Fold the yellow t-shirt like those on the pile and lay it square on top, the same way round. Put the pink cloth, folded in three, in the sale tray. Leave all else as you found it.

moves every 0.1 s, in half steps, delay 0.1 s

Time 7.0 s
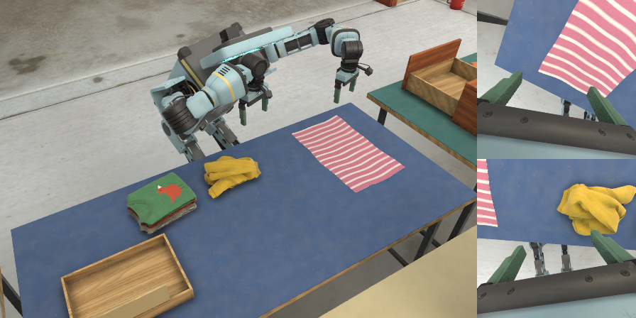C542 R510721563501600500432501427110e448689521 L608739620500600500432500427110e596698695

hold
B500498495
B499493481
B497486464
B496480449
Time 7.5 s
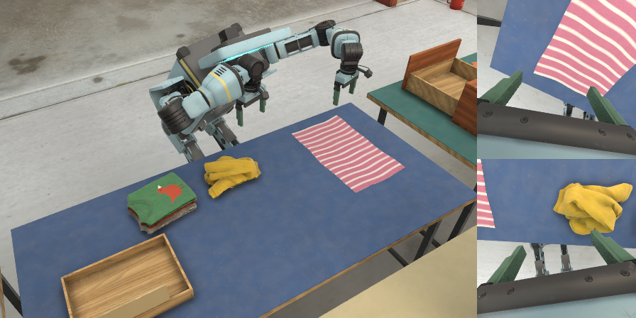C542 R505721560500600500429500430110e444689521 L606739614500600500430499429110e596698691

B495477440
B495476436
B495477439
B496480449
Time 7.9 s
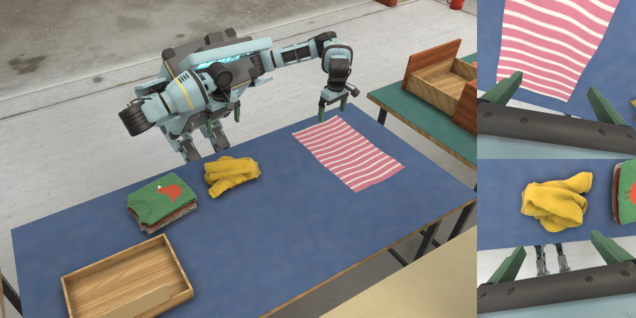C542 R478721547501600500417501444110e412689520 L586739582500600500418500443110e592698661

B498485462
B499492479
hold
hold
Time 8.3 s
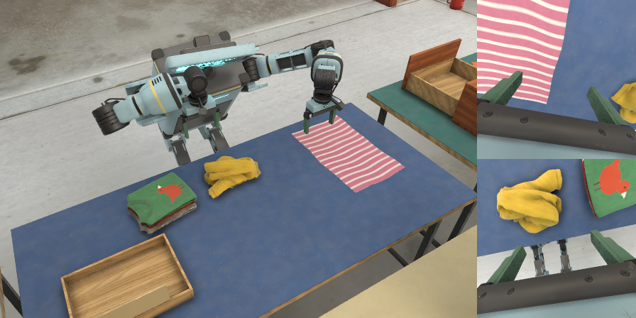C542 R462721542501600500412501452110e390689522 L573739566500600500413500452110e585698640

hold
hold
hold
hold
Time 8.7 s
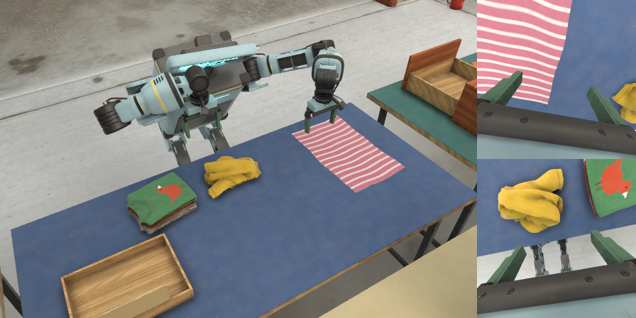C542 R463721542501600500412501452110e391689522 L574739567500600500413500451110e586698641

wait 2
R501502503503500499500
R504504508504502498500
R509504511508506496500
R514506519513508495500
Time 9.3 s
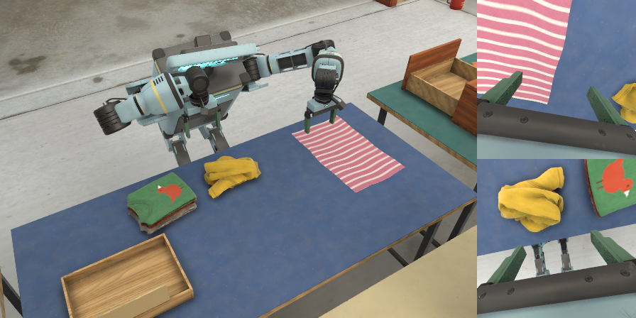C542 R463721543501600501412502452110e391689522 L574739567500600500413500451110e586698641

R516508523517508493500e499506497
R519508528520510492500e497506498
R522506532523514492500e498510496
R525506537528516491500e499514494
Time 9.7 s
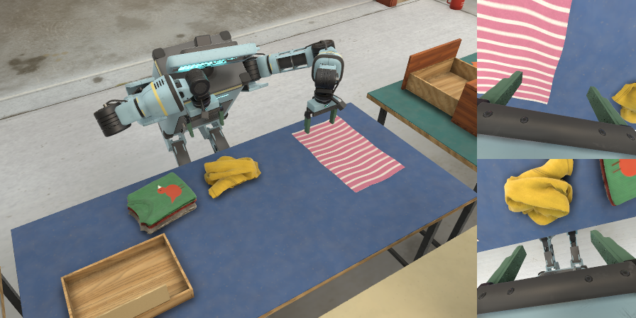C542 R467723548507599513409512459110e391691521 L574739567500600500413500451110e586698641

R529502542531520490500e495514494
R531500546536522491500e497516493
R533494547540524491500e497518493
R536488547545528492500e496522492
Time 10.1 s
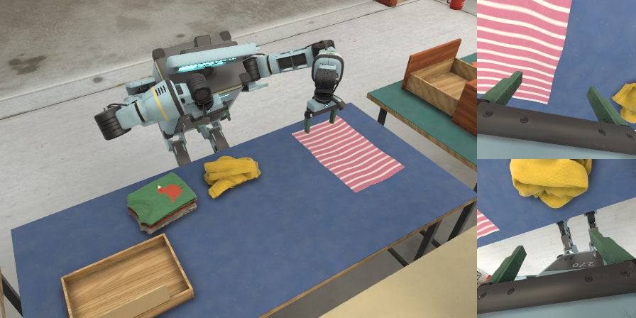C542 R473723557517592534406526477110e391694520 L574739567500600500413500451110e586698641

R539480546548532494500e496522492
R541474546553534498500e496522492
R545468541559536499500e497522493
R546460532562540502500
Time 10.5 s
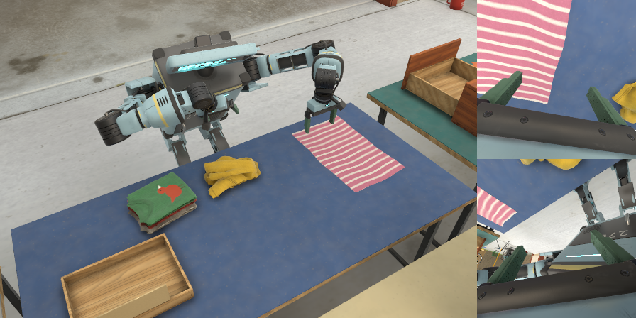C542 R481719567532574559406532511110e391698519 L574739567500600500413500451110e586698641

R548454521564542506500
R552450509569542509500e496530492
R554448496572544511500e495528494
R555450480575546515500e495530494
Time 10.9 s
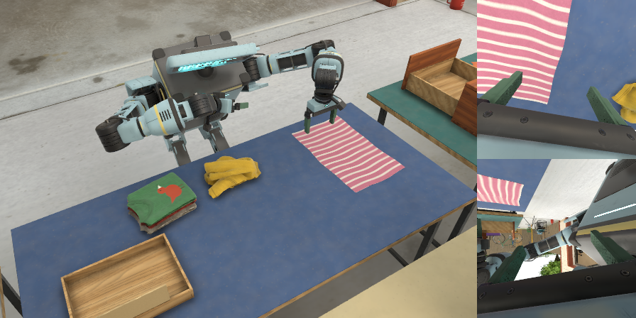C542 R492710572551542575415512551110e390704517 L574739567500600500413500451110e586699641

R555452463580546519500e493528495
R555458446581546520500
R554466433583544521500
R552474422584544522500
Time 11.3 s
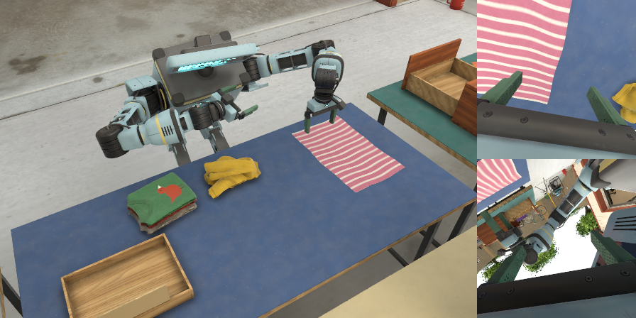C542 R504699564574507567439463570110e389710516 L574739567500600500413500451110e586698641

R548486409583546524500
R542498400583546524500
R535512397581544524500
R529528396579544526500
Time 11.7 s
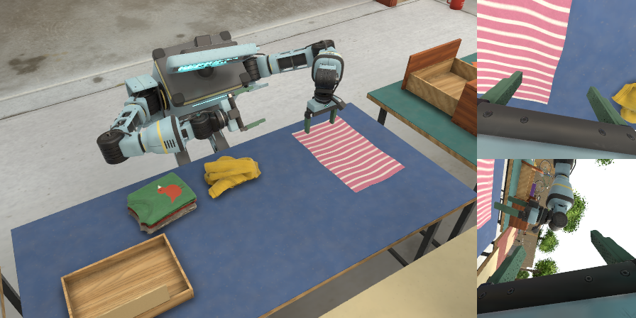C542 R515696545593487536471416545110e388716515 L574739567500600500413500451110e586698641

R523544397578546527500e498506499
R513556404574546527500e506508499
R505564416569544531500e506502499
R499562431562542531500
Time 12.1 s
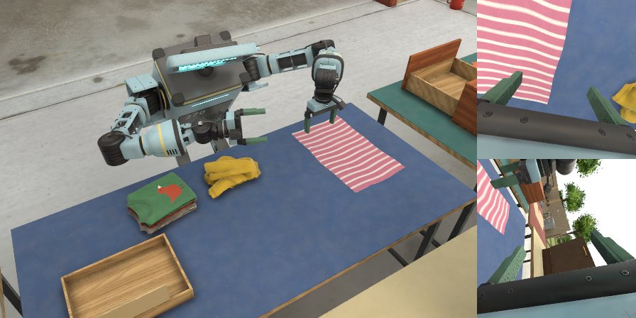C542 R520705522600498497497400493110e388717515 L574739567500600500413500451110e586698641

R498554450552540534500
R496544468541536536500e526468501
R489534485534530536500
R482530495530526538500
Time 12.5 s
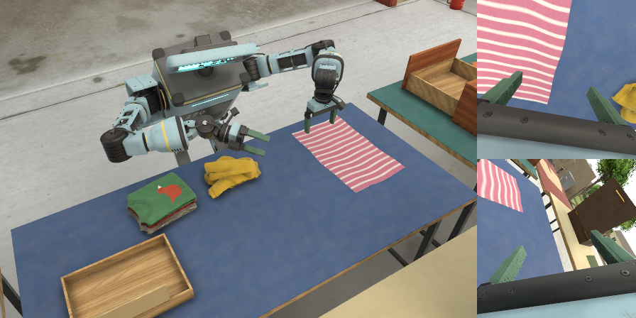C542 R519717511592528472512413453110e392713515 L574739567500600500413500451110e586698641

R475528497529526539500
R465536498530526540500
R451540493534528538500
R441542491535532537500
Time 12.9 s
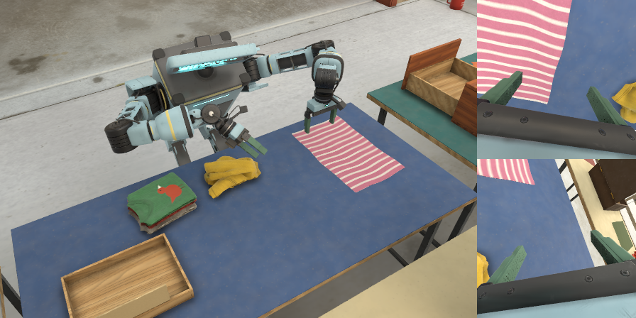C542 R513724510572560465523432431110e397704517 L574739567500600500413500451110e586699641

R436542490534534536500
R432538492535534534500
R433534495533532530500
R433528498531530529500
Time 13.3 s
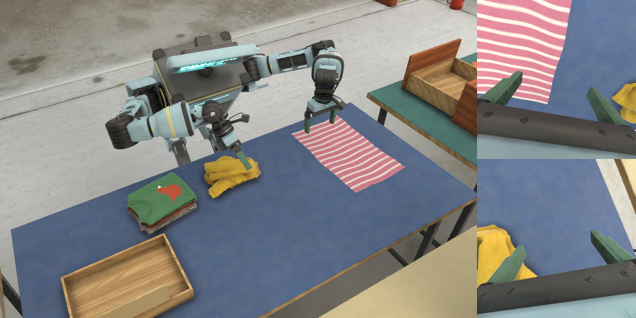C542 R499733508545584470518459411110e398701517 L574739567500600500413500451110e586699641

R437522503528528529500
R442516506525524527500
R450512509523520523500
R454508510521518519500
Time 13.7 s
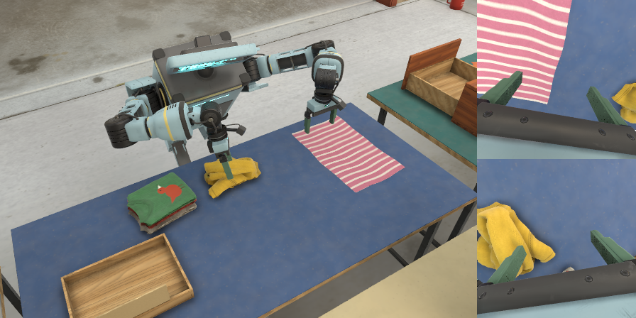C542 R484738509518597484502484401110e397700518 L574739567500600500413500451110e586699641

R459504510517514517500
R465502508516512516500
R473500508513510514500
R480500508509508511500
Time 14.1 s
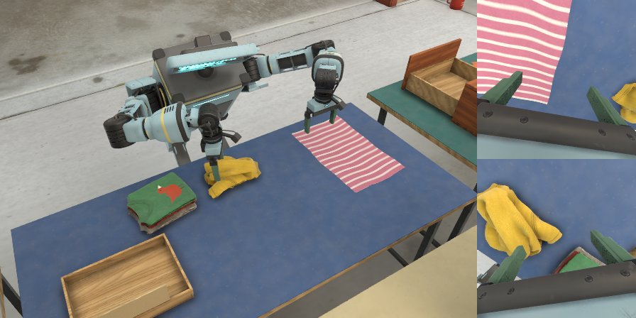C542 R476739511506600495494495400110e397700518 L574739567500600500413500451110e586699641

R485500504506504509500
R492500502504502505500
hold
hold
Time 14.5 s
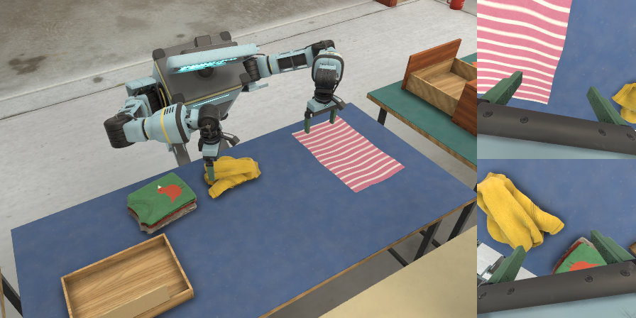C542 R472739512500600500490500401110e397700518 L574739567500600500413500451110e586699641

L491502499500496500500
R500502500500500500496 L479504495500492500494
R500506500 L461506490500488500500
R500510500500500500495 L447506485500482500493
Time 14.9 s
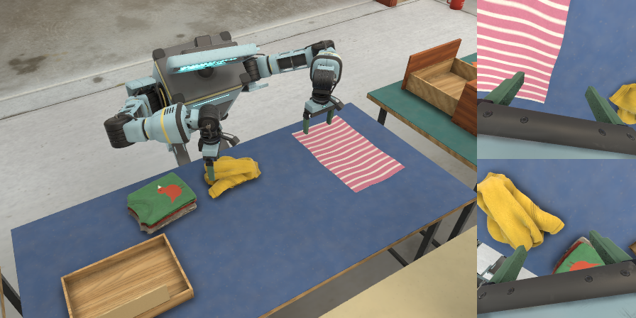C542 R473739512500600500490500401106e397700518 L571739566500600500415500448104e585698640

R500514500 L434510483500476500500
R500514500500500500495 L423512481500474500493e484482467
R500516500 L414514480500472500500e478478458
R499518502500500500493 L410514479500470500492e476482454
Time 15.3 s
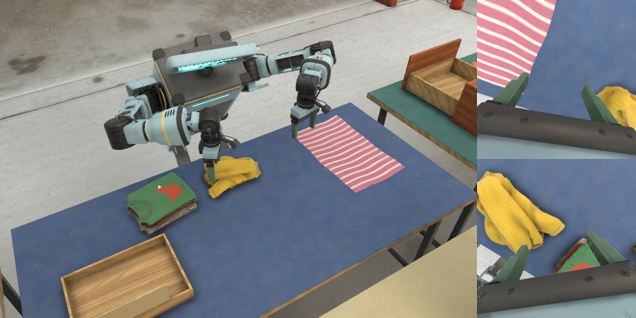C542 R473742512500600500490500401096e397701517 L556741562500600500426500433090e583696634

R499522502 L410516479500468500500
R500522500500500500494 L410518479500468500493e477506445
R500522500 L414518480499470502500
R500522500498500499493 L424518484501472503495
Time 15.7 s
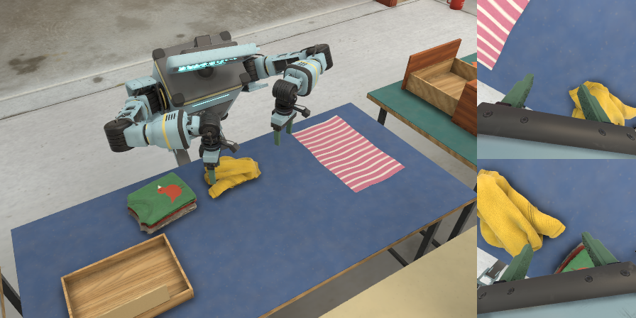C542 R472747512499600500490500401083e396704517 L534746556501600500446500416075e576695620

R500520500 L436516487500478500500
R500522500500500500493 L446516490500482500496
R500522500 L460518492499484502500
R500520500500500500495 L467520494499486502496
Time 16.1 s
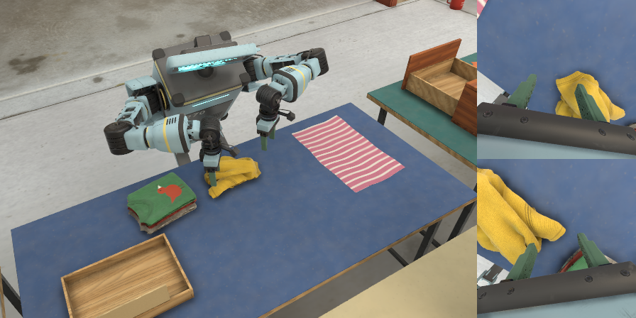C542 R472751512500600500490500401069e396706516 L522749554500600500458500409066e572694614

R500520500 L471522497500488500500
R500520500501500498495 L471522497500490500496
R500516500 L472522495500490500500
R500514500500500500497 L476522496500490500500e487500484
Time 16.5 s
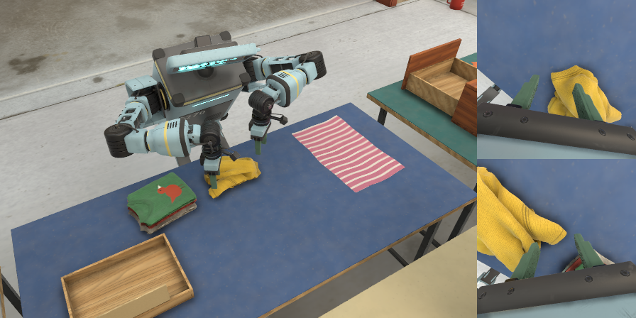C542 R472756512500600500490500401059e395709516 L515754553500600500467500406058e568695608

R500512500 L480520498500492500500e487498486
R500510500 L484518499500494500497
R500508500 L487514498
R500506500 L491508499499498502500
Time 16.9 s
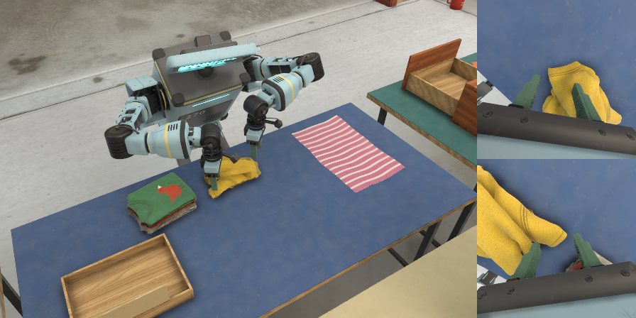C542 R472758512500600500490500401056e395710515 L512758552500600500472500404055e566695606

hold
hold
hold
R500502500 L500504500
R500508500 L500508500
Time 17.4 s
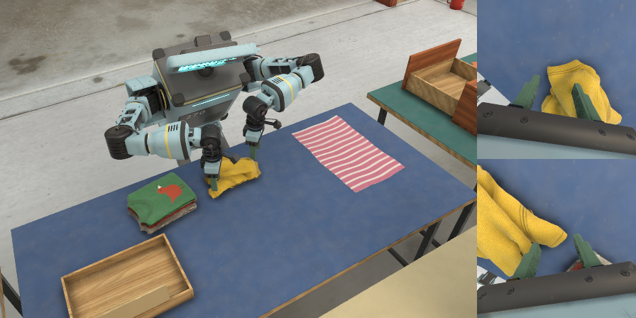C542 R472759512500600500490500401056e395710515 L511759552500600500472500404055e566695605

R500514500 L500514500
R501520503 L500520500
R501524503 L500526500
R500528500 L500528500
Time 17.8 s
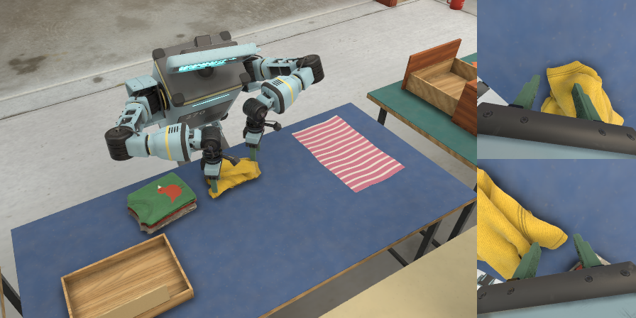C542 R473762512500600500490500401056e395712515 L511761552500600500472500404055e566697605

R500530500 L500530500
R499530502 L500530500
R499530502 L500530500
R499530502 L500528500
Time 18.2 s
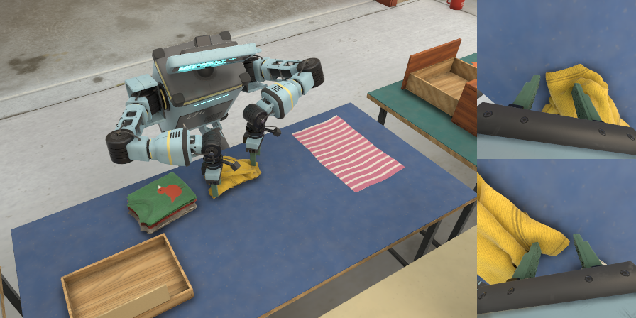C542 R472768512500600500490500401056e395715515 L511768552500600500472500404055e567700604

R502526501 L500526500e498504496
R502522501 L500524500e498504496
R500516500 L500516500
R500510500 L500510500
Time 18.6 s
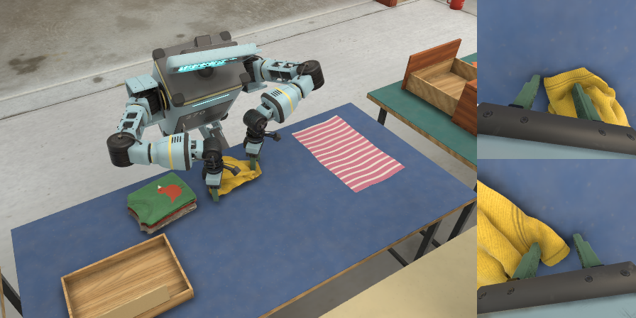C542 R473774512500600500490500401056e395718514 L511774552500600500472500404055e566703602

L500506500
hold
L502504501
R498508499
hold
R500508500499500502497
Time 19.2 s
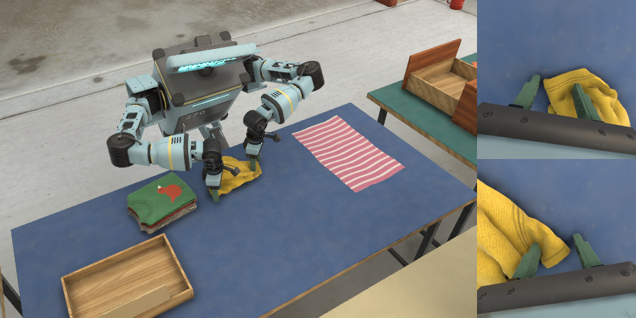C542 R473774512501600501490501401056e395718514 L511775552500600499472499404055e567703603

hold
R498508499499500502496 L502504501503500499494
hold
hold
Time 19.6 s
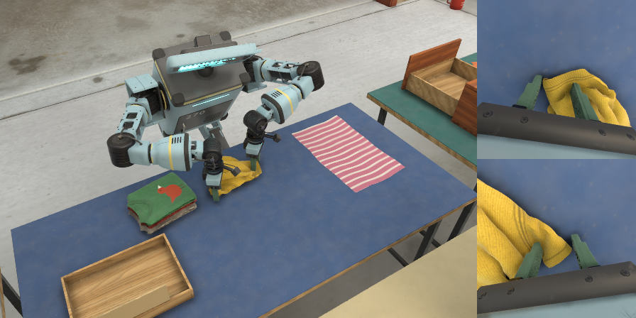C542 R473774513500600501490501401050e395718514 L511775552500600499472499404049e567703603

R499508497497500501493 L500504500501500498492
hold
hold
hold
R498508496499500502490 L502504501503500499492
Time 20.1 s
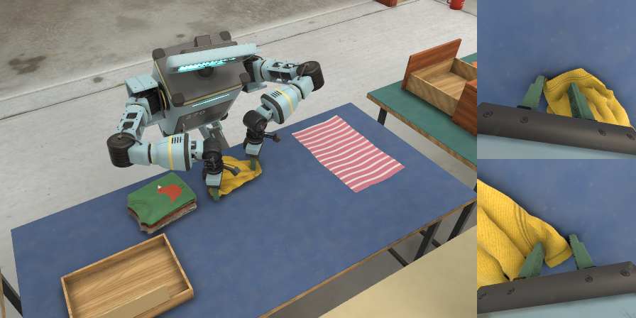C542 R473774513501600500490500401043e395718514 L511775552500600499472499404041e566703602

R498508496499500502490
hold
R498508499
R498508499499502502492 L502504501501500498492
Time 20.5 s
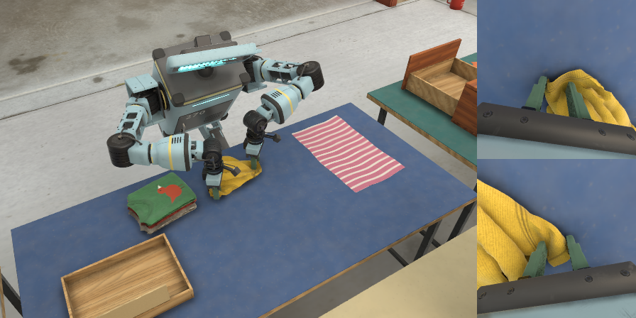C542 R473774513500600501490501401034e395718514 L511775552500600499472499404034e566703602

Re500496500
hold
L500504500502500501500
hold
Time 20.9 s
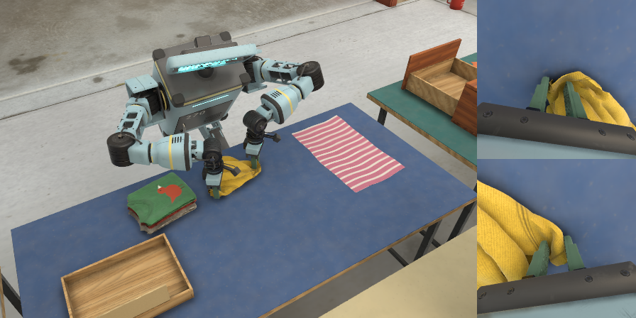C542 R473774513500600501489501401026e395718514 L511775552500600499472499404026e566703602

R499508497499500502490 L502504501503500499490
R498508496499500502490 L502504501501500498490
L500504500501500498503
hold
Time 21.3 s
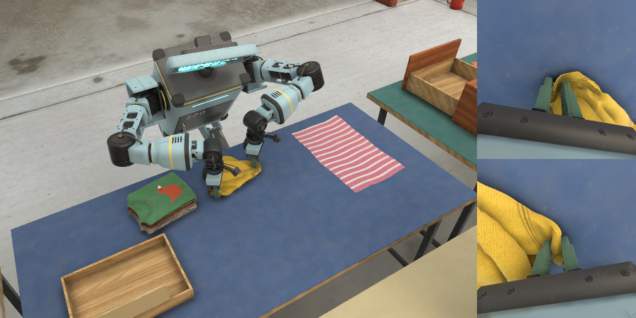C542 R473774513500600501489501401017e395717514 L511775552500600499472499404016e567703602

hold
R499508497500500500493 L502504501502500501490
L500504500502500501490
hold
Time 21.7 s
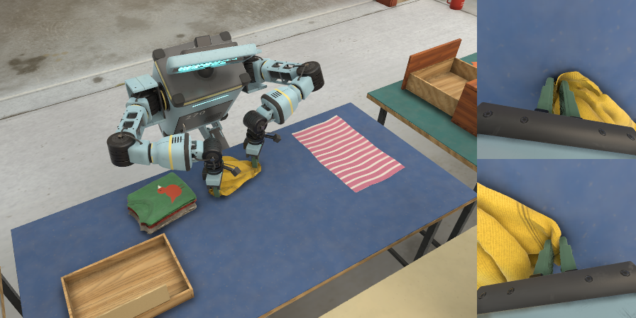C542 R473774513500600501489501401012e395718514 L511775552500600500472500404010e567703602

hold
R498506499499500502495 L502504501500500500497
hold
hold
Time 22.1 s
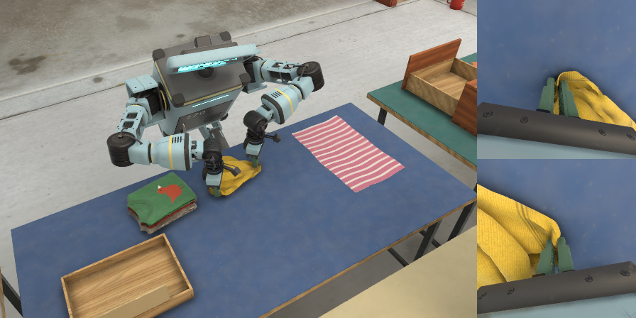C542 R473774513500600500490500401007e395717514 L511775552499600499472499404005e567703603

L500504500501500498503
L500504500501500498495
hold
hold
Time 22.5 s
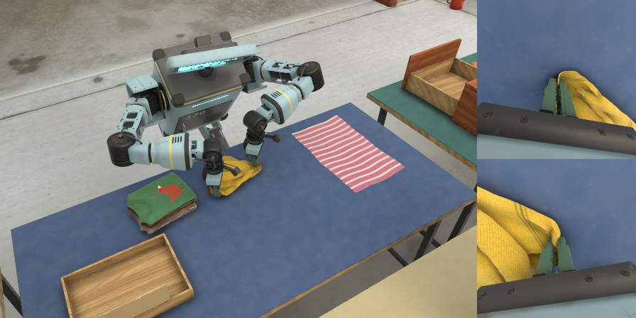C542 R473774513500600500490500401007e395717514 L511775552500600499472499404003e567703602

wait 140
R499502497500500500500 L502500501
R499498497 L502494501502504501500
R499488497498500499500 L504486501502508501500
R500478500499498497500 L506476499500510500500
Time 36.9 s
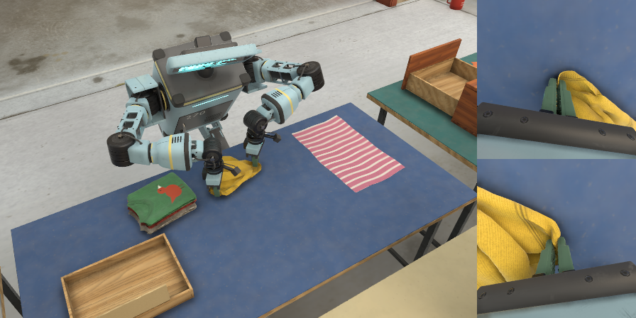C542 R473773512500600500490500401007e395717514 L511774552499600500470500405003e567703603

R500470500499498497500 L506468499498514499500
R501466498498498496500 L507464497500516500500
R503462499499496494500 L507462497501518498500
R503460499501496496500 L507460497500518500500e497476508
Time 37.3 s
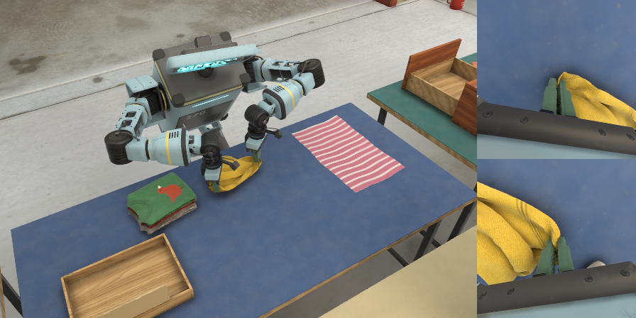C542 R473767512503600499491500400007e394715515 L512767552500600500460500408003e567701604

R501458498501498496500 L507458497500520500500e499478509
R502458497499498494500 L508458496500520500500
R502460497499498494500 L507460497500520500500
R503462499501496496500 L505462496500520500500
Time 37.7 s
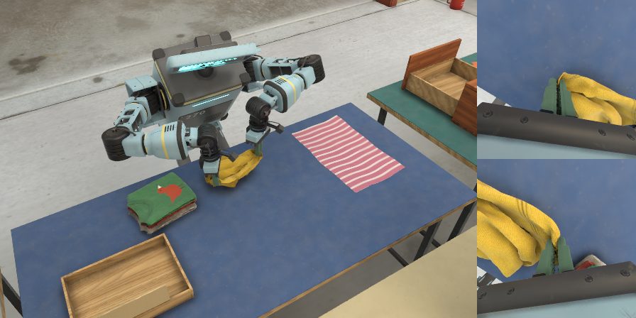C542 R473756512508600499494500400007e392711515 L514756551500600500445500416003e567696606

R503464499501496496500e497478505 L506464495500520500500
R502464497499498494500e495482504 L506464492501518498500
R502464497499498494500e495484504 L506464492499520497500
R502464497499496494500 L507464490497522498500
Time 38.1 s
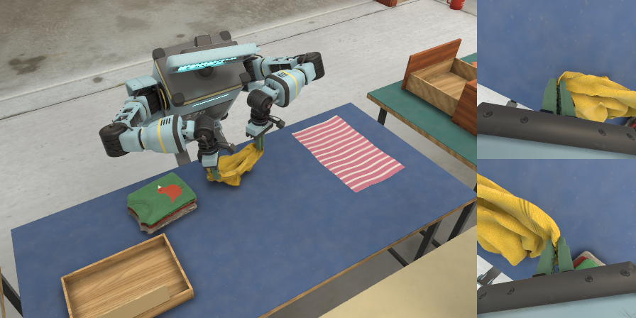C542 R474749512511599499496500400007e391708516 L515749550501600500435500424003e567694607

R503464495500496493500 L508464488497522498500
R505464493500496493500 L508464488497522498500
R503462492500496493500 L507462486495524497500
R505460493500496493500 L510462485496524495500
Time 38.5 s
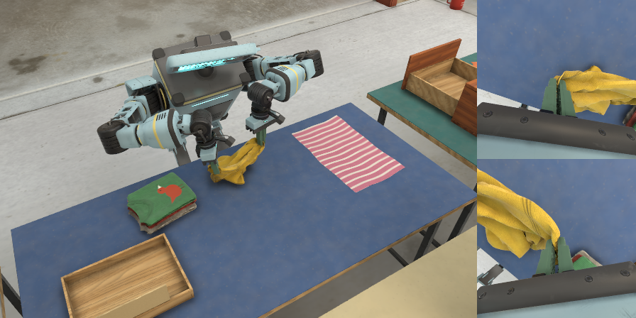C542 R475741511516599500499500400007e391705517 L517741548502600497423500436003e566692607

R505460493500496493500 L510460485493524495500
R506462492500496493500 L511462484493524495500e494482505
R504460491500496493500 L510462482493524495500
R504460491498496492500 L508460481492526497500
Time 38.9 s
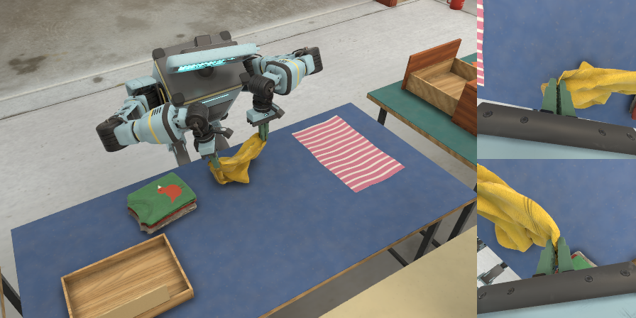C542 R476732509522598501502500400007e390703517 L519733544505600492413500452003e564689608

R504460491498496492500 L510460482492526497500
R504462491501496491500 L511462484492526497500
R507462490501496491500e502486504 L508460481491526496500
R505460489500496493500e501484506 L508460481491524496500
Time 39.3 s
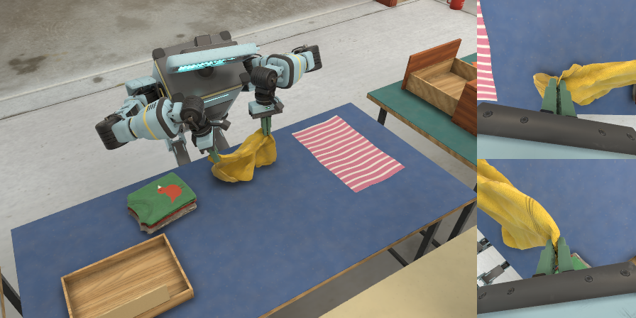C542 R477724507528596502505500400007e390701518 L521724540505599485405500470003e564687608

R504460491500496493500e501484506 L507462483491524499500
R504460491501496491500e502488504 L508462481491524499500
R504462491500496490500 L508462481491522499500
R504464491498496492500 L506462485491522499500
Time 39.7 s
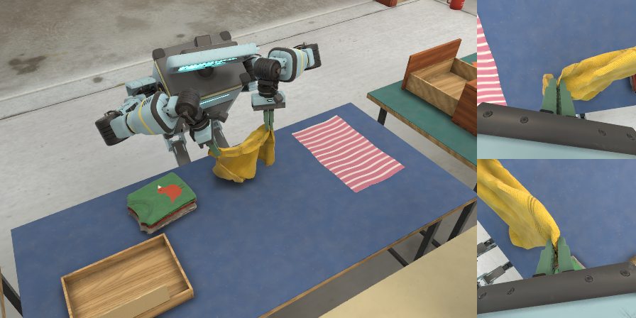C542 R478715505534594503508500400007e391698519 L523715536503597478401500488003e563685609

R504462491500496493500 L506462485491522499500
R505462493501496491500 L507464486493520500500
R503464492501498491500 L507464486493520500500e495488504
R503464492500498493500 L505464486492520502500
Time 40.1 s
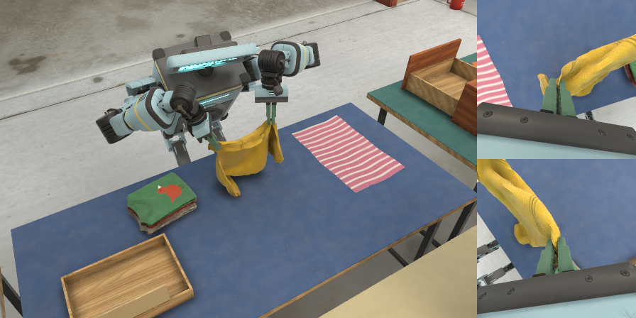C542 R479707503540592504511500401007e392696519 L525707533499596472400500504003e562684609

R503464492500498493500 L504464488492518502500
R503462492500498493500 L504464488494518501500
R503462492501498491500 L504462488494518501500
R503460492501496491500 L504460488493518500500
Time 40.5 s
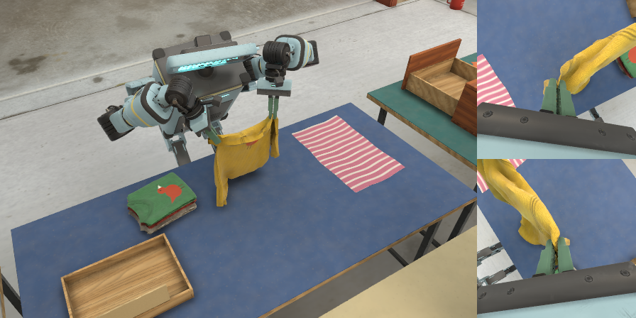C542 R479697502546589506513500401007e394693520 L526698530493594467402500520003e560682609

R501458491501496491500 L504458488492518502500
R501456491501498491500 L504458488493518503500
R501458491501498491500 L504458488493518503500
R503458492501498491500e510478510 L502458490493518503500
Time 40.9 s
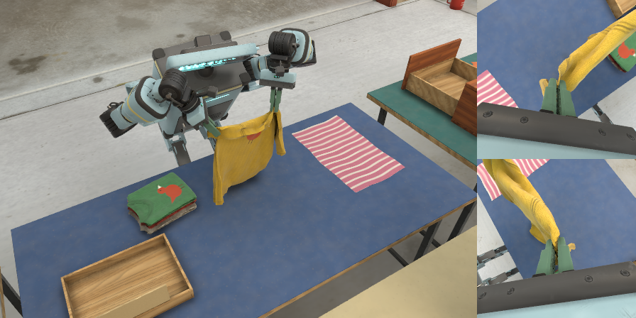C542 R480689500551586508515500401007e396691521 L526690527488592464405500531003e558681608

R501458491501498491500 L502458490493518503500
R500458493501498491500 L502458490493516503500
R501460491500498493500 L502460490493516503500
R501462491500498493500 L504464491494516501500
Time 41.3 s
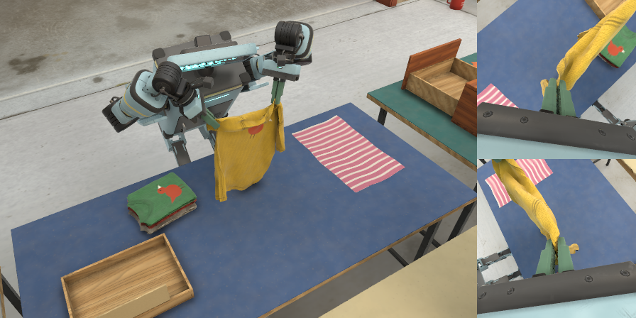C542 R480680498556582510517500401007e399687523 L527680525481590461410500544003e554678606

R502466494502498494500 L502464490494514501500
R500468493502498494500 L501466491493512503500
R502470494500500493500 L503470492496512502500
R501474496502500494500 L503474492496510502500
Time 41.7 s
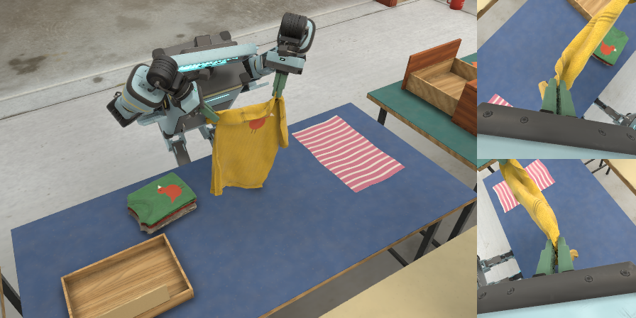C542 R480672497560579511518500402007e403683525 L528673523475588460415500553003e548676603

R501478496501498496500 L499478494496508502500
R501482496501498496500 L501482496497506501500
R501488498 L501488498499504502500
R498492499 L501494498500504500500
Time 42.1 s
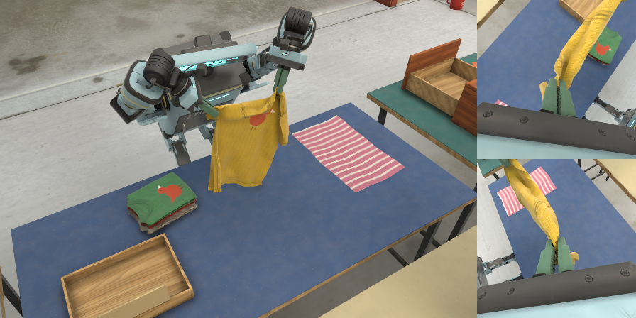C542 R480668496563577512519500402006e406681527 L528668522471587459418500558003e541673601

hold
hold
hold
hold
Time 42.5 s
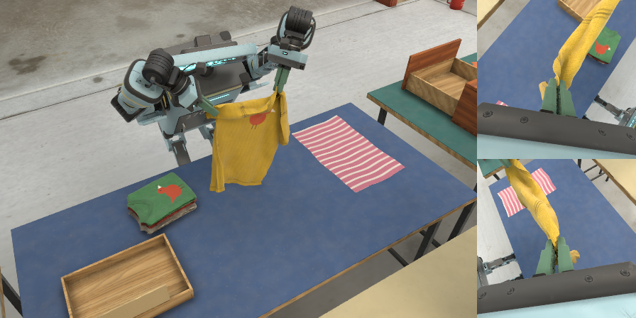C542 R480667496563577512519500402006e407680528 L528668522471587460419500559003e538672601

hold
hold
hold
hold
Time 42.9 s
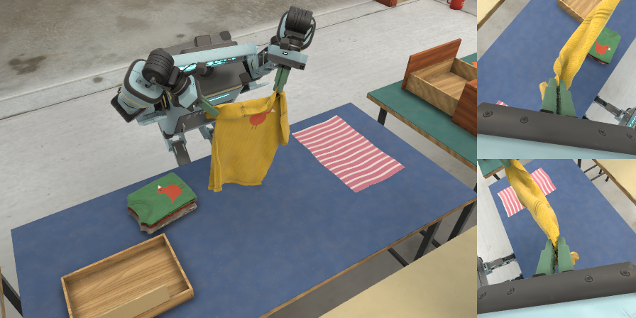C542 R480667496563577512519500402006e407680528 L528668522471587460419500559003e538672601

hold
hold
hold
hold
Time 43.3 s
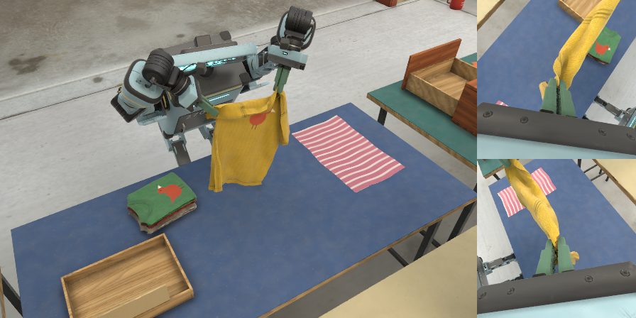C542 R480667496563577512519500402006e407680527 L528668522471587460419500559003e538672601

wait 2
R506502499500502500500 L503500499499498502500
R511502498501504498500 L508500498
R517506497499506497500 L517500497496496502500
R522508496499508497500 L522502496495492504500
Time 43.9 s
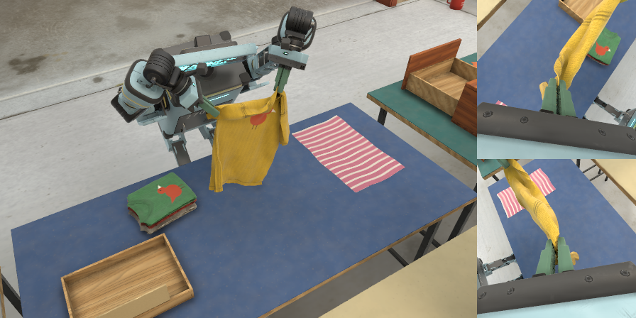C542 R481667496563577512518500402007e407680527 L529668522471586459419500558003e539672601

R529510493501510498500 L531504494494490505500
R536512493499510497500 L535504492492488504500
R537516492499512497500 L538504490492486504500e534506518
R538518490501514496500 L540504491492486504500
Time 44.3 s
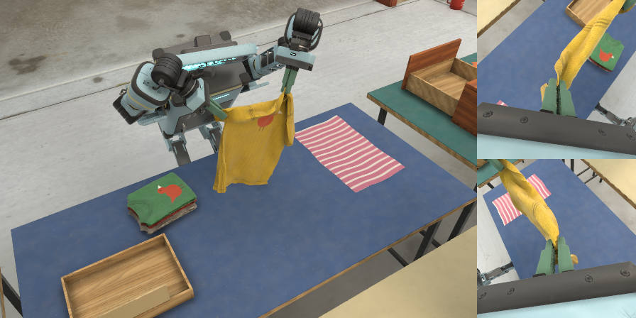C542 R487669494565575507511500401007e408682527 L535668520472583453414500552003e546675603

R540518491501514496500e506504499 L542504492491486506500
R542520492499514497500 L543508491489486505500
R541520494499514497500 L540508491491488503500
R536520493501512496500 L536508493493488503500
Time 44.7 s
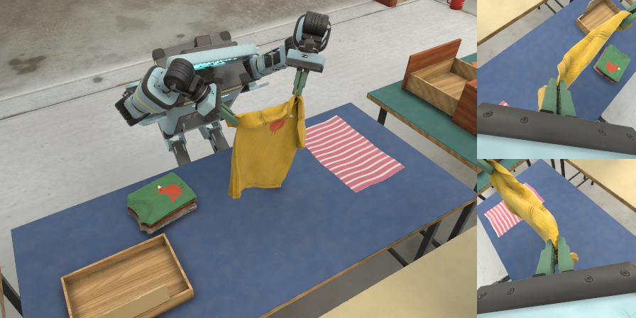C542 R496674492568574500500500400007e410683526 L544670518474579444409500542003e554677607

R531522494499510497500 L532508493493488503500
R526522494499510497500 L528508495493490503500
R521522498 L521510498496494502500
R513522499501504498500 L514512500497496501500
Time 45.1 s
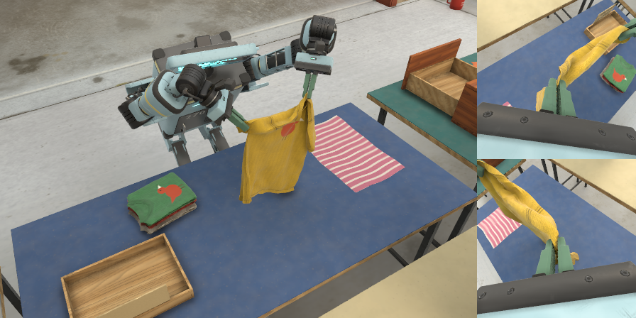C542 R504679491569572494491500400006e412686525 L551672517477575438406500534003e559680610

R504526501 L506514502
R499526504 L502516504
R499528509501500503500 L500522507503500499500
R498530510499500504500 L499528512506500499500
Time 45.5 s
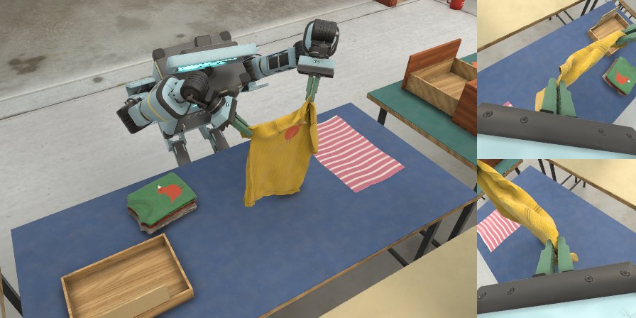C542 R505684491569572493490500401006e410689523 L553675517478574437405500533003e563683611

R495534514499500504500 L497532515506500499500
R493534514501500506500 L496534517506500499500e522508518
R491536516501500506500 L493536517507500497500
R492538519501500506500 L492536519507500497500
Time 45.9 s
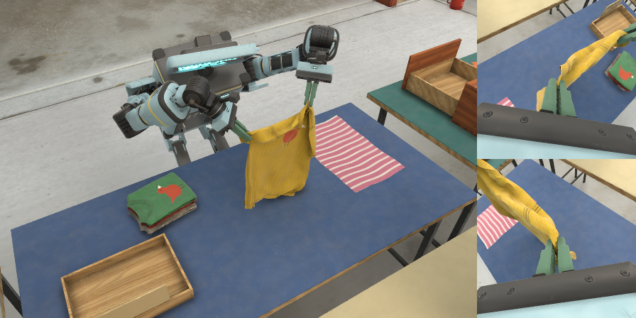C542 R504691494566574493489500401006e406692521 L553682520479577440405500533003e568686615

R490538518501500506500e479506495 L492540519507500497500
R492536519501498506500 L494538520507500497500
R489536519501500506500 L492538521507500500500
R489538519501500506500 L491538520507500500500
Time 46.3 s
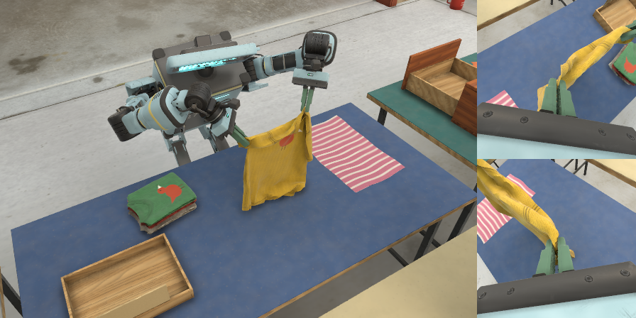C542 R502700498563577493490500401006e402695520 L551690524481580443405501532003e572689618

R487536518501500506500 L491536520507500497500
R488536521500498507500 L488536521507500497500
R487536523502498508500 L487538525507500497500
R487538523502498508500 L486538527507502497500
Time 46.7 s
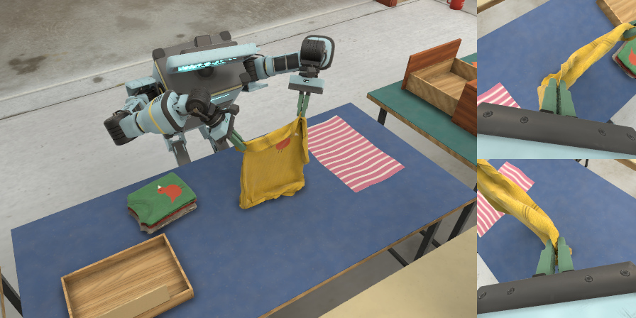C542 R500708502560580494490500401006e398698518 L549698529482583447405500532003e576693621

R486538524502498508500 L486538527507502497500e514510519
R483538525502498508500 L485540529507502497500e514510519
R482538526502496508500 L483540532507502497500e514510519
R483540527502496508500 L482540534508502498500
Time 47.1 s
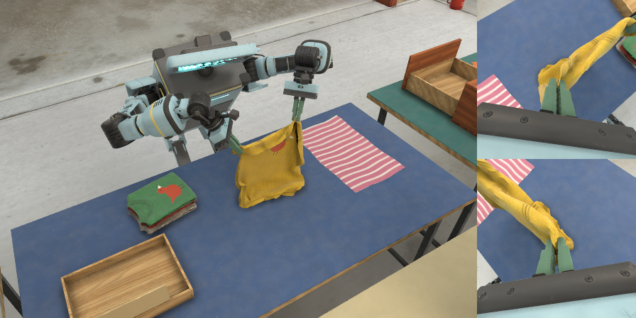C542 R496718508554584495491500400006e394701518 L545708536483586452406501534003e580696626

R482540529500496510500 L482540534508502498500
R481540528500496510500e483504500 L482542534507502497500
R481538528502496508500 L483540535507502497500
R479538530502496508500 L480540535508502498500
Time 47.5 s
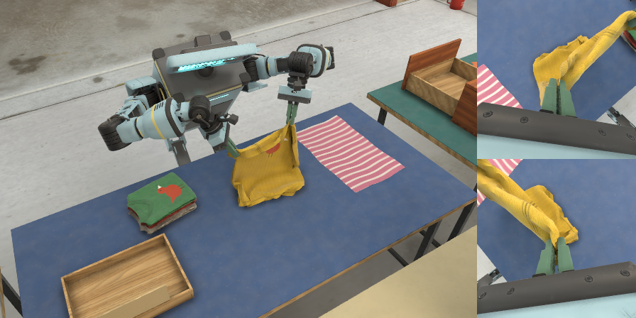C542 R493725513549587497494500400006e392702517 L541716542484588456406501535003e582698629

R481540531500494510500 L480540535508502498500
R482538529500494510500 L482540534507504497500
R481536528500496510500 L482540534507504497500
R481536528500496510500 L480540535507502497500e505504513
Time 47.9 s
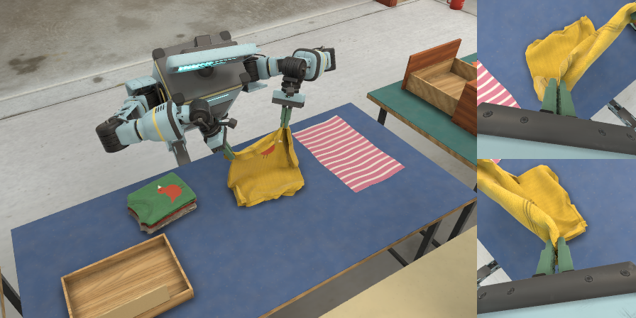C542 R488734520543590499498500400006e390704517 L537725550485591461407500537003e584701632

R481536528502496508500 L480538535507502497500
R482532526500496507500 L482536534507502497500
R483530525500496507500 L484538530507502497500
R484530523500498507500e494498501 L485538529506502499500
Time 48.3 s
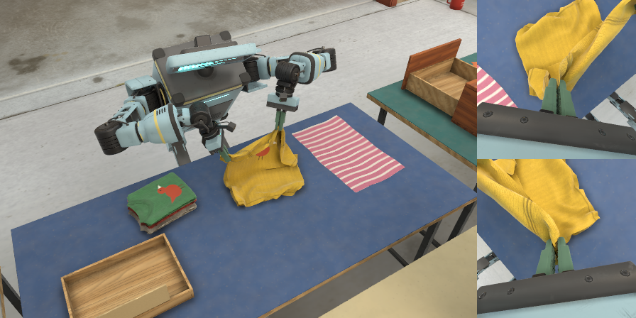C542 R484742526537593500501500400006e388707517 L532734558486593466408501538003e586704635

R484532523500498507500 L484536530506502499500
R484530523500498507500 L484536530507502497500
R483532525500498507500 L481540531507502497500
R481532524500498507500 L481540531507502497500
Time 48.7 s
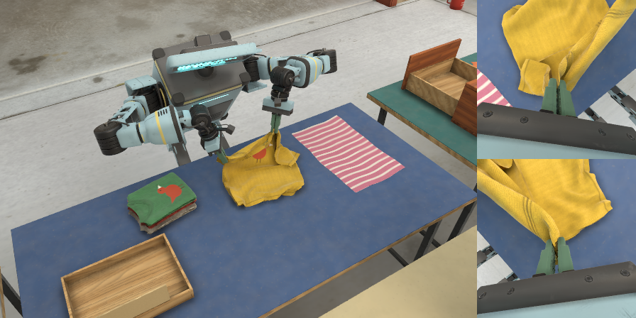C542 R481749531532595501502500400006e387707517 L529742564487595470408500540003e587706636

R480532525500498507500 L483540532507502497500
R480532525500498507500 L482542534507502497500e500506500
R482532526500498507500 L480542532507502497500e499506497
R480530525500498507500 L480540532507502497500e499508494
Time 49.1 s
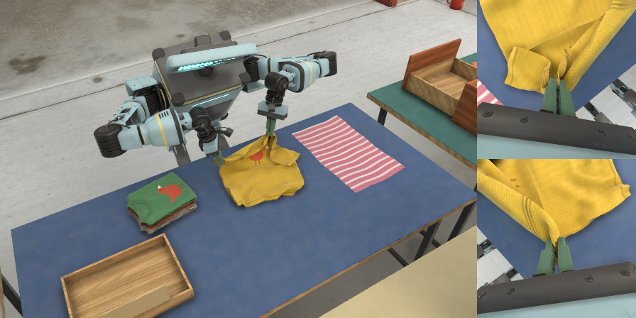C542 R476757537527596501504500400006e387710516 L525752571489596475409500541003e587708636

R481528524500498507500 L481540531507502497500e501506496
R482528522501498506500 L482538529507502497500e498506492
R484528523501498506500 L482536529505502496500e501512491
R484526520501498506500 L483534527504502498500e498510492
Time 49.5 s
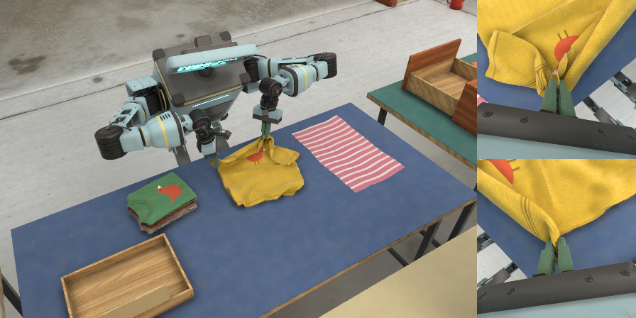C542 R472762541523597501505500400006e387711516 L521760577490597479409500542003e587710635

R486522517499498504500 L486530524506502499500e500508493
R487520515499498504500 L488526521506502499500e498508489
R488518514499498504500 L489524516504502498500e496512488
R490514510 L491518513e497510491
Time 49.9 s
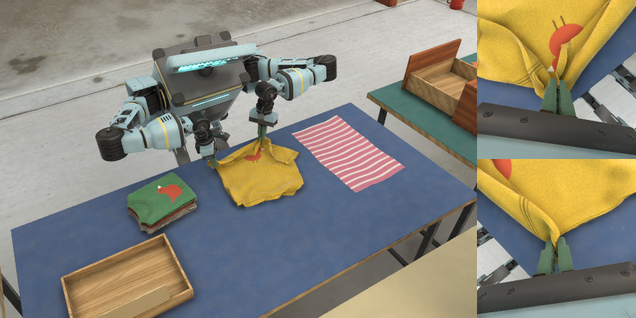C542 R469767545519598501506500400006e387712516 L517767583492598483410500543003e587712633

R495508507501500503500 L494512513e498506496
R497504505e503496499 L497508508501500498500e498498499
Le499500497
hold
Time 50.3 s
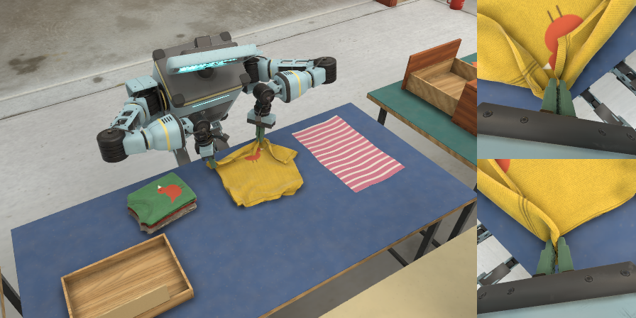C542 R468770547517598502507501400006e388713515 L516770585492598484410500544003e587713632

R498502499
hold
hold
hold
R500500500500500500505 L500500500502500501510
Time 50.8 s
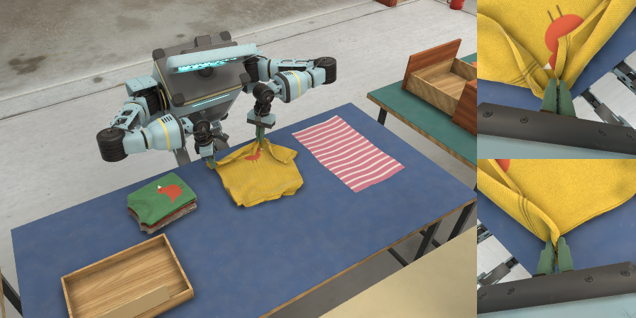C542 R468770547517598502507500400006e387713516 L516770585493598484410500544003e587713632

L500500500502500501507
R500500500500500500522 L500498500500500500523
R500498500
R500496500500500500519 L500498500500502500524
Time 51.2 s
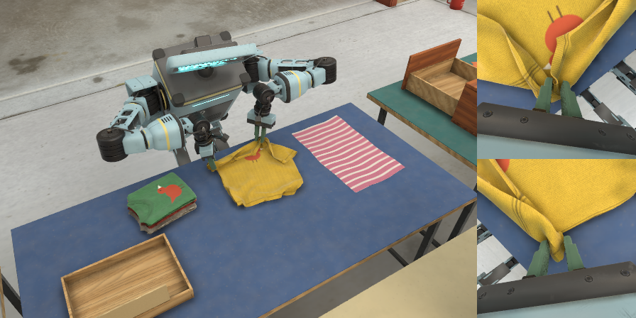C542 R468770547517598502507501400032e387713516 L516770585492598484410500543023e587713632

L500498500
R500498500 L500498500
L500498500
hold
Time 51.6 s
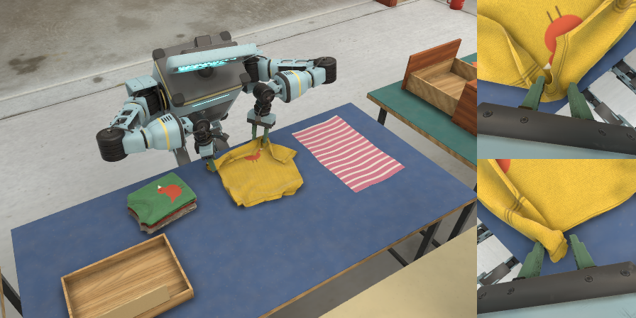C542 R468769547517598502507501400044e387713516 L516769585492598485410500544040e587713632

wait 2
R500498500 L500498500
R501490498 L501490498
R502482497500500500504 L502482497500500500504
R503470495500502500500 L503470495
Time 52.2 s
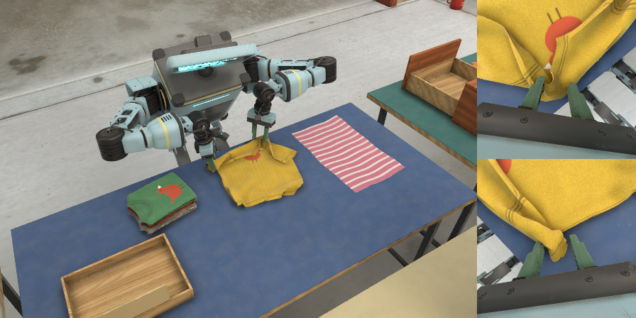C542 R468768547517598502507501400045e387712516 L516768585492598484410500544041e587713632

R504458491 L505458493500498500503
R505452489500504500500 L505454489
R506454487500506500503 L506454487
R509462484e504476505 L507462486e493476500
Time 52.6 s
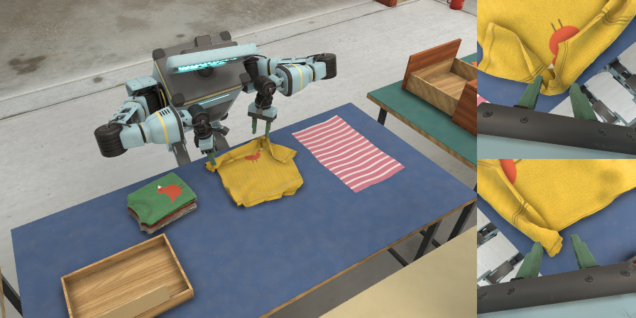C542 R469758545518598501504500400051e387708516 L517759583492598484410500544047e586709633

R509472484499504502500 L509472484
R510484482499506502500 L510484478501502498500
R513492477500508500500 L515492471
R516496470500508500500 L520496460501502498500
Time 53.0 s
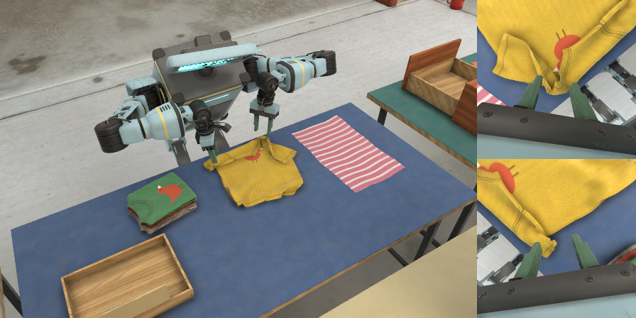C542 R471753541517599500500500400051e388705517 L519753579493599485410500544047e585705632

R518496464499510502500 L524496451501504498500
R521496459499512504500 L527496443503504499500
R524496455499514504500 L532496437503504499500
R525498454499514504500 L535496432502506497500e486498468
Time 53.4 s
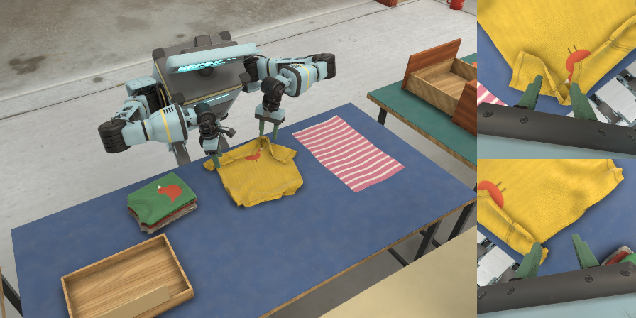C542 R475752533515599499492500400051e391705517 L525752568493599487412499547047e584707628

R524500451501514506500 L536496430502506497500e484496467
R524500451501514506500 L536498427504506498500e480496462
R524500451501514506500 L535500429505506496500
R525498454501512503500e528492502 L533498431503506495500
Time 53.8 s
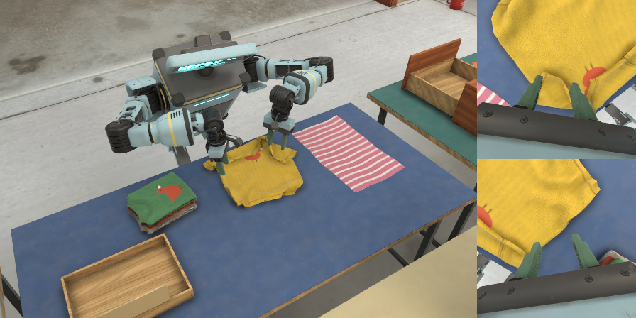C542 R481752523511599498481500402051e397705516 L533752552494599491414499551047e581706621

R522498457501512503500 L532498437502504497500
R519498462499512504500 L527500443502504497500
R518502466501510506500 L524502451502504497500
R517506468501510503500 L522504454502504497500
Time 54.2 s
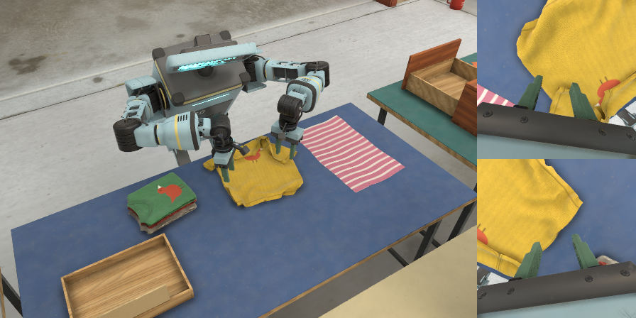C542 R485751514507600498472500404051e404704517 L539751539496600494416500554047e575707612

R515512471501510503500 L520510458502502497500
R514520473501510506500 L517520461502502497500
R515526474501510506500 L517526461502502497500
R514532476502510504500 L516530463504502498500
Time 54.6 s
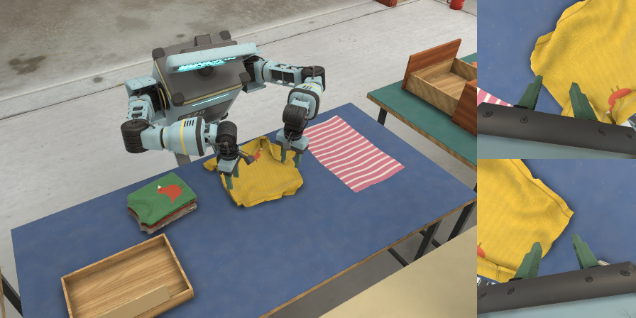C542 R489754507504600499465500406051e410705517 L544754530498600497417500556047e570708605

R513532477501508503500 L514532466504502498500
R512532479501506503500 L513532470502502497500
R511528484501506503500 L513526475
R508522488501506503500 L508520481501502498500
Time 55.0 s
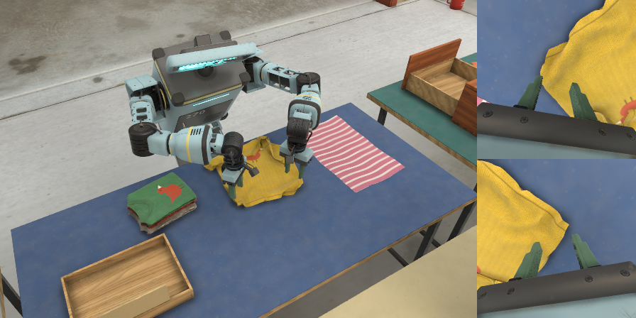C542 R492761502501600500460500409051e415709517 L547761522499600499418500557047e565712598

R505514493 L505514489
hold
L501502498
R500500500
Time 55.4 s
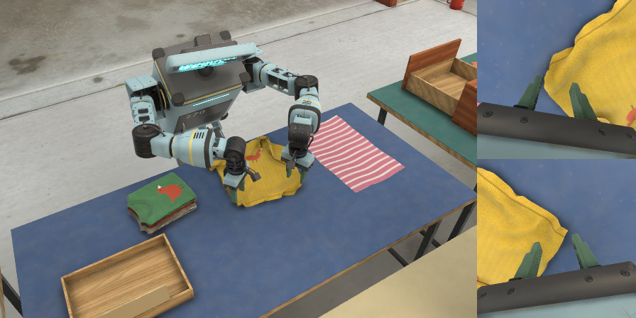C542 R493764501500600500458500409051e417711517 L548764520500600500418500558047e562714596

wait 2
R500502500 L500502500
R501506498 L500506500500498500500e500496500
R502514497500498500500e507500500 L502514501
R504518498500496500500 L503518499
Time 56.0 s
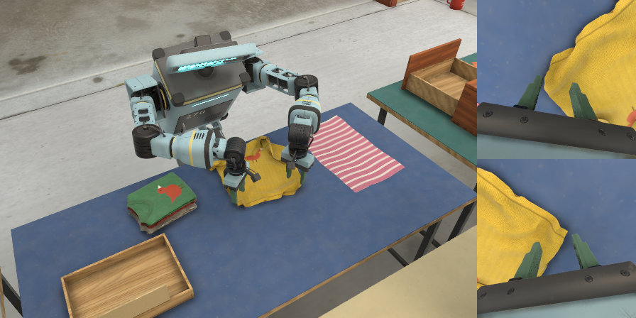C542 R493765501500600500458500409051e417712517 L548765520500600500418500557047e562714596

R507520497500496500500 L504520498500498500500
R504526498500496500500 L503524499
R505524496500496500500 L503526499500498500500
R505524496500496500500 L504526501500498500500
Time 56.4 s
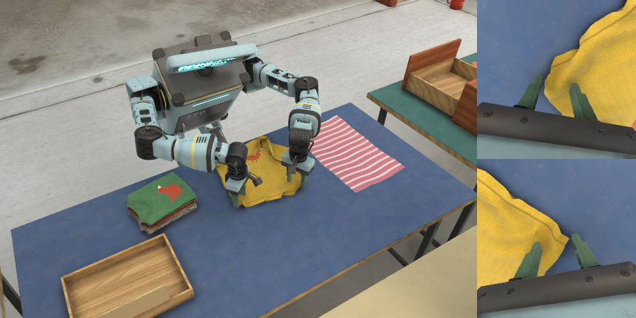C542 R494770500500600500461500408051e418713517 L549770520500600500417500556047e563716596

R505522496500496500500 L503522499500498500500
R502520497500496500500 L503520499500498500500
R501514498 L503514499
R501510498500498500500 L503510499
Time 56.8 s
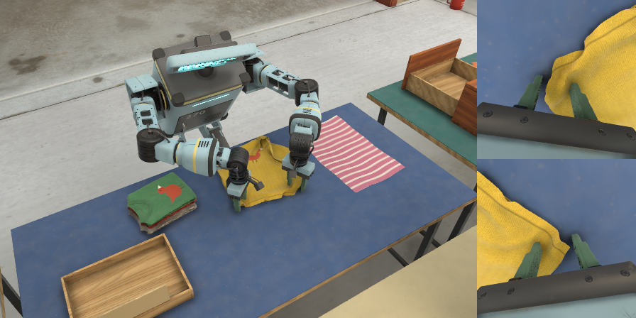C542 R495774499500600500463500407051e420716517 L549774520500600500416500555047e563718595

hold
hold
R501506498500500500497
hold
hold
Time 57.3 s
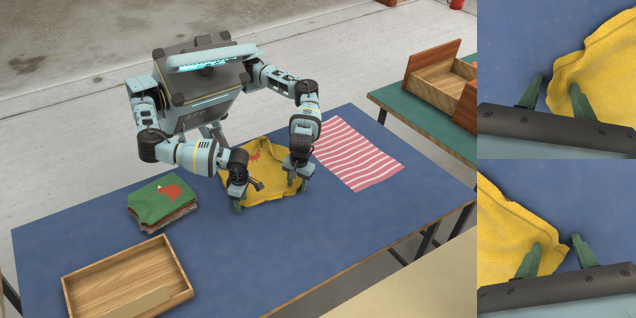C542 R495774499500600501464501407049e420717517 L550775520500600500416500555047e563719595

R500504500499500502493 L500504500500500500492
hold
hold
R499504497 L500502500501500498497
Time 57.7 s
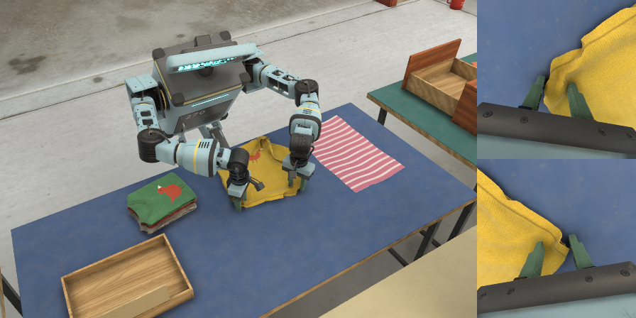C542 R495774500500600501465501406042e420717517 L549775520499600500416500555039e563719596

hold
hold
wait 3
L503504499500500500503
hold
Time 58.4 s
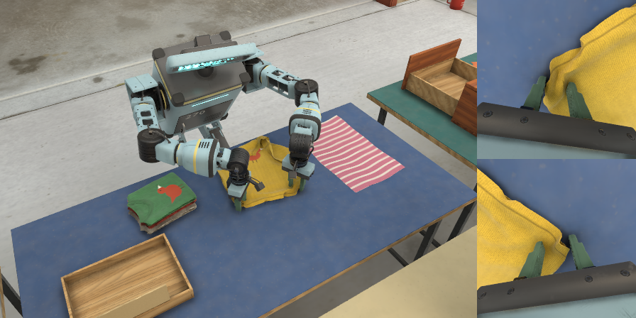C542 R495774499500600501465501406042e420717517 L549775520500600500416500555036e563719595

hold
hold
hold
L500502500
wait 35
R498504499498502499490 L500504500500500500490
hold
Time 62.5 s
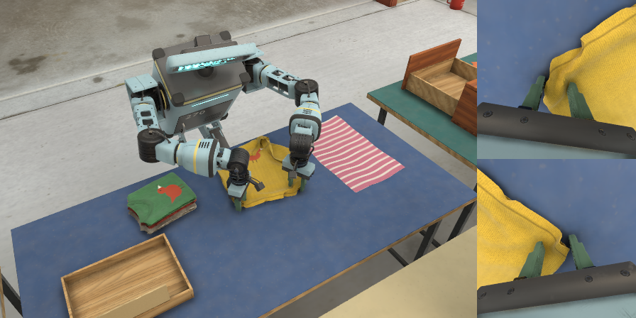C542 R495774499500600501465501406042e420717517 L550775520500600500416500555039e563719596

R501504498 L500502500
R501504498499500502497
hold
hold
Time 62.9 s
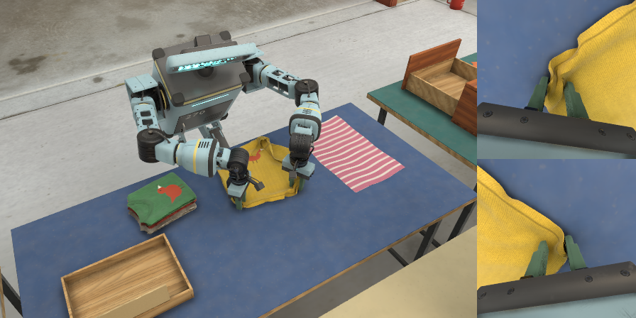C542 R495774500500600500464500407029e420717517 L549775520500600500416500555029e563719596

R499504497500500500490 L500502500500500500490
hold
hold
L501502498499500497497
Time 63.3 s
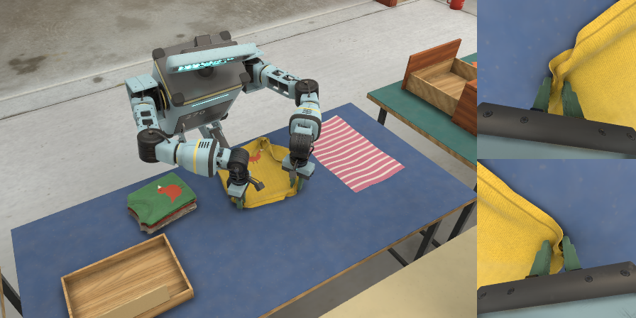C542 R495774500500600501464501407020e420717517 L549775520499600500416500555020e563719596

R498504499499500502500
L500502500500500500500
hold
hold
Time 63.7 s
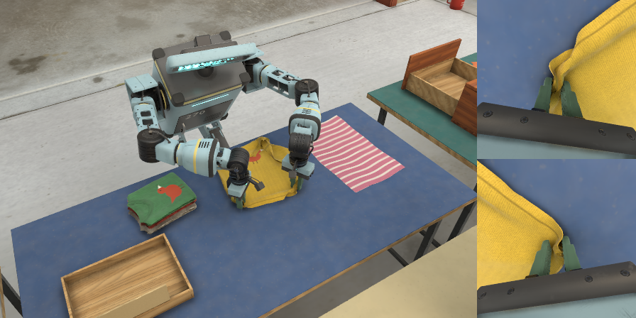C542 R495774500500600500464500407020e420717517 L549775520500600500416500555017e563719596

R501504498500500500490 L501502498500500500492
hold
hold
hold
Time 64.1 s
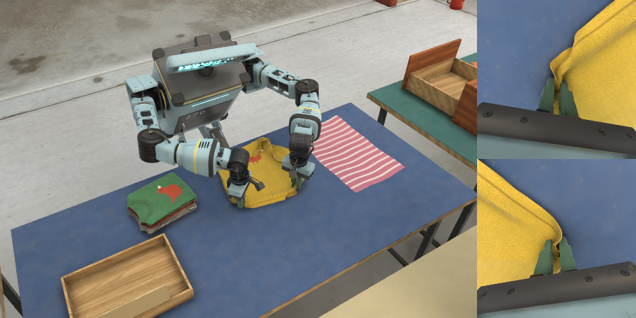C542 R496774500500600501464501407010e420717517 L549775520500600500416500555009e563719596

R498504499499500502495 L500502500500500500497
hold
hold
hold
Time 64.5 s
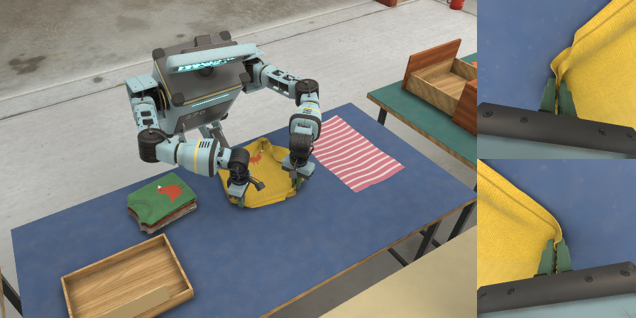C542 R496774500500600500464500407004e420717517 L549775520500600500416500555006e563719596

hold
L500502500501500498490
hold
hold
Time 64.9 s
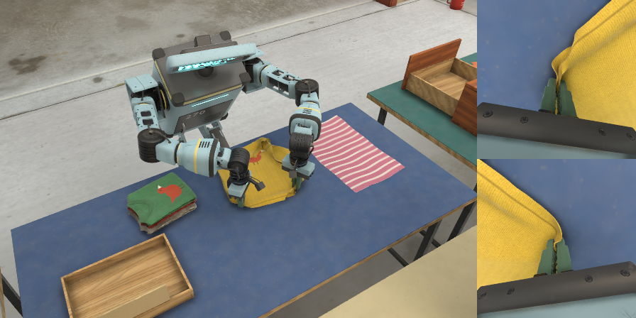C542 R496774500500600500464500407004e420717517 L549775520500600500416500555005e563719596

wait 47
R499500497 L502498501
R499494497498498499500 L502492501
R499486497498496499500 L502484501497500501500
R498476496497494501500 L502476501496502499500
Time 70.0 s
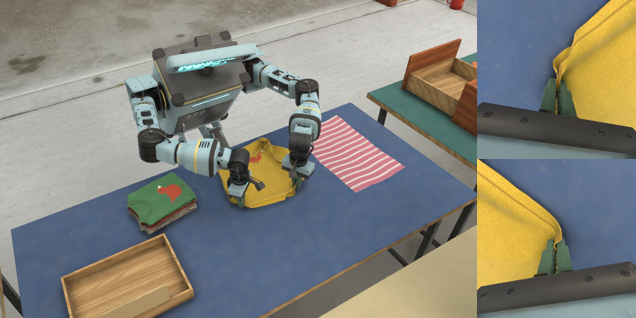C542 R496774499500600500465500406004e420716517 L549774521500600500416500555005e563719596

R499470494496492499500 L502468501496504499500
R500466493495492497500e494476501 L501464503496504499500e506474509
R500462493495492497500 L501464503496502499500
R499460494496490499500 L502462501496502499500
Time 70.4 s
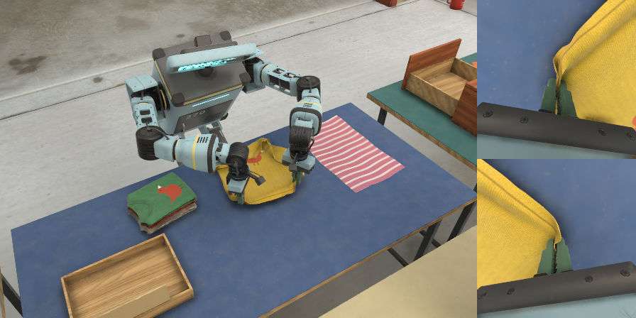C542 R496768498502600497470498405004e419713518 L550768521500600497418502557005e565715598

R500462493496490499500 L502462501496504499500
R500464493495492497500 L502462501494504498500
R500464493495492497500 L503464499494504498500
R502466494495492497500 L501466498494504498500
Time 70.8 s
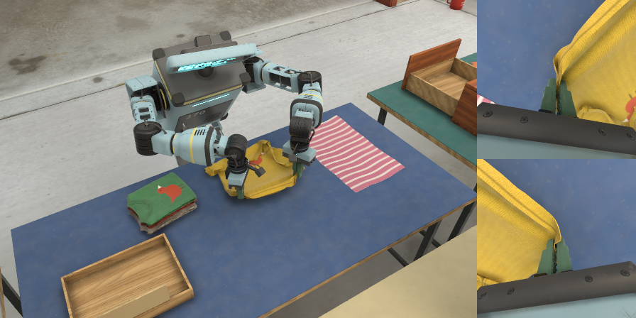C542 R496759497504600494477495403004e418709518 L550759521501600493419505558005e566711600

R503466492495492497500 L502466497494504498500
R503464492492492497500 L502464497494502498500
R503460492492492497500e497478505 L502460497492502497500
R503460492493490495500e494474505 L502460497491504499500
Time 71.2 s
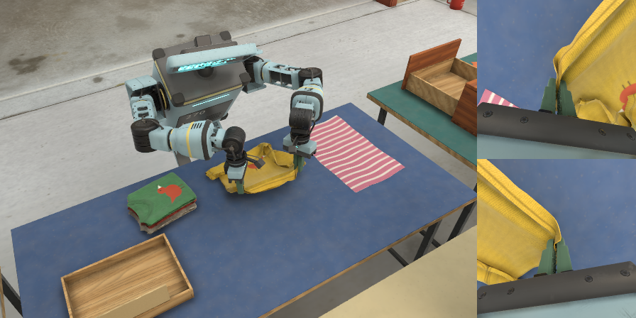C542 R496751495507599490482491402004e417705519 L550751521502599488420508560005e567708601

R502460490492490494500 L503460495491504499500
R502460490492492494500 L503460495491504499500
R504460491492492494500 L503460495490504498500
R505458489492492494500 L503458495490502498500e500474510
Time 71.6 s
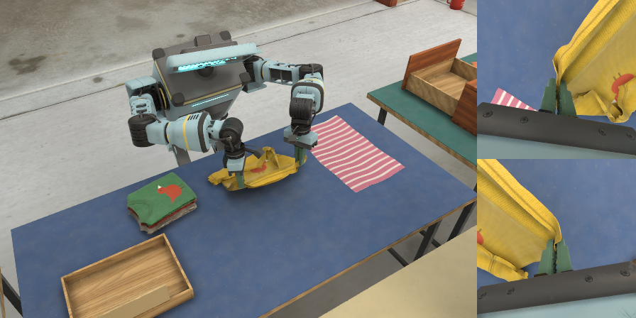C542 R497743494512598485489486402004e416701520 L551742520502598481422513561005e567704603

R504458488492492494500 L503458495490502498500
R502458490492492494500 L505458493490504498500
R504458491490492493500 L505458493490504498500
R505458489490492493500 L505458493490502498500
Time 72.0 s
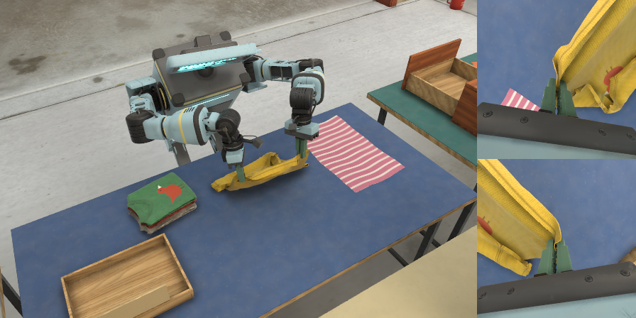C542 R498733491517596480494481402004e415698520 L551733519503596473424519562005e568700605

R504456488492492494500 L503458492491502496500
R504458488491492496500e497480508 L503458492491502496500
R505460489491494496500e499478509 L503460492491502496500
R505460489491494496500 L505458493491502496500
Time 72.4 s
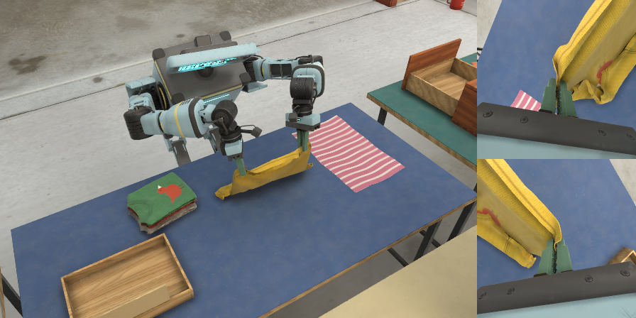C542 R499723489524594474500473404004e414693522 L552723517505594465426526561005e567695607

R506460487491494496500 L505460493491502496500
R506462487491494496500 L506462492492502494500
R505462489491494496500 L506462492492502494500
R504462488490494498500 L505462493492502494500
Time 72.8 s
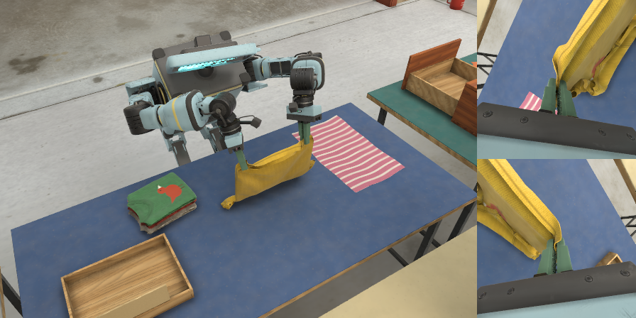C542 R500715487528591470503468405004e415691523 L553715515507591460427532561005e566693607

R506464487491496499500 L506462492493502493500
R507462486491496499500 L507462490491502492500
R506462485488496499500 L508462488491502492500e488476504
R506460485487496498500 L508460488491500492500
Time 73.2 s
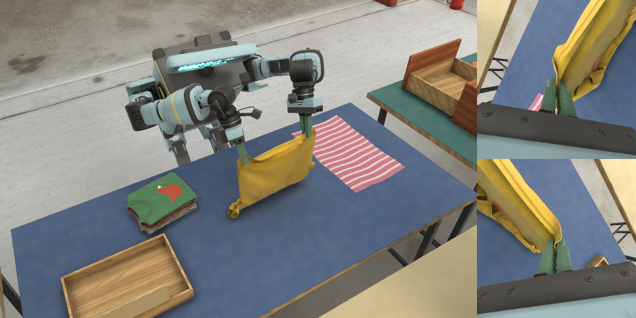C542 R502707484530589465506462408004e417688525 L554707513510588454430539560005e564690607

R508458481487496498500 L507458486490500490500
R509456480485496497500e510480514 L511458484490502490500
R509458480485496497500e510480514 L513456482490502490500
R509458480485496497500e510484514 L511456481488500489500
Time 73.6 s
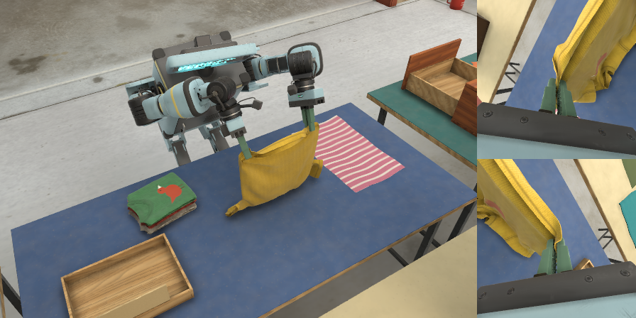C542 R503698480533584457508452412004e419684527 L556698510515584448433547557005e561685607

R508458479486498495500 L512458479488500489500
R509458480486498495500 L512456479488500489500
R510456478485496497500 L512456479488502489500
R510458478485496497500 L514458480490502490500
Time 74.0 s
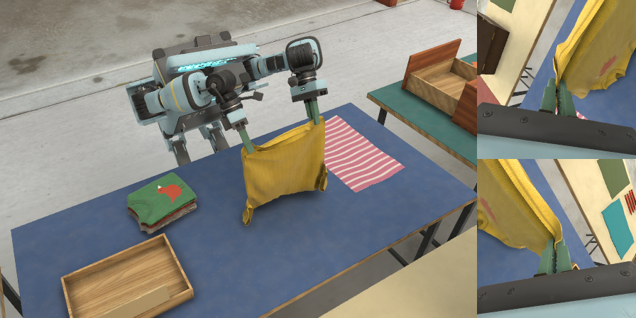C542 R506688476537578450509443418004e422681530 L558688506521578441437557553005e557682605

R511460481486498495500 L514460480488500492500
R509462480486498495500 L512460479487500491500
R509464480486498495500 L511462481488500489500
R508464481486498495500 L513464482490500490500
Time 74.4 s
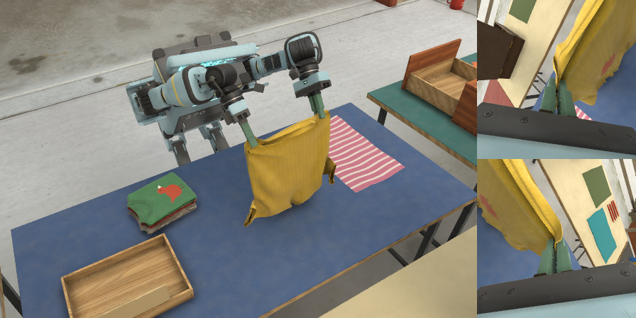C542 R508679472541571443509435425004e426679533 L561679501525571434442565549005e552680603

R507468483488498496500 L510468482490500493500
R507470483491500496500 L510470485492500494500
R507474486491500496500 L509474487492500494500
R506476487490500498500 L509476487492500494500
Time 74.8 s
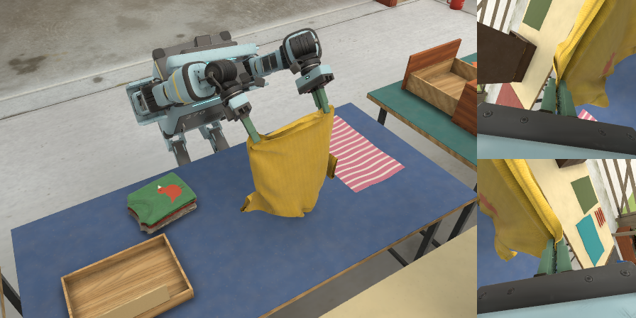C542 R510672468544565438508429430004e430678536 L563672498528565429446571544005e547679601

R504480488492500497500 L505480489493500495500
R502486490494498498500 L506484492495500497500
R502490494 L505488493495500497500
R502494497498500499500 L502492497
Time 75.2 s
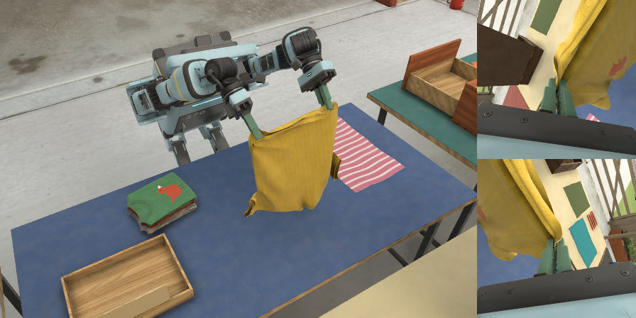C542 R511668465546560435507425435004e433678538 L564668495530561426448575541005e544678599

L503496499
hold
hold
hold
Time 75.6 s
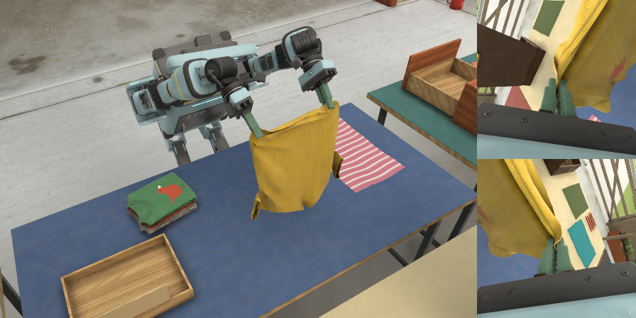C542 R511667465547560435506424435004e434678539 L565667495530559426449576540005e543678599

hold
hold
hold
hold
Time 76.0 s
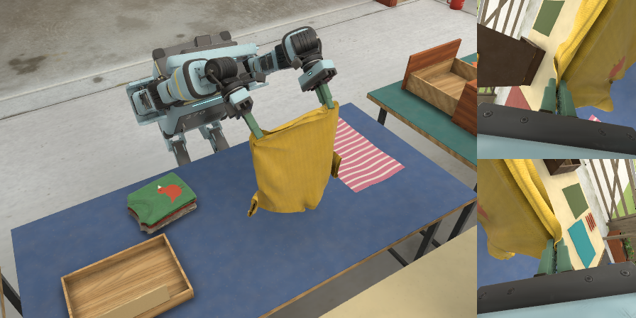C542 R511667465547560435506424435004e434678539 L565667495530560426448576540005e543678599

hold
hold
hold
hold
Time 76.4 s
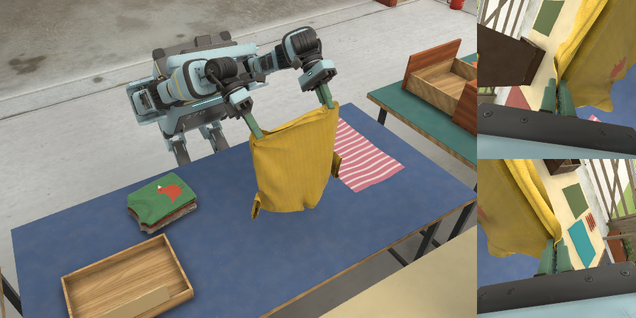C542 R511667465547560435506424435004e434678539 L565667495530560426448576540005e543678599

hold
hold
hold
hold
hold
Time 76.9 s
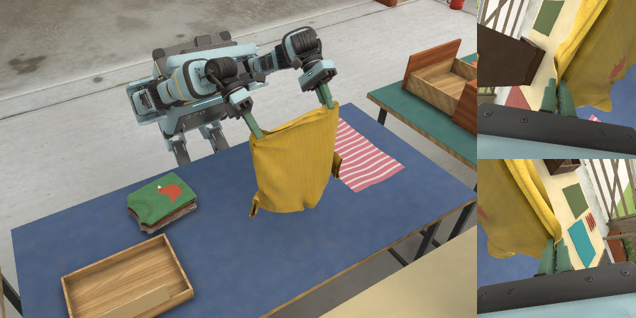C542 R511667465547560435506424435004e434678539 L565667495530560426448576540005e543678599

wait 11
R498502499 L500502500
R498504499 L501506498
R498508499 L501512498
R500512500 L501516498
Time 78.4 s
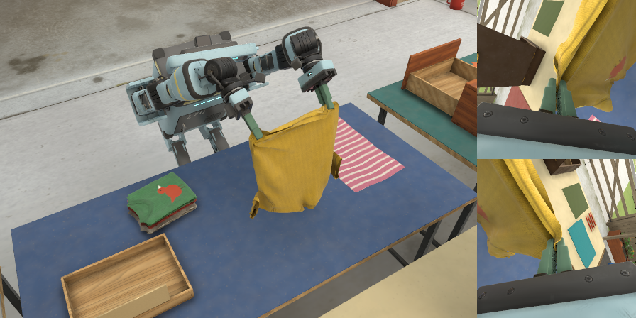C542 R511667465547560435506424435004e433678538 L565667494530560426448576540005e544678599

R500514500 L501520498
R498516499 L502524497
R497520501 L502526497e519506508
R496522499 L502526497
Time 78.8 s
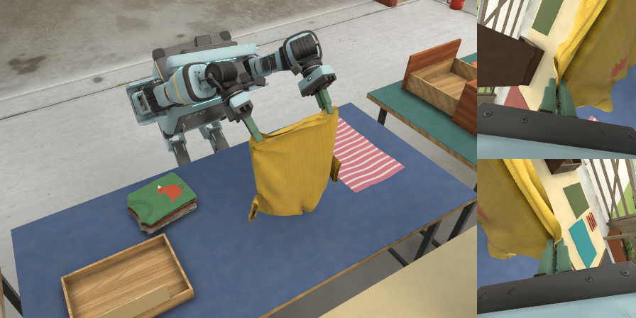C542 R511670465547560435506424435004e430679535 L565672494530559426449576540005e548680600

R496522499e477502487 L501526498
R497522501e478502490 L500528500
R498522503 L499528504
R495526507502500501500 L497530508503500499500
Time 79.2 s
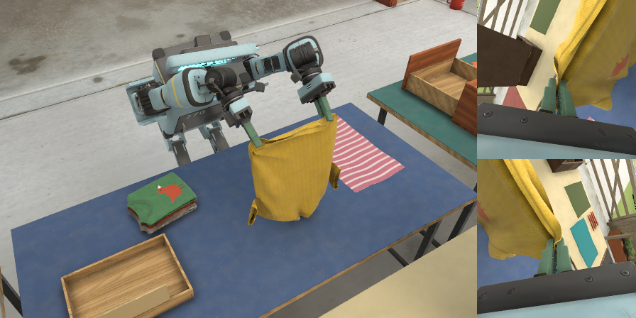C542 R511675465547560435506424435004e425680532 L565677493530559426448576540005e552682602

R491528513503500502500 L494532513504500501500
R485532519505500503500 L489534519505498503500
R482534526505500503500 L486536527505498503500
R481536531508502503500e466516482 L484538530508500503500
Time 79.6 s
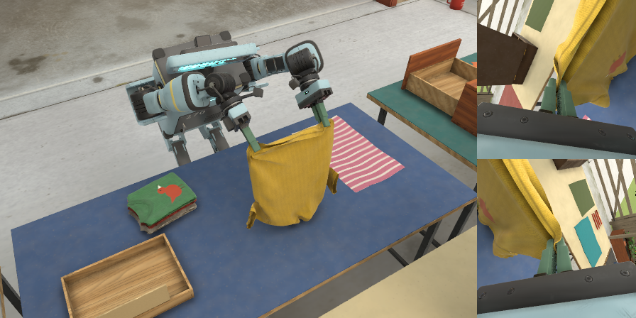C542 R509681468546562436507426434004e420682529 L563684496530561427447574541005e558684604

R480538535509502504500e471518482 L482540534508500506500
R478540538509500504500 L479540537508500506500
R476542542509500504500 L479542541511498505500
R474542545511500505500 L476542542510498507500e526520515
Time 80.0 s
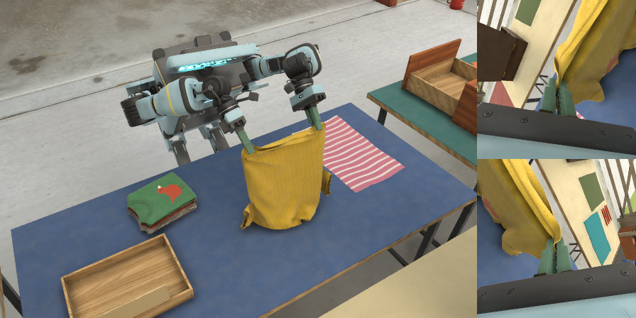C542 R504691476544567440509430429004e410686525 L558694504527567431444570545005e565687610

R474544545513500506500 L475544543510500507500
R474544545514502505500e474526485 L478544543510500507500
R474544545512502504500 L478542543512498508500
R475542543511500505500 L478542543512498508500
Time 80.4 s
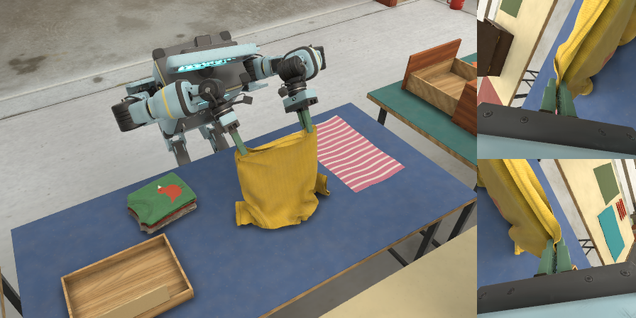C542 R499699484542573445510436424004e405689522 L554702512525572435441564549005e569690613

R476540542511500505500 L478540543510500507500
R477540540509502504500 L478540538508500506500
R478542538509502504500 L480540535508498506500
R479540537509500504500 L480540535508498506500
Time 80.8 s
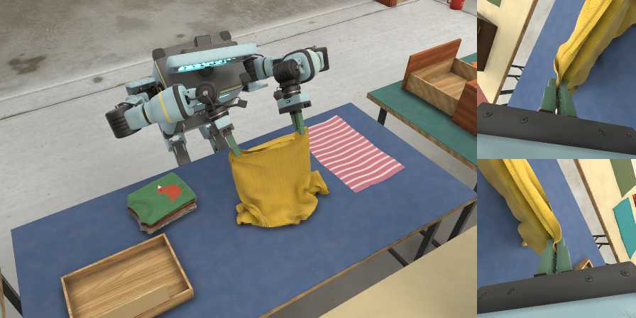C542 R494709493539577450511442419004e400692520 L549711521521577440438558553005e573693617

R480540535509500504500 L480540535508500506500
R480540535509500504500 L480540535510500507500e509506511
R479542537511502505500 L480540535511500505500
R478542536509502504500e484506499 L480540535509498504500
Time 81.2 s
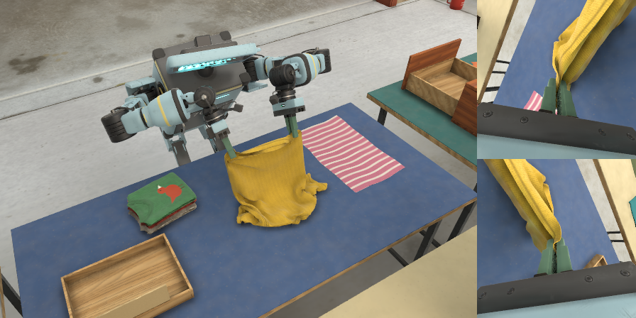C542 R490719502537582456513449415004e395697519 L544721529518582446434551556005e577696620

R478542536509500504500 L482542536508498506500
R479540537509500504500 L482540536508500506500
R479540537508502506500 L480540535508500506500
R479542537508502506500 L480542535509498504500
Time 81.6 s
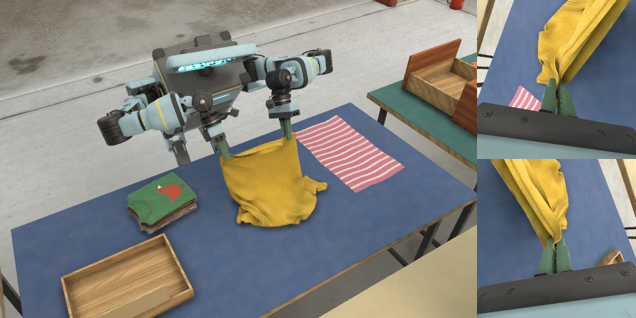C542 R485727509535585461513454412003e392698518 L540729536515585450433546558005e579698622

R478542536511502505500 L480540535511498505500
R479540534511502505500 L480538535510498507500
R480538535509500504500 L482538534508498506500e509508511
R480538535509500504500 L483538535508498506500
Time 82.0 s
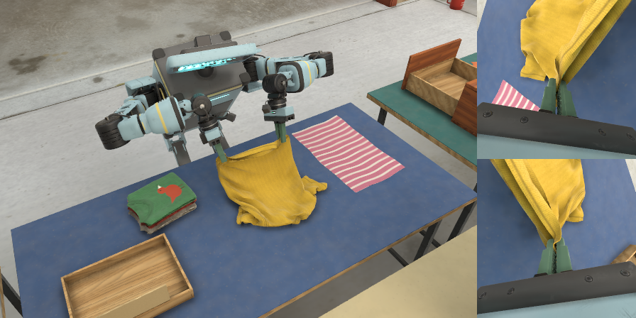C542 R481736517531589467513461409003e390702518 L536738543512589456430539560005e581702623

R479538534508502506500 L482536534508498506500
R480538535508502506500e491506499 L482536534509498504500
R482536534509502504500 L482534534509500504500
R481532531509502504500 L483532532508500506500
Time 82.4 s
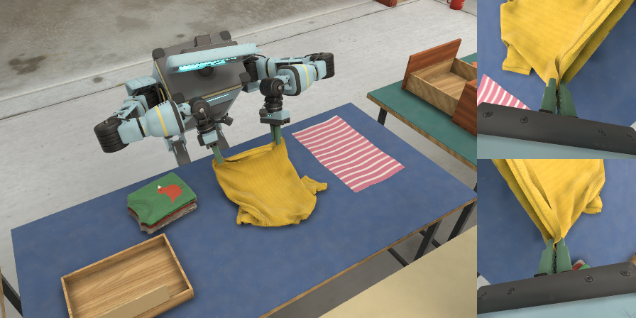C542 R477744525528592472514467406003e388704517 L532746551509592461428533561005e582704624

R482532534509502504500 L484530530508498506500
R483530532509502504500 L484530530508498506500
R481530531509502504500 L484528530508498506500
R482530534509502504500 L483528532510498507500e502504504
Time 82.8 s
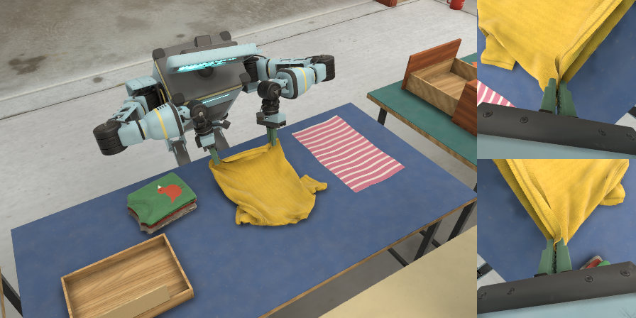C542 R473751532525594478513474404003e387707517 L528753558506594467426526562005e583707625

R480530535509502504500 L483528535510496507500
R480528535510502507500 L483528535508496506500
R480530535510502507500 L480530535511498505500
R480530535511502505500e497506498 L482528534511498505500
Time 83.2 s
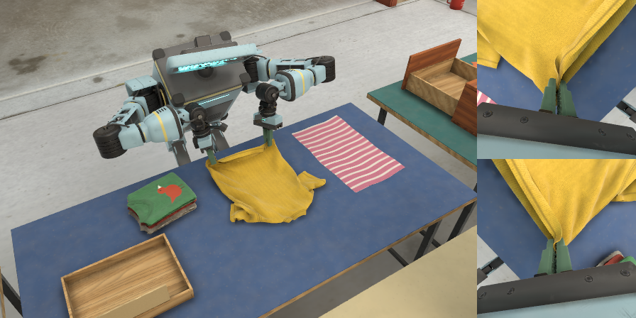C542 R469758539522596484512481402003e386710516 L524759565502596473424519562005e584709626

R480530535512504504500 L482526534510496507500
R480528535511504505500 L483526535510496507500
R482526534511504505500 L484526533510498507500
R483524532509502504500 L484524530510498507500
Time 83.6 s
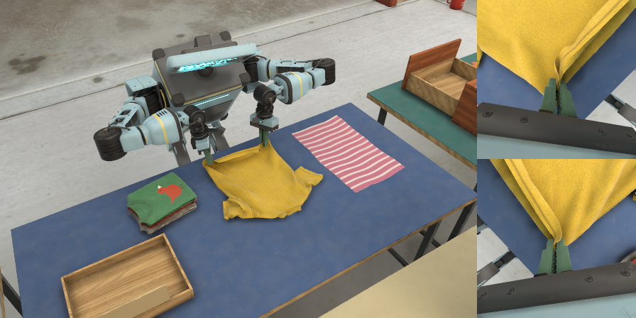C542 R464765547518598492510490401003e386712516 L520765572498598480421511561005e584712626

R482522529508502503500 L485520526508496506500
R485520526508502503500 L487518523507496505500
R488518521507502505500 L490516522507498505500
R490514518505502503500 L492512519505498503500
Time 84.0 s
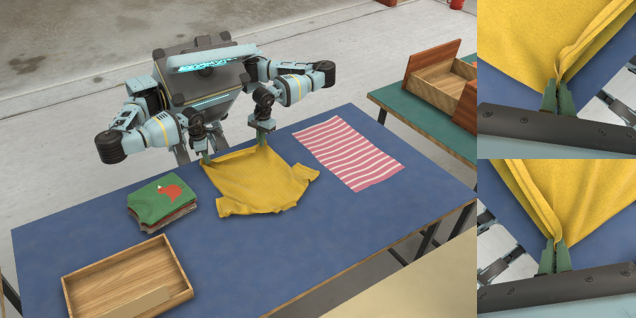C542 R461770554515599498508497400003e386716515 L516770579494599486420503559005e585716626

R494508513503502502500 L494508513503498502500
R495506507503502502500 L495506507
L498504503502500501500
R499502502
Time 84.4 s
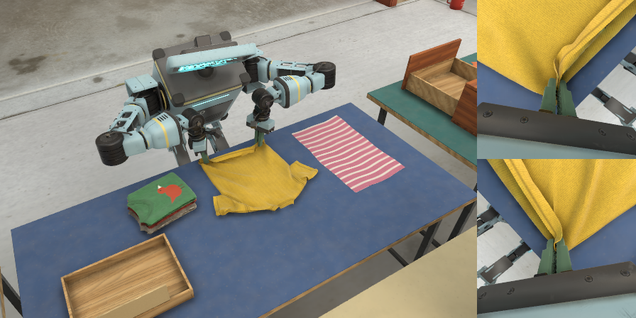C542 R459772556514599500507499400003e386717515 L515772581492599488419501559005e585716627

hold
hold
R498500499500496500500 L500500500500502500500
R498500499500494500500 L500500500500506500500e501490503
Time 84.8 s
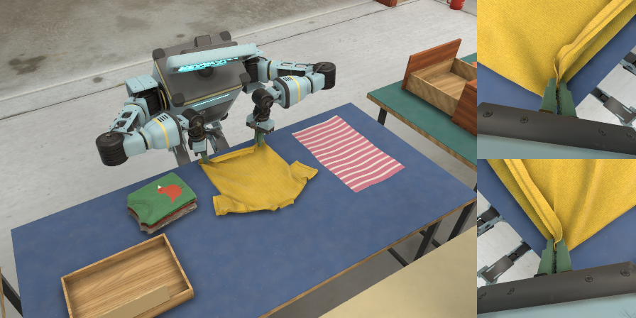C542 R459772556514599501507500400003e386717515 L515772581492599488419500559005e585717627

R499500502500490500500 L500500500500512500500e501492503
R499500502500486500500 L500500500500516500500
R500500500500482500500 L500502500500520500500
R500500500500478500500 L498500499500524500500
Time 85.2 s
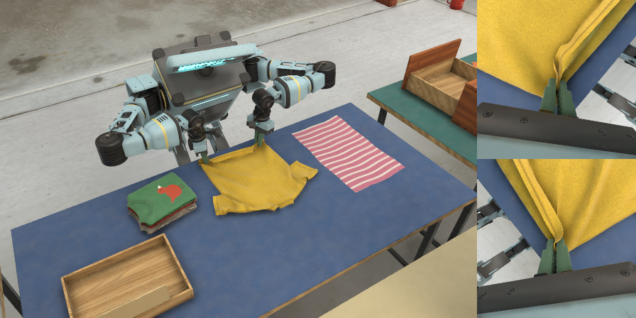C542 R459772556514599502516500401003e385717515 L514772581491599489425500567005e585716627

R499502502500474500500 L497500501499528502500
R499502502500470500500 L497502501499530502500
R502502501500468500500 L499502502500532500500
R502502501498468499500e500496500 L498502503500534500500
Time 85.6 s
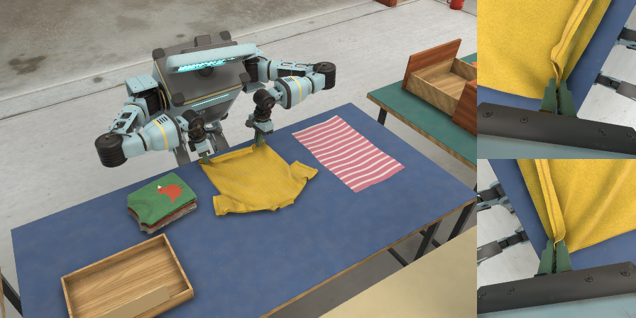C542 R459772557513599505536500407003e385718515 L514772581488599491441500581005e585717627

R499500502498466499500 L496502502499536502500
R498500503499466502500 L497502501501534503500
R499502502499466502500 L499502502502534501500
R499502502500464500500 L499502502500534500500
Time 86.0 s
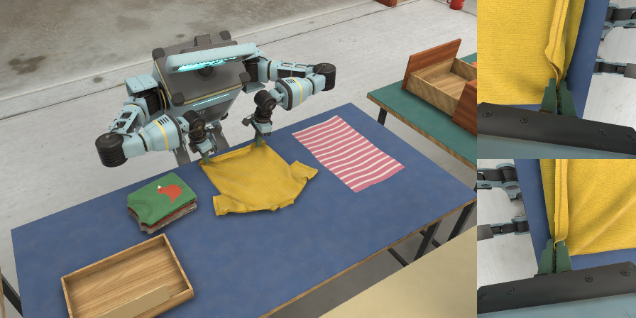C542 R459773557511599508559500419003e385718515 L513773581485599494465500594005e586718627

R499502502500464500500 L497502501499530502500
R501502503498466499500 L497502501499528502500
R501502503498470499500 L499502502500526500500e499494497
R499502502500472500500 L498502503500522500500
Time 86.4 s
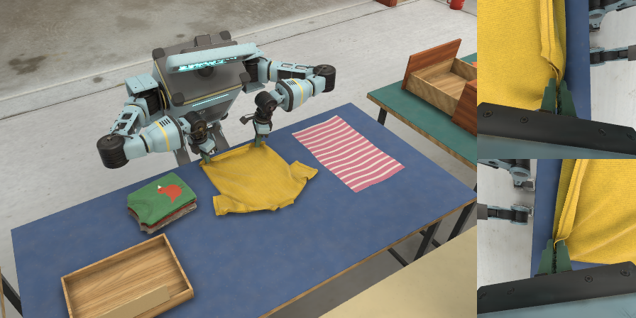C542 R459773558509599511578500437003e386720515 L513773582483598498487500599005e585720627

R500502500500472500500 L499502502500516500500
R500502500500476500500 L501502503500512500510
R499502502500480500500 L501502503500508500503
R499500502500484500500 L501502503500506500510
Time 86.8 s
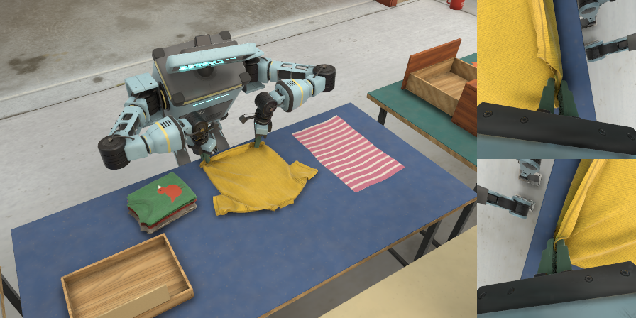C542 R459773558507599513589500454003e387721515 L513773582483598500498500600014e585719626

R500500500500488500500 L499500502500504500500
L499500502500502500517
R500500500500498500500 L501500503500502500500
L502500504500502500500
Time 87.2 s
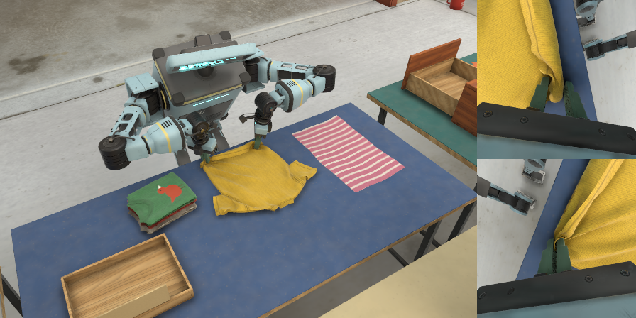C542 R459773558506599513592500460003e387721515 L512774583483598500501500600026e585720626

L500500507
L500500510
L500500514501500503500
L500500517
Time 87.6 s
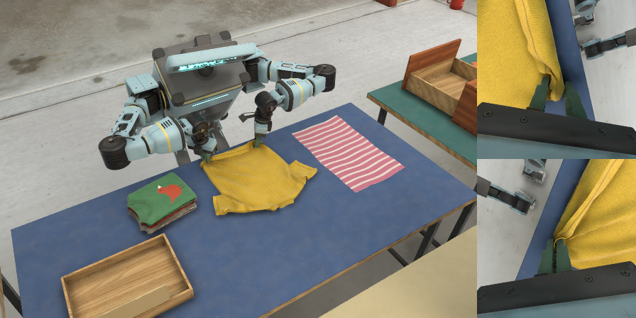C542 R459773558506599513592500460003e388721515 L513774584482598500502500600026e586720627

L500500522501500503500
L498500523499500504500
L498500523501500506500
L500500522501500506500
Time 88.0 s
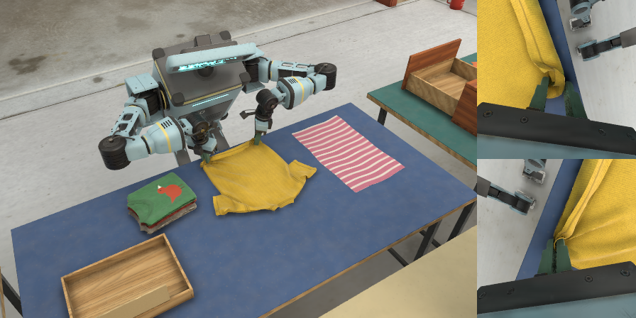C542 R459773558506599513592500460003e387721515 L512774589479598500502500600026e587720631

L501500520
L500500517501500503500
L501498513501500503500
L502498508501500503503
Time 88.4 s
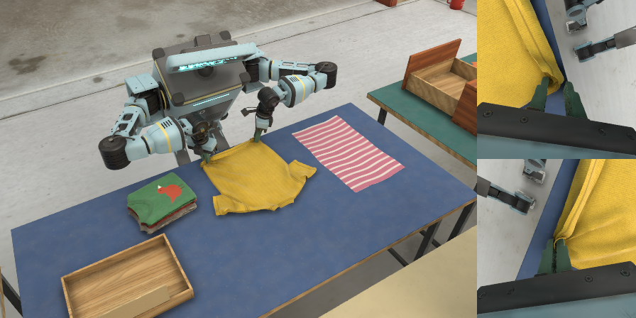C542 R459773558506599513592500460003e387721515 L512774593477597500502500600026e589721636

L502494504
L503486499500496500506
L503474495500494500500
L505464493500492500504
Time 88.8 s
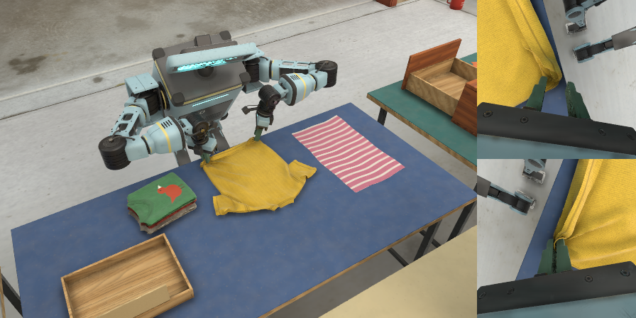C542 R459773558506599513592500460003e387721515 L513771594476597500500500600032e589721638

L505456493500490500500
L505454493500490500500e498470503
Re500492500 L503458492500490500500
L502462494500490500504
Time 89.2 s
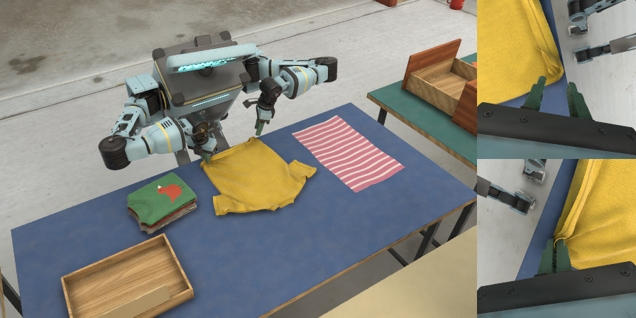C542 R459773558506599513592500460003e388721515 L514762592476597498493500600036e589716639

L503470495500494500500
L502480497500496500500
hold
hold
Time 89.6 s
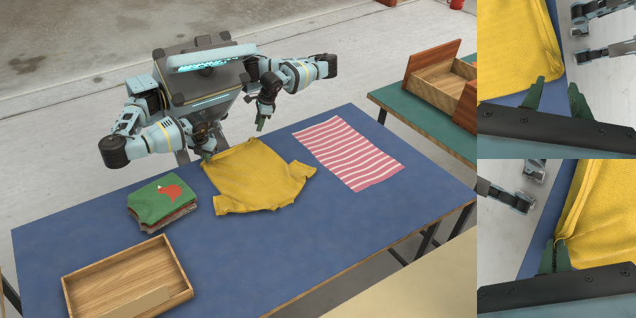C542 R459773558506599513592500460003e387720515 L514756592476597497488500599040e589712639

hold
R500500500500500500506 L501500498
R500500500500500500521 L501500496501504498500
L499502494501506498500
R500498500500498500515 L500502493501508498503
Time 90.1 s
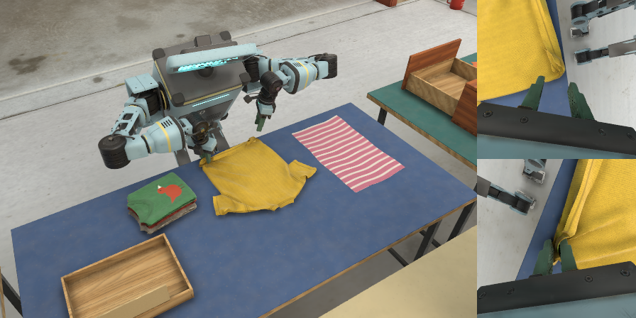C542 R459773558506599513592500460024e387720515 L514756591476597498490500599040e588712638

L502502490499512497500
R500496500500500500503 L501504488499516497503
R501490498 L500504486499518497500
R501484498497498501500 L501504484501518496503
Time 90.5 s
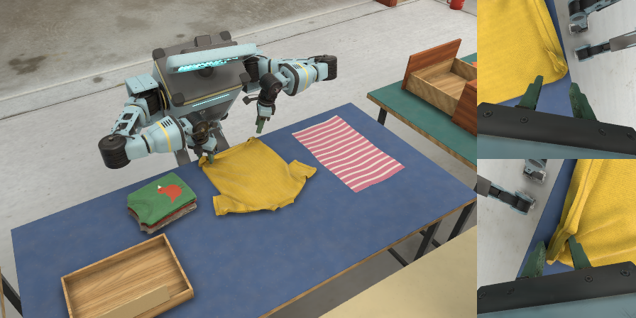C542 R459773558505599513592500461038e388720515 L514756589478597500498500600045e588713635

R502478497497494501500 L501504481499520494500
R505472496497492501504 L502504480499524494503
R505470496497492501500 L500504478499524494500
R506470495497490501503 L502506477499526494503e489496473
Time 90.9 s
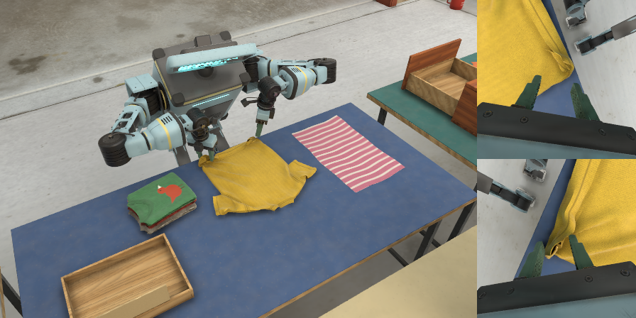C542 R460768558505599512593500464042e389717515 L515757585481598503514500599051e586713629

R506476495499490502500 L502506477498526496500
R506484495499488502503 L503504475498528496503
R510494492497486501500 L503506475497528493500
R512498489496486499505 L501506474497528493504
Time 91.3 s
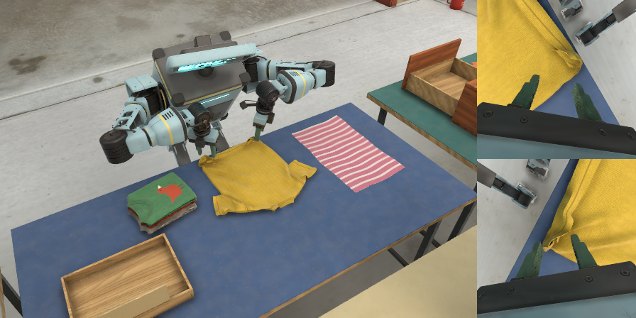C542 R461763557503599511596500472048e391714515 L515758580486599505534500594057e583713624

R515500489496482499500 L501506474496528495500
R519500486497478501505 L501506474496528495503
R523502484496474502500 L502506472496528495500
R525502481494472501505 L501504474496528495503e488498479
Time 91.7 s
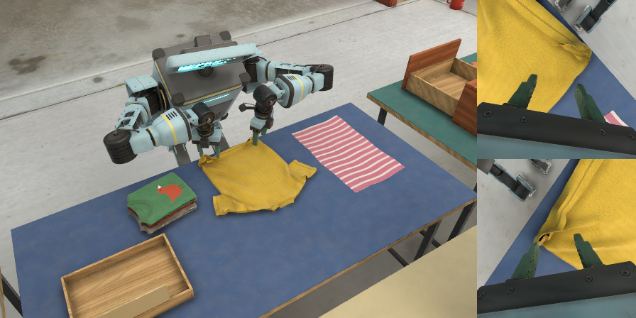C542 R464762554501600509599500486058e395714515 L515760574492599505553500585064e580714618

R528500481496472499500 L503504475495528497500e490496486
R528500481496470499505 L503504475495526497500
R529502479494468498500 L502506477497524498500
R529502479496470499505 L500506478498524496505
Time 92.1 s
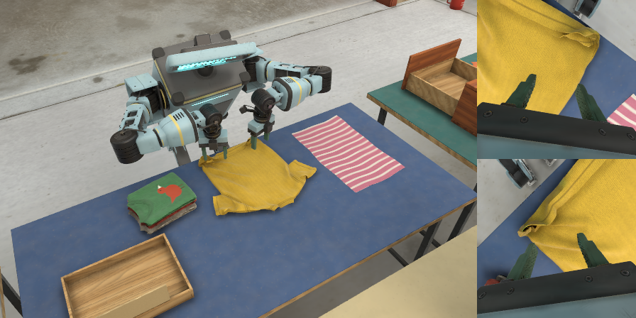C542 R470762550499600505600500508068e401714515 L516760568496600504570500572067e578713614

R529500479497470498500 L500504478495522497500
R527500482497472498503 L501504481495520497500
R526500484497474498500 L501502484497516498500
R526500484497476498503 L501502484498514499500
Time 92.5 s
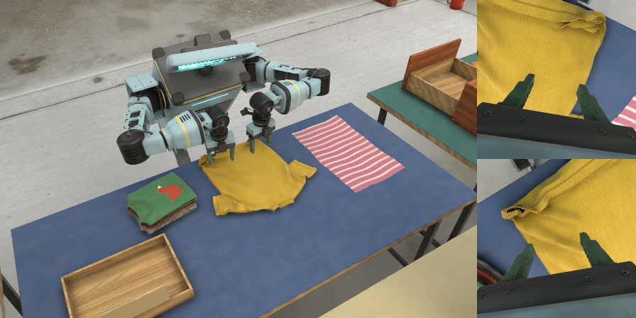C542 R477762545499600503595500530076e406715515 L516762564499600502581500559072e576715611

R522500486497480498500 L499502487498514499500
R517500490497484498500 L500502490498512499503
R510500492498488499500 L500502493498506499500
R506500495498492499500 L501500496498504499500
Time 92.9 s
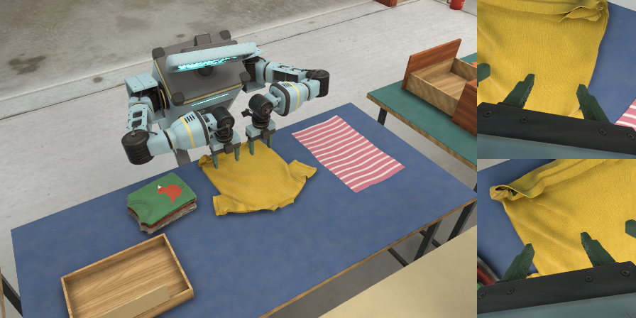C542 R481762542500600501589500545079e409716515 L516762561500600501587500550075e575715609

R504500498
L500500500
hold
hold
hold
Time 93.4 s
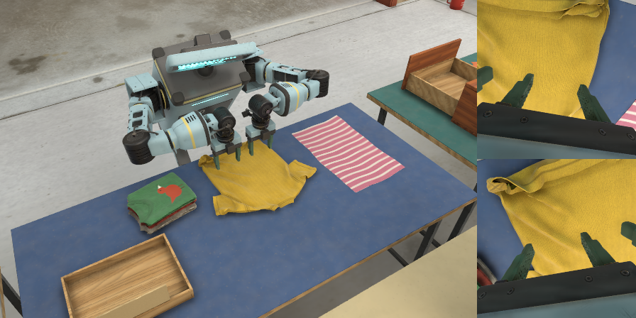C542 R482762542500600500587500548079e410716515 L516762560500600500588500548075e575715609

hold
B496500500
B484500500
B472500500
B467500500
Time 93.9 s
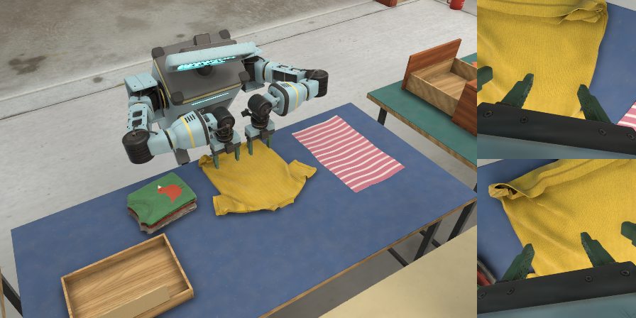C542 R480763547500600500588500548079e407716521 L514763565500600500588500548075e572715615

B475500500
hold
hold
hold
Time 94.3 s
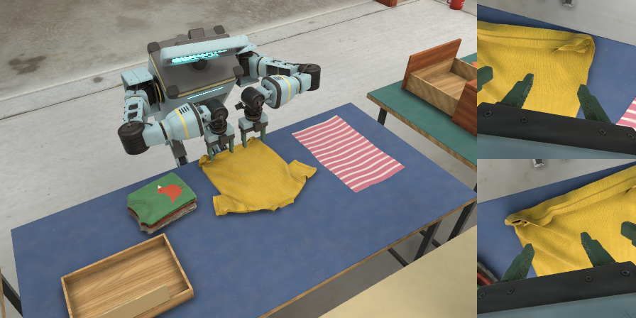C542 R476762554501600500588500548079e403716527 L510762572501600500588500548075e569715621

hold
hold
hold
hold
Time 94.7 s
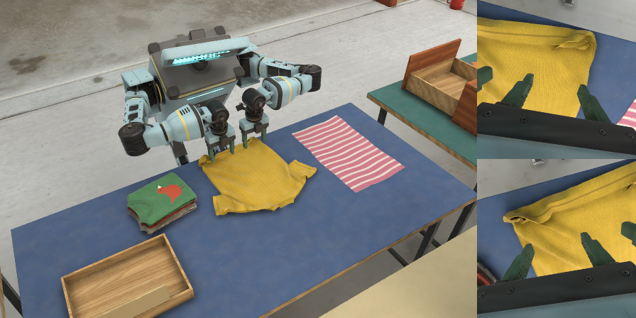C542 R476762553500600500588500548079e404716526 L510762571500600500588500548075e569715620

R500504500 L500504500
R499510502 L499510502
R496518502 L496518502
R496522502 L496524502
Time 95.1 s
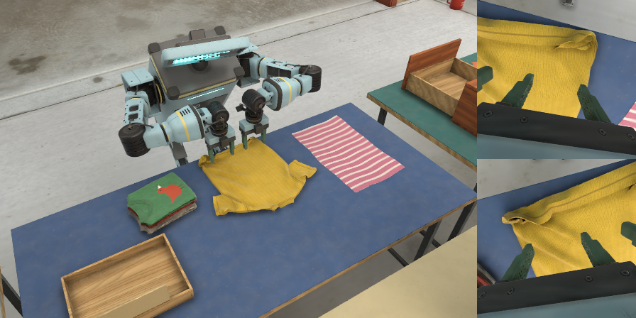C542 R476765553500600500587500548079e403717526 L510765572500600500588500548075e569716620

R496526502 L495528504
R497528505 L495528504
R497528505 L494528505
R494524505 L494526505
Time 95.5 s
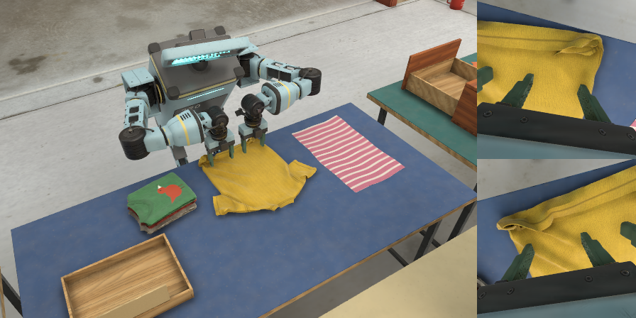C542 R475770554500600500587500548079e403720526 L509770572500600500588500548075e569719620

R494518505 L494518505
R495512507 L495512507
R496506509 L496506509
R495502511 L496502509
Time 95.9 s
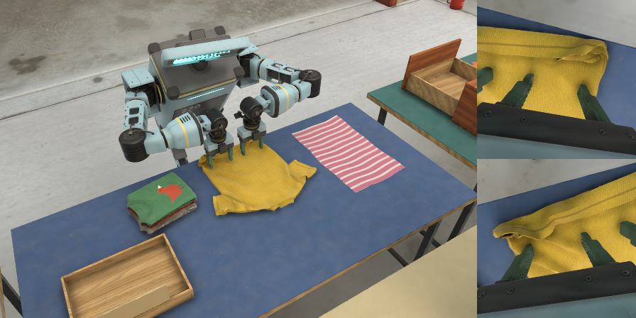C542 R474773555500600500588500548079e402722526 L508774574501600500588499548075e569721619

R494500513 L493500510
R494500513 L493500514
R493500514 L491500516
R491498516 L491500516
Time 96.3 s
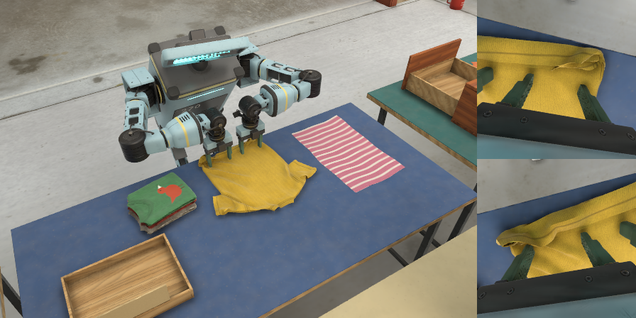C542 R473774558500600500588500548079e402723526 L506774576501600500588500548075e569722620

R491498516 L491498516
R491500516 L491498516
R491500516e498492499 L493498514e501492503
R490498515502500501500 L493498514
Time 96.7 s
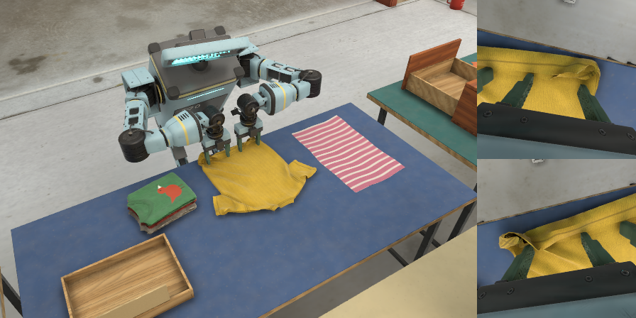C542 R471773561501600500588500548079e402723526 L505774580500600500588500548075e569722620

R493496514 L493498514
R493496514 L493498514
R493496514 L491496516
R491496516 L491496516
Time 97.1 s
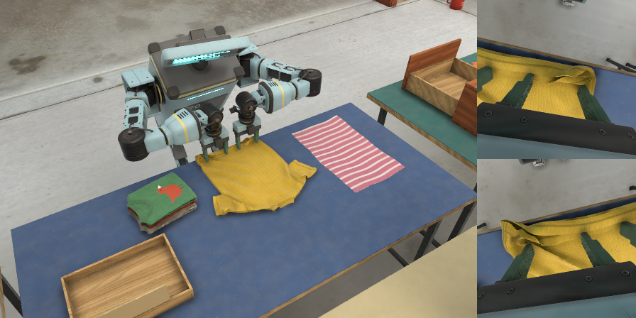C542 R469773564500600500588500548079e402721526 L503773583500600500588500548075e570721620

R491496516 L491498516
R491498516 L493498514
R493500514 L493498514
R493500514 L491500516
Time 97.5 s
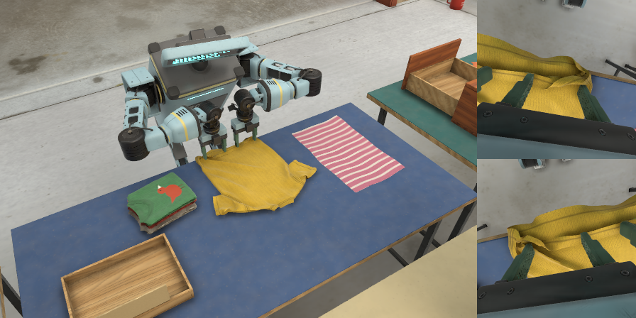C542 R467772568500600500588500548079e402721526 L501772586501600500588500548075e570720620

R491500516 L490500515
R491502516 L491502513
R491502516 L493502514
R491502516 L491502516
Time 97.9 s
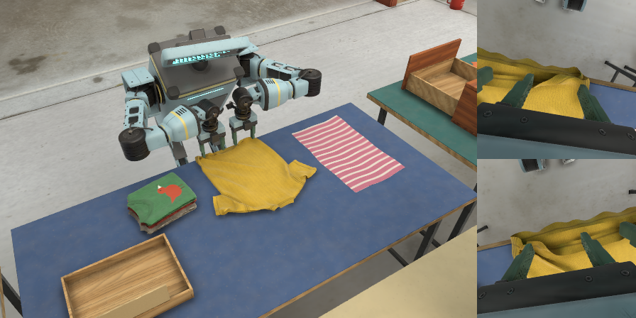C542 R465772571500600500588500548079e402721526 L499773590501600500588500548075e569720620

R493502514 L491502516
R493502514 L493502514
R493502514 L493502514
R491502516 L491502516
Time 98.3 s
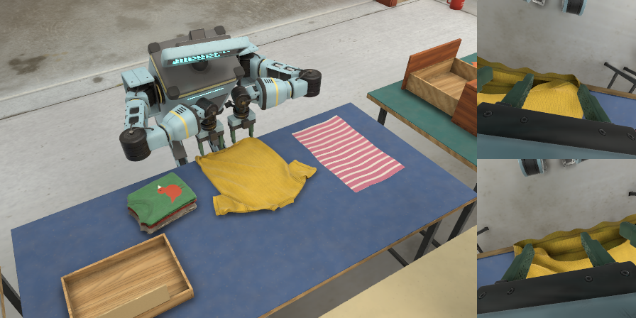C542 R464773574500600500588500548079e403721526 L497773593501600500588500548075e569721620

R490502518 L490502518
R490502518 L490502518e501494498
R491502516 L491502516
R493502514 L493502514
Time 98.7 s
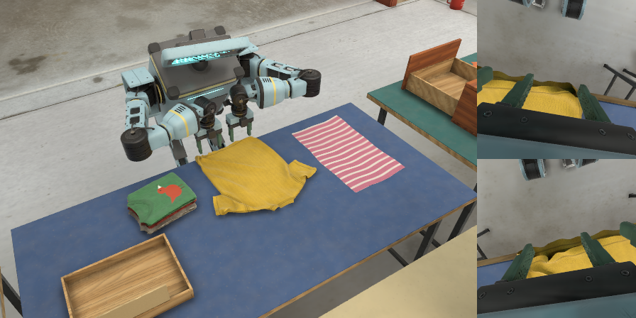C542 R462773578500600500588500548079e404722526 L495774597500600500588500548075e569720619

R495502511e503496499 L495502511
R495500507e502492501 L495502507
R498496503 L499496502
R500490500 L500490500
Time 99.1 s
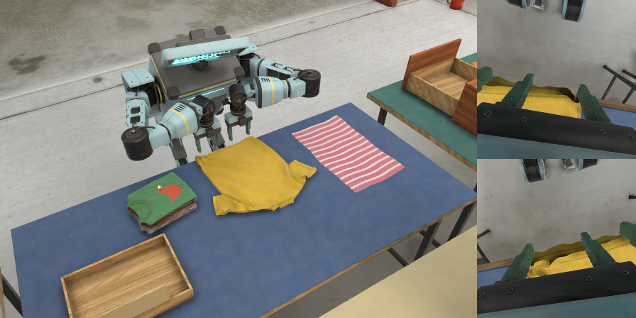C542 R460773580500600500588500548079e405721526 L494774599500600500588500548075e568720618

R502482497 L501482498
R502474497 L502474497
R502470497 L503468495
R502468494 L503468495
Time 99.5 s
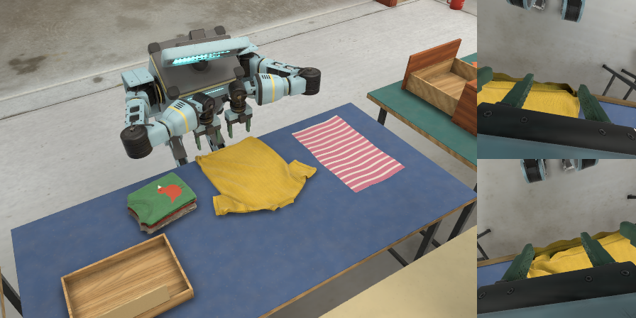C542 R461769580500600500588500548079e404719526 L494769598500600500588500548075e568718619

R502470494 L501468496
R502472497 L501472496
R501478498 L502480497
R501486498 L501486498
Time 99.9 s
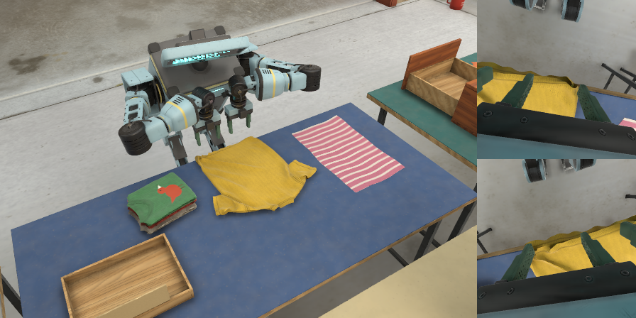C542 R461762579500600500588500548079e404715526 L495763597500600500588500548075e568714619

R501494498 L500492500
hold
hold
R498500492 L499500497
R496500481500500500497 L498500496500500500496
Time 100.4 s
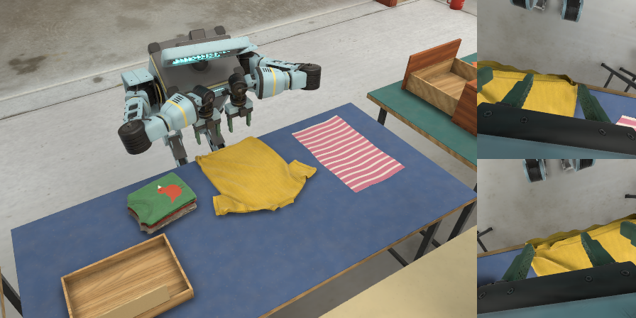C542 R461761578500600500588500548079e404714527 L495761597500600500588500548075e568713619

R494498467500502500500 L496498492
R493496454500504500496 L492498490500500500493
R492496441 L492498487
R492496431500502500495e452502499 L491498484500500500496
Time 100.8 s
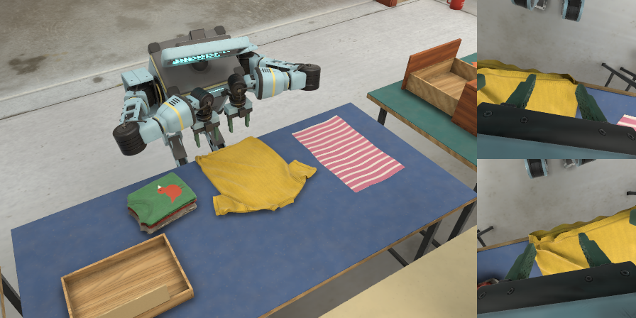C542 R460761572500600500588500547072e398715526 L494761596500600500588500548067e567713618

R491496425498504499500e451500500 L489496485
R492494424497504501496e458502500 L487496484500500500497
R495496423499504502500e466506500 L487498484
R500498427500504500497e474504502 L487500484500500500497
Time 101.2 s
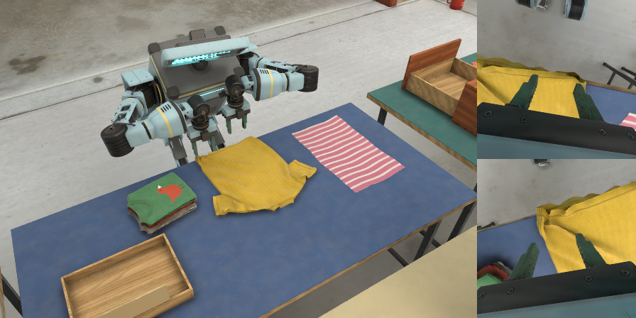C542 R458759556500600500589500545063e388716526 L492760592500600500588500548060e564712615

R502498433500504500500 L484500484
R505498440498504499497 L481502482
R510500446498504499500 L476502478
R515502450499504502500 L471502475500500500495e475494476
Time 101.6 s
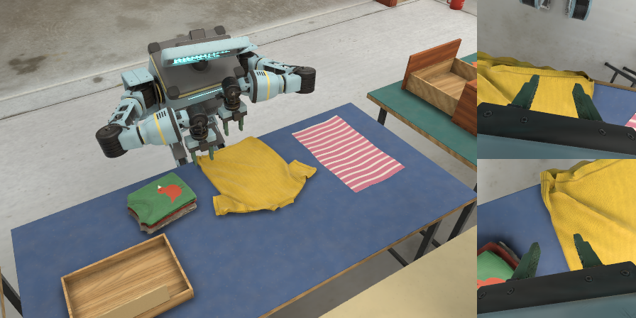C542 R459759541500600501591500542057e384717526 L488760588500600500588500548057e561712611

R517504451499504502500 L468504473e468492473
R518506449498504499496 L463504472
R519506448498504499500 L460504470
R520508446500504500497 L458506469499500502495
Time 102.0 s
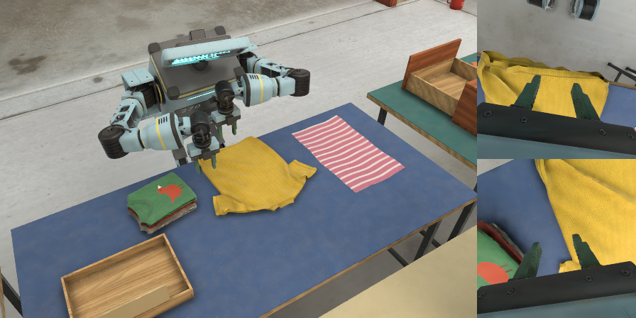C542 R463760529500600500592500539053e387718525 L480761582501600500588499548052e552711603

R520508446500504500500e520498499 L458506469
R519510448 L457506468
R520510450498504499500 L454506468
R520512450498504499496 L456506469500500500496
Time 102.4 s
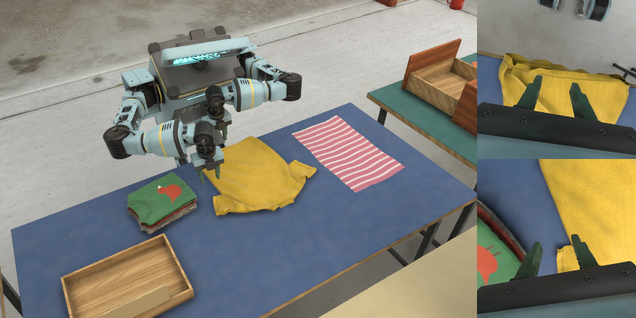C542 R467761518500600501593500537050e391718525 L472762575500600500588500548047e545712598

R520510453500504500500 L458506469
R518508456 L458506469e458498480
R516508463497502501500 L459506472e458494483
R514508466497504501500 L462504474
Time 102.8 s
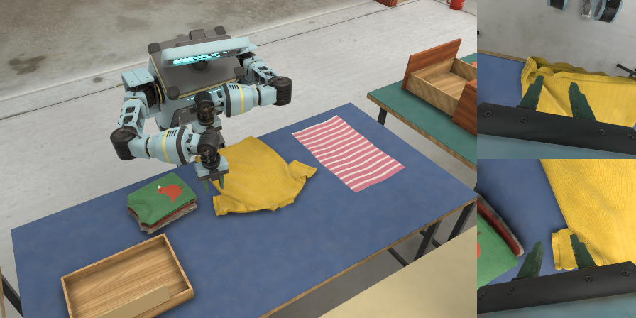C542 R471763508500600501594500535046e397720525 L462764569500600501588500548043e534713593

R512506472 L465504476
R509508477500502500497 L470506479500500500497
R507504483500502500497 L475504483
R504502491 L480504486
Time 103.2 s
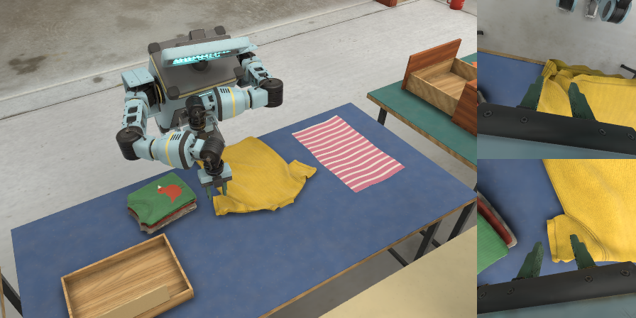C542 R474765502500600500595500533043e401720526 L454765563500600501588500548040e526713590

R502500497 L485502490
L490500493
hold
hold
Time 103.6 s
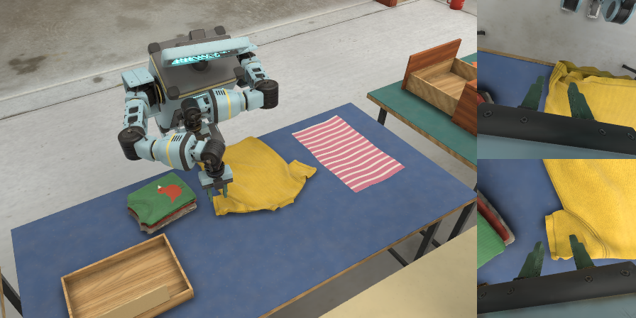C542 R474765500500600500595500532043e402720526 L451765561500600501588499548040e522713589

hold
R500504500 L500504500
R498510499 L500510500
R499516497 L498516499
R499520497 L497520501
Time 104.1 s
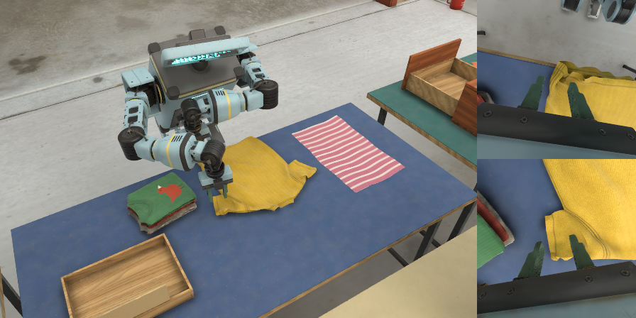C542 R474766500500600500595500532043e402721526 L451766561500600500588500548040e522714589

R498524496 L497524501
R495526497e493506500 L498528499
R497526498 L498526499
R499522497 L497522501
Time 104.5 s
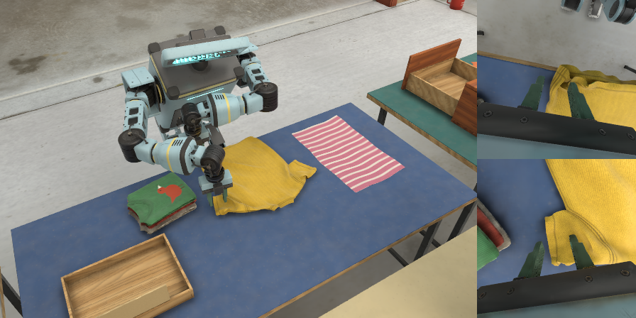C542 R474771499500600500595500532043e401723526 L450771561500600501588500548040e522717589

R499518497 L497518501
R498510499 L498512499
R498506499
hold
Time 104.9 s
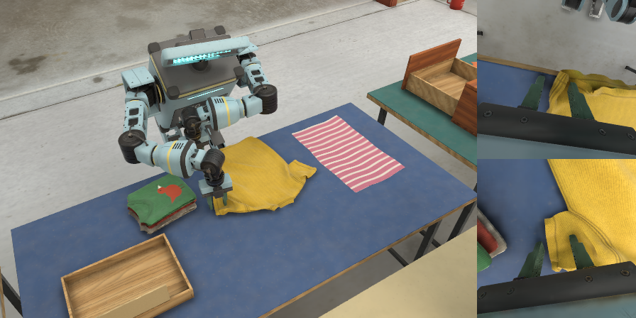C542 R474774499500600500595500532043e401724526 L450775561500600500588500548040e521719588

R498504499500500500500
hold
L500502500499500502497
hold
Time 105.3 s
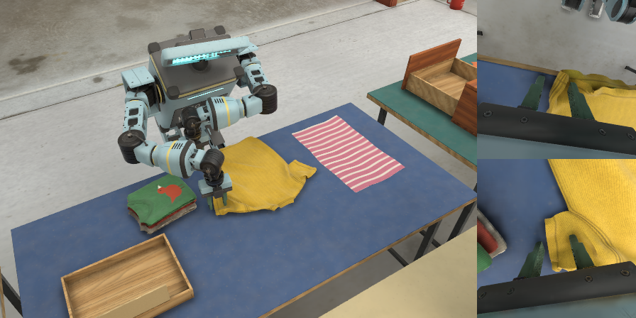C542 R474774499500600500595500532043e401724526 L450775561500600500588500548040e521719588

R500504500500500500494 L501502498500500500496
R502504501
R503504502499500502489 L500502500500500500494
R503504502 L502502501
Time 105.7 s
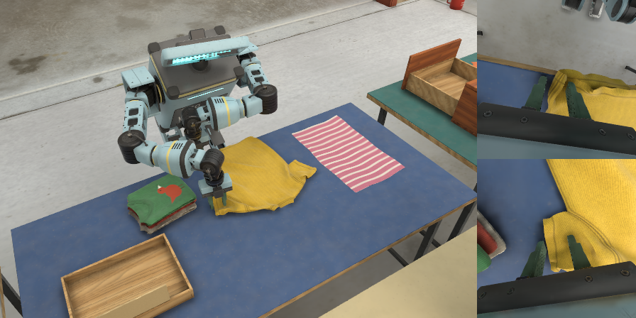C542 R474774499501600500595499532031e401724526 L450775561500600500588499548028e521719588

R504504505502500501490 L502502501499500502492
R505504506502500501490 L504502501
R507504505500500500492 L504502501500500500490
R507504505 L503502502500500500490
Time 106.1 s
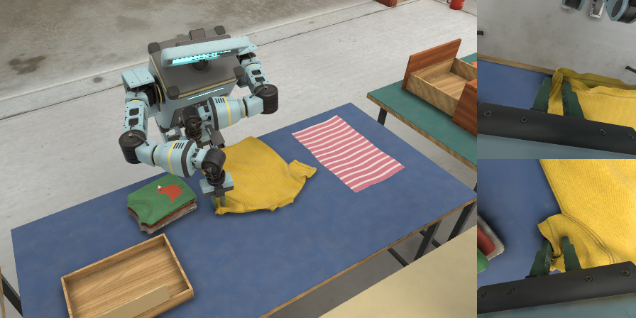C542 R475774500500600500595500532014e402724526 L451775561500600500588500548013e522719589

R505504506502500501495 L502502501500500500497
R507504507 L502502501
R505504506 L504502501500500500495
R505504503500500500495
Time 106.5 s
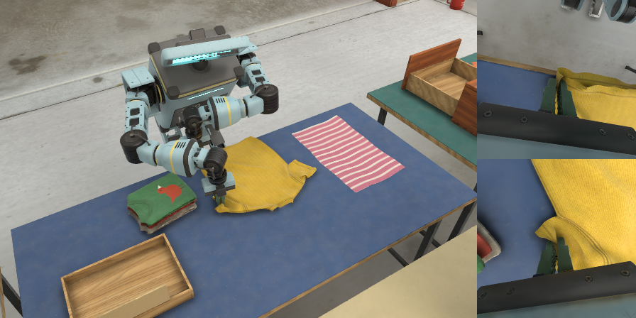C542 R476774501500600500595500532006e403724526 L451775561500600500588500548003e523719589

R505504503
L502502501
hold
hold
hold
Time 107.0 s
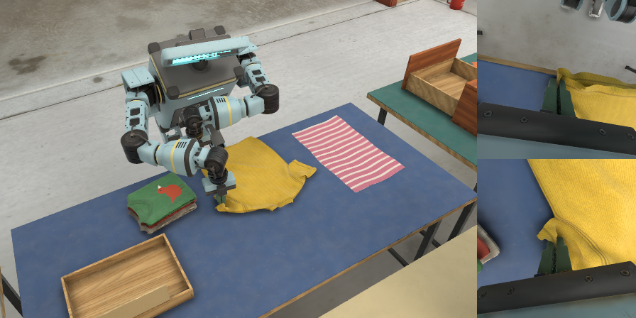C542 R477774501500600500595500532004e403724526 L452775561500600500588500548002e523719589

hold
hold
R501504503
hold
R502504501
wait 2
R502498501499498502500 L502498501
R502492501 L502496501499500502500
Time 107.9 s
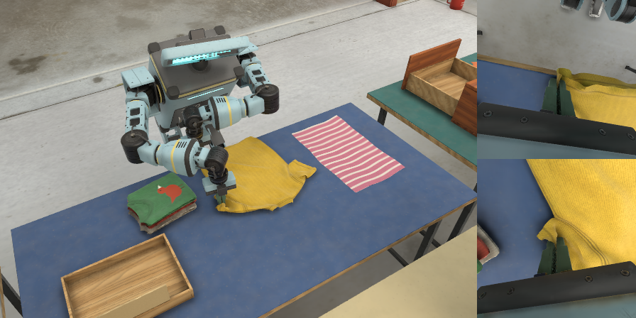C542 R477774502500600500595500532004e404725526 L452775561500600500588500548002e523719589

R502486501497498501500 L503494499498498503500
R503482502496496499500 L502492501498498503500
R505480503494496501500 L502490501498500503500
R505480503496496502500 L502490501499500504500
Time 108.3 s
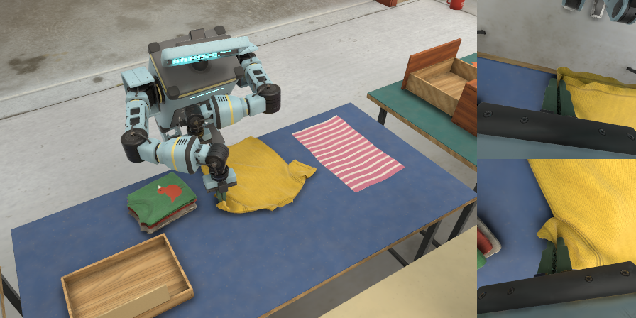C542 R478771502500600497594501535004e404723526 L452773562498600499587502549002e525719589

R508478506496496502500 L503490502499500504500e514490505
R510478507494496501500 L505488503497500505500
R512476508494496501500 L507488505497498505500
R516478509494496501500e512480504 L507488505
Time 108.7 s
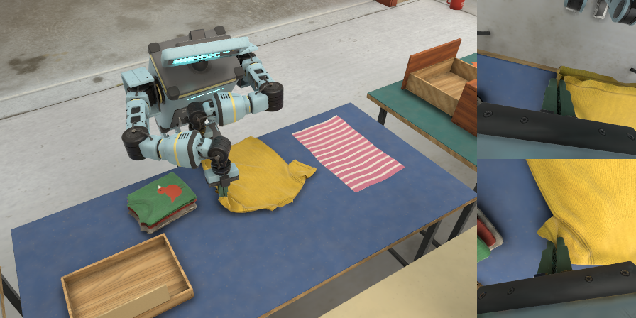C542 R479766503499600493593504537004e405721526 L453771562495600497587506549002e527717590

R518478510494496501500 L508488506499500504500
R520478514494496501500 L510488507497500505500
R523480516494496501500 L513490506497498505500
R526480515494496501500 L512490508497498505500
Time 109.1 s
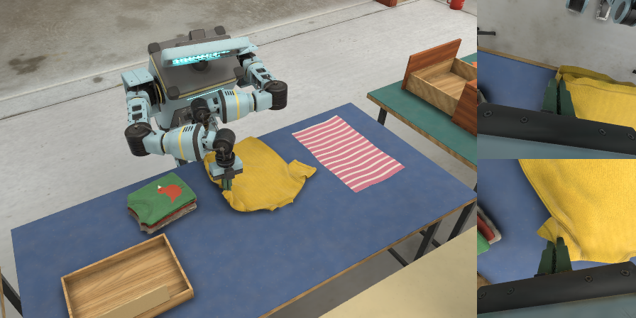C542 R483762506498599489592506540004e408717527 L455768564491599495586510550002e531716592

R527482517494496501500 L513490509498500506500
R529484518494496501500 L515490510498500506500
R531486522493494500500 L516492509497498505500
R531488522493494500500 L515494510497498505500
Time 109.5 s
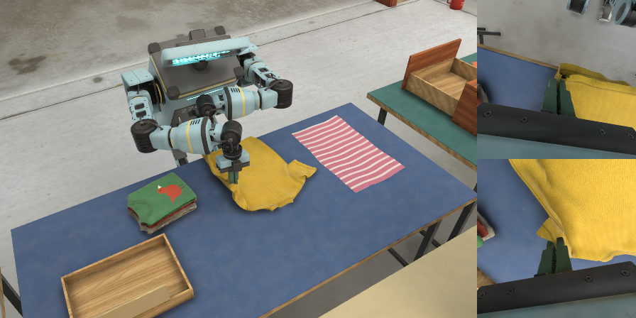C542 R490758510498599485590508542003e414715529 L458766566487599493585515550002e537717594

R534490521494496501500 L515494510497500505500
R534492521494496501500 L518496510497500505500
R536498522493496500500 L519498511498498506500
R536500522493496500500e534490514 L516498511498498506500
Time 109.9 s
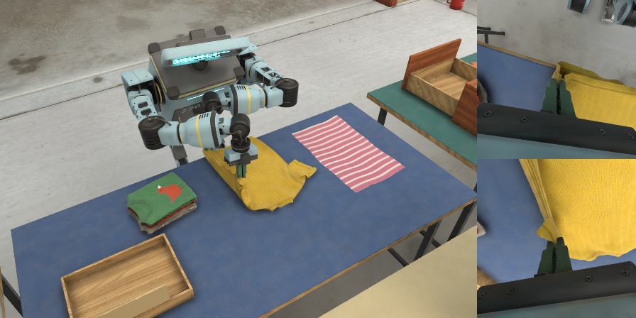C542 R497756514498598480589511545003e421713531 L462765568484598490584519550002e542717597

R533504523493496500500e530490513 L516500511497500505500
R531506522493494500500 L516502511497500505500
R532508520494494501500 L515504510497498505500
R531510519494496501500 L513504509497498505500
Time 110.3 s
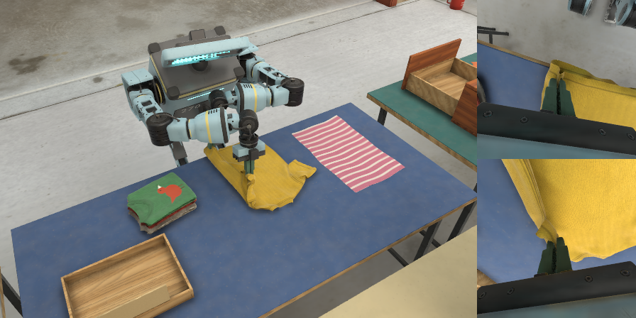C542 R504757519499597474587514547003e427712534 L465765570480597488583524551002e548719600

R528514519493496500500 L513504509498500506500
R525516517493496500500 L514506507498500506500
R523516516494496501500 L512508508497498505500
R520518514494496501500 L510508507497498505500
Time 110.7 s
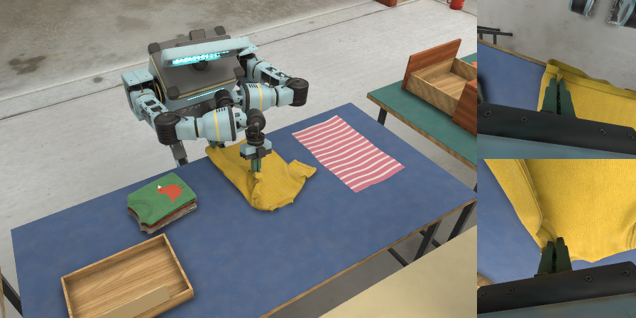C542 R510760523499595470586516549003e433713537 L468767572476596485582528551002e553721604

R518520513494496498500 L508508506497500505500
R515522510494496498500 L508510503497500505500
R513520509496496499500 L507510505498498503500
R512520508496496499500 L505508503498498503500e510502510
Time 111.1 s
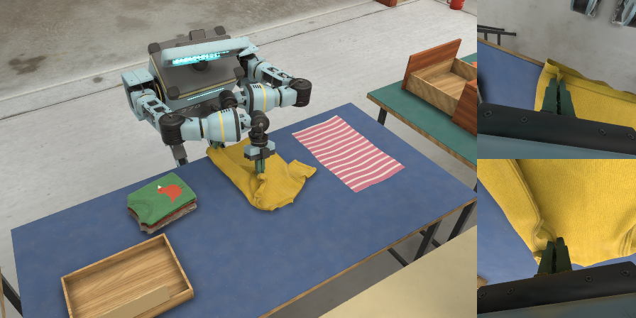C542 R514764526501594465584518551003e436715538 L470769573473595483580532550002e557724607

R508520506496498499500 L503508502498500503500
R507520505496498499500 L503510502498500503500
R505518503494498501500 L503510502498498503500
R503516502 L502508501498498503500
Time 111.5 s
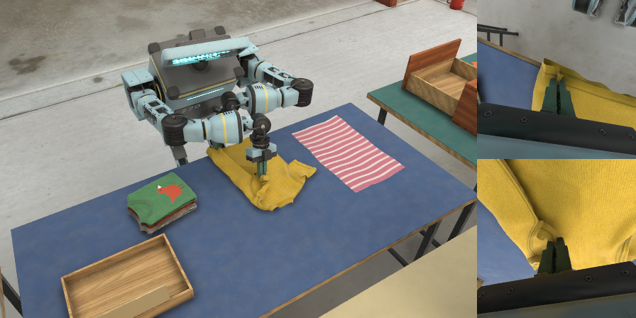C542 R516768527502593462583520552003e438717539 L471771574471594481579535551002e559725608

R502516501497498501500 L500508500498500503500
R500514500497496501500 L500506500
R500508500498498499500 L500504500499500502500
hold
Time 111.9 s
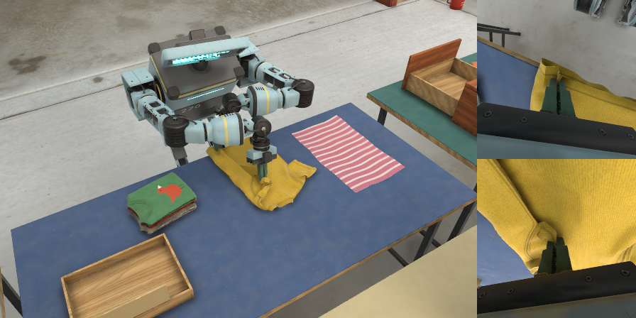C542 R516772527502592460582521553003e438718540 L471772574469593480578537550002e560727610

hold
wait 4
R500500500500500500510 L500500500500500500510
R500500500500500500508 L500500500500500500506
hold
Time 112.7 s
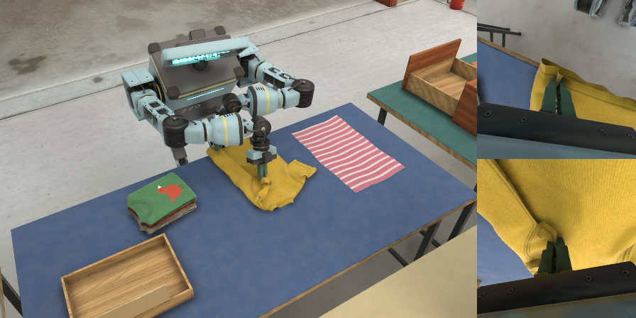C542 R516772527502592460583521552008e438719539 L471772574469593479578537550011e561727610

hold
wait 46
R500500500500500500523 L502500501500500500512
hold
R501498503
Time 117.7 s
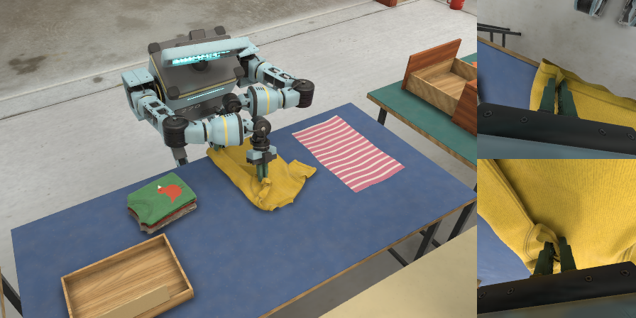C542 R516772527502592460583521552022e438719539 L471772574469593479578537550018e561727610

hold
R502500501500500500511 L500500500500500500507
L502500501
R500500500
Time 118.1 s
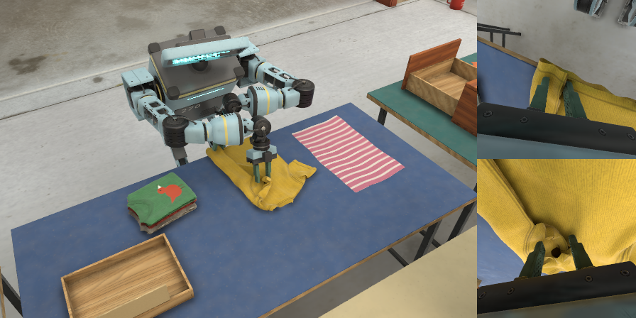C542 R516771527502592460583521552046e438719539 L471772574469593479578537550026e561727610

hold
hold
R506500499 L504500501
R511500498498500499500 L508500503
R516500494498500496500 L510500507
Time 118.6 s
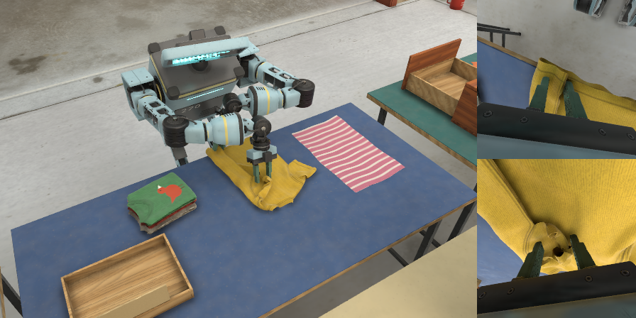C542 R517771527502592460583521552045e439719540 L472772574469593479578537550026e561727611

R520500492499500494500 L513500509
R526500491497502493500 L518500510
R530502489497502493500 L519500511
R532502488497500493500 L519500511
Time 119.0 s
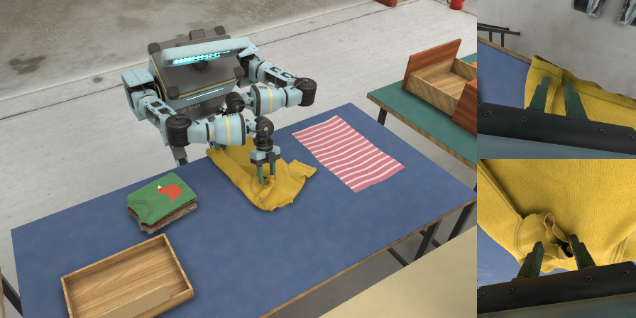C542 R521771526506591459584518552045e441719541 L475772576469593479578537550026e564727613

R531500487498500492500 L521502512
R530500489497502491500e518498513 L521502512
R530500489497502491500 L519500511
R526498491498500492500 L518500510
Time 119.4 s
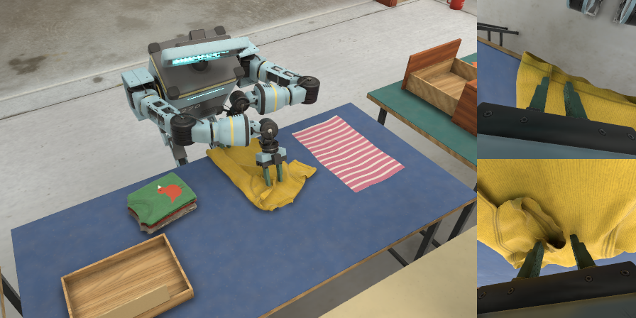C542 R529772523511589457585514550045e446720545 L480772579469593479578537550026e568728619

R520500492499500494500 L518498510
R516500494499500494500 L519494508501500498500
R508496498501500496500 L520488509503502495503
R497488498502502497500 L520478509506502492500
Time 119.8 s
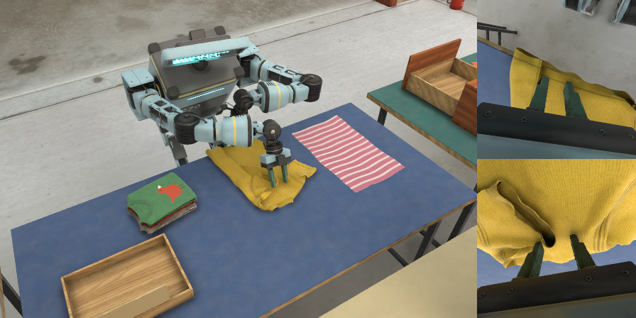C542 R533772521515589456586511550045e447721546 L483772581469593480578537550026e571727622

R486478500504502498497 L523470506508502488503
R477466501508500498500 L523466506509502487500
R471456499510500500500 L520466506509502487500e496460495
R470452498509502501500 L517468507506502487500e492458494
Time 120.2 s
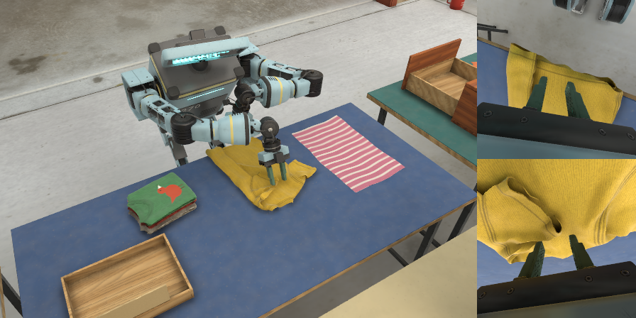C542 R530767521516590459586507550042e444719544 L488766583476596485581528551032e571722622

R471454499508502503500 L517472504506502487503
R477466501506500502500 L512480504506502492500
R487478501504500501500 L506488502503502495500
R494490498 L504494501
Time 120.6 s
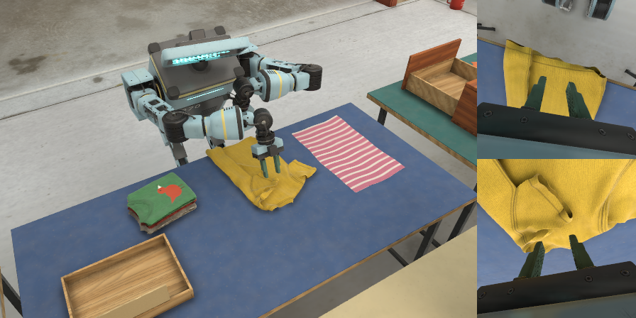C542 R524757522515592465587505550042e438713540 L492759584484598491584518551035e569714621

hold
hold
hold
R496500502 L507500500
R491500506502500501500 L516500501501498498500
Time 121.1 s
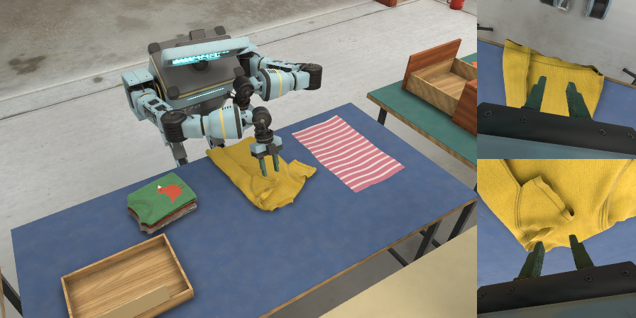C542 R524756521515593465587505550042e438713540 L492759584485598491585518551035e569714621

R486500510504500501500 L529500503502498497500
R479500512504500501500 L544500504502496497503
R473502515506500502500 L557500503502496497500
R471502521508500503500e477496487 L564500503503496495500
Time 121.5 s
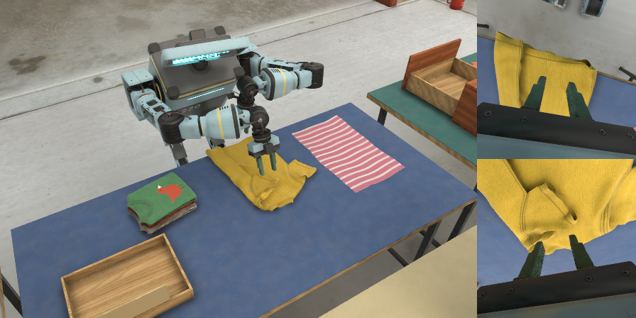C542 R520756523514593467587504550042e436713538 L498759585487599492584515552038e572714625

R466500525508502503500e473492486 L571500503503494495500
R462500527510502502500 L574500502503494495500
R460500530510502502500 L575500501503494495500
R458502532509500504500 L574502498503492495503
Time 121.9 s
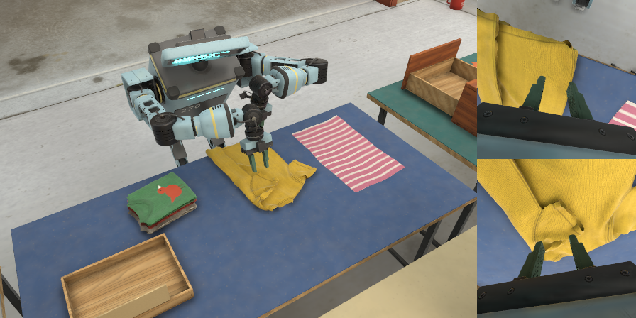C542 R513756529513596473587502549042e429713535 L514759585490599494582512556038e578716636

R459502535511500505500 L571500496503492495500e514498539
R461502536512502504497 L565500491503494495500
R461500536510502502500 L556500485502494494500
R463500535509500504500 L547500481503494495500
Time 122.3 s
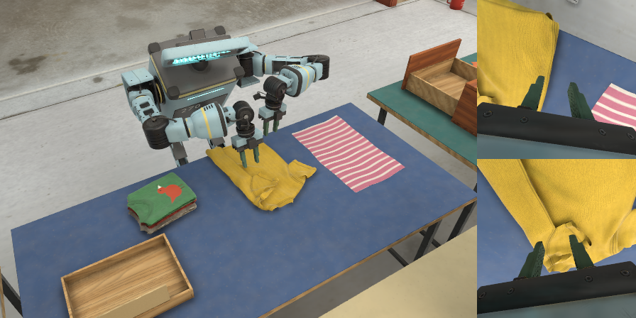C542 R504757536510598481587501549040e423714532 L529759584494600496579507560041e581716644

R468502539509500504500 L540500477502494497500
R473502539509500504500e486498495 L534502472501492498500
R478502546508500506500 L533504467501492498500
R485502550508500506500 L536506462501492498500
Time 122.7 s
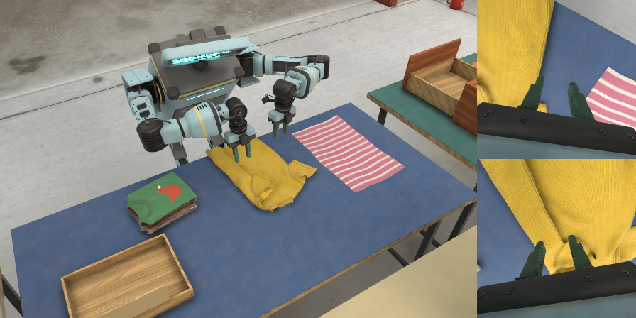C542 R497757544508599487587500549039e419715530 L538759580496600497576505565041e582717645

R491506559509500504500 L538508459499492497500
R494506564509500504497 L538508456501492496500e492496477
R498506569508500506500 L536506455501492498500e489494473
R503508570508500506500 L539506454501492498500e489500473
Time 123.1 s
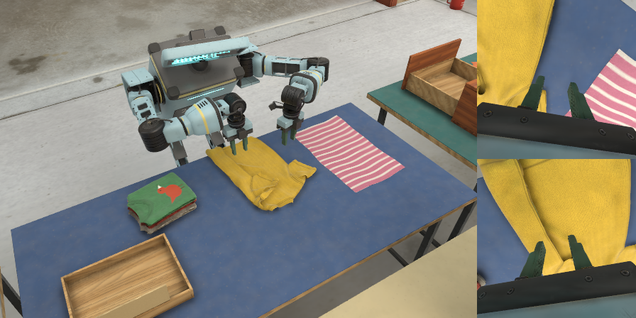C542 R494758557504600493588500548037e421715531 L547760571498600498572503569041e580717640

R509508572509500504500 L539510454501492498500e487502469
R512508567508500503500 L536510455499492497500
R513506558 L534510455499492497500
R516508550503500502500 L531510458501492498500
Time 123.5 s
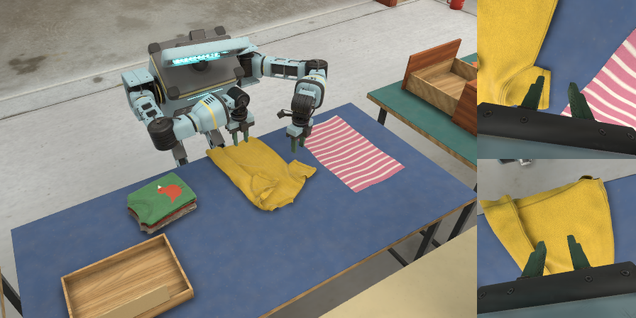C542 R496760572501600499588500548036e429717534 L555762561499600499568501573041e577717634

R522508542 L529508462501492498500
R526508540502498501500e534496521 L527508465498494499500
R529508539 L521506470498496499500
R534508538501496498500 L517504475500496500500
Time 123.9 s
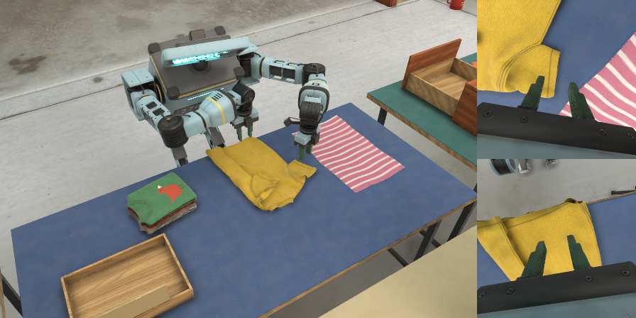C542 R500762582499600500587501549036e437717539 L562764552500600500564500577041e574718627

R535508537 L511504484501496498500
R534508536500496500500 L507504490
R529508532500496500500 L503502495
R526506525498496499500 L501500498
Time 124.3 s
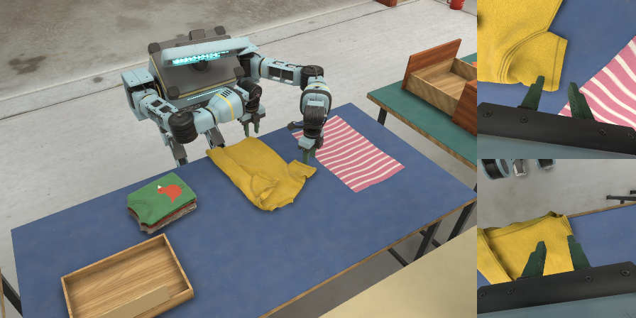C542 R508764591499600500586500551036e447718546 L564765548500600500562499579041e572718624

R519504518
R514502512500498500500
hold
R502502501
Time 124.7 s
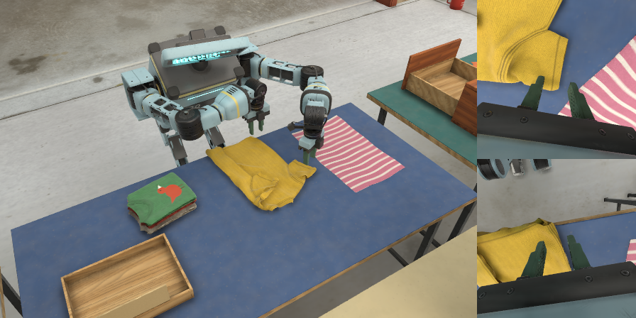C542 R512765595500600500585500553036e450718549 L564765548500600500562500579041e572718624

hold
hold
R500502500 L500504500
R500508500 L500510500
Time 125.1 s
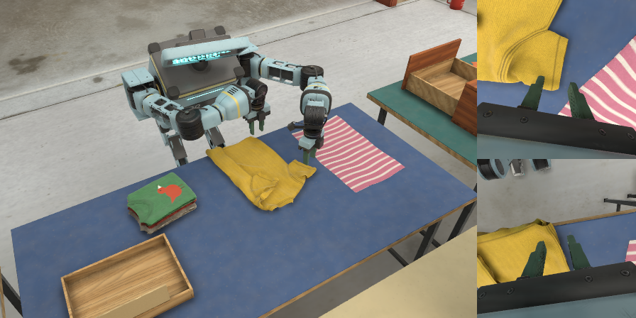C542 R512765595500600500585500553036e450718549 L564765548500600500562500579041e572718624

R499516502 L500516500
R499522502 L500522500
R500526500 L501526498
R500526500 L501526498
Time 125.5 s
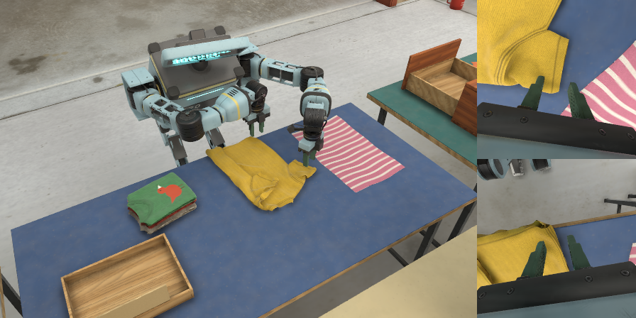C542 R512768595500600500585500553036e450720549 L564768548500600500562500579041e572720624

R500526500 L500526500e502506501
R500522500e498506499 L500522500e502504501
R500516500e498502499 L500516500e500506500
R500510500e498502499 L500512500e501504503
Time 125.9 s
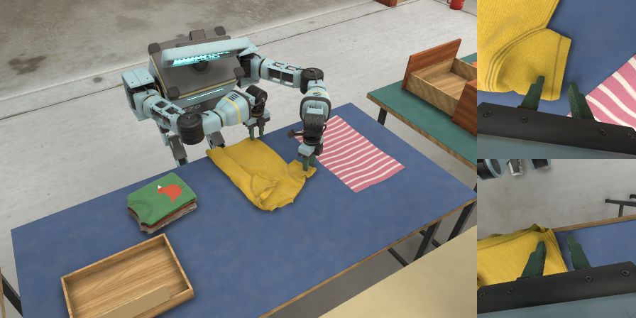C542 R512774595500600500585500553036e450723549 L565774548500600500562499579041e572722624

hold
R500502500
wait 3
R500502500500500500497 L500502500500500500497
hold
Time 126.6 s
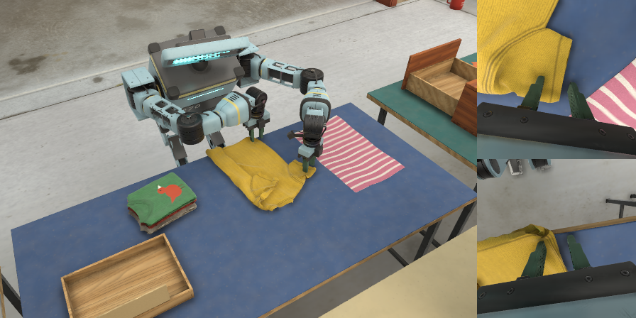C542 R512775595500600500585500553036e450723549 L565775548500600500562500579041e572722624

R498502499501500498497 L498502499500500500495
R498500499 L498502499
R497500498500500500494 L497502498502500501493
R497502498 L496502495
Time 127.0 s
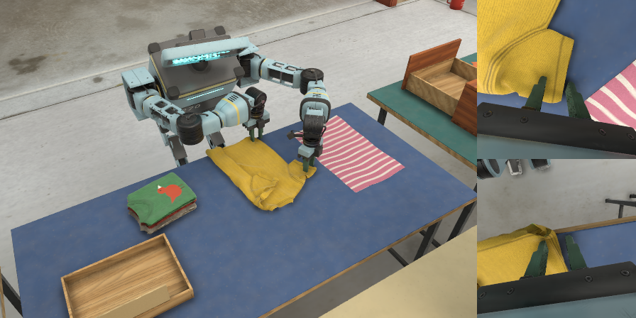C542 R512775595500600500585500553030e450723548 L564775547500600500562500579034e572722624

R495502497500500500493 L496502495500500500490
R495500497 L496502495500500500490
R495500497500500500492 L496502495500500500494
R495500497 L496502495
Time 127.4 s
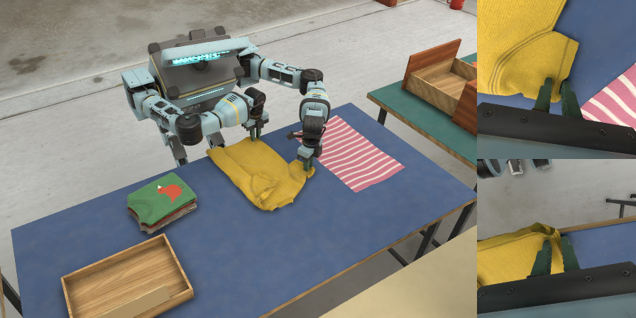C542 R511775594500600500585500553017e449723548 L564775546500600500562500579017e571723623

R495500497500500500497 L496502495500500500497
R497500498 L496502495
R497502498500500500495 L496502495501500498495
R497500498
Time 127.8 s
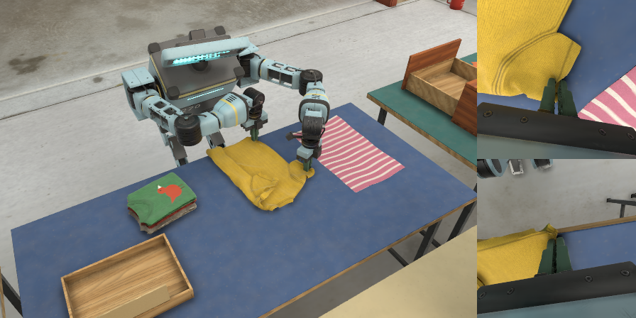C542 R510775594500600500585500553003e448723547 L563775545500600500562500579007e571723622

R497500498 L498502496500500500500
hold
hold
hold
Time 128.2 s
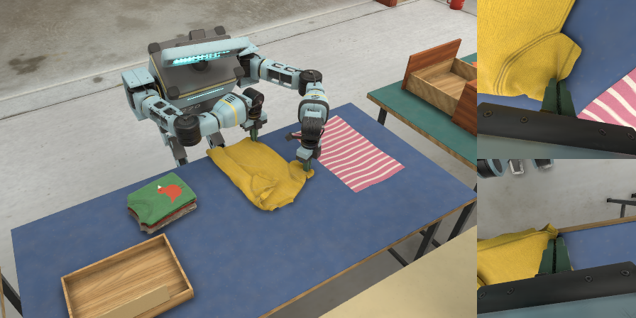C542 R509775593500600500585500553002e448723546 L562775545500600500562500579003e570723621

hold
hold
L498502499
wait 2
R498498499501500498500 L498496499500502500500
R498494499 L498490499501504498500
R499492497501500498500 L499484497499504497500
R500492500502500497500 L499482497499504497500
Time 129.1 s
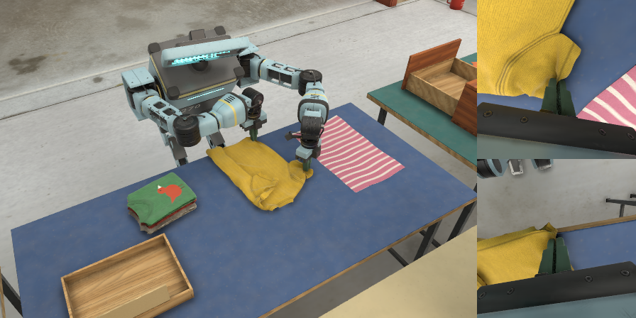C542 R509774593501600500585499553002e447723546 L562774545501600500563499578003e570722621

R500492500 L497480498501506498500
R498492499502500497500 L492480497501506498500
R497490498502500497500 L493480495499506497500
R495490497502500497500 L492478494499506497500
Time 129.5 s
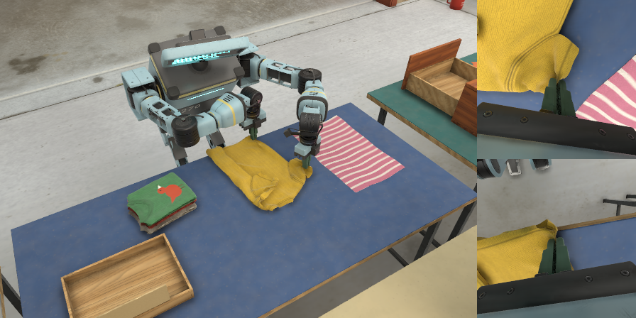C542 R509772593503600502585496553002e446723545 L561769544502600500566498575003e569720620

R495488497502500497500 L490478493499506497500
R495488497503500495500 L487478491501508496500
R495488497503500495500 L485478490502508497500
R493490495502500497500 L482476487501508498500
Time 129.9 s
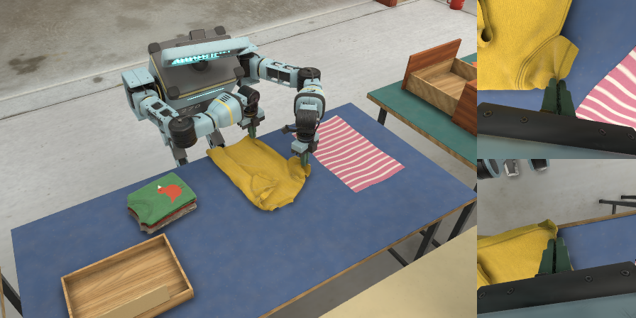C542 R508770592506600504584493553002e443722543 L559764542505600500570496571003e568718618

R492490494502500497500 L480478486499508497500
R492488494503500495500 L477478487498508496500
R491488492503502495500 L474480485499508497500
R488490492502500497500 L472480481501508496500e478484480
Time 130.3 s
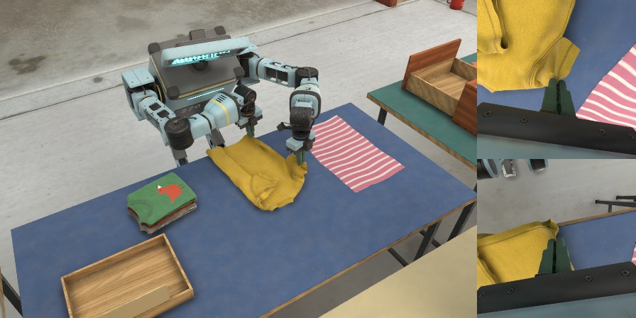C542 R506767591509599506584489553002e440722541 L554760539507600499574495567003e565715615

R488492492502500497500 L472482481501508496500e476478478
R488492492503500495500 L469482481499508497500e478486480
R488494492503500495500e477498487 L468486480499510497500e479492478
R487494491503500495500 L467488477499510497500
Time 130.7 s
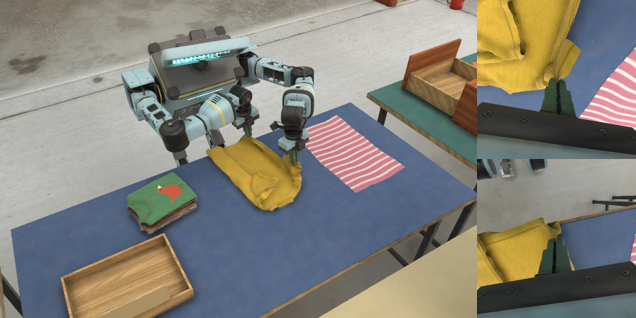C542 R503766589513599508584485552002e436722538 L548756535509600499578493562003e560712610

R487494491503500495500 L464490478498508496500
R487496491503500495500 L464494478499508494500
R487498491503500495500 L465496476501510496500
R485498490503500495500 L465500476499510497500
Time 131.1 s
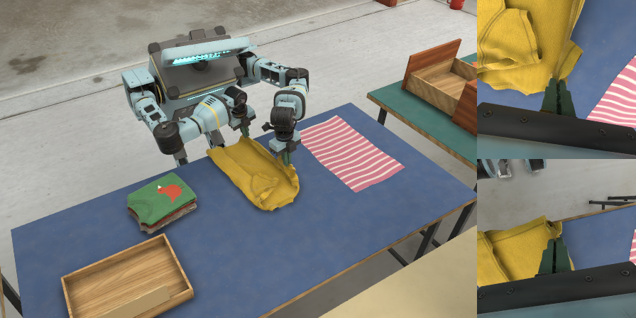C542 R500764587517598511583480552002e430723534 L539754529513599498582491556003e552710604

R485500490503500495500 L464502478498508496500
R487500491503500495500 L466504479498508496500
R488502492502500494500 L468506480499510497500
R488504492 L470508479499510497500
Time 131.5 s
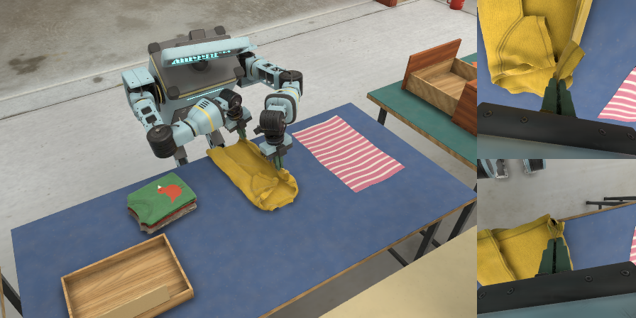C542 R497764585520597513582476551002e426724532 L532754525515599496585489551003e547710600

R488506492502500497500 L470512479499508497500
R490506493503500495500 L471514482498508496500
R490506493503500495500 L474514485498508496500e479500488
R490506493503500495500 L479514485499508497500e480502491
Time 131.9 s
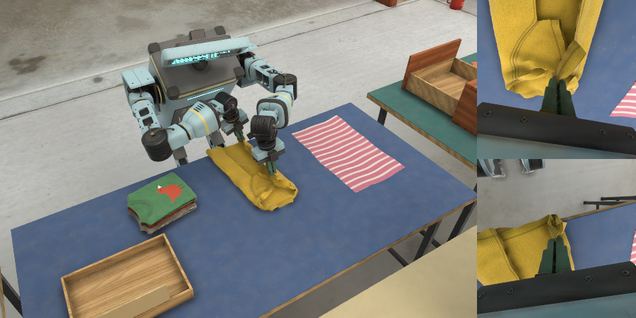C542 R495766584523596515581473551002e421726531 L526757521517598494588487546003e541712597

R492508494503500495500 L480516486499508497500e479504488
R493510495502500497500 L480520486499508497500
R493510495502500497500 L484520489497508498500
R494508498502500497500 L487520491497506498500
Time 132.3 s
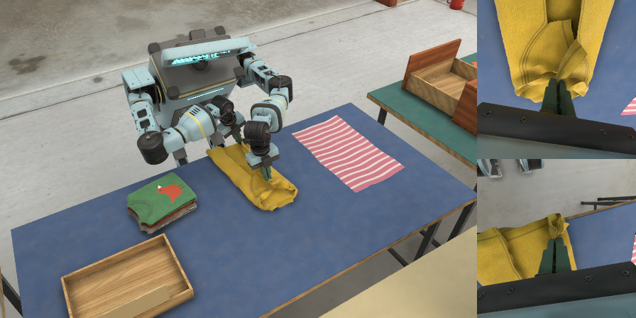C542 R493768582526595517581469550002e417729529 L521761518519598493590486541003e537712594

R497508498502500497500 L489520495499506497500
R497510498502500497500 L489520495499506497500
R497510498502500497500 L492518494498506499500
R497508498502500497500 L495518497498506499500
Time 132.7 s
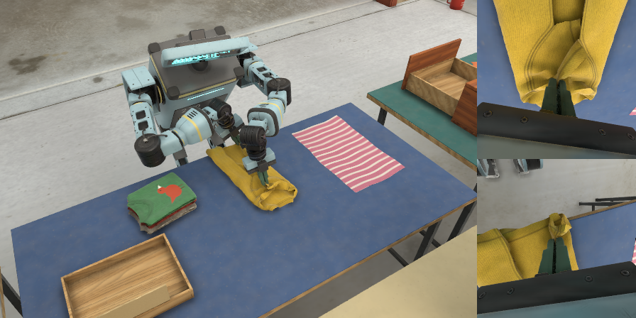C542 R492770582529594518580466550002e414731528 L519765516520597491592484537003e535715593

R498508499502500497500 L497518498499506497500
R498508499502500497500 L497516498499506497500
R500506500 L498514499
R500506500501500498500 L500514500500504500500
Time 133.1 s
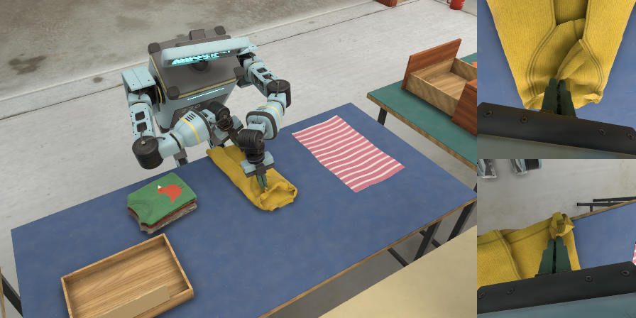C542 R492771582531593520579463549002e412734528 L518769516522597489593483533003e535717593

hold
hold
hold
hold
R500500500500500500510 L500500500500500500510
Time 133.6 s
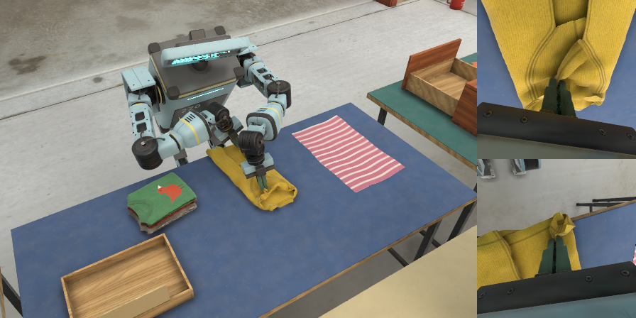C542 R492772582531593520579463549002e411734528 L518770516521597489593483532003e535718593

R502500501500500500523 L501500503500500500534
R501498503
R501498503500500500511 L502498504500500500527
R501498503 L499498504
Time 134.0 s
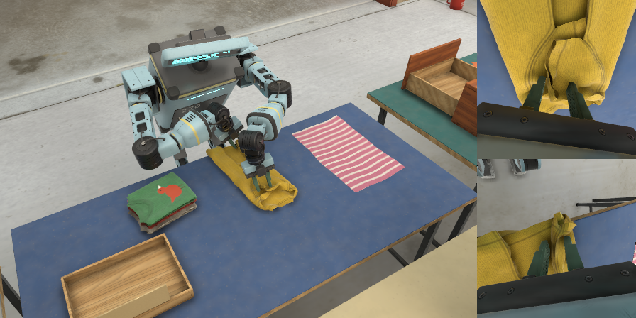C542 R492772582531593520579463549032e411734528 L518770516521597489593483532044e536718593

L499500504
R497500501 L495500504498500499500
R496500499 L491500503497500501500
R491500496 L483500503494498501500
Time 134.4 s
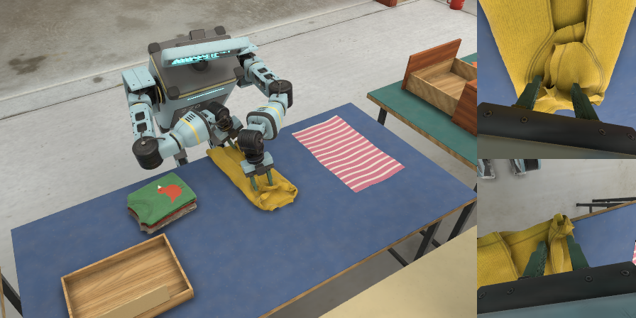C542 R492772582531593520579463549034e412734528 L518770517522597488593483532050e537718594

R487500494 L479500502494498501500
R483502493 L474500502493498500500
R480502491 L471500499490496500500
R478500490 L468502500490496500500e501494503
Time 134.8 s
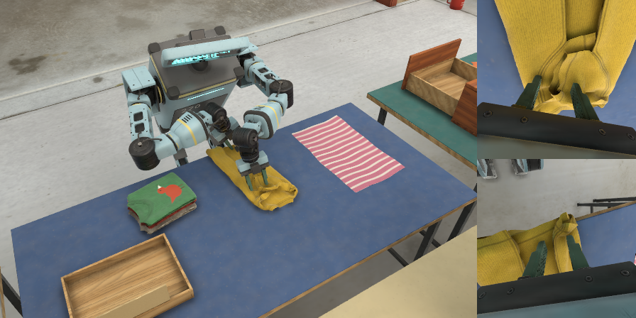C542 R489772581531593520579463549034e409734528 L513770517522596483593485534050e538718594

R478500490 L467502499491498503500
R477502487e470494494 L467500499491496503500
R477502487 L471500499490496500500
R477500487498500499500 L474500499490496500500
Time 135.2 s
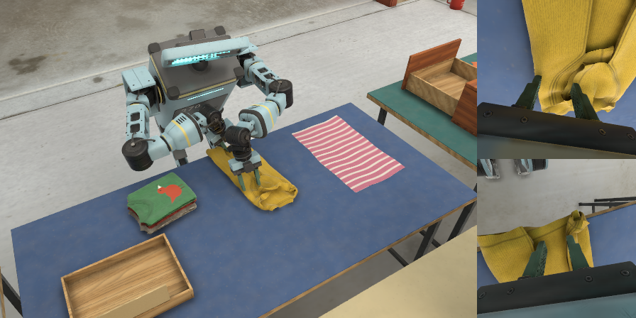C542 R484772578531593520579463549034e403734526 L506770517521595477592489538050e537717594

R479498488 L478500500493494503500
R479496485499502502500 L483500500495494504500
R477492484498504506500 L490500500495494504500
R476484478496504509500 L502494501498494503500
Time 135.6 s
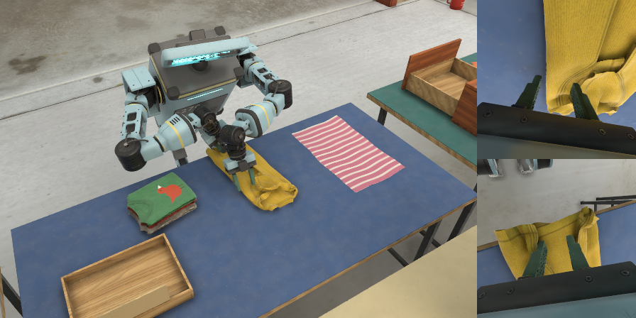C542 R479771575531593519579464549034e397734526 L501770517520594472590493542050e536717593

R475476473492506512503 L514486500499492504497
R474470470491508513500 L528474502501488506497
R474468470491508516500 L538466505503484507500
R476468471493508517500 L545460505503482507500
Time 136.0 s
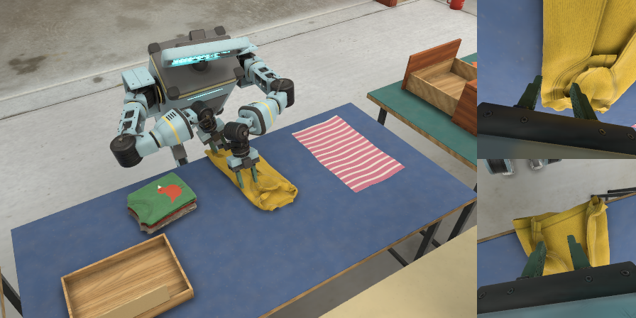C542 R472765569522597512585475546037e394726525 L507765518519595474586497551047e540715595

R478468472493508517500 L548458504504484508500
R481470475491508516500 L545460505504484505500
R484474477493506514503 L541464504504486505497
R487480484496504509500 L531472504502490504500e508482506
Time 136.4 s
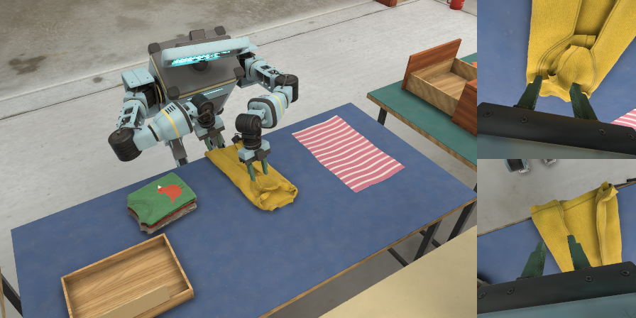C542 R469759564512599506590487542037e394721525 L515757519517596478580499560044e543713597

R492488490498504506500 L520482502501494503500e505484503
R496494495498502503500 L510490500
hold
hold
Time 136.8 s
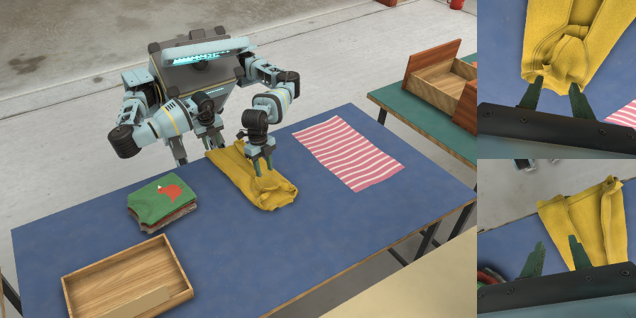C542 R467756562508600504591491541040e395718525 L519753519516597479578500563044e544710599

L500502500
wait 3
B502500500
B511500500
B521500500
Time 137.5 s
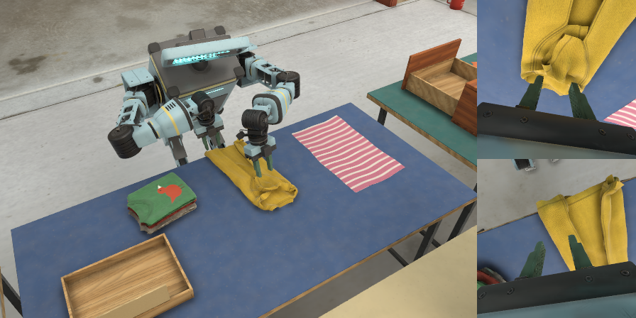C542 R467756562508600504591491541040e395718525 L519754519516596479578500563044e544710598

B525500500
B517500500
hold
L494492508500500500500
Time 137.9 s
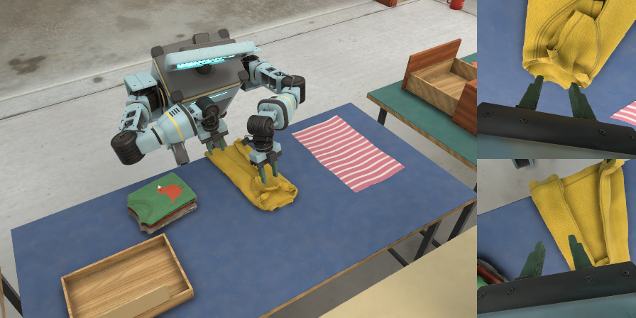C542 R472757553508600504591491541040e399718518 L524755510516597480578500563044e549710591

hold
hold
hold
hold
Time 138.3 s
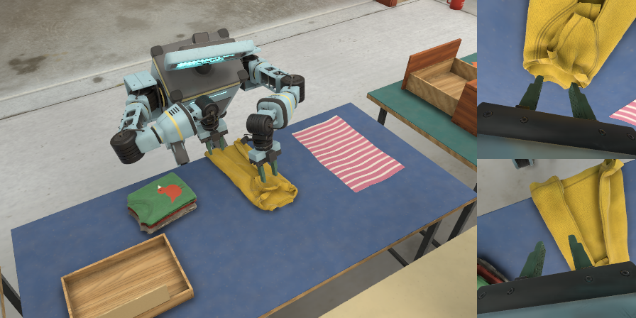C542 R471756554508600504591491541040e399718518 L523754511516597480578500563044e548710591

hold
R500500500500502500500 L501500506500498500500
L504502512502494501500
R499502504500506500500 L504502522503490502500
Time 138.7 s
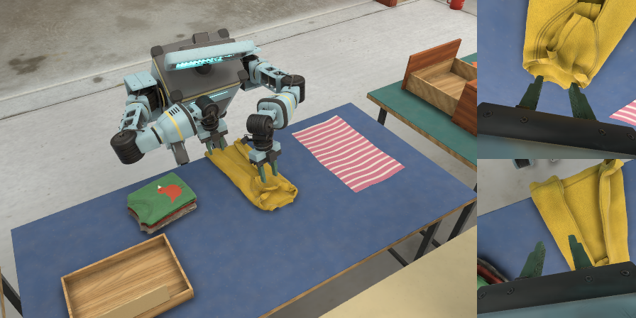C542 R471756554508600504591491540040e399718518 L523754512516597480578500563044e549710591

R498502506500510500500 L504502532503484502503
R498502506499512502500 L508502542504480505500
R498502506499512502503 L507502549505476506500
R497504508502516501500 L506502555505474506500
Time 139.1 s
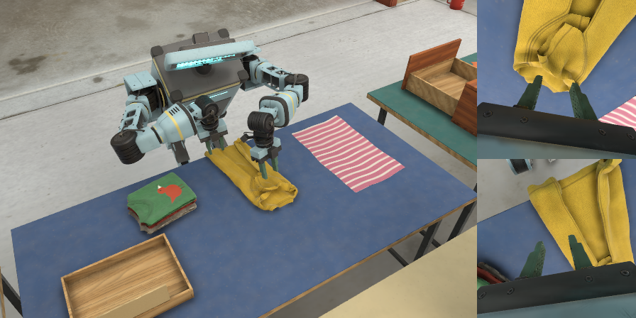C542 R471757555508600503594492534040e399717518 L524754519516597484570500571047e553710594

R497504508502518501500 L503504558505472506500
R496504509499520502500 L503504558505470506500
R498504510499522502500 L502504560505470506500e529498525
R496504512501524503500 L498504559504470505503e529498528
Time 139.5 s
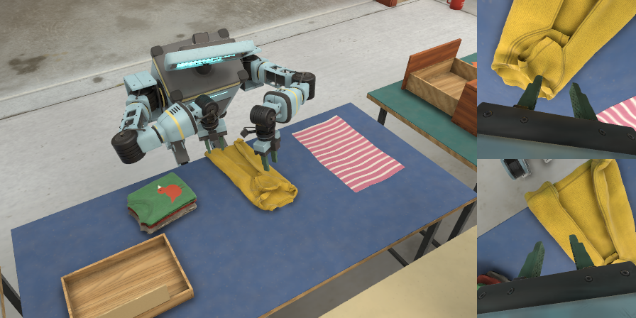C542 R470757557507600501597492521043e400717518 L525755531514599491553501585047e560712599

R496504512502526501503 L495504557504472505500e526500525
R496504512502526501500 L490504549504474505500
R495504514501526503500 L486502544503474507500
R494506515501528503500 L482504541503476507500
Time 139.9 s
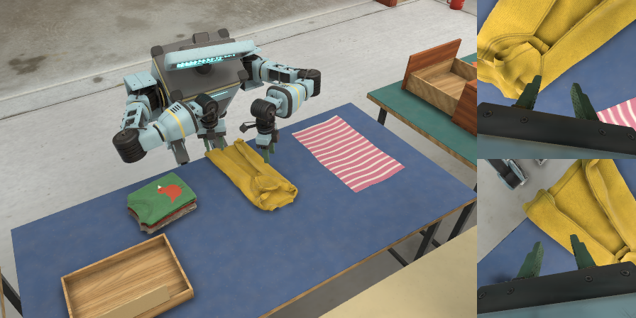C542 R469758559507600500600493502046e401716518 L524756543512599495534500594050e566711605

R495506514501530503500 L480504540502478504500
R495504514501530503500e509490501 L476506542502476504500
R495504514501530503503e509490501 L475508543502474504503
R497506515502530501500e506490502 L471508546501474503500
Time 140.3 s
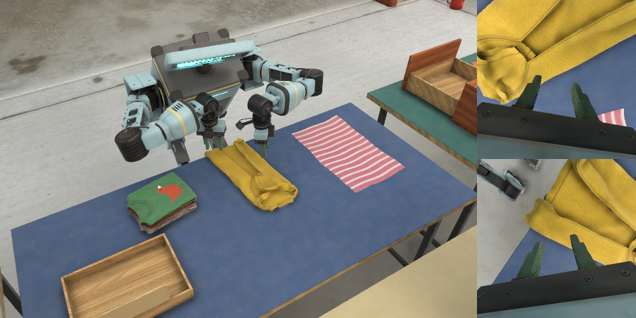C542 R468759562505600499598495479046e403715518 L520757553508600498516500599050e569713607

R497506515502530501504e504492501 L468506546501474503500
R494506515501530503500 L468506546502474504500
R494506515501528503500 L470508547502474504500
R495504514502528501500 L470508547499474504500
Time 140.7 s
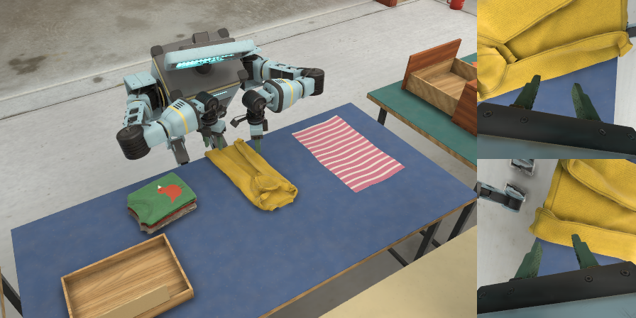C542 R467761566503600498590496457051e405713519 L513758563506600500496500600053e570713609

R495504514503528502500 L468508546499474504500e505498506
R495504514503526502500 L468508546501474503500e501492503
R496504512502526501503 L469508544501474503500
R496506512502524501500 L470508543501476503500
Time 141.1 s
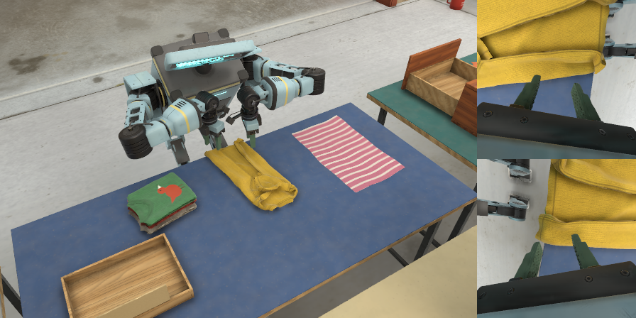C542 R466762569502600499579498439051e406713519 L506760573503600501476500597053e571713610

R496506512502522501500 L472510541501478503503
R498504510502522501500 L472506537499480502500
R498502510502520501500 L476506535499480502500
R497502508502516501500 L478506531501482503500
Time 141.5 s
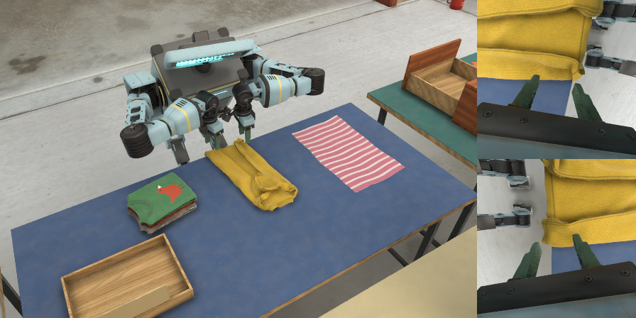C542 R466763571501600499566499425054e408712519 L499762583502600500458501591056e570713609

R498502506502514501500 L481506528501486503500
R498502506502512501500 L484504523499488502500e493490495
R498502506500510500503 L487502518500490500500
R499500504500506500500 L491502513502494501500
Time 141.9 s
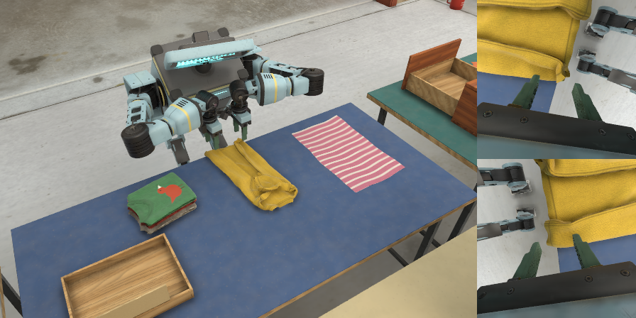C542 R465763573500600500558500419054e409712519 L495763588500600500449501586056e569712608

R501500503500504500500 L493502507500496500500
L498502503500498500500
hold
hold
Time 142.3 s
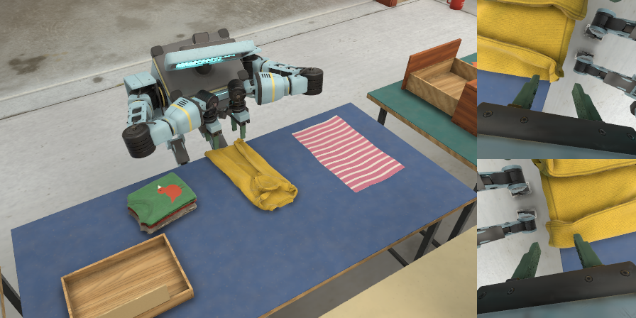C542 R465764573500600500555500417057e409712519 L494764590500600500446500584056e568711607

hold
R498504499 L500504500
R500510500498500499497e498498499 L500510500498500499497
R499518502497500498500 L499518502497500498500
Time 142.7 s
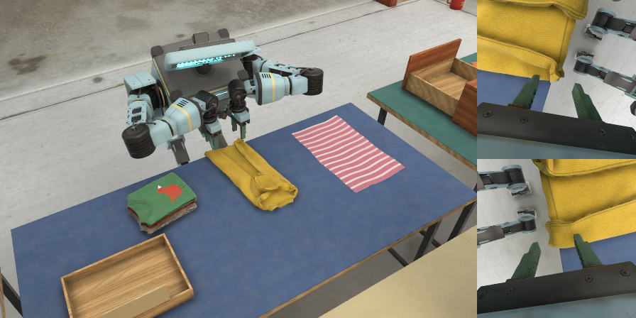C542 R465764573501600500555500417057e409713519 L494764590500600500446500584055e569711607

R499524502495500497497 L499524502495500497500
R501526503495500497500 L497528501494500498500
R501530503495500497500 L497530501495500497497
R501530503495500497500 L499528502495500497500
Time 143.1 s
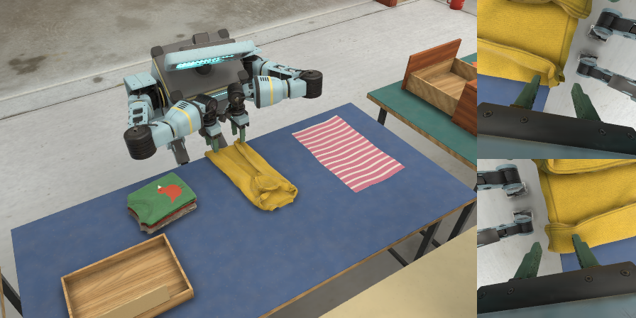C542 R465770574503600496555495417052e410714519 L493770590502600496446504584050e568714606

R499526502495500497500 L499526502495500497500
R499518502 L499520502
R499512502498500499497 L500514500498500499500
hold
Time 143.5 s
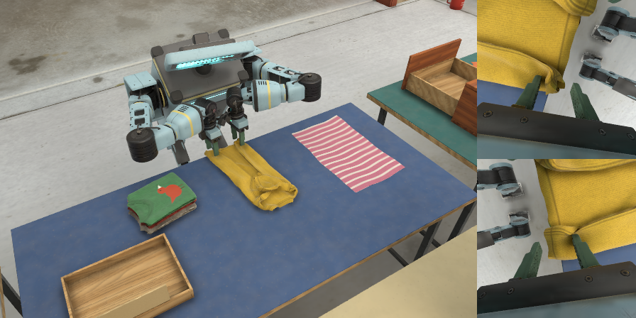C542 R465775574505600493555492417050e411717519 L493775590504600493446508584050e567717605

R500502500 L500502500
hold
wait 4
L501500498500500500497
R501500498500500500495 L501500498500500500493
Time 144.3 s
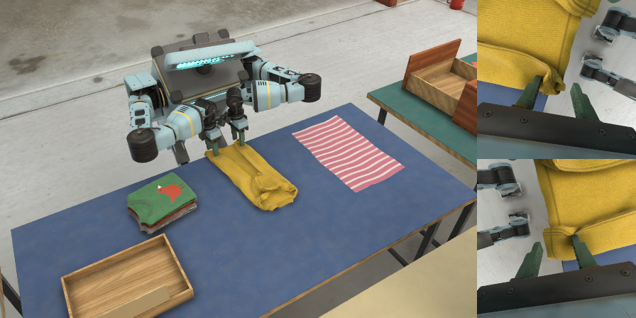C542 R465775574505600493555491417049e411717519 L493775590505600493446508584050e567717605

R502500497 L501500498
R502500497500500500490 L502502497500500500494
R502500497500500500490 L503500495502500501500
R503500495502500501493 L503500495502500501490
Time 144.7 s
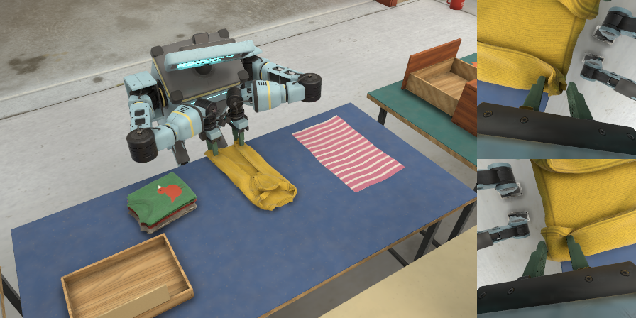C542 R465775573505600493555491417034e411717519 L494775590505600493446509584037e567717605

R505500493 L503500495502500501490
R505500493502500501492 L502500494502500501491
R505500493 L503500492
R505500493502500501491 L505500493502500501493
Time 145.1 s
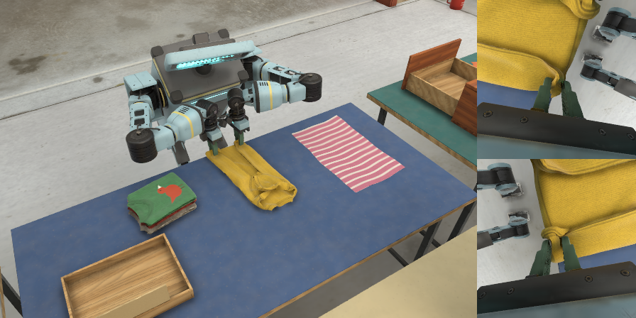C542 R466775572504600494555493417019e411718519 L494775588504600494446507584019e568717606

R505500493 L505500493
R505500493502500501497 L506500492500500500495
R503502492 L506502492500500500500
R503502492 L505502493502500501495
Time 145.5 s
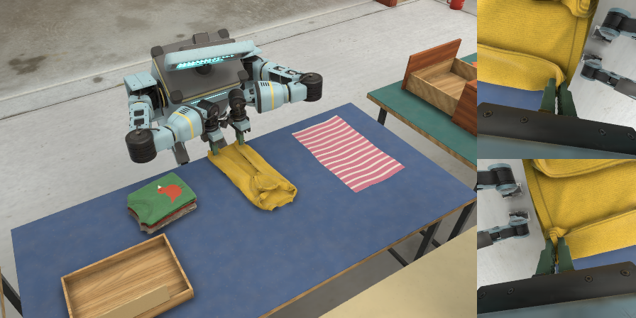C542 R467774571504600495555494417007e410718519 L495775587503600495446506584006e568718606

R503500495 L503500495
R503500495 L503500495
R502500497500500500495 L503502495
hold
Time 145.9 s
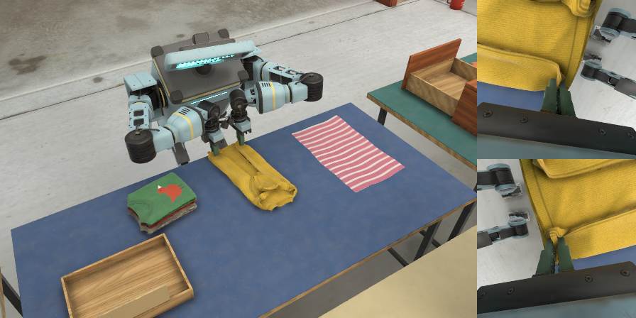C542 R468774570504600495555494417004e410718519 L496774586503600496446505584003e569718607

R501502498
hold
hold
R500494500 L500494500
R500486500502500501500 L500486500
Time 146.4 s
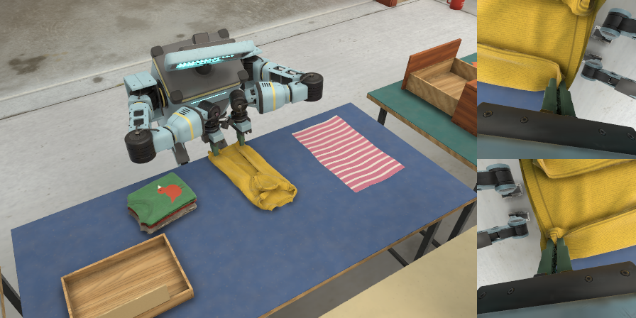C542 R468774570503600495555494417004e410718519 L496775586503600496446505584003e569718607

R501482498 L501482498
R501480498 L501480498
R502478497 L502478497
R503478495e496480502 L502478497502500501500e504482505
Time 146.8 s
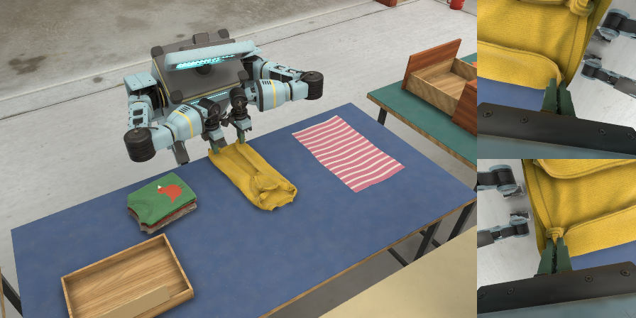C542 R468771569503600496555495417004e409716519 L496771586503600495446505584003e569716607

R503478495 L503478495
R503476495 L505476493
R506474492 L506474492
R508474488502500501500 L507474490
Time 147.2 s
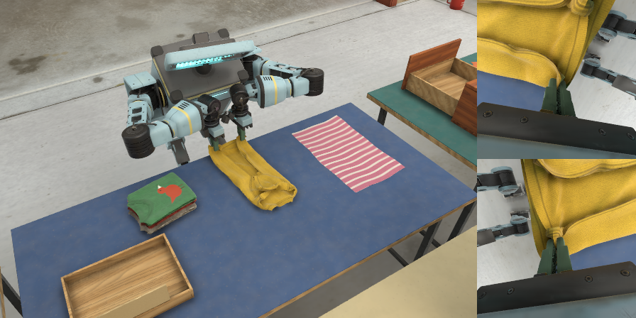C542 R469766568503600496555495417004e409712519 L497766585502600496446504584003e569712608

R508474488 L508474488501498503500
R506474487 L506474487
R509472484 L510472485
R511472481 L511472484
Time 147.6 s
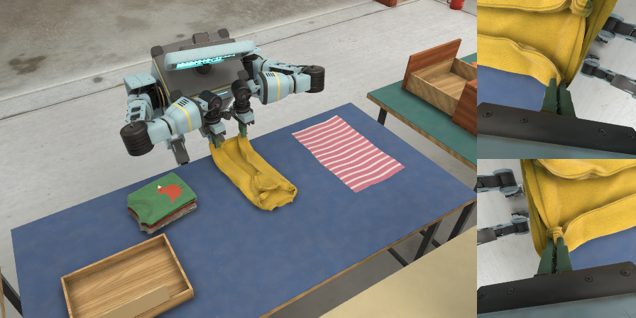C542 R470760566503600497555496417004e408710520 L499760582501600497445503584003e570710610

R514472480 L513472482
R515472479503500499500 L512472479
R514474476 L514474476502500501500
R515474474 L517474475
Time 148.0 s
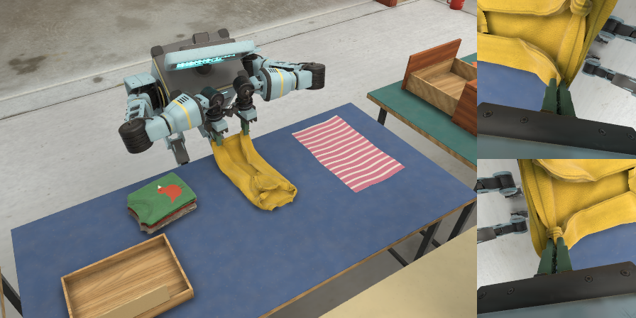C542 R473753562503600498555497417004e407708520 L501754578501600497445503584003e571707611

R517474473 L518474474
R519476469 L519476472e501486506
R520478468500500500500 L519476469
R523478467e505488503 L521478466499500502500
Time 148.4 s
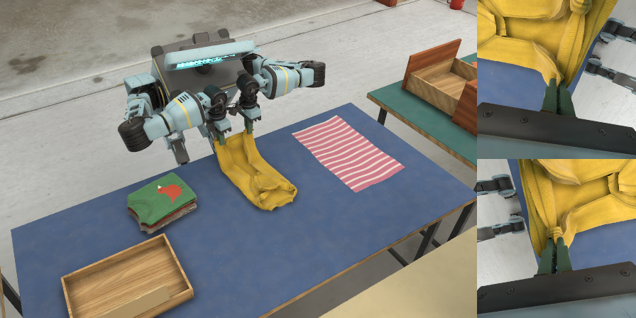C542 R477748556503600499555498417004e408706520 L505748572500600497445502584003e571705612

R524480465e505486503 L524480465501500503500
R523480463502500501500 L524480465
R525482461 L523482463
R525488461 L525488461
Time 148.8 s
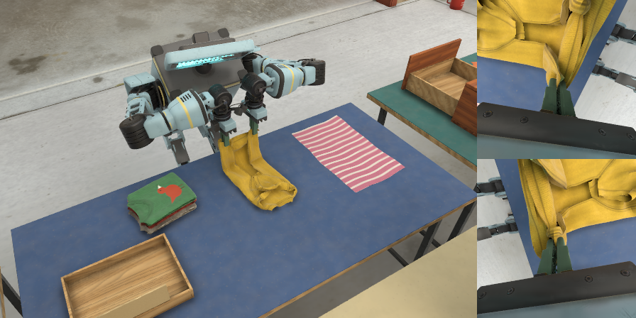C542 R482743548502600500555498417004e409704521 L510743565499600498445501584003e570704612

R526488459 L527486461
R527490458500500500500 L526488462500500500500
R527492458 L526492459
R527494458501500498500 L527496458501500503500
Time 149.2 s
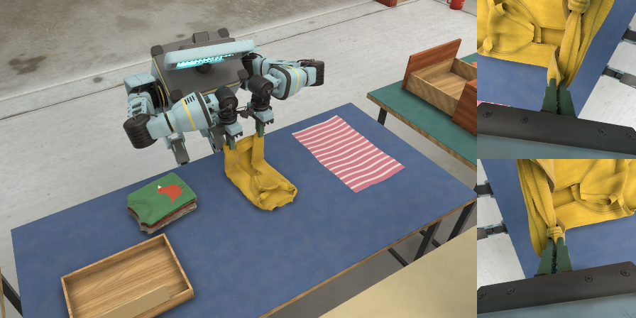C542 R487740539502600501555499417004e413704522 L516740557499600498445501584003e569704610

R527498458 L528498459
R527500458500500500500 L527498461
R527502458 L526500459e490496490
R527504458502500501500e526498508 L526504459
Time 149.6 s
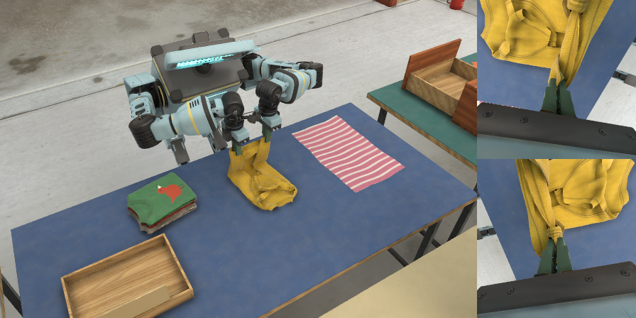C542 R493739530502600502556500417004e417704523 L522739548497600499445499584003e567705608

R526508459e526498508 L526506459500500500500
R526508459 L526508462
R525512461 L525512464502498501500
R525514464 L522514464
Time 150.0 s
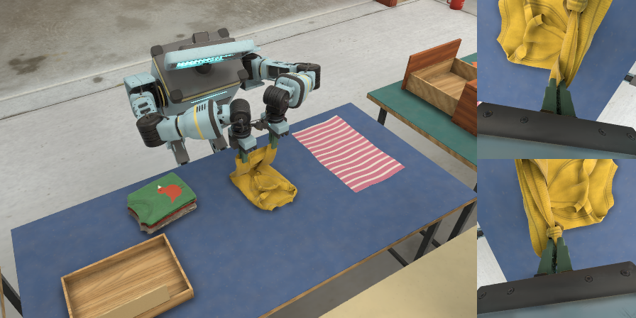C542 R499740521502600503556501417004e423705524 L528740539497600499445499584003e564705605

R522516464500500500500 L522514464499500502500
R521518466 L523516467
R520520468503500499500 L522520469
R519522469 L519520472500500500500
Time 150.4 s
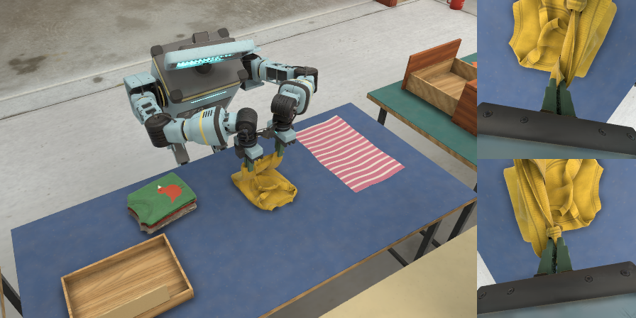C542 R504744513502600503556502417004e429707526 L533744531496600500445498584003e561707601

R518522471 L518522474
R517522475 L517522475
R516524477 L514524476502500501500
R513526477500500500500 L513524477
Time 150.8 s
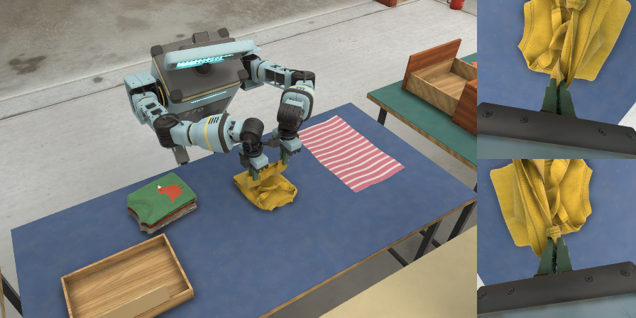C542 R508748507502600505556503417004e436709529 L537749525495600500445498584003e558710598

R512526479 L512524479
R511526484502500501500 L511524484499500502500
R510526485 L510526485
R509526487 L509526487
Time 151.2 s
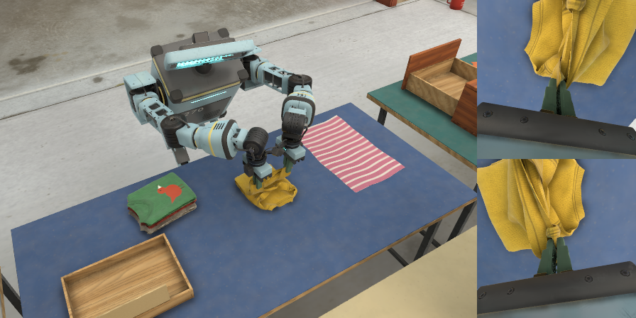C542 R512755502502600506556504417004e443713533 L540755521494600501445496584003e555713595

R508524488 L508526488
R505524489 L507524490502500501500
R506526492 L506524492
R505526493502500501500 L505524493
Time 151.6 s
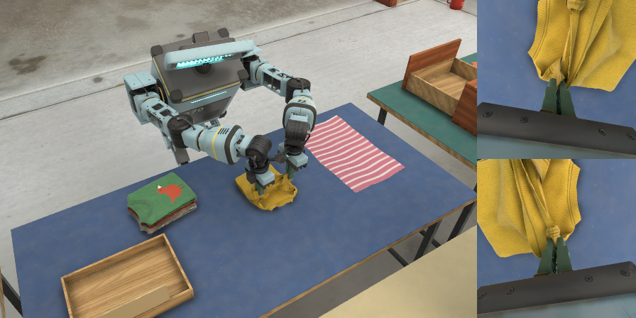C542 R513759500502600506556504417004e445715534 L542760518494600501445496584003e553716593

R503522495 L503524495
R502522497 L502522497
R501522496 L502520497e500504500
R501520498 L501518498e501502498
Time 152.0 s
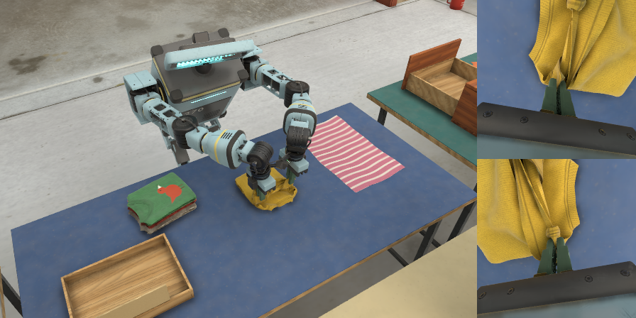C542 R514764498501600506556505417004e448718536 L543765517493600501445495584003e553718593

R503516499 L501516498501498503500
R500514500 L500516500
R500510500 L500510500500500500500
hold
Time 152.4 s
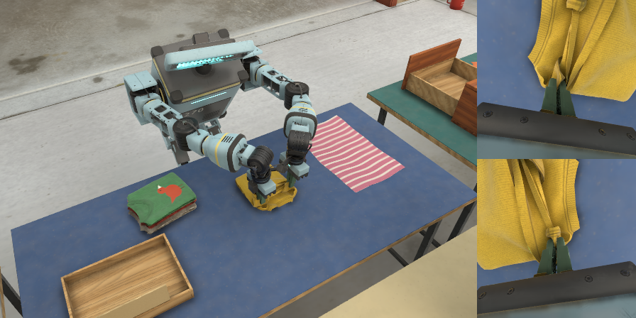C542 R514768498501600506556505417004e449720536 L543769517492600501445495583003e553720592

R500502500503500499500
hold
R500500500500500500500
hold
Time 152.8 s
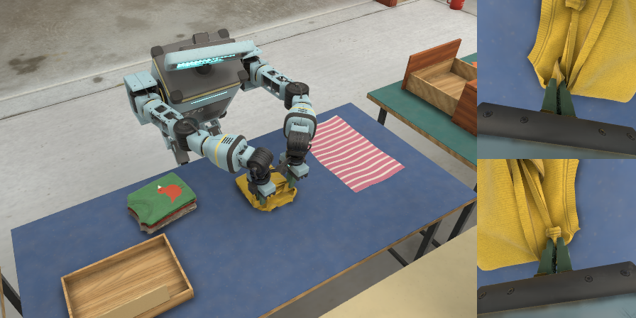C542 R514769498502600508556505417004e449720537 L543769517493600501445495583003e553720592

R500500500
hold
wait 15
R502500501 L502500501
R503500502498500499500 L504500501498500499500
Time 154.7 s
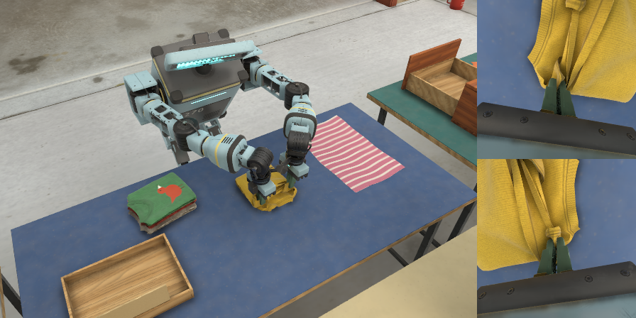C542 R514769498502600507556505417004e449720537 L543769517493600501445495583003e553720592

R505500503497502498500 L506500502497502498500
R505500503497502498500e482494490 L506500502497502498500
R505500503495502497500 L506500502497500498500
R503500502495502497510 L506502502495500497510
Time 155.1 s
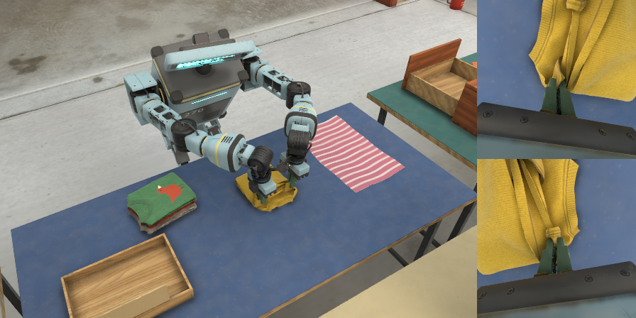C542 R515769499503600504555502416004e447720535 L544769517494600499446498584003e554720594

R504500498495500497503 L504500498495500497505
R503500495497500498500 L503500495497500498505
R503500495497500498505 L503500492497500498500
R505500493497500498513 L503500492497500498512
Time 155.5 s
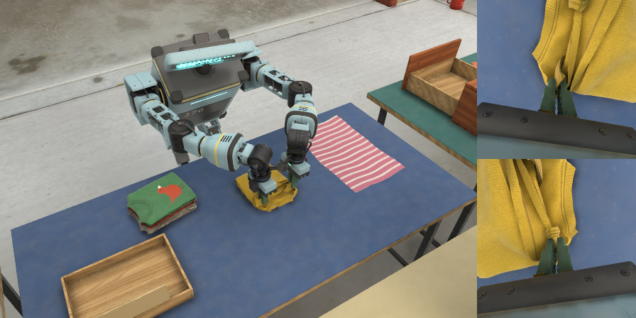C542 R516769498505600501554498416005e445720533 L545769516497600496445502584006e556720595

R503500492497500498500 L503500492497500498500
R506500492497500498500 L506500492495500497500
R506500492495500497500 L507500490495500497500
R506500492493500495500 L505500489494500498500
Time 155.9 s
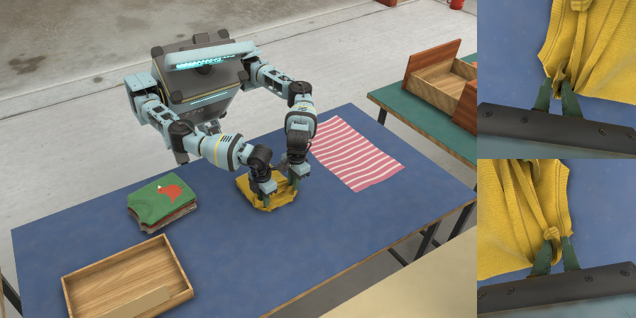C542 R517769497507600498554495416018e445720533 L546769515499600493446505584018e556720595

R505500489493500495500 L505500486492500497500
R506500487493502495500 L507500486493500495500
R507500486493502495500 L509500487493500495500
R506500487493500495500 L506500487493500495500
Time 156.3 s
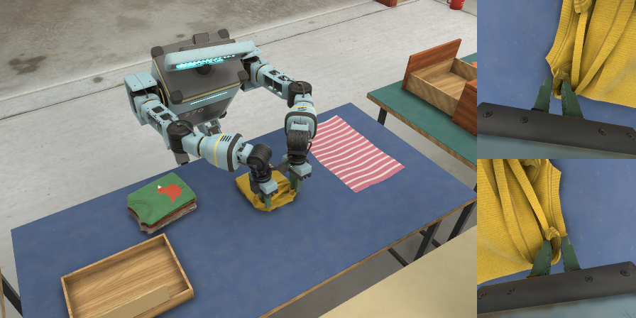C542 R518769494510599493553489416018e444720532 L548769512501599488446511583018e556720595

R505500489493500495500 L506500487493498495500
R504500491495500497500 L505500489493498495500
R505500493497500498500 L506502492
R505498496497500498500 L503500495498500499500
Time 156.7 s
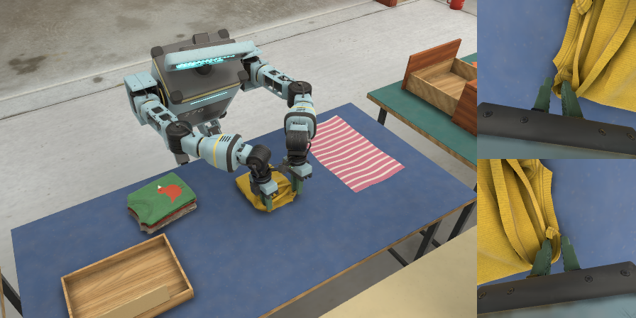C542 R519769492513599489553484417018e443720532 L549769509505598483445516582018e556720595

R502494497 L499494497
R500486500500500500503 L498484499497502501503
R501476503501502498500 L497474501
R501468503502502497500 L499468502498500503500e502476501
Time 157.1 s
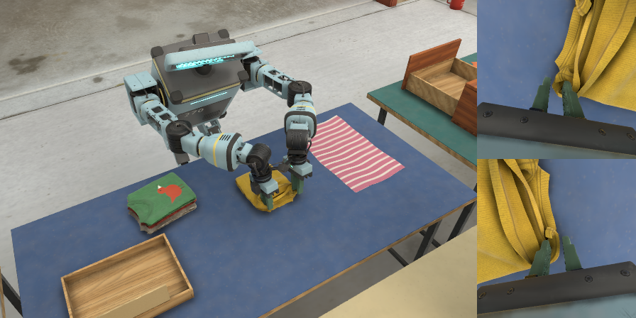C542 R520766492514598488552482417021e443718532 L549766509505598482446518582021e556719595

R499464502502502497500 L496466502e501478503
R499464502502502497504 L496466502498502503504e504482505
R499472504502500497500 L494472501498502503500e504490505
R498478506503500495500 L494478501499502504500e502492504
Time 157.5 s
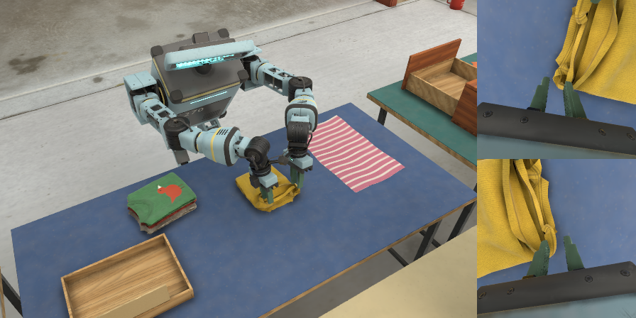C542 R520759492516598490551482416025e442715532 L548759509502598480446518582025e556715595

R496486509503502495500 L491488506498502506500
R494492513505502496500 L489492509498500506500
R494496520507500497500 L484496516500502507500
R491498528509500497503e472494488 L478498521502502508504
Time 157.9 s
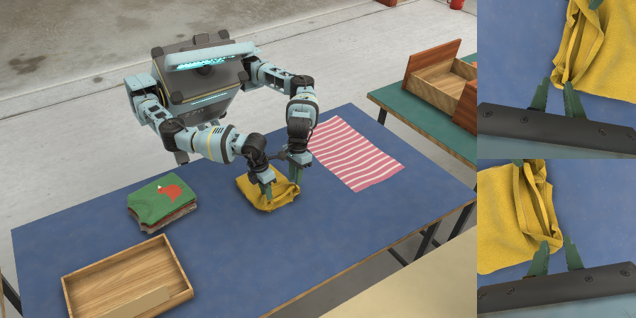C542 R519756495519598493550484415025e438715530 L546757511498598479446516583025e558714597

R487498533509500497500e464496485 L476500525502502511500
R485496536509500497500 L473498528502502511500
R485500536511500498500 L475500529502502511500
R486496534511498498500 L475496526502502511500
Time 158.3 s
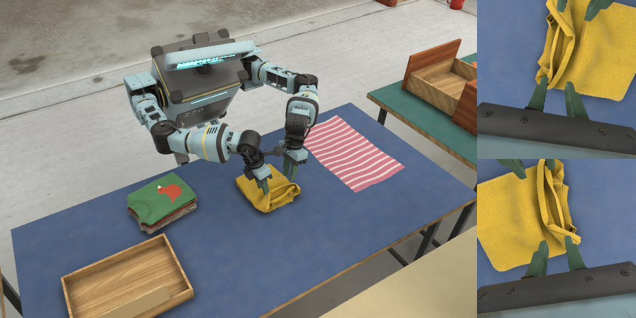C542 R516756502522598500550489414028e432715526 L540756516490598480447511584029e562715600

R486498531511498498500 L476500525503502509500
R488498528508500498500 L478500521504502508500
R491500520506500499500 L486498517503502507500
R495500514506498499500 L493498510
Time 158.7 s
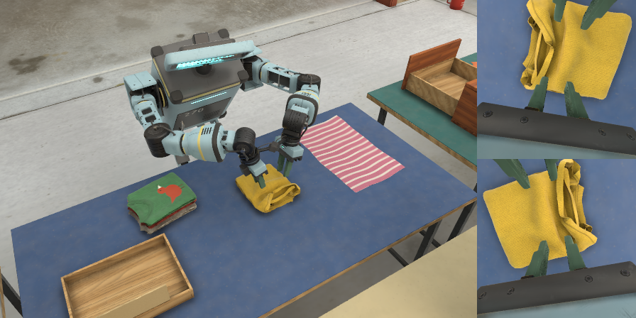C542 R513756509523597506550494414028e426716523 L535756522483597483447506585029e566717604

R498500506 L497500505
R499500502500500500500 L497500501502500501500
hold
hold
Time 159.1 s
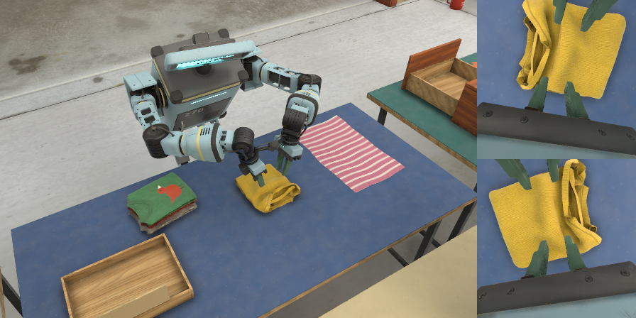C542 R513756510523597508550495414028e425716523 L535756522482597483447505585029e566717604

R502504501 L499504502
R501508506503500499500 L496510502499500502497
R502514511 L491514503501502503500
R503518514503500499495 L487518505502502504495
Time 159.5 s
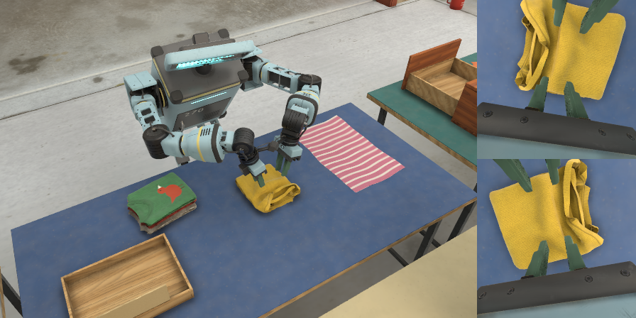C542 R513757511524597509550496414028e425717523 L534757523481597483447505585026e566717604

R506522516504498501500 L484522506502500504500
R506524516506498499493 L484524506502500504500
R505524518506500499500 L487524505502502504500
R503522517504500501500 L487522505502502504497
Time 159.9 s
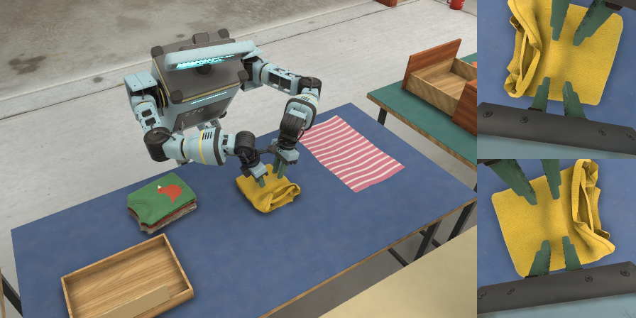C542 R514762514524596512551498414021e426720523 L531762524478596485448502585023e566720604

R504516512 L489516505
R504512508501498498500 L493512503501500503500
R504508501 L499508497499500502500
R505504493498500499500 L503504492498498499500
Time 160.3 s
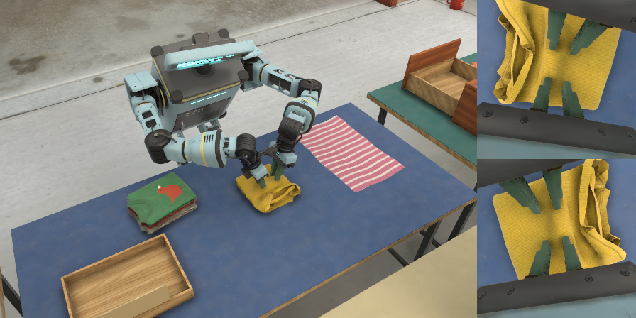C542 R515765517524596514552499414021e426723523 L529766524476596486449500586020e567723604

R509502487497502498497 L507502486497498498500
R511502481495502497508e508492503 L511500481495500497500
R512502476495502497500 L513500477495498497500
R513500475494502498500 L514502476495498497500
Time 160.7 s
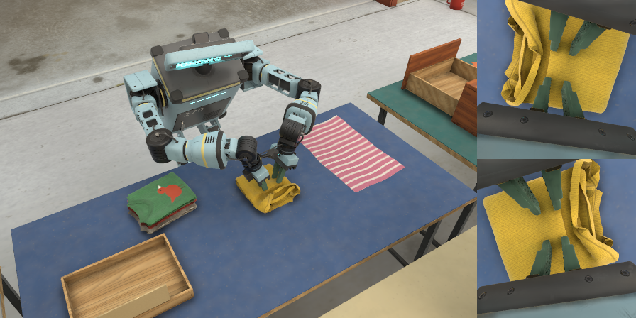C542 R517766513526596511551496414019e427722524 L531766521478596483448503585020e566723603

R515502474494502498500 L514504476493498495500
R514502476493502495500 L514502476493498495500
R513502477493502495500 L513502477494498498500
R512504476493502495500 L513502475492498497500
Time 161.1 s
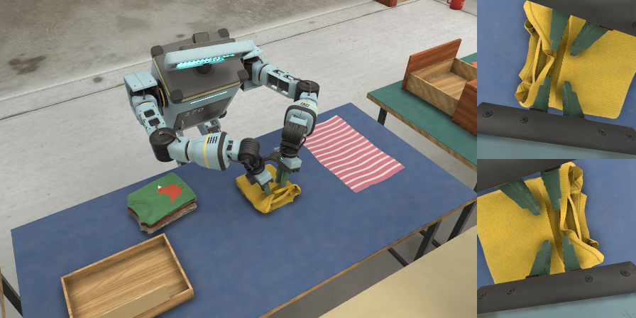C542 R520766508528596506549491413019e430722525 L534766516481596479447508584020e564723601

R514504476493502495500 L514504476493498495500
R514504476493504495500 L514504476493498495500
R517504475492504497500 L515504474493498495500e491494492
R516506477492502497500 L514504476493498495500
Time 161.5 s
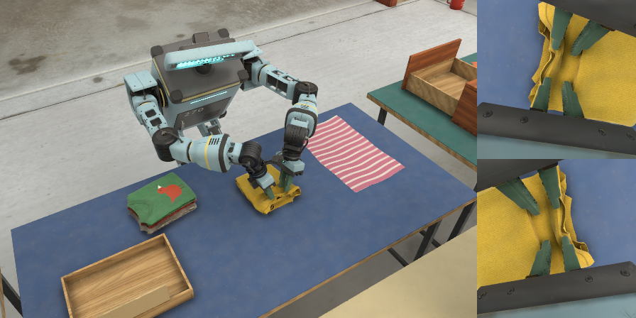C542 R523767502531595501547485413019e432723526 L537767510484595474446514583020e562724600

R512504479495502497500 L512504479493498495500
R510504482495502497500 L511504481494498498500
R509504487 L509504487496498499500
R506502492498500499503 L506500492
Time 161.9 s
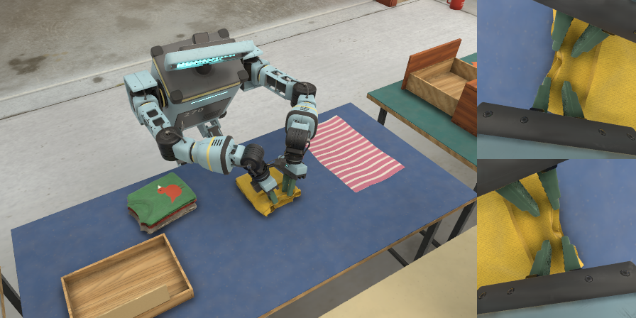C542 R526768498533594497546481413019e435723527 L540768506487594469445519581020e560723598

R501494496 L502494497499500497500
R498484499499500502503 L500484500501500498505
R496472499 L501474503503500499500
R496466502501500503503 L501466506503500499506
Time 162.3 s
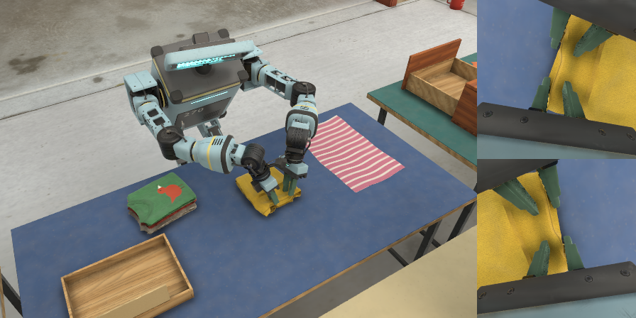C542 R526766497533594496546480413025e436722528 L540766505488594469445519581025e560723598

R494462501501500506500 L501462506504500498500
R493462503501498506500e505470506 L501462506504502498500
R494470501 L501470503503502499500
R496480499501500503500 L501480503503500499500
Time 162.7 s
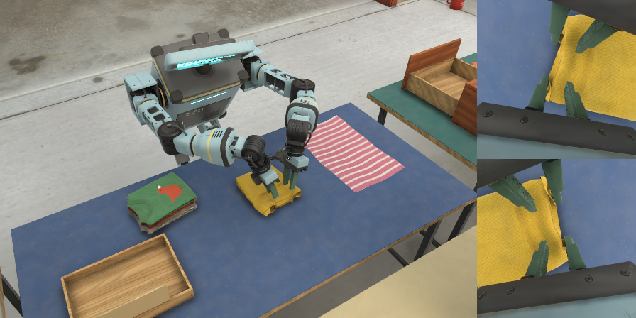C542 R524758498530595497547482414028e437717529 L540758507488595472446518582028e559718597

hold
R500498500 L500498500500500500503
hold
hold
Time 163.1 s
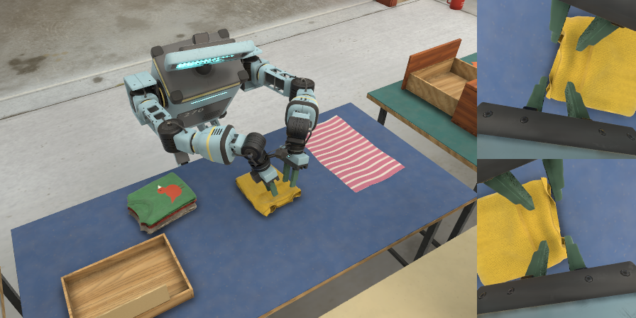C542 R524756498529596497547483413028e437715529 L540756507488595473446517582031e558717597

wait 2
R498500503500500500503 L499500504
R494500508500500500504 L496502509503500499500
R489500512502500501500 L493502514
R486502517502500504503 L488502521503502499504
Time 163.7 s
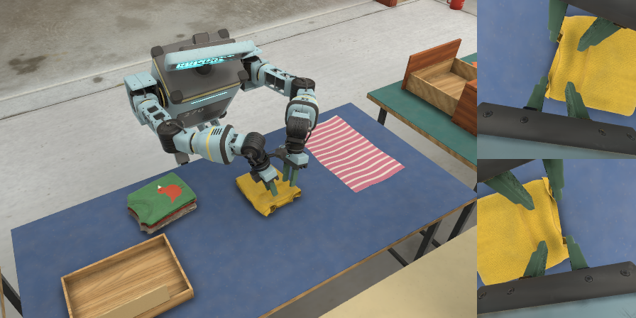C542 R523756499529596497547483413032e436716528 L540756508489596473446517582031e559717597

R480502525502498504500 L488502528504502501500e515494513
R477502530502498504504 L484504533507502500508
R473504532502500504500 L481502538
R471504536503500507504 L480504542506502499512
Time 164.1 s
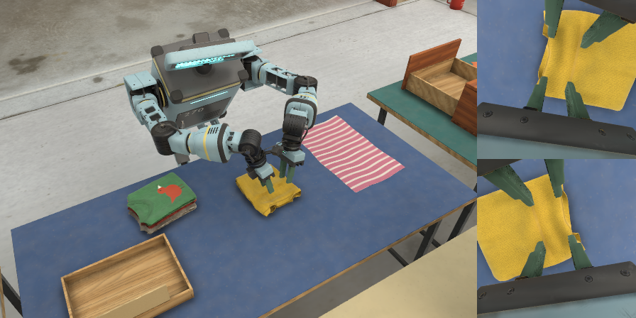C542 R519756504527596498548485414039e431716526 L537757513489596476447514584031e562716600

R470502540503500507500 L480504547507502500500
R468502543503498507504 L477506547509502501504
R466504542504498508500e472498491 L477506547508502498500
R466504542505500506504e472494491 L474504548508502498504e513496514
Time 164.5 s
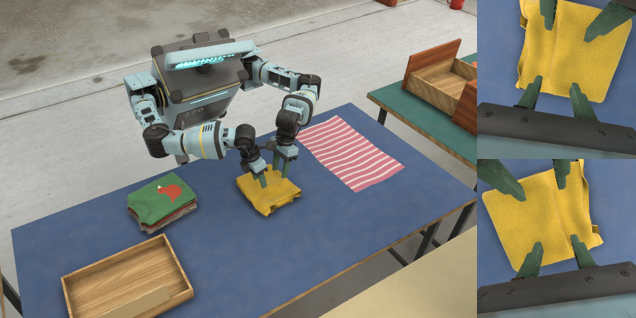C542 R512757512522598500549489413047e425716523 L532758523488598481448510585047e566717604

R466504542505500506500 L476504549507502500500e513492514
R466504542504500508503 L477504547507502500503
R469504542503500507500 L481504545507502500500
R471504538503498507503 L480504542507500500503
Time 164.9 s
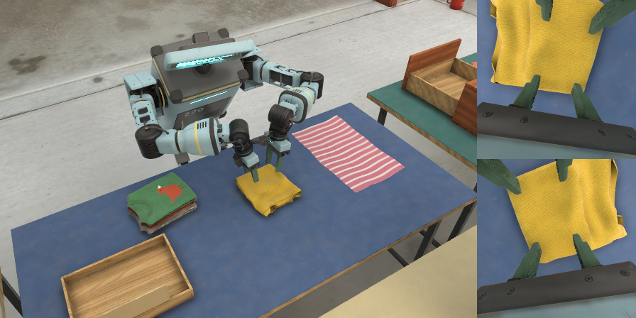C542 R505758521517599503549494413054e419715521 L527759534489598486449506586054e569716608

R473504535504498505500 L481502538507500500500
R476504532504500505500 L482502536507502500500
R478504524504500505500 L484504530506502499500
R484502520502500504503 L488502524504500501503
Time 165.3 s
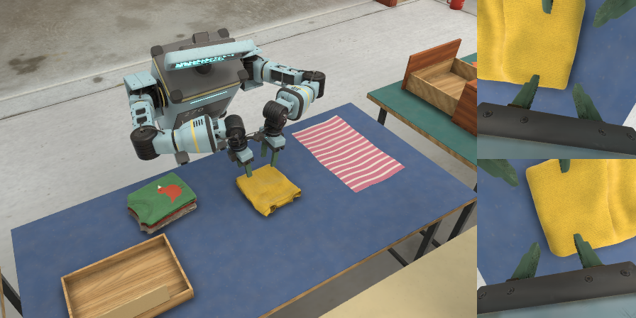C542 R499759529513599505550498413057e415716520 L523759542489599492450502586057e571717610

R489500516 L493502517
R493500510 L495502511503500499500
hold
R500500500502500501500
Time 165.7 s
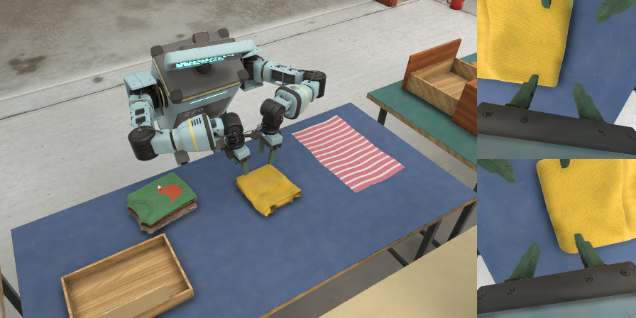C542 R496760533511599506550499413060e413716520 L521760546489599494450500586060e572717611

R500500500
hold
hold
R500502500497500501500 L500502500498500499500
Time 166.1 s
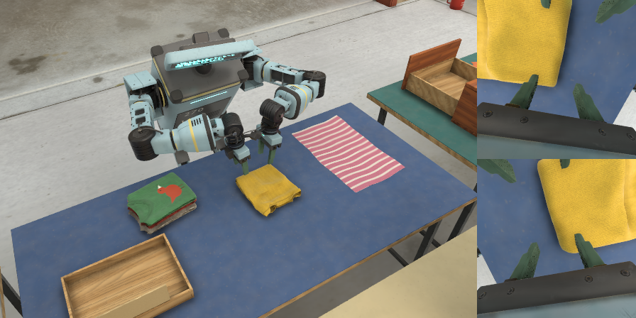C542 R496760533511599506550500413060e414716520 L521760546490599494450500586060e572717610

R501504498494500498497 L500504500495500497497
R501508498493500495500 L501508498493498495500
R501512498490500493495e491494499 L501512498490498493497e505496506
R502516497487500494500 L499516497488498492500e508494510
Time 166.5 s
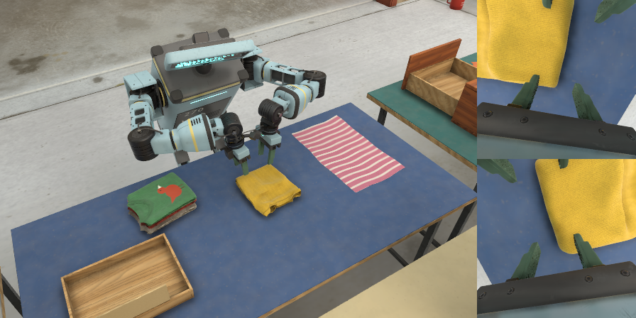C542 R496761533513599502550495413054e413716520 L521761546492599490449504586054e572717611

R503514495483502493496 L499516497485496490497e504500505
R504516498481502492500 L499516497484496489500e505506506
R504520498482500490497 L501520498484496489496e505506506
R503520495482500490500 L502520497484496489500e505504506
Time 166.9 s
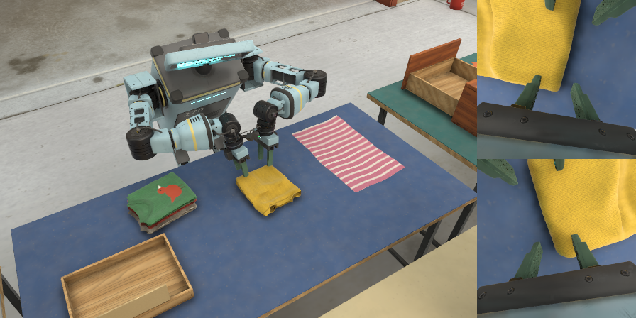C542 R497765532518598489549481415047e412715519 L521765546501598479448518583047e573717612

R503520495482500490497 L501520496484498489497e504502505
R502518497481500492500 L499520497484498489500e500508500
R502516497483500493500 L501518498485496490500e502508501
R502516497487500494500 L500516500487496491500
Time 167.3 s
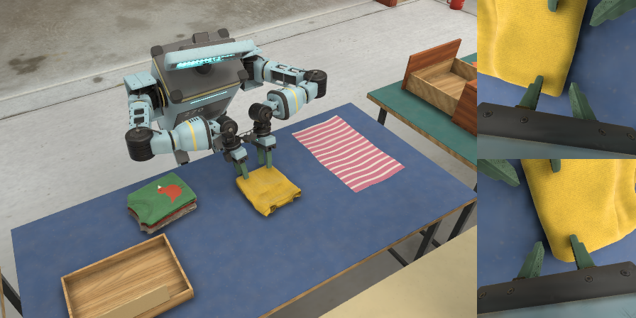C542 R497769531525594476547466418044e410716519 L521769545510594467448533579044e574718613

R503512499490500493500 L501510498488498492500
R500508500492500494500 L498510499492500494500
R501504498495500497497 L500506500495500497497
R501502498 L500502500
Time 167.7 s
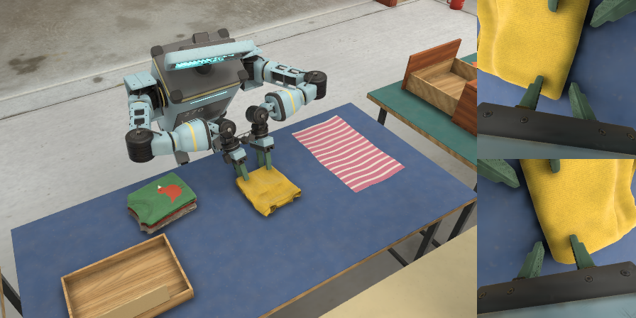C542 R498771530529590469545458421044e410717519 L521772545515591460449542575044e574719613

hold
hold
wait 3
R500500500497502501500
R501502498497502501497 L501500498498500499497
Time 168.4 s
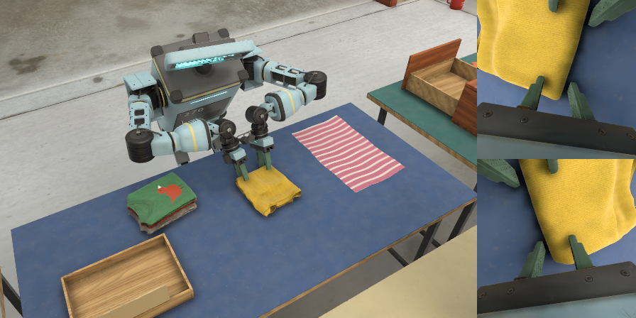C542 R498771530529590469545458421042e410717519 L521772545515590460449542575041e574720613

R501502498498500499500 L501502498
R501502498498500499496 L501502498498500499496
R502500497498500499500 L501502496
R502502497497500498494 L503502495497498498495
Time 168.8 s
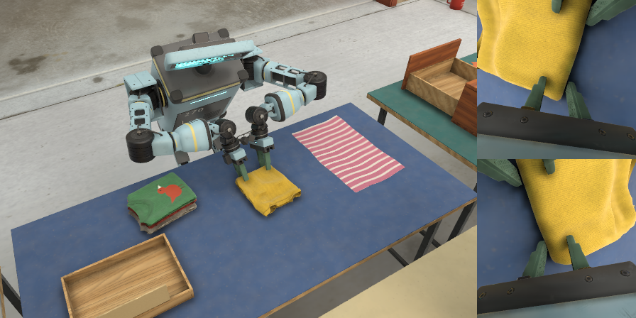C542 R498772530529590467544456422035e410717519 L521772544516590459449543575034e574720613

R502502497497500498500 L503502495
R502502497497500498495 L502502497497500498494
R503502495497500498500 L502502497497500498500
R502504494497500498494 L503502495497500498494
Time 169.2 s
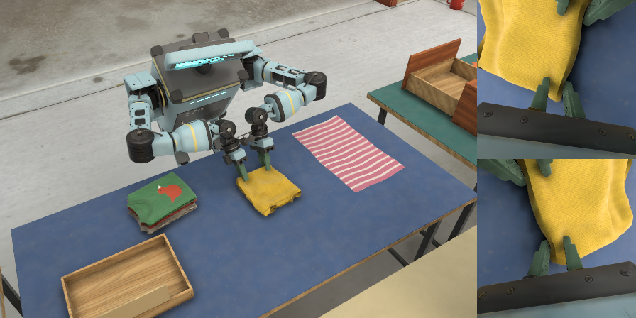C542 R499772529531588465543454423024e410718519 L522773543518588457450546573023e574720613

R502504494497500498500 L503502495497500498500
R502502497497500498494 L502502497497500498495
R502502497 L502502497497500498500
R502504497498500499495 L502504497497500498495
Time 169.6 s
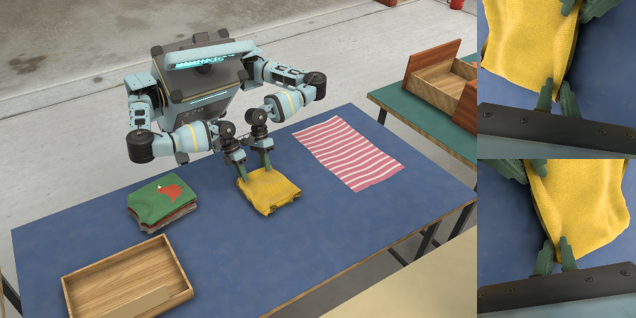C542 R499772528533587462543451424013e410718519 L522773543519587455450549572014e574720613

hold
L501502498
hold
R501502498500500500495 L501502498500500500497
R501502498500500500495 L501502498500500500497
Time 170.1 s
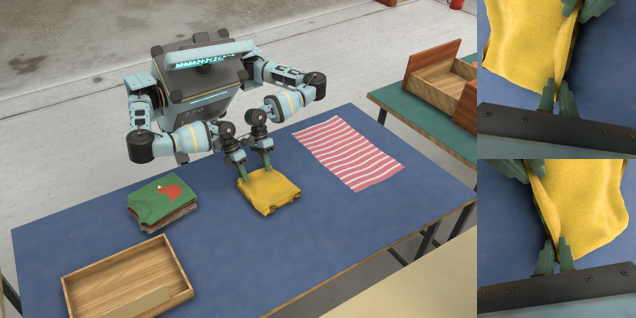C542 R499772528533586462542450424010e410719519 L523773542520586454451550571009e574721613

hold
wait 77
L500500500
R501500498 L500498500
R499494497 L501494498502498501500
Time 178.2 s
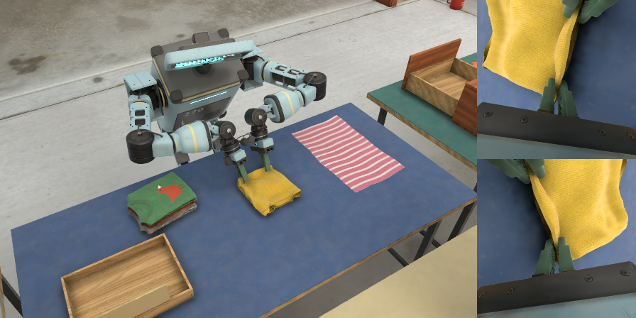C542 R500772528533586462542450424008e410719519 L523773542520586453451550571007e574721613

R499488497 L501488498
R501484498 L501484498
R501482498502500501500 L501482498
R501478498 L502480497502500501500
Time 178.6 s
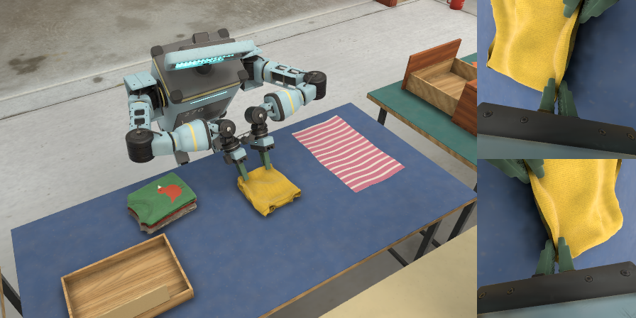C542 R500770527533586462542450424008e410717519 L523770542520587454450549571007e574719612

R501476496502500501500 L502478497
R501476496 L501476498502500501500
R502476497502500501500 L501474498e501478503
R501476498 L502476497502502501500
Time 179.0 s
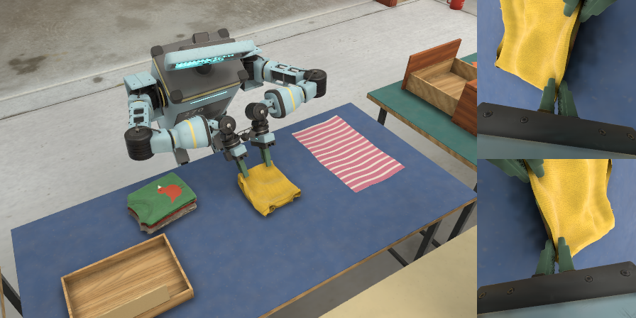C542 R500765527532587463543452424008e410715519 L523765541519587455450548572007e573717613

R501476498502500501500 L502478497
R501478496503500502500 L502476497503500502500
R502476494503500502500 L502476497
R502474494503500502500e501482503 L503476495503500502500
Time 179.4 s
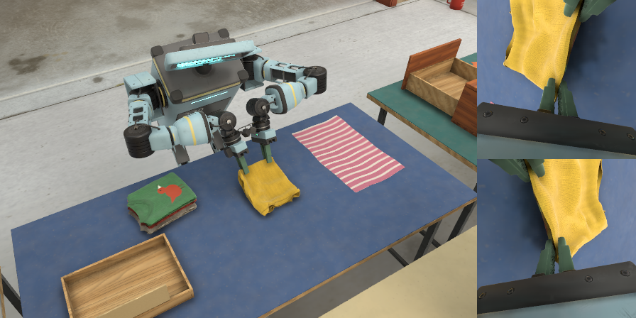C542 R500759526531588465544454423008e410713519 L524759541518588457449546573007e573713613

R505474493505498503500e501480503 L505474493505500503500
R506472492506498502500 L503470492505500503500
R504470491506498502500 L503470492505500503500
R504468491508498503500 L504468491505500506500
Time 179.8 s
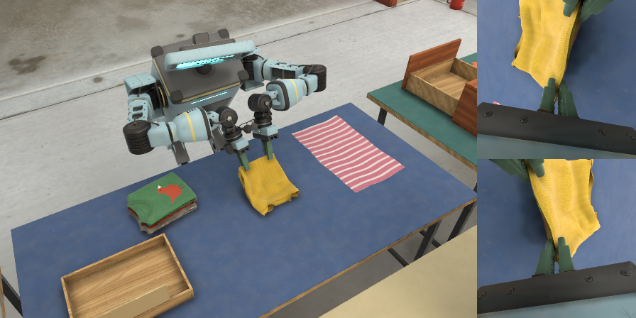C542 R501753524530590469545458421008e410709520 L524753539515590460448542575007e573711613

R505470489508498503500 L506470492505500506500
R505470489508498503500 L507470490505500506500
R505470489508498503500 L505470489507498507500
R505470489509498504500 L504470491507498507500
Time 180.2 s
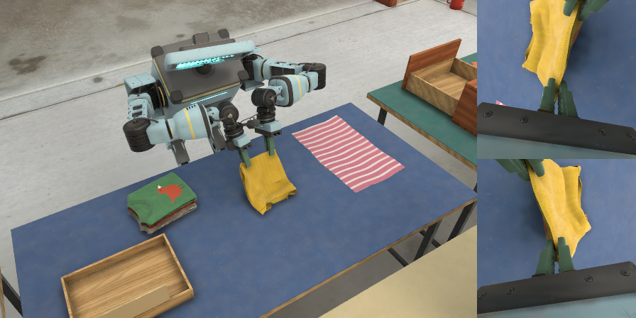C542 R502746522529593475547464420008e411707521 L525747537511593464446536576007e572708612

R505470486509498504500 L504470491505500506500
R504472488508498503500 L504470491505500506500
R505472489508498503500 L505472489505500506500e490484493
R505474489508498503500 L504474491507500505500e491480496
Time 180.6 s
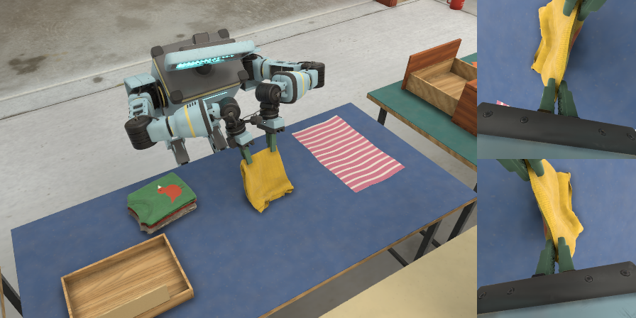C542 R503740520526595482549470418008e413705521 L526740535506595468444529578007e570706611

R504474491506498502500 L505476493507498505500e490486493
R502476490506496502500 L505476493504498505500
R504476488506496502500 L503476492504498505500
R504478488508496503500 L501478491504498505500
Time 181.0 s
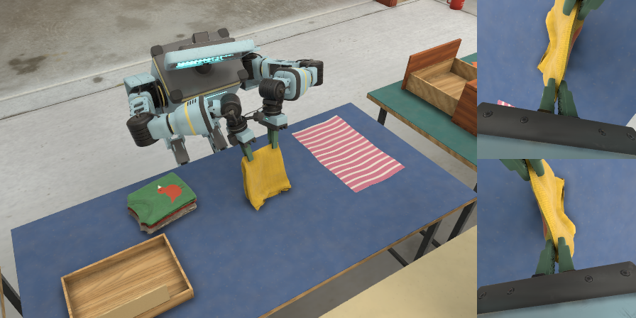C542 R504734518525596488552476418008e415702523 L527734533502596472442524578007e568703609

R505476486507496505500 L502476490504498505500
R505476486505494503500 L502474490507496505500
R505476486505494503500 L501474491507496505500
R503476485508494503500 L501476491504496505500
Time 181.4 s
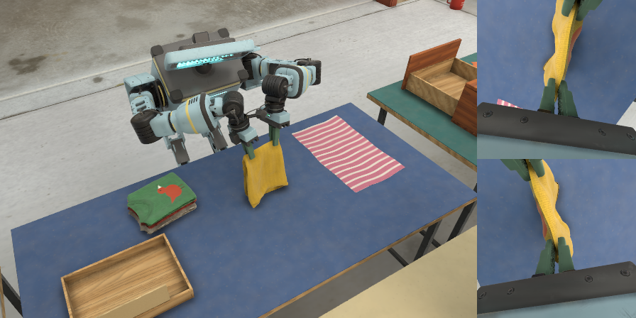C542 R505729515523597493556481419007e419701524 L527729531499597476440518578007e565701607

R502478487508494503500 L501478491504496505500
R502480487505494503500 L501478491504496505500
R502480487505494503500 L498480492504494505500
R502482487505494503500 L498482492505496503500
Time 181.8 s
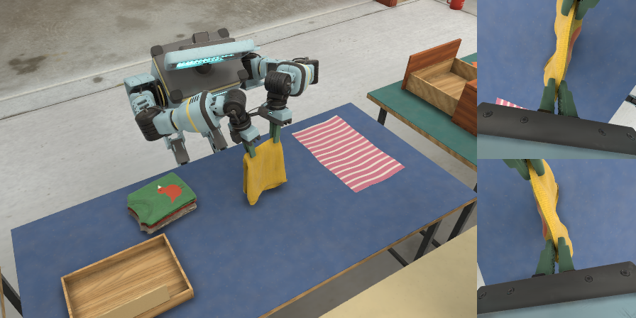C542 R506724512521598499560486421007e423699526 L528724529495598479437514576007e562699605

R502484487503494502500 L500484493505496503500
R501486491503494502500 L501486496502496504500
R502488494503496502500 L501488496502498504500
R501492496 L499492497502498501500
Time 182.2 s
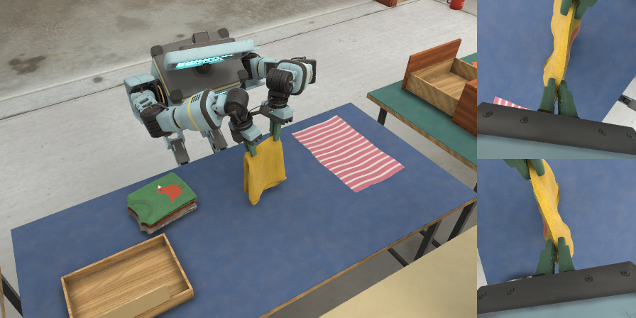C542 R506721510520598504563490423007e427697528 L527721528493598481434510575007e559697603

R501496496502498501500 L499496497
R499498497
hold
hold
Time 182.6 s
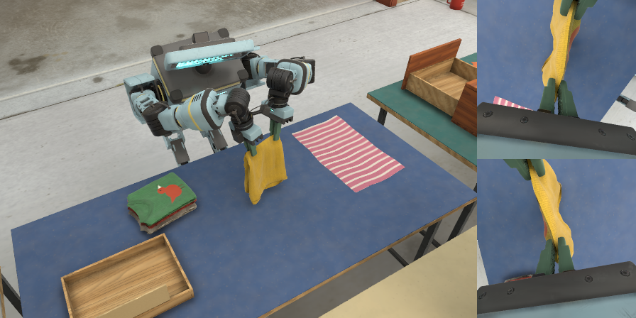C542 R507720509519598505564491424007e429697529 L527720527493598482434509574007e558697602

hold
hold
L502498501
hold
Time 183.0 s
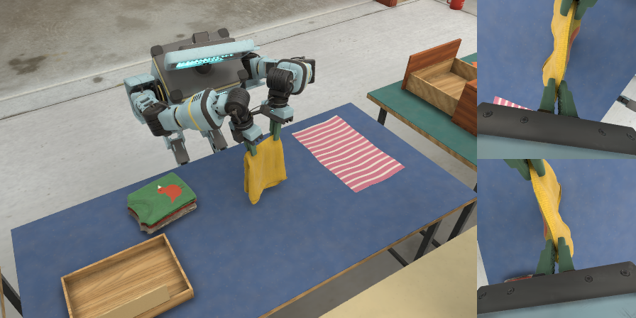C542 R507720509519598505564491424007e429697529 L527720527493598482434509574007e558697602

hold
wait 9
L500500500502500501500
R498498499 L497498501502498501500
R497496498500496500500 L493496503502496501500
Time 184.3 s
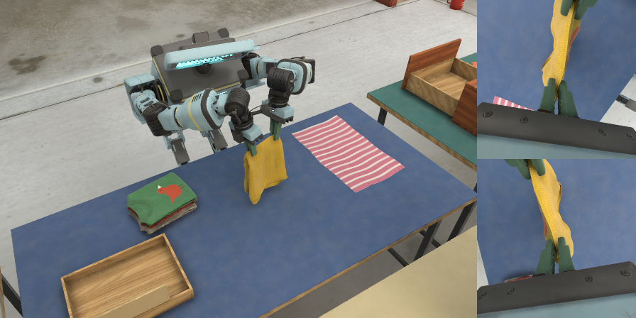C542 R506720509519598505564491424007e429697529 L527720527493598482433508574007e558697602

R494492498500494500500 L489492505503494502500
R490488498502492501500 L487490505506492502500
R488486496502488501500 L482486505508490503500
R488486496502486501500 L478484507507488505500
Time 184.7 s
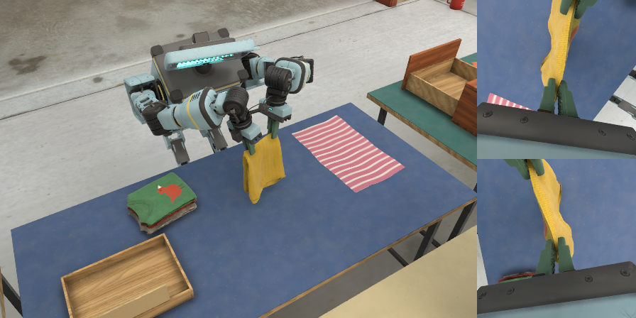C542 R505718509518598506568492427007e428696529 L525718528492599485430505571007e557696601

R485482497503484502500 L475482507508486506500e482484495
R482480497503482502500 L473480508508484506500e479478495
R483480496503480502500 L470480508508484506500e479484492
R483478496503480502500 L470478508510484507500
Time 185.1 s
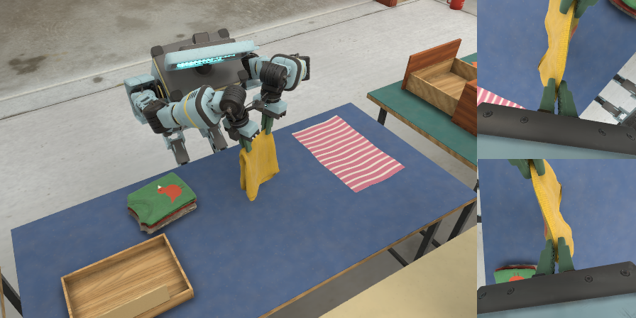C542 R501713508516598512578495438007e430694531 L518713530489599490421497562007e551691599

R483478496503480502500 L470478508510484507500
R483478496501480503500 L468478507509482508500
R483480496501482503500 L470480508509482508500
R485480497503482502500e513480516 L471480507507484507500
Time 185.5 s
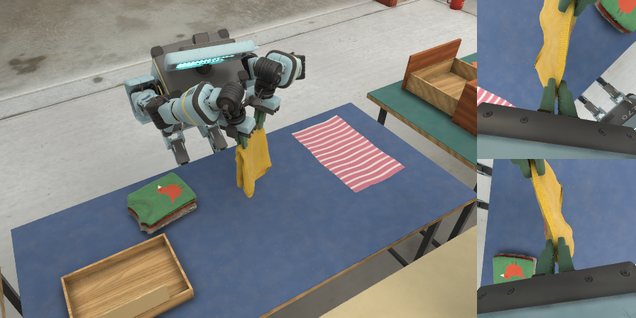C542 R498709507513598515586497449007e432692532 L512709531484599494415489552007e548690598

R487484498503482502500e512474518 L474482506507486507500
R487484498501484503500e508472520 L474484506507488507500
R490488498501488503500e511476520 L479486505505488506500
R491488499502490501500e511478520 L483488503504490505500
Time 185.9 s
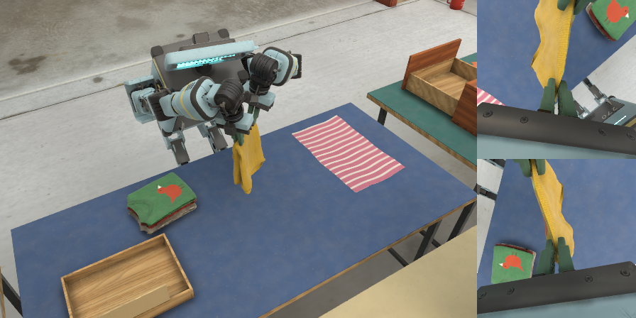C542 R495705507509598518591499460007e434687536 L506705532479598497411482542007e544688596

R494490498500492500500e507484515 L489492502502494504500
R495494497e505492506 L493494503502496501500
R498498499e503496502 L496496502
Re503498499
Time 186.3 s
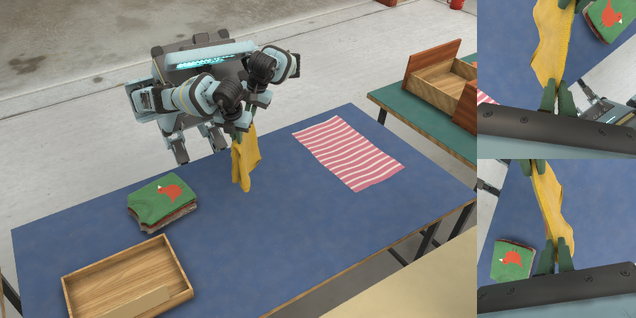C542 R494703507508598519593499464007e435684539 L504704533477597498409480537007e542687596

hold
hold
hold
hold
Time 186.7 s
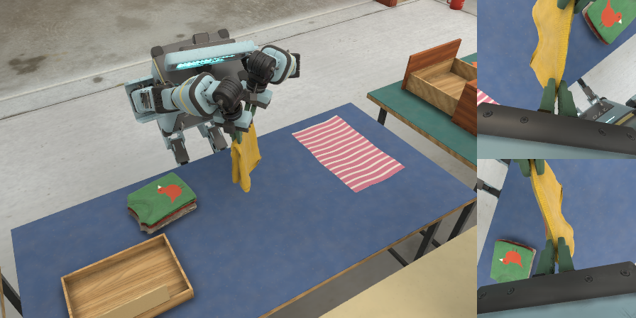C542 R494703507508598519593499464007e435683539 L504704533477597498409480537007e542687596

B500499500
B500495500
B500490500
B500485500
B500480500
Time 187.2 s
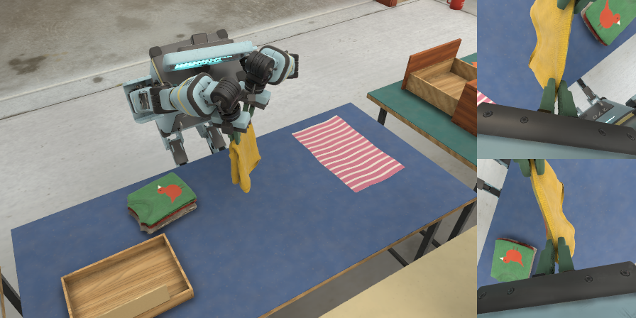C542 R492703505508598519593499464007e434683538 L501704531477597497409480537007e541687595

B500475500
B500471500
B500469500
B500467500
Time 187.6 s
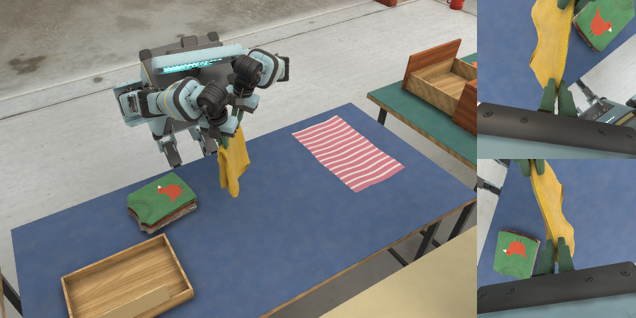C542 R482703500508598519593499464007e424683533 L491704526477597498409480537007e531687590

B500465500
B500464500
B500464500
B500465500
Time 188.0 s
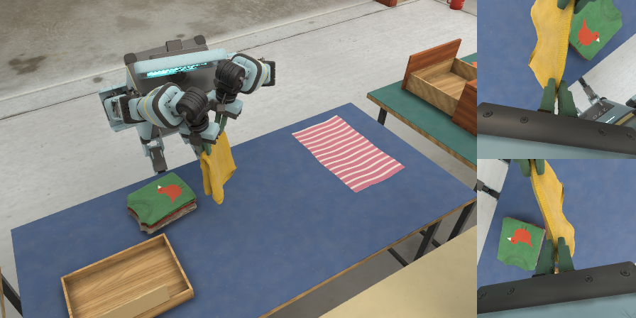C542 R468703492508598519593499464007e411683526 L478704518477597498409480537007e518687583

B500466500
B500469500
B500472500
B500476500
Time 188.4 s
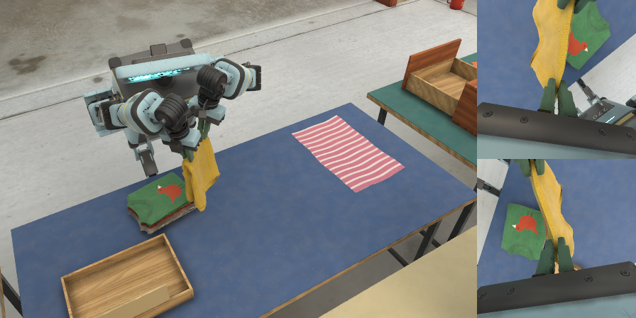C542 R455703485508598519593499464007e398683519 L465704511477597498409480537007e505687576

B500480500
B500484500
B500489500
B500494500
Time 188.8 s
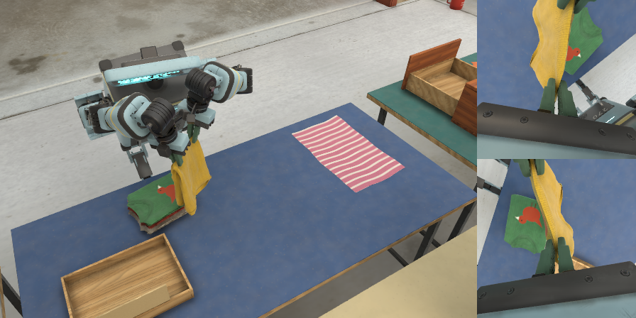C542 R448703481508598519593499464007e390683514 L457704507477597498409480537007e497687571

R502500501
hold
hold
hold
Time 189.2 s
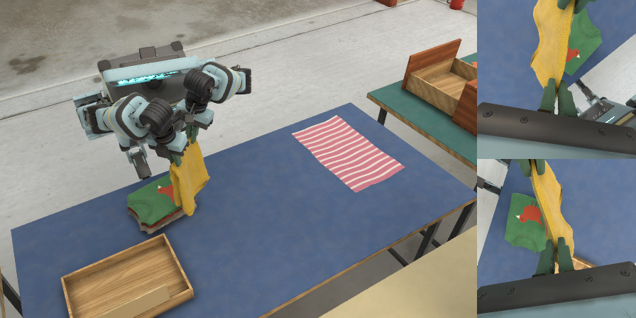C542 R447703481508598519593499464007e388683513 L457704507477597498409480537007e495687570

hold
R500500500 L500500500
hold
hold
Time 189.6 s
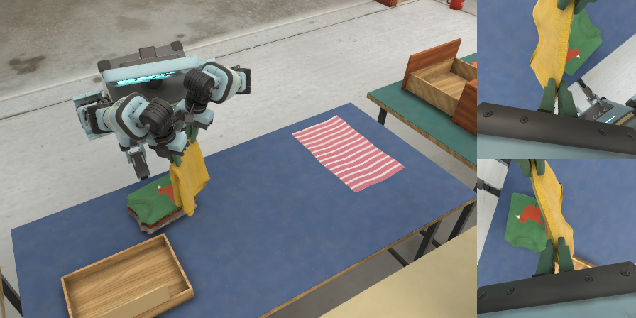C542 R447703481508598519593499464007e388683513 L457704507477597498409480537007e495687570

hold
hold
hold
hold
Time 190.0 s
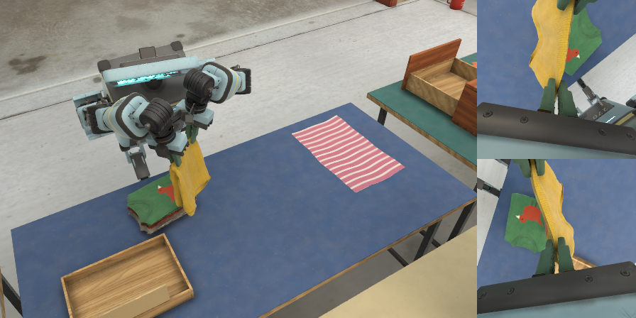C542 R447703481508598519593499464007e388683513 L457704507477597498409480537007e495687570

hold
hold
hold
hold
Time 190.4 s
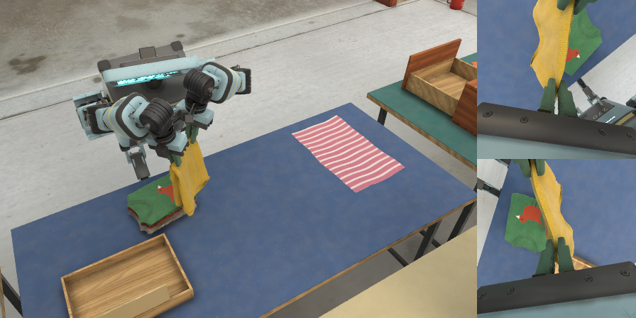C542 R447703481508598519593499464007e388683513 L457704507477597498409480537007e495687570

hold
hold
hold
R498500499500498500500 L497500501500498500500
R496500499500496500500 L496498499
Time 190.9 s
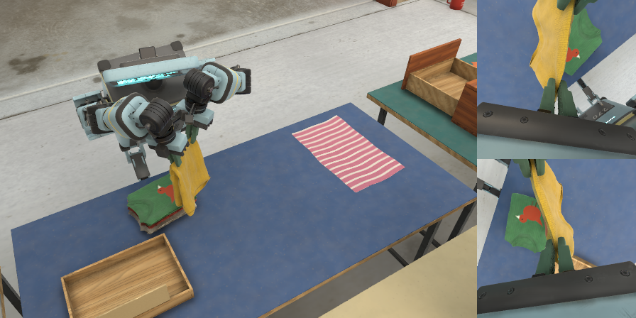C542 R447703481508598519593499464007e388683513 L457704507477597498409480537007e495687570

R492502497500494500500 L491498499501496503500
R491500496500492500500 L486500500502492504500
R489500495500490500500 L481500499504490505500
R487500494500488500500e498494503 L478500500504490505500
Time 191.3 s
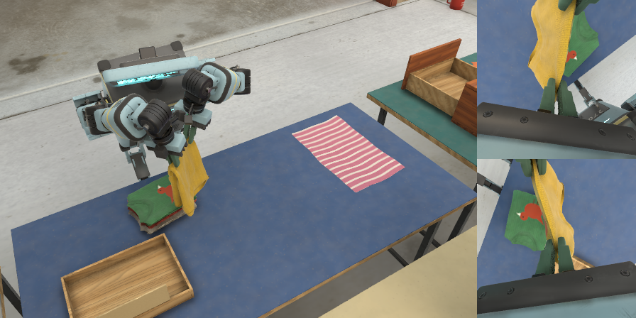C542 R446703481507598520595499468007e387684513 L454704506476597497408478533007e495687570

R484500491500486500500e497490505 L474500499503488507500
R484500491499486502500e498492503 L470500498503486507500
R482500490499484502500e498494503 L467500499504484508500
R481500492500482500500e493492503 L463500497504484508500
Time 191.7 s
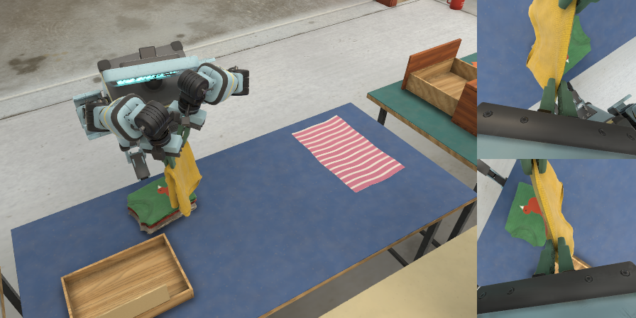C542 R443704479505598520598500478007e386682513 L448703506471596497407473523007e493687569

R481500492500480500500e495494504 L463500497503482509500
R480500491500480500500e495492504 L461498497503482509500
R481500492500480500500e495492504 L461500497503482509500
R479500492500480500500e492492502 L461500497502482508500
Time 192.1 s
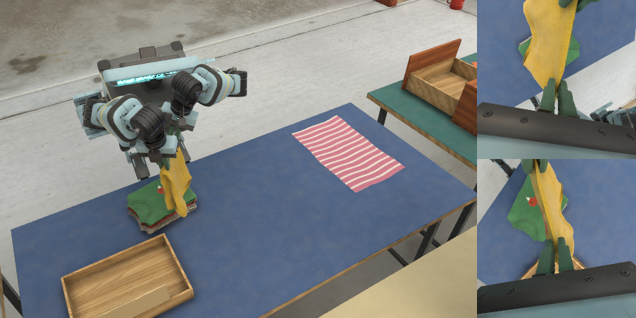C542 R438703477502598521600500494007e385680514 L439703504465593494407465508007e491688568

R479502492499480502500e490492500 L462500495502482508500
R481500492497480501500e490492500 L460500494500482510500
R481500492498482499500e490490500 L459502496500482510500
R480500494500482500500 L463500497502484508500
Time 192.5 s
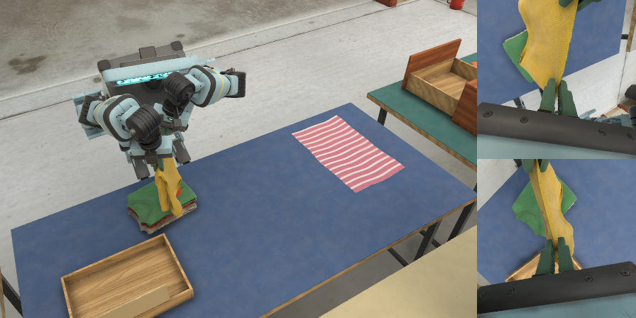C542 R434704476499598521600500507007e383679514 L432704503461591489408460497007e490688567

R482500495500482500500 L465500498502484508500
R483500496500484500500 L466500496502486508500
R483500496498486499500 L466500496500486507500
R483500496498484499500 L466500496500486507500
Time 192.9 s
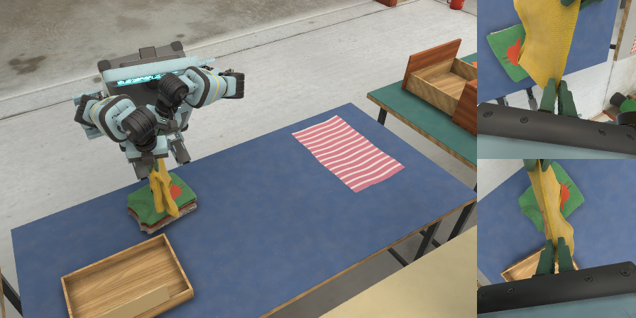C542 R430704475496598521598500519007e381678513 L425704502457589485412455486007e489688566

R482498495500484500500 L466500496500486507500
R483500496500484500500 L465502495500486507500
R482502495498484499500 L463502494498484506500e492492502
R481500496498482499500 L462502495498484506500
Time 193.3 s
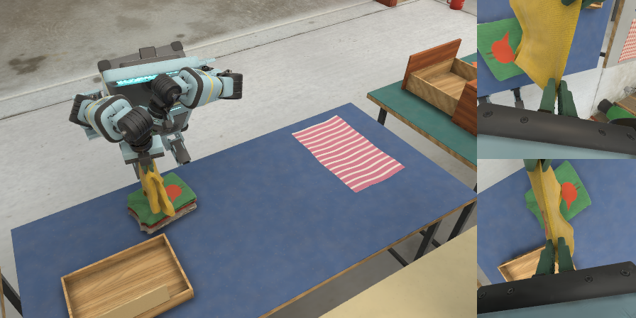C542 R426704474494598520595500530007e377676512 L418704500455587479416450476007e487689566

R480500498498482499500 L462500495500484507500
R482500497499482502500 L462502495500484507500
R482500497500482500500 L463502494498484506500
R482502497498484499500e476502488 L463502494497486508500
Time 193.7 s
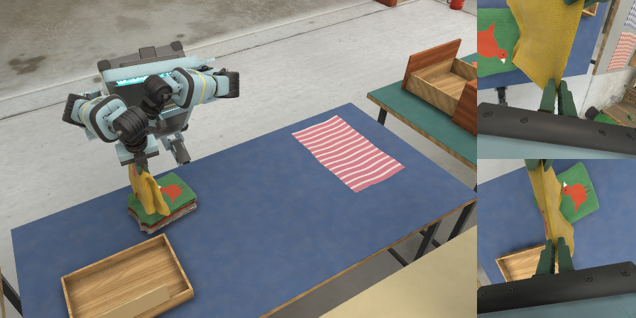C542 R422704474491598519590500543007e372675512 L410704498454584472423446466007e485687565

R481500496498484499500 L463500494497486508500
R482502497500484500500 L465502495498486506500
R484500499498486499500 L466502496498486506500
R486500500498486499500 L469500496497488505500
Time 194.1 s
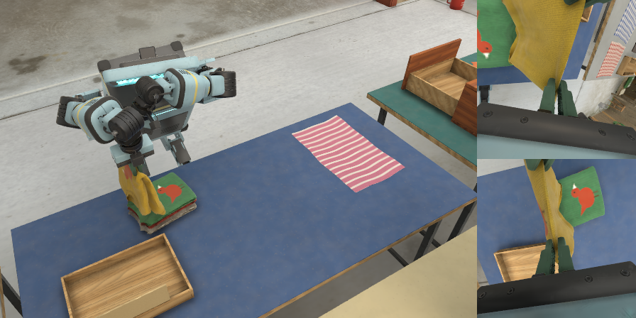C542 R417705473489598518585500553007e367675510 L403704497454581465429442459007e482686565

R487500498500488500500 L471500497498490503500e485504494
R490500498500488500500 L475502497498492503500e487506494
R491502499498490499500 L478502497499492504500e489506495
R493500500498492499500 L481500499499494504500
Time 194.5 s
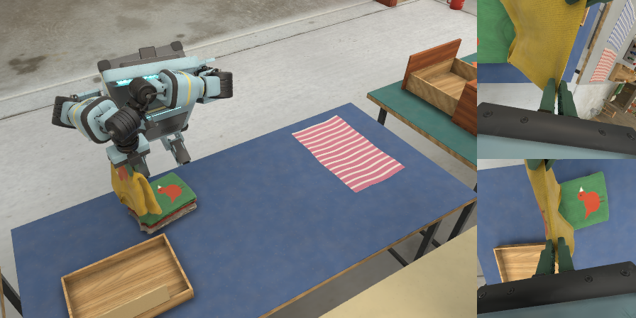C542 R414705473487598517580500560007e364675509 L398705495455580460434440455007e479686564

R496498499 L486500500499496502500
L492500502e495506497
R501500498498498499500
L496500502
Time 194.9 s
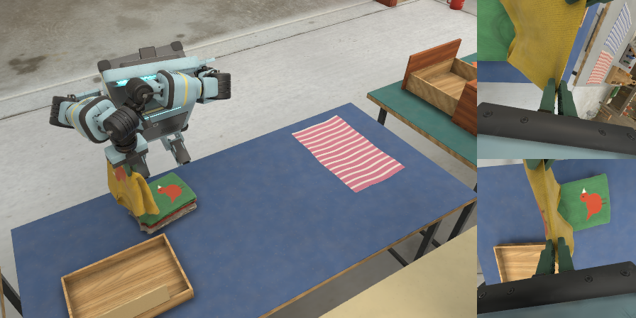C542 R413705473487598516578500562007e362674509 L396705495455579458437439453007e477687563

hold
L495500504
hold
hold
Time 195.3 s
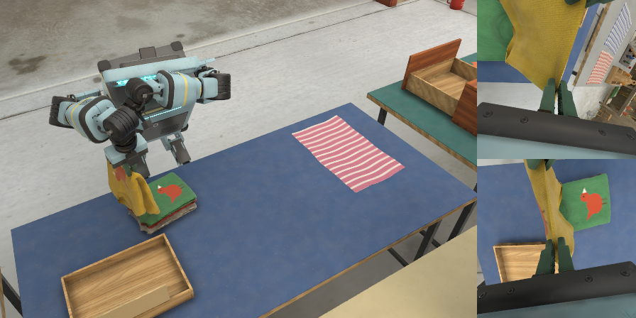C542 R413705473487598516578500563007e362674509 L396705495455579458437439453007e477687563

hold
hold
hold
hold
hold
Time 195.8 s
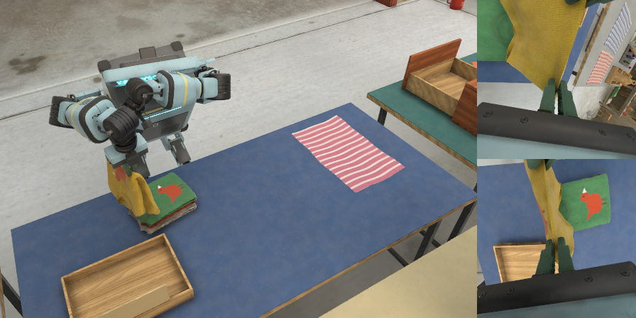C542 R413705473487598516578500563007e362674509 L396705495455579458437439453007e477687563

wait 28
R499500497 L494500501499500502500
R496500495 L491502499498500503500
R491502492499500502500 L486504495497502505500
R489504488 L483504493495502507500
R487504486497498501500 L480504491495502507500
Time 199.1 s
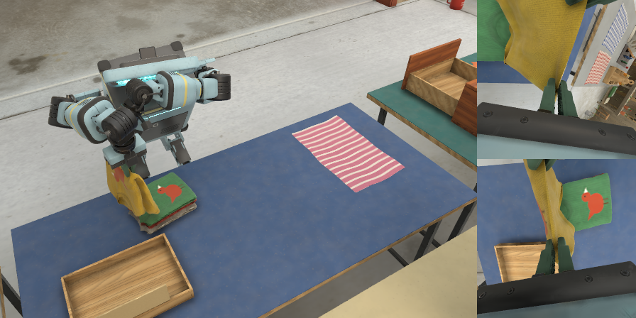C542 R411705472486598516578501562007e361675509 L395705494454577456438437454007e477688563

R486504485497498501500 L478506490494502508500
R484504484 L478506490494502508500
R486506485499500502500 L481506489494502508500e497502498
R489508488 L482506490495502507500e497498501
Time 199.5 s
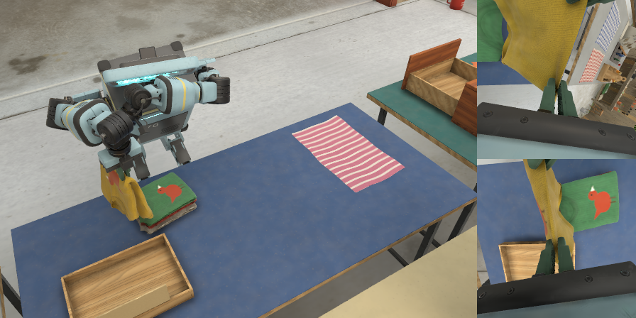C542 R408706469485598515578502563007e359675508 L391706491450573453441432457007e476690561

R491508489497498501500 L485506494497502505500e499498502
R494508491 L488510496498502506500
R496508495497500501500 L490510498
R498512496 L491512499498502503500
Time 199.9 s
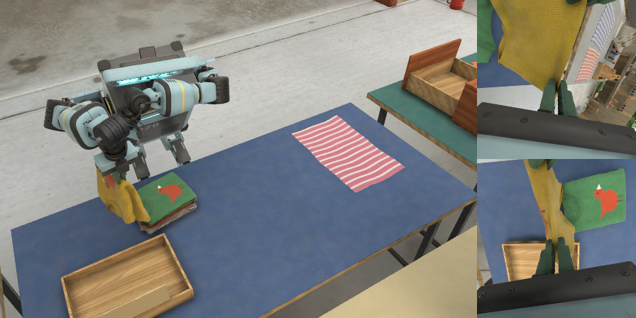C542 R405707467484598514577503563007e358676507 L388707489447569451444428459007e476690561

R499514494 L491514499
R499514494 L493514500498502503500
R499514497499498502500 L494514501
R501512498e497510493 L496512502
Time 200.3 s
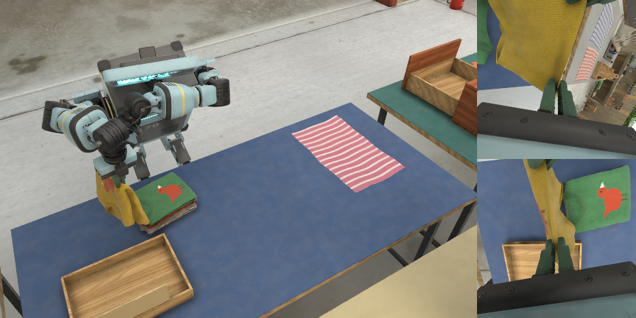C542 R404710466484598514578504563007e356677506 L387710488445568451445427460007e476692561

R501510498e494514491 L496510502
R503508499497500501500e496512492 L498510503
R508506503e499508494 L501508506
R513504506 L506504509
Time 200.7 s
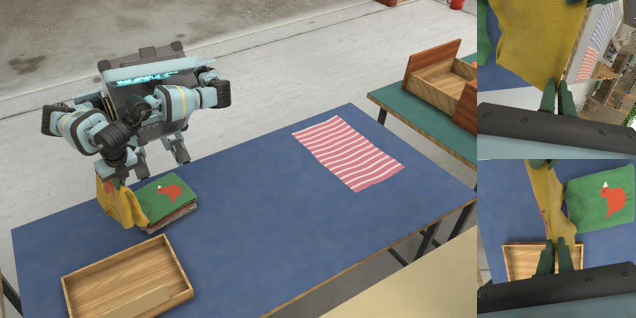C542 R404713466482598513577505563007e355679505 L387713488445567450445426461007e477693560

R516504509497498501500 L510504514
R519504511 L513504516
R521502515 L515504517501500498500
R525502517497500501500 L516504519
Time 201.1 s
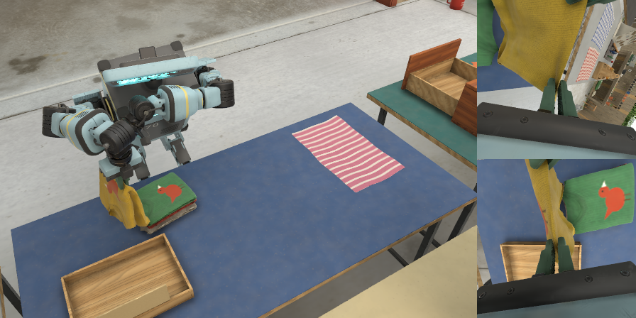C542 R406714468481598512577507564007e356680505 L390714490445567450445426461007e481694561

R525504517 L518504520503502499500
R526504518499498502500 L521504522503502499500
R526504518498498503500 L521504522501502498500
R526504518 L520504521501502498500
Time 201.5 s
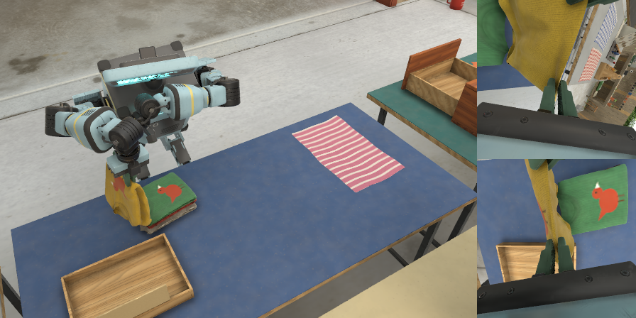C542 R412715473480597511576509564007e359679505 L395715494446569451445427459007e487693563

R525506517497500501500e514492507 L518506520
R523508516497498501500 L518508520501502498500
R525508517497498501500 L518508520
R525508517496500502500 L518508520503500499500
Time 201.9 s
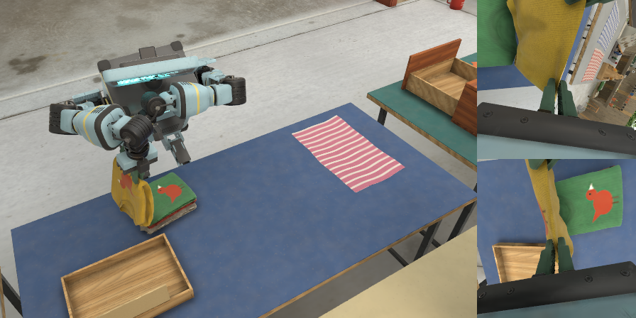C542 R416716476478597509576511564007e361678506 L399716497447569451444428459007e491694565

R525510517 L520510521503500499500
R525512517498498503500 L520512521501502498500
R526512518 L520514521501502498500
R526514518496498502500 L520516521
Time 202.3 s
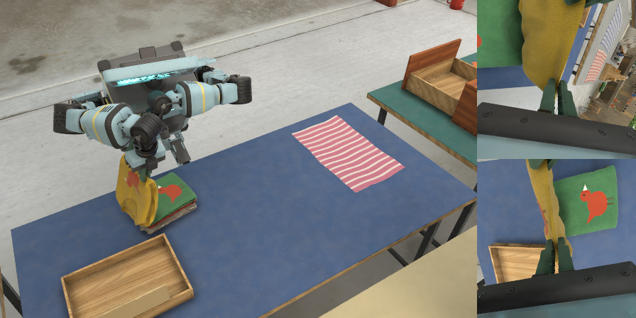C542 R420718480476597508575513564007e364679507 L404718501448570452443429458007e496694567

R526514518 L520516521503502499500
R526516518496498502500e521498508 L520516521
R525516517e523496509 L520516521501502498500e524500514
R525514517498500503500 L521516519
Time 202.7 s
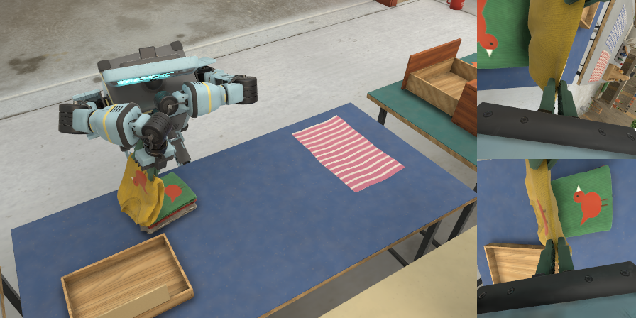C542 R425721483474596506575516565007e368679508 L408721505448571453442430458007e502696570

R523516516498500503500 L518516520
R523518516496498502500 L516518519
R523518516496498502500 L516520519
R523520516496498502500 L516520519
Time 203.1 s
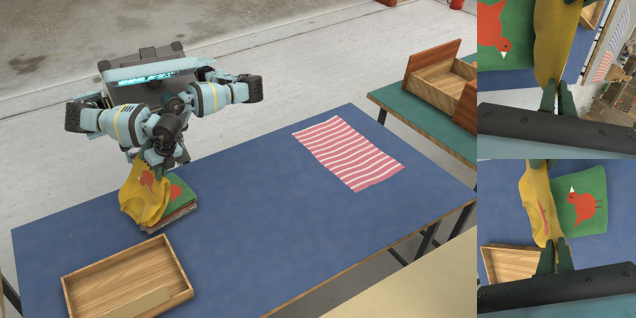C542 R430725487472596504574519565007e372679509 L413725508449572453442430458007e507697573

R521522515496498502500 L516522519
R521522515496498502500 L517522517
R521522515498498503500 L517524517
R521522515497500505500e523504509 L516524519
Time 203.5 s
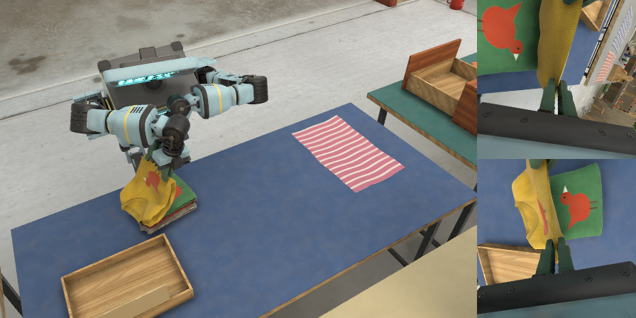C542 R434729490469595501573522565007e376681509 L417729512449572453442430458007e511700575

R520524514495500504500e521502508 L515524517
R520524514496498502500e520504506 L513524516
R518524513496498502500 L514526515
R518524513 L513526514
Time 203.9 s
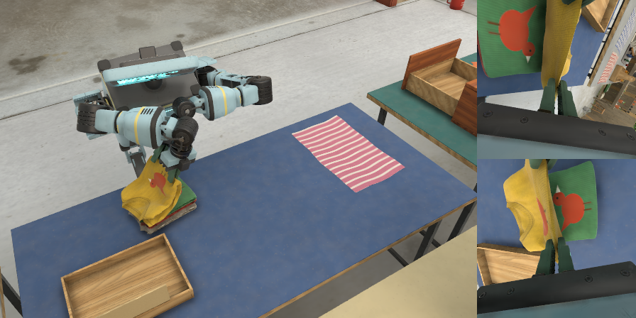C542 R438734493466594499572526565007e381682510 L421734515449572453442430458007e516702578

R516524511498498503500 L511524512
R515524510498498503500 L510524514
R515524510496500502500 L510524514
R515524510496500502500 L511526512e514508512
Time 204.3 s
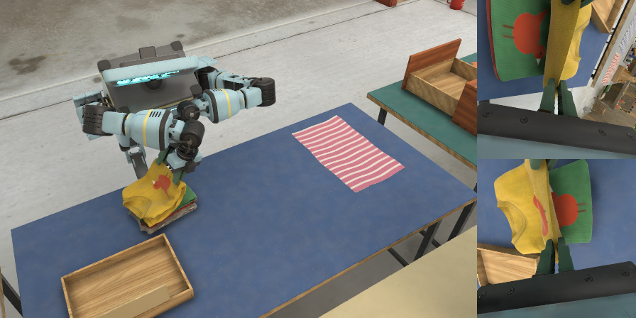C542 R441740496464593497570529565007e385684511 L424739517449572453442431458007e519705580

R515526510496498502500 L511528512
R513528509 L511528512
R513528509498498503500e517510507 L509528511501500503500
R513528509e521510508 L509528511
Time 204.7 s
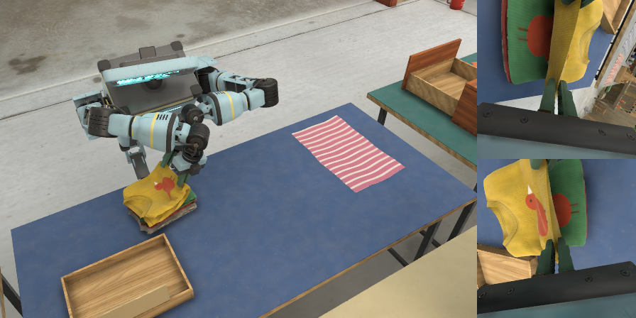C542 R443745498462593495569532565007e388687511 L426745519449572453442431458007e522708583

R515528510496500502500e517510507 L509528511499502502500
R513526509 L508526510499502502500
R512526508497498501500 L506526512
R511524505499498502500 L508526510499500502500
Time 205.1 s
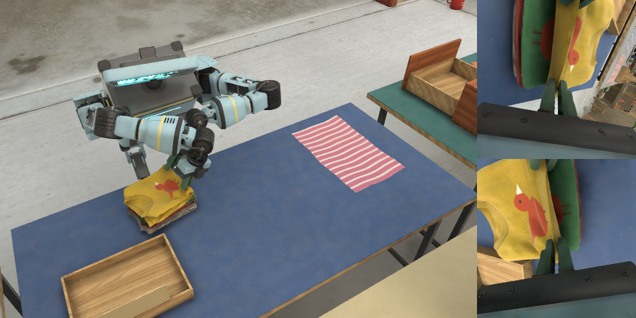C542 R446751500460592493569534564007e392689513 L429751521448571452443429458007e524712585

R511520505499498502500 L507522507
R508518506497500501500 L504518508499502502500
R508516506497500501500 L503516507
R507514505 L502512504
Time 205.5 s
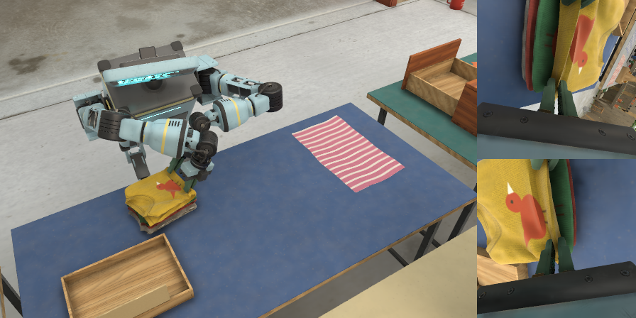C542 R447755501459591492568536564007e394691513 L430755523447570452443428459007e526716587

R506512502 L501508503
hold
hold
L499504502
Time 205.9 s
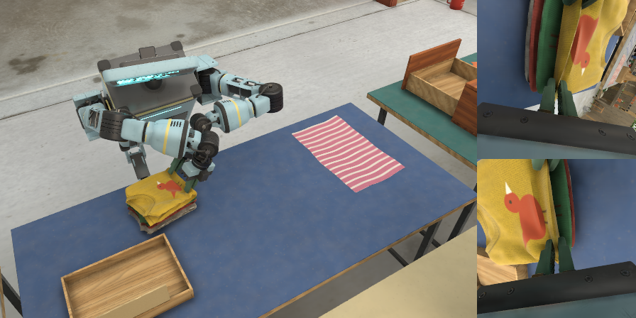C542 R448756501458590491567538564008e396692514 L431757523447569451444428459007e527717587

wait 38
R503510502 L498502503
R505508503501500498500 L499502504
R505506503501502498500 L501502506502504501500
R504504505 L502500508
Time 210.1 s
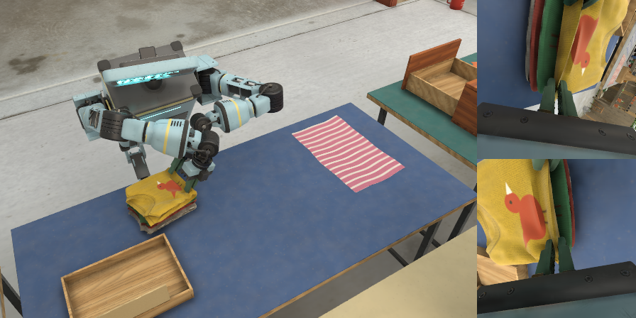C542 R448756502458590491568538563008e396692514 L431757523447569452443428459007e527717588

R503500507501502498500 L503498509500504500500
R504500508501502498500 L502498511500506500500
R505500506 L502500511
R504500505501502498500 L502500508
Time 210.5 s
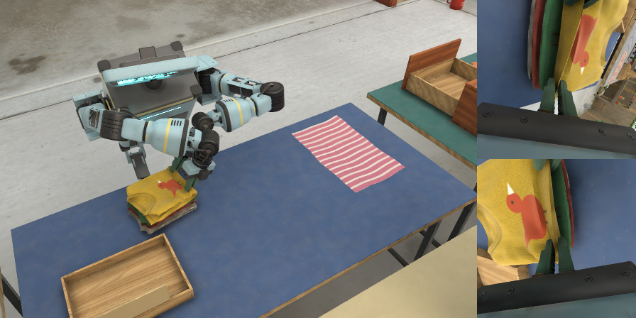C542 R448755502458590492569538562007e396692514 L432756525445569453443428461007e528717589

Le502490504
R503502502501500498508 L499502504500502500509
hold
R505504503501500498506 L501502503500502500514
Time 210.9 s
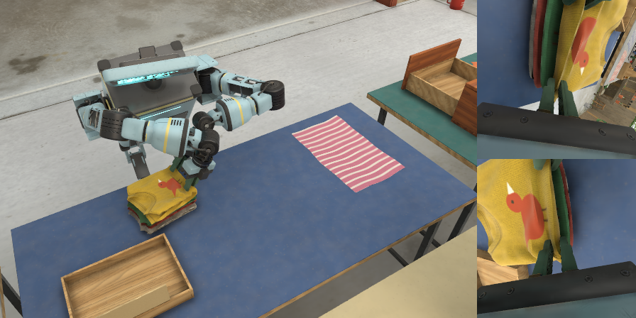C542 R448755503458591492569537562015e396691514 L432756526445569453443428461015e529716590

L503500502
R503502502
R505500503 L503502502
R507500505 L507502505
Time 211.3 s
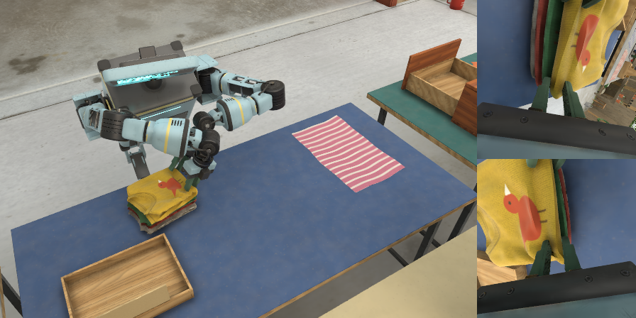C542 R449755503459591493570536562020e396692514 L433756526445569454442428462022e529716591

R510500507 L510502507
R512502511501500498500e510498510 L509502508
R512502511502502497500 L510502510
R512500511502502497500 L513500509
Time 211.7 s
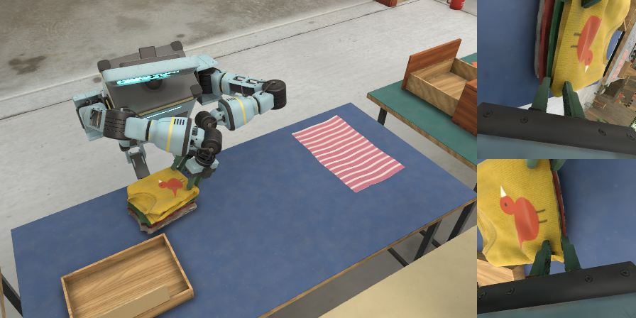C542 R451756505459591493570536562020e398692515 L434757528445569454442428462022e530716593

R514500512502500497500 L515500510
R515500510502500497500 L515500513
R513500509505502496500 L515500513
R510500510505502496500 L515502510
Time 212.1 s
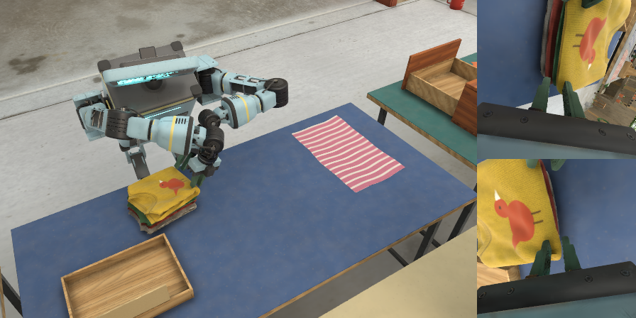C542 R454755508462592496572532562020e399693516 L438757531445569453442428462022e533717598

R507500507503500495500 L513502509
R507500505503500495500 L512500511
R503496499503502495500 L511496512501500498500
R499490497503504495503 L511492512502500497500
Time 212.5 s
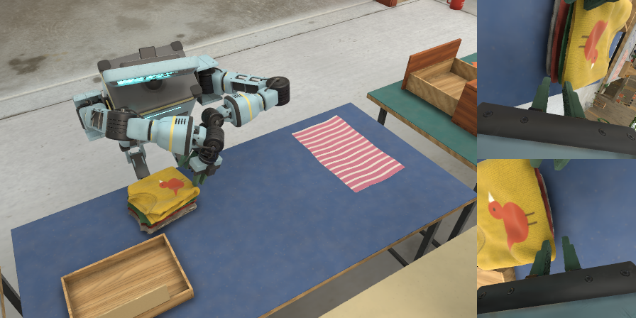C542 R456755509465594499573528563020e399693516 L441757533445569454442428461022e535717600

R498480496503504492500 L511482512503500495500
R497474493505504489500 L511476515507500493504
R494468491505506489500e474478492 L511470515508500491500e497464508
R492464490505506489505 L511468515507500490505
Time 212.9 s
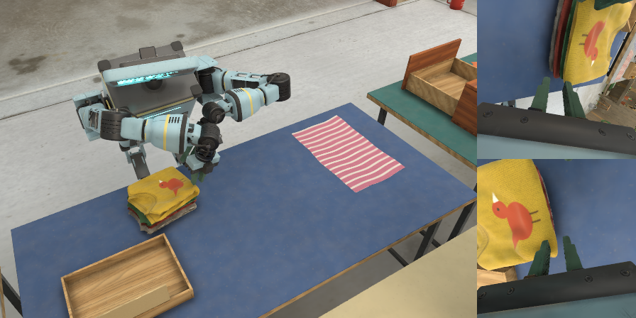C542 R455751508471596503576521561023e395691514 L443752536448573456439432459026e535714603

R494462488505506489500 L511466515507498490500
R494464488505506489500 L510468514507498490500
R495468489504504491500 L509470511506500492500
R496472492503504492500 L508474510506500492500
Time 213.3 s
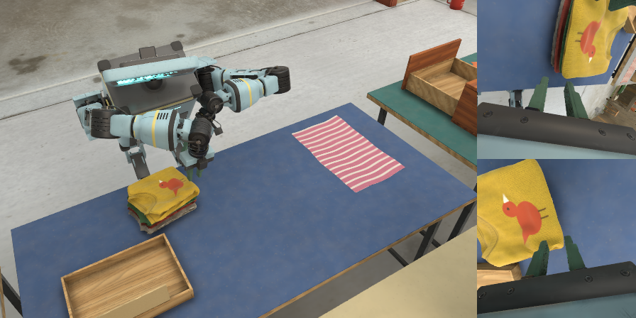C542 R454743505480598507580512558028e389687512 L445745539454579460435439455028e535707604

R497478493 L505480506505500493500
R498486496502502497503 L502488504502500497503
R499494497 L501494503
hold
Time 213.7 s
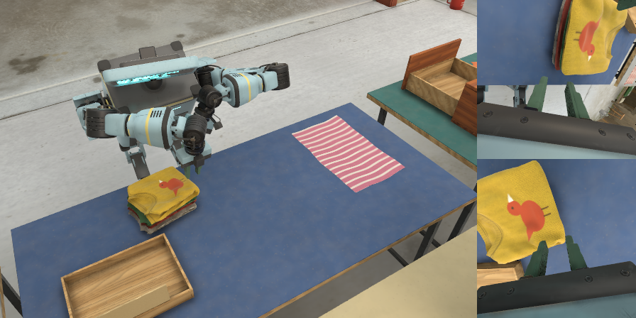C542 R453739504483598509582508557031e386686511 L446741541457582462433442453031e534703604

R500500500
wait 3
R499500502500502500500 L500500500501502498500
R497500505500506500500e495490504 L502500501501504498500
R494498508499510497500 L502502504501506498500
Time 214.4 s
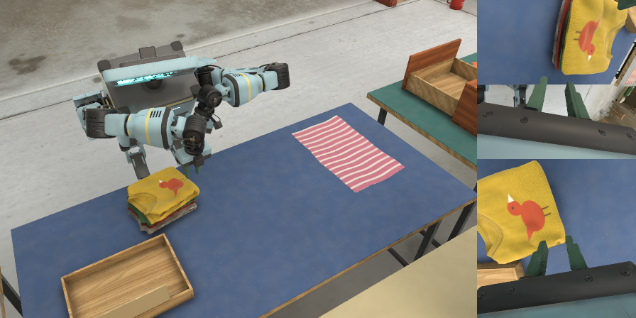C542 R453739504483598510582508556031e386686510 L446741541457582462432443454031e534703604

R492496509499512497503 L501502506504510498500
R489494512499518497500e478498490 L500502507505514496500
R487496515501522496500e471506482 L500502510503516495500
R484496516499524494500e466508479 L502504511503520495500e499498497
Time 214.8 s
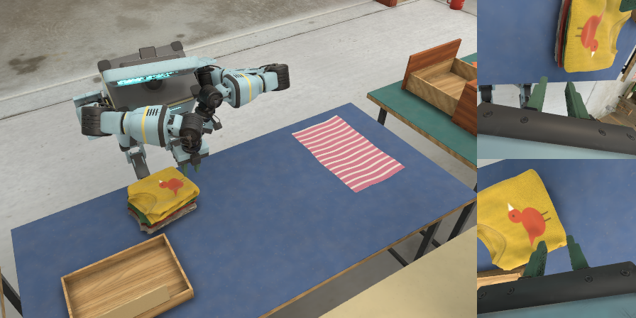C542 R451738506486598511588507548034e382684510 L446742542456584467428445458031e534704603

R483496517499526494500e463508479 L504504512505522493500
R484494520499528494500e466508482 L505504513504524491500
R481496521498530496503e468510483 L504504515504528491500
R481496521498530496500 L504504515504530491500
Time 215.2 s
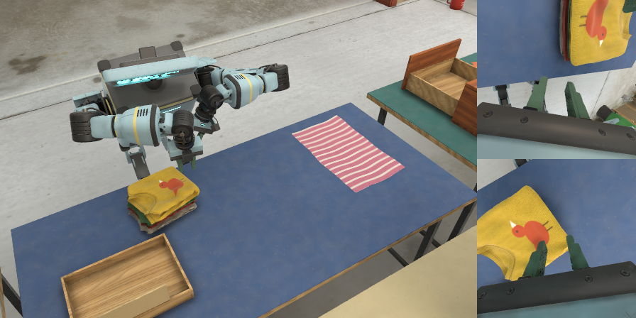C542 R448737510493599512595504530034e375686505 L447742545456587477419450469031e533704602

R481496521498530496500e468500490 L505506518504530491500
R480494522498530496500e469506488 L505506518504532488500
R480496522499530497500e473514486 L506506516504534488503
R479498520498528499500e476512488 L507506517504534488500
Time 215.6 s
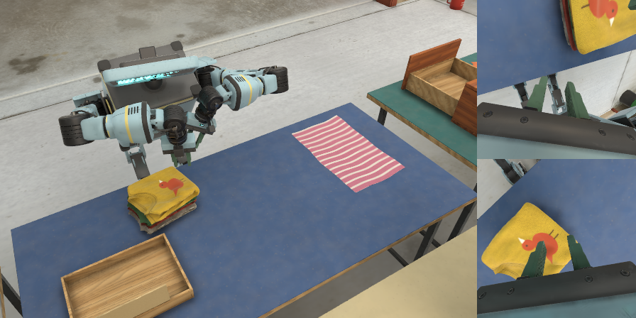C542 R443736516499599510600500504037e366687502 L448744549460591491409459491032e531704598

R480500518497526501500e481514489 L507506517502534487500
R482500519497526501500 L507506517499536487500
R480502518497526501500 L507506517499536487500
R478504521497528501500e482500497 L507506517499536487500
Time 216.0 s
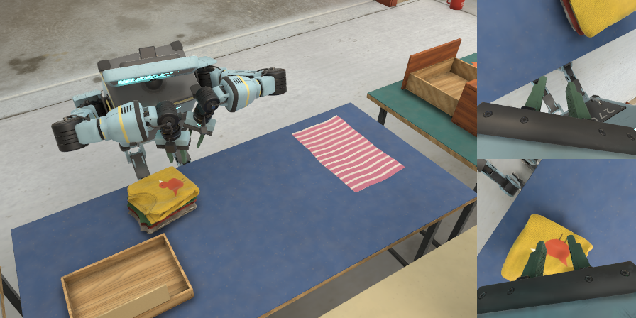C542 R439736519501600508599500486037e363689501 L450745552467594501407467512034e530704596

R477506523499530502500e483510493 L509506516497536486500
R476508525499530502500e482506495 L509506516496536488500
R473508525499532502500e479504495 L509504516496536488503
R473510525499532502500e482502497 L509504516496534488500
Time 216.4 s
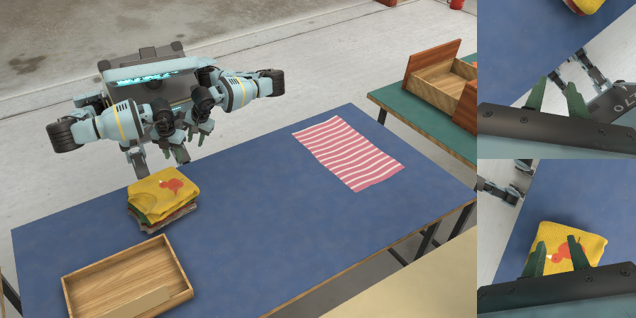C542 R434738524502600505593500464037e359689500 L452746556477597507411476538034e528704593

R473512525499532502500e485504497 L508504513494534488500
R472512527499534502500e487502498 L508506513492534490500
R473512528498532503500e491506496 L506504512494532491500
R475514526498532503500e496512495 L506504512494528491500
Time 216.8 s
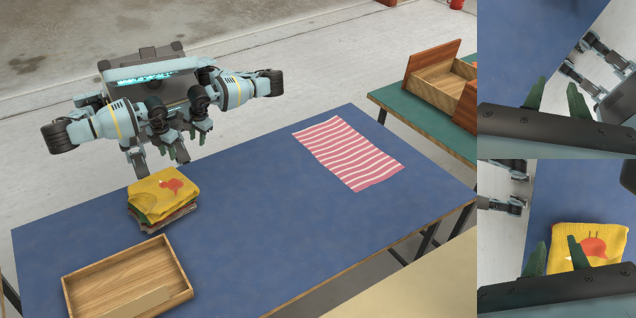C542 R428740530503600503581500442037e355690499 L453747559488599507422486561037e527703591

R474514523499530502500 L506504509493526493500
R475512522501528503500 L504504508495526494500
R477512523501526503500 L504504508495524494500
R481512521499524502500 L504502508495520494500
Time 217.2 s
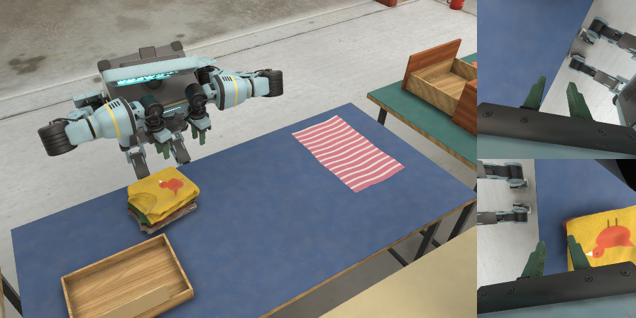C542 R422743535502600501566500425037e353691499 L455748561495600505436493577037e526703591

R483510517499522502500e497504498 L505502506495518497500
R484508513501518503500e501512496 L504502505497516498500
R488506511501514503500e502514494 L502502504497512498500
R492504509500508500500 L501500503497508498500
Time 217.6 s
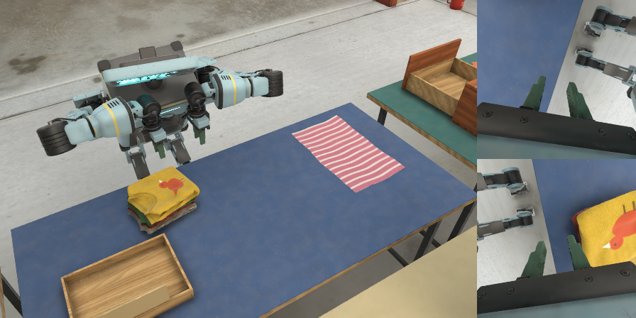C542 R418745539500600500553500415037e352691498 L456748563499600502448498585037e527703591

R494504505500504500500
L500500500500502500500
R500500500500502500500
hold
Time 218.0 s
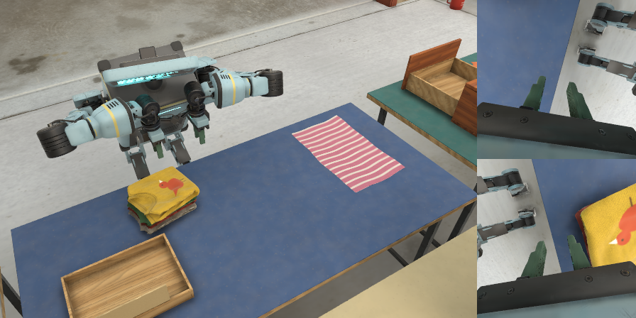C542 R417746540500600500549500413037e352692498 L456748563500600500452500587037e527703591

hold
hold
B500501500
B500503500
B501506500
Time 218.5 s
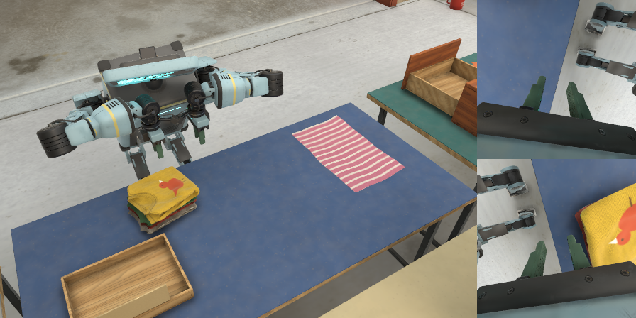C542 R417746540500600500548500412037e352692498 L456749563500600500452500588037e527703591

L502500501 B501508500
B501510500
B501512500
B501514500
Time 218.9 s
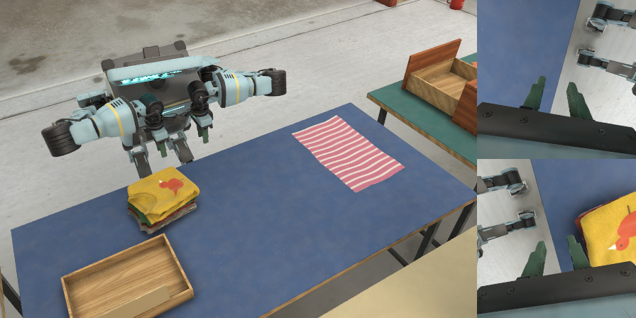C542 R420746542500600500548500412037e355692499 L459749564500600500452500588037e530703592

B501516500
B501518501
B502520501
B502522500
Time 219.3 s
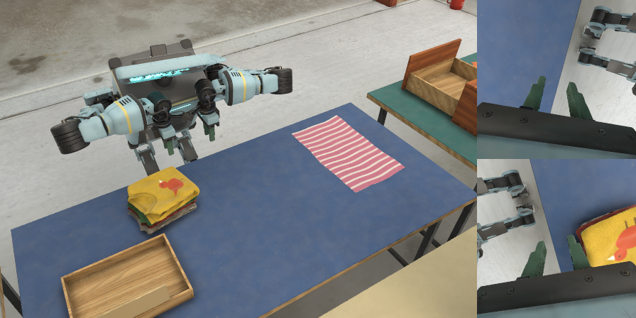C542 R427746545500600500548500413037e361692502 L466748568500600500451500587037e536703595

B502524500
B502526500
B502528500
B503529500
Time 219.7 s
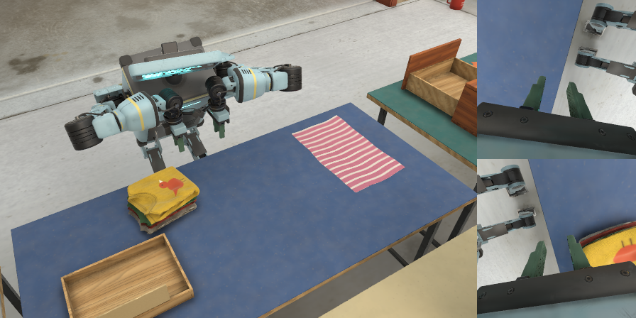C542 R437746550500600500548500413037e371692506 L476748572500600500451500587037e546703600

B503530501
B503532501
B502533500
B503534500
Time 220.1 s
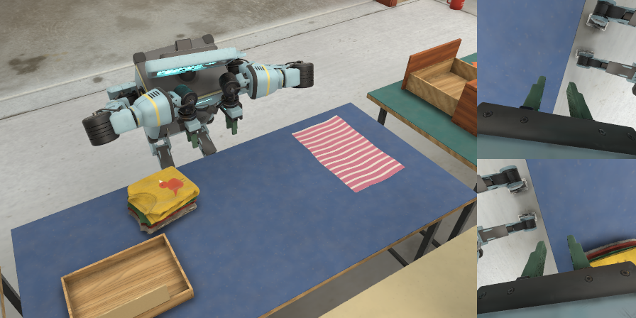C542 R450746555500600500549500413037e384692512 L489749578500600500451500587037e558703605

B503535501
B503537501
B503537500
B503538500
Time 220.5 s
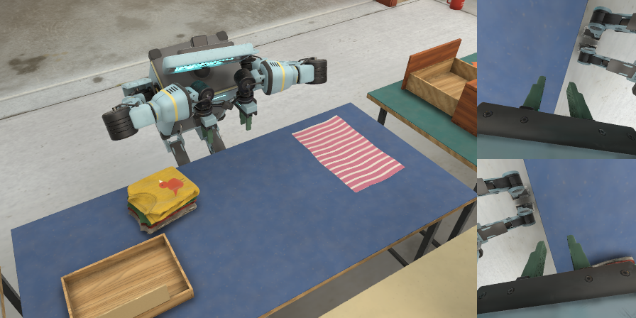C542 R465746562500600500549500413037e398692518 L504749584500600500451500587037e572703612

B503539500
B504539501
B504539501
B503539500
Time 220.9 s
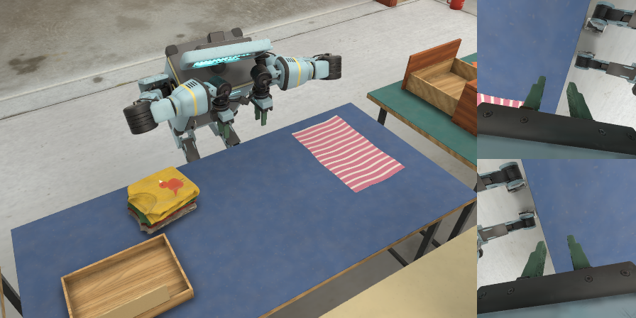C542 R481746569500600500549500413037e414692525 L519749592500600500451500587037e588703619

B503540500
B503540501
B503540501
B504540500
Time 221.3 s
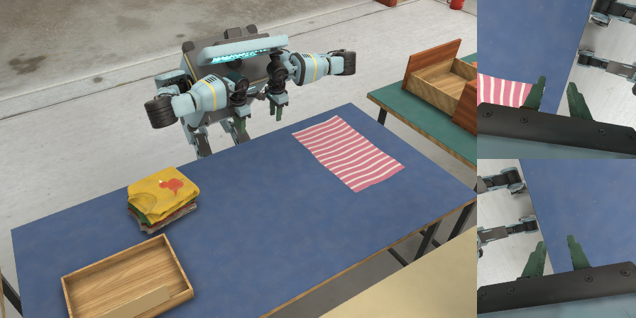C542 R499746577500600500549500413037e434692534 L538749600500600500451500587037e608703629

B504539500
B503539500
B503538501
B503537501
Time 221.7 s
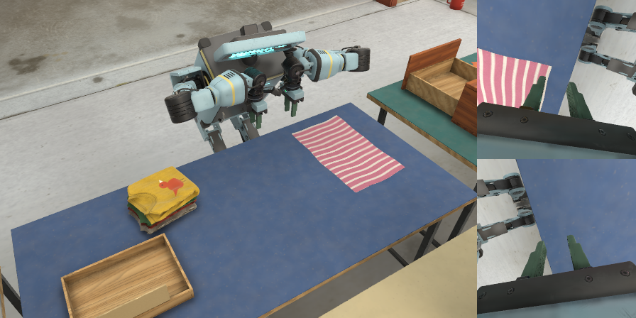C542 R513746583500600500549500413037e446692540 L551749606500600500451500587037e620703634

B503537500
B503536500
B503535501
B503533501
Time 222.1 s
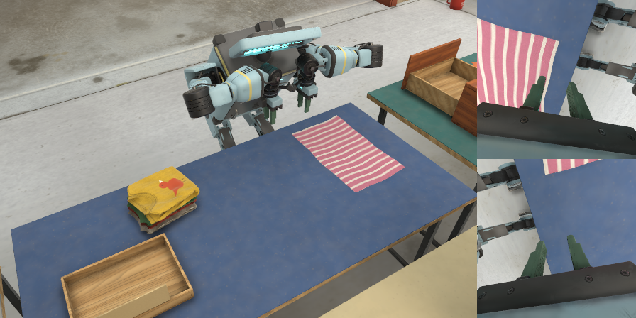C542 R527746590500600500549500413037e461692546 L566749613500600500451500587037e635703641

B503532500
B503531500
B502530500
B502528500
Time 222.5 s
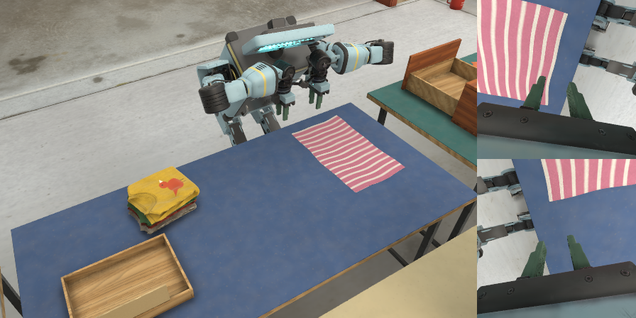C542 R540746596500600500549500413037e474692552 L579749619500600500451500587037e648703647

B502526500
B502524501
B502522501
B502521500
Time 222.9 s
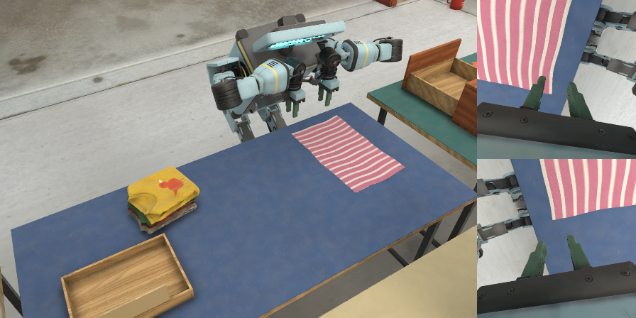C542 R551746601500600500549500413037e485692557 L589749624500600500451500587037e659703652

B502519500
B502517500
B501515500
B501513500
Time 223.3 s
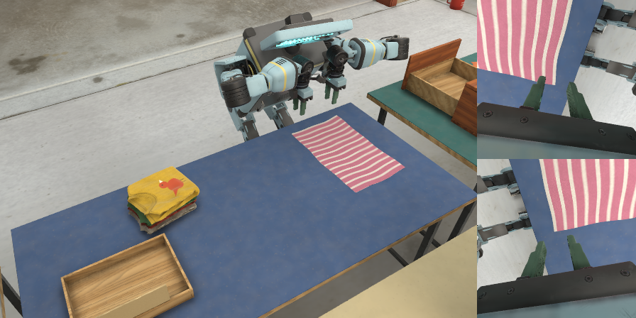C542 R558746604500600500549500413037e493692560 L597749627500600500451500587037e667703656

B501510500
B501508500
B500506500
B500504500
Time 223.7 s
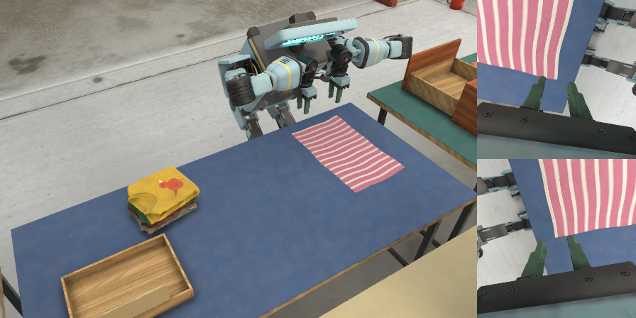C542 R562746606500600500549500413037e497692563 L601749629500600500451500587037e671703658

hold
hold
hold
hold
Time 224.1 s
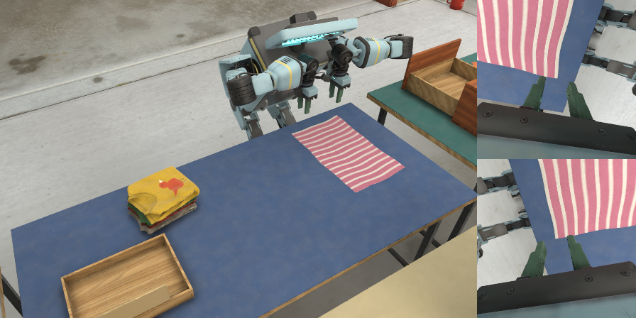C542 R563746606500600500549500413037e498692563 L601749629500600500451500587037e672703658

hold
R500504500 L500504500
R500508500 L500506500
R499512502 L500512500
R499518502 L500518500
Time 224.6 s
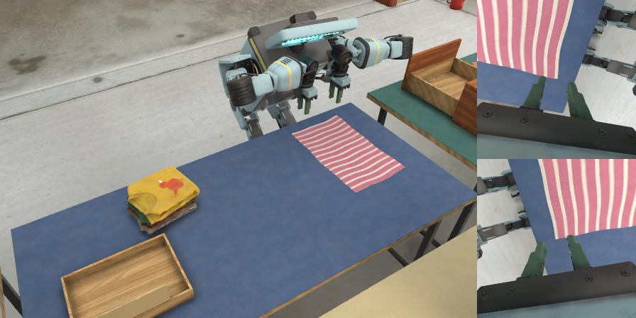C542 R563747606500600500549500413037e498693563 L601749629500600500451500587037e672703658

R497524501 L499522502
R497528501498500499500 L499526502498500499500
R497532501 L500530500
R499536502 L500532500498502499500
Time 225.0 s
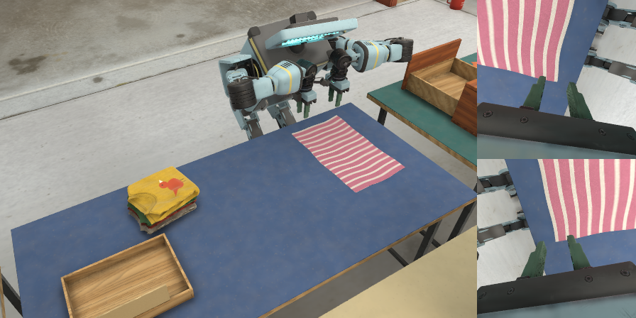C542 R562753606501600499549499413037e499695562 L601755629500600500451501587037e672706658

R499538502 L500534500
R497538501498502499500 L500536500
R497538501e502510497 L499536502497500501500
R497538501 L499536502
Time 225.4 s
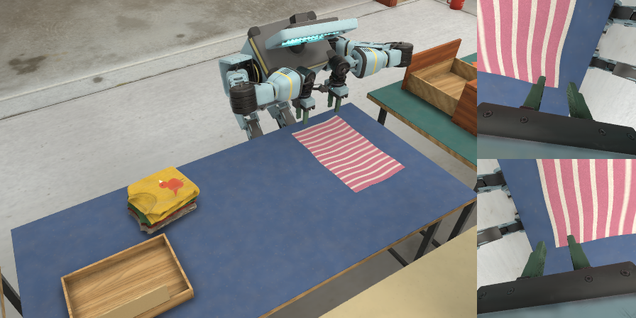C542 R562761607501600498549498413037e500700560 L601763629501600499451501587037e673710657

R497538501 L500536500498500499500
R497536501 L500532500
R497534501498500499500 L499530502
R499530502 L499528502e501512498
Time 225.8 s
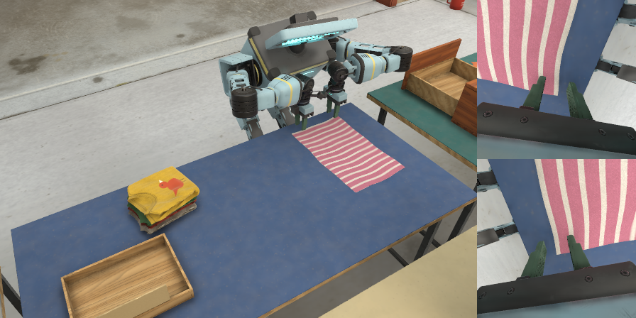C542 R561769606501600498549498413037e501703560 L601770630501600498451502587037e673715656

R499524502 L500524500498500499500e501508498
R499520502 L500518500e497504498
R500514500 L499512502e498504499
R500510500 L500508500
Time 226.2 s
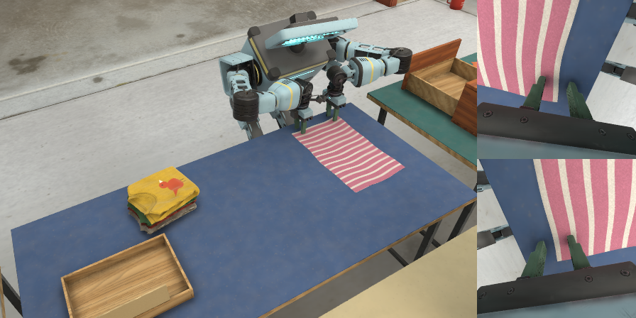C542 R561775607502600497549497413037e502706559 L601775630502600497451504587037e673717655

hold
R500500500
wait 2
L501502498
R501502498500500500497 L501502498500500500497
L501502498
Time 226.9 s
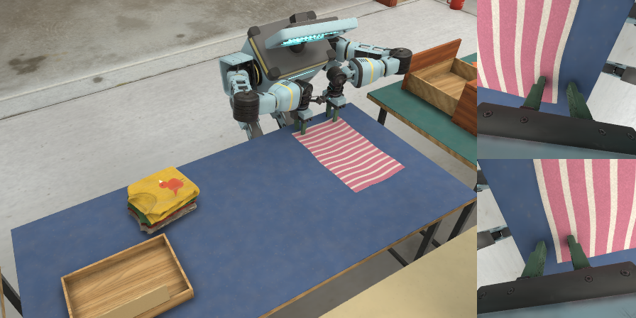C542 R561775607502600497549497413037e502707559 L601776630502600497451503587037e673718656

R501504498502500501497 L501502498502500501497
R501504496 L502502497
R501504496502500501495 L502504497502500501496
R502504497 L502504497
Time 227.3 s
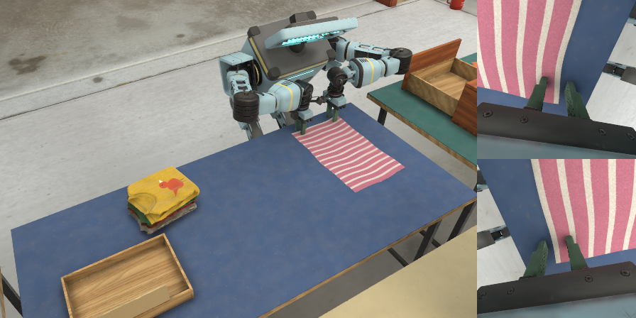C542 R561776606501600498549497413032e502707559 L601776629501600497451503587031e673718656

R502504497500500500495 L502504497502500501495
R503504495 L503504495
R502504494502500501492 L503504495500500500492
R503504492 L503504495
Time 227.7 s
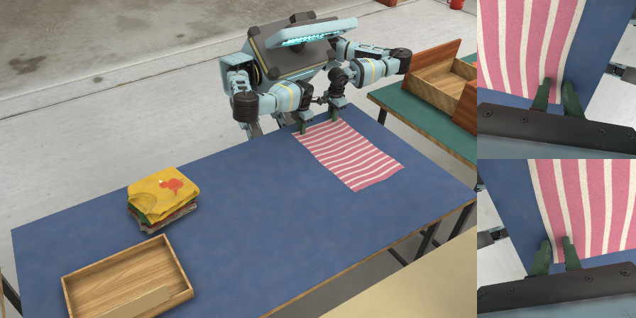C542 R562775605501600498549497413021e502707559 L602776628501600498451502587022e673718656

R503504492500500500494 L503504495503500499493
L503504495
R502504494500500500494 L503504495500500500497
R503504492500500500494 L503504495
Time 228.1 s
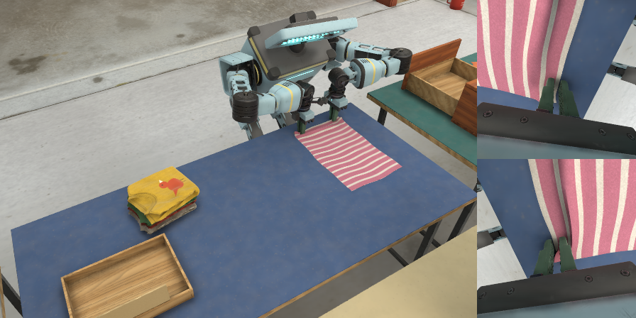C542 R562775605501600498549498413011e501708559 L602775627501600499451502587010e673718656

L503504495500500500495
R503506495
L501504498
R501506496 L501504498
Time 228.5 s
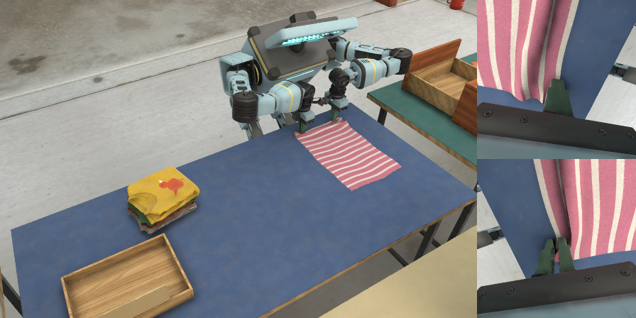C542 R563775604501600498549498413009e501708559 L603775627501600498451502587000e674718656

hold
L501504498
hold
L501504498
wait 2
R499504497502502501504 L500502500500500500510
R499500497502502501510 L500498500500500500509
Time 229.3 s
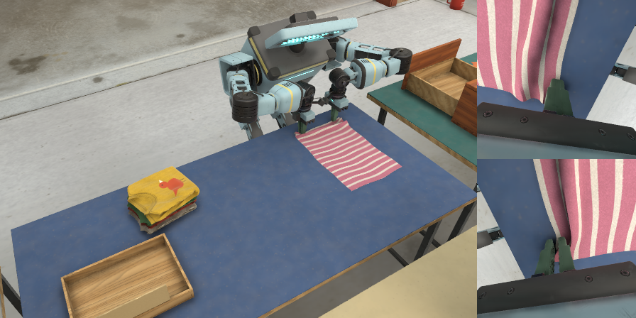C542 R563775604501600498549498413009e501708559 L603775626501600498451502587000e674718656

R501496498500500500504 L500494500
R499488502500500500503 L500488500500500500507
R499486502 L499486502
R500486500500500500512 L500486500500500500512
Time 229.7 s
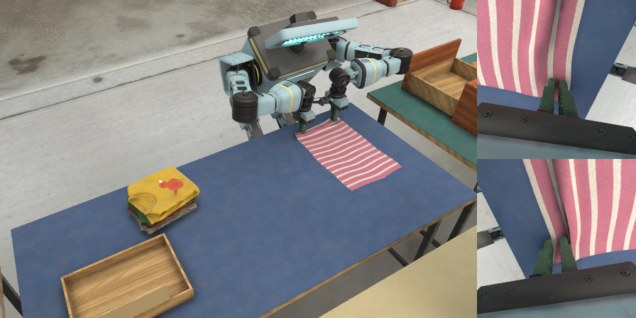C542 R563774603501600499548499412018e501707559 L603774626501600498451502587012e674718656

R501488498 L501488498
R502488497500500500510 L502488497502500501512
R503488495 L503488495
R505486493500500500510 L506486492500500500511
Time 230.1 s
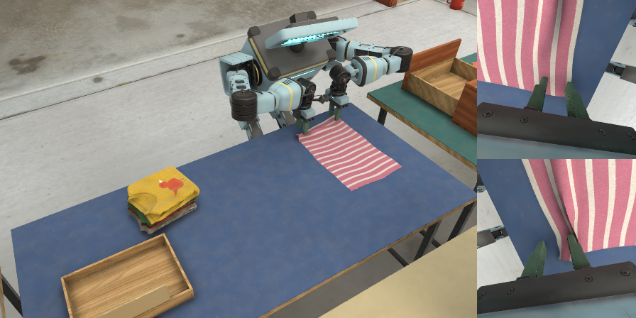C542 R563771603501600499548499412040e500706559 L603771626501600499451502587036e674716657

R504486491502500501500 L505486489
R504488491502500501507 L505488489502500501510
R504490491 L504490491
R506490492 L504490491502500501503
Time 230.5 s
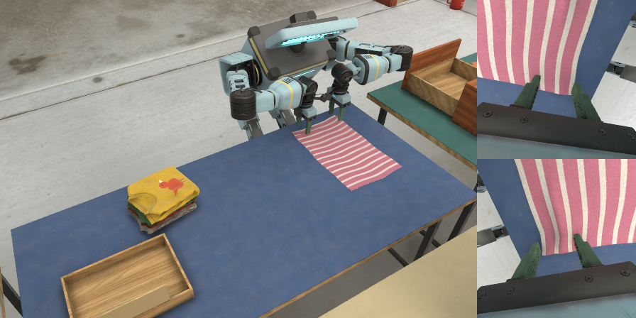C542 R564768601500600500548500412057e499705559 L604768624500600499451501587057e674715657

R505492493500500500503 L503492492
R502496497 L503496495
hold
hold
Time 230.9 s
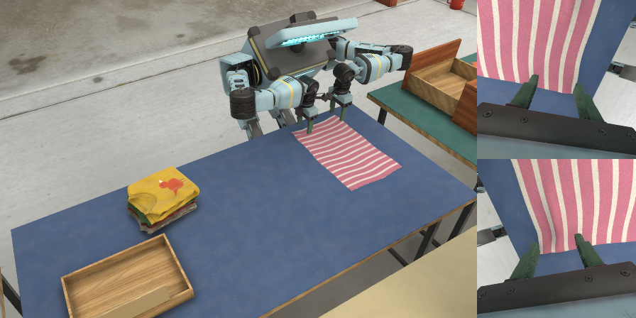C542 R564767600500600500548500412060e499704559 L605767623500600500451500587060e674714657

hold
R500504500 L499504502
R499508502 L498508503
R498514503 L496514502
R498518503502500501497e503504499 L495518504500500500497
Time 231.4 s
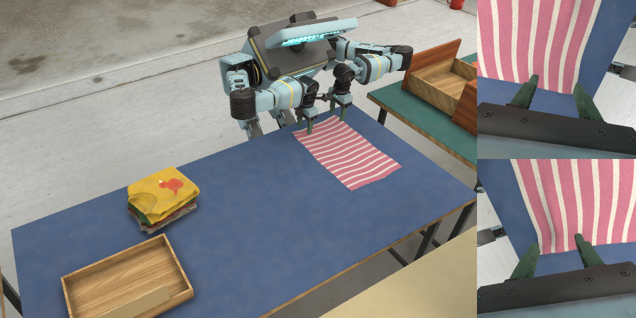C542 R564767600500600500548500412060e499705559 L605767623500600500451500587060e674715657

R498522503 L494522505
R496522502 L493524507
R496522502 L494522505
R498520503 L495520504
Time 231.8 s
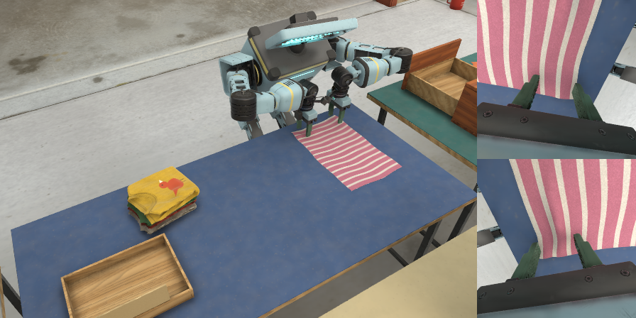C542 R564772601500600500548500412057e500706559 L604772624500600500451500587057e673718656

R498516503 L498516503e497500498
R498510503 L498510503e497496498
L499504502e498500499
R500502500500500500497
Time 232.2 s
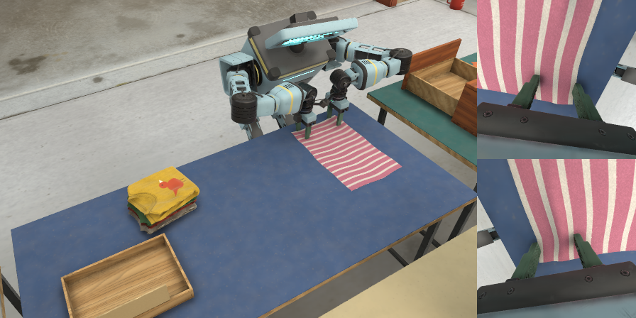C542 R563775601500600500548500412057e500708558 L603775625500600500451500587057e673718656

R500502500500500500509 L500502500
hold
hold
hold
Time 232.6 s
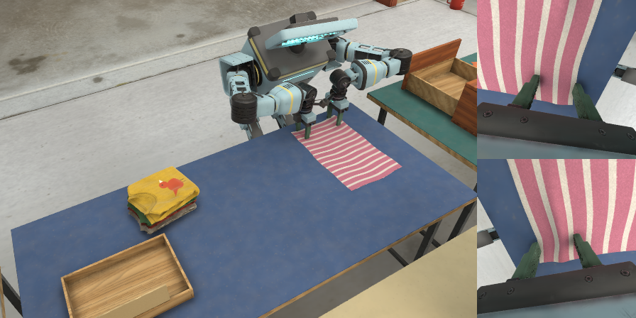C542 R563775601500600500548500412056e500708558 L603775625500600500451500587057e673718656

R501502498500500500494 L500502500500500500493
hold
L501502498
hold
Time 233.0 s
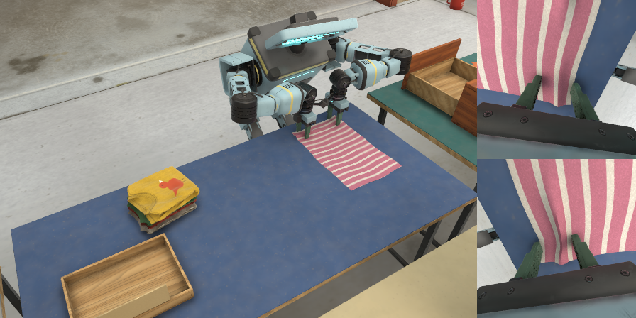C542 R563775601500600500548500412050e500708558 L603775625500600500451500587050e673718655

R501502498500500500495 L501502498500500500496
hold
R501502498
hold
R499502497500500500496 L501502498500500500495
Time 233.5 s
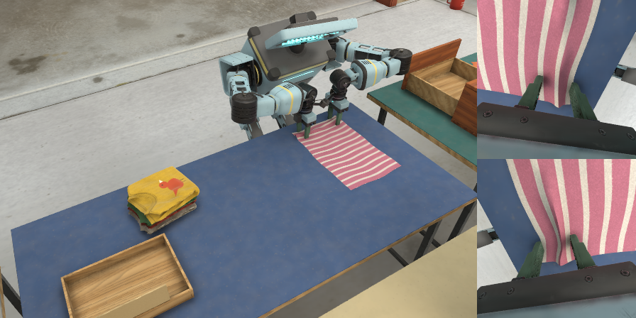C542 R563775601500600500548500412045e500708558 L603775624500600500451500587046e673718655

hold
R501502498 L501502498
hold
R501502498500500500495 L502502497500500500495
hold
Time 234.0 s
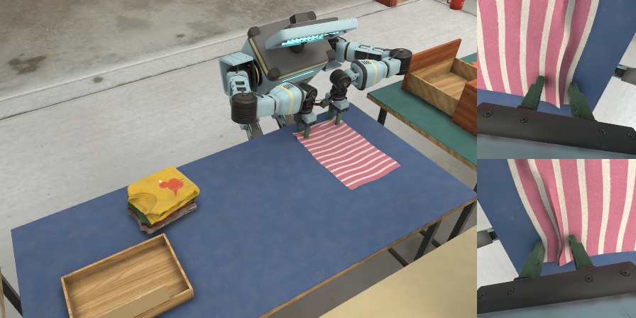C542 R563775601500600500548500412041e500708558 L603775624500600500452500587041e673718655

R501502498
hold
R501502498500500500495 L501502498500500500496
R502502497 L502502497
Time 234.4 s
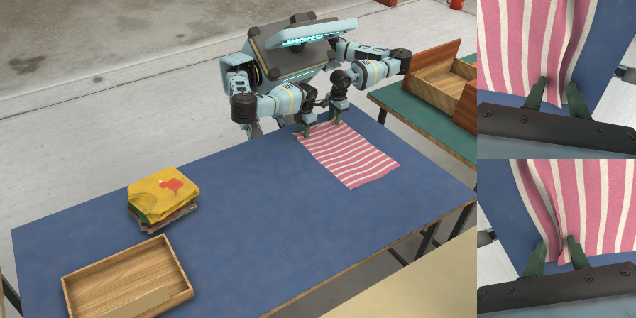C542 R564775601500600500548500412032e500709558 L603775624500600500452500588032e673719656

hold
hold
R501502498500500500495 L503502499500500500495
hold
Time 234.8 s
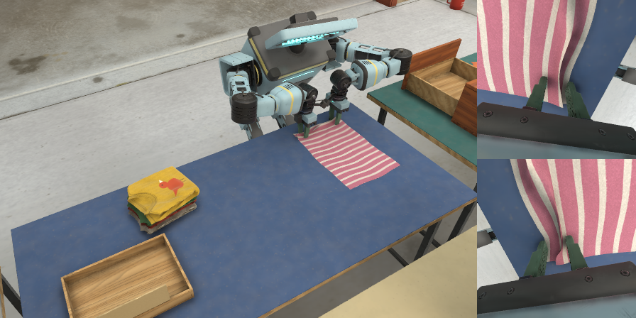C542 R564775600500600500548500412027e500709558 L603775624500600500452500588027e673719656

L501502498
hold
R501502498501500498496 L501502498501500498495
hold
R499502497500500500500 L501502498500500500500
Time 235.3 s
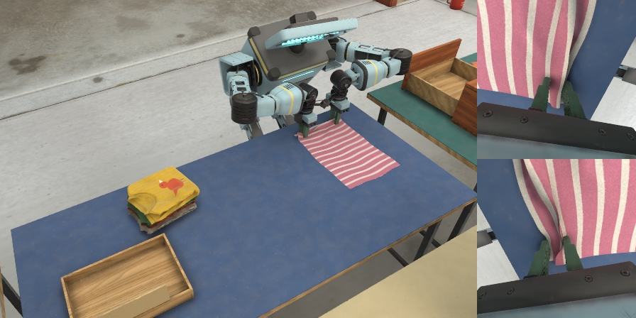C542 R564775600500600500548500412023e500709558 L603775624500600500452500588022e673719655

R501502498500500500494 L501502498500500500495
R502502497 L501502498
L501502498
hold
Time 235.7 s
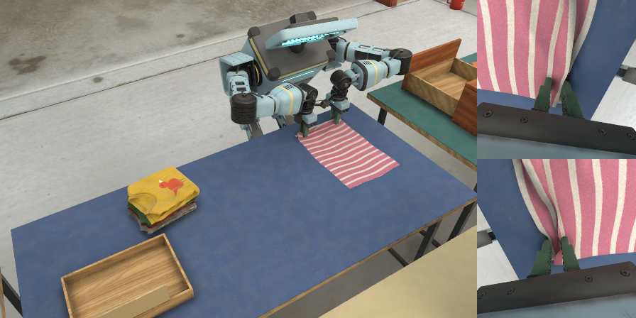C542 R564775600500600500548500413017e500709558 L603775623500600500452500588018e673719655

R501502498500500500496 L501502498500500500495
hold
R501502498500500500496 L501502498500500500496
R502502497
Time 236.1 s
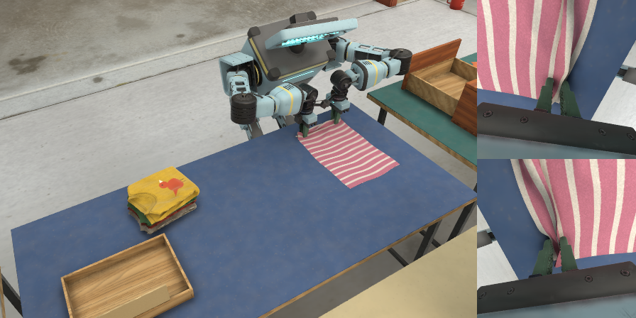C542 R564775600500600500548500413013e500709558 L603775623500600500452500587013e673719655

L501502498
hold
R499502497500500500497 L501502498500500500497
hold
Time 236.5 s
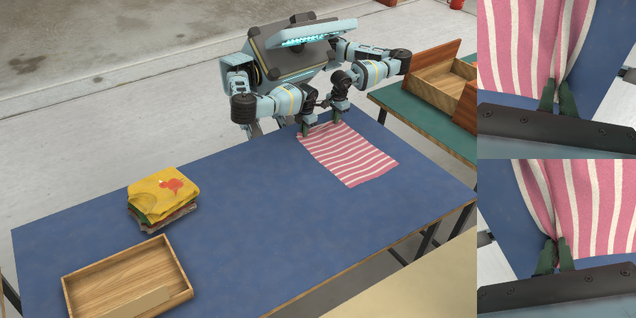C542 R564775600500600500548500413004e500709558 L604775623500600500452500587004e673719655

R501502498500500500504 L503502499500500500503
R501502498500500500495 L503502499500500500495
L501502498
R501502498 L502502497
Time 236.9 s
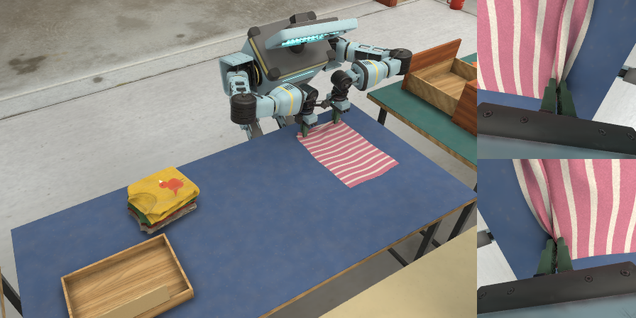C542 R564775599500600500549500413003e500709558 L604775623500600500451500587003e673719655

hold
hold
R499502497
hold
hold
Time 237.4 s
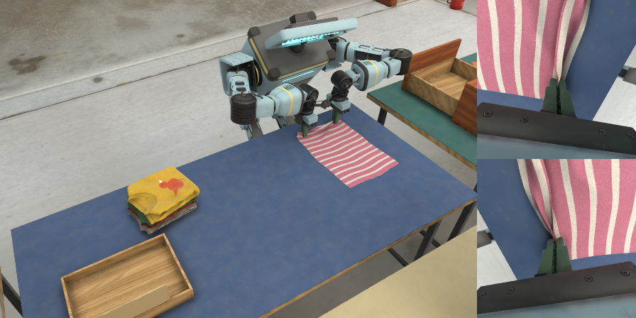C542 R564775599500600500549500413003e500709558 L604775622500600500452500587002e673719655

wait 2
R501496498 L500498500502500501500
R501492498503500502500 L501494498503500502500
R501490498 L503490499503500502500
R501488498503500502500 L501486498503500502500
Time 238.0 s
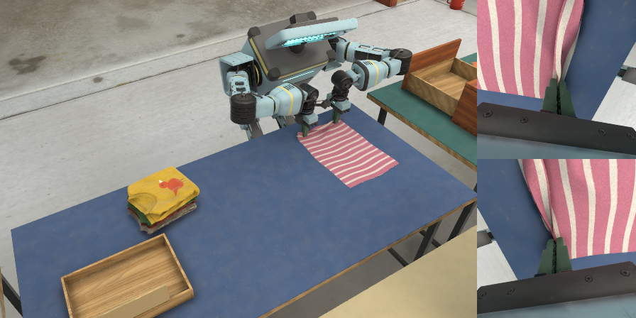C542 R565774599500600501549501413003e499709558 L604775622499600501452499587002e673719656

R502486497505500503500 L502484497506500502500
R501486496505500503500 L503486495506500502500
R502484494505500503500 L505486493505500503500
R503484492505500503500 L505484493505500503500
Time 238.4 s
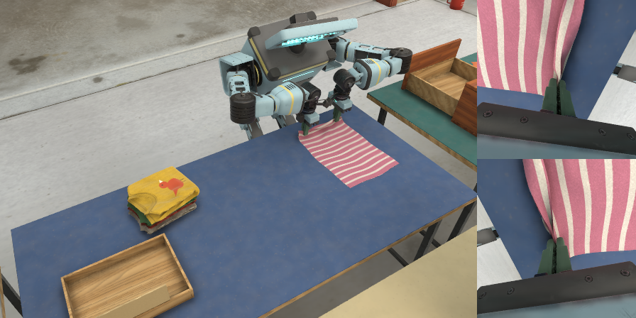C542 R565772598498600505549505413003e499708558 L604772622497600505452495587002e673717656

R505484489505500503500e501490503 L506482492506500502500
R506484487505500503500 L505484489506500502500
R506484487507500505500 L506484487507500505500
R507484486507500505500 L507484486507500505500
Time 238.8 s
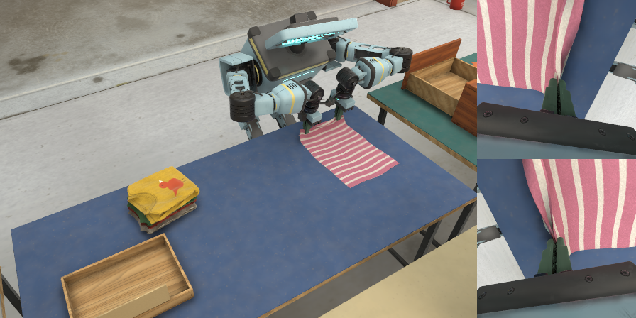C542 R566768596495600509548510413003e499707559 L605768620495599509452490587002e673716656

R509484484508500503500 L509484484508500503500
R508484481508500503500 L510486482508500503500
R510488478507500505500 L512486479508500503500
R513488477507500505500 L512488479507500505500
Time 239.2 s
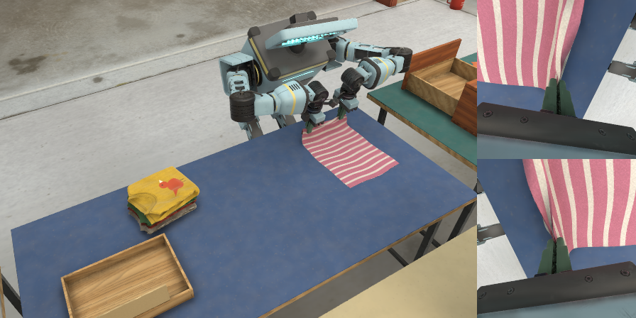C542 R568764593493599515548516414003e499707559 L607764616492599514452484586002e672716655

R513490477507500505500 L513490477507500505500
R512490476507500505500 L513492477508500503500
R513492475507500505500 L513492475508500503500
R513496475507500505500 L513494475508500503500e491494489
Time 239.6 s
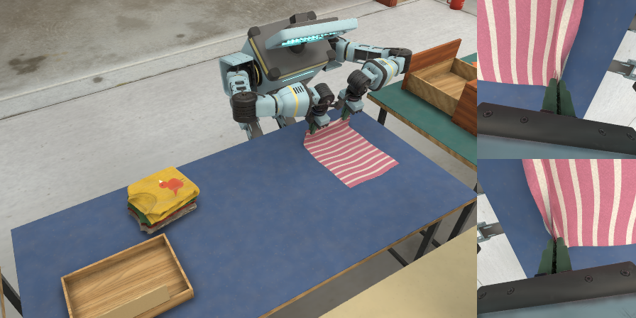C542 R571762588489597520547523415003e501708559 L610762611489597520453477585002e671716653

R513498475507500505500 L514496476507500505500
R513500475507500505500 L515498474507500505500
R513502475507500505500e516502501 L514502476508500503500
R513504475507500505500e516504501 L513504475508500503500
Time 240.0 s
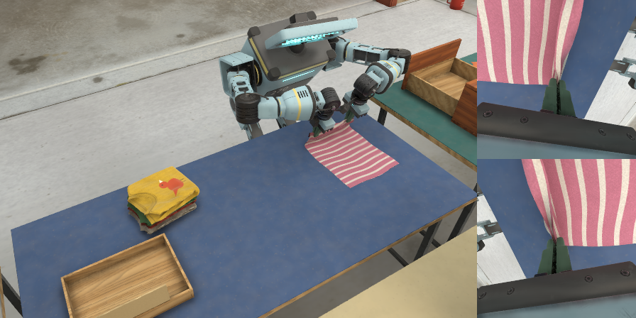C542 R574761582486596525546529416003e504709559 L613761606486596525454471584002e670716651

R512504476508500503500e516504501 L513506477506500502500
R510508478508500503500e514512500 L512506479506500502500
R509508480507500505500e519512501 L511508481507500505500
R510512482507500505500e516512501 L510510482507500505500
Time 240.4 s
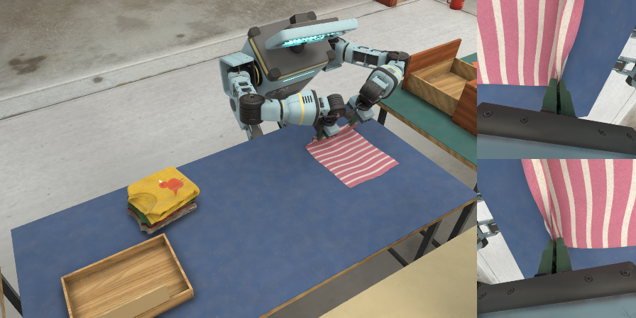C542 R576762577484594531546535418003e508710559 L616762601484594530454466582002e667717648

R510512482505500503500 L510512482508500503500
R507512483505500503500 L509512484508500503500
R506516487507500505500 L508514488505500503500
R507516490507500505500 L507514490505500503500
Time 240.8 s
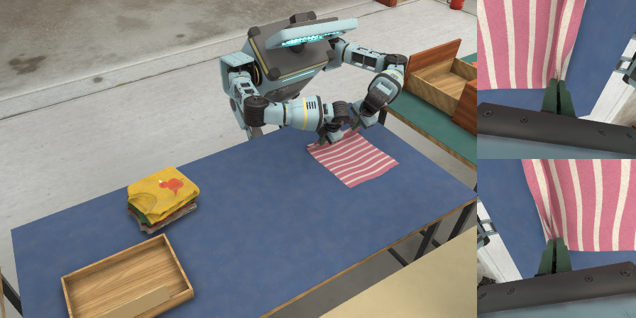C542 R578764573481592535545540420003e512713559 L618764597480591536456459580002e665720645

R504514491505500503500 L504514491506500502500
R504514491505500503500 L503514492506500502500
R503514492505500503500 L505514493505500503500e493502493
R503514495505500503500 L503514495505500503500e493496493
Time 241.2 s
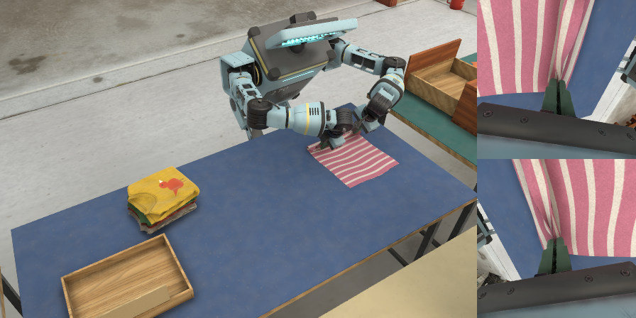C542 R580767571478589539543545422003e515716560 L619767595478589539457455578002e663722643

R501512498505500503500 L502512497504500501500e493496493
R498512499 L501512498504500501500e493494493
R499512497503500502500 L501510498503500502500
R501510498 L500510500503500502500
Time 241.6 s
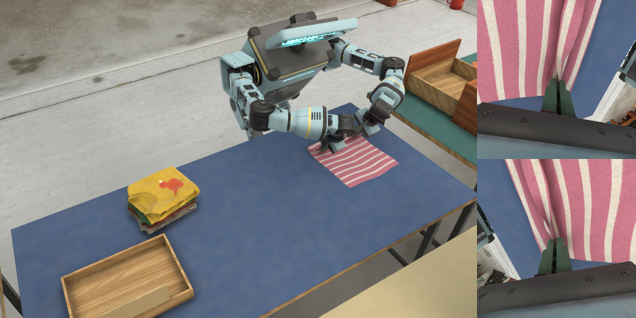C542 R580770571476588542542548423003e517718560 L620770594477588542457452576002e661721642

R500506500502500501500
R500502500 L502502501
hold
hold
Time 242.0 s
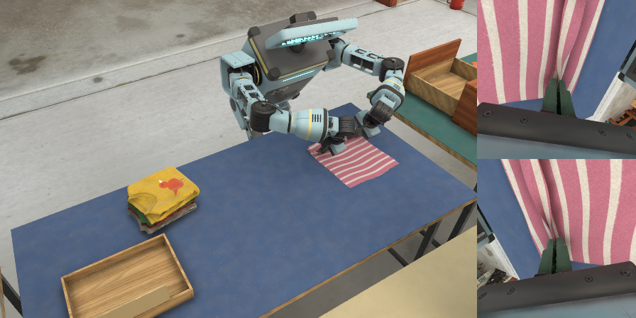C542 R580772570476587543542550424003e517719560 L620772594476587544458450576002e661722641

R501500498498500499510 L501500498498500499510
R501500498493500495508 L501500498492500497509
R502500497488500492500 L502500497487500494500
R502500497486500493505 L502500497486500493504
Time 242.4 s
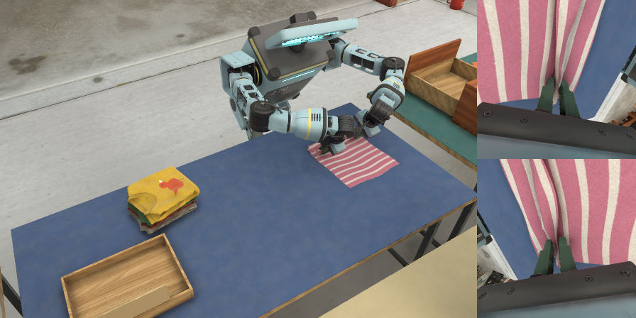C542 R580772570478589540543546422011e517719560 L620772594477589540457454578011e662721642

R503500495484500491500 L501500496484500491500
R503500495484500491506 L502500494484500491500
R503500492486500493500e484484499 L503500492486500493500
R505500489486500493500e488484499 L505502489486500493500
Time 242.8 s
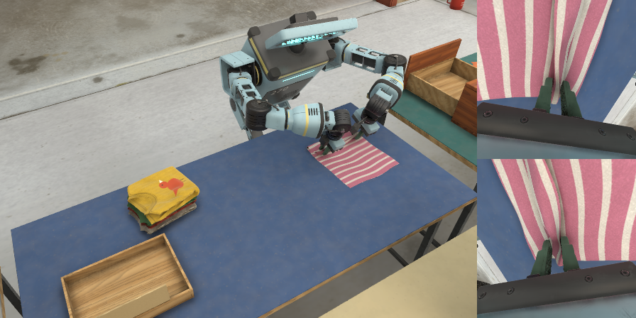C542 R581772569484594530545534418017e513717559 L621772592483594530454466582015e664720644

R507502486486500493500e493488500 L509504487486500493500
R509502484487500494500 L510502482487500494503
R511502481488500492500 L511502481487500494500
R512504479488500492500 L511504481488500492500
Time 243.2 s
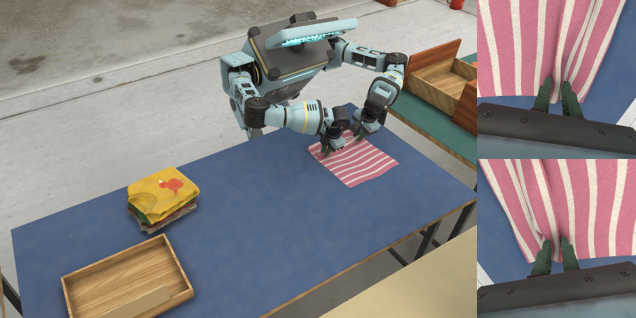C542 R583772566489597520547523415017e512714559 L622772589489597520453477585018e665718646

R512502479489500495500 L512502479490500493500
R511502481489500495500 L510502478489500495500e498490499
R511502481492500494500 L511502481491500496500
R511500481493500495500 L510502482493500495500
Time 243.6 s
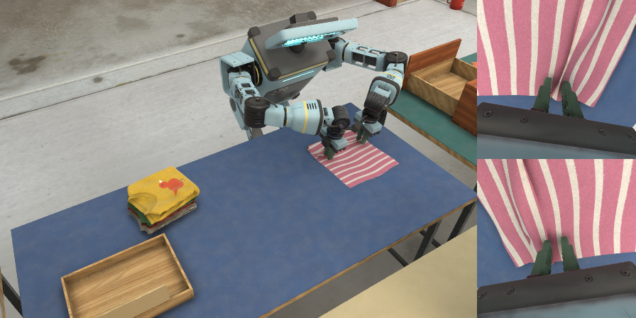C542 R585773561493599512548514413017e512714559 L625773585493599512452487587018e665717646

R511500481492500497500 L511502481493500495500
R511502481491500496500 L511502481491500496500
R511502481492500494500 L511500481492500497500
R511500481493500495500 L511500481493500495500
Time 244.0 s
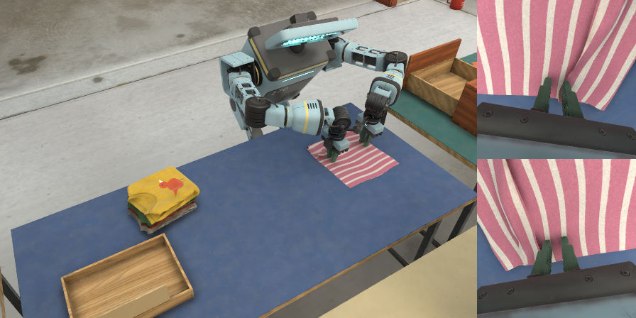C542 R588773557497600506548507413017e512714559 L627773581496600506452493587018e665717645

R509502480494500498500 L509502480493500495500
R511502481494500498500e508494503 L509502480495500497500
R512502479495500497500e508492503 L512500479497500498500
R512500479e508496503 L512500479496500499500
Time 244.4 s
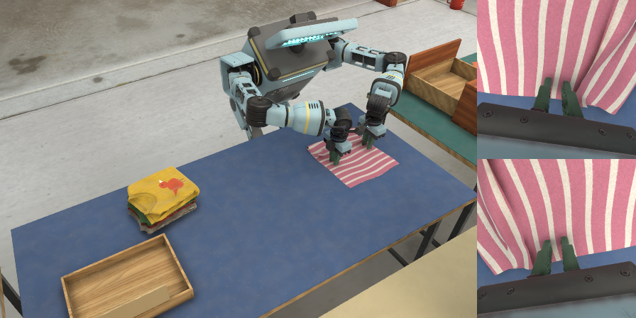C542 R590773553499600502548502413017e514713560 L630773576499600502451498587018e664717644

R511500481498500499500e510502502 L512502479496500499500
R511500481498500499503 L511500481
R512498479 L512498479
R513496477500500500507 L512496476500500500507
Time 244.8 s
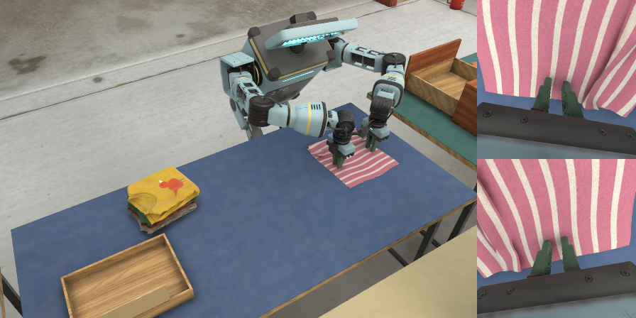C542 R592773548500600500548500413020e516713560 L632773572500600500451500587018e662717643

R515494474 L514494473
R517492473498500499507 L515490471498500499510
R518488471 L518488471
R518486471499500502508 L518484471500500500508
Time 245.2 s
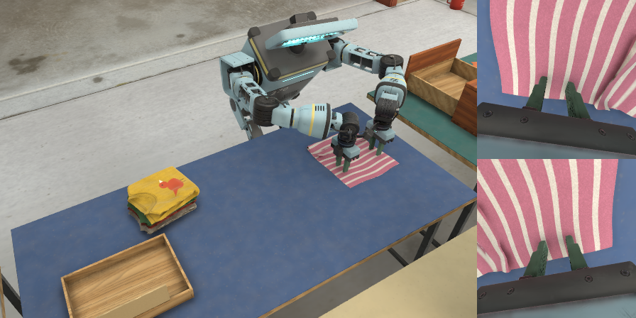C542 R596771542500600500549500413032e520714561 L636772566500600500451500587032e659717639

R519486472 L518484471
R519486472500500500507 L518484471500500500507e474488482
R515486474 L515484474
R516486477498500499505 L514484476499500497505
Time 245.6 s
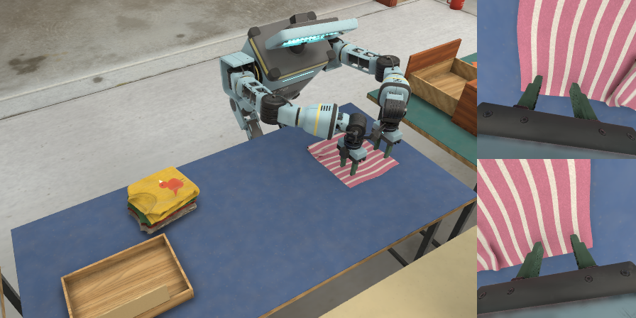C542 R600768536500600501549501413047e527714564 L639768559499600500451499587047e654716635

R515488479 L513488477
R511490484 L511488481
R508492488 L506492487
R505494493 L505494493
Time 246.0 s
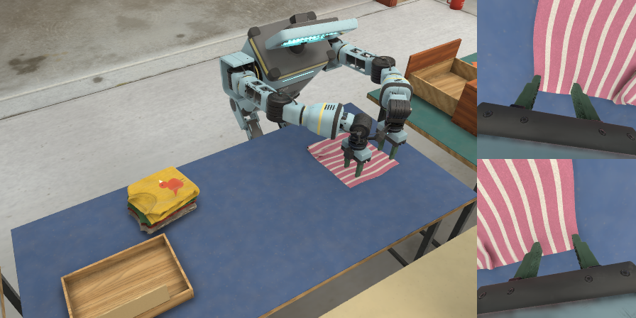C542 R603765532500600500549500413052e533714567 L642765555500600500451500587052e648715632

R502498497
R501500498500500500503
hold
hold
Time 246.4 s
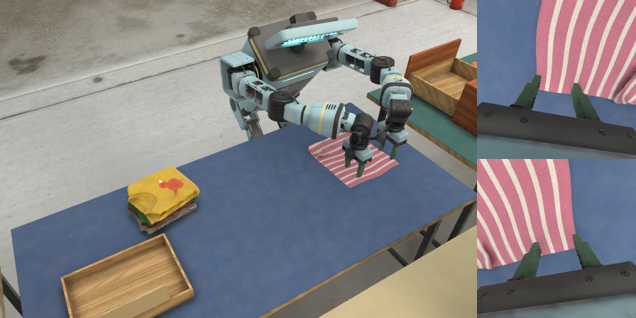C542 R603765531500600500549500413055e535714568 L642765554500600500451500587052e647715631

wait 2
R497500505 L498500503500500500503
R495500511500500500503 L493500510500500500505
R491498520 L485500519
R487498530498500499503e465486483 L480500525497500501503
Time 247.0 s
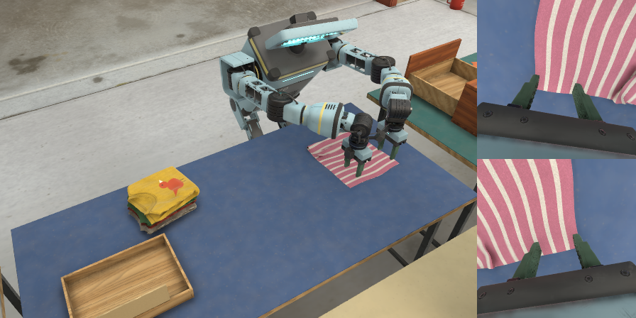C542 R603765533500600500549500413057e533714567 L642765555500600500451500587057e648714632

R483498539e455480484 L476500532
R480498547498500499504e455484484 L470500540498500499505
R478500553498500499500 L466502545498500499500
R476498556498500499505 L464500548498500499504
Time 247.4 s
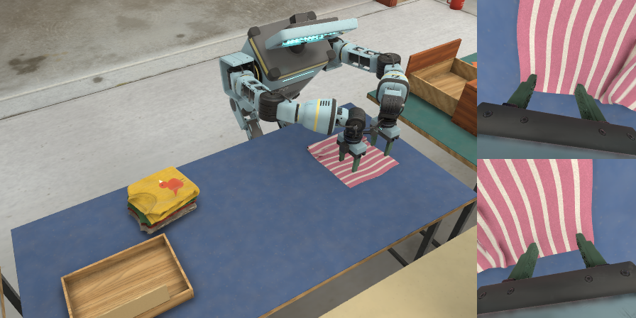C542 R599765541501600498549498413064e525711563 L636765562501600498451502587065e656713637

R476500559498500499500 L463502550498500499500e528490527
R476500559498500499504 L460500550498500499504
R473500559498500499500e466486493 L460500550
R476498556499500497503 L464500548497500501503
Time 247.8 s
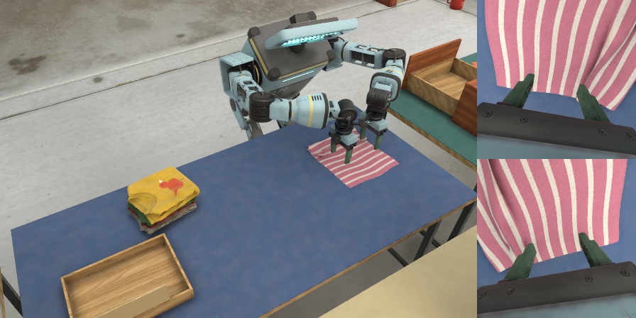C542 R593765555502600496548495413073e514708560 L627765574503600496451505587073e663711644

R478500553 L466502545
R479502548500500500503 L469502542498500499503
R482502541498500499500 L473502535
R485502536 L478502528
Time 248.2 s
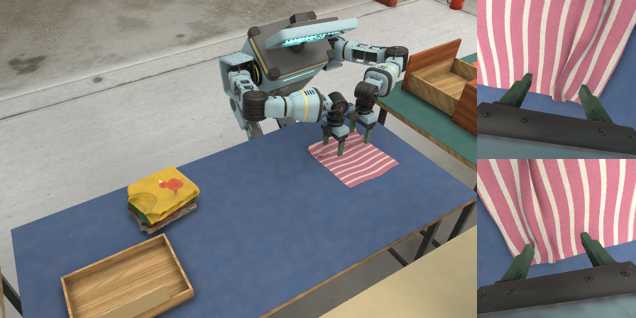C542 R588765565503600495548494413079e510707560 L620766583503600494451507587079e665711647

R490500525 L484502520
R494502513500500500500e499492502 L491502513500500500500
R497506505 L495506507
R499510502 L499512502
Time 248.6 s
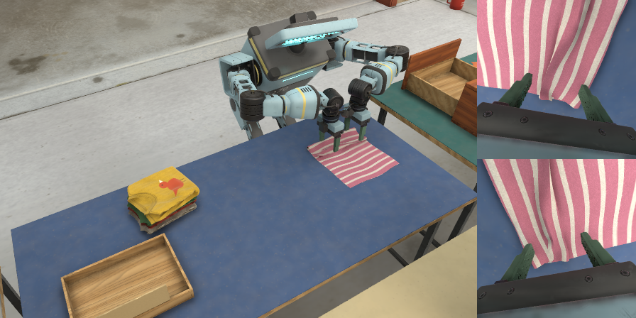C542 R586766571504600494548493413079e508706560 L617766588503600494451507587079e666711648

R499520502 L500520500
R500524500 L500524500
R500524500 L500524500e499508497
R502522501 L500522500e502502501
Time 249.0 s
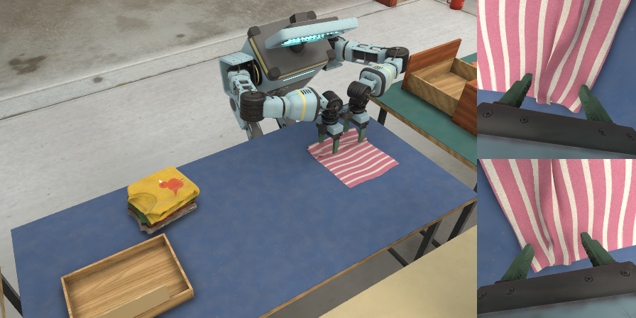C542 R586770571503600494548493413079e508708559 L616770588503600494451507587079e666713648

R500518500 L500516500e502504501
R500510500 L501512498
R501508498
R502502497 L501502496
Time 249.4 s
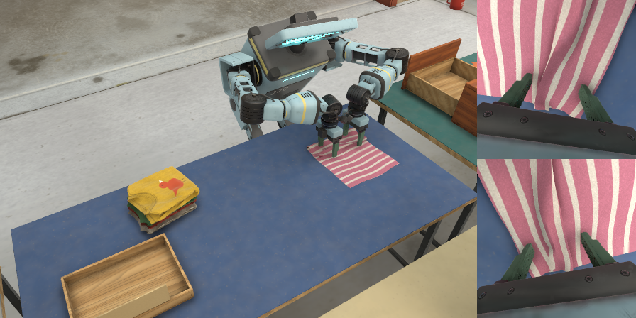C542 R586773571503600494548493413079e509710559 L617774588503600494451507587079e666714648

R503500492 L503500492
R505500489 L505500489
R506500487 L507500486
R509500484 L507500486
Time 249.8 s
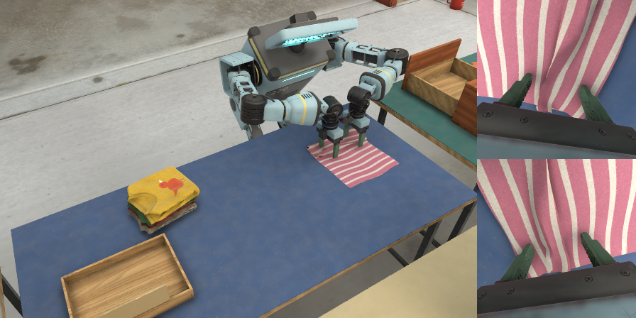C542 R587774569504600494548493413079e509710559 L617774586503600494451507587079e666714647

R510500482 L509500484
R510500482 L510500482
R510500482 L511500481
R510500482 L510500482
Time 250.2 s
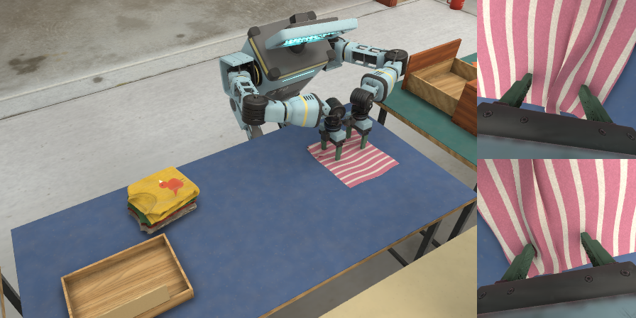C542 R589774566503600494548493413079e510711559 L619774583503600494451507587079e665715646

R510500482 L510500482
R509500484e510496502 L509500484
R509500484 L509500484
R509500484 L509498484
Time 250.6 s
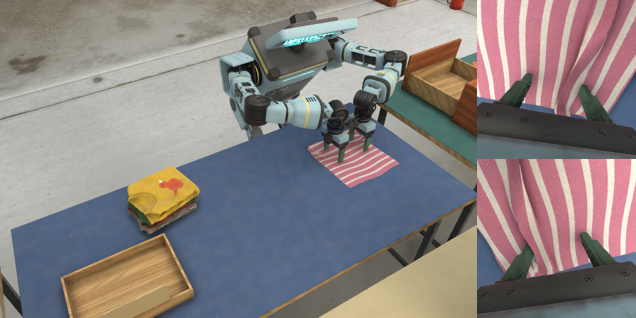C542 R591774562503600494548493413079e512711560 L621774579503600494451507587079e664716645

R507500486 L507498486
R507498486 L507498486
R509498484 L507498486
R509498484 L509498484
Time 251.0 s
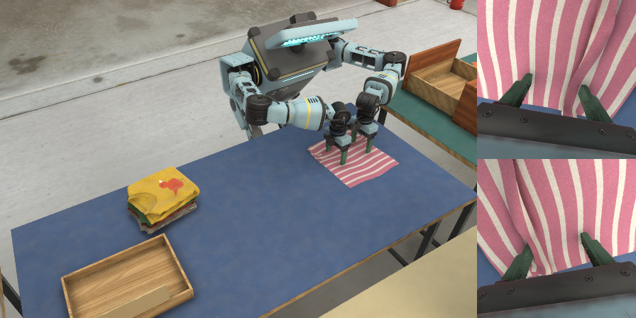C542 R592773559504600494548493413079e513712560 L623774576503600494451507587079e663716643

R509498484 L509498484
R507498486 L509498484e493494495
R509500487 L507500486
R510500485 L509498484
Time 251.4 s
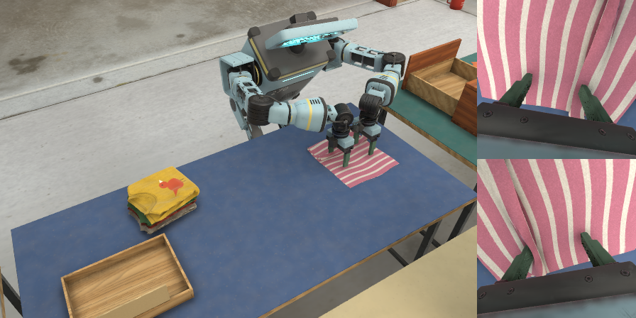C542 R594773555504600494548493413079e515712560 L625773572503600494451507587079e661716642

R509500484 L509500484
R509498484 L509498484
R509498484 L509498484
R509498484 L509498484
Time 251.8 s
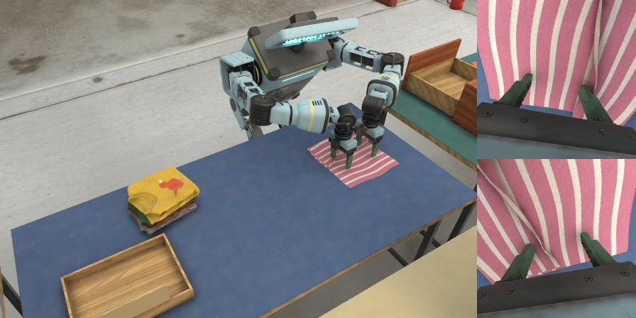C542 R596773552504600494548493413079e517713561 L627773569503600494451507587079e660716641

R509500484 L509498484
R509500484 L509498484
R507498483 L509498484
R507496483 L509498484
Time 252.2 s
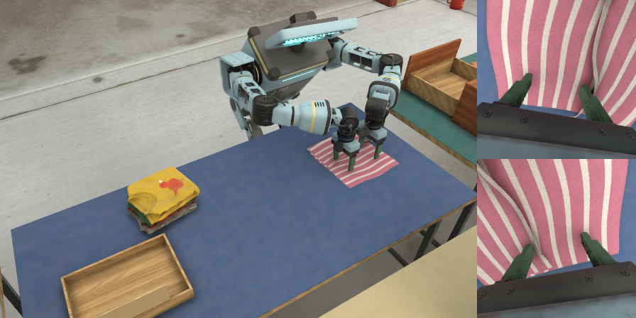C542 R598772549504600495548493413079e520713561 L629772565503600494451507587079e658716639

R509496484499500502500 L510498485
R510496482499500502497 L510496485500500500497
R508494481 L513494485
R508492479502500501495 L516492484502500501495
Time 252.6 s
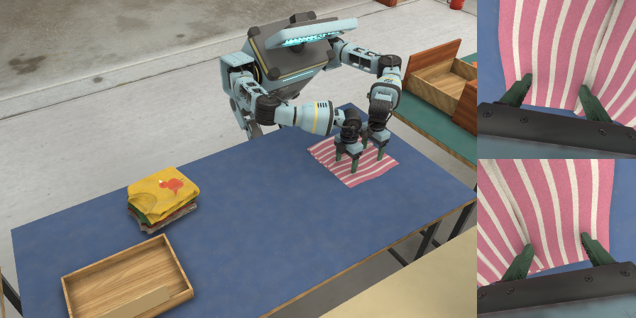C542 R600772545503600494548494413077e523714562 L631772562503600494451507587076e656716637

R508492479 L517490485
R506492477502500501495 L517490485502500501495
R504490476502500501500 L519488486502500501500
R506490477503500502496e519496511 L519488486503500502496
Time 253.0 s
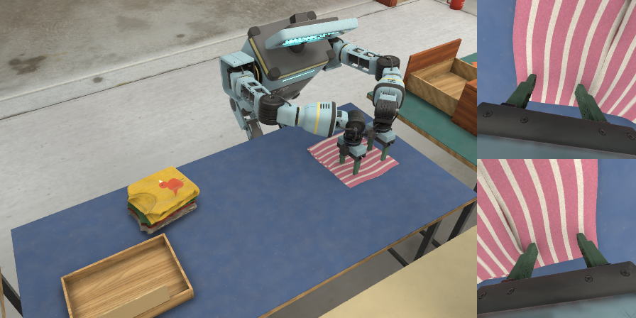C542 R602770540502600495549495413067e526714563 L635770559502600496451505587066e653716635

R505490479e520496509 L518488488
R505488479502500501495e520496509 L518490488503500499496
R504488481502500501500 L518490491503500499500
R503490482503500502497 L516490491502500501497
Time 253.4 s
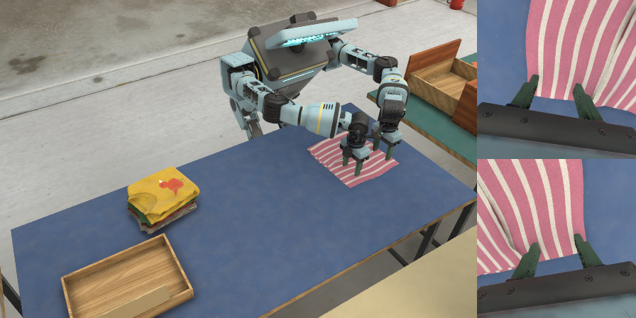C542 R603767535501600498549497413058e530713565 L639767556501600498451503587058e650716633

R502494487 L512490494502500501500
R501494488 L511492495502500501500
R501496491502500501500 L508494496502500501500
R502496494 L505498496
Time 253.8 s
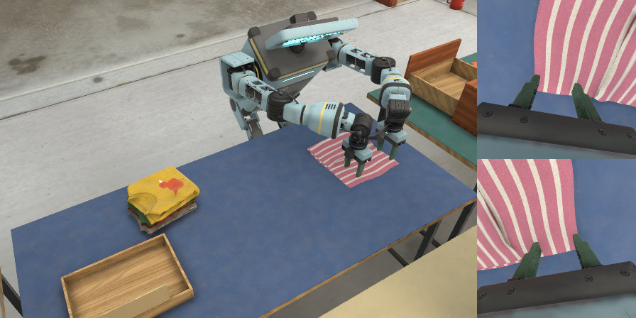C542 R603765532500600499549499413055e534714567 L642765555500600499451501587055e648715632

R501500498
hold
hold
R500504500 L500504500
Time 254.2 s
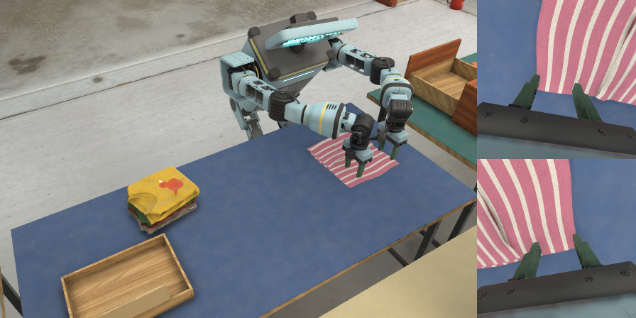C542 R603765532500600500549500413055e536714568 L642765554500600500451500587055e647715631

R501510498 L501508498
R499516497 L501516498
R499522497 L501524498500500500497
R499526497 L503528499e502506501
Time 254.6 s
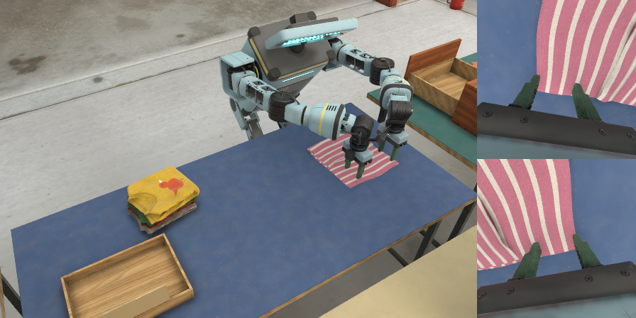C542 R603767531500600500549500413055e536715568 L643767554500600500451500587055e647716631

R501528498 L503528499
R501526498 L501524498
R499524497 L500526500
R499518497 L500518500
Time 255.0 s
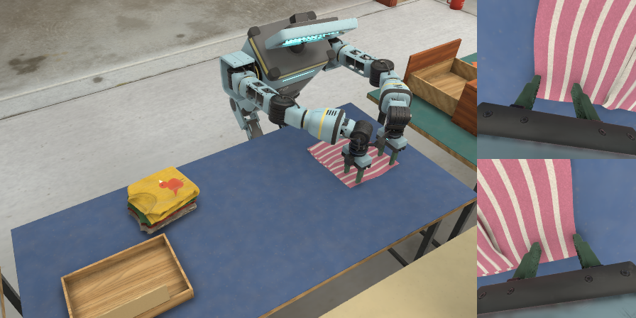C542 R604773531500600500549500413055e536718568 L643773554500600500451500587052e647718631

R501512498 L500512500
R500512500500500500497 L501506498
hold
hold
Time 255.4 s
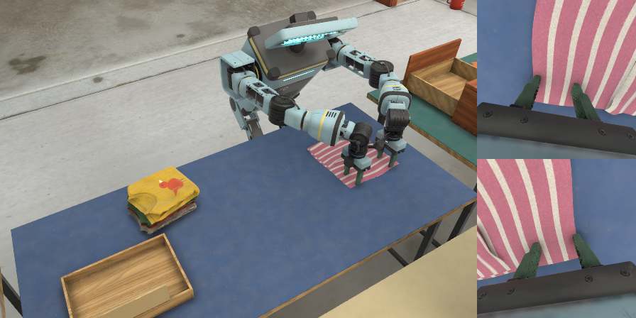C542 R604774530500600499549499413052e536719568 L643775554500600500451500587053e647720631

hold
hold
R500512500502500501496 L500506500500500500495
R499512502502500501490 L500506500500500500490
L499504502502500501490
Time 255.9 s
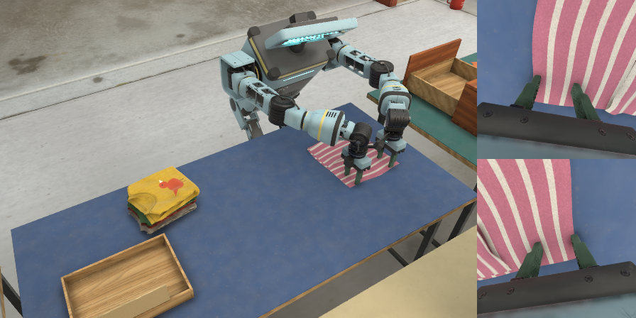C542 R604774530500600500549500413043e536719568 L643775554500600499451501587045e647720631

R498512503500500500497 L499504502502500501496
hold
R498512503502500501495 L499504502500500500495
R497512505
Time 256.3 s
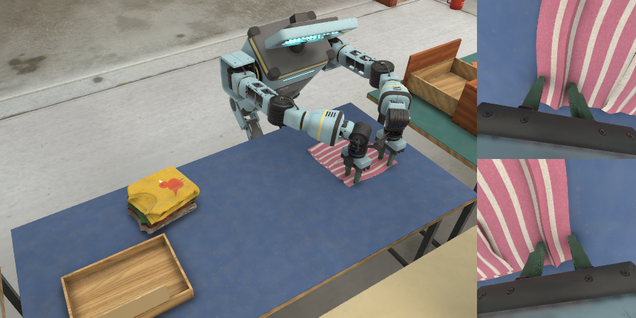C542 R603774531500600499548499413039e535719567 L643775554500600500451500587039e647720631

R498510503502500501495 L499504502500500500496
R498510503 L498504503
R498510503500500500495 L498504503502500501495
R498510503
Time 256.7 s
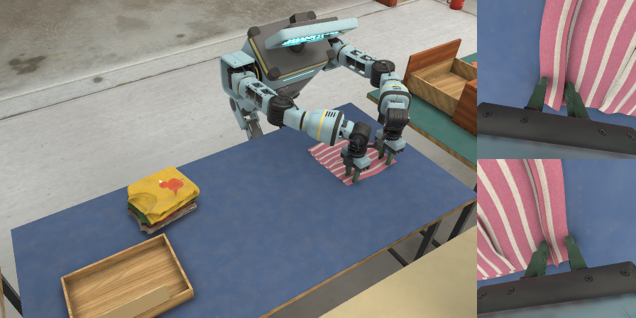C542 R603774531500600499548499412026e534719567 L642775555500600499451501587026e649720632

R498510503502500501496 L499504502500500500496
R498510503 L498504503
R498510503502500501495 L498504503502500501495
R497510505
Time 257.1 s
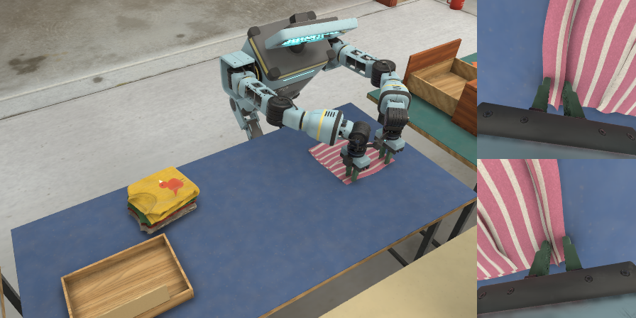C542 R603774532500600499548499412022e534719567 L642775555500600499451501587021e649720632

R498510503502500501494 L499504502500500500495
R498510503
R498510503500500500495 L501504503502500501497
R498510503
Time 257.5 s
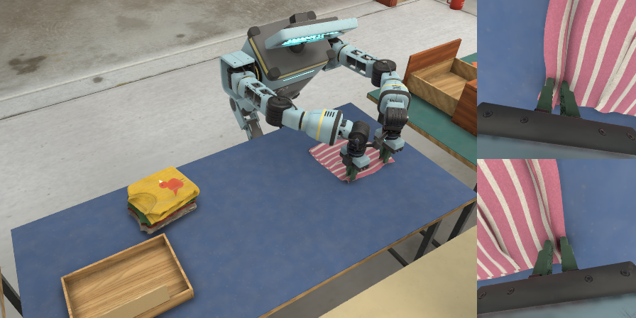C542 R602774532500600499548500412014e533718566 L642775556500600499452501587012e650720633

R496510502502500501494 L499504502500500500496
L498504503
R498510503
L499504502
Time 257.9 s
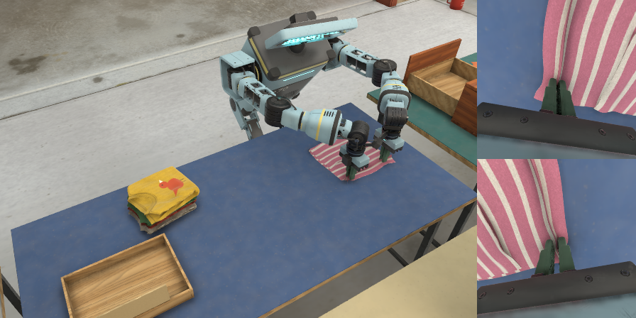C542 R602774533500600499548499412009e532718566 L642775557500600499452501587003e651720633

R498510503 L498504503
hold
R496510502
hold
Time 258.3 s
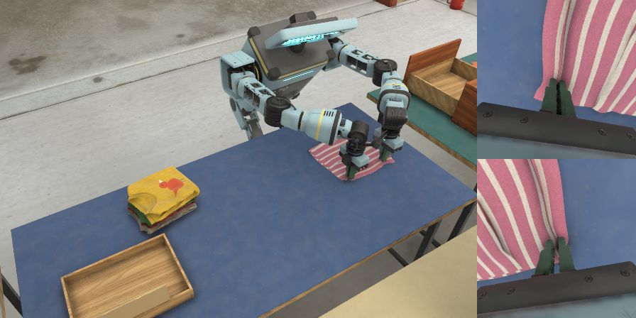C542 R602774533500600499548499412009e532718566 L641775557500600499452501588003e651719633

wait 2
R499508502
R497506501
R497504501
R500502500
R500502500
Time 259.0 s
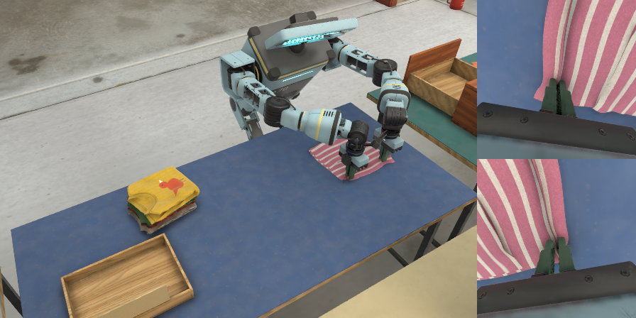C542 R602774533500600500548500412009e531718565 L641775557500600499452501588003e651719633

L500502500
R498500499
L500502500502500501495
L500500500
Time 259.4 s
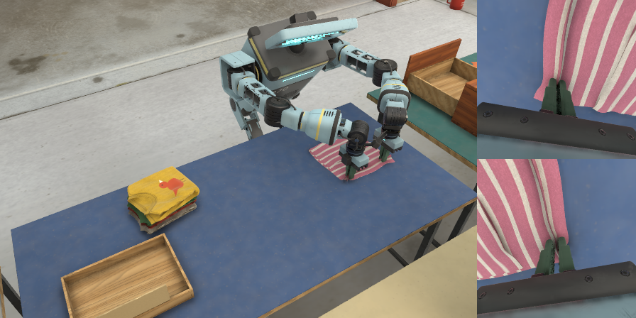C542 R602774534500600500548500412008e532718566 L641775557500600499452500588003e651719633

R500496500 L500498500500500500500
R500492500498500499500 L500494500498500499500
R499488502497500498500e491484496 L501488503497500498500
R499486502497500498500 L501486503497500498500
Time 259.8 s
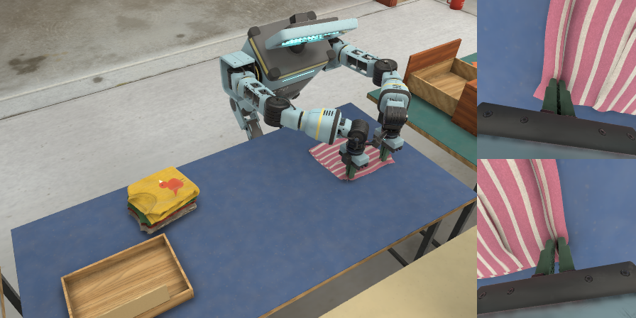C542 R602773533500600499548499412008e531718565 L641774557500600499452501588002e651719633

R499488502497500498500 L499488502497500498500
R500492500 L500490500
hold
hold
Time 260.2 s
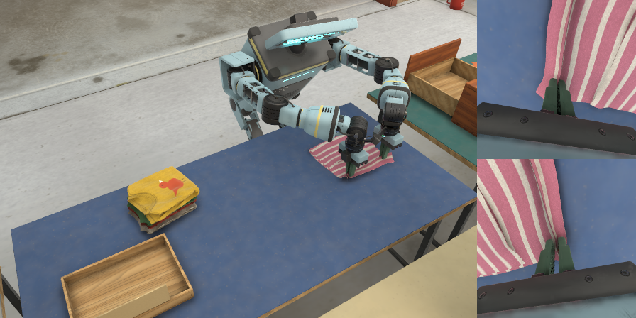C542 R602771534502600497548497413008e529715565 L641772557502600497452503588002e653718635

hold
hold
R499496502498500499500 L500496500498500499500
R499492502497500498500 L499492502497500498500
R497488501497500498500 L499488502497500498500
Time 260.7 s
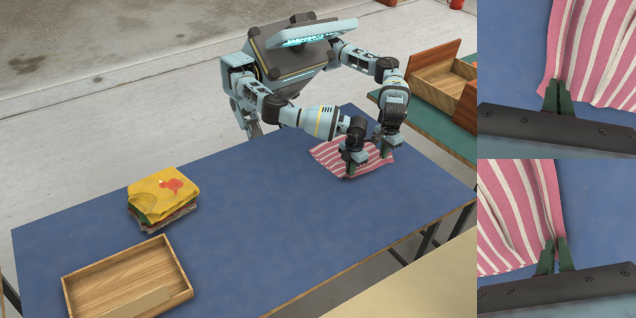C542 R602770534502600496548496413008e529715565 L641771557502600496452504588002e653717635

R499488502497500498500 L499488502497500498500
R501488503497500498500 L499490504497500498500
R498486503496500499500 L498488506497500498500
R495486507494500498500 L495486507497500498500
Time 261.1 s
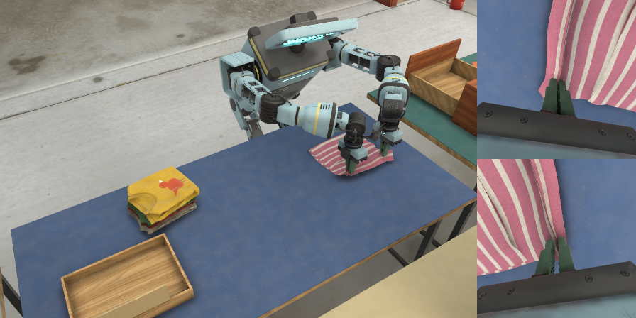C542 R601768534504600494548493413008e527713564 L641769558504600493452508587002e655716636

R494486508495500497500 L495486507496500499500
R494486508497500498500 L496486509494500498500e516486516
R495486511495500497500 L494486513495500497500e515480517
R494486515495500497500 L493486514495500497500e514486515
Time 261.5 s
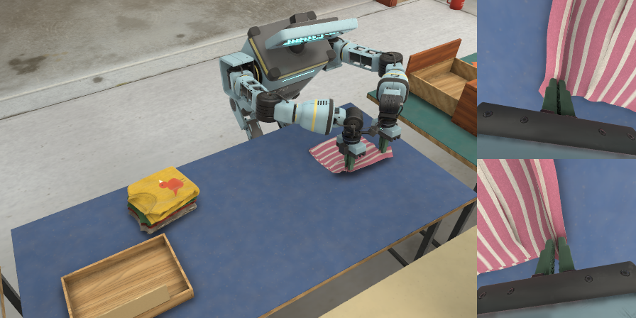C542 R600764536506599490548488413008e523711563 L640765560506599489452512587002e658714639

R491486516495500497500 L491486516495500497500e514488515
R490486518494500498500 L492488519495500497500e516490516
R489486519494500498500 L491488520495500497500
R488490521495500497500 L487490523494500498500
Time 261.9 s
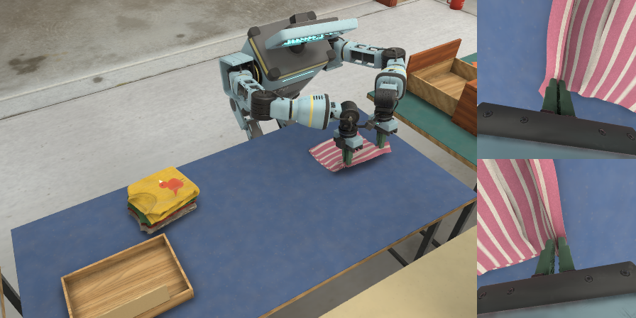C542 R598762540508599485548483414005e518708562 L638763564508599486452517586002e661711642

R487490523495500497500e475484497 L487488523494500498500
R486492524495500497500e480482498 L487492525495500497500
R487492525493500495500 L486494527493500495500
R486496527493500495500 L485496529493500495500
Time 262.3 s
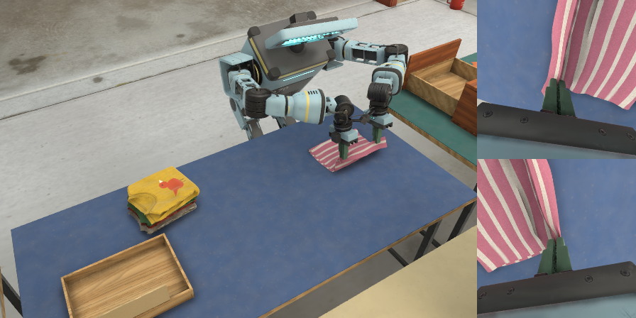C542 R595759545511598481547478415003e513705561 L635760569511598481453522585002e664708647

R485498529495500497500 L486498527495500497500
R485498529495500497500 L485498526494500498500
R486500527494500498500 L485500529494500498500
R486502527494500498500 L485502529495500497500
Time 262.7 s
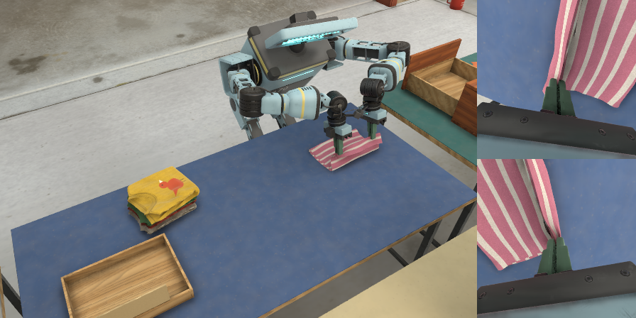C542 R592759551514596476547473416003e508703560 L631760575513596476453527584002e668707651

R486504527495500497500 L486506527493500495500
R485508526495500497500 L486508524493500495500
R486508524493500495500e489490502 L487508523495500497500
R490510522493500495500e489492502 L487510523495500497500e509494508
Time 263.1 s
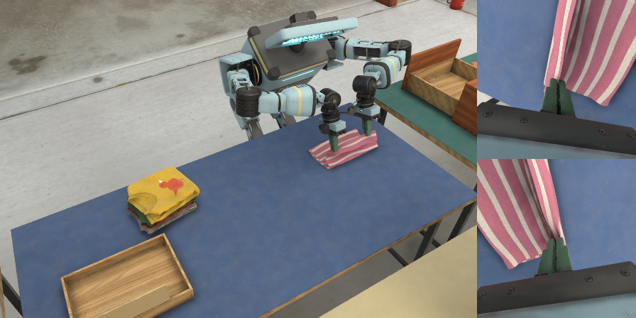C542 R589760557516595472546468417003e504703560 L628761580516594471454533583002e670707654

R491510520495500497500 L490510522494500498500
R489512519497500498500 L489510519494500498500
R490514518494500498500 L491514516495500497500
R493514514494500498500 L493514514495500497500
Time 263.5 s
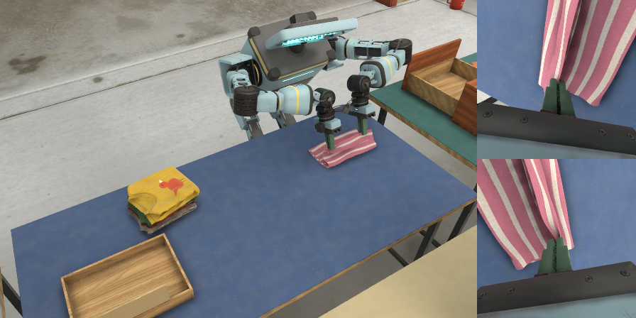C542 R586763561518593467545463419003e502702560 L626764585518593467455537581002e671707656

R494514513495500497500 L494514513495500497500
R493514510495500497500 L495514511495500497500
R494514508497500498500 L494514508495500497500
R497514508497500498500 L495514507494500498500
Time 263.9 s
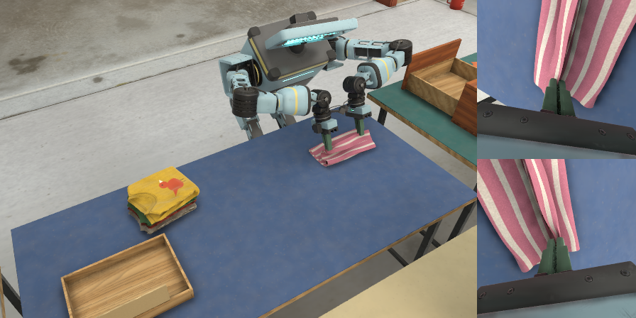C542 R585766564520591463544458420003e502703560 L624767588521591464456542579002e672708656

R498514506495500497500 L497514505
R499512504 L498512503497500498500
R498510503496500499500 L499510502495500497500
R499510502496500499500 L499510502
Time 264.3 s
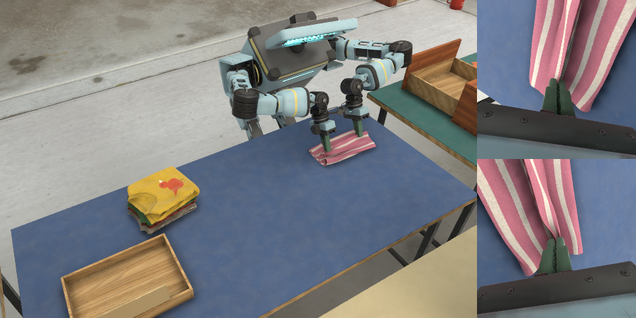C542 R585769565522589461543455422003e502704559 L624770588522589461457545578002e672710656

R499510502497500498500 L499510502497500498500
R500506500
hold
hold
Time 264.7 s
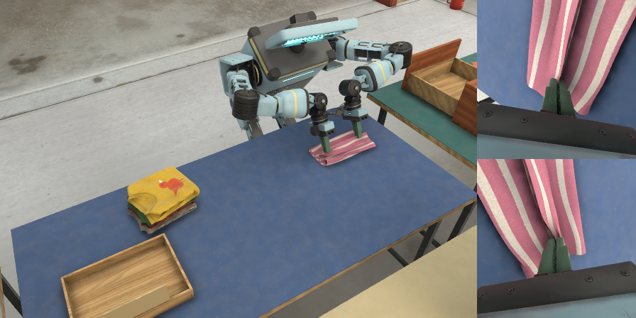C542 R584770565523588459543453423003e502705559 L624771589523588459457547577002e672711656

R499500497 L499500497
R497500493502500501500 L498500496502500501500
R496500492 L496500492
R496500492503500502500 L494500491502500501500
R496500492 L496500492503500502500
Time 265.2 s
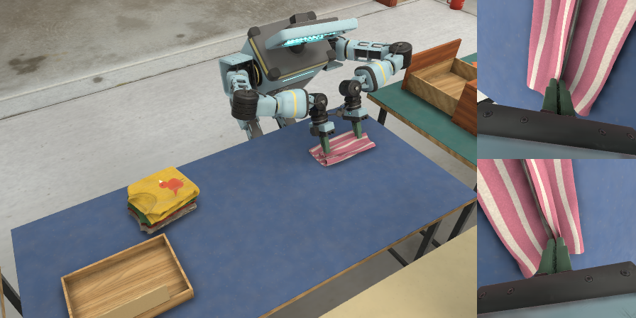C542 R584770564523589459543454422003e501705559 L623771588523589460457546577002e672711655

R497500493503500502504 L499500494505500503510
R498500496505500503500 L498500499505502503505
R498500499508500503510 L498498499507500505505
R500498500509500504500e503494502 L500498500509500504500
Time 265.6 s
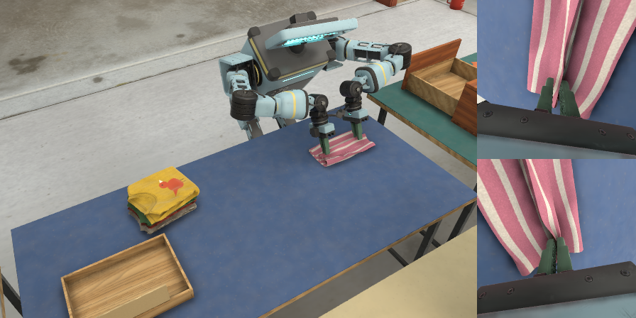C542 R583770562521590462544457421004e500705559 L622771587521590462456543579008e671711654

R500498500510500507509 L499498502511500505516
R499496502512500508500 L499498502513500506500
R499496502513500506508 L499496502513500506508
R500494500513500506500 L500494500513500506500
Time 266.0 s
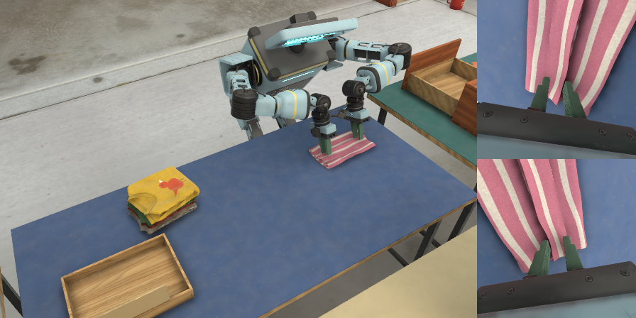C542 R583770563517594470545465418023e501705559 L622771587517594470454534582024e671711653

R502492501514500507508 L498490499513500506508e495488497
R506488502514500507500 L497488498514500507500
R506486502513500509508 L497484498514500507508
R508486503513500509500 L497486498514500507500
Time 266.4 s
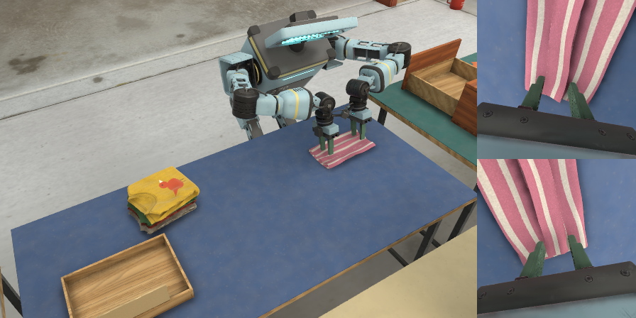C542 R584767563512597480547477415039e502704559 L622768587512597480453523585040e669709652

R510484502514500507507 L495484494513500509507
R509488501514500507500 L495488494514500507500
R508492503514500507508 L496492495514500507508
R508496503514500507500 L497496493514500507500
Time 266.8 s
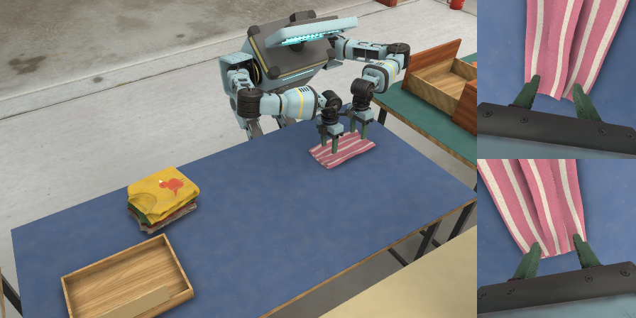C542 R585765564505599491548489413055e506704560 L621765586505599491452511587055e667709650

R508500503514500507508 L497498493514500507508
R509502504514500507500 L497500491514500507500
R508502503513500509507 L497502491514500507506
R507502505513500509500 L498502492514500507500
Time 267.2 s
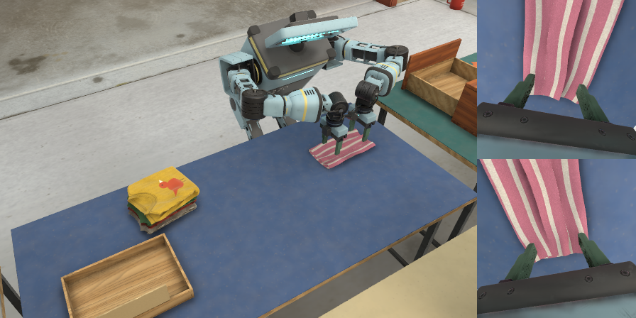C542 R587764564499600502548502412071e510706560 L620765584499600502452498588071e664710646

R507502505513500506500 L497502493512500508503
R505502503509500504500 L497502493508500506500
R504502501505500503500 L499502494506500502500
R502506501503500502500 L499506497
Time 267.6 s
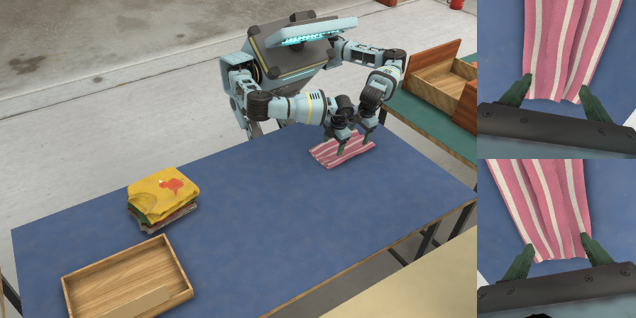C542 R589764565494599511548512413078e515708561 L620765583494599511452488587080e662712643

R500510500502500501503 L500512500
R500516500 L502516501
R500520500 L502518501
R499522502 L500520500
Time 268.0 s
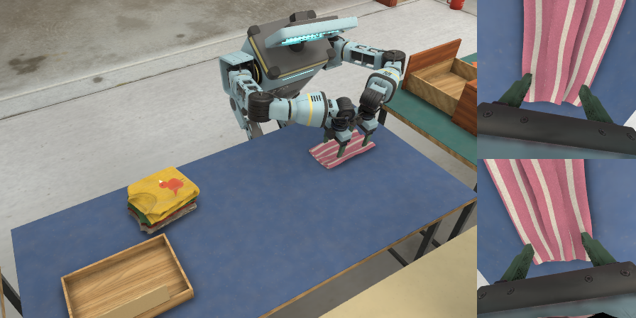C542 R589767565493599512548514413081e516710561 L620768582494599512452487587080e661714642

R499520502 L499520502502500501500
R500516500 L499516502e502500501
R500510500e500498500 L500512500e502498501
R498504503 L498504503
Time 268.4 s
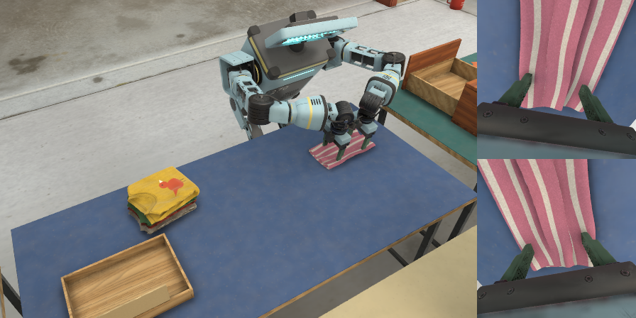C542 R589771566493599512548514413081e515712560 L619772583493599513452486587080e661715642

R497500508 L495500507
R495500511 L495500511
R493500514 L493500514
R490500518 L490500518
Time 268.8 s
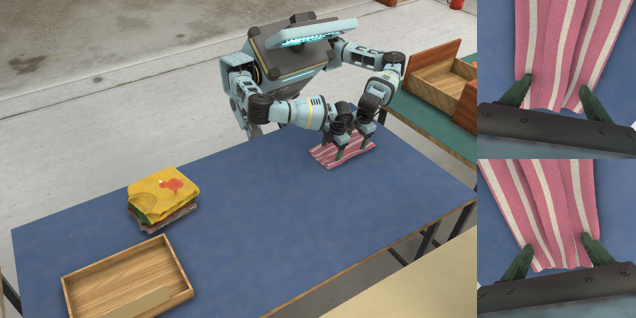C542 R588772567493599512548514413081e515711560 L619772584493599513452486587080e662715643

R488500521 L488500521
R487498523 L487500523
R486500524 L487500525
R487500525 L487500525
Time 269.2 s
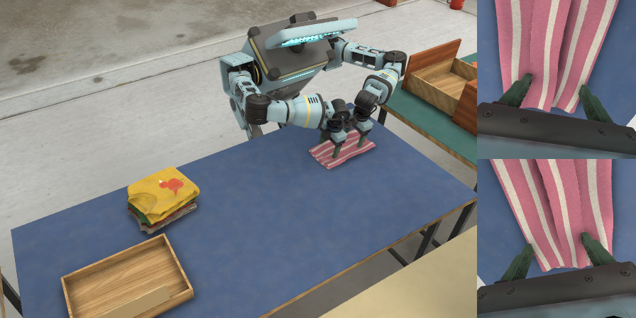C542 R586772571493599512548514413081e513711560 L616772588494599512452486587080e664715644

R487500525 L487500523
R487500523 L488500521
R488500521e493492500 L488500521
R490498518e494488501 L489500519
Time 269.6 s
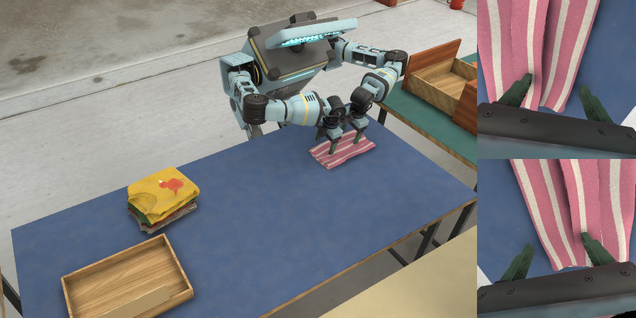C542 R583772577493599512548514413081e510710559 L613772593494599512452486587080e665715646

R491498516 L491498516
R491498516 L491498516
R491498516 L491498516
R491496516 L491498516
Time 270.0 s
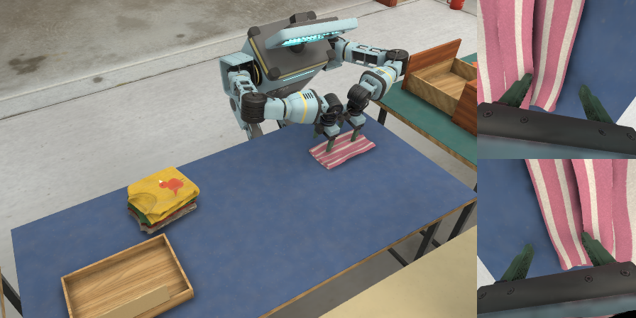C542 R581771581493599512548514413081e509709559 L611772597493599512452486587080e666715647

R491496516 L491496516e502490504
R491498516 L491496516
R491498516 L491498516
R489496519 L490498518
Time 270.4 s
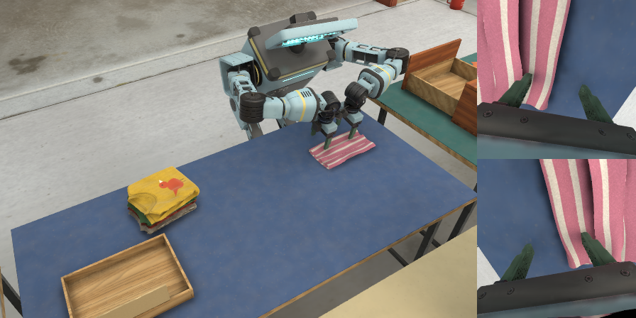C542 R579771584493599512548514413081e508708559 L609772601494599512452486587080e667714648

R490498522 L490498522
R487498525 L487496525
R487498525 L485496526
R486498524e494492501 L486498524
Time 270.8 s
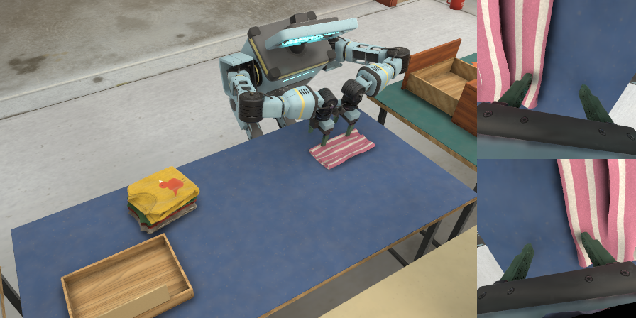C542 R576770589493599512548514413081e507708559 L607771606493599512452486587080e668713649

R488496521e494490501 L490498522
R491496516e493492500 L493498517
R495496511501500498497 L495496511
R498492503 L498490503
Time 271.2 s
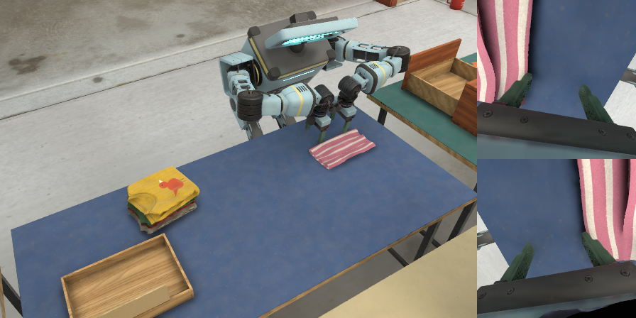C542 R574770593493599512548514413081e506706559 L604771610493599512452486587080e669713650

R501486498500500500496 L499486497500500500495
R503482495 L502482494
R503478492500500500497 L506476492500500500496
R504474491 L506472492
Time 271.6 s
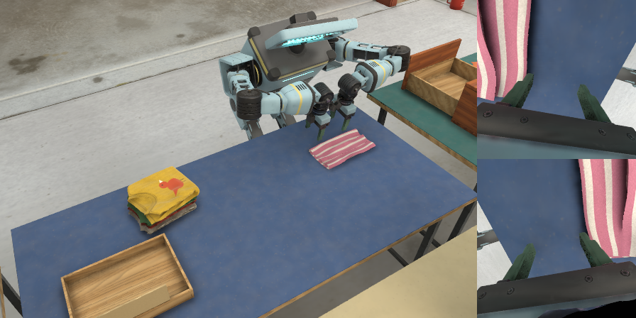C542 R574767593493599512548514413075e505705560 L604768610493599512452486587075e668712650

R504476491 L503474492e499478502
R505482493 L502480494e496482502
R502488497 L503488495
L502494497
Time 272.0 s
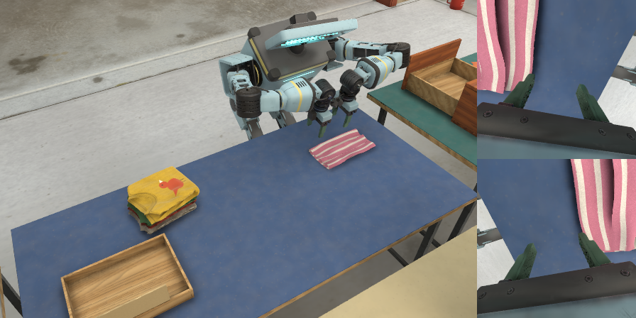C542 R574761591494599512548514413072e505703560 L605762608493599512452486587071e668708651

R501500498500500500497
R501500498500500500497
R500500500
hold
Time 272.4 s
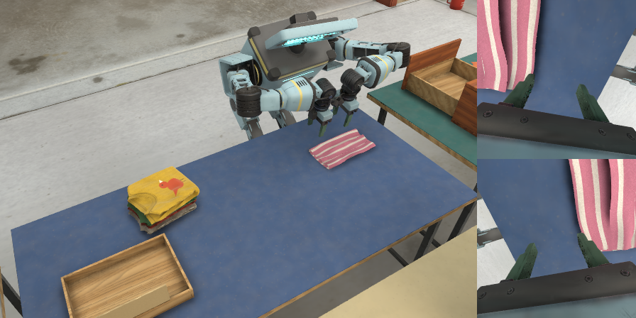C542 R575761591494599512548514413069e505703560 L605761608493599512452486587071e668708651

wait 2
R502500497 L502500497500500500497
R504502491500500500495 L506502492498500499492
R510504482498500499500 L509504484
R514506476498500499493 L512506476498500499494
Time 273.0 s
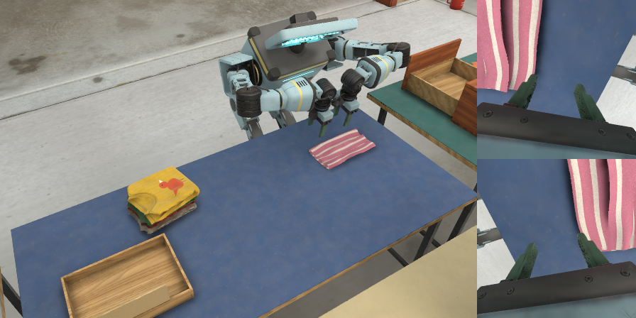C542 R575761590494599512548514413064e505703560 L606761607494599512452487587063e668708650

R517508468497500501500 L516508470498500499500
R519508462496500499492e509500501 L520508465497500498492
R524508458495500497500e509500501 L522510462496500499500
R525510457495500497491e512504501 L523510460496500499491
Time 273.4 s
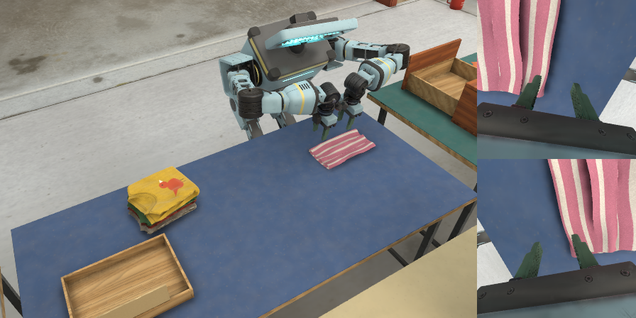C542 R579763584494599510548512413049e507704560 L609763601495599510452488587049e667709649

R526512455 L525510457495500497500
R526510452497500498492 L525510454495500497492
R525510454495500497500 L524510455497500498500
R524510455494500498493 L524510458497500498493
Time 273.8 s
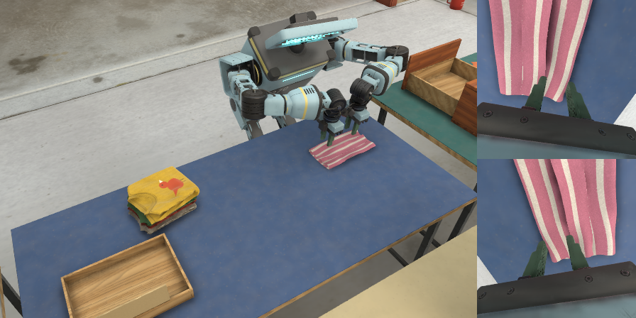C542 R585765574496600508548509413032e510706560 L615765592496600507452492587032e665711647

R524508458496500499500 L522510462496500499500e493500493
R522508462497500498496 L520510465494500498496
R518508466497500498500e515502503 L517506468
R515506471497500498500 L514504473
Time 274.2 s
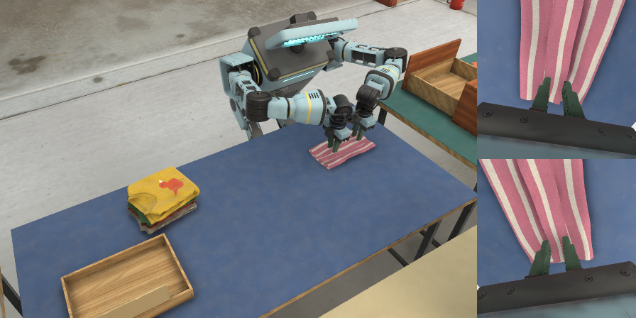C542 R590767565497600505548506413021e514708560 L619767583497600504452495588021e663712645

R511504481 L510504482498500499500
R507504490 L505504489
R503500495 L503502495498500499500
R501500498498500499497 L501500498498500499497
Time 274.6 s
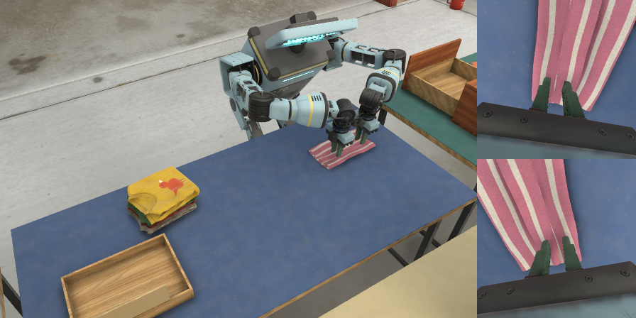C542 R592768560498600504548504413021e516709561 L622768579498600503452496588021e662713643

R500500500498500499497
hold
hold
hold
R500502500 L500504500
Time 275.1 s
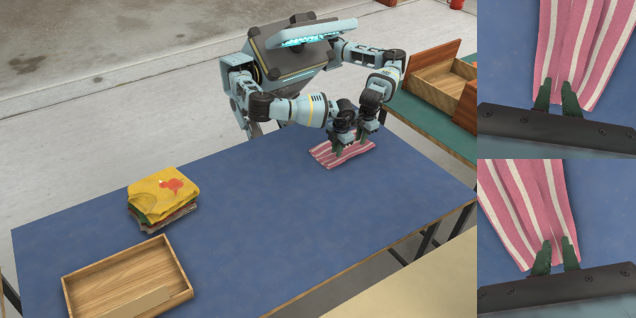C542 R592768560499600503548503413018e516709561 L622768578498600503452497588018e662712643

R500506500 L501506498
R501512498 L501510498
R501514498 L501514498
R501516498 L501518498
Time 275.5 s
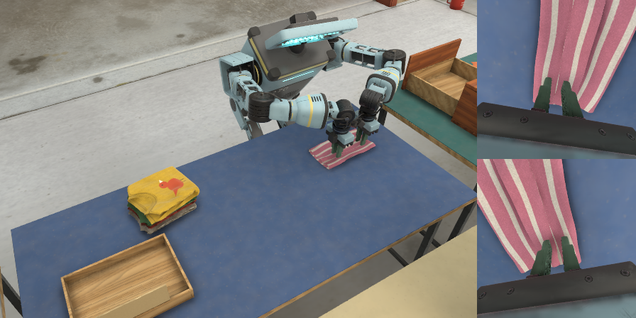C542 R592769560499600503548503413018e516709561 L622769578498600503452497588018e662713643

R501518498 L501520498
R501520498 L499518497
R500516500 L501516498
R500512500 L501512498
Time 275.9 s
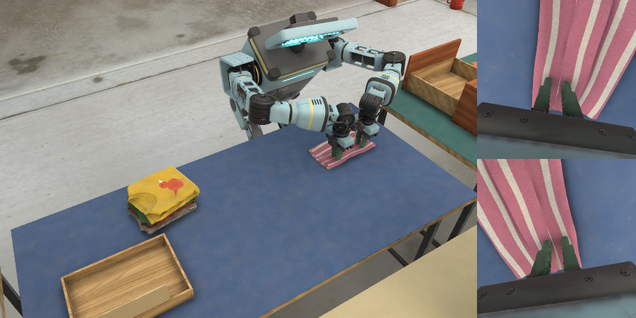C542 R593773559499600503548503413018e516712561 L622774578498600503452497588018e662715642

R501508498 L501508498
hold
hold
R499506502500500500506 L499506502500500500506
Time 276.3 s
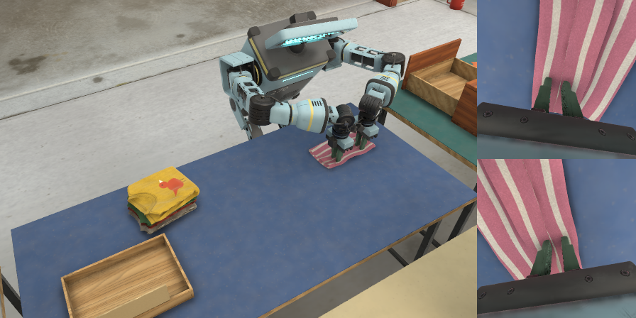C542 R593774559499600503548503413018e517712560 L622775578499600502452497588018e662716642

R498506503498500499510 L499506504498500499510
R497506505 L499506504
R498506503500500500505 L499506504500500500505
R498506503 L498506506
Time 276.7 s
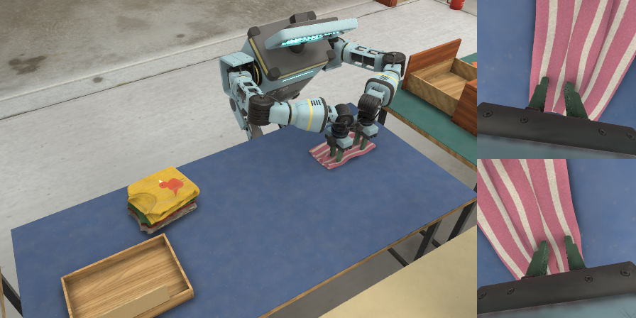C542 R592774560500600502548502413031e516712560 L622775578499600501452498588031e662716643

R498506503500500500505 L497506505500500500505
R497504505 L497506505
R497506505500500500505 L498506503500500500505
R497506505 L497506505
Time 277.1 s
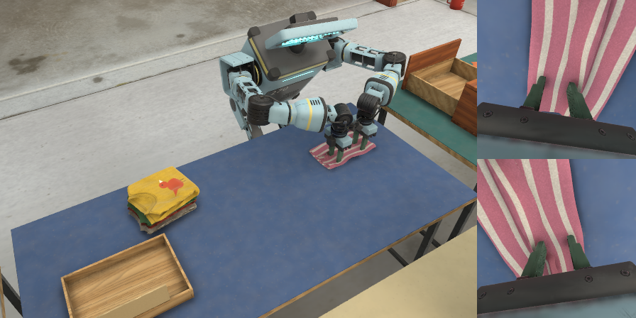C542 R592774561500600501548501412041e515712560 L621775579499600501452499588041e663716643

R497504505500500500505 L498506506500500500505
R497504505 L498506506
R497506505501500503505e499492502 L497506505500500500505
R497504505 L497506505
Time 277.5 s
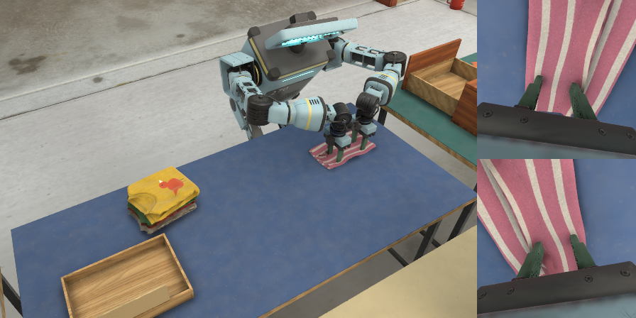C542 R591774562500600501548501412050e514712560 L621775580500600500452499588050e663716644

R497504505500500500505 L498506506502500501505
R495504507 L497506508
R497504505502500501505 L498506506501500498505
R497504505 L498506506
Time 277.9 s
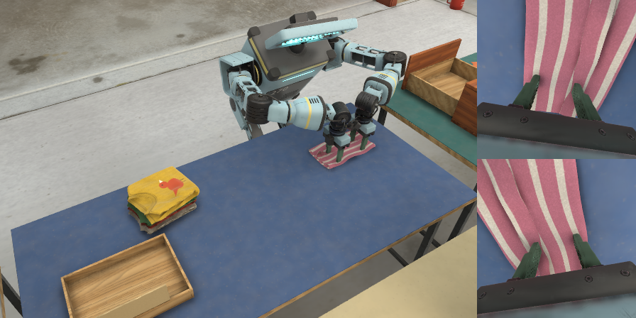C542 R591774563500600500548500412059e514711560 L620775581499600500452499588059e664716644

R498504506 L498506506
L498506503502500501500
L498506503
hold
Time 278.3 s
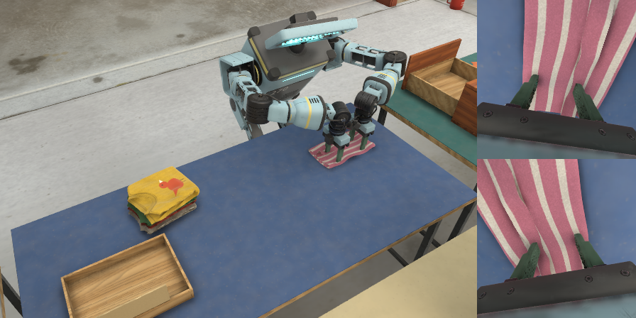C542 R590774563499600501548501412060e514711560 L620775582500600501452499588060e664716644

R499504502
R499504502500500500505 L499506502500500500505
R498504503 L498506503
R497506505500500500507 L498506506502500501505
R497506505 L498506506
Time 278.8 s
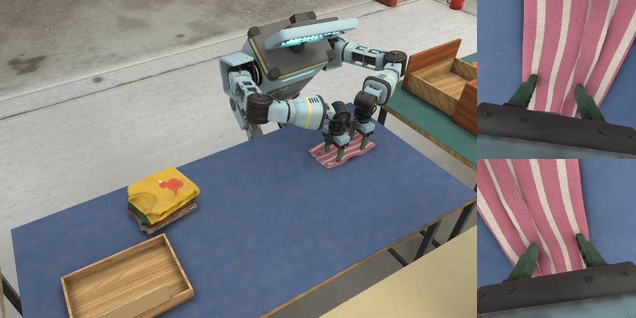C542 R590774564500600500548500412064e514710560 L620775582500600500452500588064e664716645

R497504505502500501505 L498506506500500500505
R497504505 L495506507
R497506505500500500505 L497506505502500501505
R498504506 L498506506
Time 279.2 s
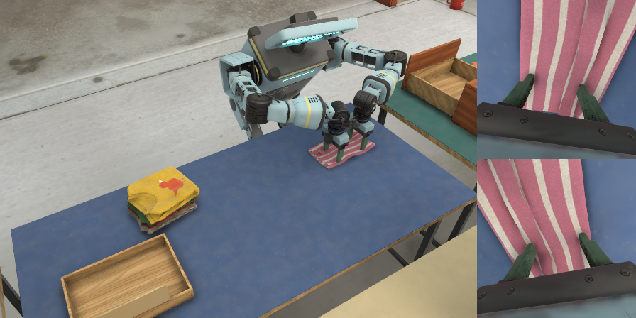C542 R590774565499600500548500412073e513710560 L619775583500600500452500587073e664716645

R497504505502498501505 L498506506502500501505
R497504505 L497506508
R497504505502500501504 L497506505503500499505
R497504508 L495506507
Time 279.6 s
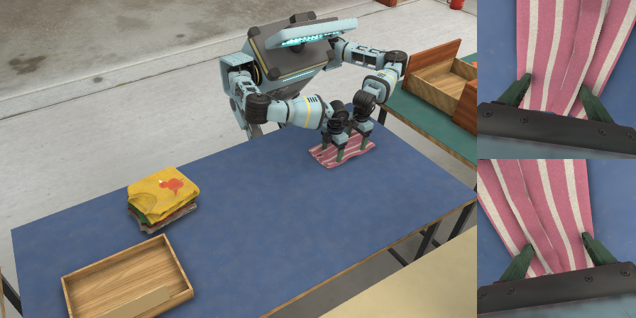C542 R589774565500600500549500413083e513710560 L619775584500600500452500587083e665716646

R498504506503500499505 L498506506502500501504
R497504505 L497504508e502492504
R497504505502500501504 L498506506502500501505e498494499
R495504507 L497506505
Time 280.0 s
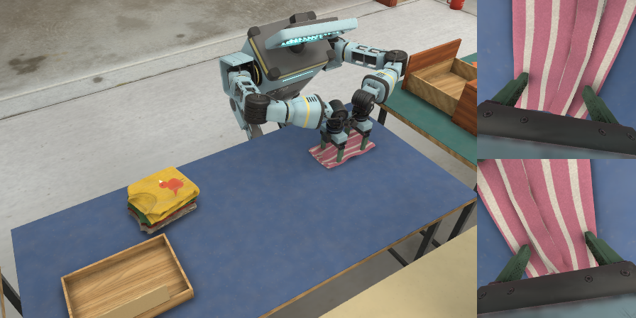C542 R589774567500600500548500412092e512710560 L618775585500600499452500587092e665715646

R497504505500500500505 L498504506502500501504
R497504505 L497504508
R497504505502500501504 L497504505502500501505
R497502505 L495504507
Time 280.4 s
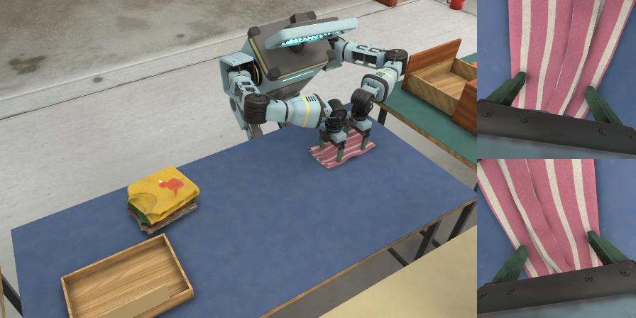C542 R588775568501600499548499412101e511710560 L618775586500600499452501587101e665715646

R497504505502500501505 L498504506502500501504
R497504505 L497504508
R497504505 L497504505
L498504503
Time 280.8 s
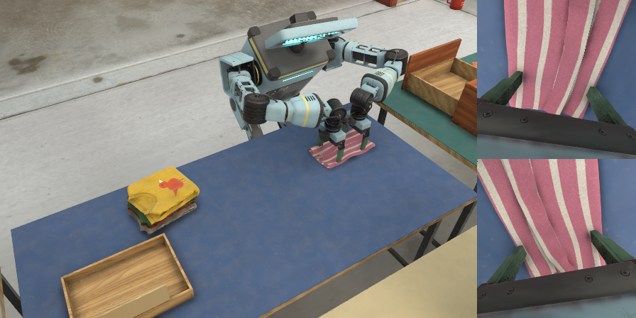C542 R588775569500600499548499412110e511710560 L617775587500600499452501587110e666715647

R498502503
hold
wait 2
R499500502 L498500503
R499496502 L498496503504500501500
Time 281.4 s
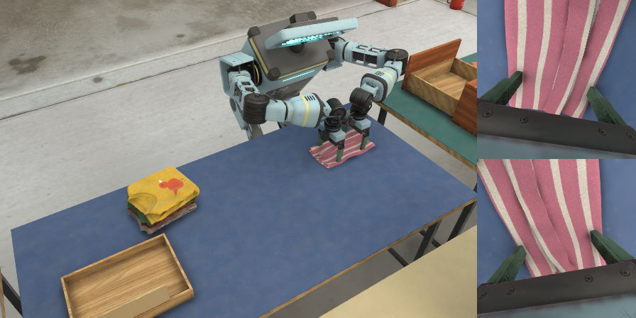C542 R587774569500600500548499412110e511710560 L617775587500600499451501587110e666715647

R499490502503500502500 L498490503
R499482502 L499482502
R499478502 L499478502502500501500
R499476502502500501500 L499474502
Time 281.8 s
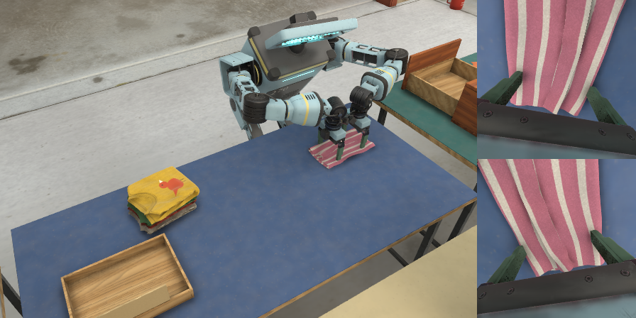C542 R587772569499600501548501412110e511709560 L617772588500600501452499587110e665714647

R499474502 L499474502502500501500
R499476502502500501500 L501474503502500501500
R499478502e498484503 L499478502502500501500
R499482502502500501500 L499480502502500501500
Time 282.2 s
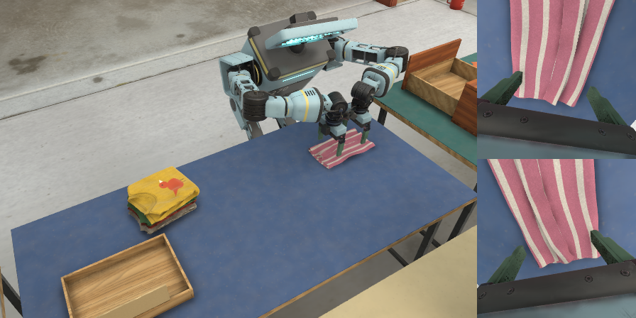C542 R587766570499600502548503412110e511707560 L617766588499600502452498587110e665711647

R500486500 L499486502
R500492500 L500492500
L500496500
hold
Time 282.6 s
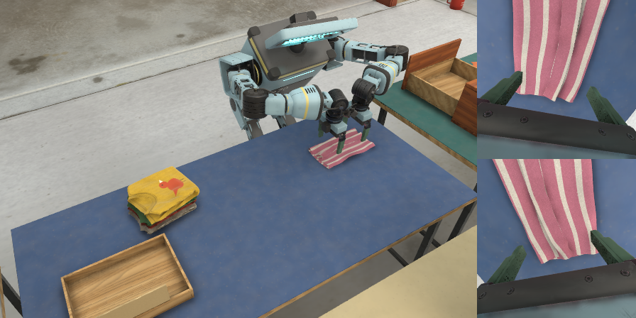C542 R587764570498600503548503412110e511705560 L616764588498600503452497587110e665710647

R500500500
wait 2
R500500500500502500500 L500500500500498500500
R500500500500504500494 L501500498500494500497
R499500497500508500500 L503500499500490500500
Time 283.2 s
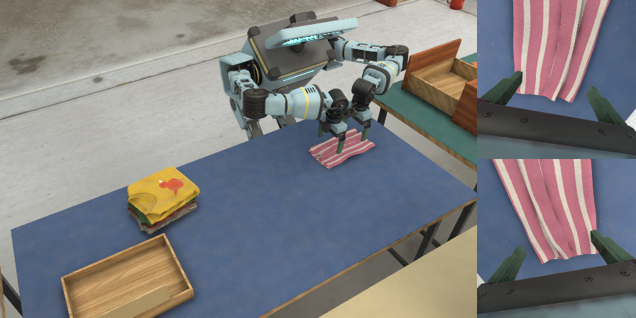C542 R587764570498600503547503412108e511705561 L616764589498600503451497587110e665710647

R499500494500514500494 L504500498500486500497
R497500493498518499500 L504500498498482499500
R497500493498520499493 L507500497498478499496
R497500493500522500500 L507500497498474499500e501490503
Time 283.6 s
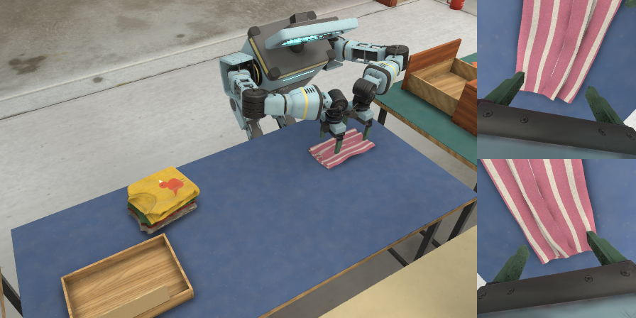C542 R586763569499600502537502407092e510705560 L617764588499600502440498580100e665710647

R497500493500524500492 L507500497498472499496
R497500493498526499500 L507500497500472500500
R498500492497528501494e496490502 L507500497500470500497
R498500492499528502500 L507500497499468497500
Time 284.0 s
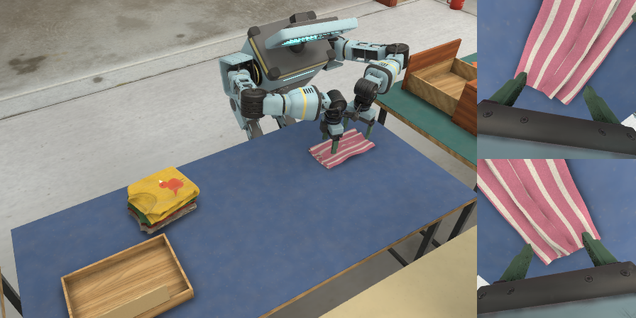C542 R586764567500600501519501402077e509704560 L619764587499600501425498566093e666708648

R498500492500528500496 L507500497499468497500
R498500492498528499500 L506500495498470499500
R500500493498528499500 L506500495500472500497e500494500
R502500494500526500500 L505500496500472500500e497490501
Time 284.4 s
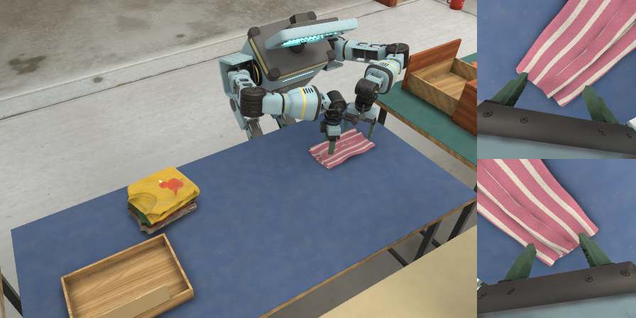C542 R586764565500600500495500400073e508703561 L620764587500600500410500544090e666708648

R502500494500524500500 L502500497500474500500
R501500496500522500500 L502502497500474500500
R502500497500522500497 L501502496500474500500
R505502496500524500497 L501502496500474500500
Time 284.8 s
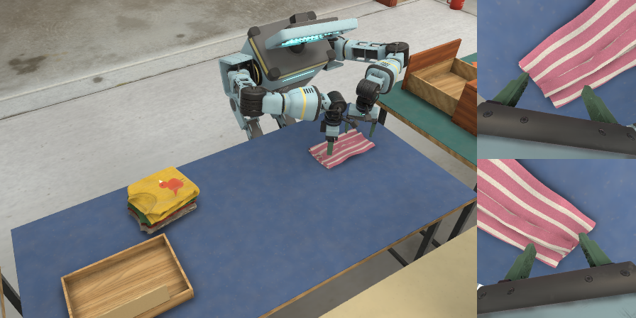C542 R586763564500600500479500402072e509703561 L621764586500600500404500527090e666707648

R505502496500526500500e508494503 L502500494500474500500
R505502496502528501500 L500502493500472500500
R505502496502528501500 L499502494500472500500
R507504497500528500500 L499502494501472498500
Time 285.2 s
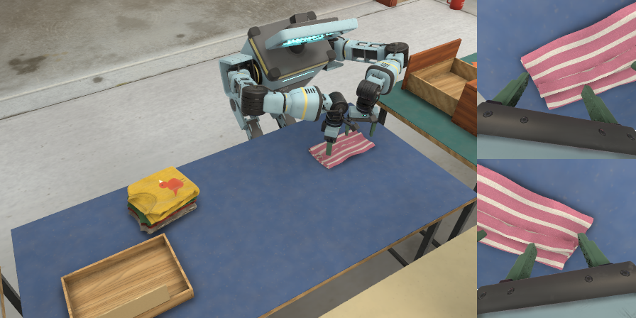C542 R587764564500600500460500409070e510702561 L621764585500600500400500506090e665707648

R507504497500528500500 L500504493501470498500
R507502497500526500500e508494503 L498504492500470500500e494492498
R507504497500526500500 L498504492500472500500
R507504497500524500500 L497502493500476500500
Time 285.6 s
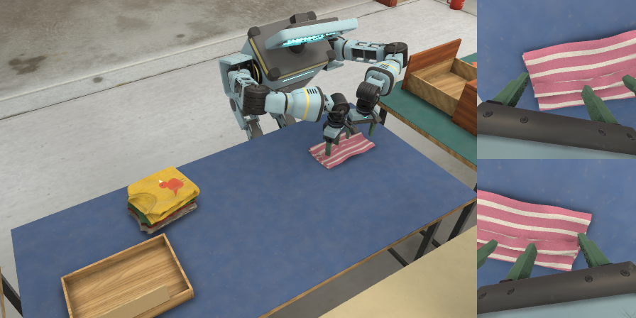C542 R588764563500600500441500419070e511702561 L621765583500600500401500484090e664707646

R507506497502522501500 L498506496500476500500
R506506499500520500500 L499506494500478500500
R504506498500520500500 L499506494500482500500
R504504498500516500500 L498506496500484500500
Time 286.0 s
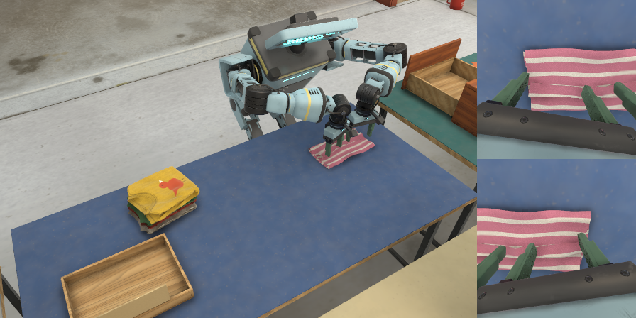C542 R590766563500600500429500430070e513702562 L620766582500600500406500467090e663706645

R504506498500512500500 L499506497498486499500
R503506499500508500500 L501506498498490499500
R502506501500506500500 L501506498500494500500
R500508500e503494502 L498508499
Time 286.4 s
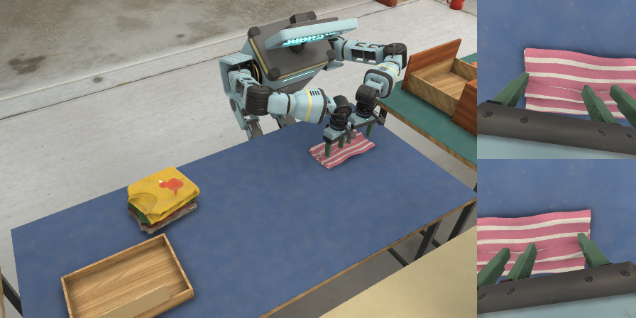C542 R590767562500600500423500436070e514702562 L620767581501600500409500458090e662707645

R500512500e502498501 L498512499
R500516500 L500518500
R499520502 L499520502
R499518502 L499520502
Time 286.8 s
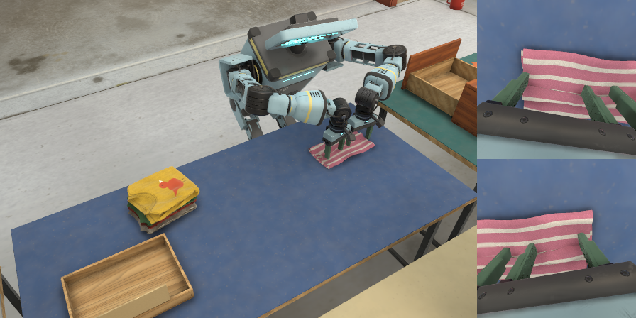C542 R590770562500600500422500437070e514703562 L620770581500600500409500458090e662709644

R499518502 L500520500
R500514500 L502516501e500500500
R500510500 L500510500
L500504500
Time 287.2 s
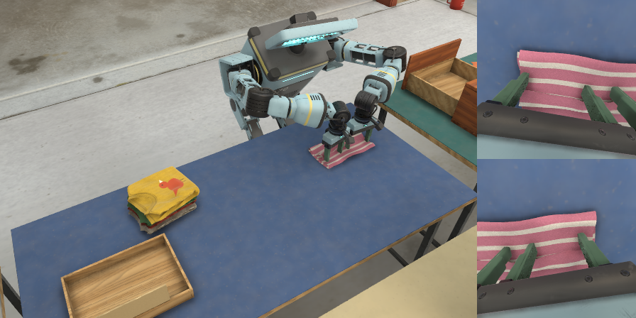C542 R590773562500600500422500437070e514704561 L620774581500600500409500458090e663710644

hold
L500500500
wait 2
L499500502
R499500502 L498500503
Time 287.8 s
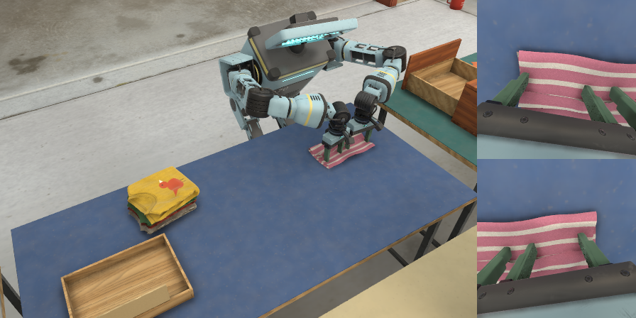C542 R590774562500600500422500437070e514705561 L620774581500600500409500458090e663710644

R498500506 L497500505
R496500509 L497500508
R493500510 L495500511
R493500510 L494500513
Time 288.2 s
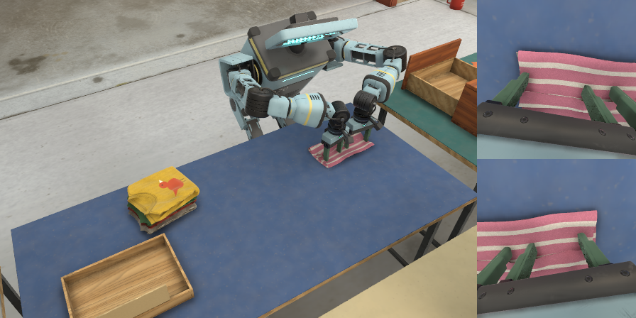C542 R590774564500600500422500437070e514704561 L619774583500600500409500458090e663710645

R494500513 L494500513
R493500514 L494500513
R493500514 L492500512
R494500513 L491500513
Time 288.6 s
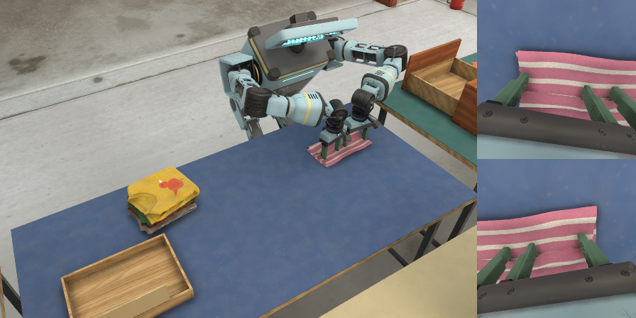C542 R588774567500600500422500437070e513704561 L618774585500600500409500458090e664710646

R494500513 L494500513
R494500513 L494500513
R495500511 L495500511
R495500511 L493500510
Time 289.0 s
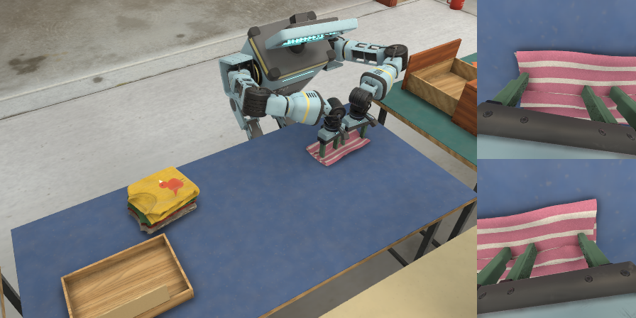C542 R587774569500600500422500437070e511704561 L616774588500600500409500458090e665710646

R494498508 L494498508
R494498508 L496498509
R496498509 L496498509
R496496509 L495498511
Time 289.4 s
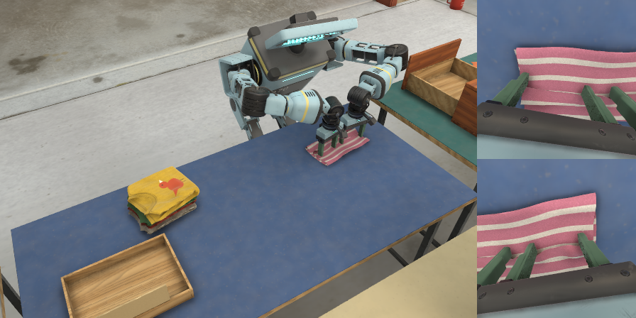C542 R585774571500600500422500437070e511703561 L615774590500600500409500458090e665709647

R493496510 L495498511
R492498512e494492501 L495498511
R494498513e494492501 L492498512
R491498516e496490502 L491498516
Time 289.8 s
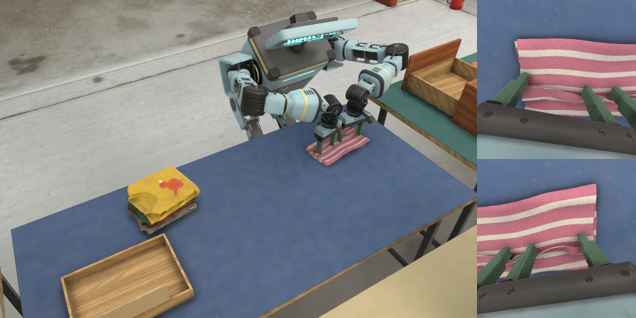C542 R584773574500600500422500437070e510702561 L614774593500600500409500458090e666709648

R490498518 L490498518
R489498519 L489498519
R491498520 L489498519
R491498520 L489498519
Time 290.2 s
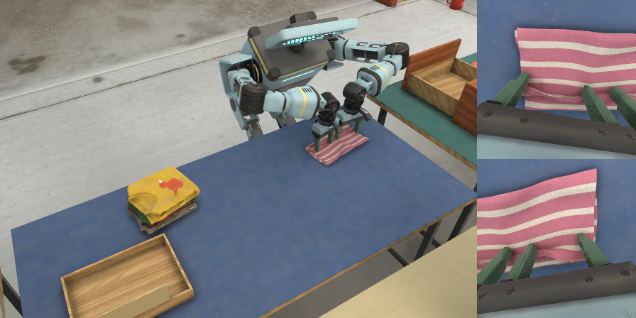C542 R582773578500600500422500437070e509701561 L612773596500600500409500458090e666708649

R490498518 L492500519e501492506
R491498516 L491500516
R494498513 L493498514
R493496510 L494494508
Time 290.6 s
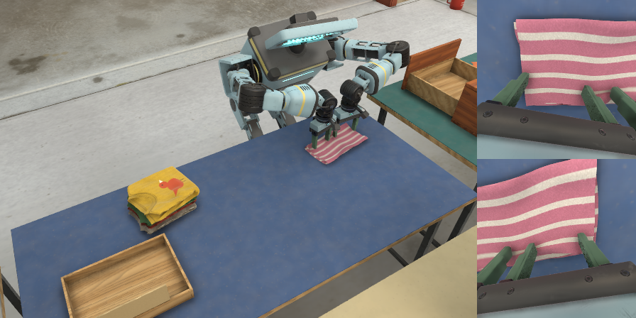C542 R580772581500600499422500437070e508700561 L610773600500600500409500458090e667707650

R495492507 L497492505
R498488503 L498488503
R498482503 L498482503
R498478503 L498476503
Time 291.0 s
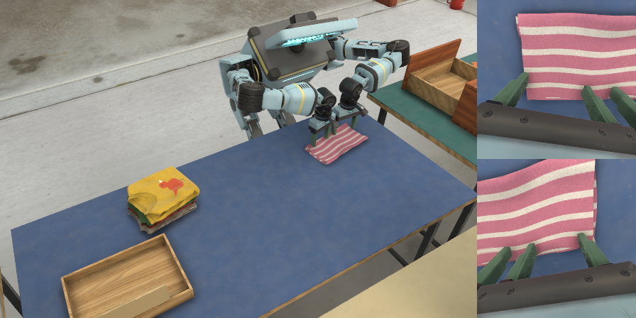C542 R579770583500600500422500437070e507699561 L609771601500600500409500458090e667706650

R499474502 L498474503
R499474502 L501472503
R501474503 L502472501
R499478502e497484505 L499476502
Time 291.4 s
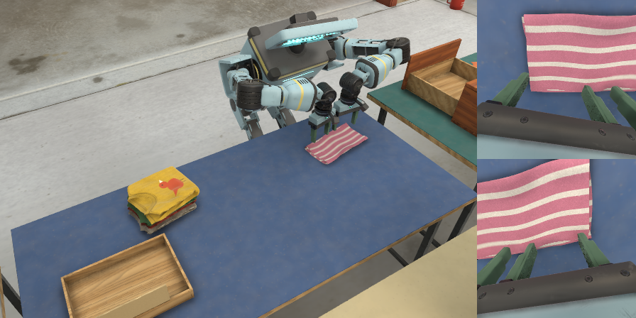C542 R579765583500600500422500437070e506697562 L609765602500600500409500458090e667703651

R500484500 L499482502
R500488500 L500488500
hold
hold
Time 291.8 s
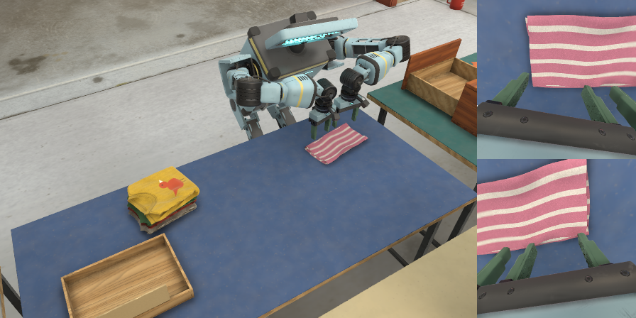C542 R579761583500600500422500437070e505694563 L609761602500600500409500458090e667701652

hold
R500500500500498500500 L500500500500502500500
R500500500500496500500 L499500502500504500500
R500502500500492500500 L499500502500508500500
R498502499500488500500 L499502502500510500496
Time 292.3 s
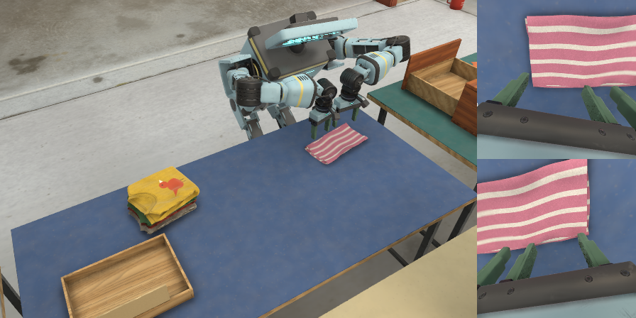C542 R579761583500600500423500436070e505694563 L609761602500600500409500459090e667701652

R498502499500484500500 L501502503500512500500
R497502501500480500497 L501502503500516500500
R497502501500478500500 L499502504500520500500e502496504
R497502501500476500496 L499504504500522500494
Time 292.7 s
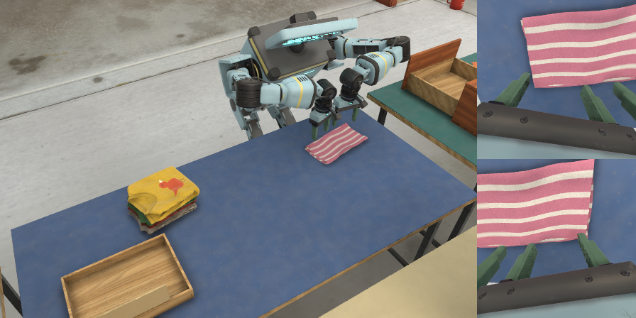C542 R578762583500600500431500427069e505695562 L609762603500600500405500468086e667702652

R497502501500472500500 L499504504500524500500
R497504501500470500500e497504498 L499504504500526500497
R496504499498468499500 L498504506500528500500
R496504499498466499496 L498504506500528500496
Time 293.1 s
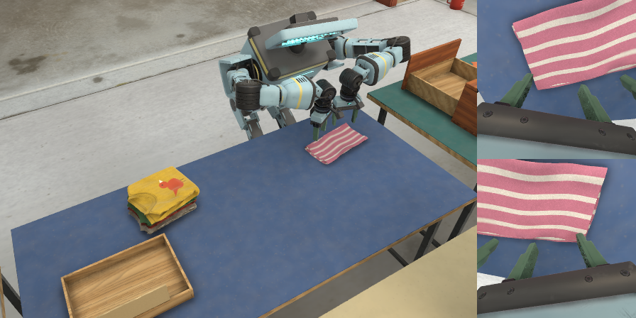C542 R578762583500600500448500415065e504697562 L608762604500600500401500486077e667702652

R496504499500464500500 L498504506500530500500
R497504501500464500500 L498504506500530500496
R497504501500464500500e497506498 L498504506500532500500
R494504501500462500496 L500506507500532500496
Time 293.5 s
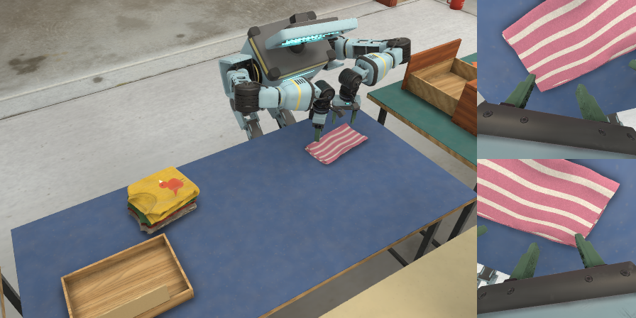C542 R577763583500600500473500404061e503699561 L608763605500600500400500509069e668704652

R494504501500462500500 L500506507502532501500
R496506499498464499500 L498504506502532501496
R496506499498464499500e496504499 L498504506500532500500e503498499
R496504499500464500496 L498504506498530499497
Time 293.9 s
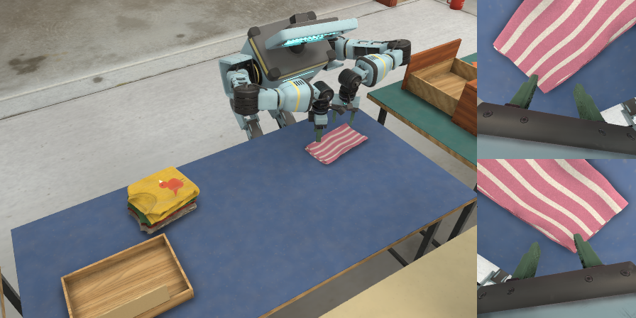C542 R576764583500600500501500400057e502701560 L608765607500600500406500533061e669706653

R497502501500464500500 L500504507500530500500
R497504501500466500500 L500506507500530500497
R497504501500468500500 L499504504500528500500
R496504499498468499497 L499502504500526500497
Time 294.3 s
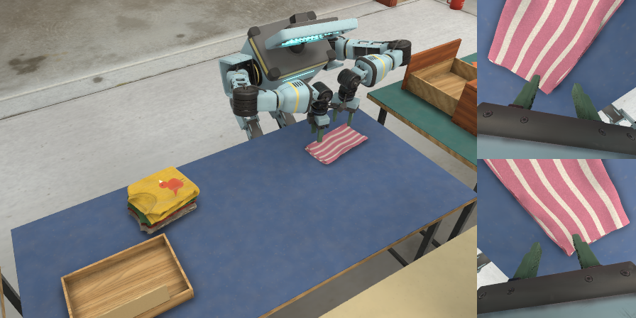C542 R575765584500600500528500404053e502702560 L608766608500600500416500554055e669707653

R496502499498470499500 L499504504500524500500
R497502501500474500500e496500499 L498504506500522500500
R497504501500478500500 L499504504500520500500
R497502501500480500500 L499502504500518500497
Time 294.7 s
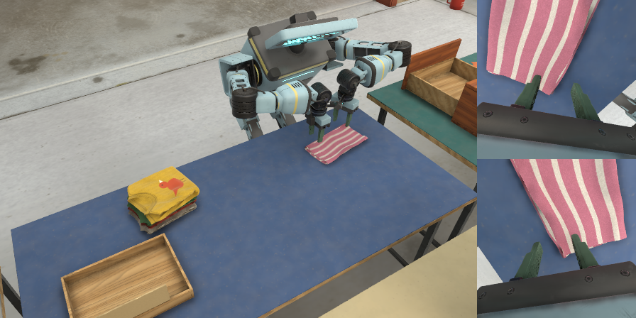C542 R574766583500600500549500413050e501704559 L607766609500600500428500569052e670708653

R498502499500484500500 L499502502500514500500
R500502500500488500497 L499502502500510500500e500494500
R500502500500490500497 L499500502500508500500
R499500502500494500500
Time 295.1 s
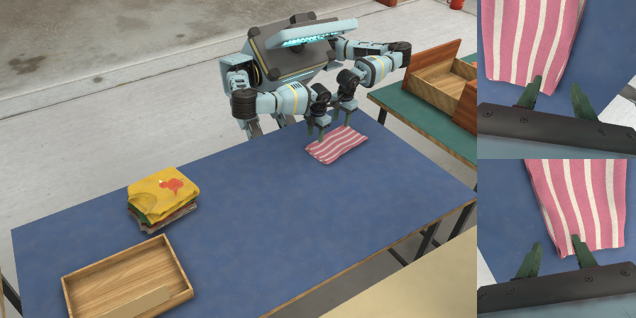C542 R574766583500600500560500420047e501704559 L607767610500600500436500577049e670708653

L500502500500502500500
hold
hold
hold
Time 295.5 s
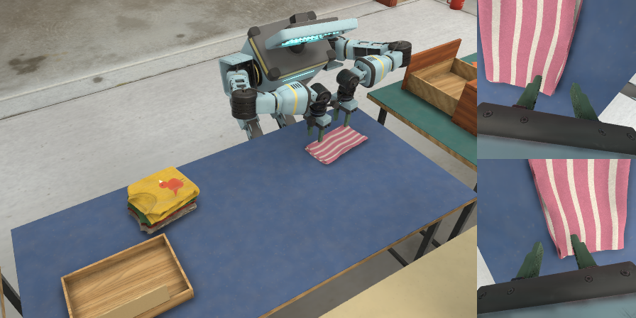C542 R574766584500600500562500422047e501704559 L607767610500600500438500578049e670708653

R501504498 L500502500
R501508498 L501506498
R501514498 L502514497
R502520497 L502518497
R502524497 L502522497
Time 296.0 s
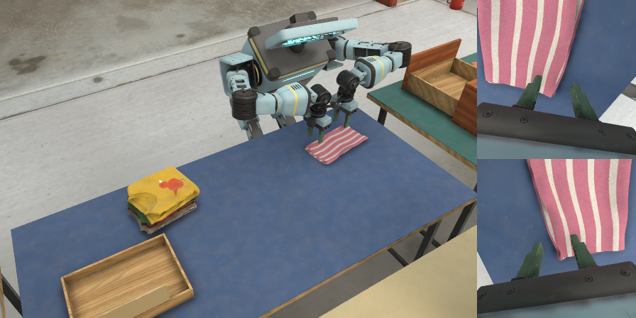C542 R574768583500600500562500421047e501705559 L607768610500600500438500578049e670709653

R502524497 L502524497
R502522497 L502522497
R502520497 L502520497
R502516497 L501516498
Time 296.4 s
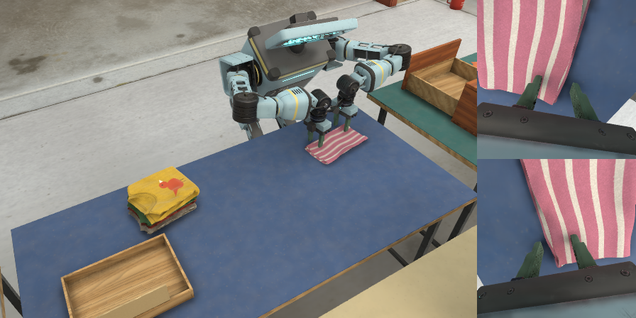C542 R574773582500600500562500422047e502708558 L608773609500600500438500578049e670712653

R501510498 L501510498
hold
R500504500
hold
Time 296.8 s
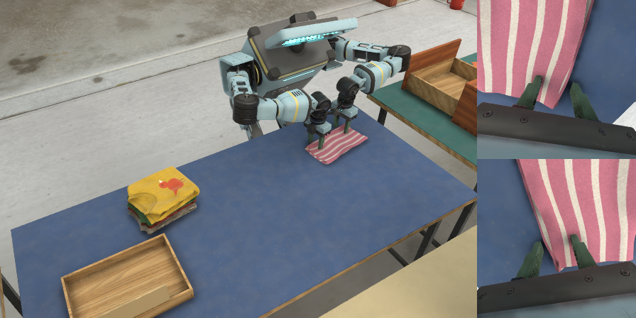C542 R575775582500600500562500421047e502709558 L608775609501600499438501578049e670713653

hold
R501502498500500500496 L503506499502500501495
R502502497502500501492 L503504499502500501491
L502504497
R501502498500500500495 L501504498502500501493
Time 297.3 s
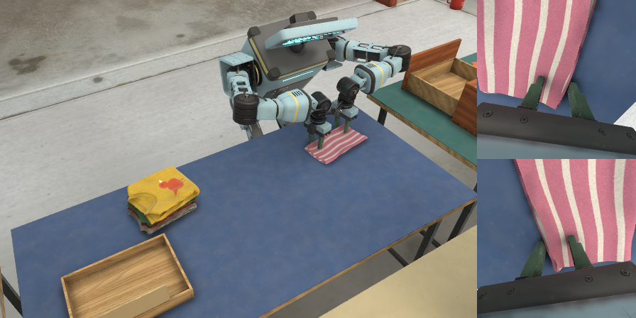C542 R575775582500600500562500421039e502710558 L608775608501600500438501578040e670713653

R502502497
R502502497500500500495 L503504499502500501497
hold
R503502499502500501496 L501504498500500500494
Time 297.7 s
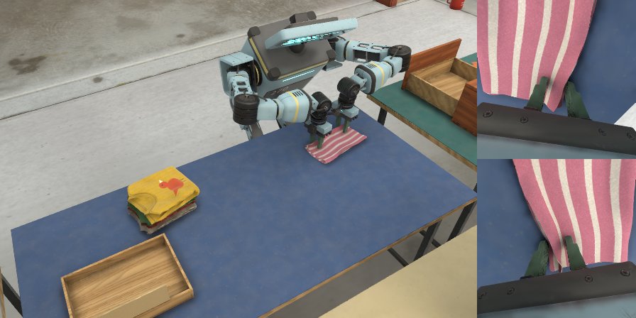C542 R575775581500600500562499421029e502710558 L609775608500600500438500578030e670713653

R504502498 L502504497
R502502497500500500495 L503504499502500501496
L504504498
R501502498500498500496 L501504498502500501496
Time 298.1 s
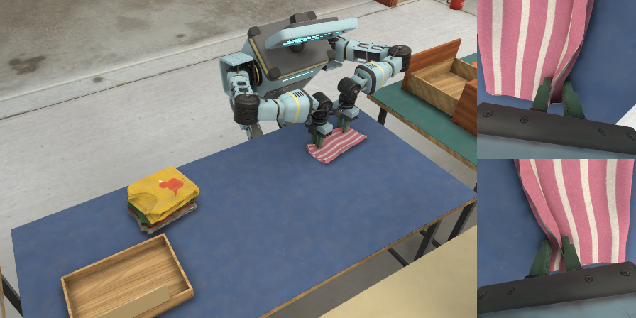C542 R576775581500600500562500421021e503710558 L609775607500600500438501578021e671713653

R502502497e502492501 L502504497500500500500
R502502497502500501494e502494501 L501504498500500500495
R502502497 L503504499
R502502497500500500496 L503504499502500501497
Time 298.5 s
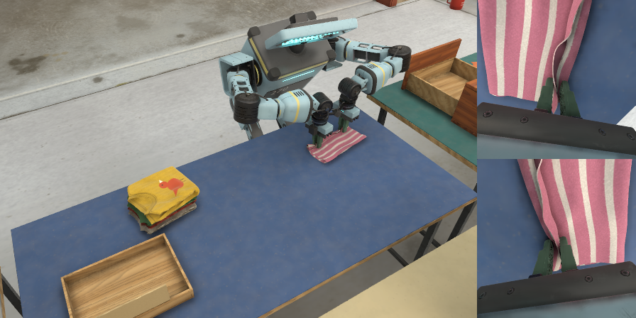C542 R576775580500600500562500422013e503709558 L609775607500600499438501578012e671714653

R502502497 L504504498
R502502497500500500497 L501504498500500500497
R502502497 L501504498
R502502497 L502504497
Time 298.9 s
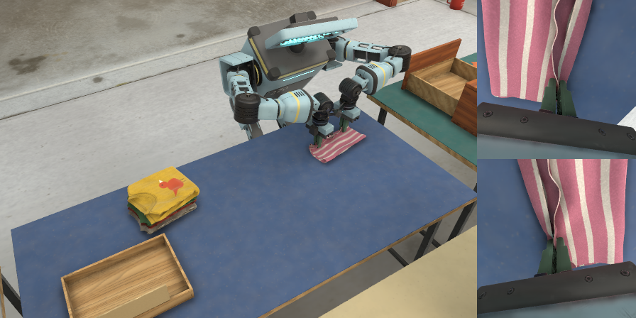C542 R577775580500600500562500422003e503709558 L610775606500600500438500578004e671714653

R502502497
R502502497 L504504498
hold
hold
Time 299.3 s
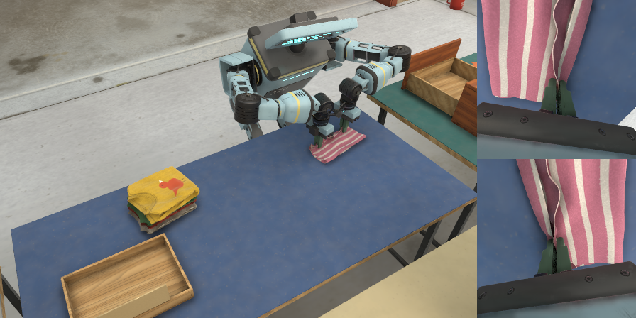C542 R577775579500600500562500422003e503709558 L610775606500600500438500578004e671714653

hold
R501500498498500499500 L501502498
R501498498497500498500 L501498498498500499500
R501494498495500497500 L501494498495500497500
R501490498493500495500 L501490498493500495500
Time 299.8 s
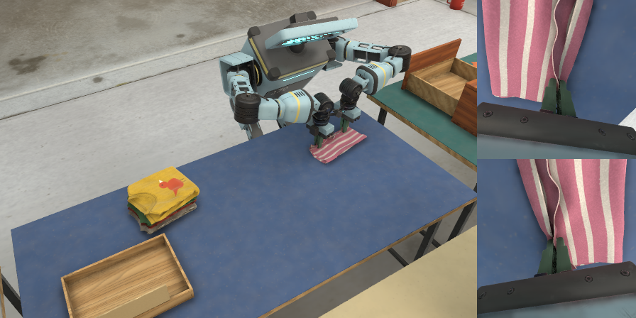C542 R577775579501600499562499422003e503709559 L610775606500600499438501578003e671714653

R501486498493502493500 L501486498493500493500
R501482498491502492500 L502482497491500492500
R501480498490500493500 L502482497490502493500
R502480497488500492500 L502480497488502492500e499476502
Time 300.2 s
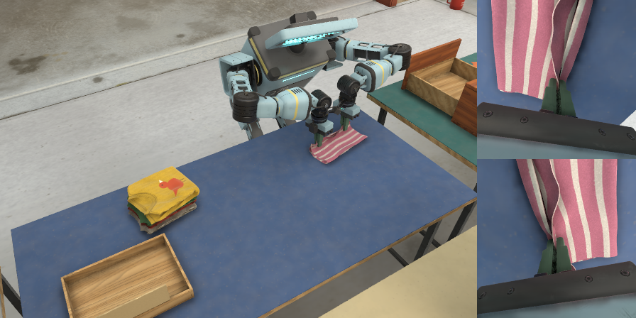C542 R577772579506600494561492421003e501707559 L611772605505600494438508578003e670711653

R501480496488502492500 L503480495490500490500
R499480497490502490500 L502480497490500490500
R501480498491500492500 L502480497490502493500
R502480497490500493500 L503480495490502493500
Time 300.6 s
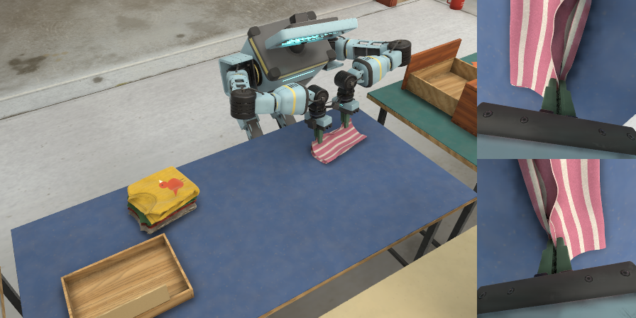C542 R577767578512598485560481422003e499704559 L611768604512598485440519578003e669706653

R503480495490502493500 L505480493490502493500
R503480495490502493500e494478505 L503480495490502493500
R502480494490502493500e494480505 L505480493490502493500
R503478495490502493500 L506480492491502492500
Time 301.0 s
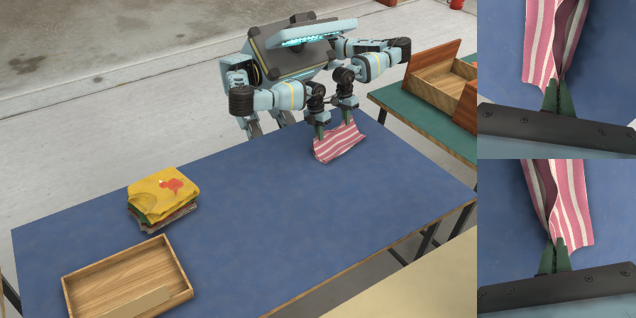C542 R578763577517596478558472423003e498701560 L612763603516596478442528577003e669703654

R503478495490502493500 L507478490490502490500
R503478492488502492500 L507478490488502492500
R504478491488504492500 L507478490490502493500
R504478491490504493500 L506478487490502493500
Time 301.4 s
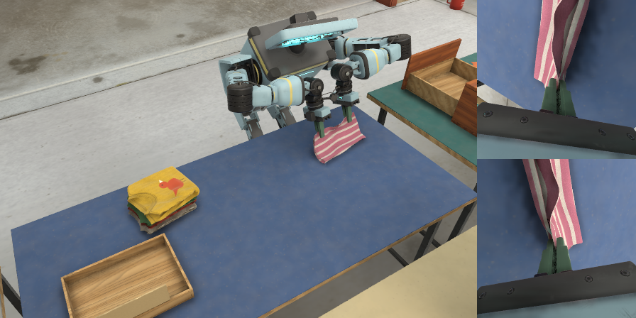C542 R579758576522593470555463425003e497698561 L613758601522593470445537575003e668700654

R504478491490502493500 L506478487488504492500
R504476491488502492500 L508476488488504492500
R506476492490504493500 L508476488490502493500e499478509
R506476492490504493500 L509476487490502493500e495480507
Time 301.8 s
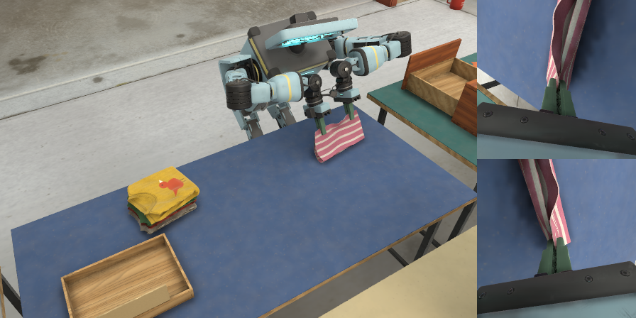C542 R580753574526589462551454427003e496696562 L615753599526589462450546573003e668698655

R505476489492502494500 L507476486492502494500
R505476489492502494500 L507476486492502494500
R505476489493504495500 L507476486493504495500
R506476492493502495500 L508478488493504495500
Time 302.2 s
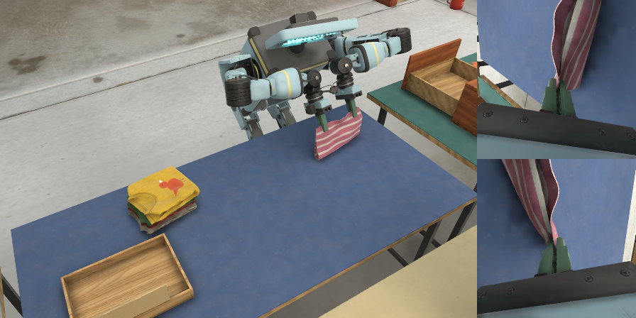C542 R581748572529585456547447430003e495693563 L617748596530585456453553570003e667694657

R507476490495502497500e499504497 L509476487495502497500
R505476489495502497500e501510496 L507474486495502497500
R505474486495502497500 L507474483495502497500
R506472485495504497500 L509472484495502497500
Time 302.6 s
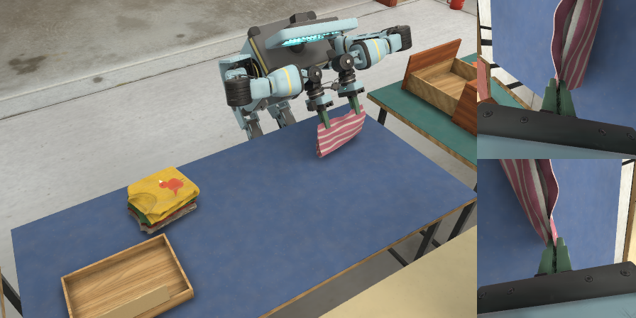C542 R582742569531582451544442431003e495693563 L619742592531582451456558569003e667692658

R507470486495504497500 L509470484495502497500
R509470487495502497500 L510470482495502497500
R509468484495502497500e506500502 L511470481497502498500
R507468483496502499500e505510496 L511468481497504498500e503502502
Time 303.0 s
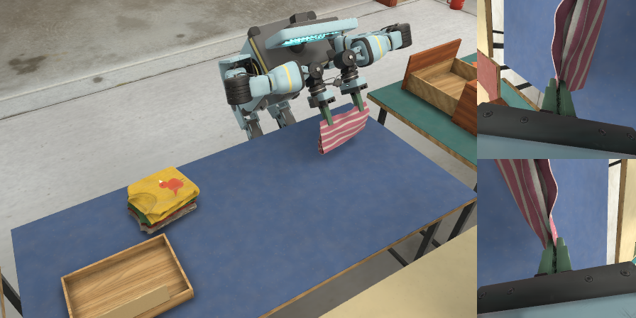C542 R584736567532579448541439432003e496691563 L620736589532579448459561568003e667690659

R507470483496502499500e507506497 L509468480494504498500e504512498
R510470482495502497500 L509470480e502508497
R509470484 L510470482497502498500
R507470486497502498500 L509472484497502498500
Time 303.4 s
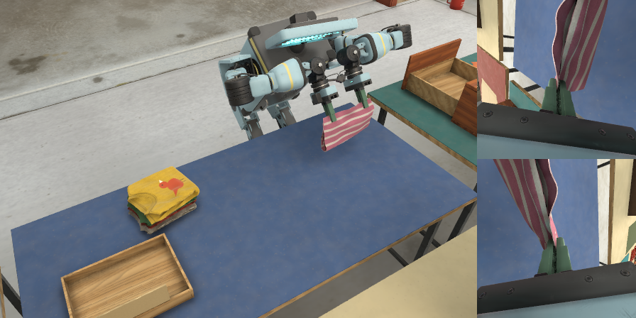C542 R586729563532577445539436434003e497692563 L623729585532577445461563567003e668691659

R507474486497504498500 L509474484497502498500
R506476487497502498500 L509476484497502498500
R506478487497502498500 L507478486497502498500
R505480489 L506480487
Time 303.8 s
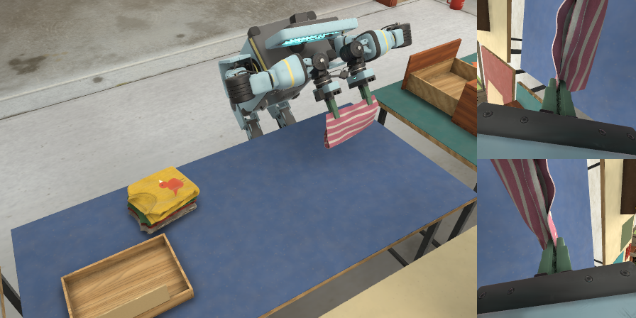C542 R587723560533576443537434434003e497690564 L625723581532576443463565566003e667690659

R504482491 L505482489498500499500
R503486492497502501500 L503486492
R503492495 L502490494498500499500
R502496497 L502494497
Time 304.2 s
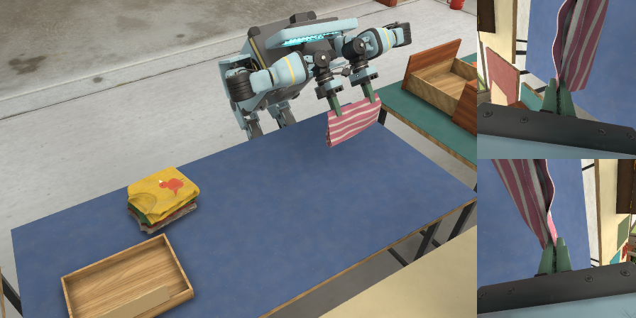C542 R588719558532575442536433435003e498689564 L626719579533575442464566565003e667689659

R501498498
R500498500
hold
hold
hold
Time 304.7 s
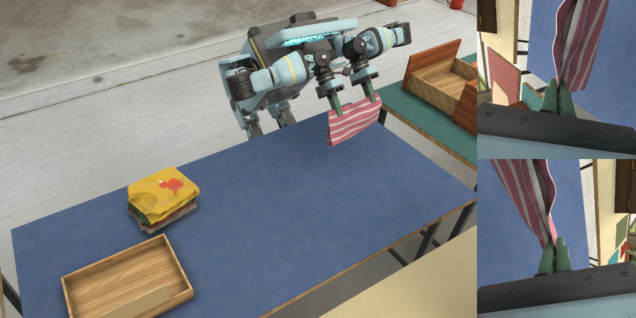C542 R588718558532574441536433435003e498689565 L626719579533574442464567565003e666689659

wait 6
B500499500
B500497500
B500495500
B500494500
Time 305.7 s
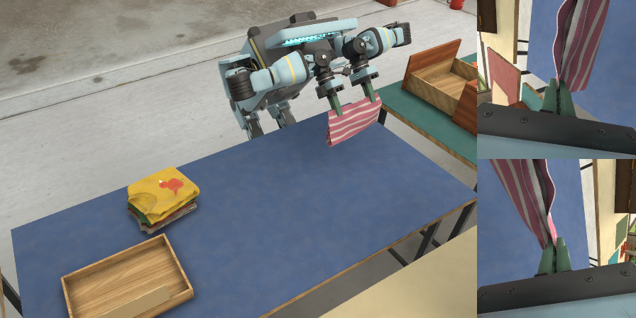C542 R588718557532574441536433435003e498689564 L626719578533574442464567565003e666689659

B500492500
B500491500
B500489500
B500488500
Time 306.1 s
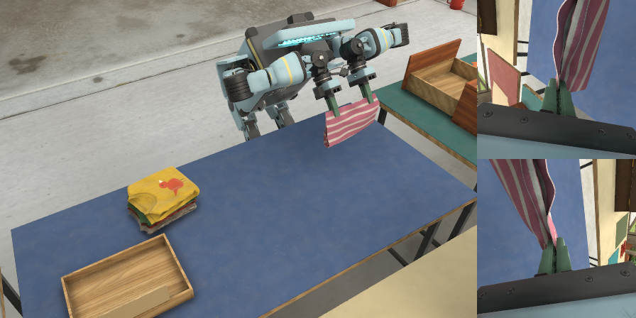C542 R585718556532574441536433435003e495689563 L623719577533574442464567565003e663689657

B500486500
B500485500
B500484500
B500482500
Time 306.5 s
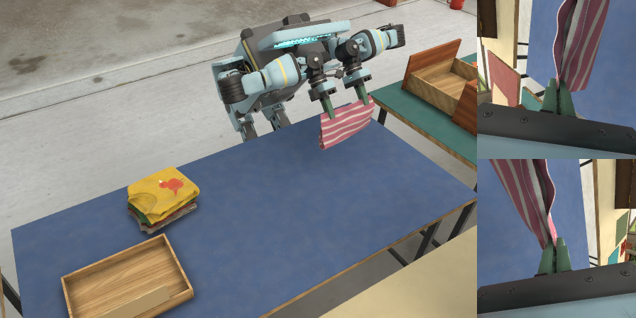C542 R580718553532574441536433435003e490689560 L617719574533574442464567565003e658689654

B500480500
B500479500
B500478499
B499477499
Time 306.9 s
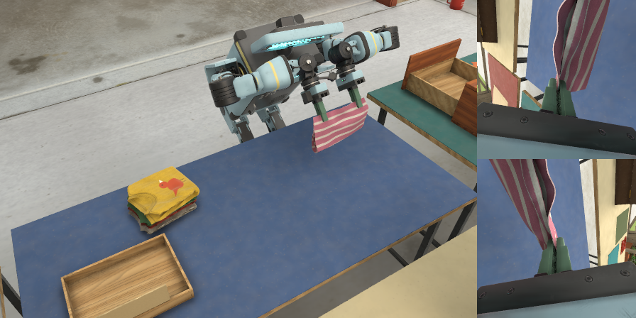C542 R572718548532574441536433435003e482689556 L610719570533574442464567565003e650689650

B499475500
B500474500
B500473500
B500472500
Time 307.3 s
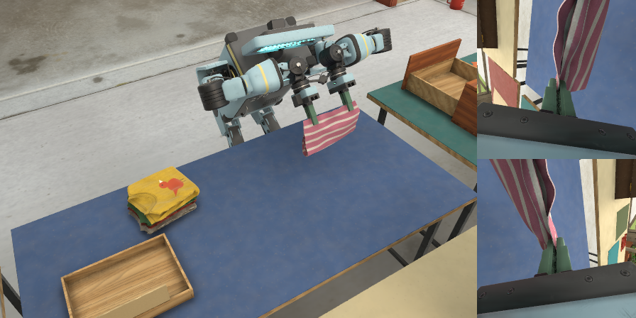C542 R563718543532574441536433435003e473689550 L600719564533574442464567565003e641689645

B500470500
B500469500
B500469500
B500468500
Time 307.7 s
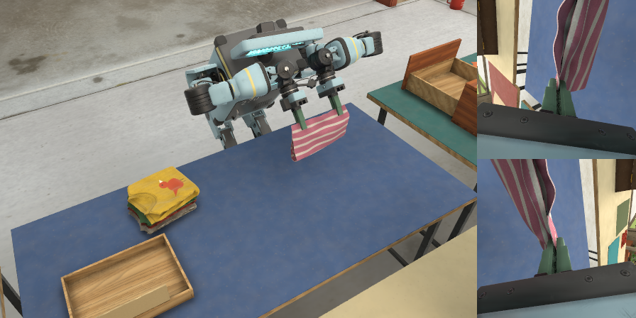C542 R551718537532574441536433435003e461689544 L589719558533574442464567565003e630689638

B500467499
B500465499
B499465500
B499464500
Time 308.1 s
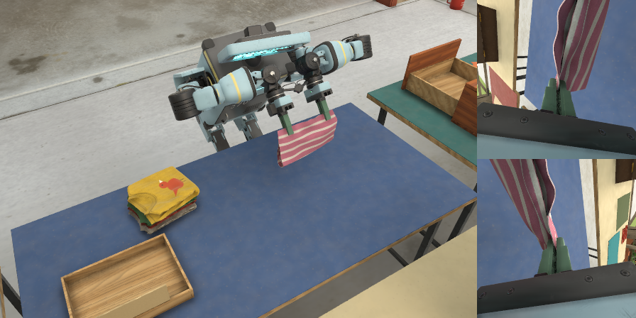C542 R539718530532574441536433435003e448689537 L576719551533574442464567565003e617689631

B500464500
B500463500
B500462500
B500461500
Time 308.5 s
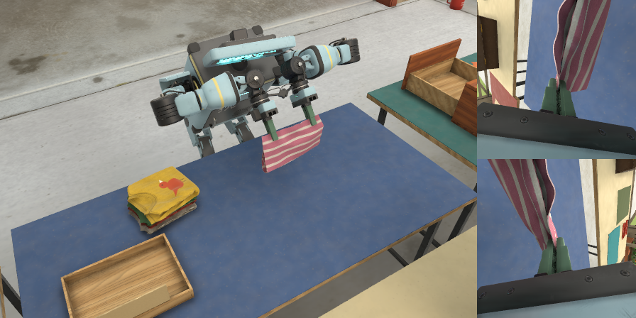C542 R525719522532574441536433435003e434689529 L562719543533574442464567565003e603689623

B500461500
B500461499
B500460499
B499460500
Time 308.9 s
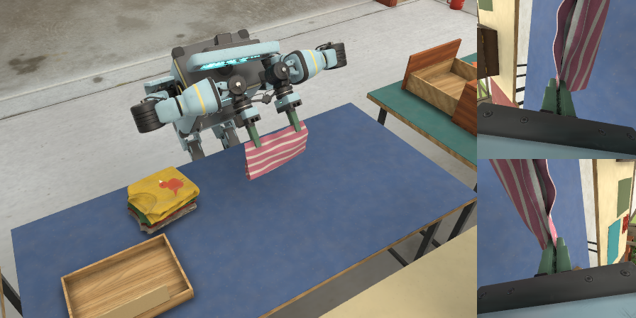C542 R509718514532574441536433435003e419689521 L547719534533574442464567565003e588689615

B499460500
B500460500
B500459500
B500459500
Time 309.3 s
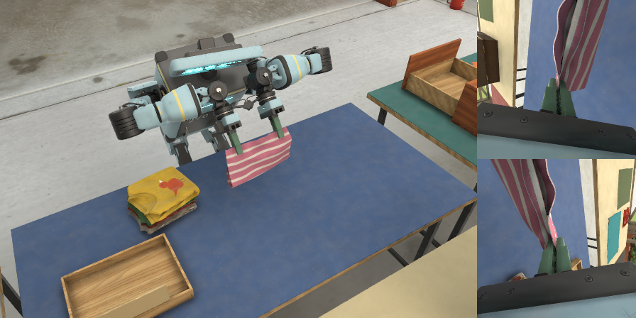C542 R494718505532574441536433435003e403689512 L531719526533574442464567565003e572689606

B500459499
B500460499
B500460500
B500459500
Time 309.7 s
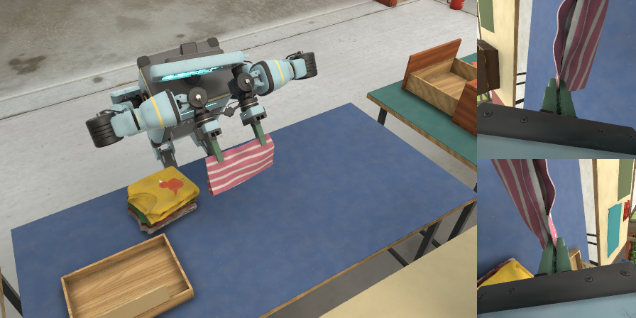C542 R478718496532574441536433435003e388689504 L515719517532574442464567565003e556689597

B499460500
B499460500
B500461500
B500461500
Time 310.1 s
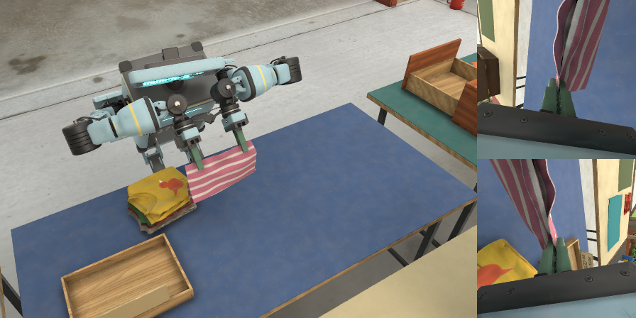C542 R462718488532574441536433435003e372689495 L500719508533574442464567565003e541689589

B500461499
B500462499
B500463500
B500463500
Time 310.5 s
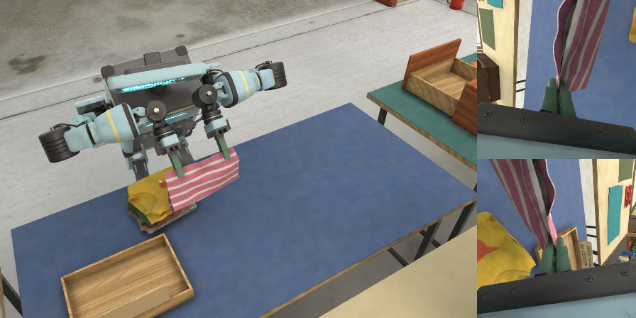C542 R447718479532574441535433435003e357689487 L484719500532574442464567565003e526689580

B500464500
B500465500
B499465500
B499466500
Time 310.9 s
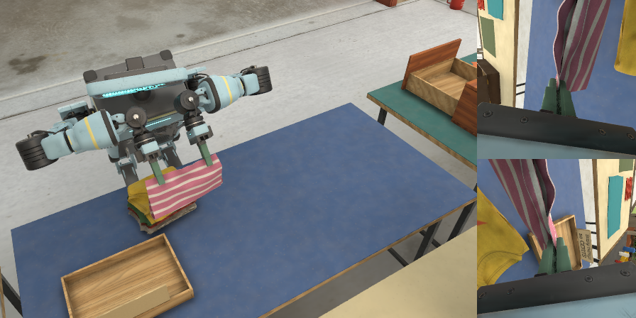C542 R433718471532574441535433435003e343689479 L470719492532574442464567565003e512689572

B500467500
B500469499
B500470499
B500470500
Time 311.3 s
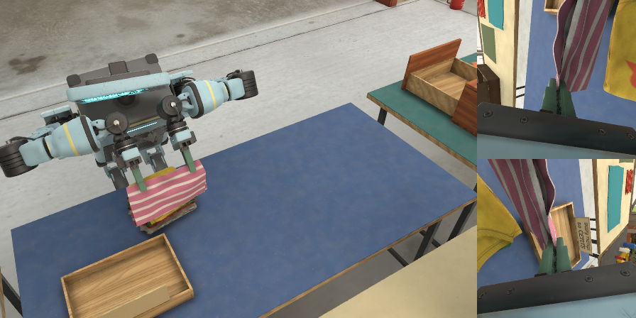C542 R420719464532574441535433435003e330689472 L458719485532574442464567565003e499689565

B500471500
B500473500
B500474500
B500475500
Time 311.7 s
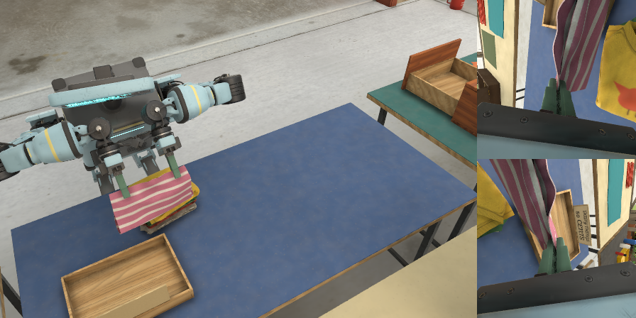C542 R409719458531574441535433435003e319689466 L446719479532574442465567565003e488689559

B500476500
B500477500
B499479500
B499480500
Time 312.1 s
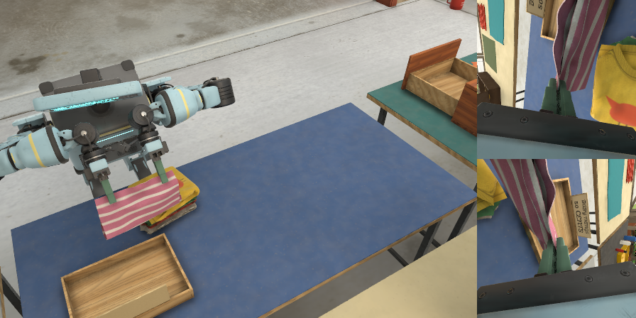C542 R399718453531574441535433435003e309689461 L437719474532574441465567565003e478689554

B500482500
B500483500
B500484500
B500486500
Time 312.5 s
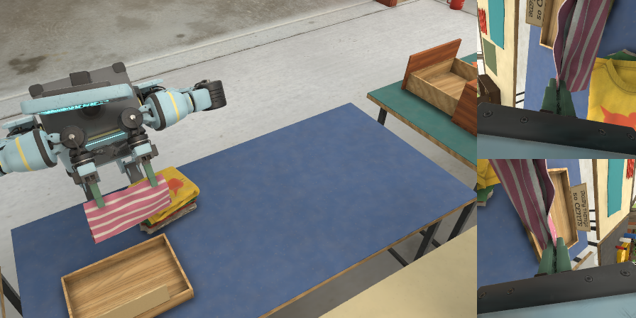C542 R392719449531574441535433435003e302689457 L430719470532574441465567565003e471689550

B500488499
B500489499
B500490500
B500492500
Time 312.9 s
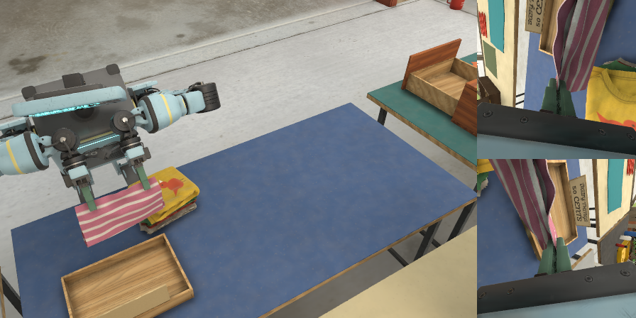C542 R387718446531574441535433435003e297689454 L425719467532574441465567565003e466689547

B500494500
B500495500
hold
B500498500
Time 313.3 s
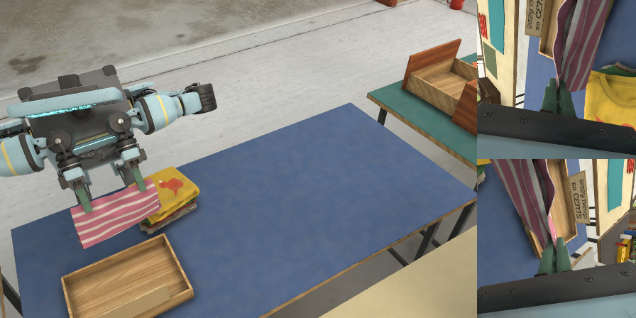C542 R384718445531574441535433435003e294689453 L422719466532574441465567565003e463689546

hold
hold
hold
hold
R499502497 L501500496
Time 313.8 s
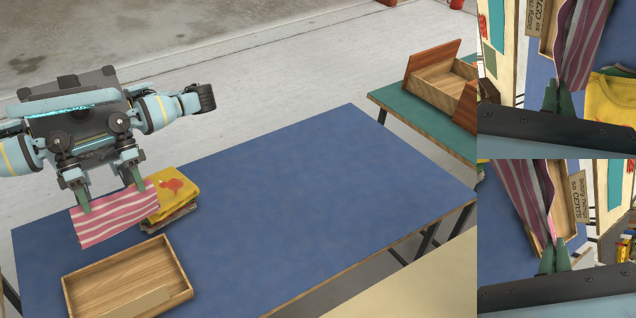C542 R384718445531574441535433435003e294689453 L422719465532574441465567565003e463689545

R500502493500498500500 L501500491
R503504485 L503504485
R506504480 L505506482
R508506474498500499500 L507506476498500499500
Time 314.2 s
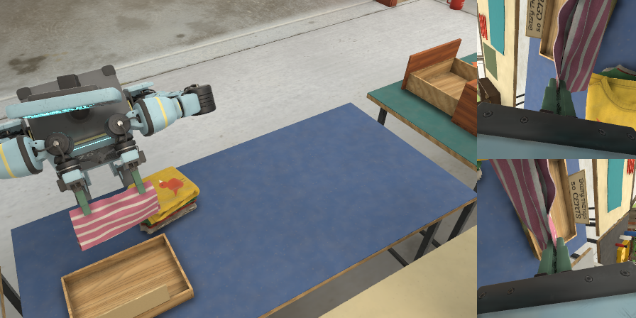C542 R385719442532574441536433435003e294690452 L422719462532574442465567565003e462690544

R507508469 L507506469
R508510464 L508510464
R508512460 L510512461
R511512456498500499500 L511512456498500499500
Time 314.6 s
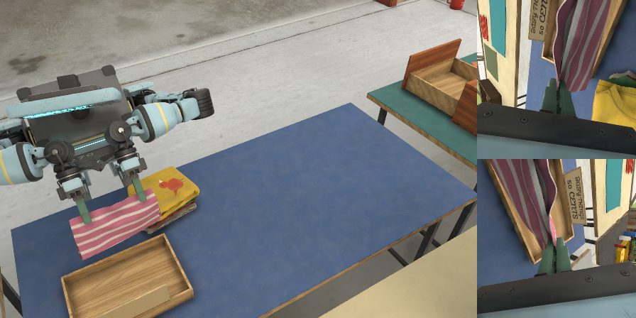C542 R386721435532574441536433435003e294692451 L424721456533574441465567565003e461691541

R511512452 L512512455
R513512450498500499500e505510496 L513512450497500501500e486508481
R514514449e507508497 L514512449
R514514449497500498500 L514514449497500498500
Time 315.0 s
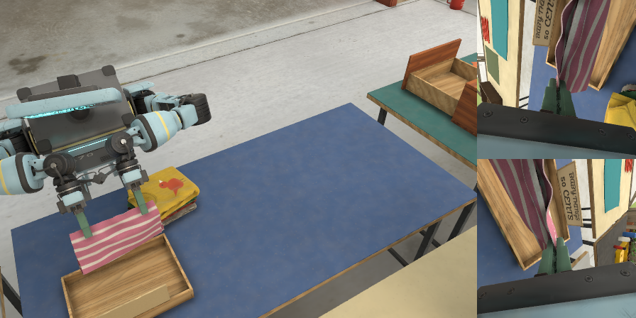C542 R389724425533573440535432436003e295695450 L427724445533573440465568564003e459693537

R514516449 L512516448
R512518448 L512516448
R514516449498500499500 L514516449497500501500
R514516449 L513518450
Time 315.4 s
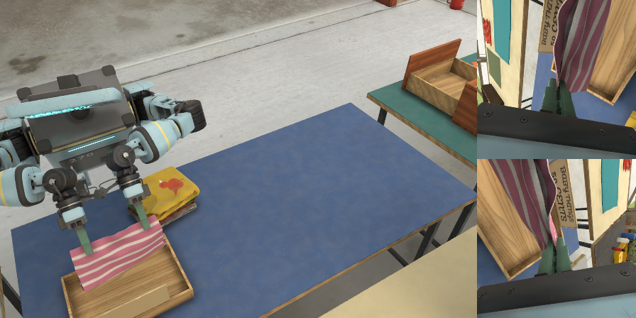C542 R392727413533572440535431436003e297698449 L430727434533572440465569564003e454696531

R513518450 L514516451498500499500
R512518455498500499500 L511516452498500499500
R512516458 L511516456
R511518459497500501500e514510500 L510518461498500499500
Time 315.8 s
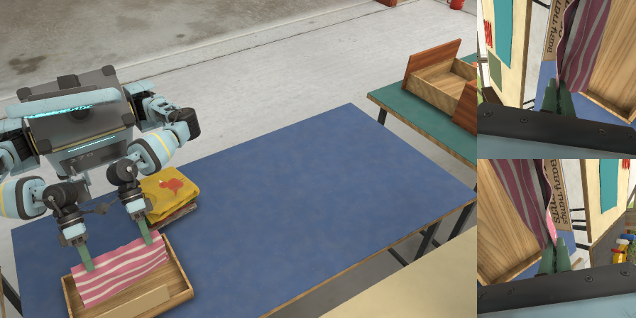C542 R395731401534572439535430437003e301703448 L433732422534572439465570563003e448702524

R509518462e514506500 L511516464e477506484
R510516468498500499500 L510516468498500499500e480506486
R508516474 L508514474
R506518480 L506518480
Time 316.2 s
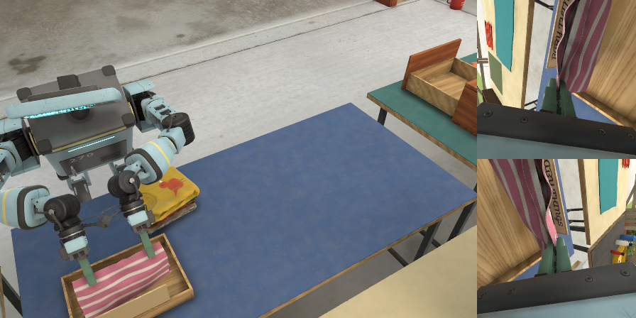C542 R397735395534571438534430438003e304705448 L435735416534571439466570562003e444703521

R506516485498500499500 L506516485
R504516491 L502516490497500501500
R502516494 L503516492
R503518495 L503516495
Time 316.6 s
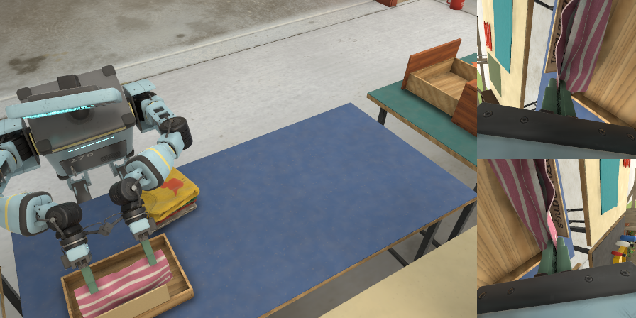C542 R398738392534571438534429438003e305707448 L436738412534571438466571562003e442706519

R503518495 L503518495
R503518495 L503518495
R503518495 L503518495
R502518497 L502518497
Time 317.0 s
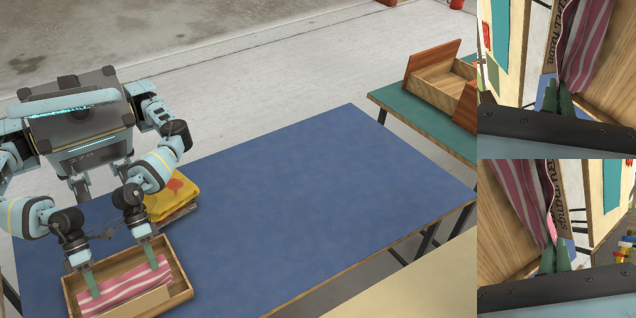C542 R399742391534570438534429438003e306709448 L437742411534570438466571561003e442708518

R501518498 L501520498
R501518498 L501518498
R500518500 L500518500
R499518502 L499518502
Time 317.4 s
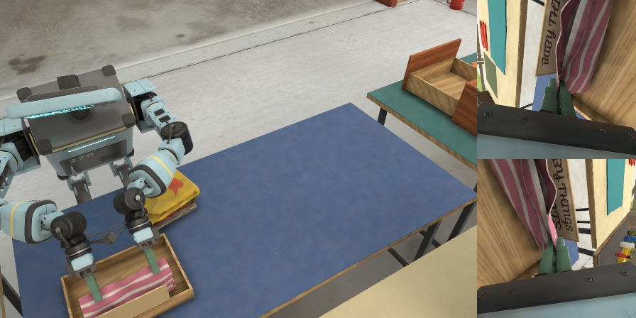C542 R399747390534570438534429438003e307712447 L437747411534570438466571561003e443711518

R498518503502500501500 L498518503503500499500
R494518508503500502500 L495518507504500501500
R494516513503500502500 L494518513503500502500
R493516514503500502500e494500498 L493516517503500502500
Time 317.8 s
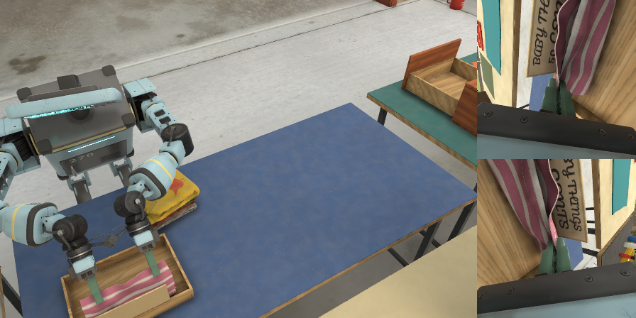C542 R398750391534572439535430437003e306713447 L436751412534572439465570563003e443712518

R491518516506500502500e491498499 L491516516505500503500
R489516516506500502500 L489516516507500505500
R489516519505500503500 L489516519505500503500
R491518520507500505500 L491518520506500502500
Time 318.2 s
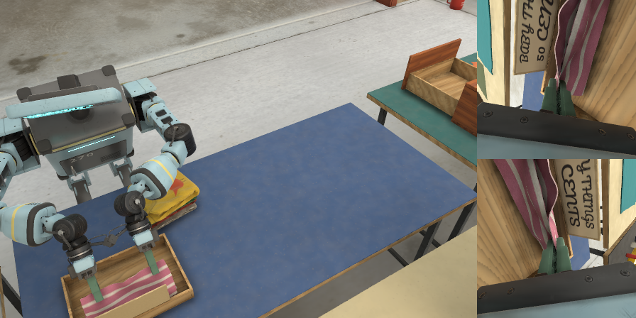C542 R396754395532574442536433435003e304713447 L434754416532575442464566565003e445713519

R491516520507500505500 L492518519508500503500e503494502
R490516518508500503500 L489516516507500505500e503496502
R490516515506500502500 L490514515505500503500
R491516513505500503500 L493516514505500503500
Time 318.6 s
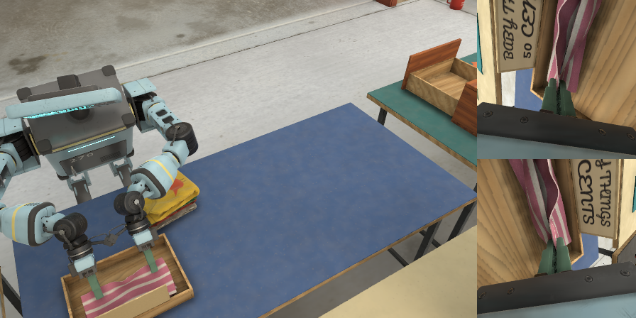C542 R394758399530578446538438431003e302714446 L432758420530578446462562568003e447713520

R493518514507500505500 L493518514508500503500
R493518514507500505500 L493518514508500503500
R493518514507500505500 L491518516507500505500
R493518514508500503500 L491518516508500506500
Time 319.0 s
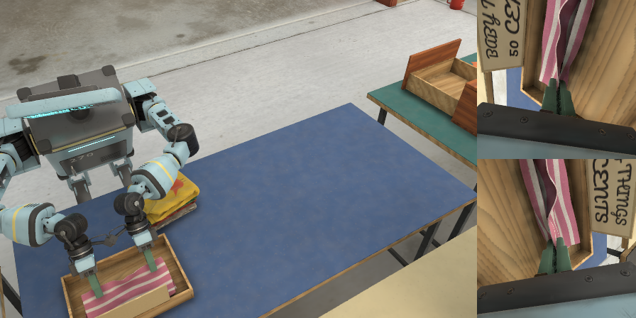C542 R392762402528581449539442429003e301715446 L430762423528581449461558571003e447714520

R491516516509500504500 L493518514509500504500
R491518516508500506500 L493518514508500503500
R493518514507500505500 L493518514507500505500
R493518514508500503500 L493516514508500506500
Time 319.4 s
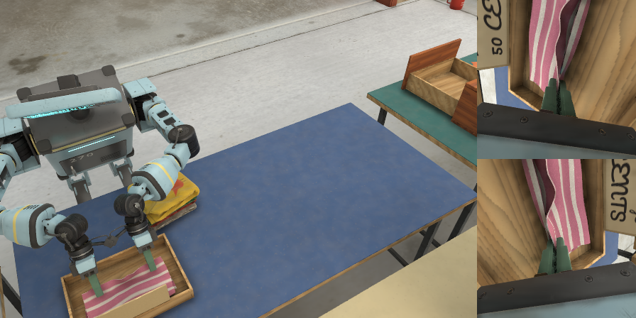C542 R391766405525585454541448426003e301717446 L428766426526585454459553575003e448716520

R494516513508500503500 L493516514509500504500
R494514513507500505500 L492514512508500503500
R495512511507500505500 L493514510505500503500
R496510509505500503500 L496510509505500503500
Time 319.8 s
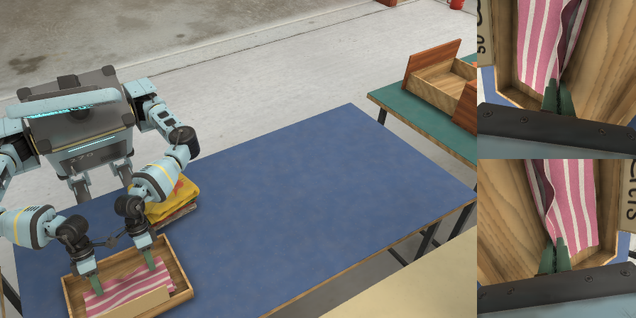C542 R389769408523588459543453423003e301718446 L427769429523588459457547577003e448718520

R495510507505500503500 L497508508
R497508505 L498506503502500501500
L499506502502500501500
R499502502 L499502502
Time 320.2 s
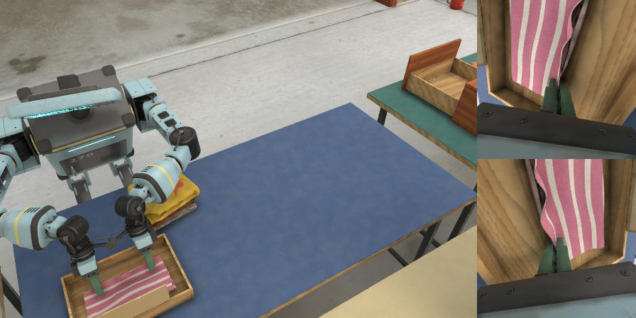C542 R389771410521590461544456422003e301719446 L426771430521590461457545578003e448718521

hold
hold
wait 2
R500502500502500501504e502492501
R500500500502500501508 L500500500502500501508
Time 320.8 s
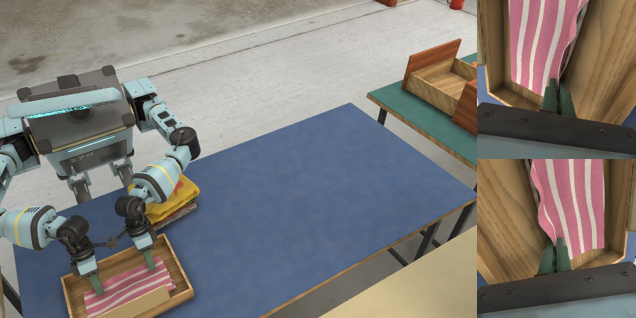C542 R388771410521590461544456422003e301719446 L426771430521590461457544578003e448719521

R500500500502500501500 L499500502
R499500502503500502504 L499500502503500502506
R498500503504500501500 L501500503504500501500
R498498503504500501500 L498500503504500501500
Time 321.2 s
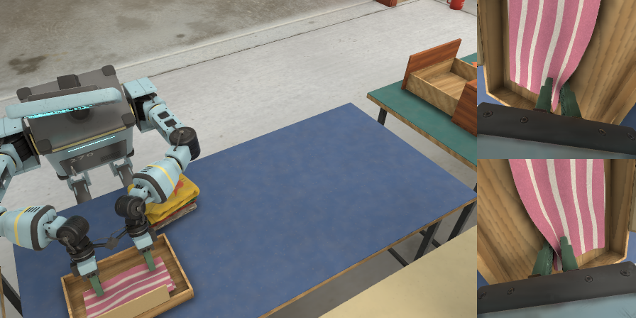C542 R388771410520591463544458421015e301718446 L426771431520590463456543579015e448719520

R498498503505500503500 L497500505505500503500
R498500506505500503500 L497500505505500503500
R496500509507500505500 L497502508507500505500
R493500510508500506500 L495502511509500504500
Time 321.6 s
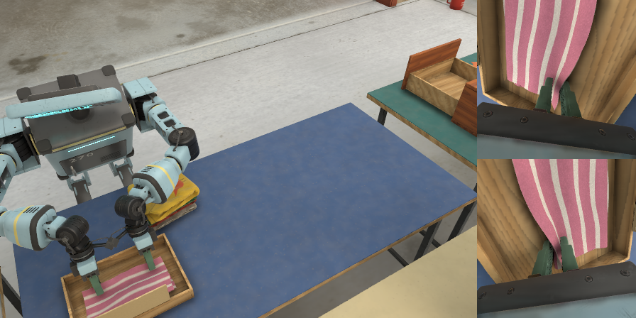C542 R388771411519592466545461419015e302717446 L425771432519592466455539581015e447719520

R495500511509500504500 L494500513509500504500
R492502512509500504500 L492500512508500506500
R492502512509500504500 L492500512508500506500
R493500510508500506500 L494502513509500504500
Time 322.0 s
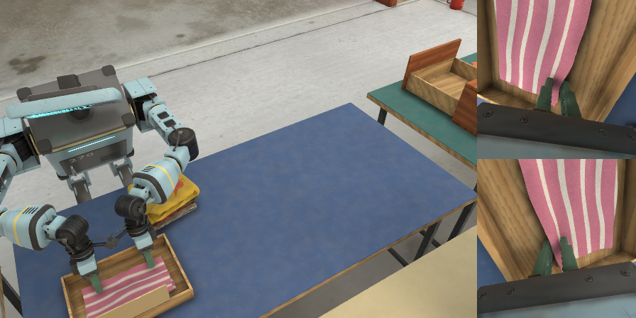C542 R386771414515595473546468417015e302717446 L424771434515595472454532583015e447719520

R494500513507500505500 L494502513509500504500
R494500513507500505500 L494500513507500505500
R493502514509500504500 L493500514507500505500e502494501
R493502514508500503500 L491500516508500503500
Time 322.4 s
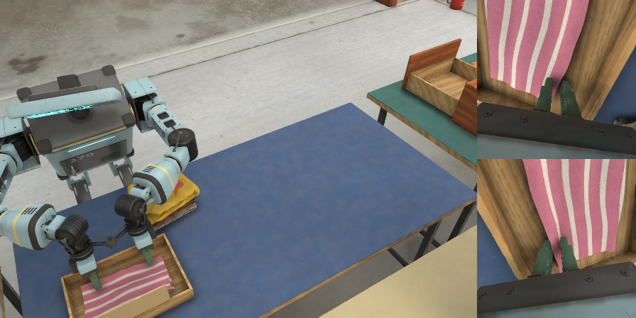C542 R385771416512597478547475415015e303717446 L423771437512597478453525585015e447719519

R491500513507500505500 L493500514508500503500
R491500513507500505500 L492500512507500505500
R496500509 L496500509505500503500
R498500506503500502500 L498500506
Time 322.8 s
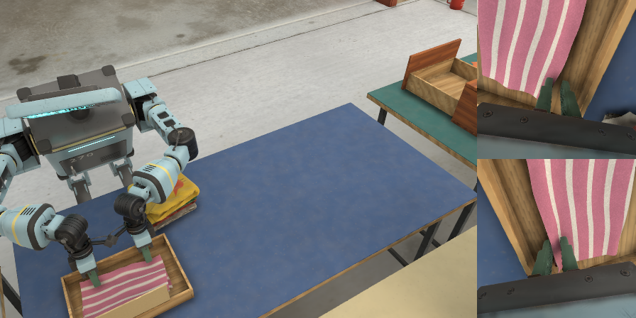C542 R383771419509598483548481414015e303717446 L421771440509598483453519586015e447718520

R498496503 L499496502
R499490502500500500503 L500492500502500501503
R500484500 L500484500
R501478498 L500476500
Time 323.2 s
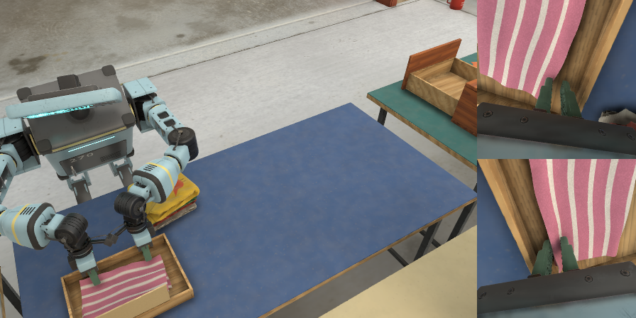C542 R383770420508598485548483414018e303717446 L421770441508598485452517586018e447718520

R501472498 L501470498
R501466498500500500504 L499466497498500499504
R501464498e505474503 L498466499
R501466498500500500503e505476503 L500466500500500500503
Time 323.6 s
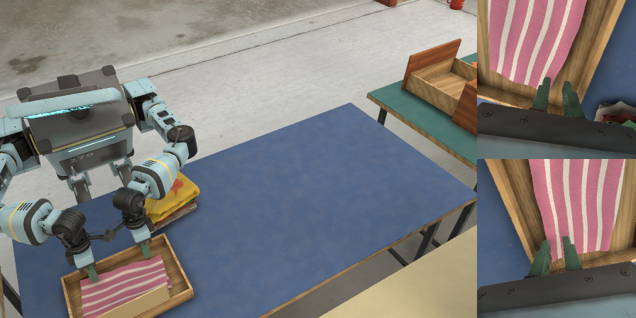C542 R383764420509598484548482414022e303714446 L421764440508598484452518586022e446715519

R501468498 L501466498
R500470500500500500504 L501468498500500500505
R498468499 L502468501
R498468499500500500508 L503468502501500498507
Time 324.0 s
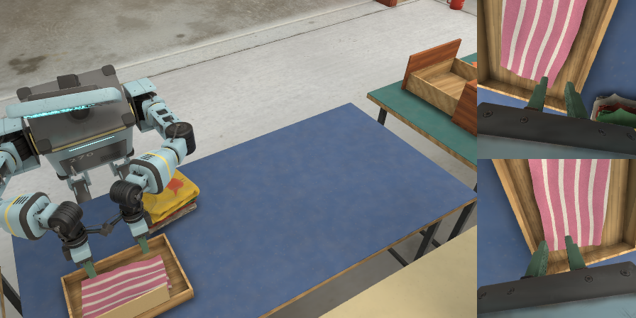C542 R383757420509598484548482414029e303710447 L421757440508598484452518586030e445712519

R496468499 L503468502
R494468498500500500508 L504468505500500500508
R492466497e498492503 L505466506e503476507
R494466498500500500507e497478505 L505466506500500500508
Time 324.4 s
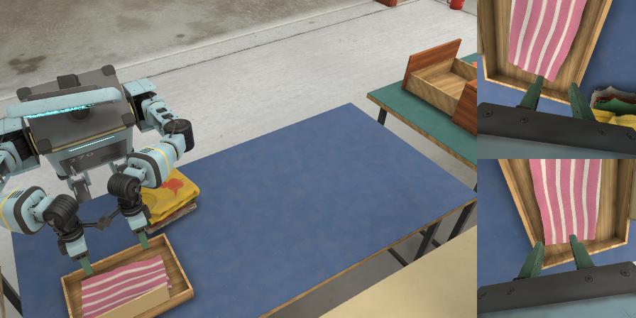C542 R382750419509598484548482414045e303707447 L421750441509598485453518586045e445708520

R491468499e497474505 L505468506
R491468499500500500506e498482503 L507470505500500500505
R492474497 L507474505
R494478498 L504478505
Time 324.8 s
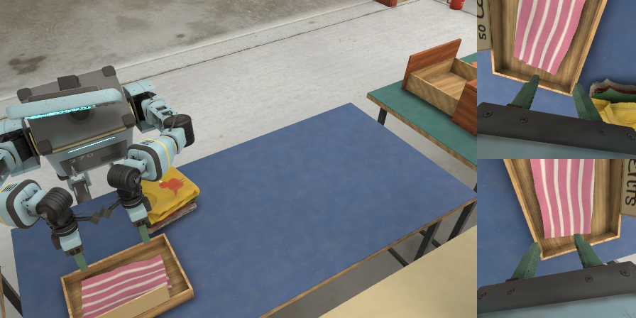C542 R380742419509598485548482414058e302703448 L423743442509598485453518586058e445704521

R494486498 L502486504
R496490499 L503490502
hold
L500498500500500500503
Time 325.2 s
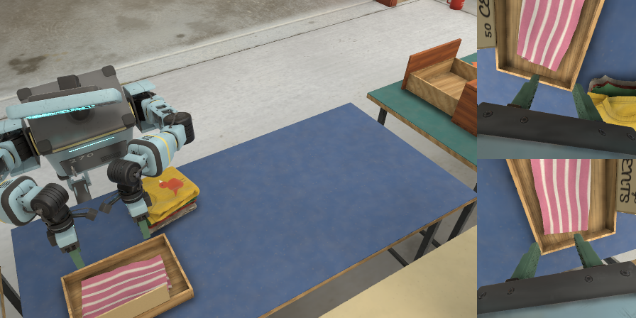C542 R379739419509598485548482414058e302702449 L423739443508598485453518586058e445702522

hold
hold
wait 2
R499500502500500500503 L501500503
R498498503502500501504 L501498506
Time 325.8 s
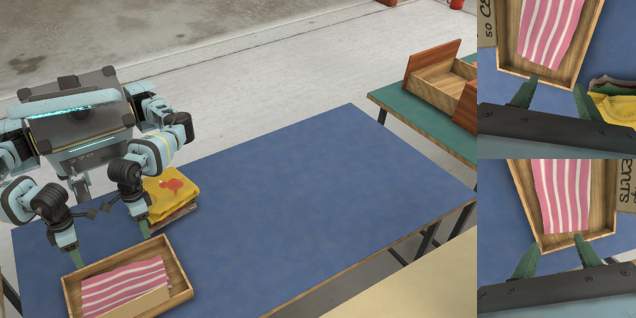C542 R379739419509598485548482414058e302702449 L423739443508598485453518586061e445702522

R495494507 L504496512502498501500
R492492512 L506494516502498501504
R490492515 L507492522
R486490517502500501506 L506490526502500501506
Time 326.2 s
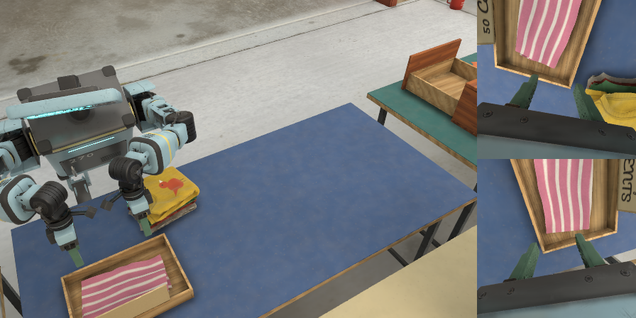C542 R378738420508599485548483414062e301701449 L424738446508599485452517586061e447702523

R485488521503500502500 L508488530503498502500
R484486523503500502503 L510488534503498502504
R483486525 L510486538503498502500
R479486527503500502505 L510484541504498501504e525488527
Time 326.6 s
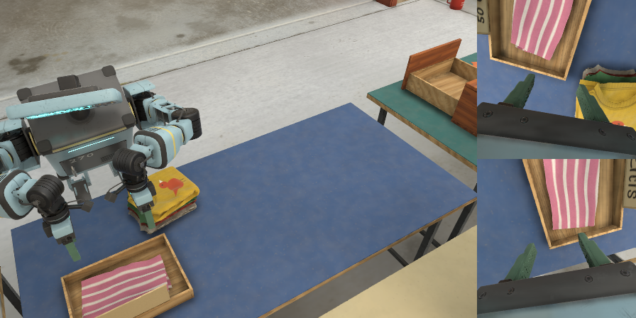C542 R375735425507599487548485414071e298700449 L426735452507599487451515586071e452701527

R478484528 L512484542504498501500e526486530
R478482531504500501504 L512484545503498502505
R477482533506500502500 L513484548503498502500
R477482533505500503505 L513482548503498502505
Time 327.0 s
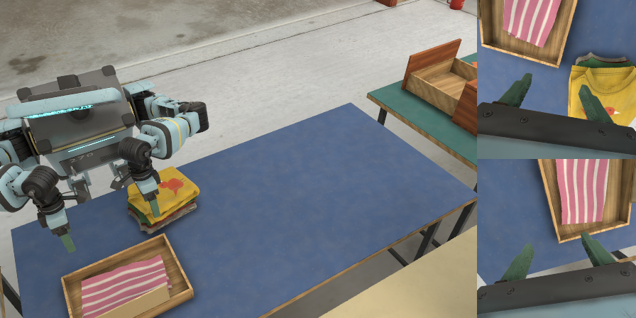C542 R370732431506599489548487413080e293699449 L428732462506599489449513585080e458699533

R474482533 L514480551505498503500
R476480535503500502505e479486505 L514480551505498503504
R476480535505500503500e481484506 L514482551504498501500
R474482533505500503504e479488505 L514482551504498501505
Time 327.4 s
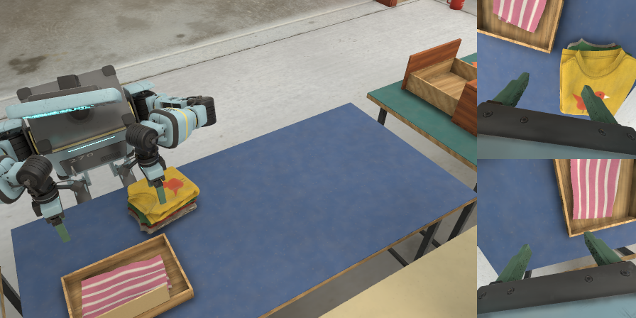C542 R365728439505600492548491413090e288697449 L431728473504600492448509585089e464698541

R474482533 L515480549505498503500
R476480535504500501504 L513480548505498503504
R477482533505500503500 L513484548
R477482530503500502504 L512484545503498502504
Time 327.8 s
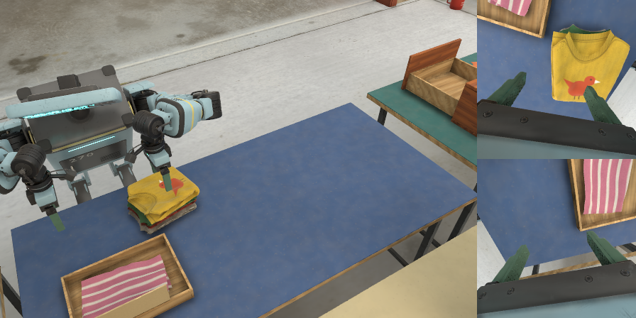C542 R359724446503600495548494413098e284694451 L434724484503600495446506584098e469697548

R479482530503500502500 L514484544503498502500
R481484528503500502503 L512484542504498501503
R482486526504500501500 L510484538503498502500
R481488524504500501503 L508486535503498502500e509492528
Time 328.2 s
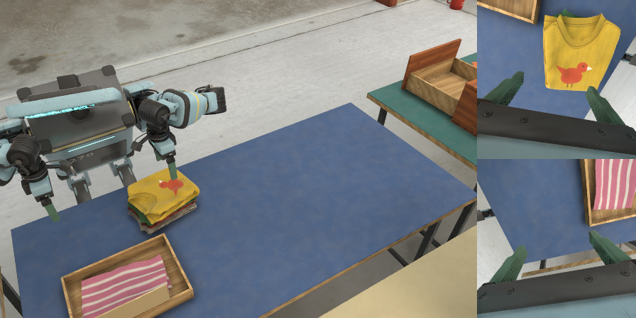C542 R354720453501600497548496413105e281693451 L437720493502600497445504584105e472696555

R484488520503500502500e488488506 L508488530
R486490520 L508490527503500502504
R489492516502500501500 L508492523
R492494512 L505494518
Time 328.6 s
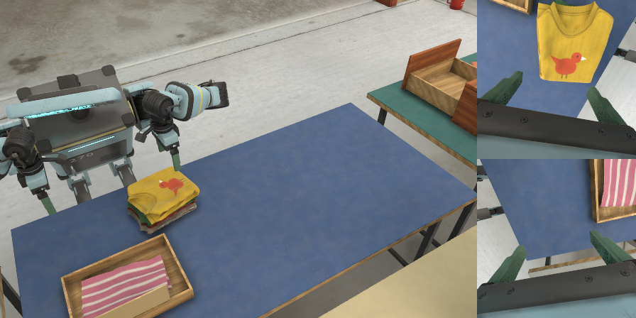C542 R350717458501600499548499412108e278691453 L439717501500600499445501583109e475695561

R495494507 L502494511503498499500
R497496505 L502496508
L501500503500500500500
R499500502
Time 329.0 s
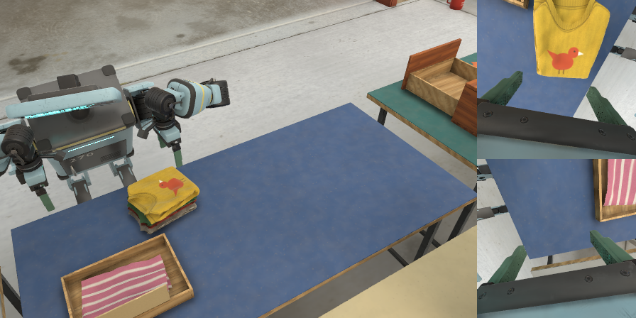C542 R349716459500600499548499412108e278691453 L439716503500600500444500583109e475695562

L500500500
hold
hold
hold
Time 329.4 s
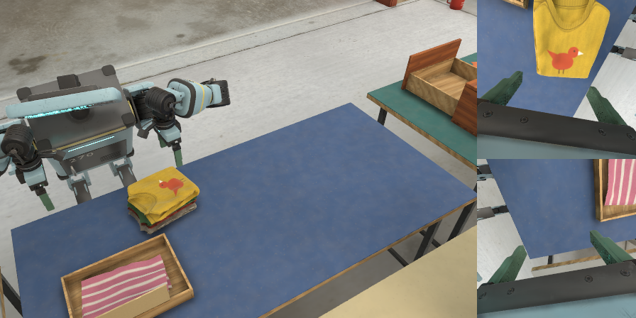C542 R349716460500600500548499412108e278691453 L439716504500600500444500583109e475695563

hold
hold
hold
hold
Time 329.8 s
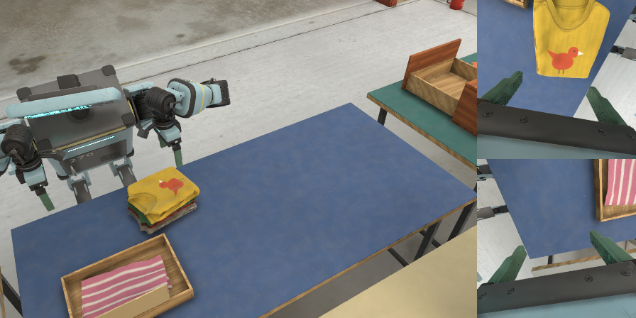C542 R349716460500600500548499412108e278691453 L439716504500600500444500583109e475695563

done
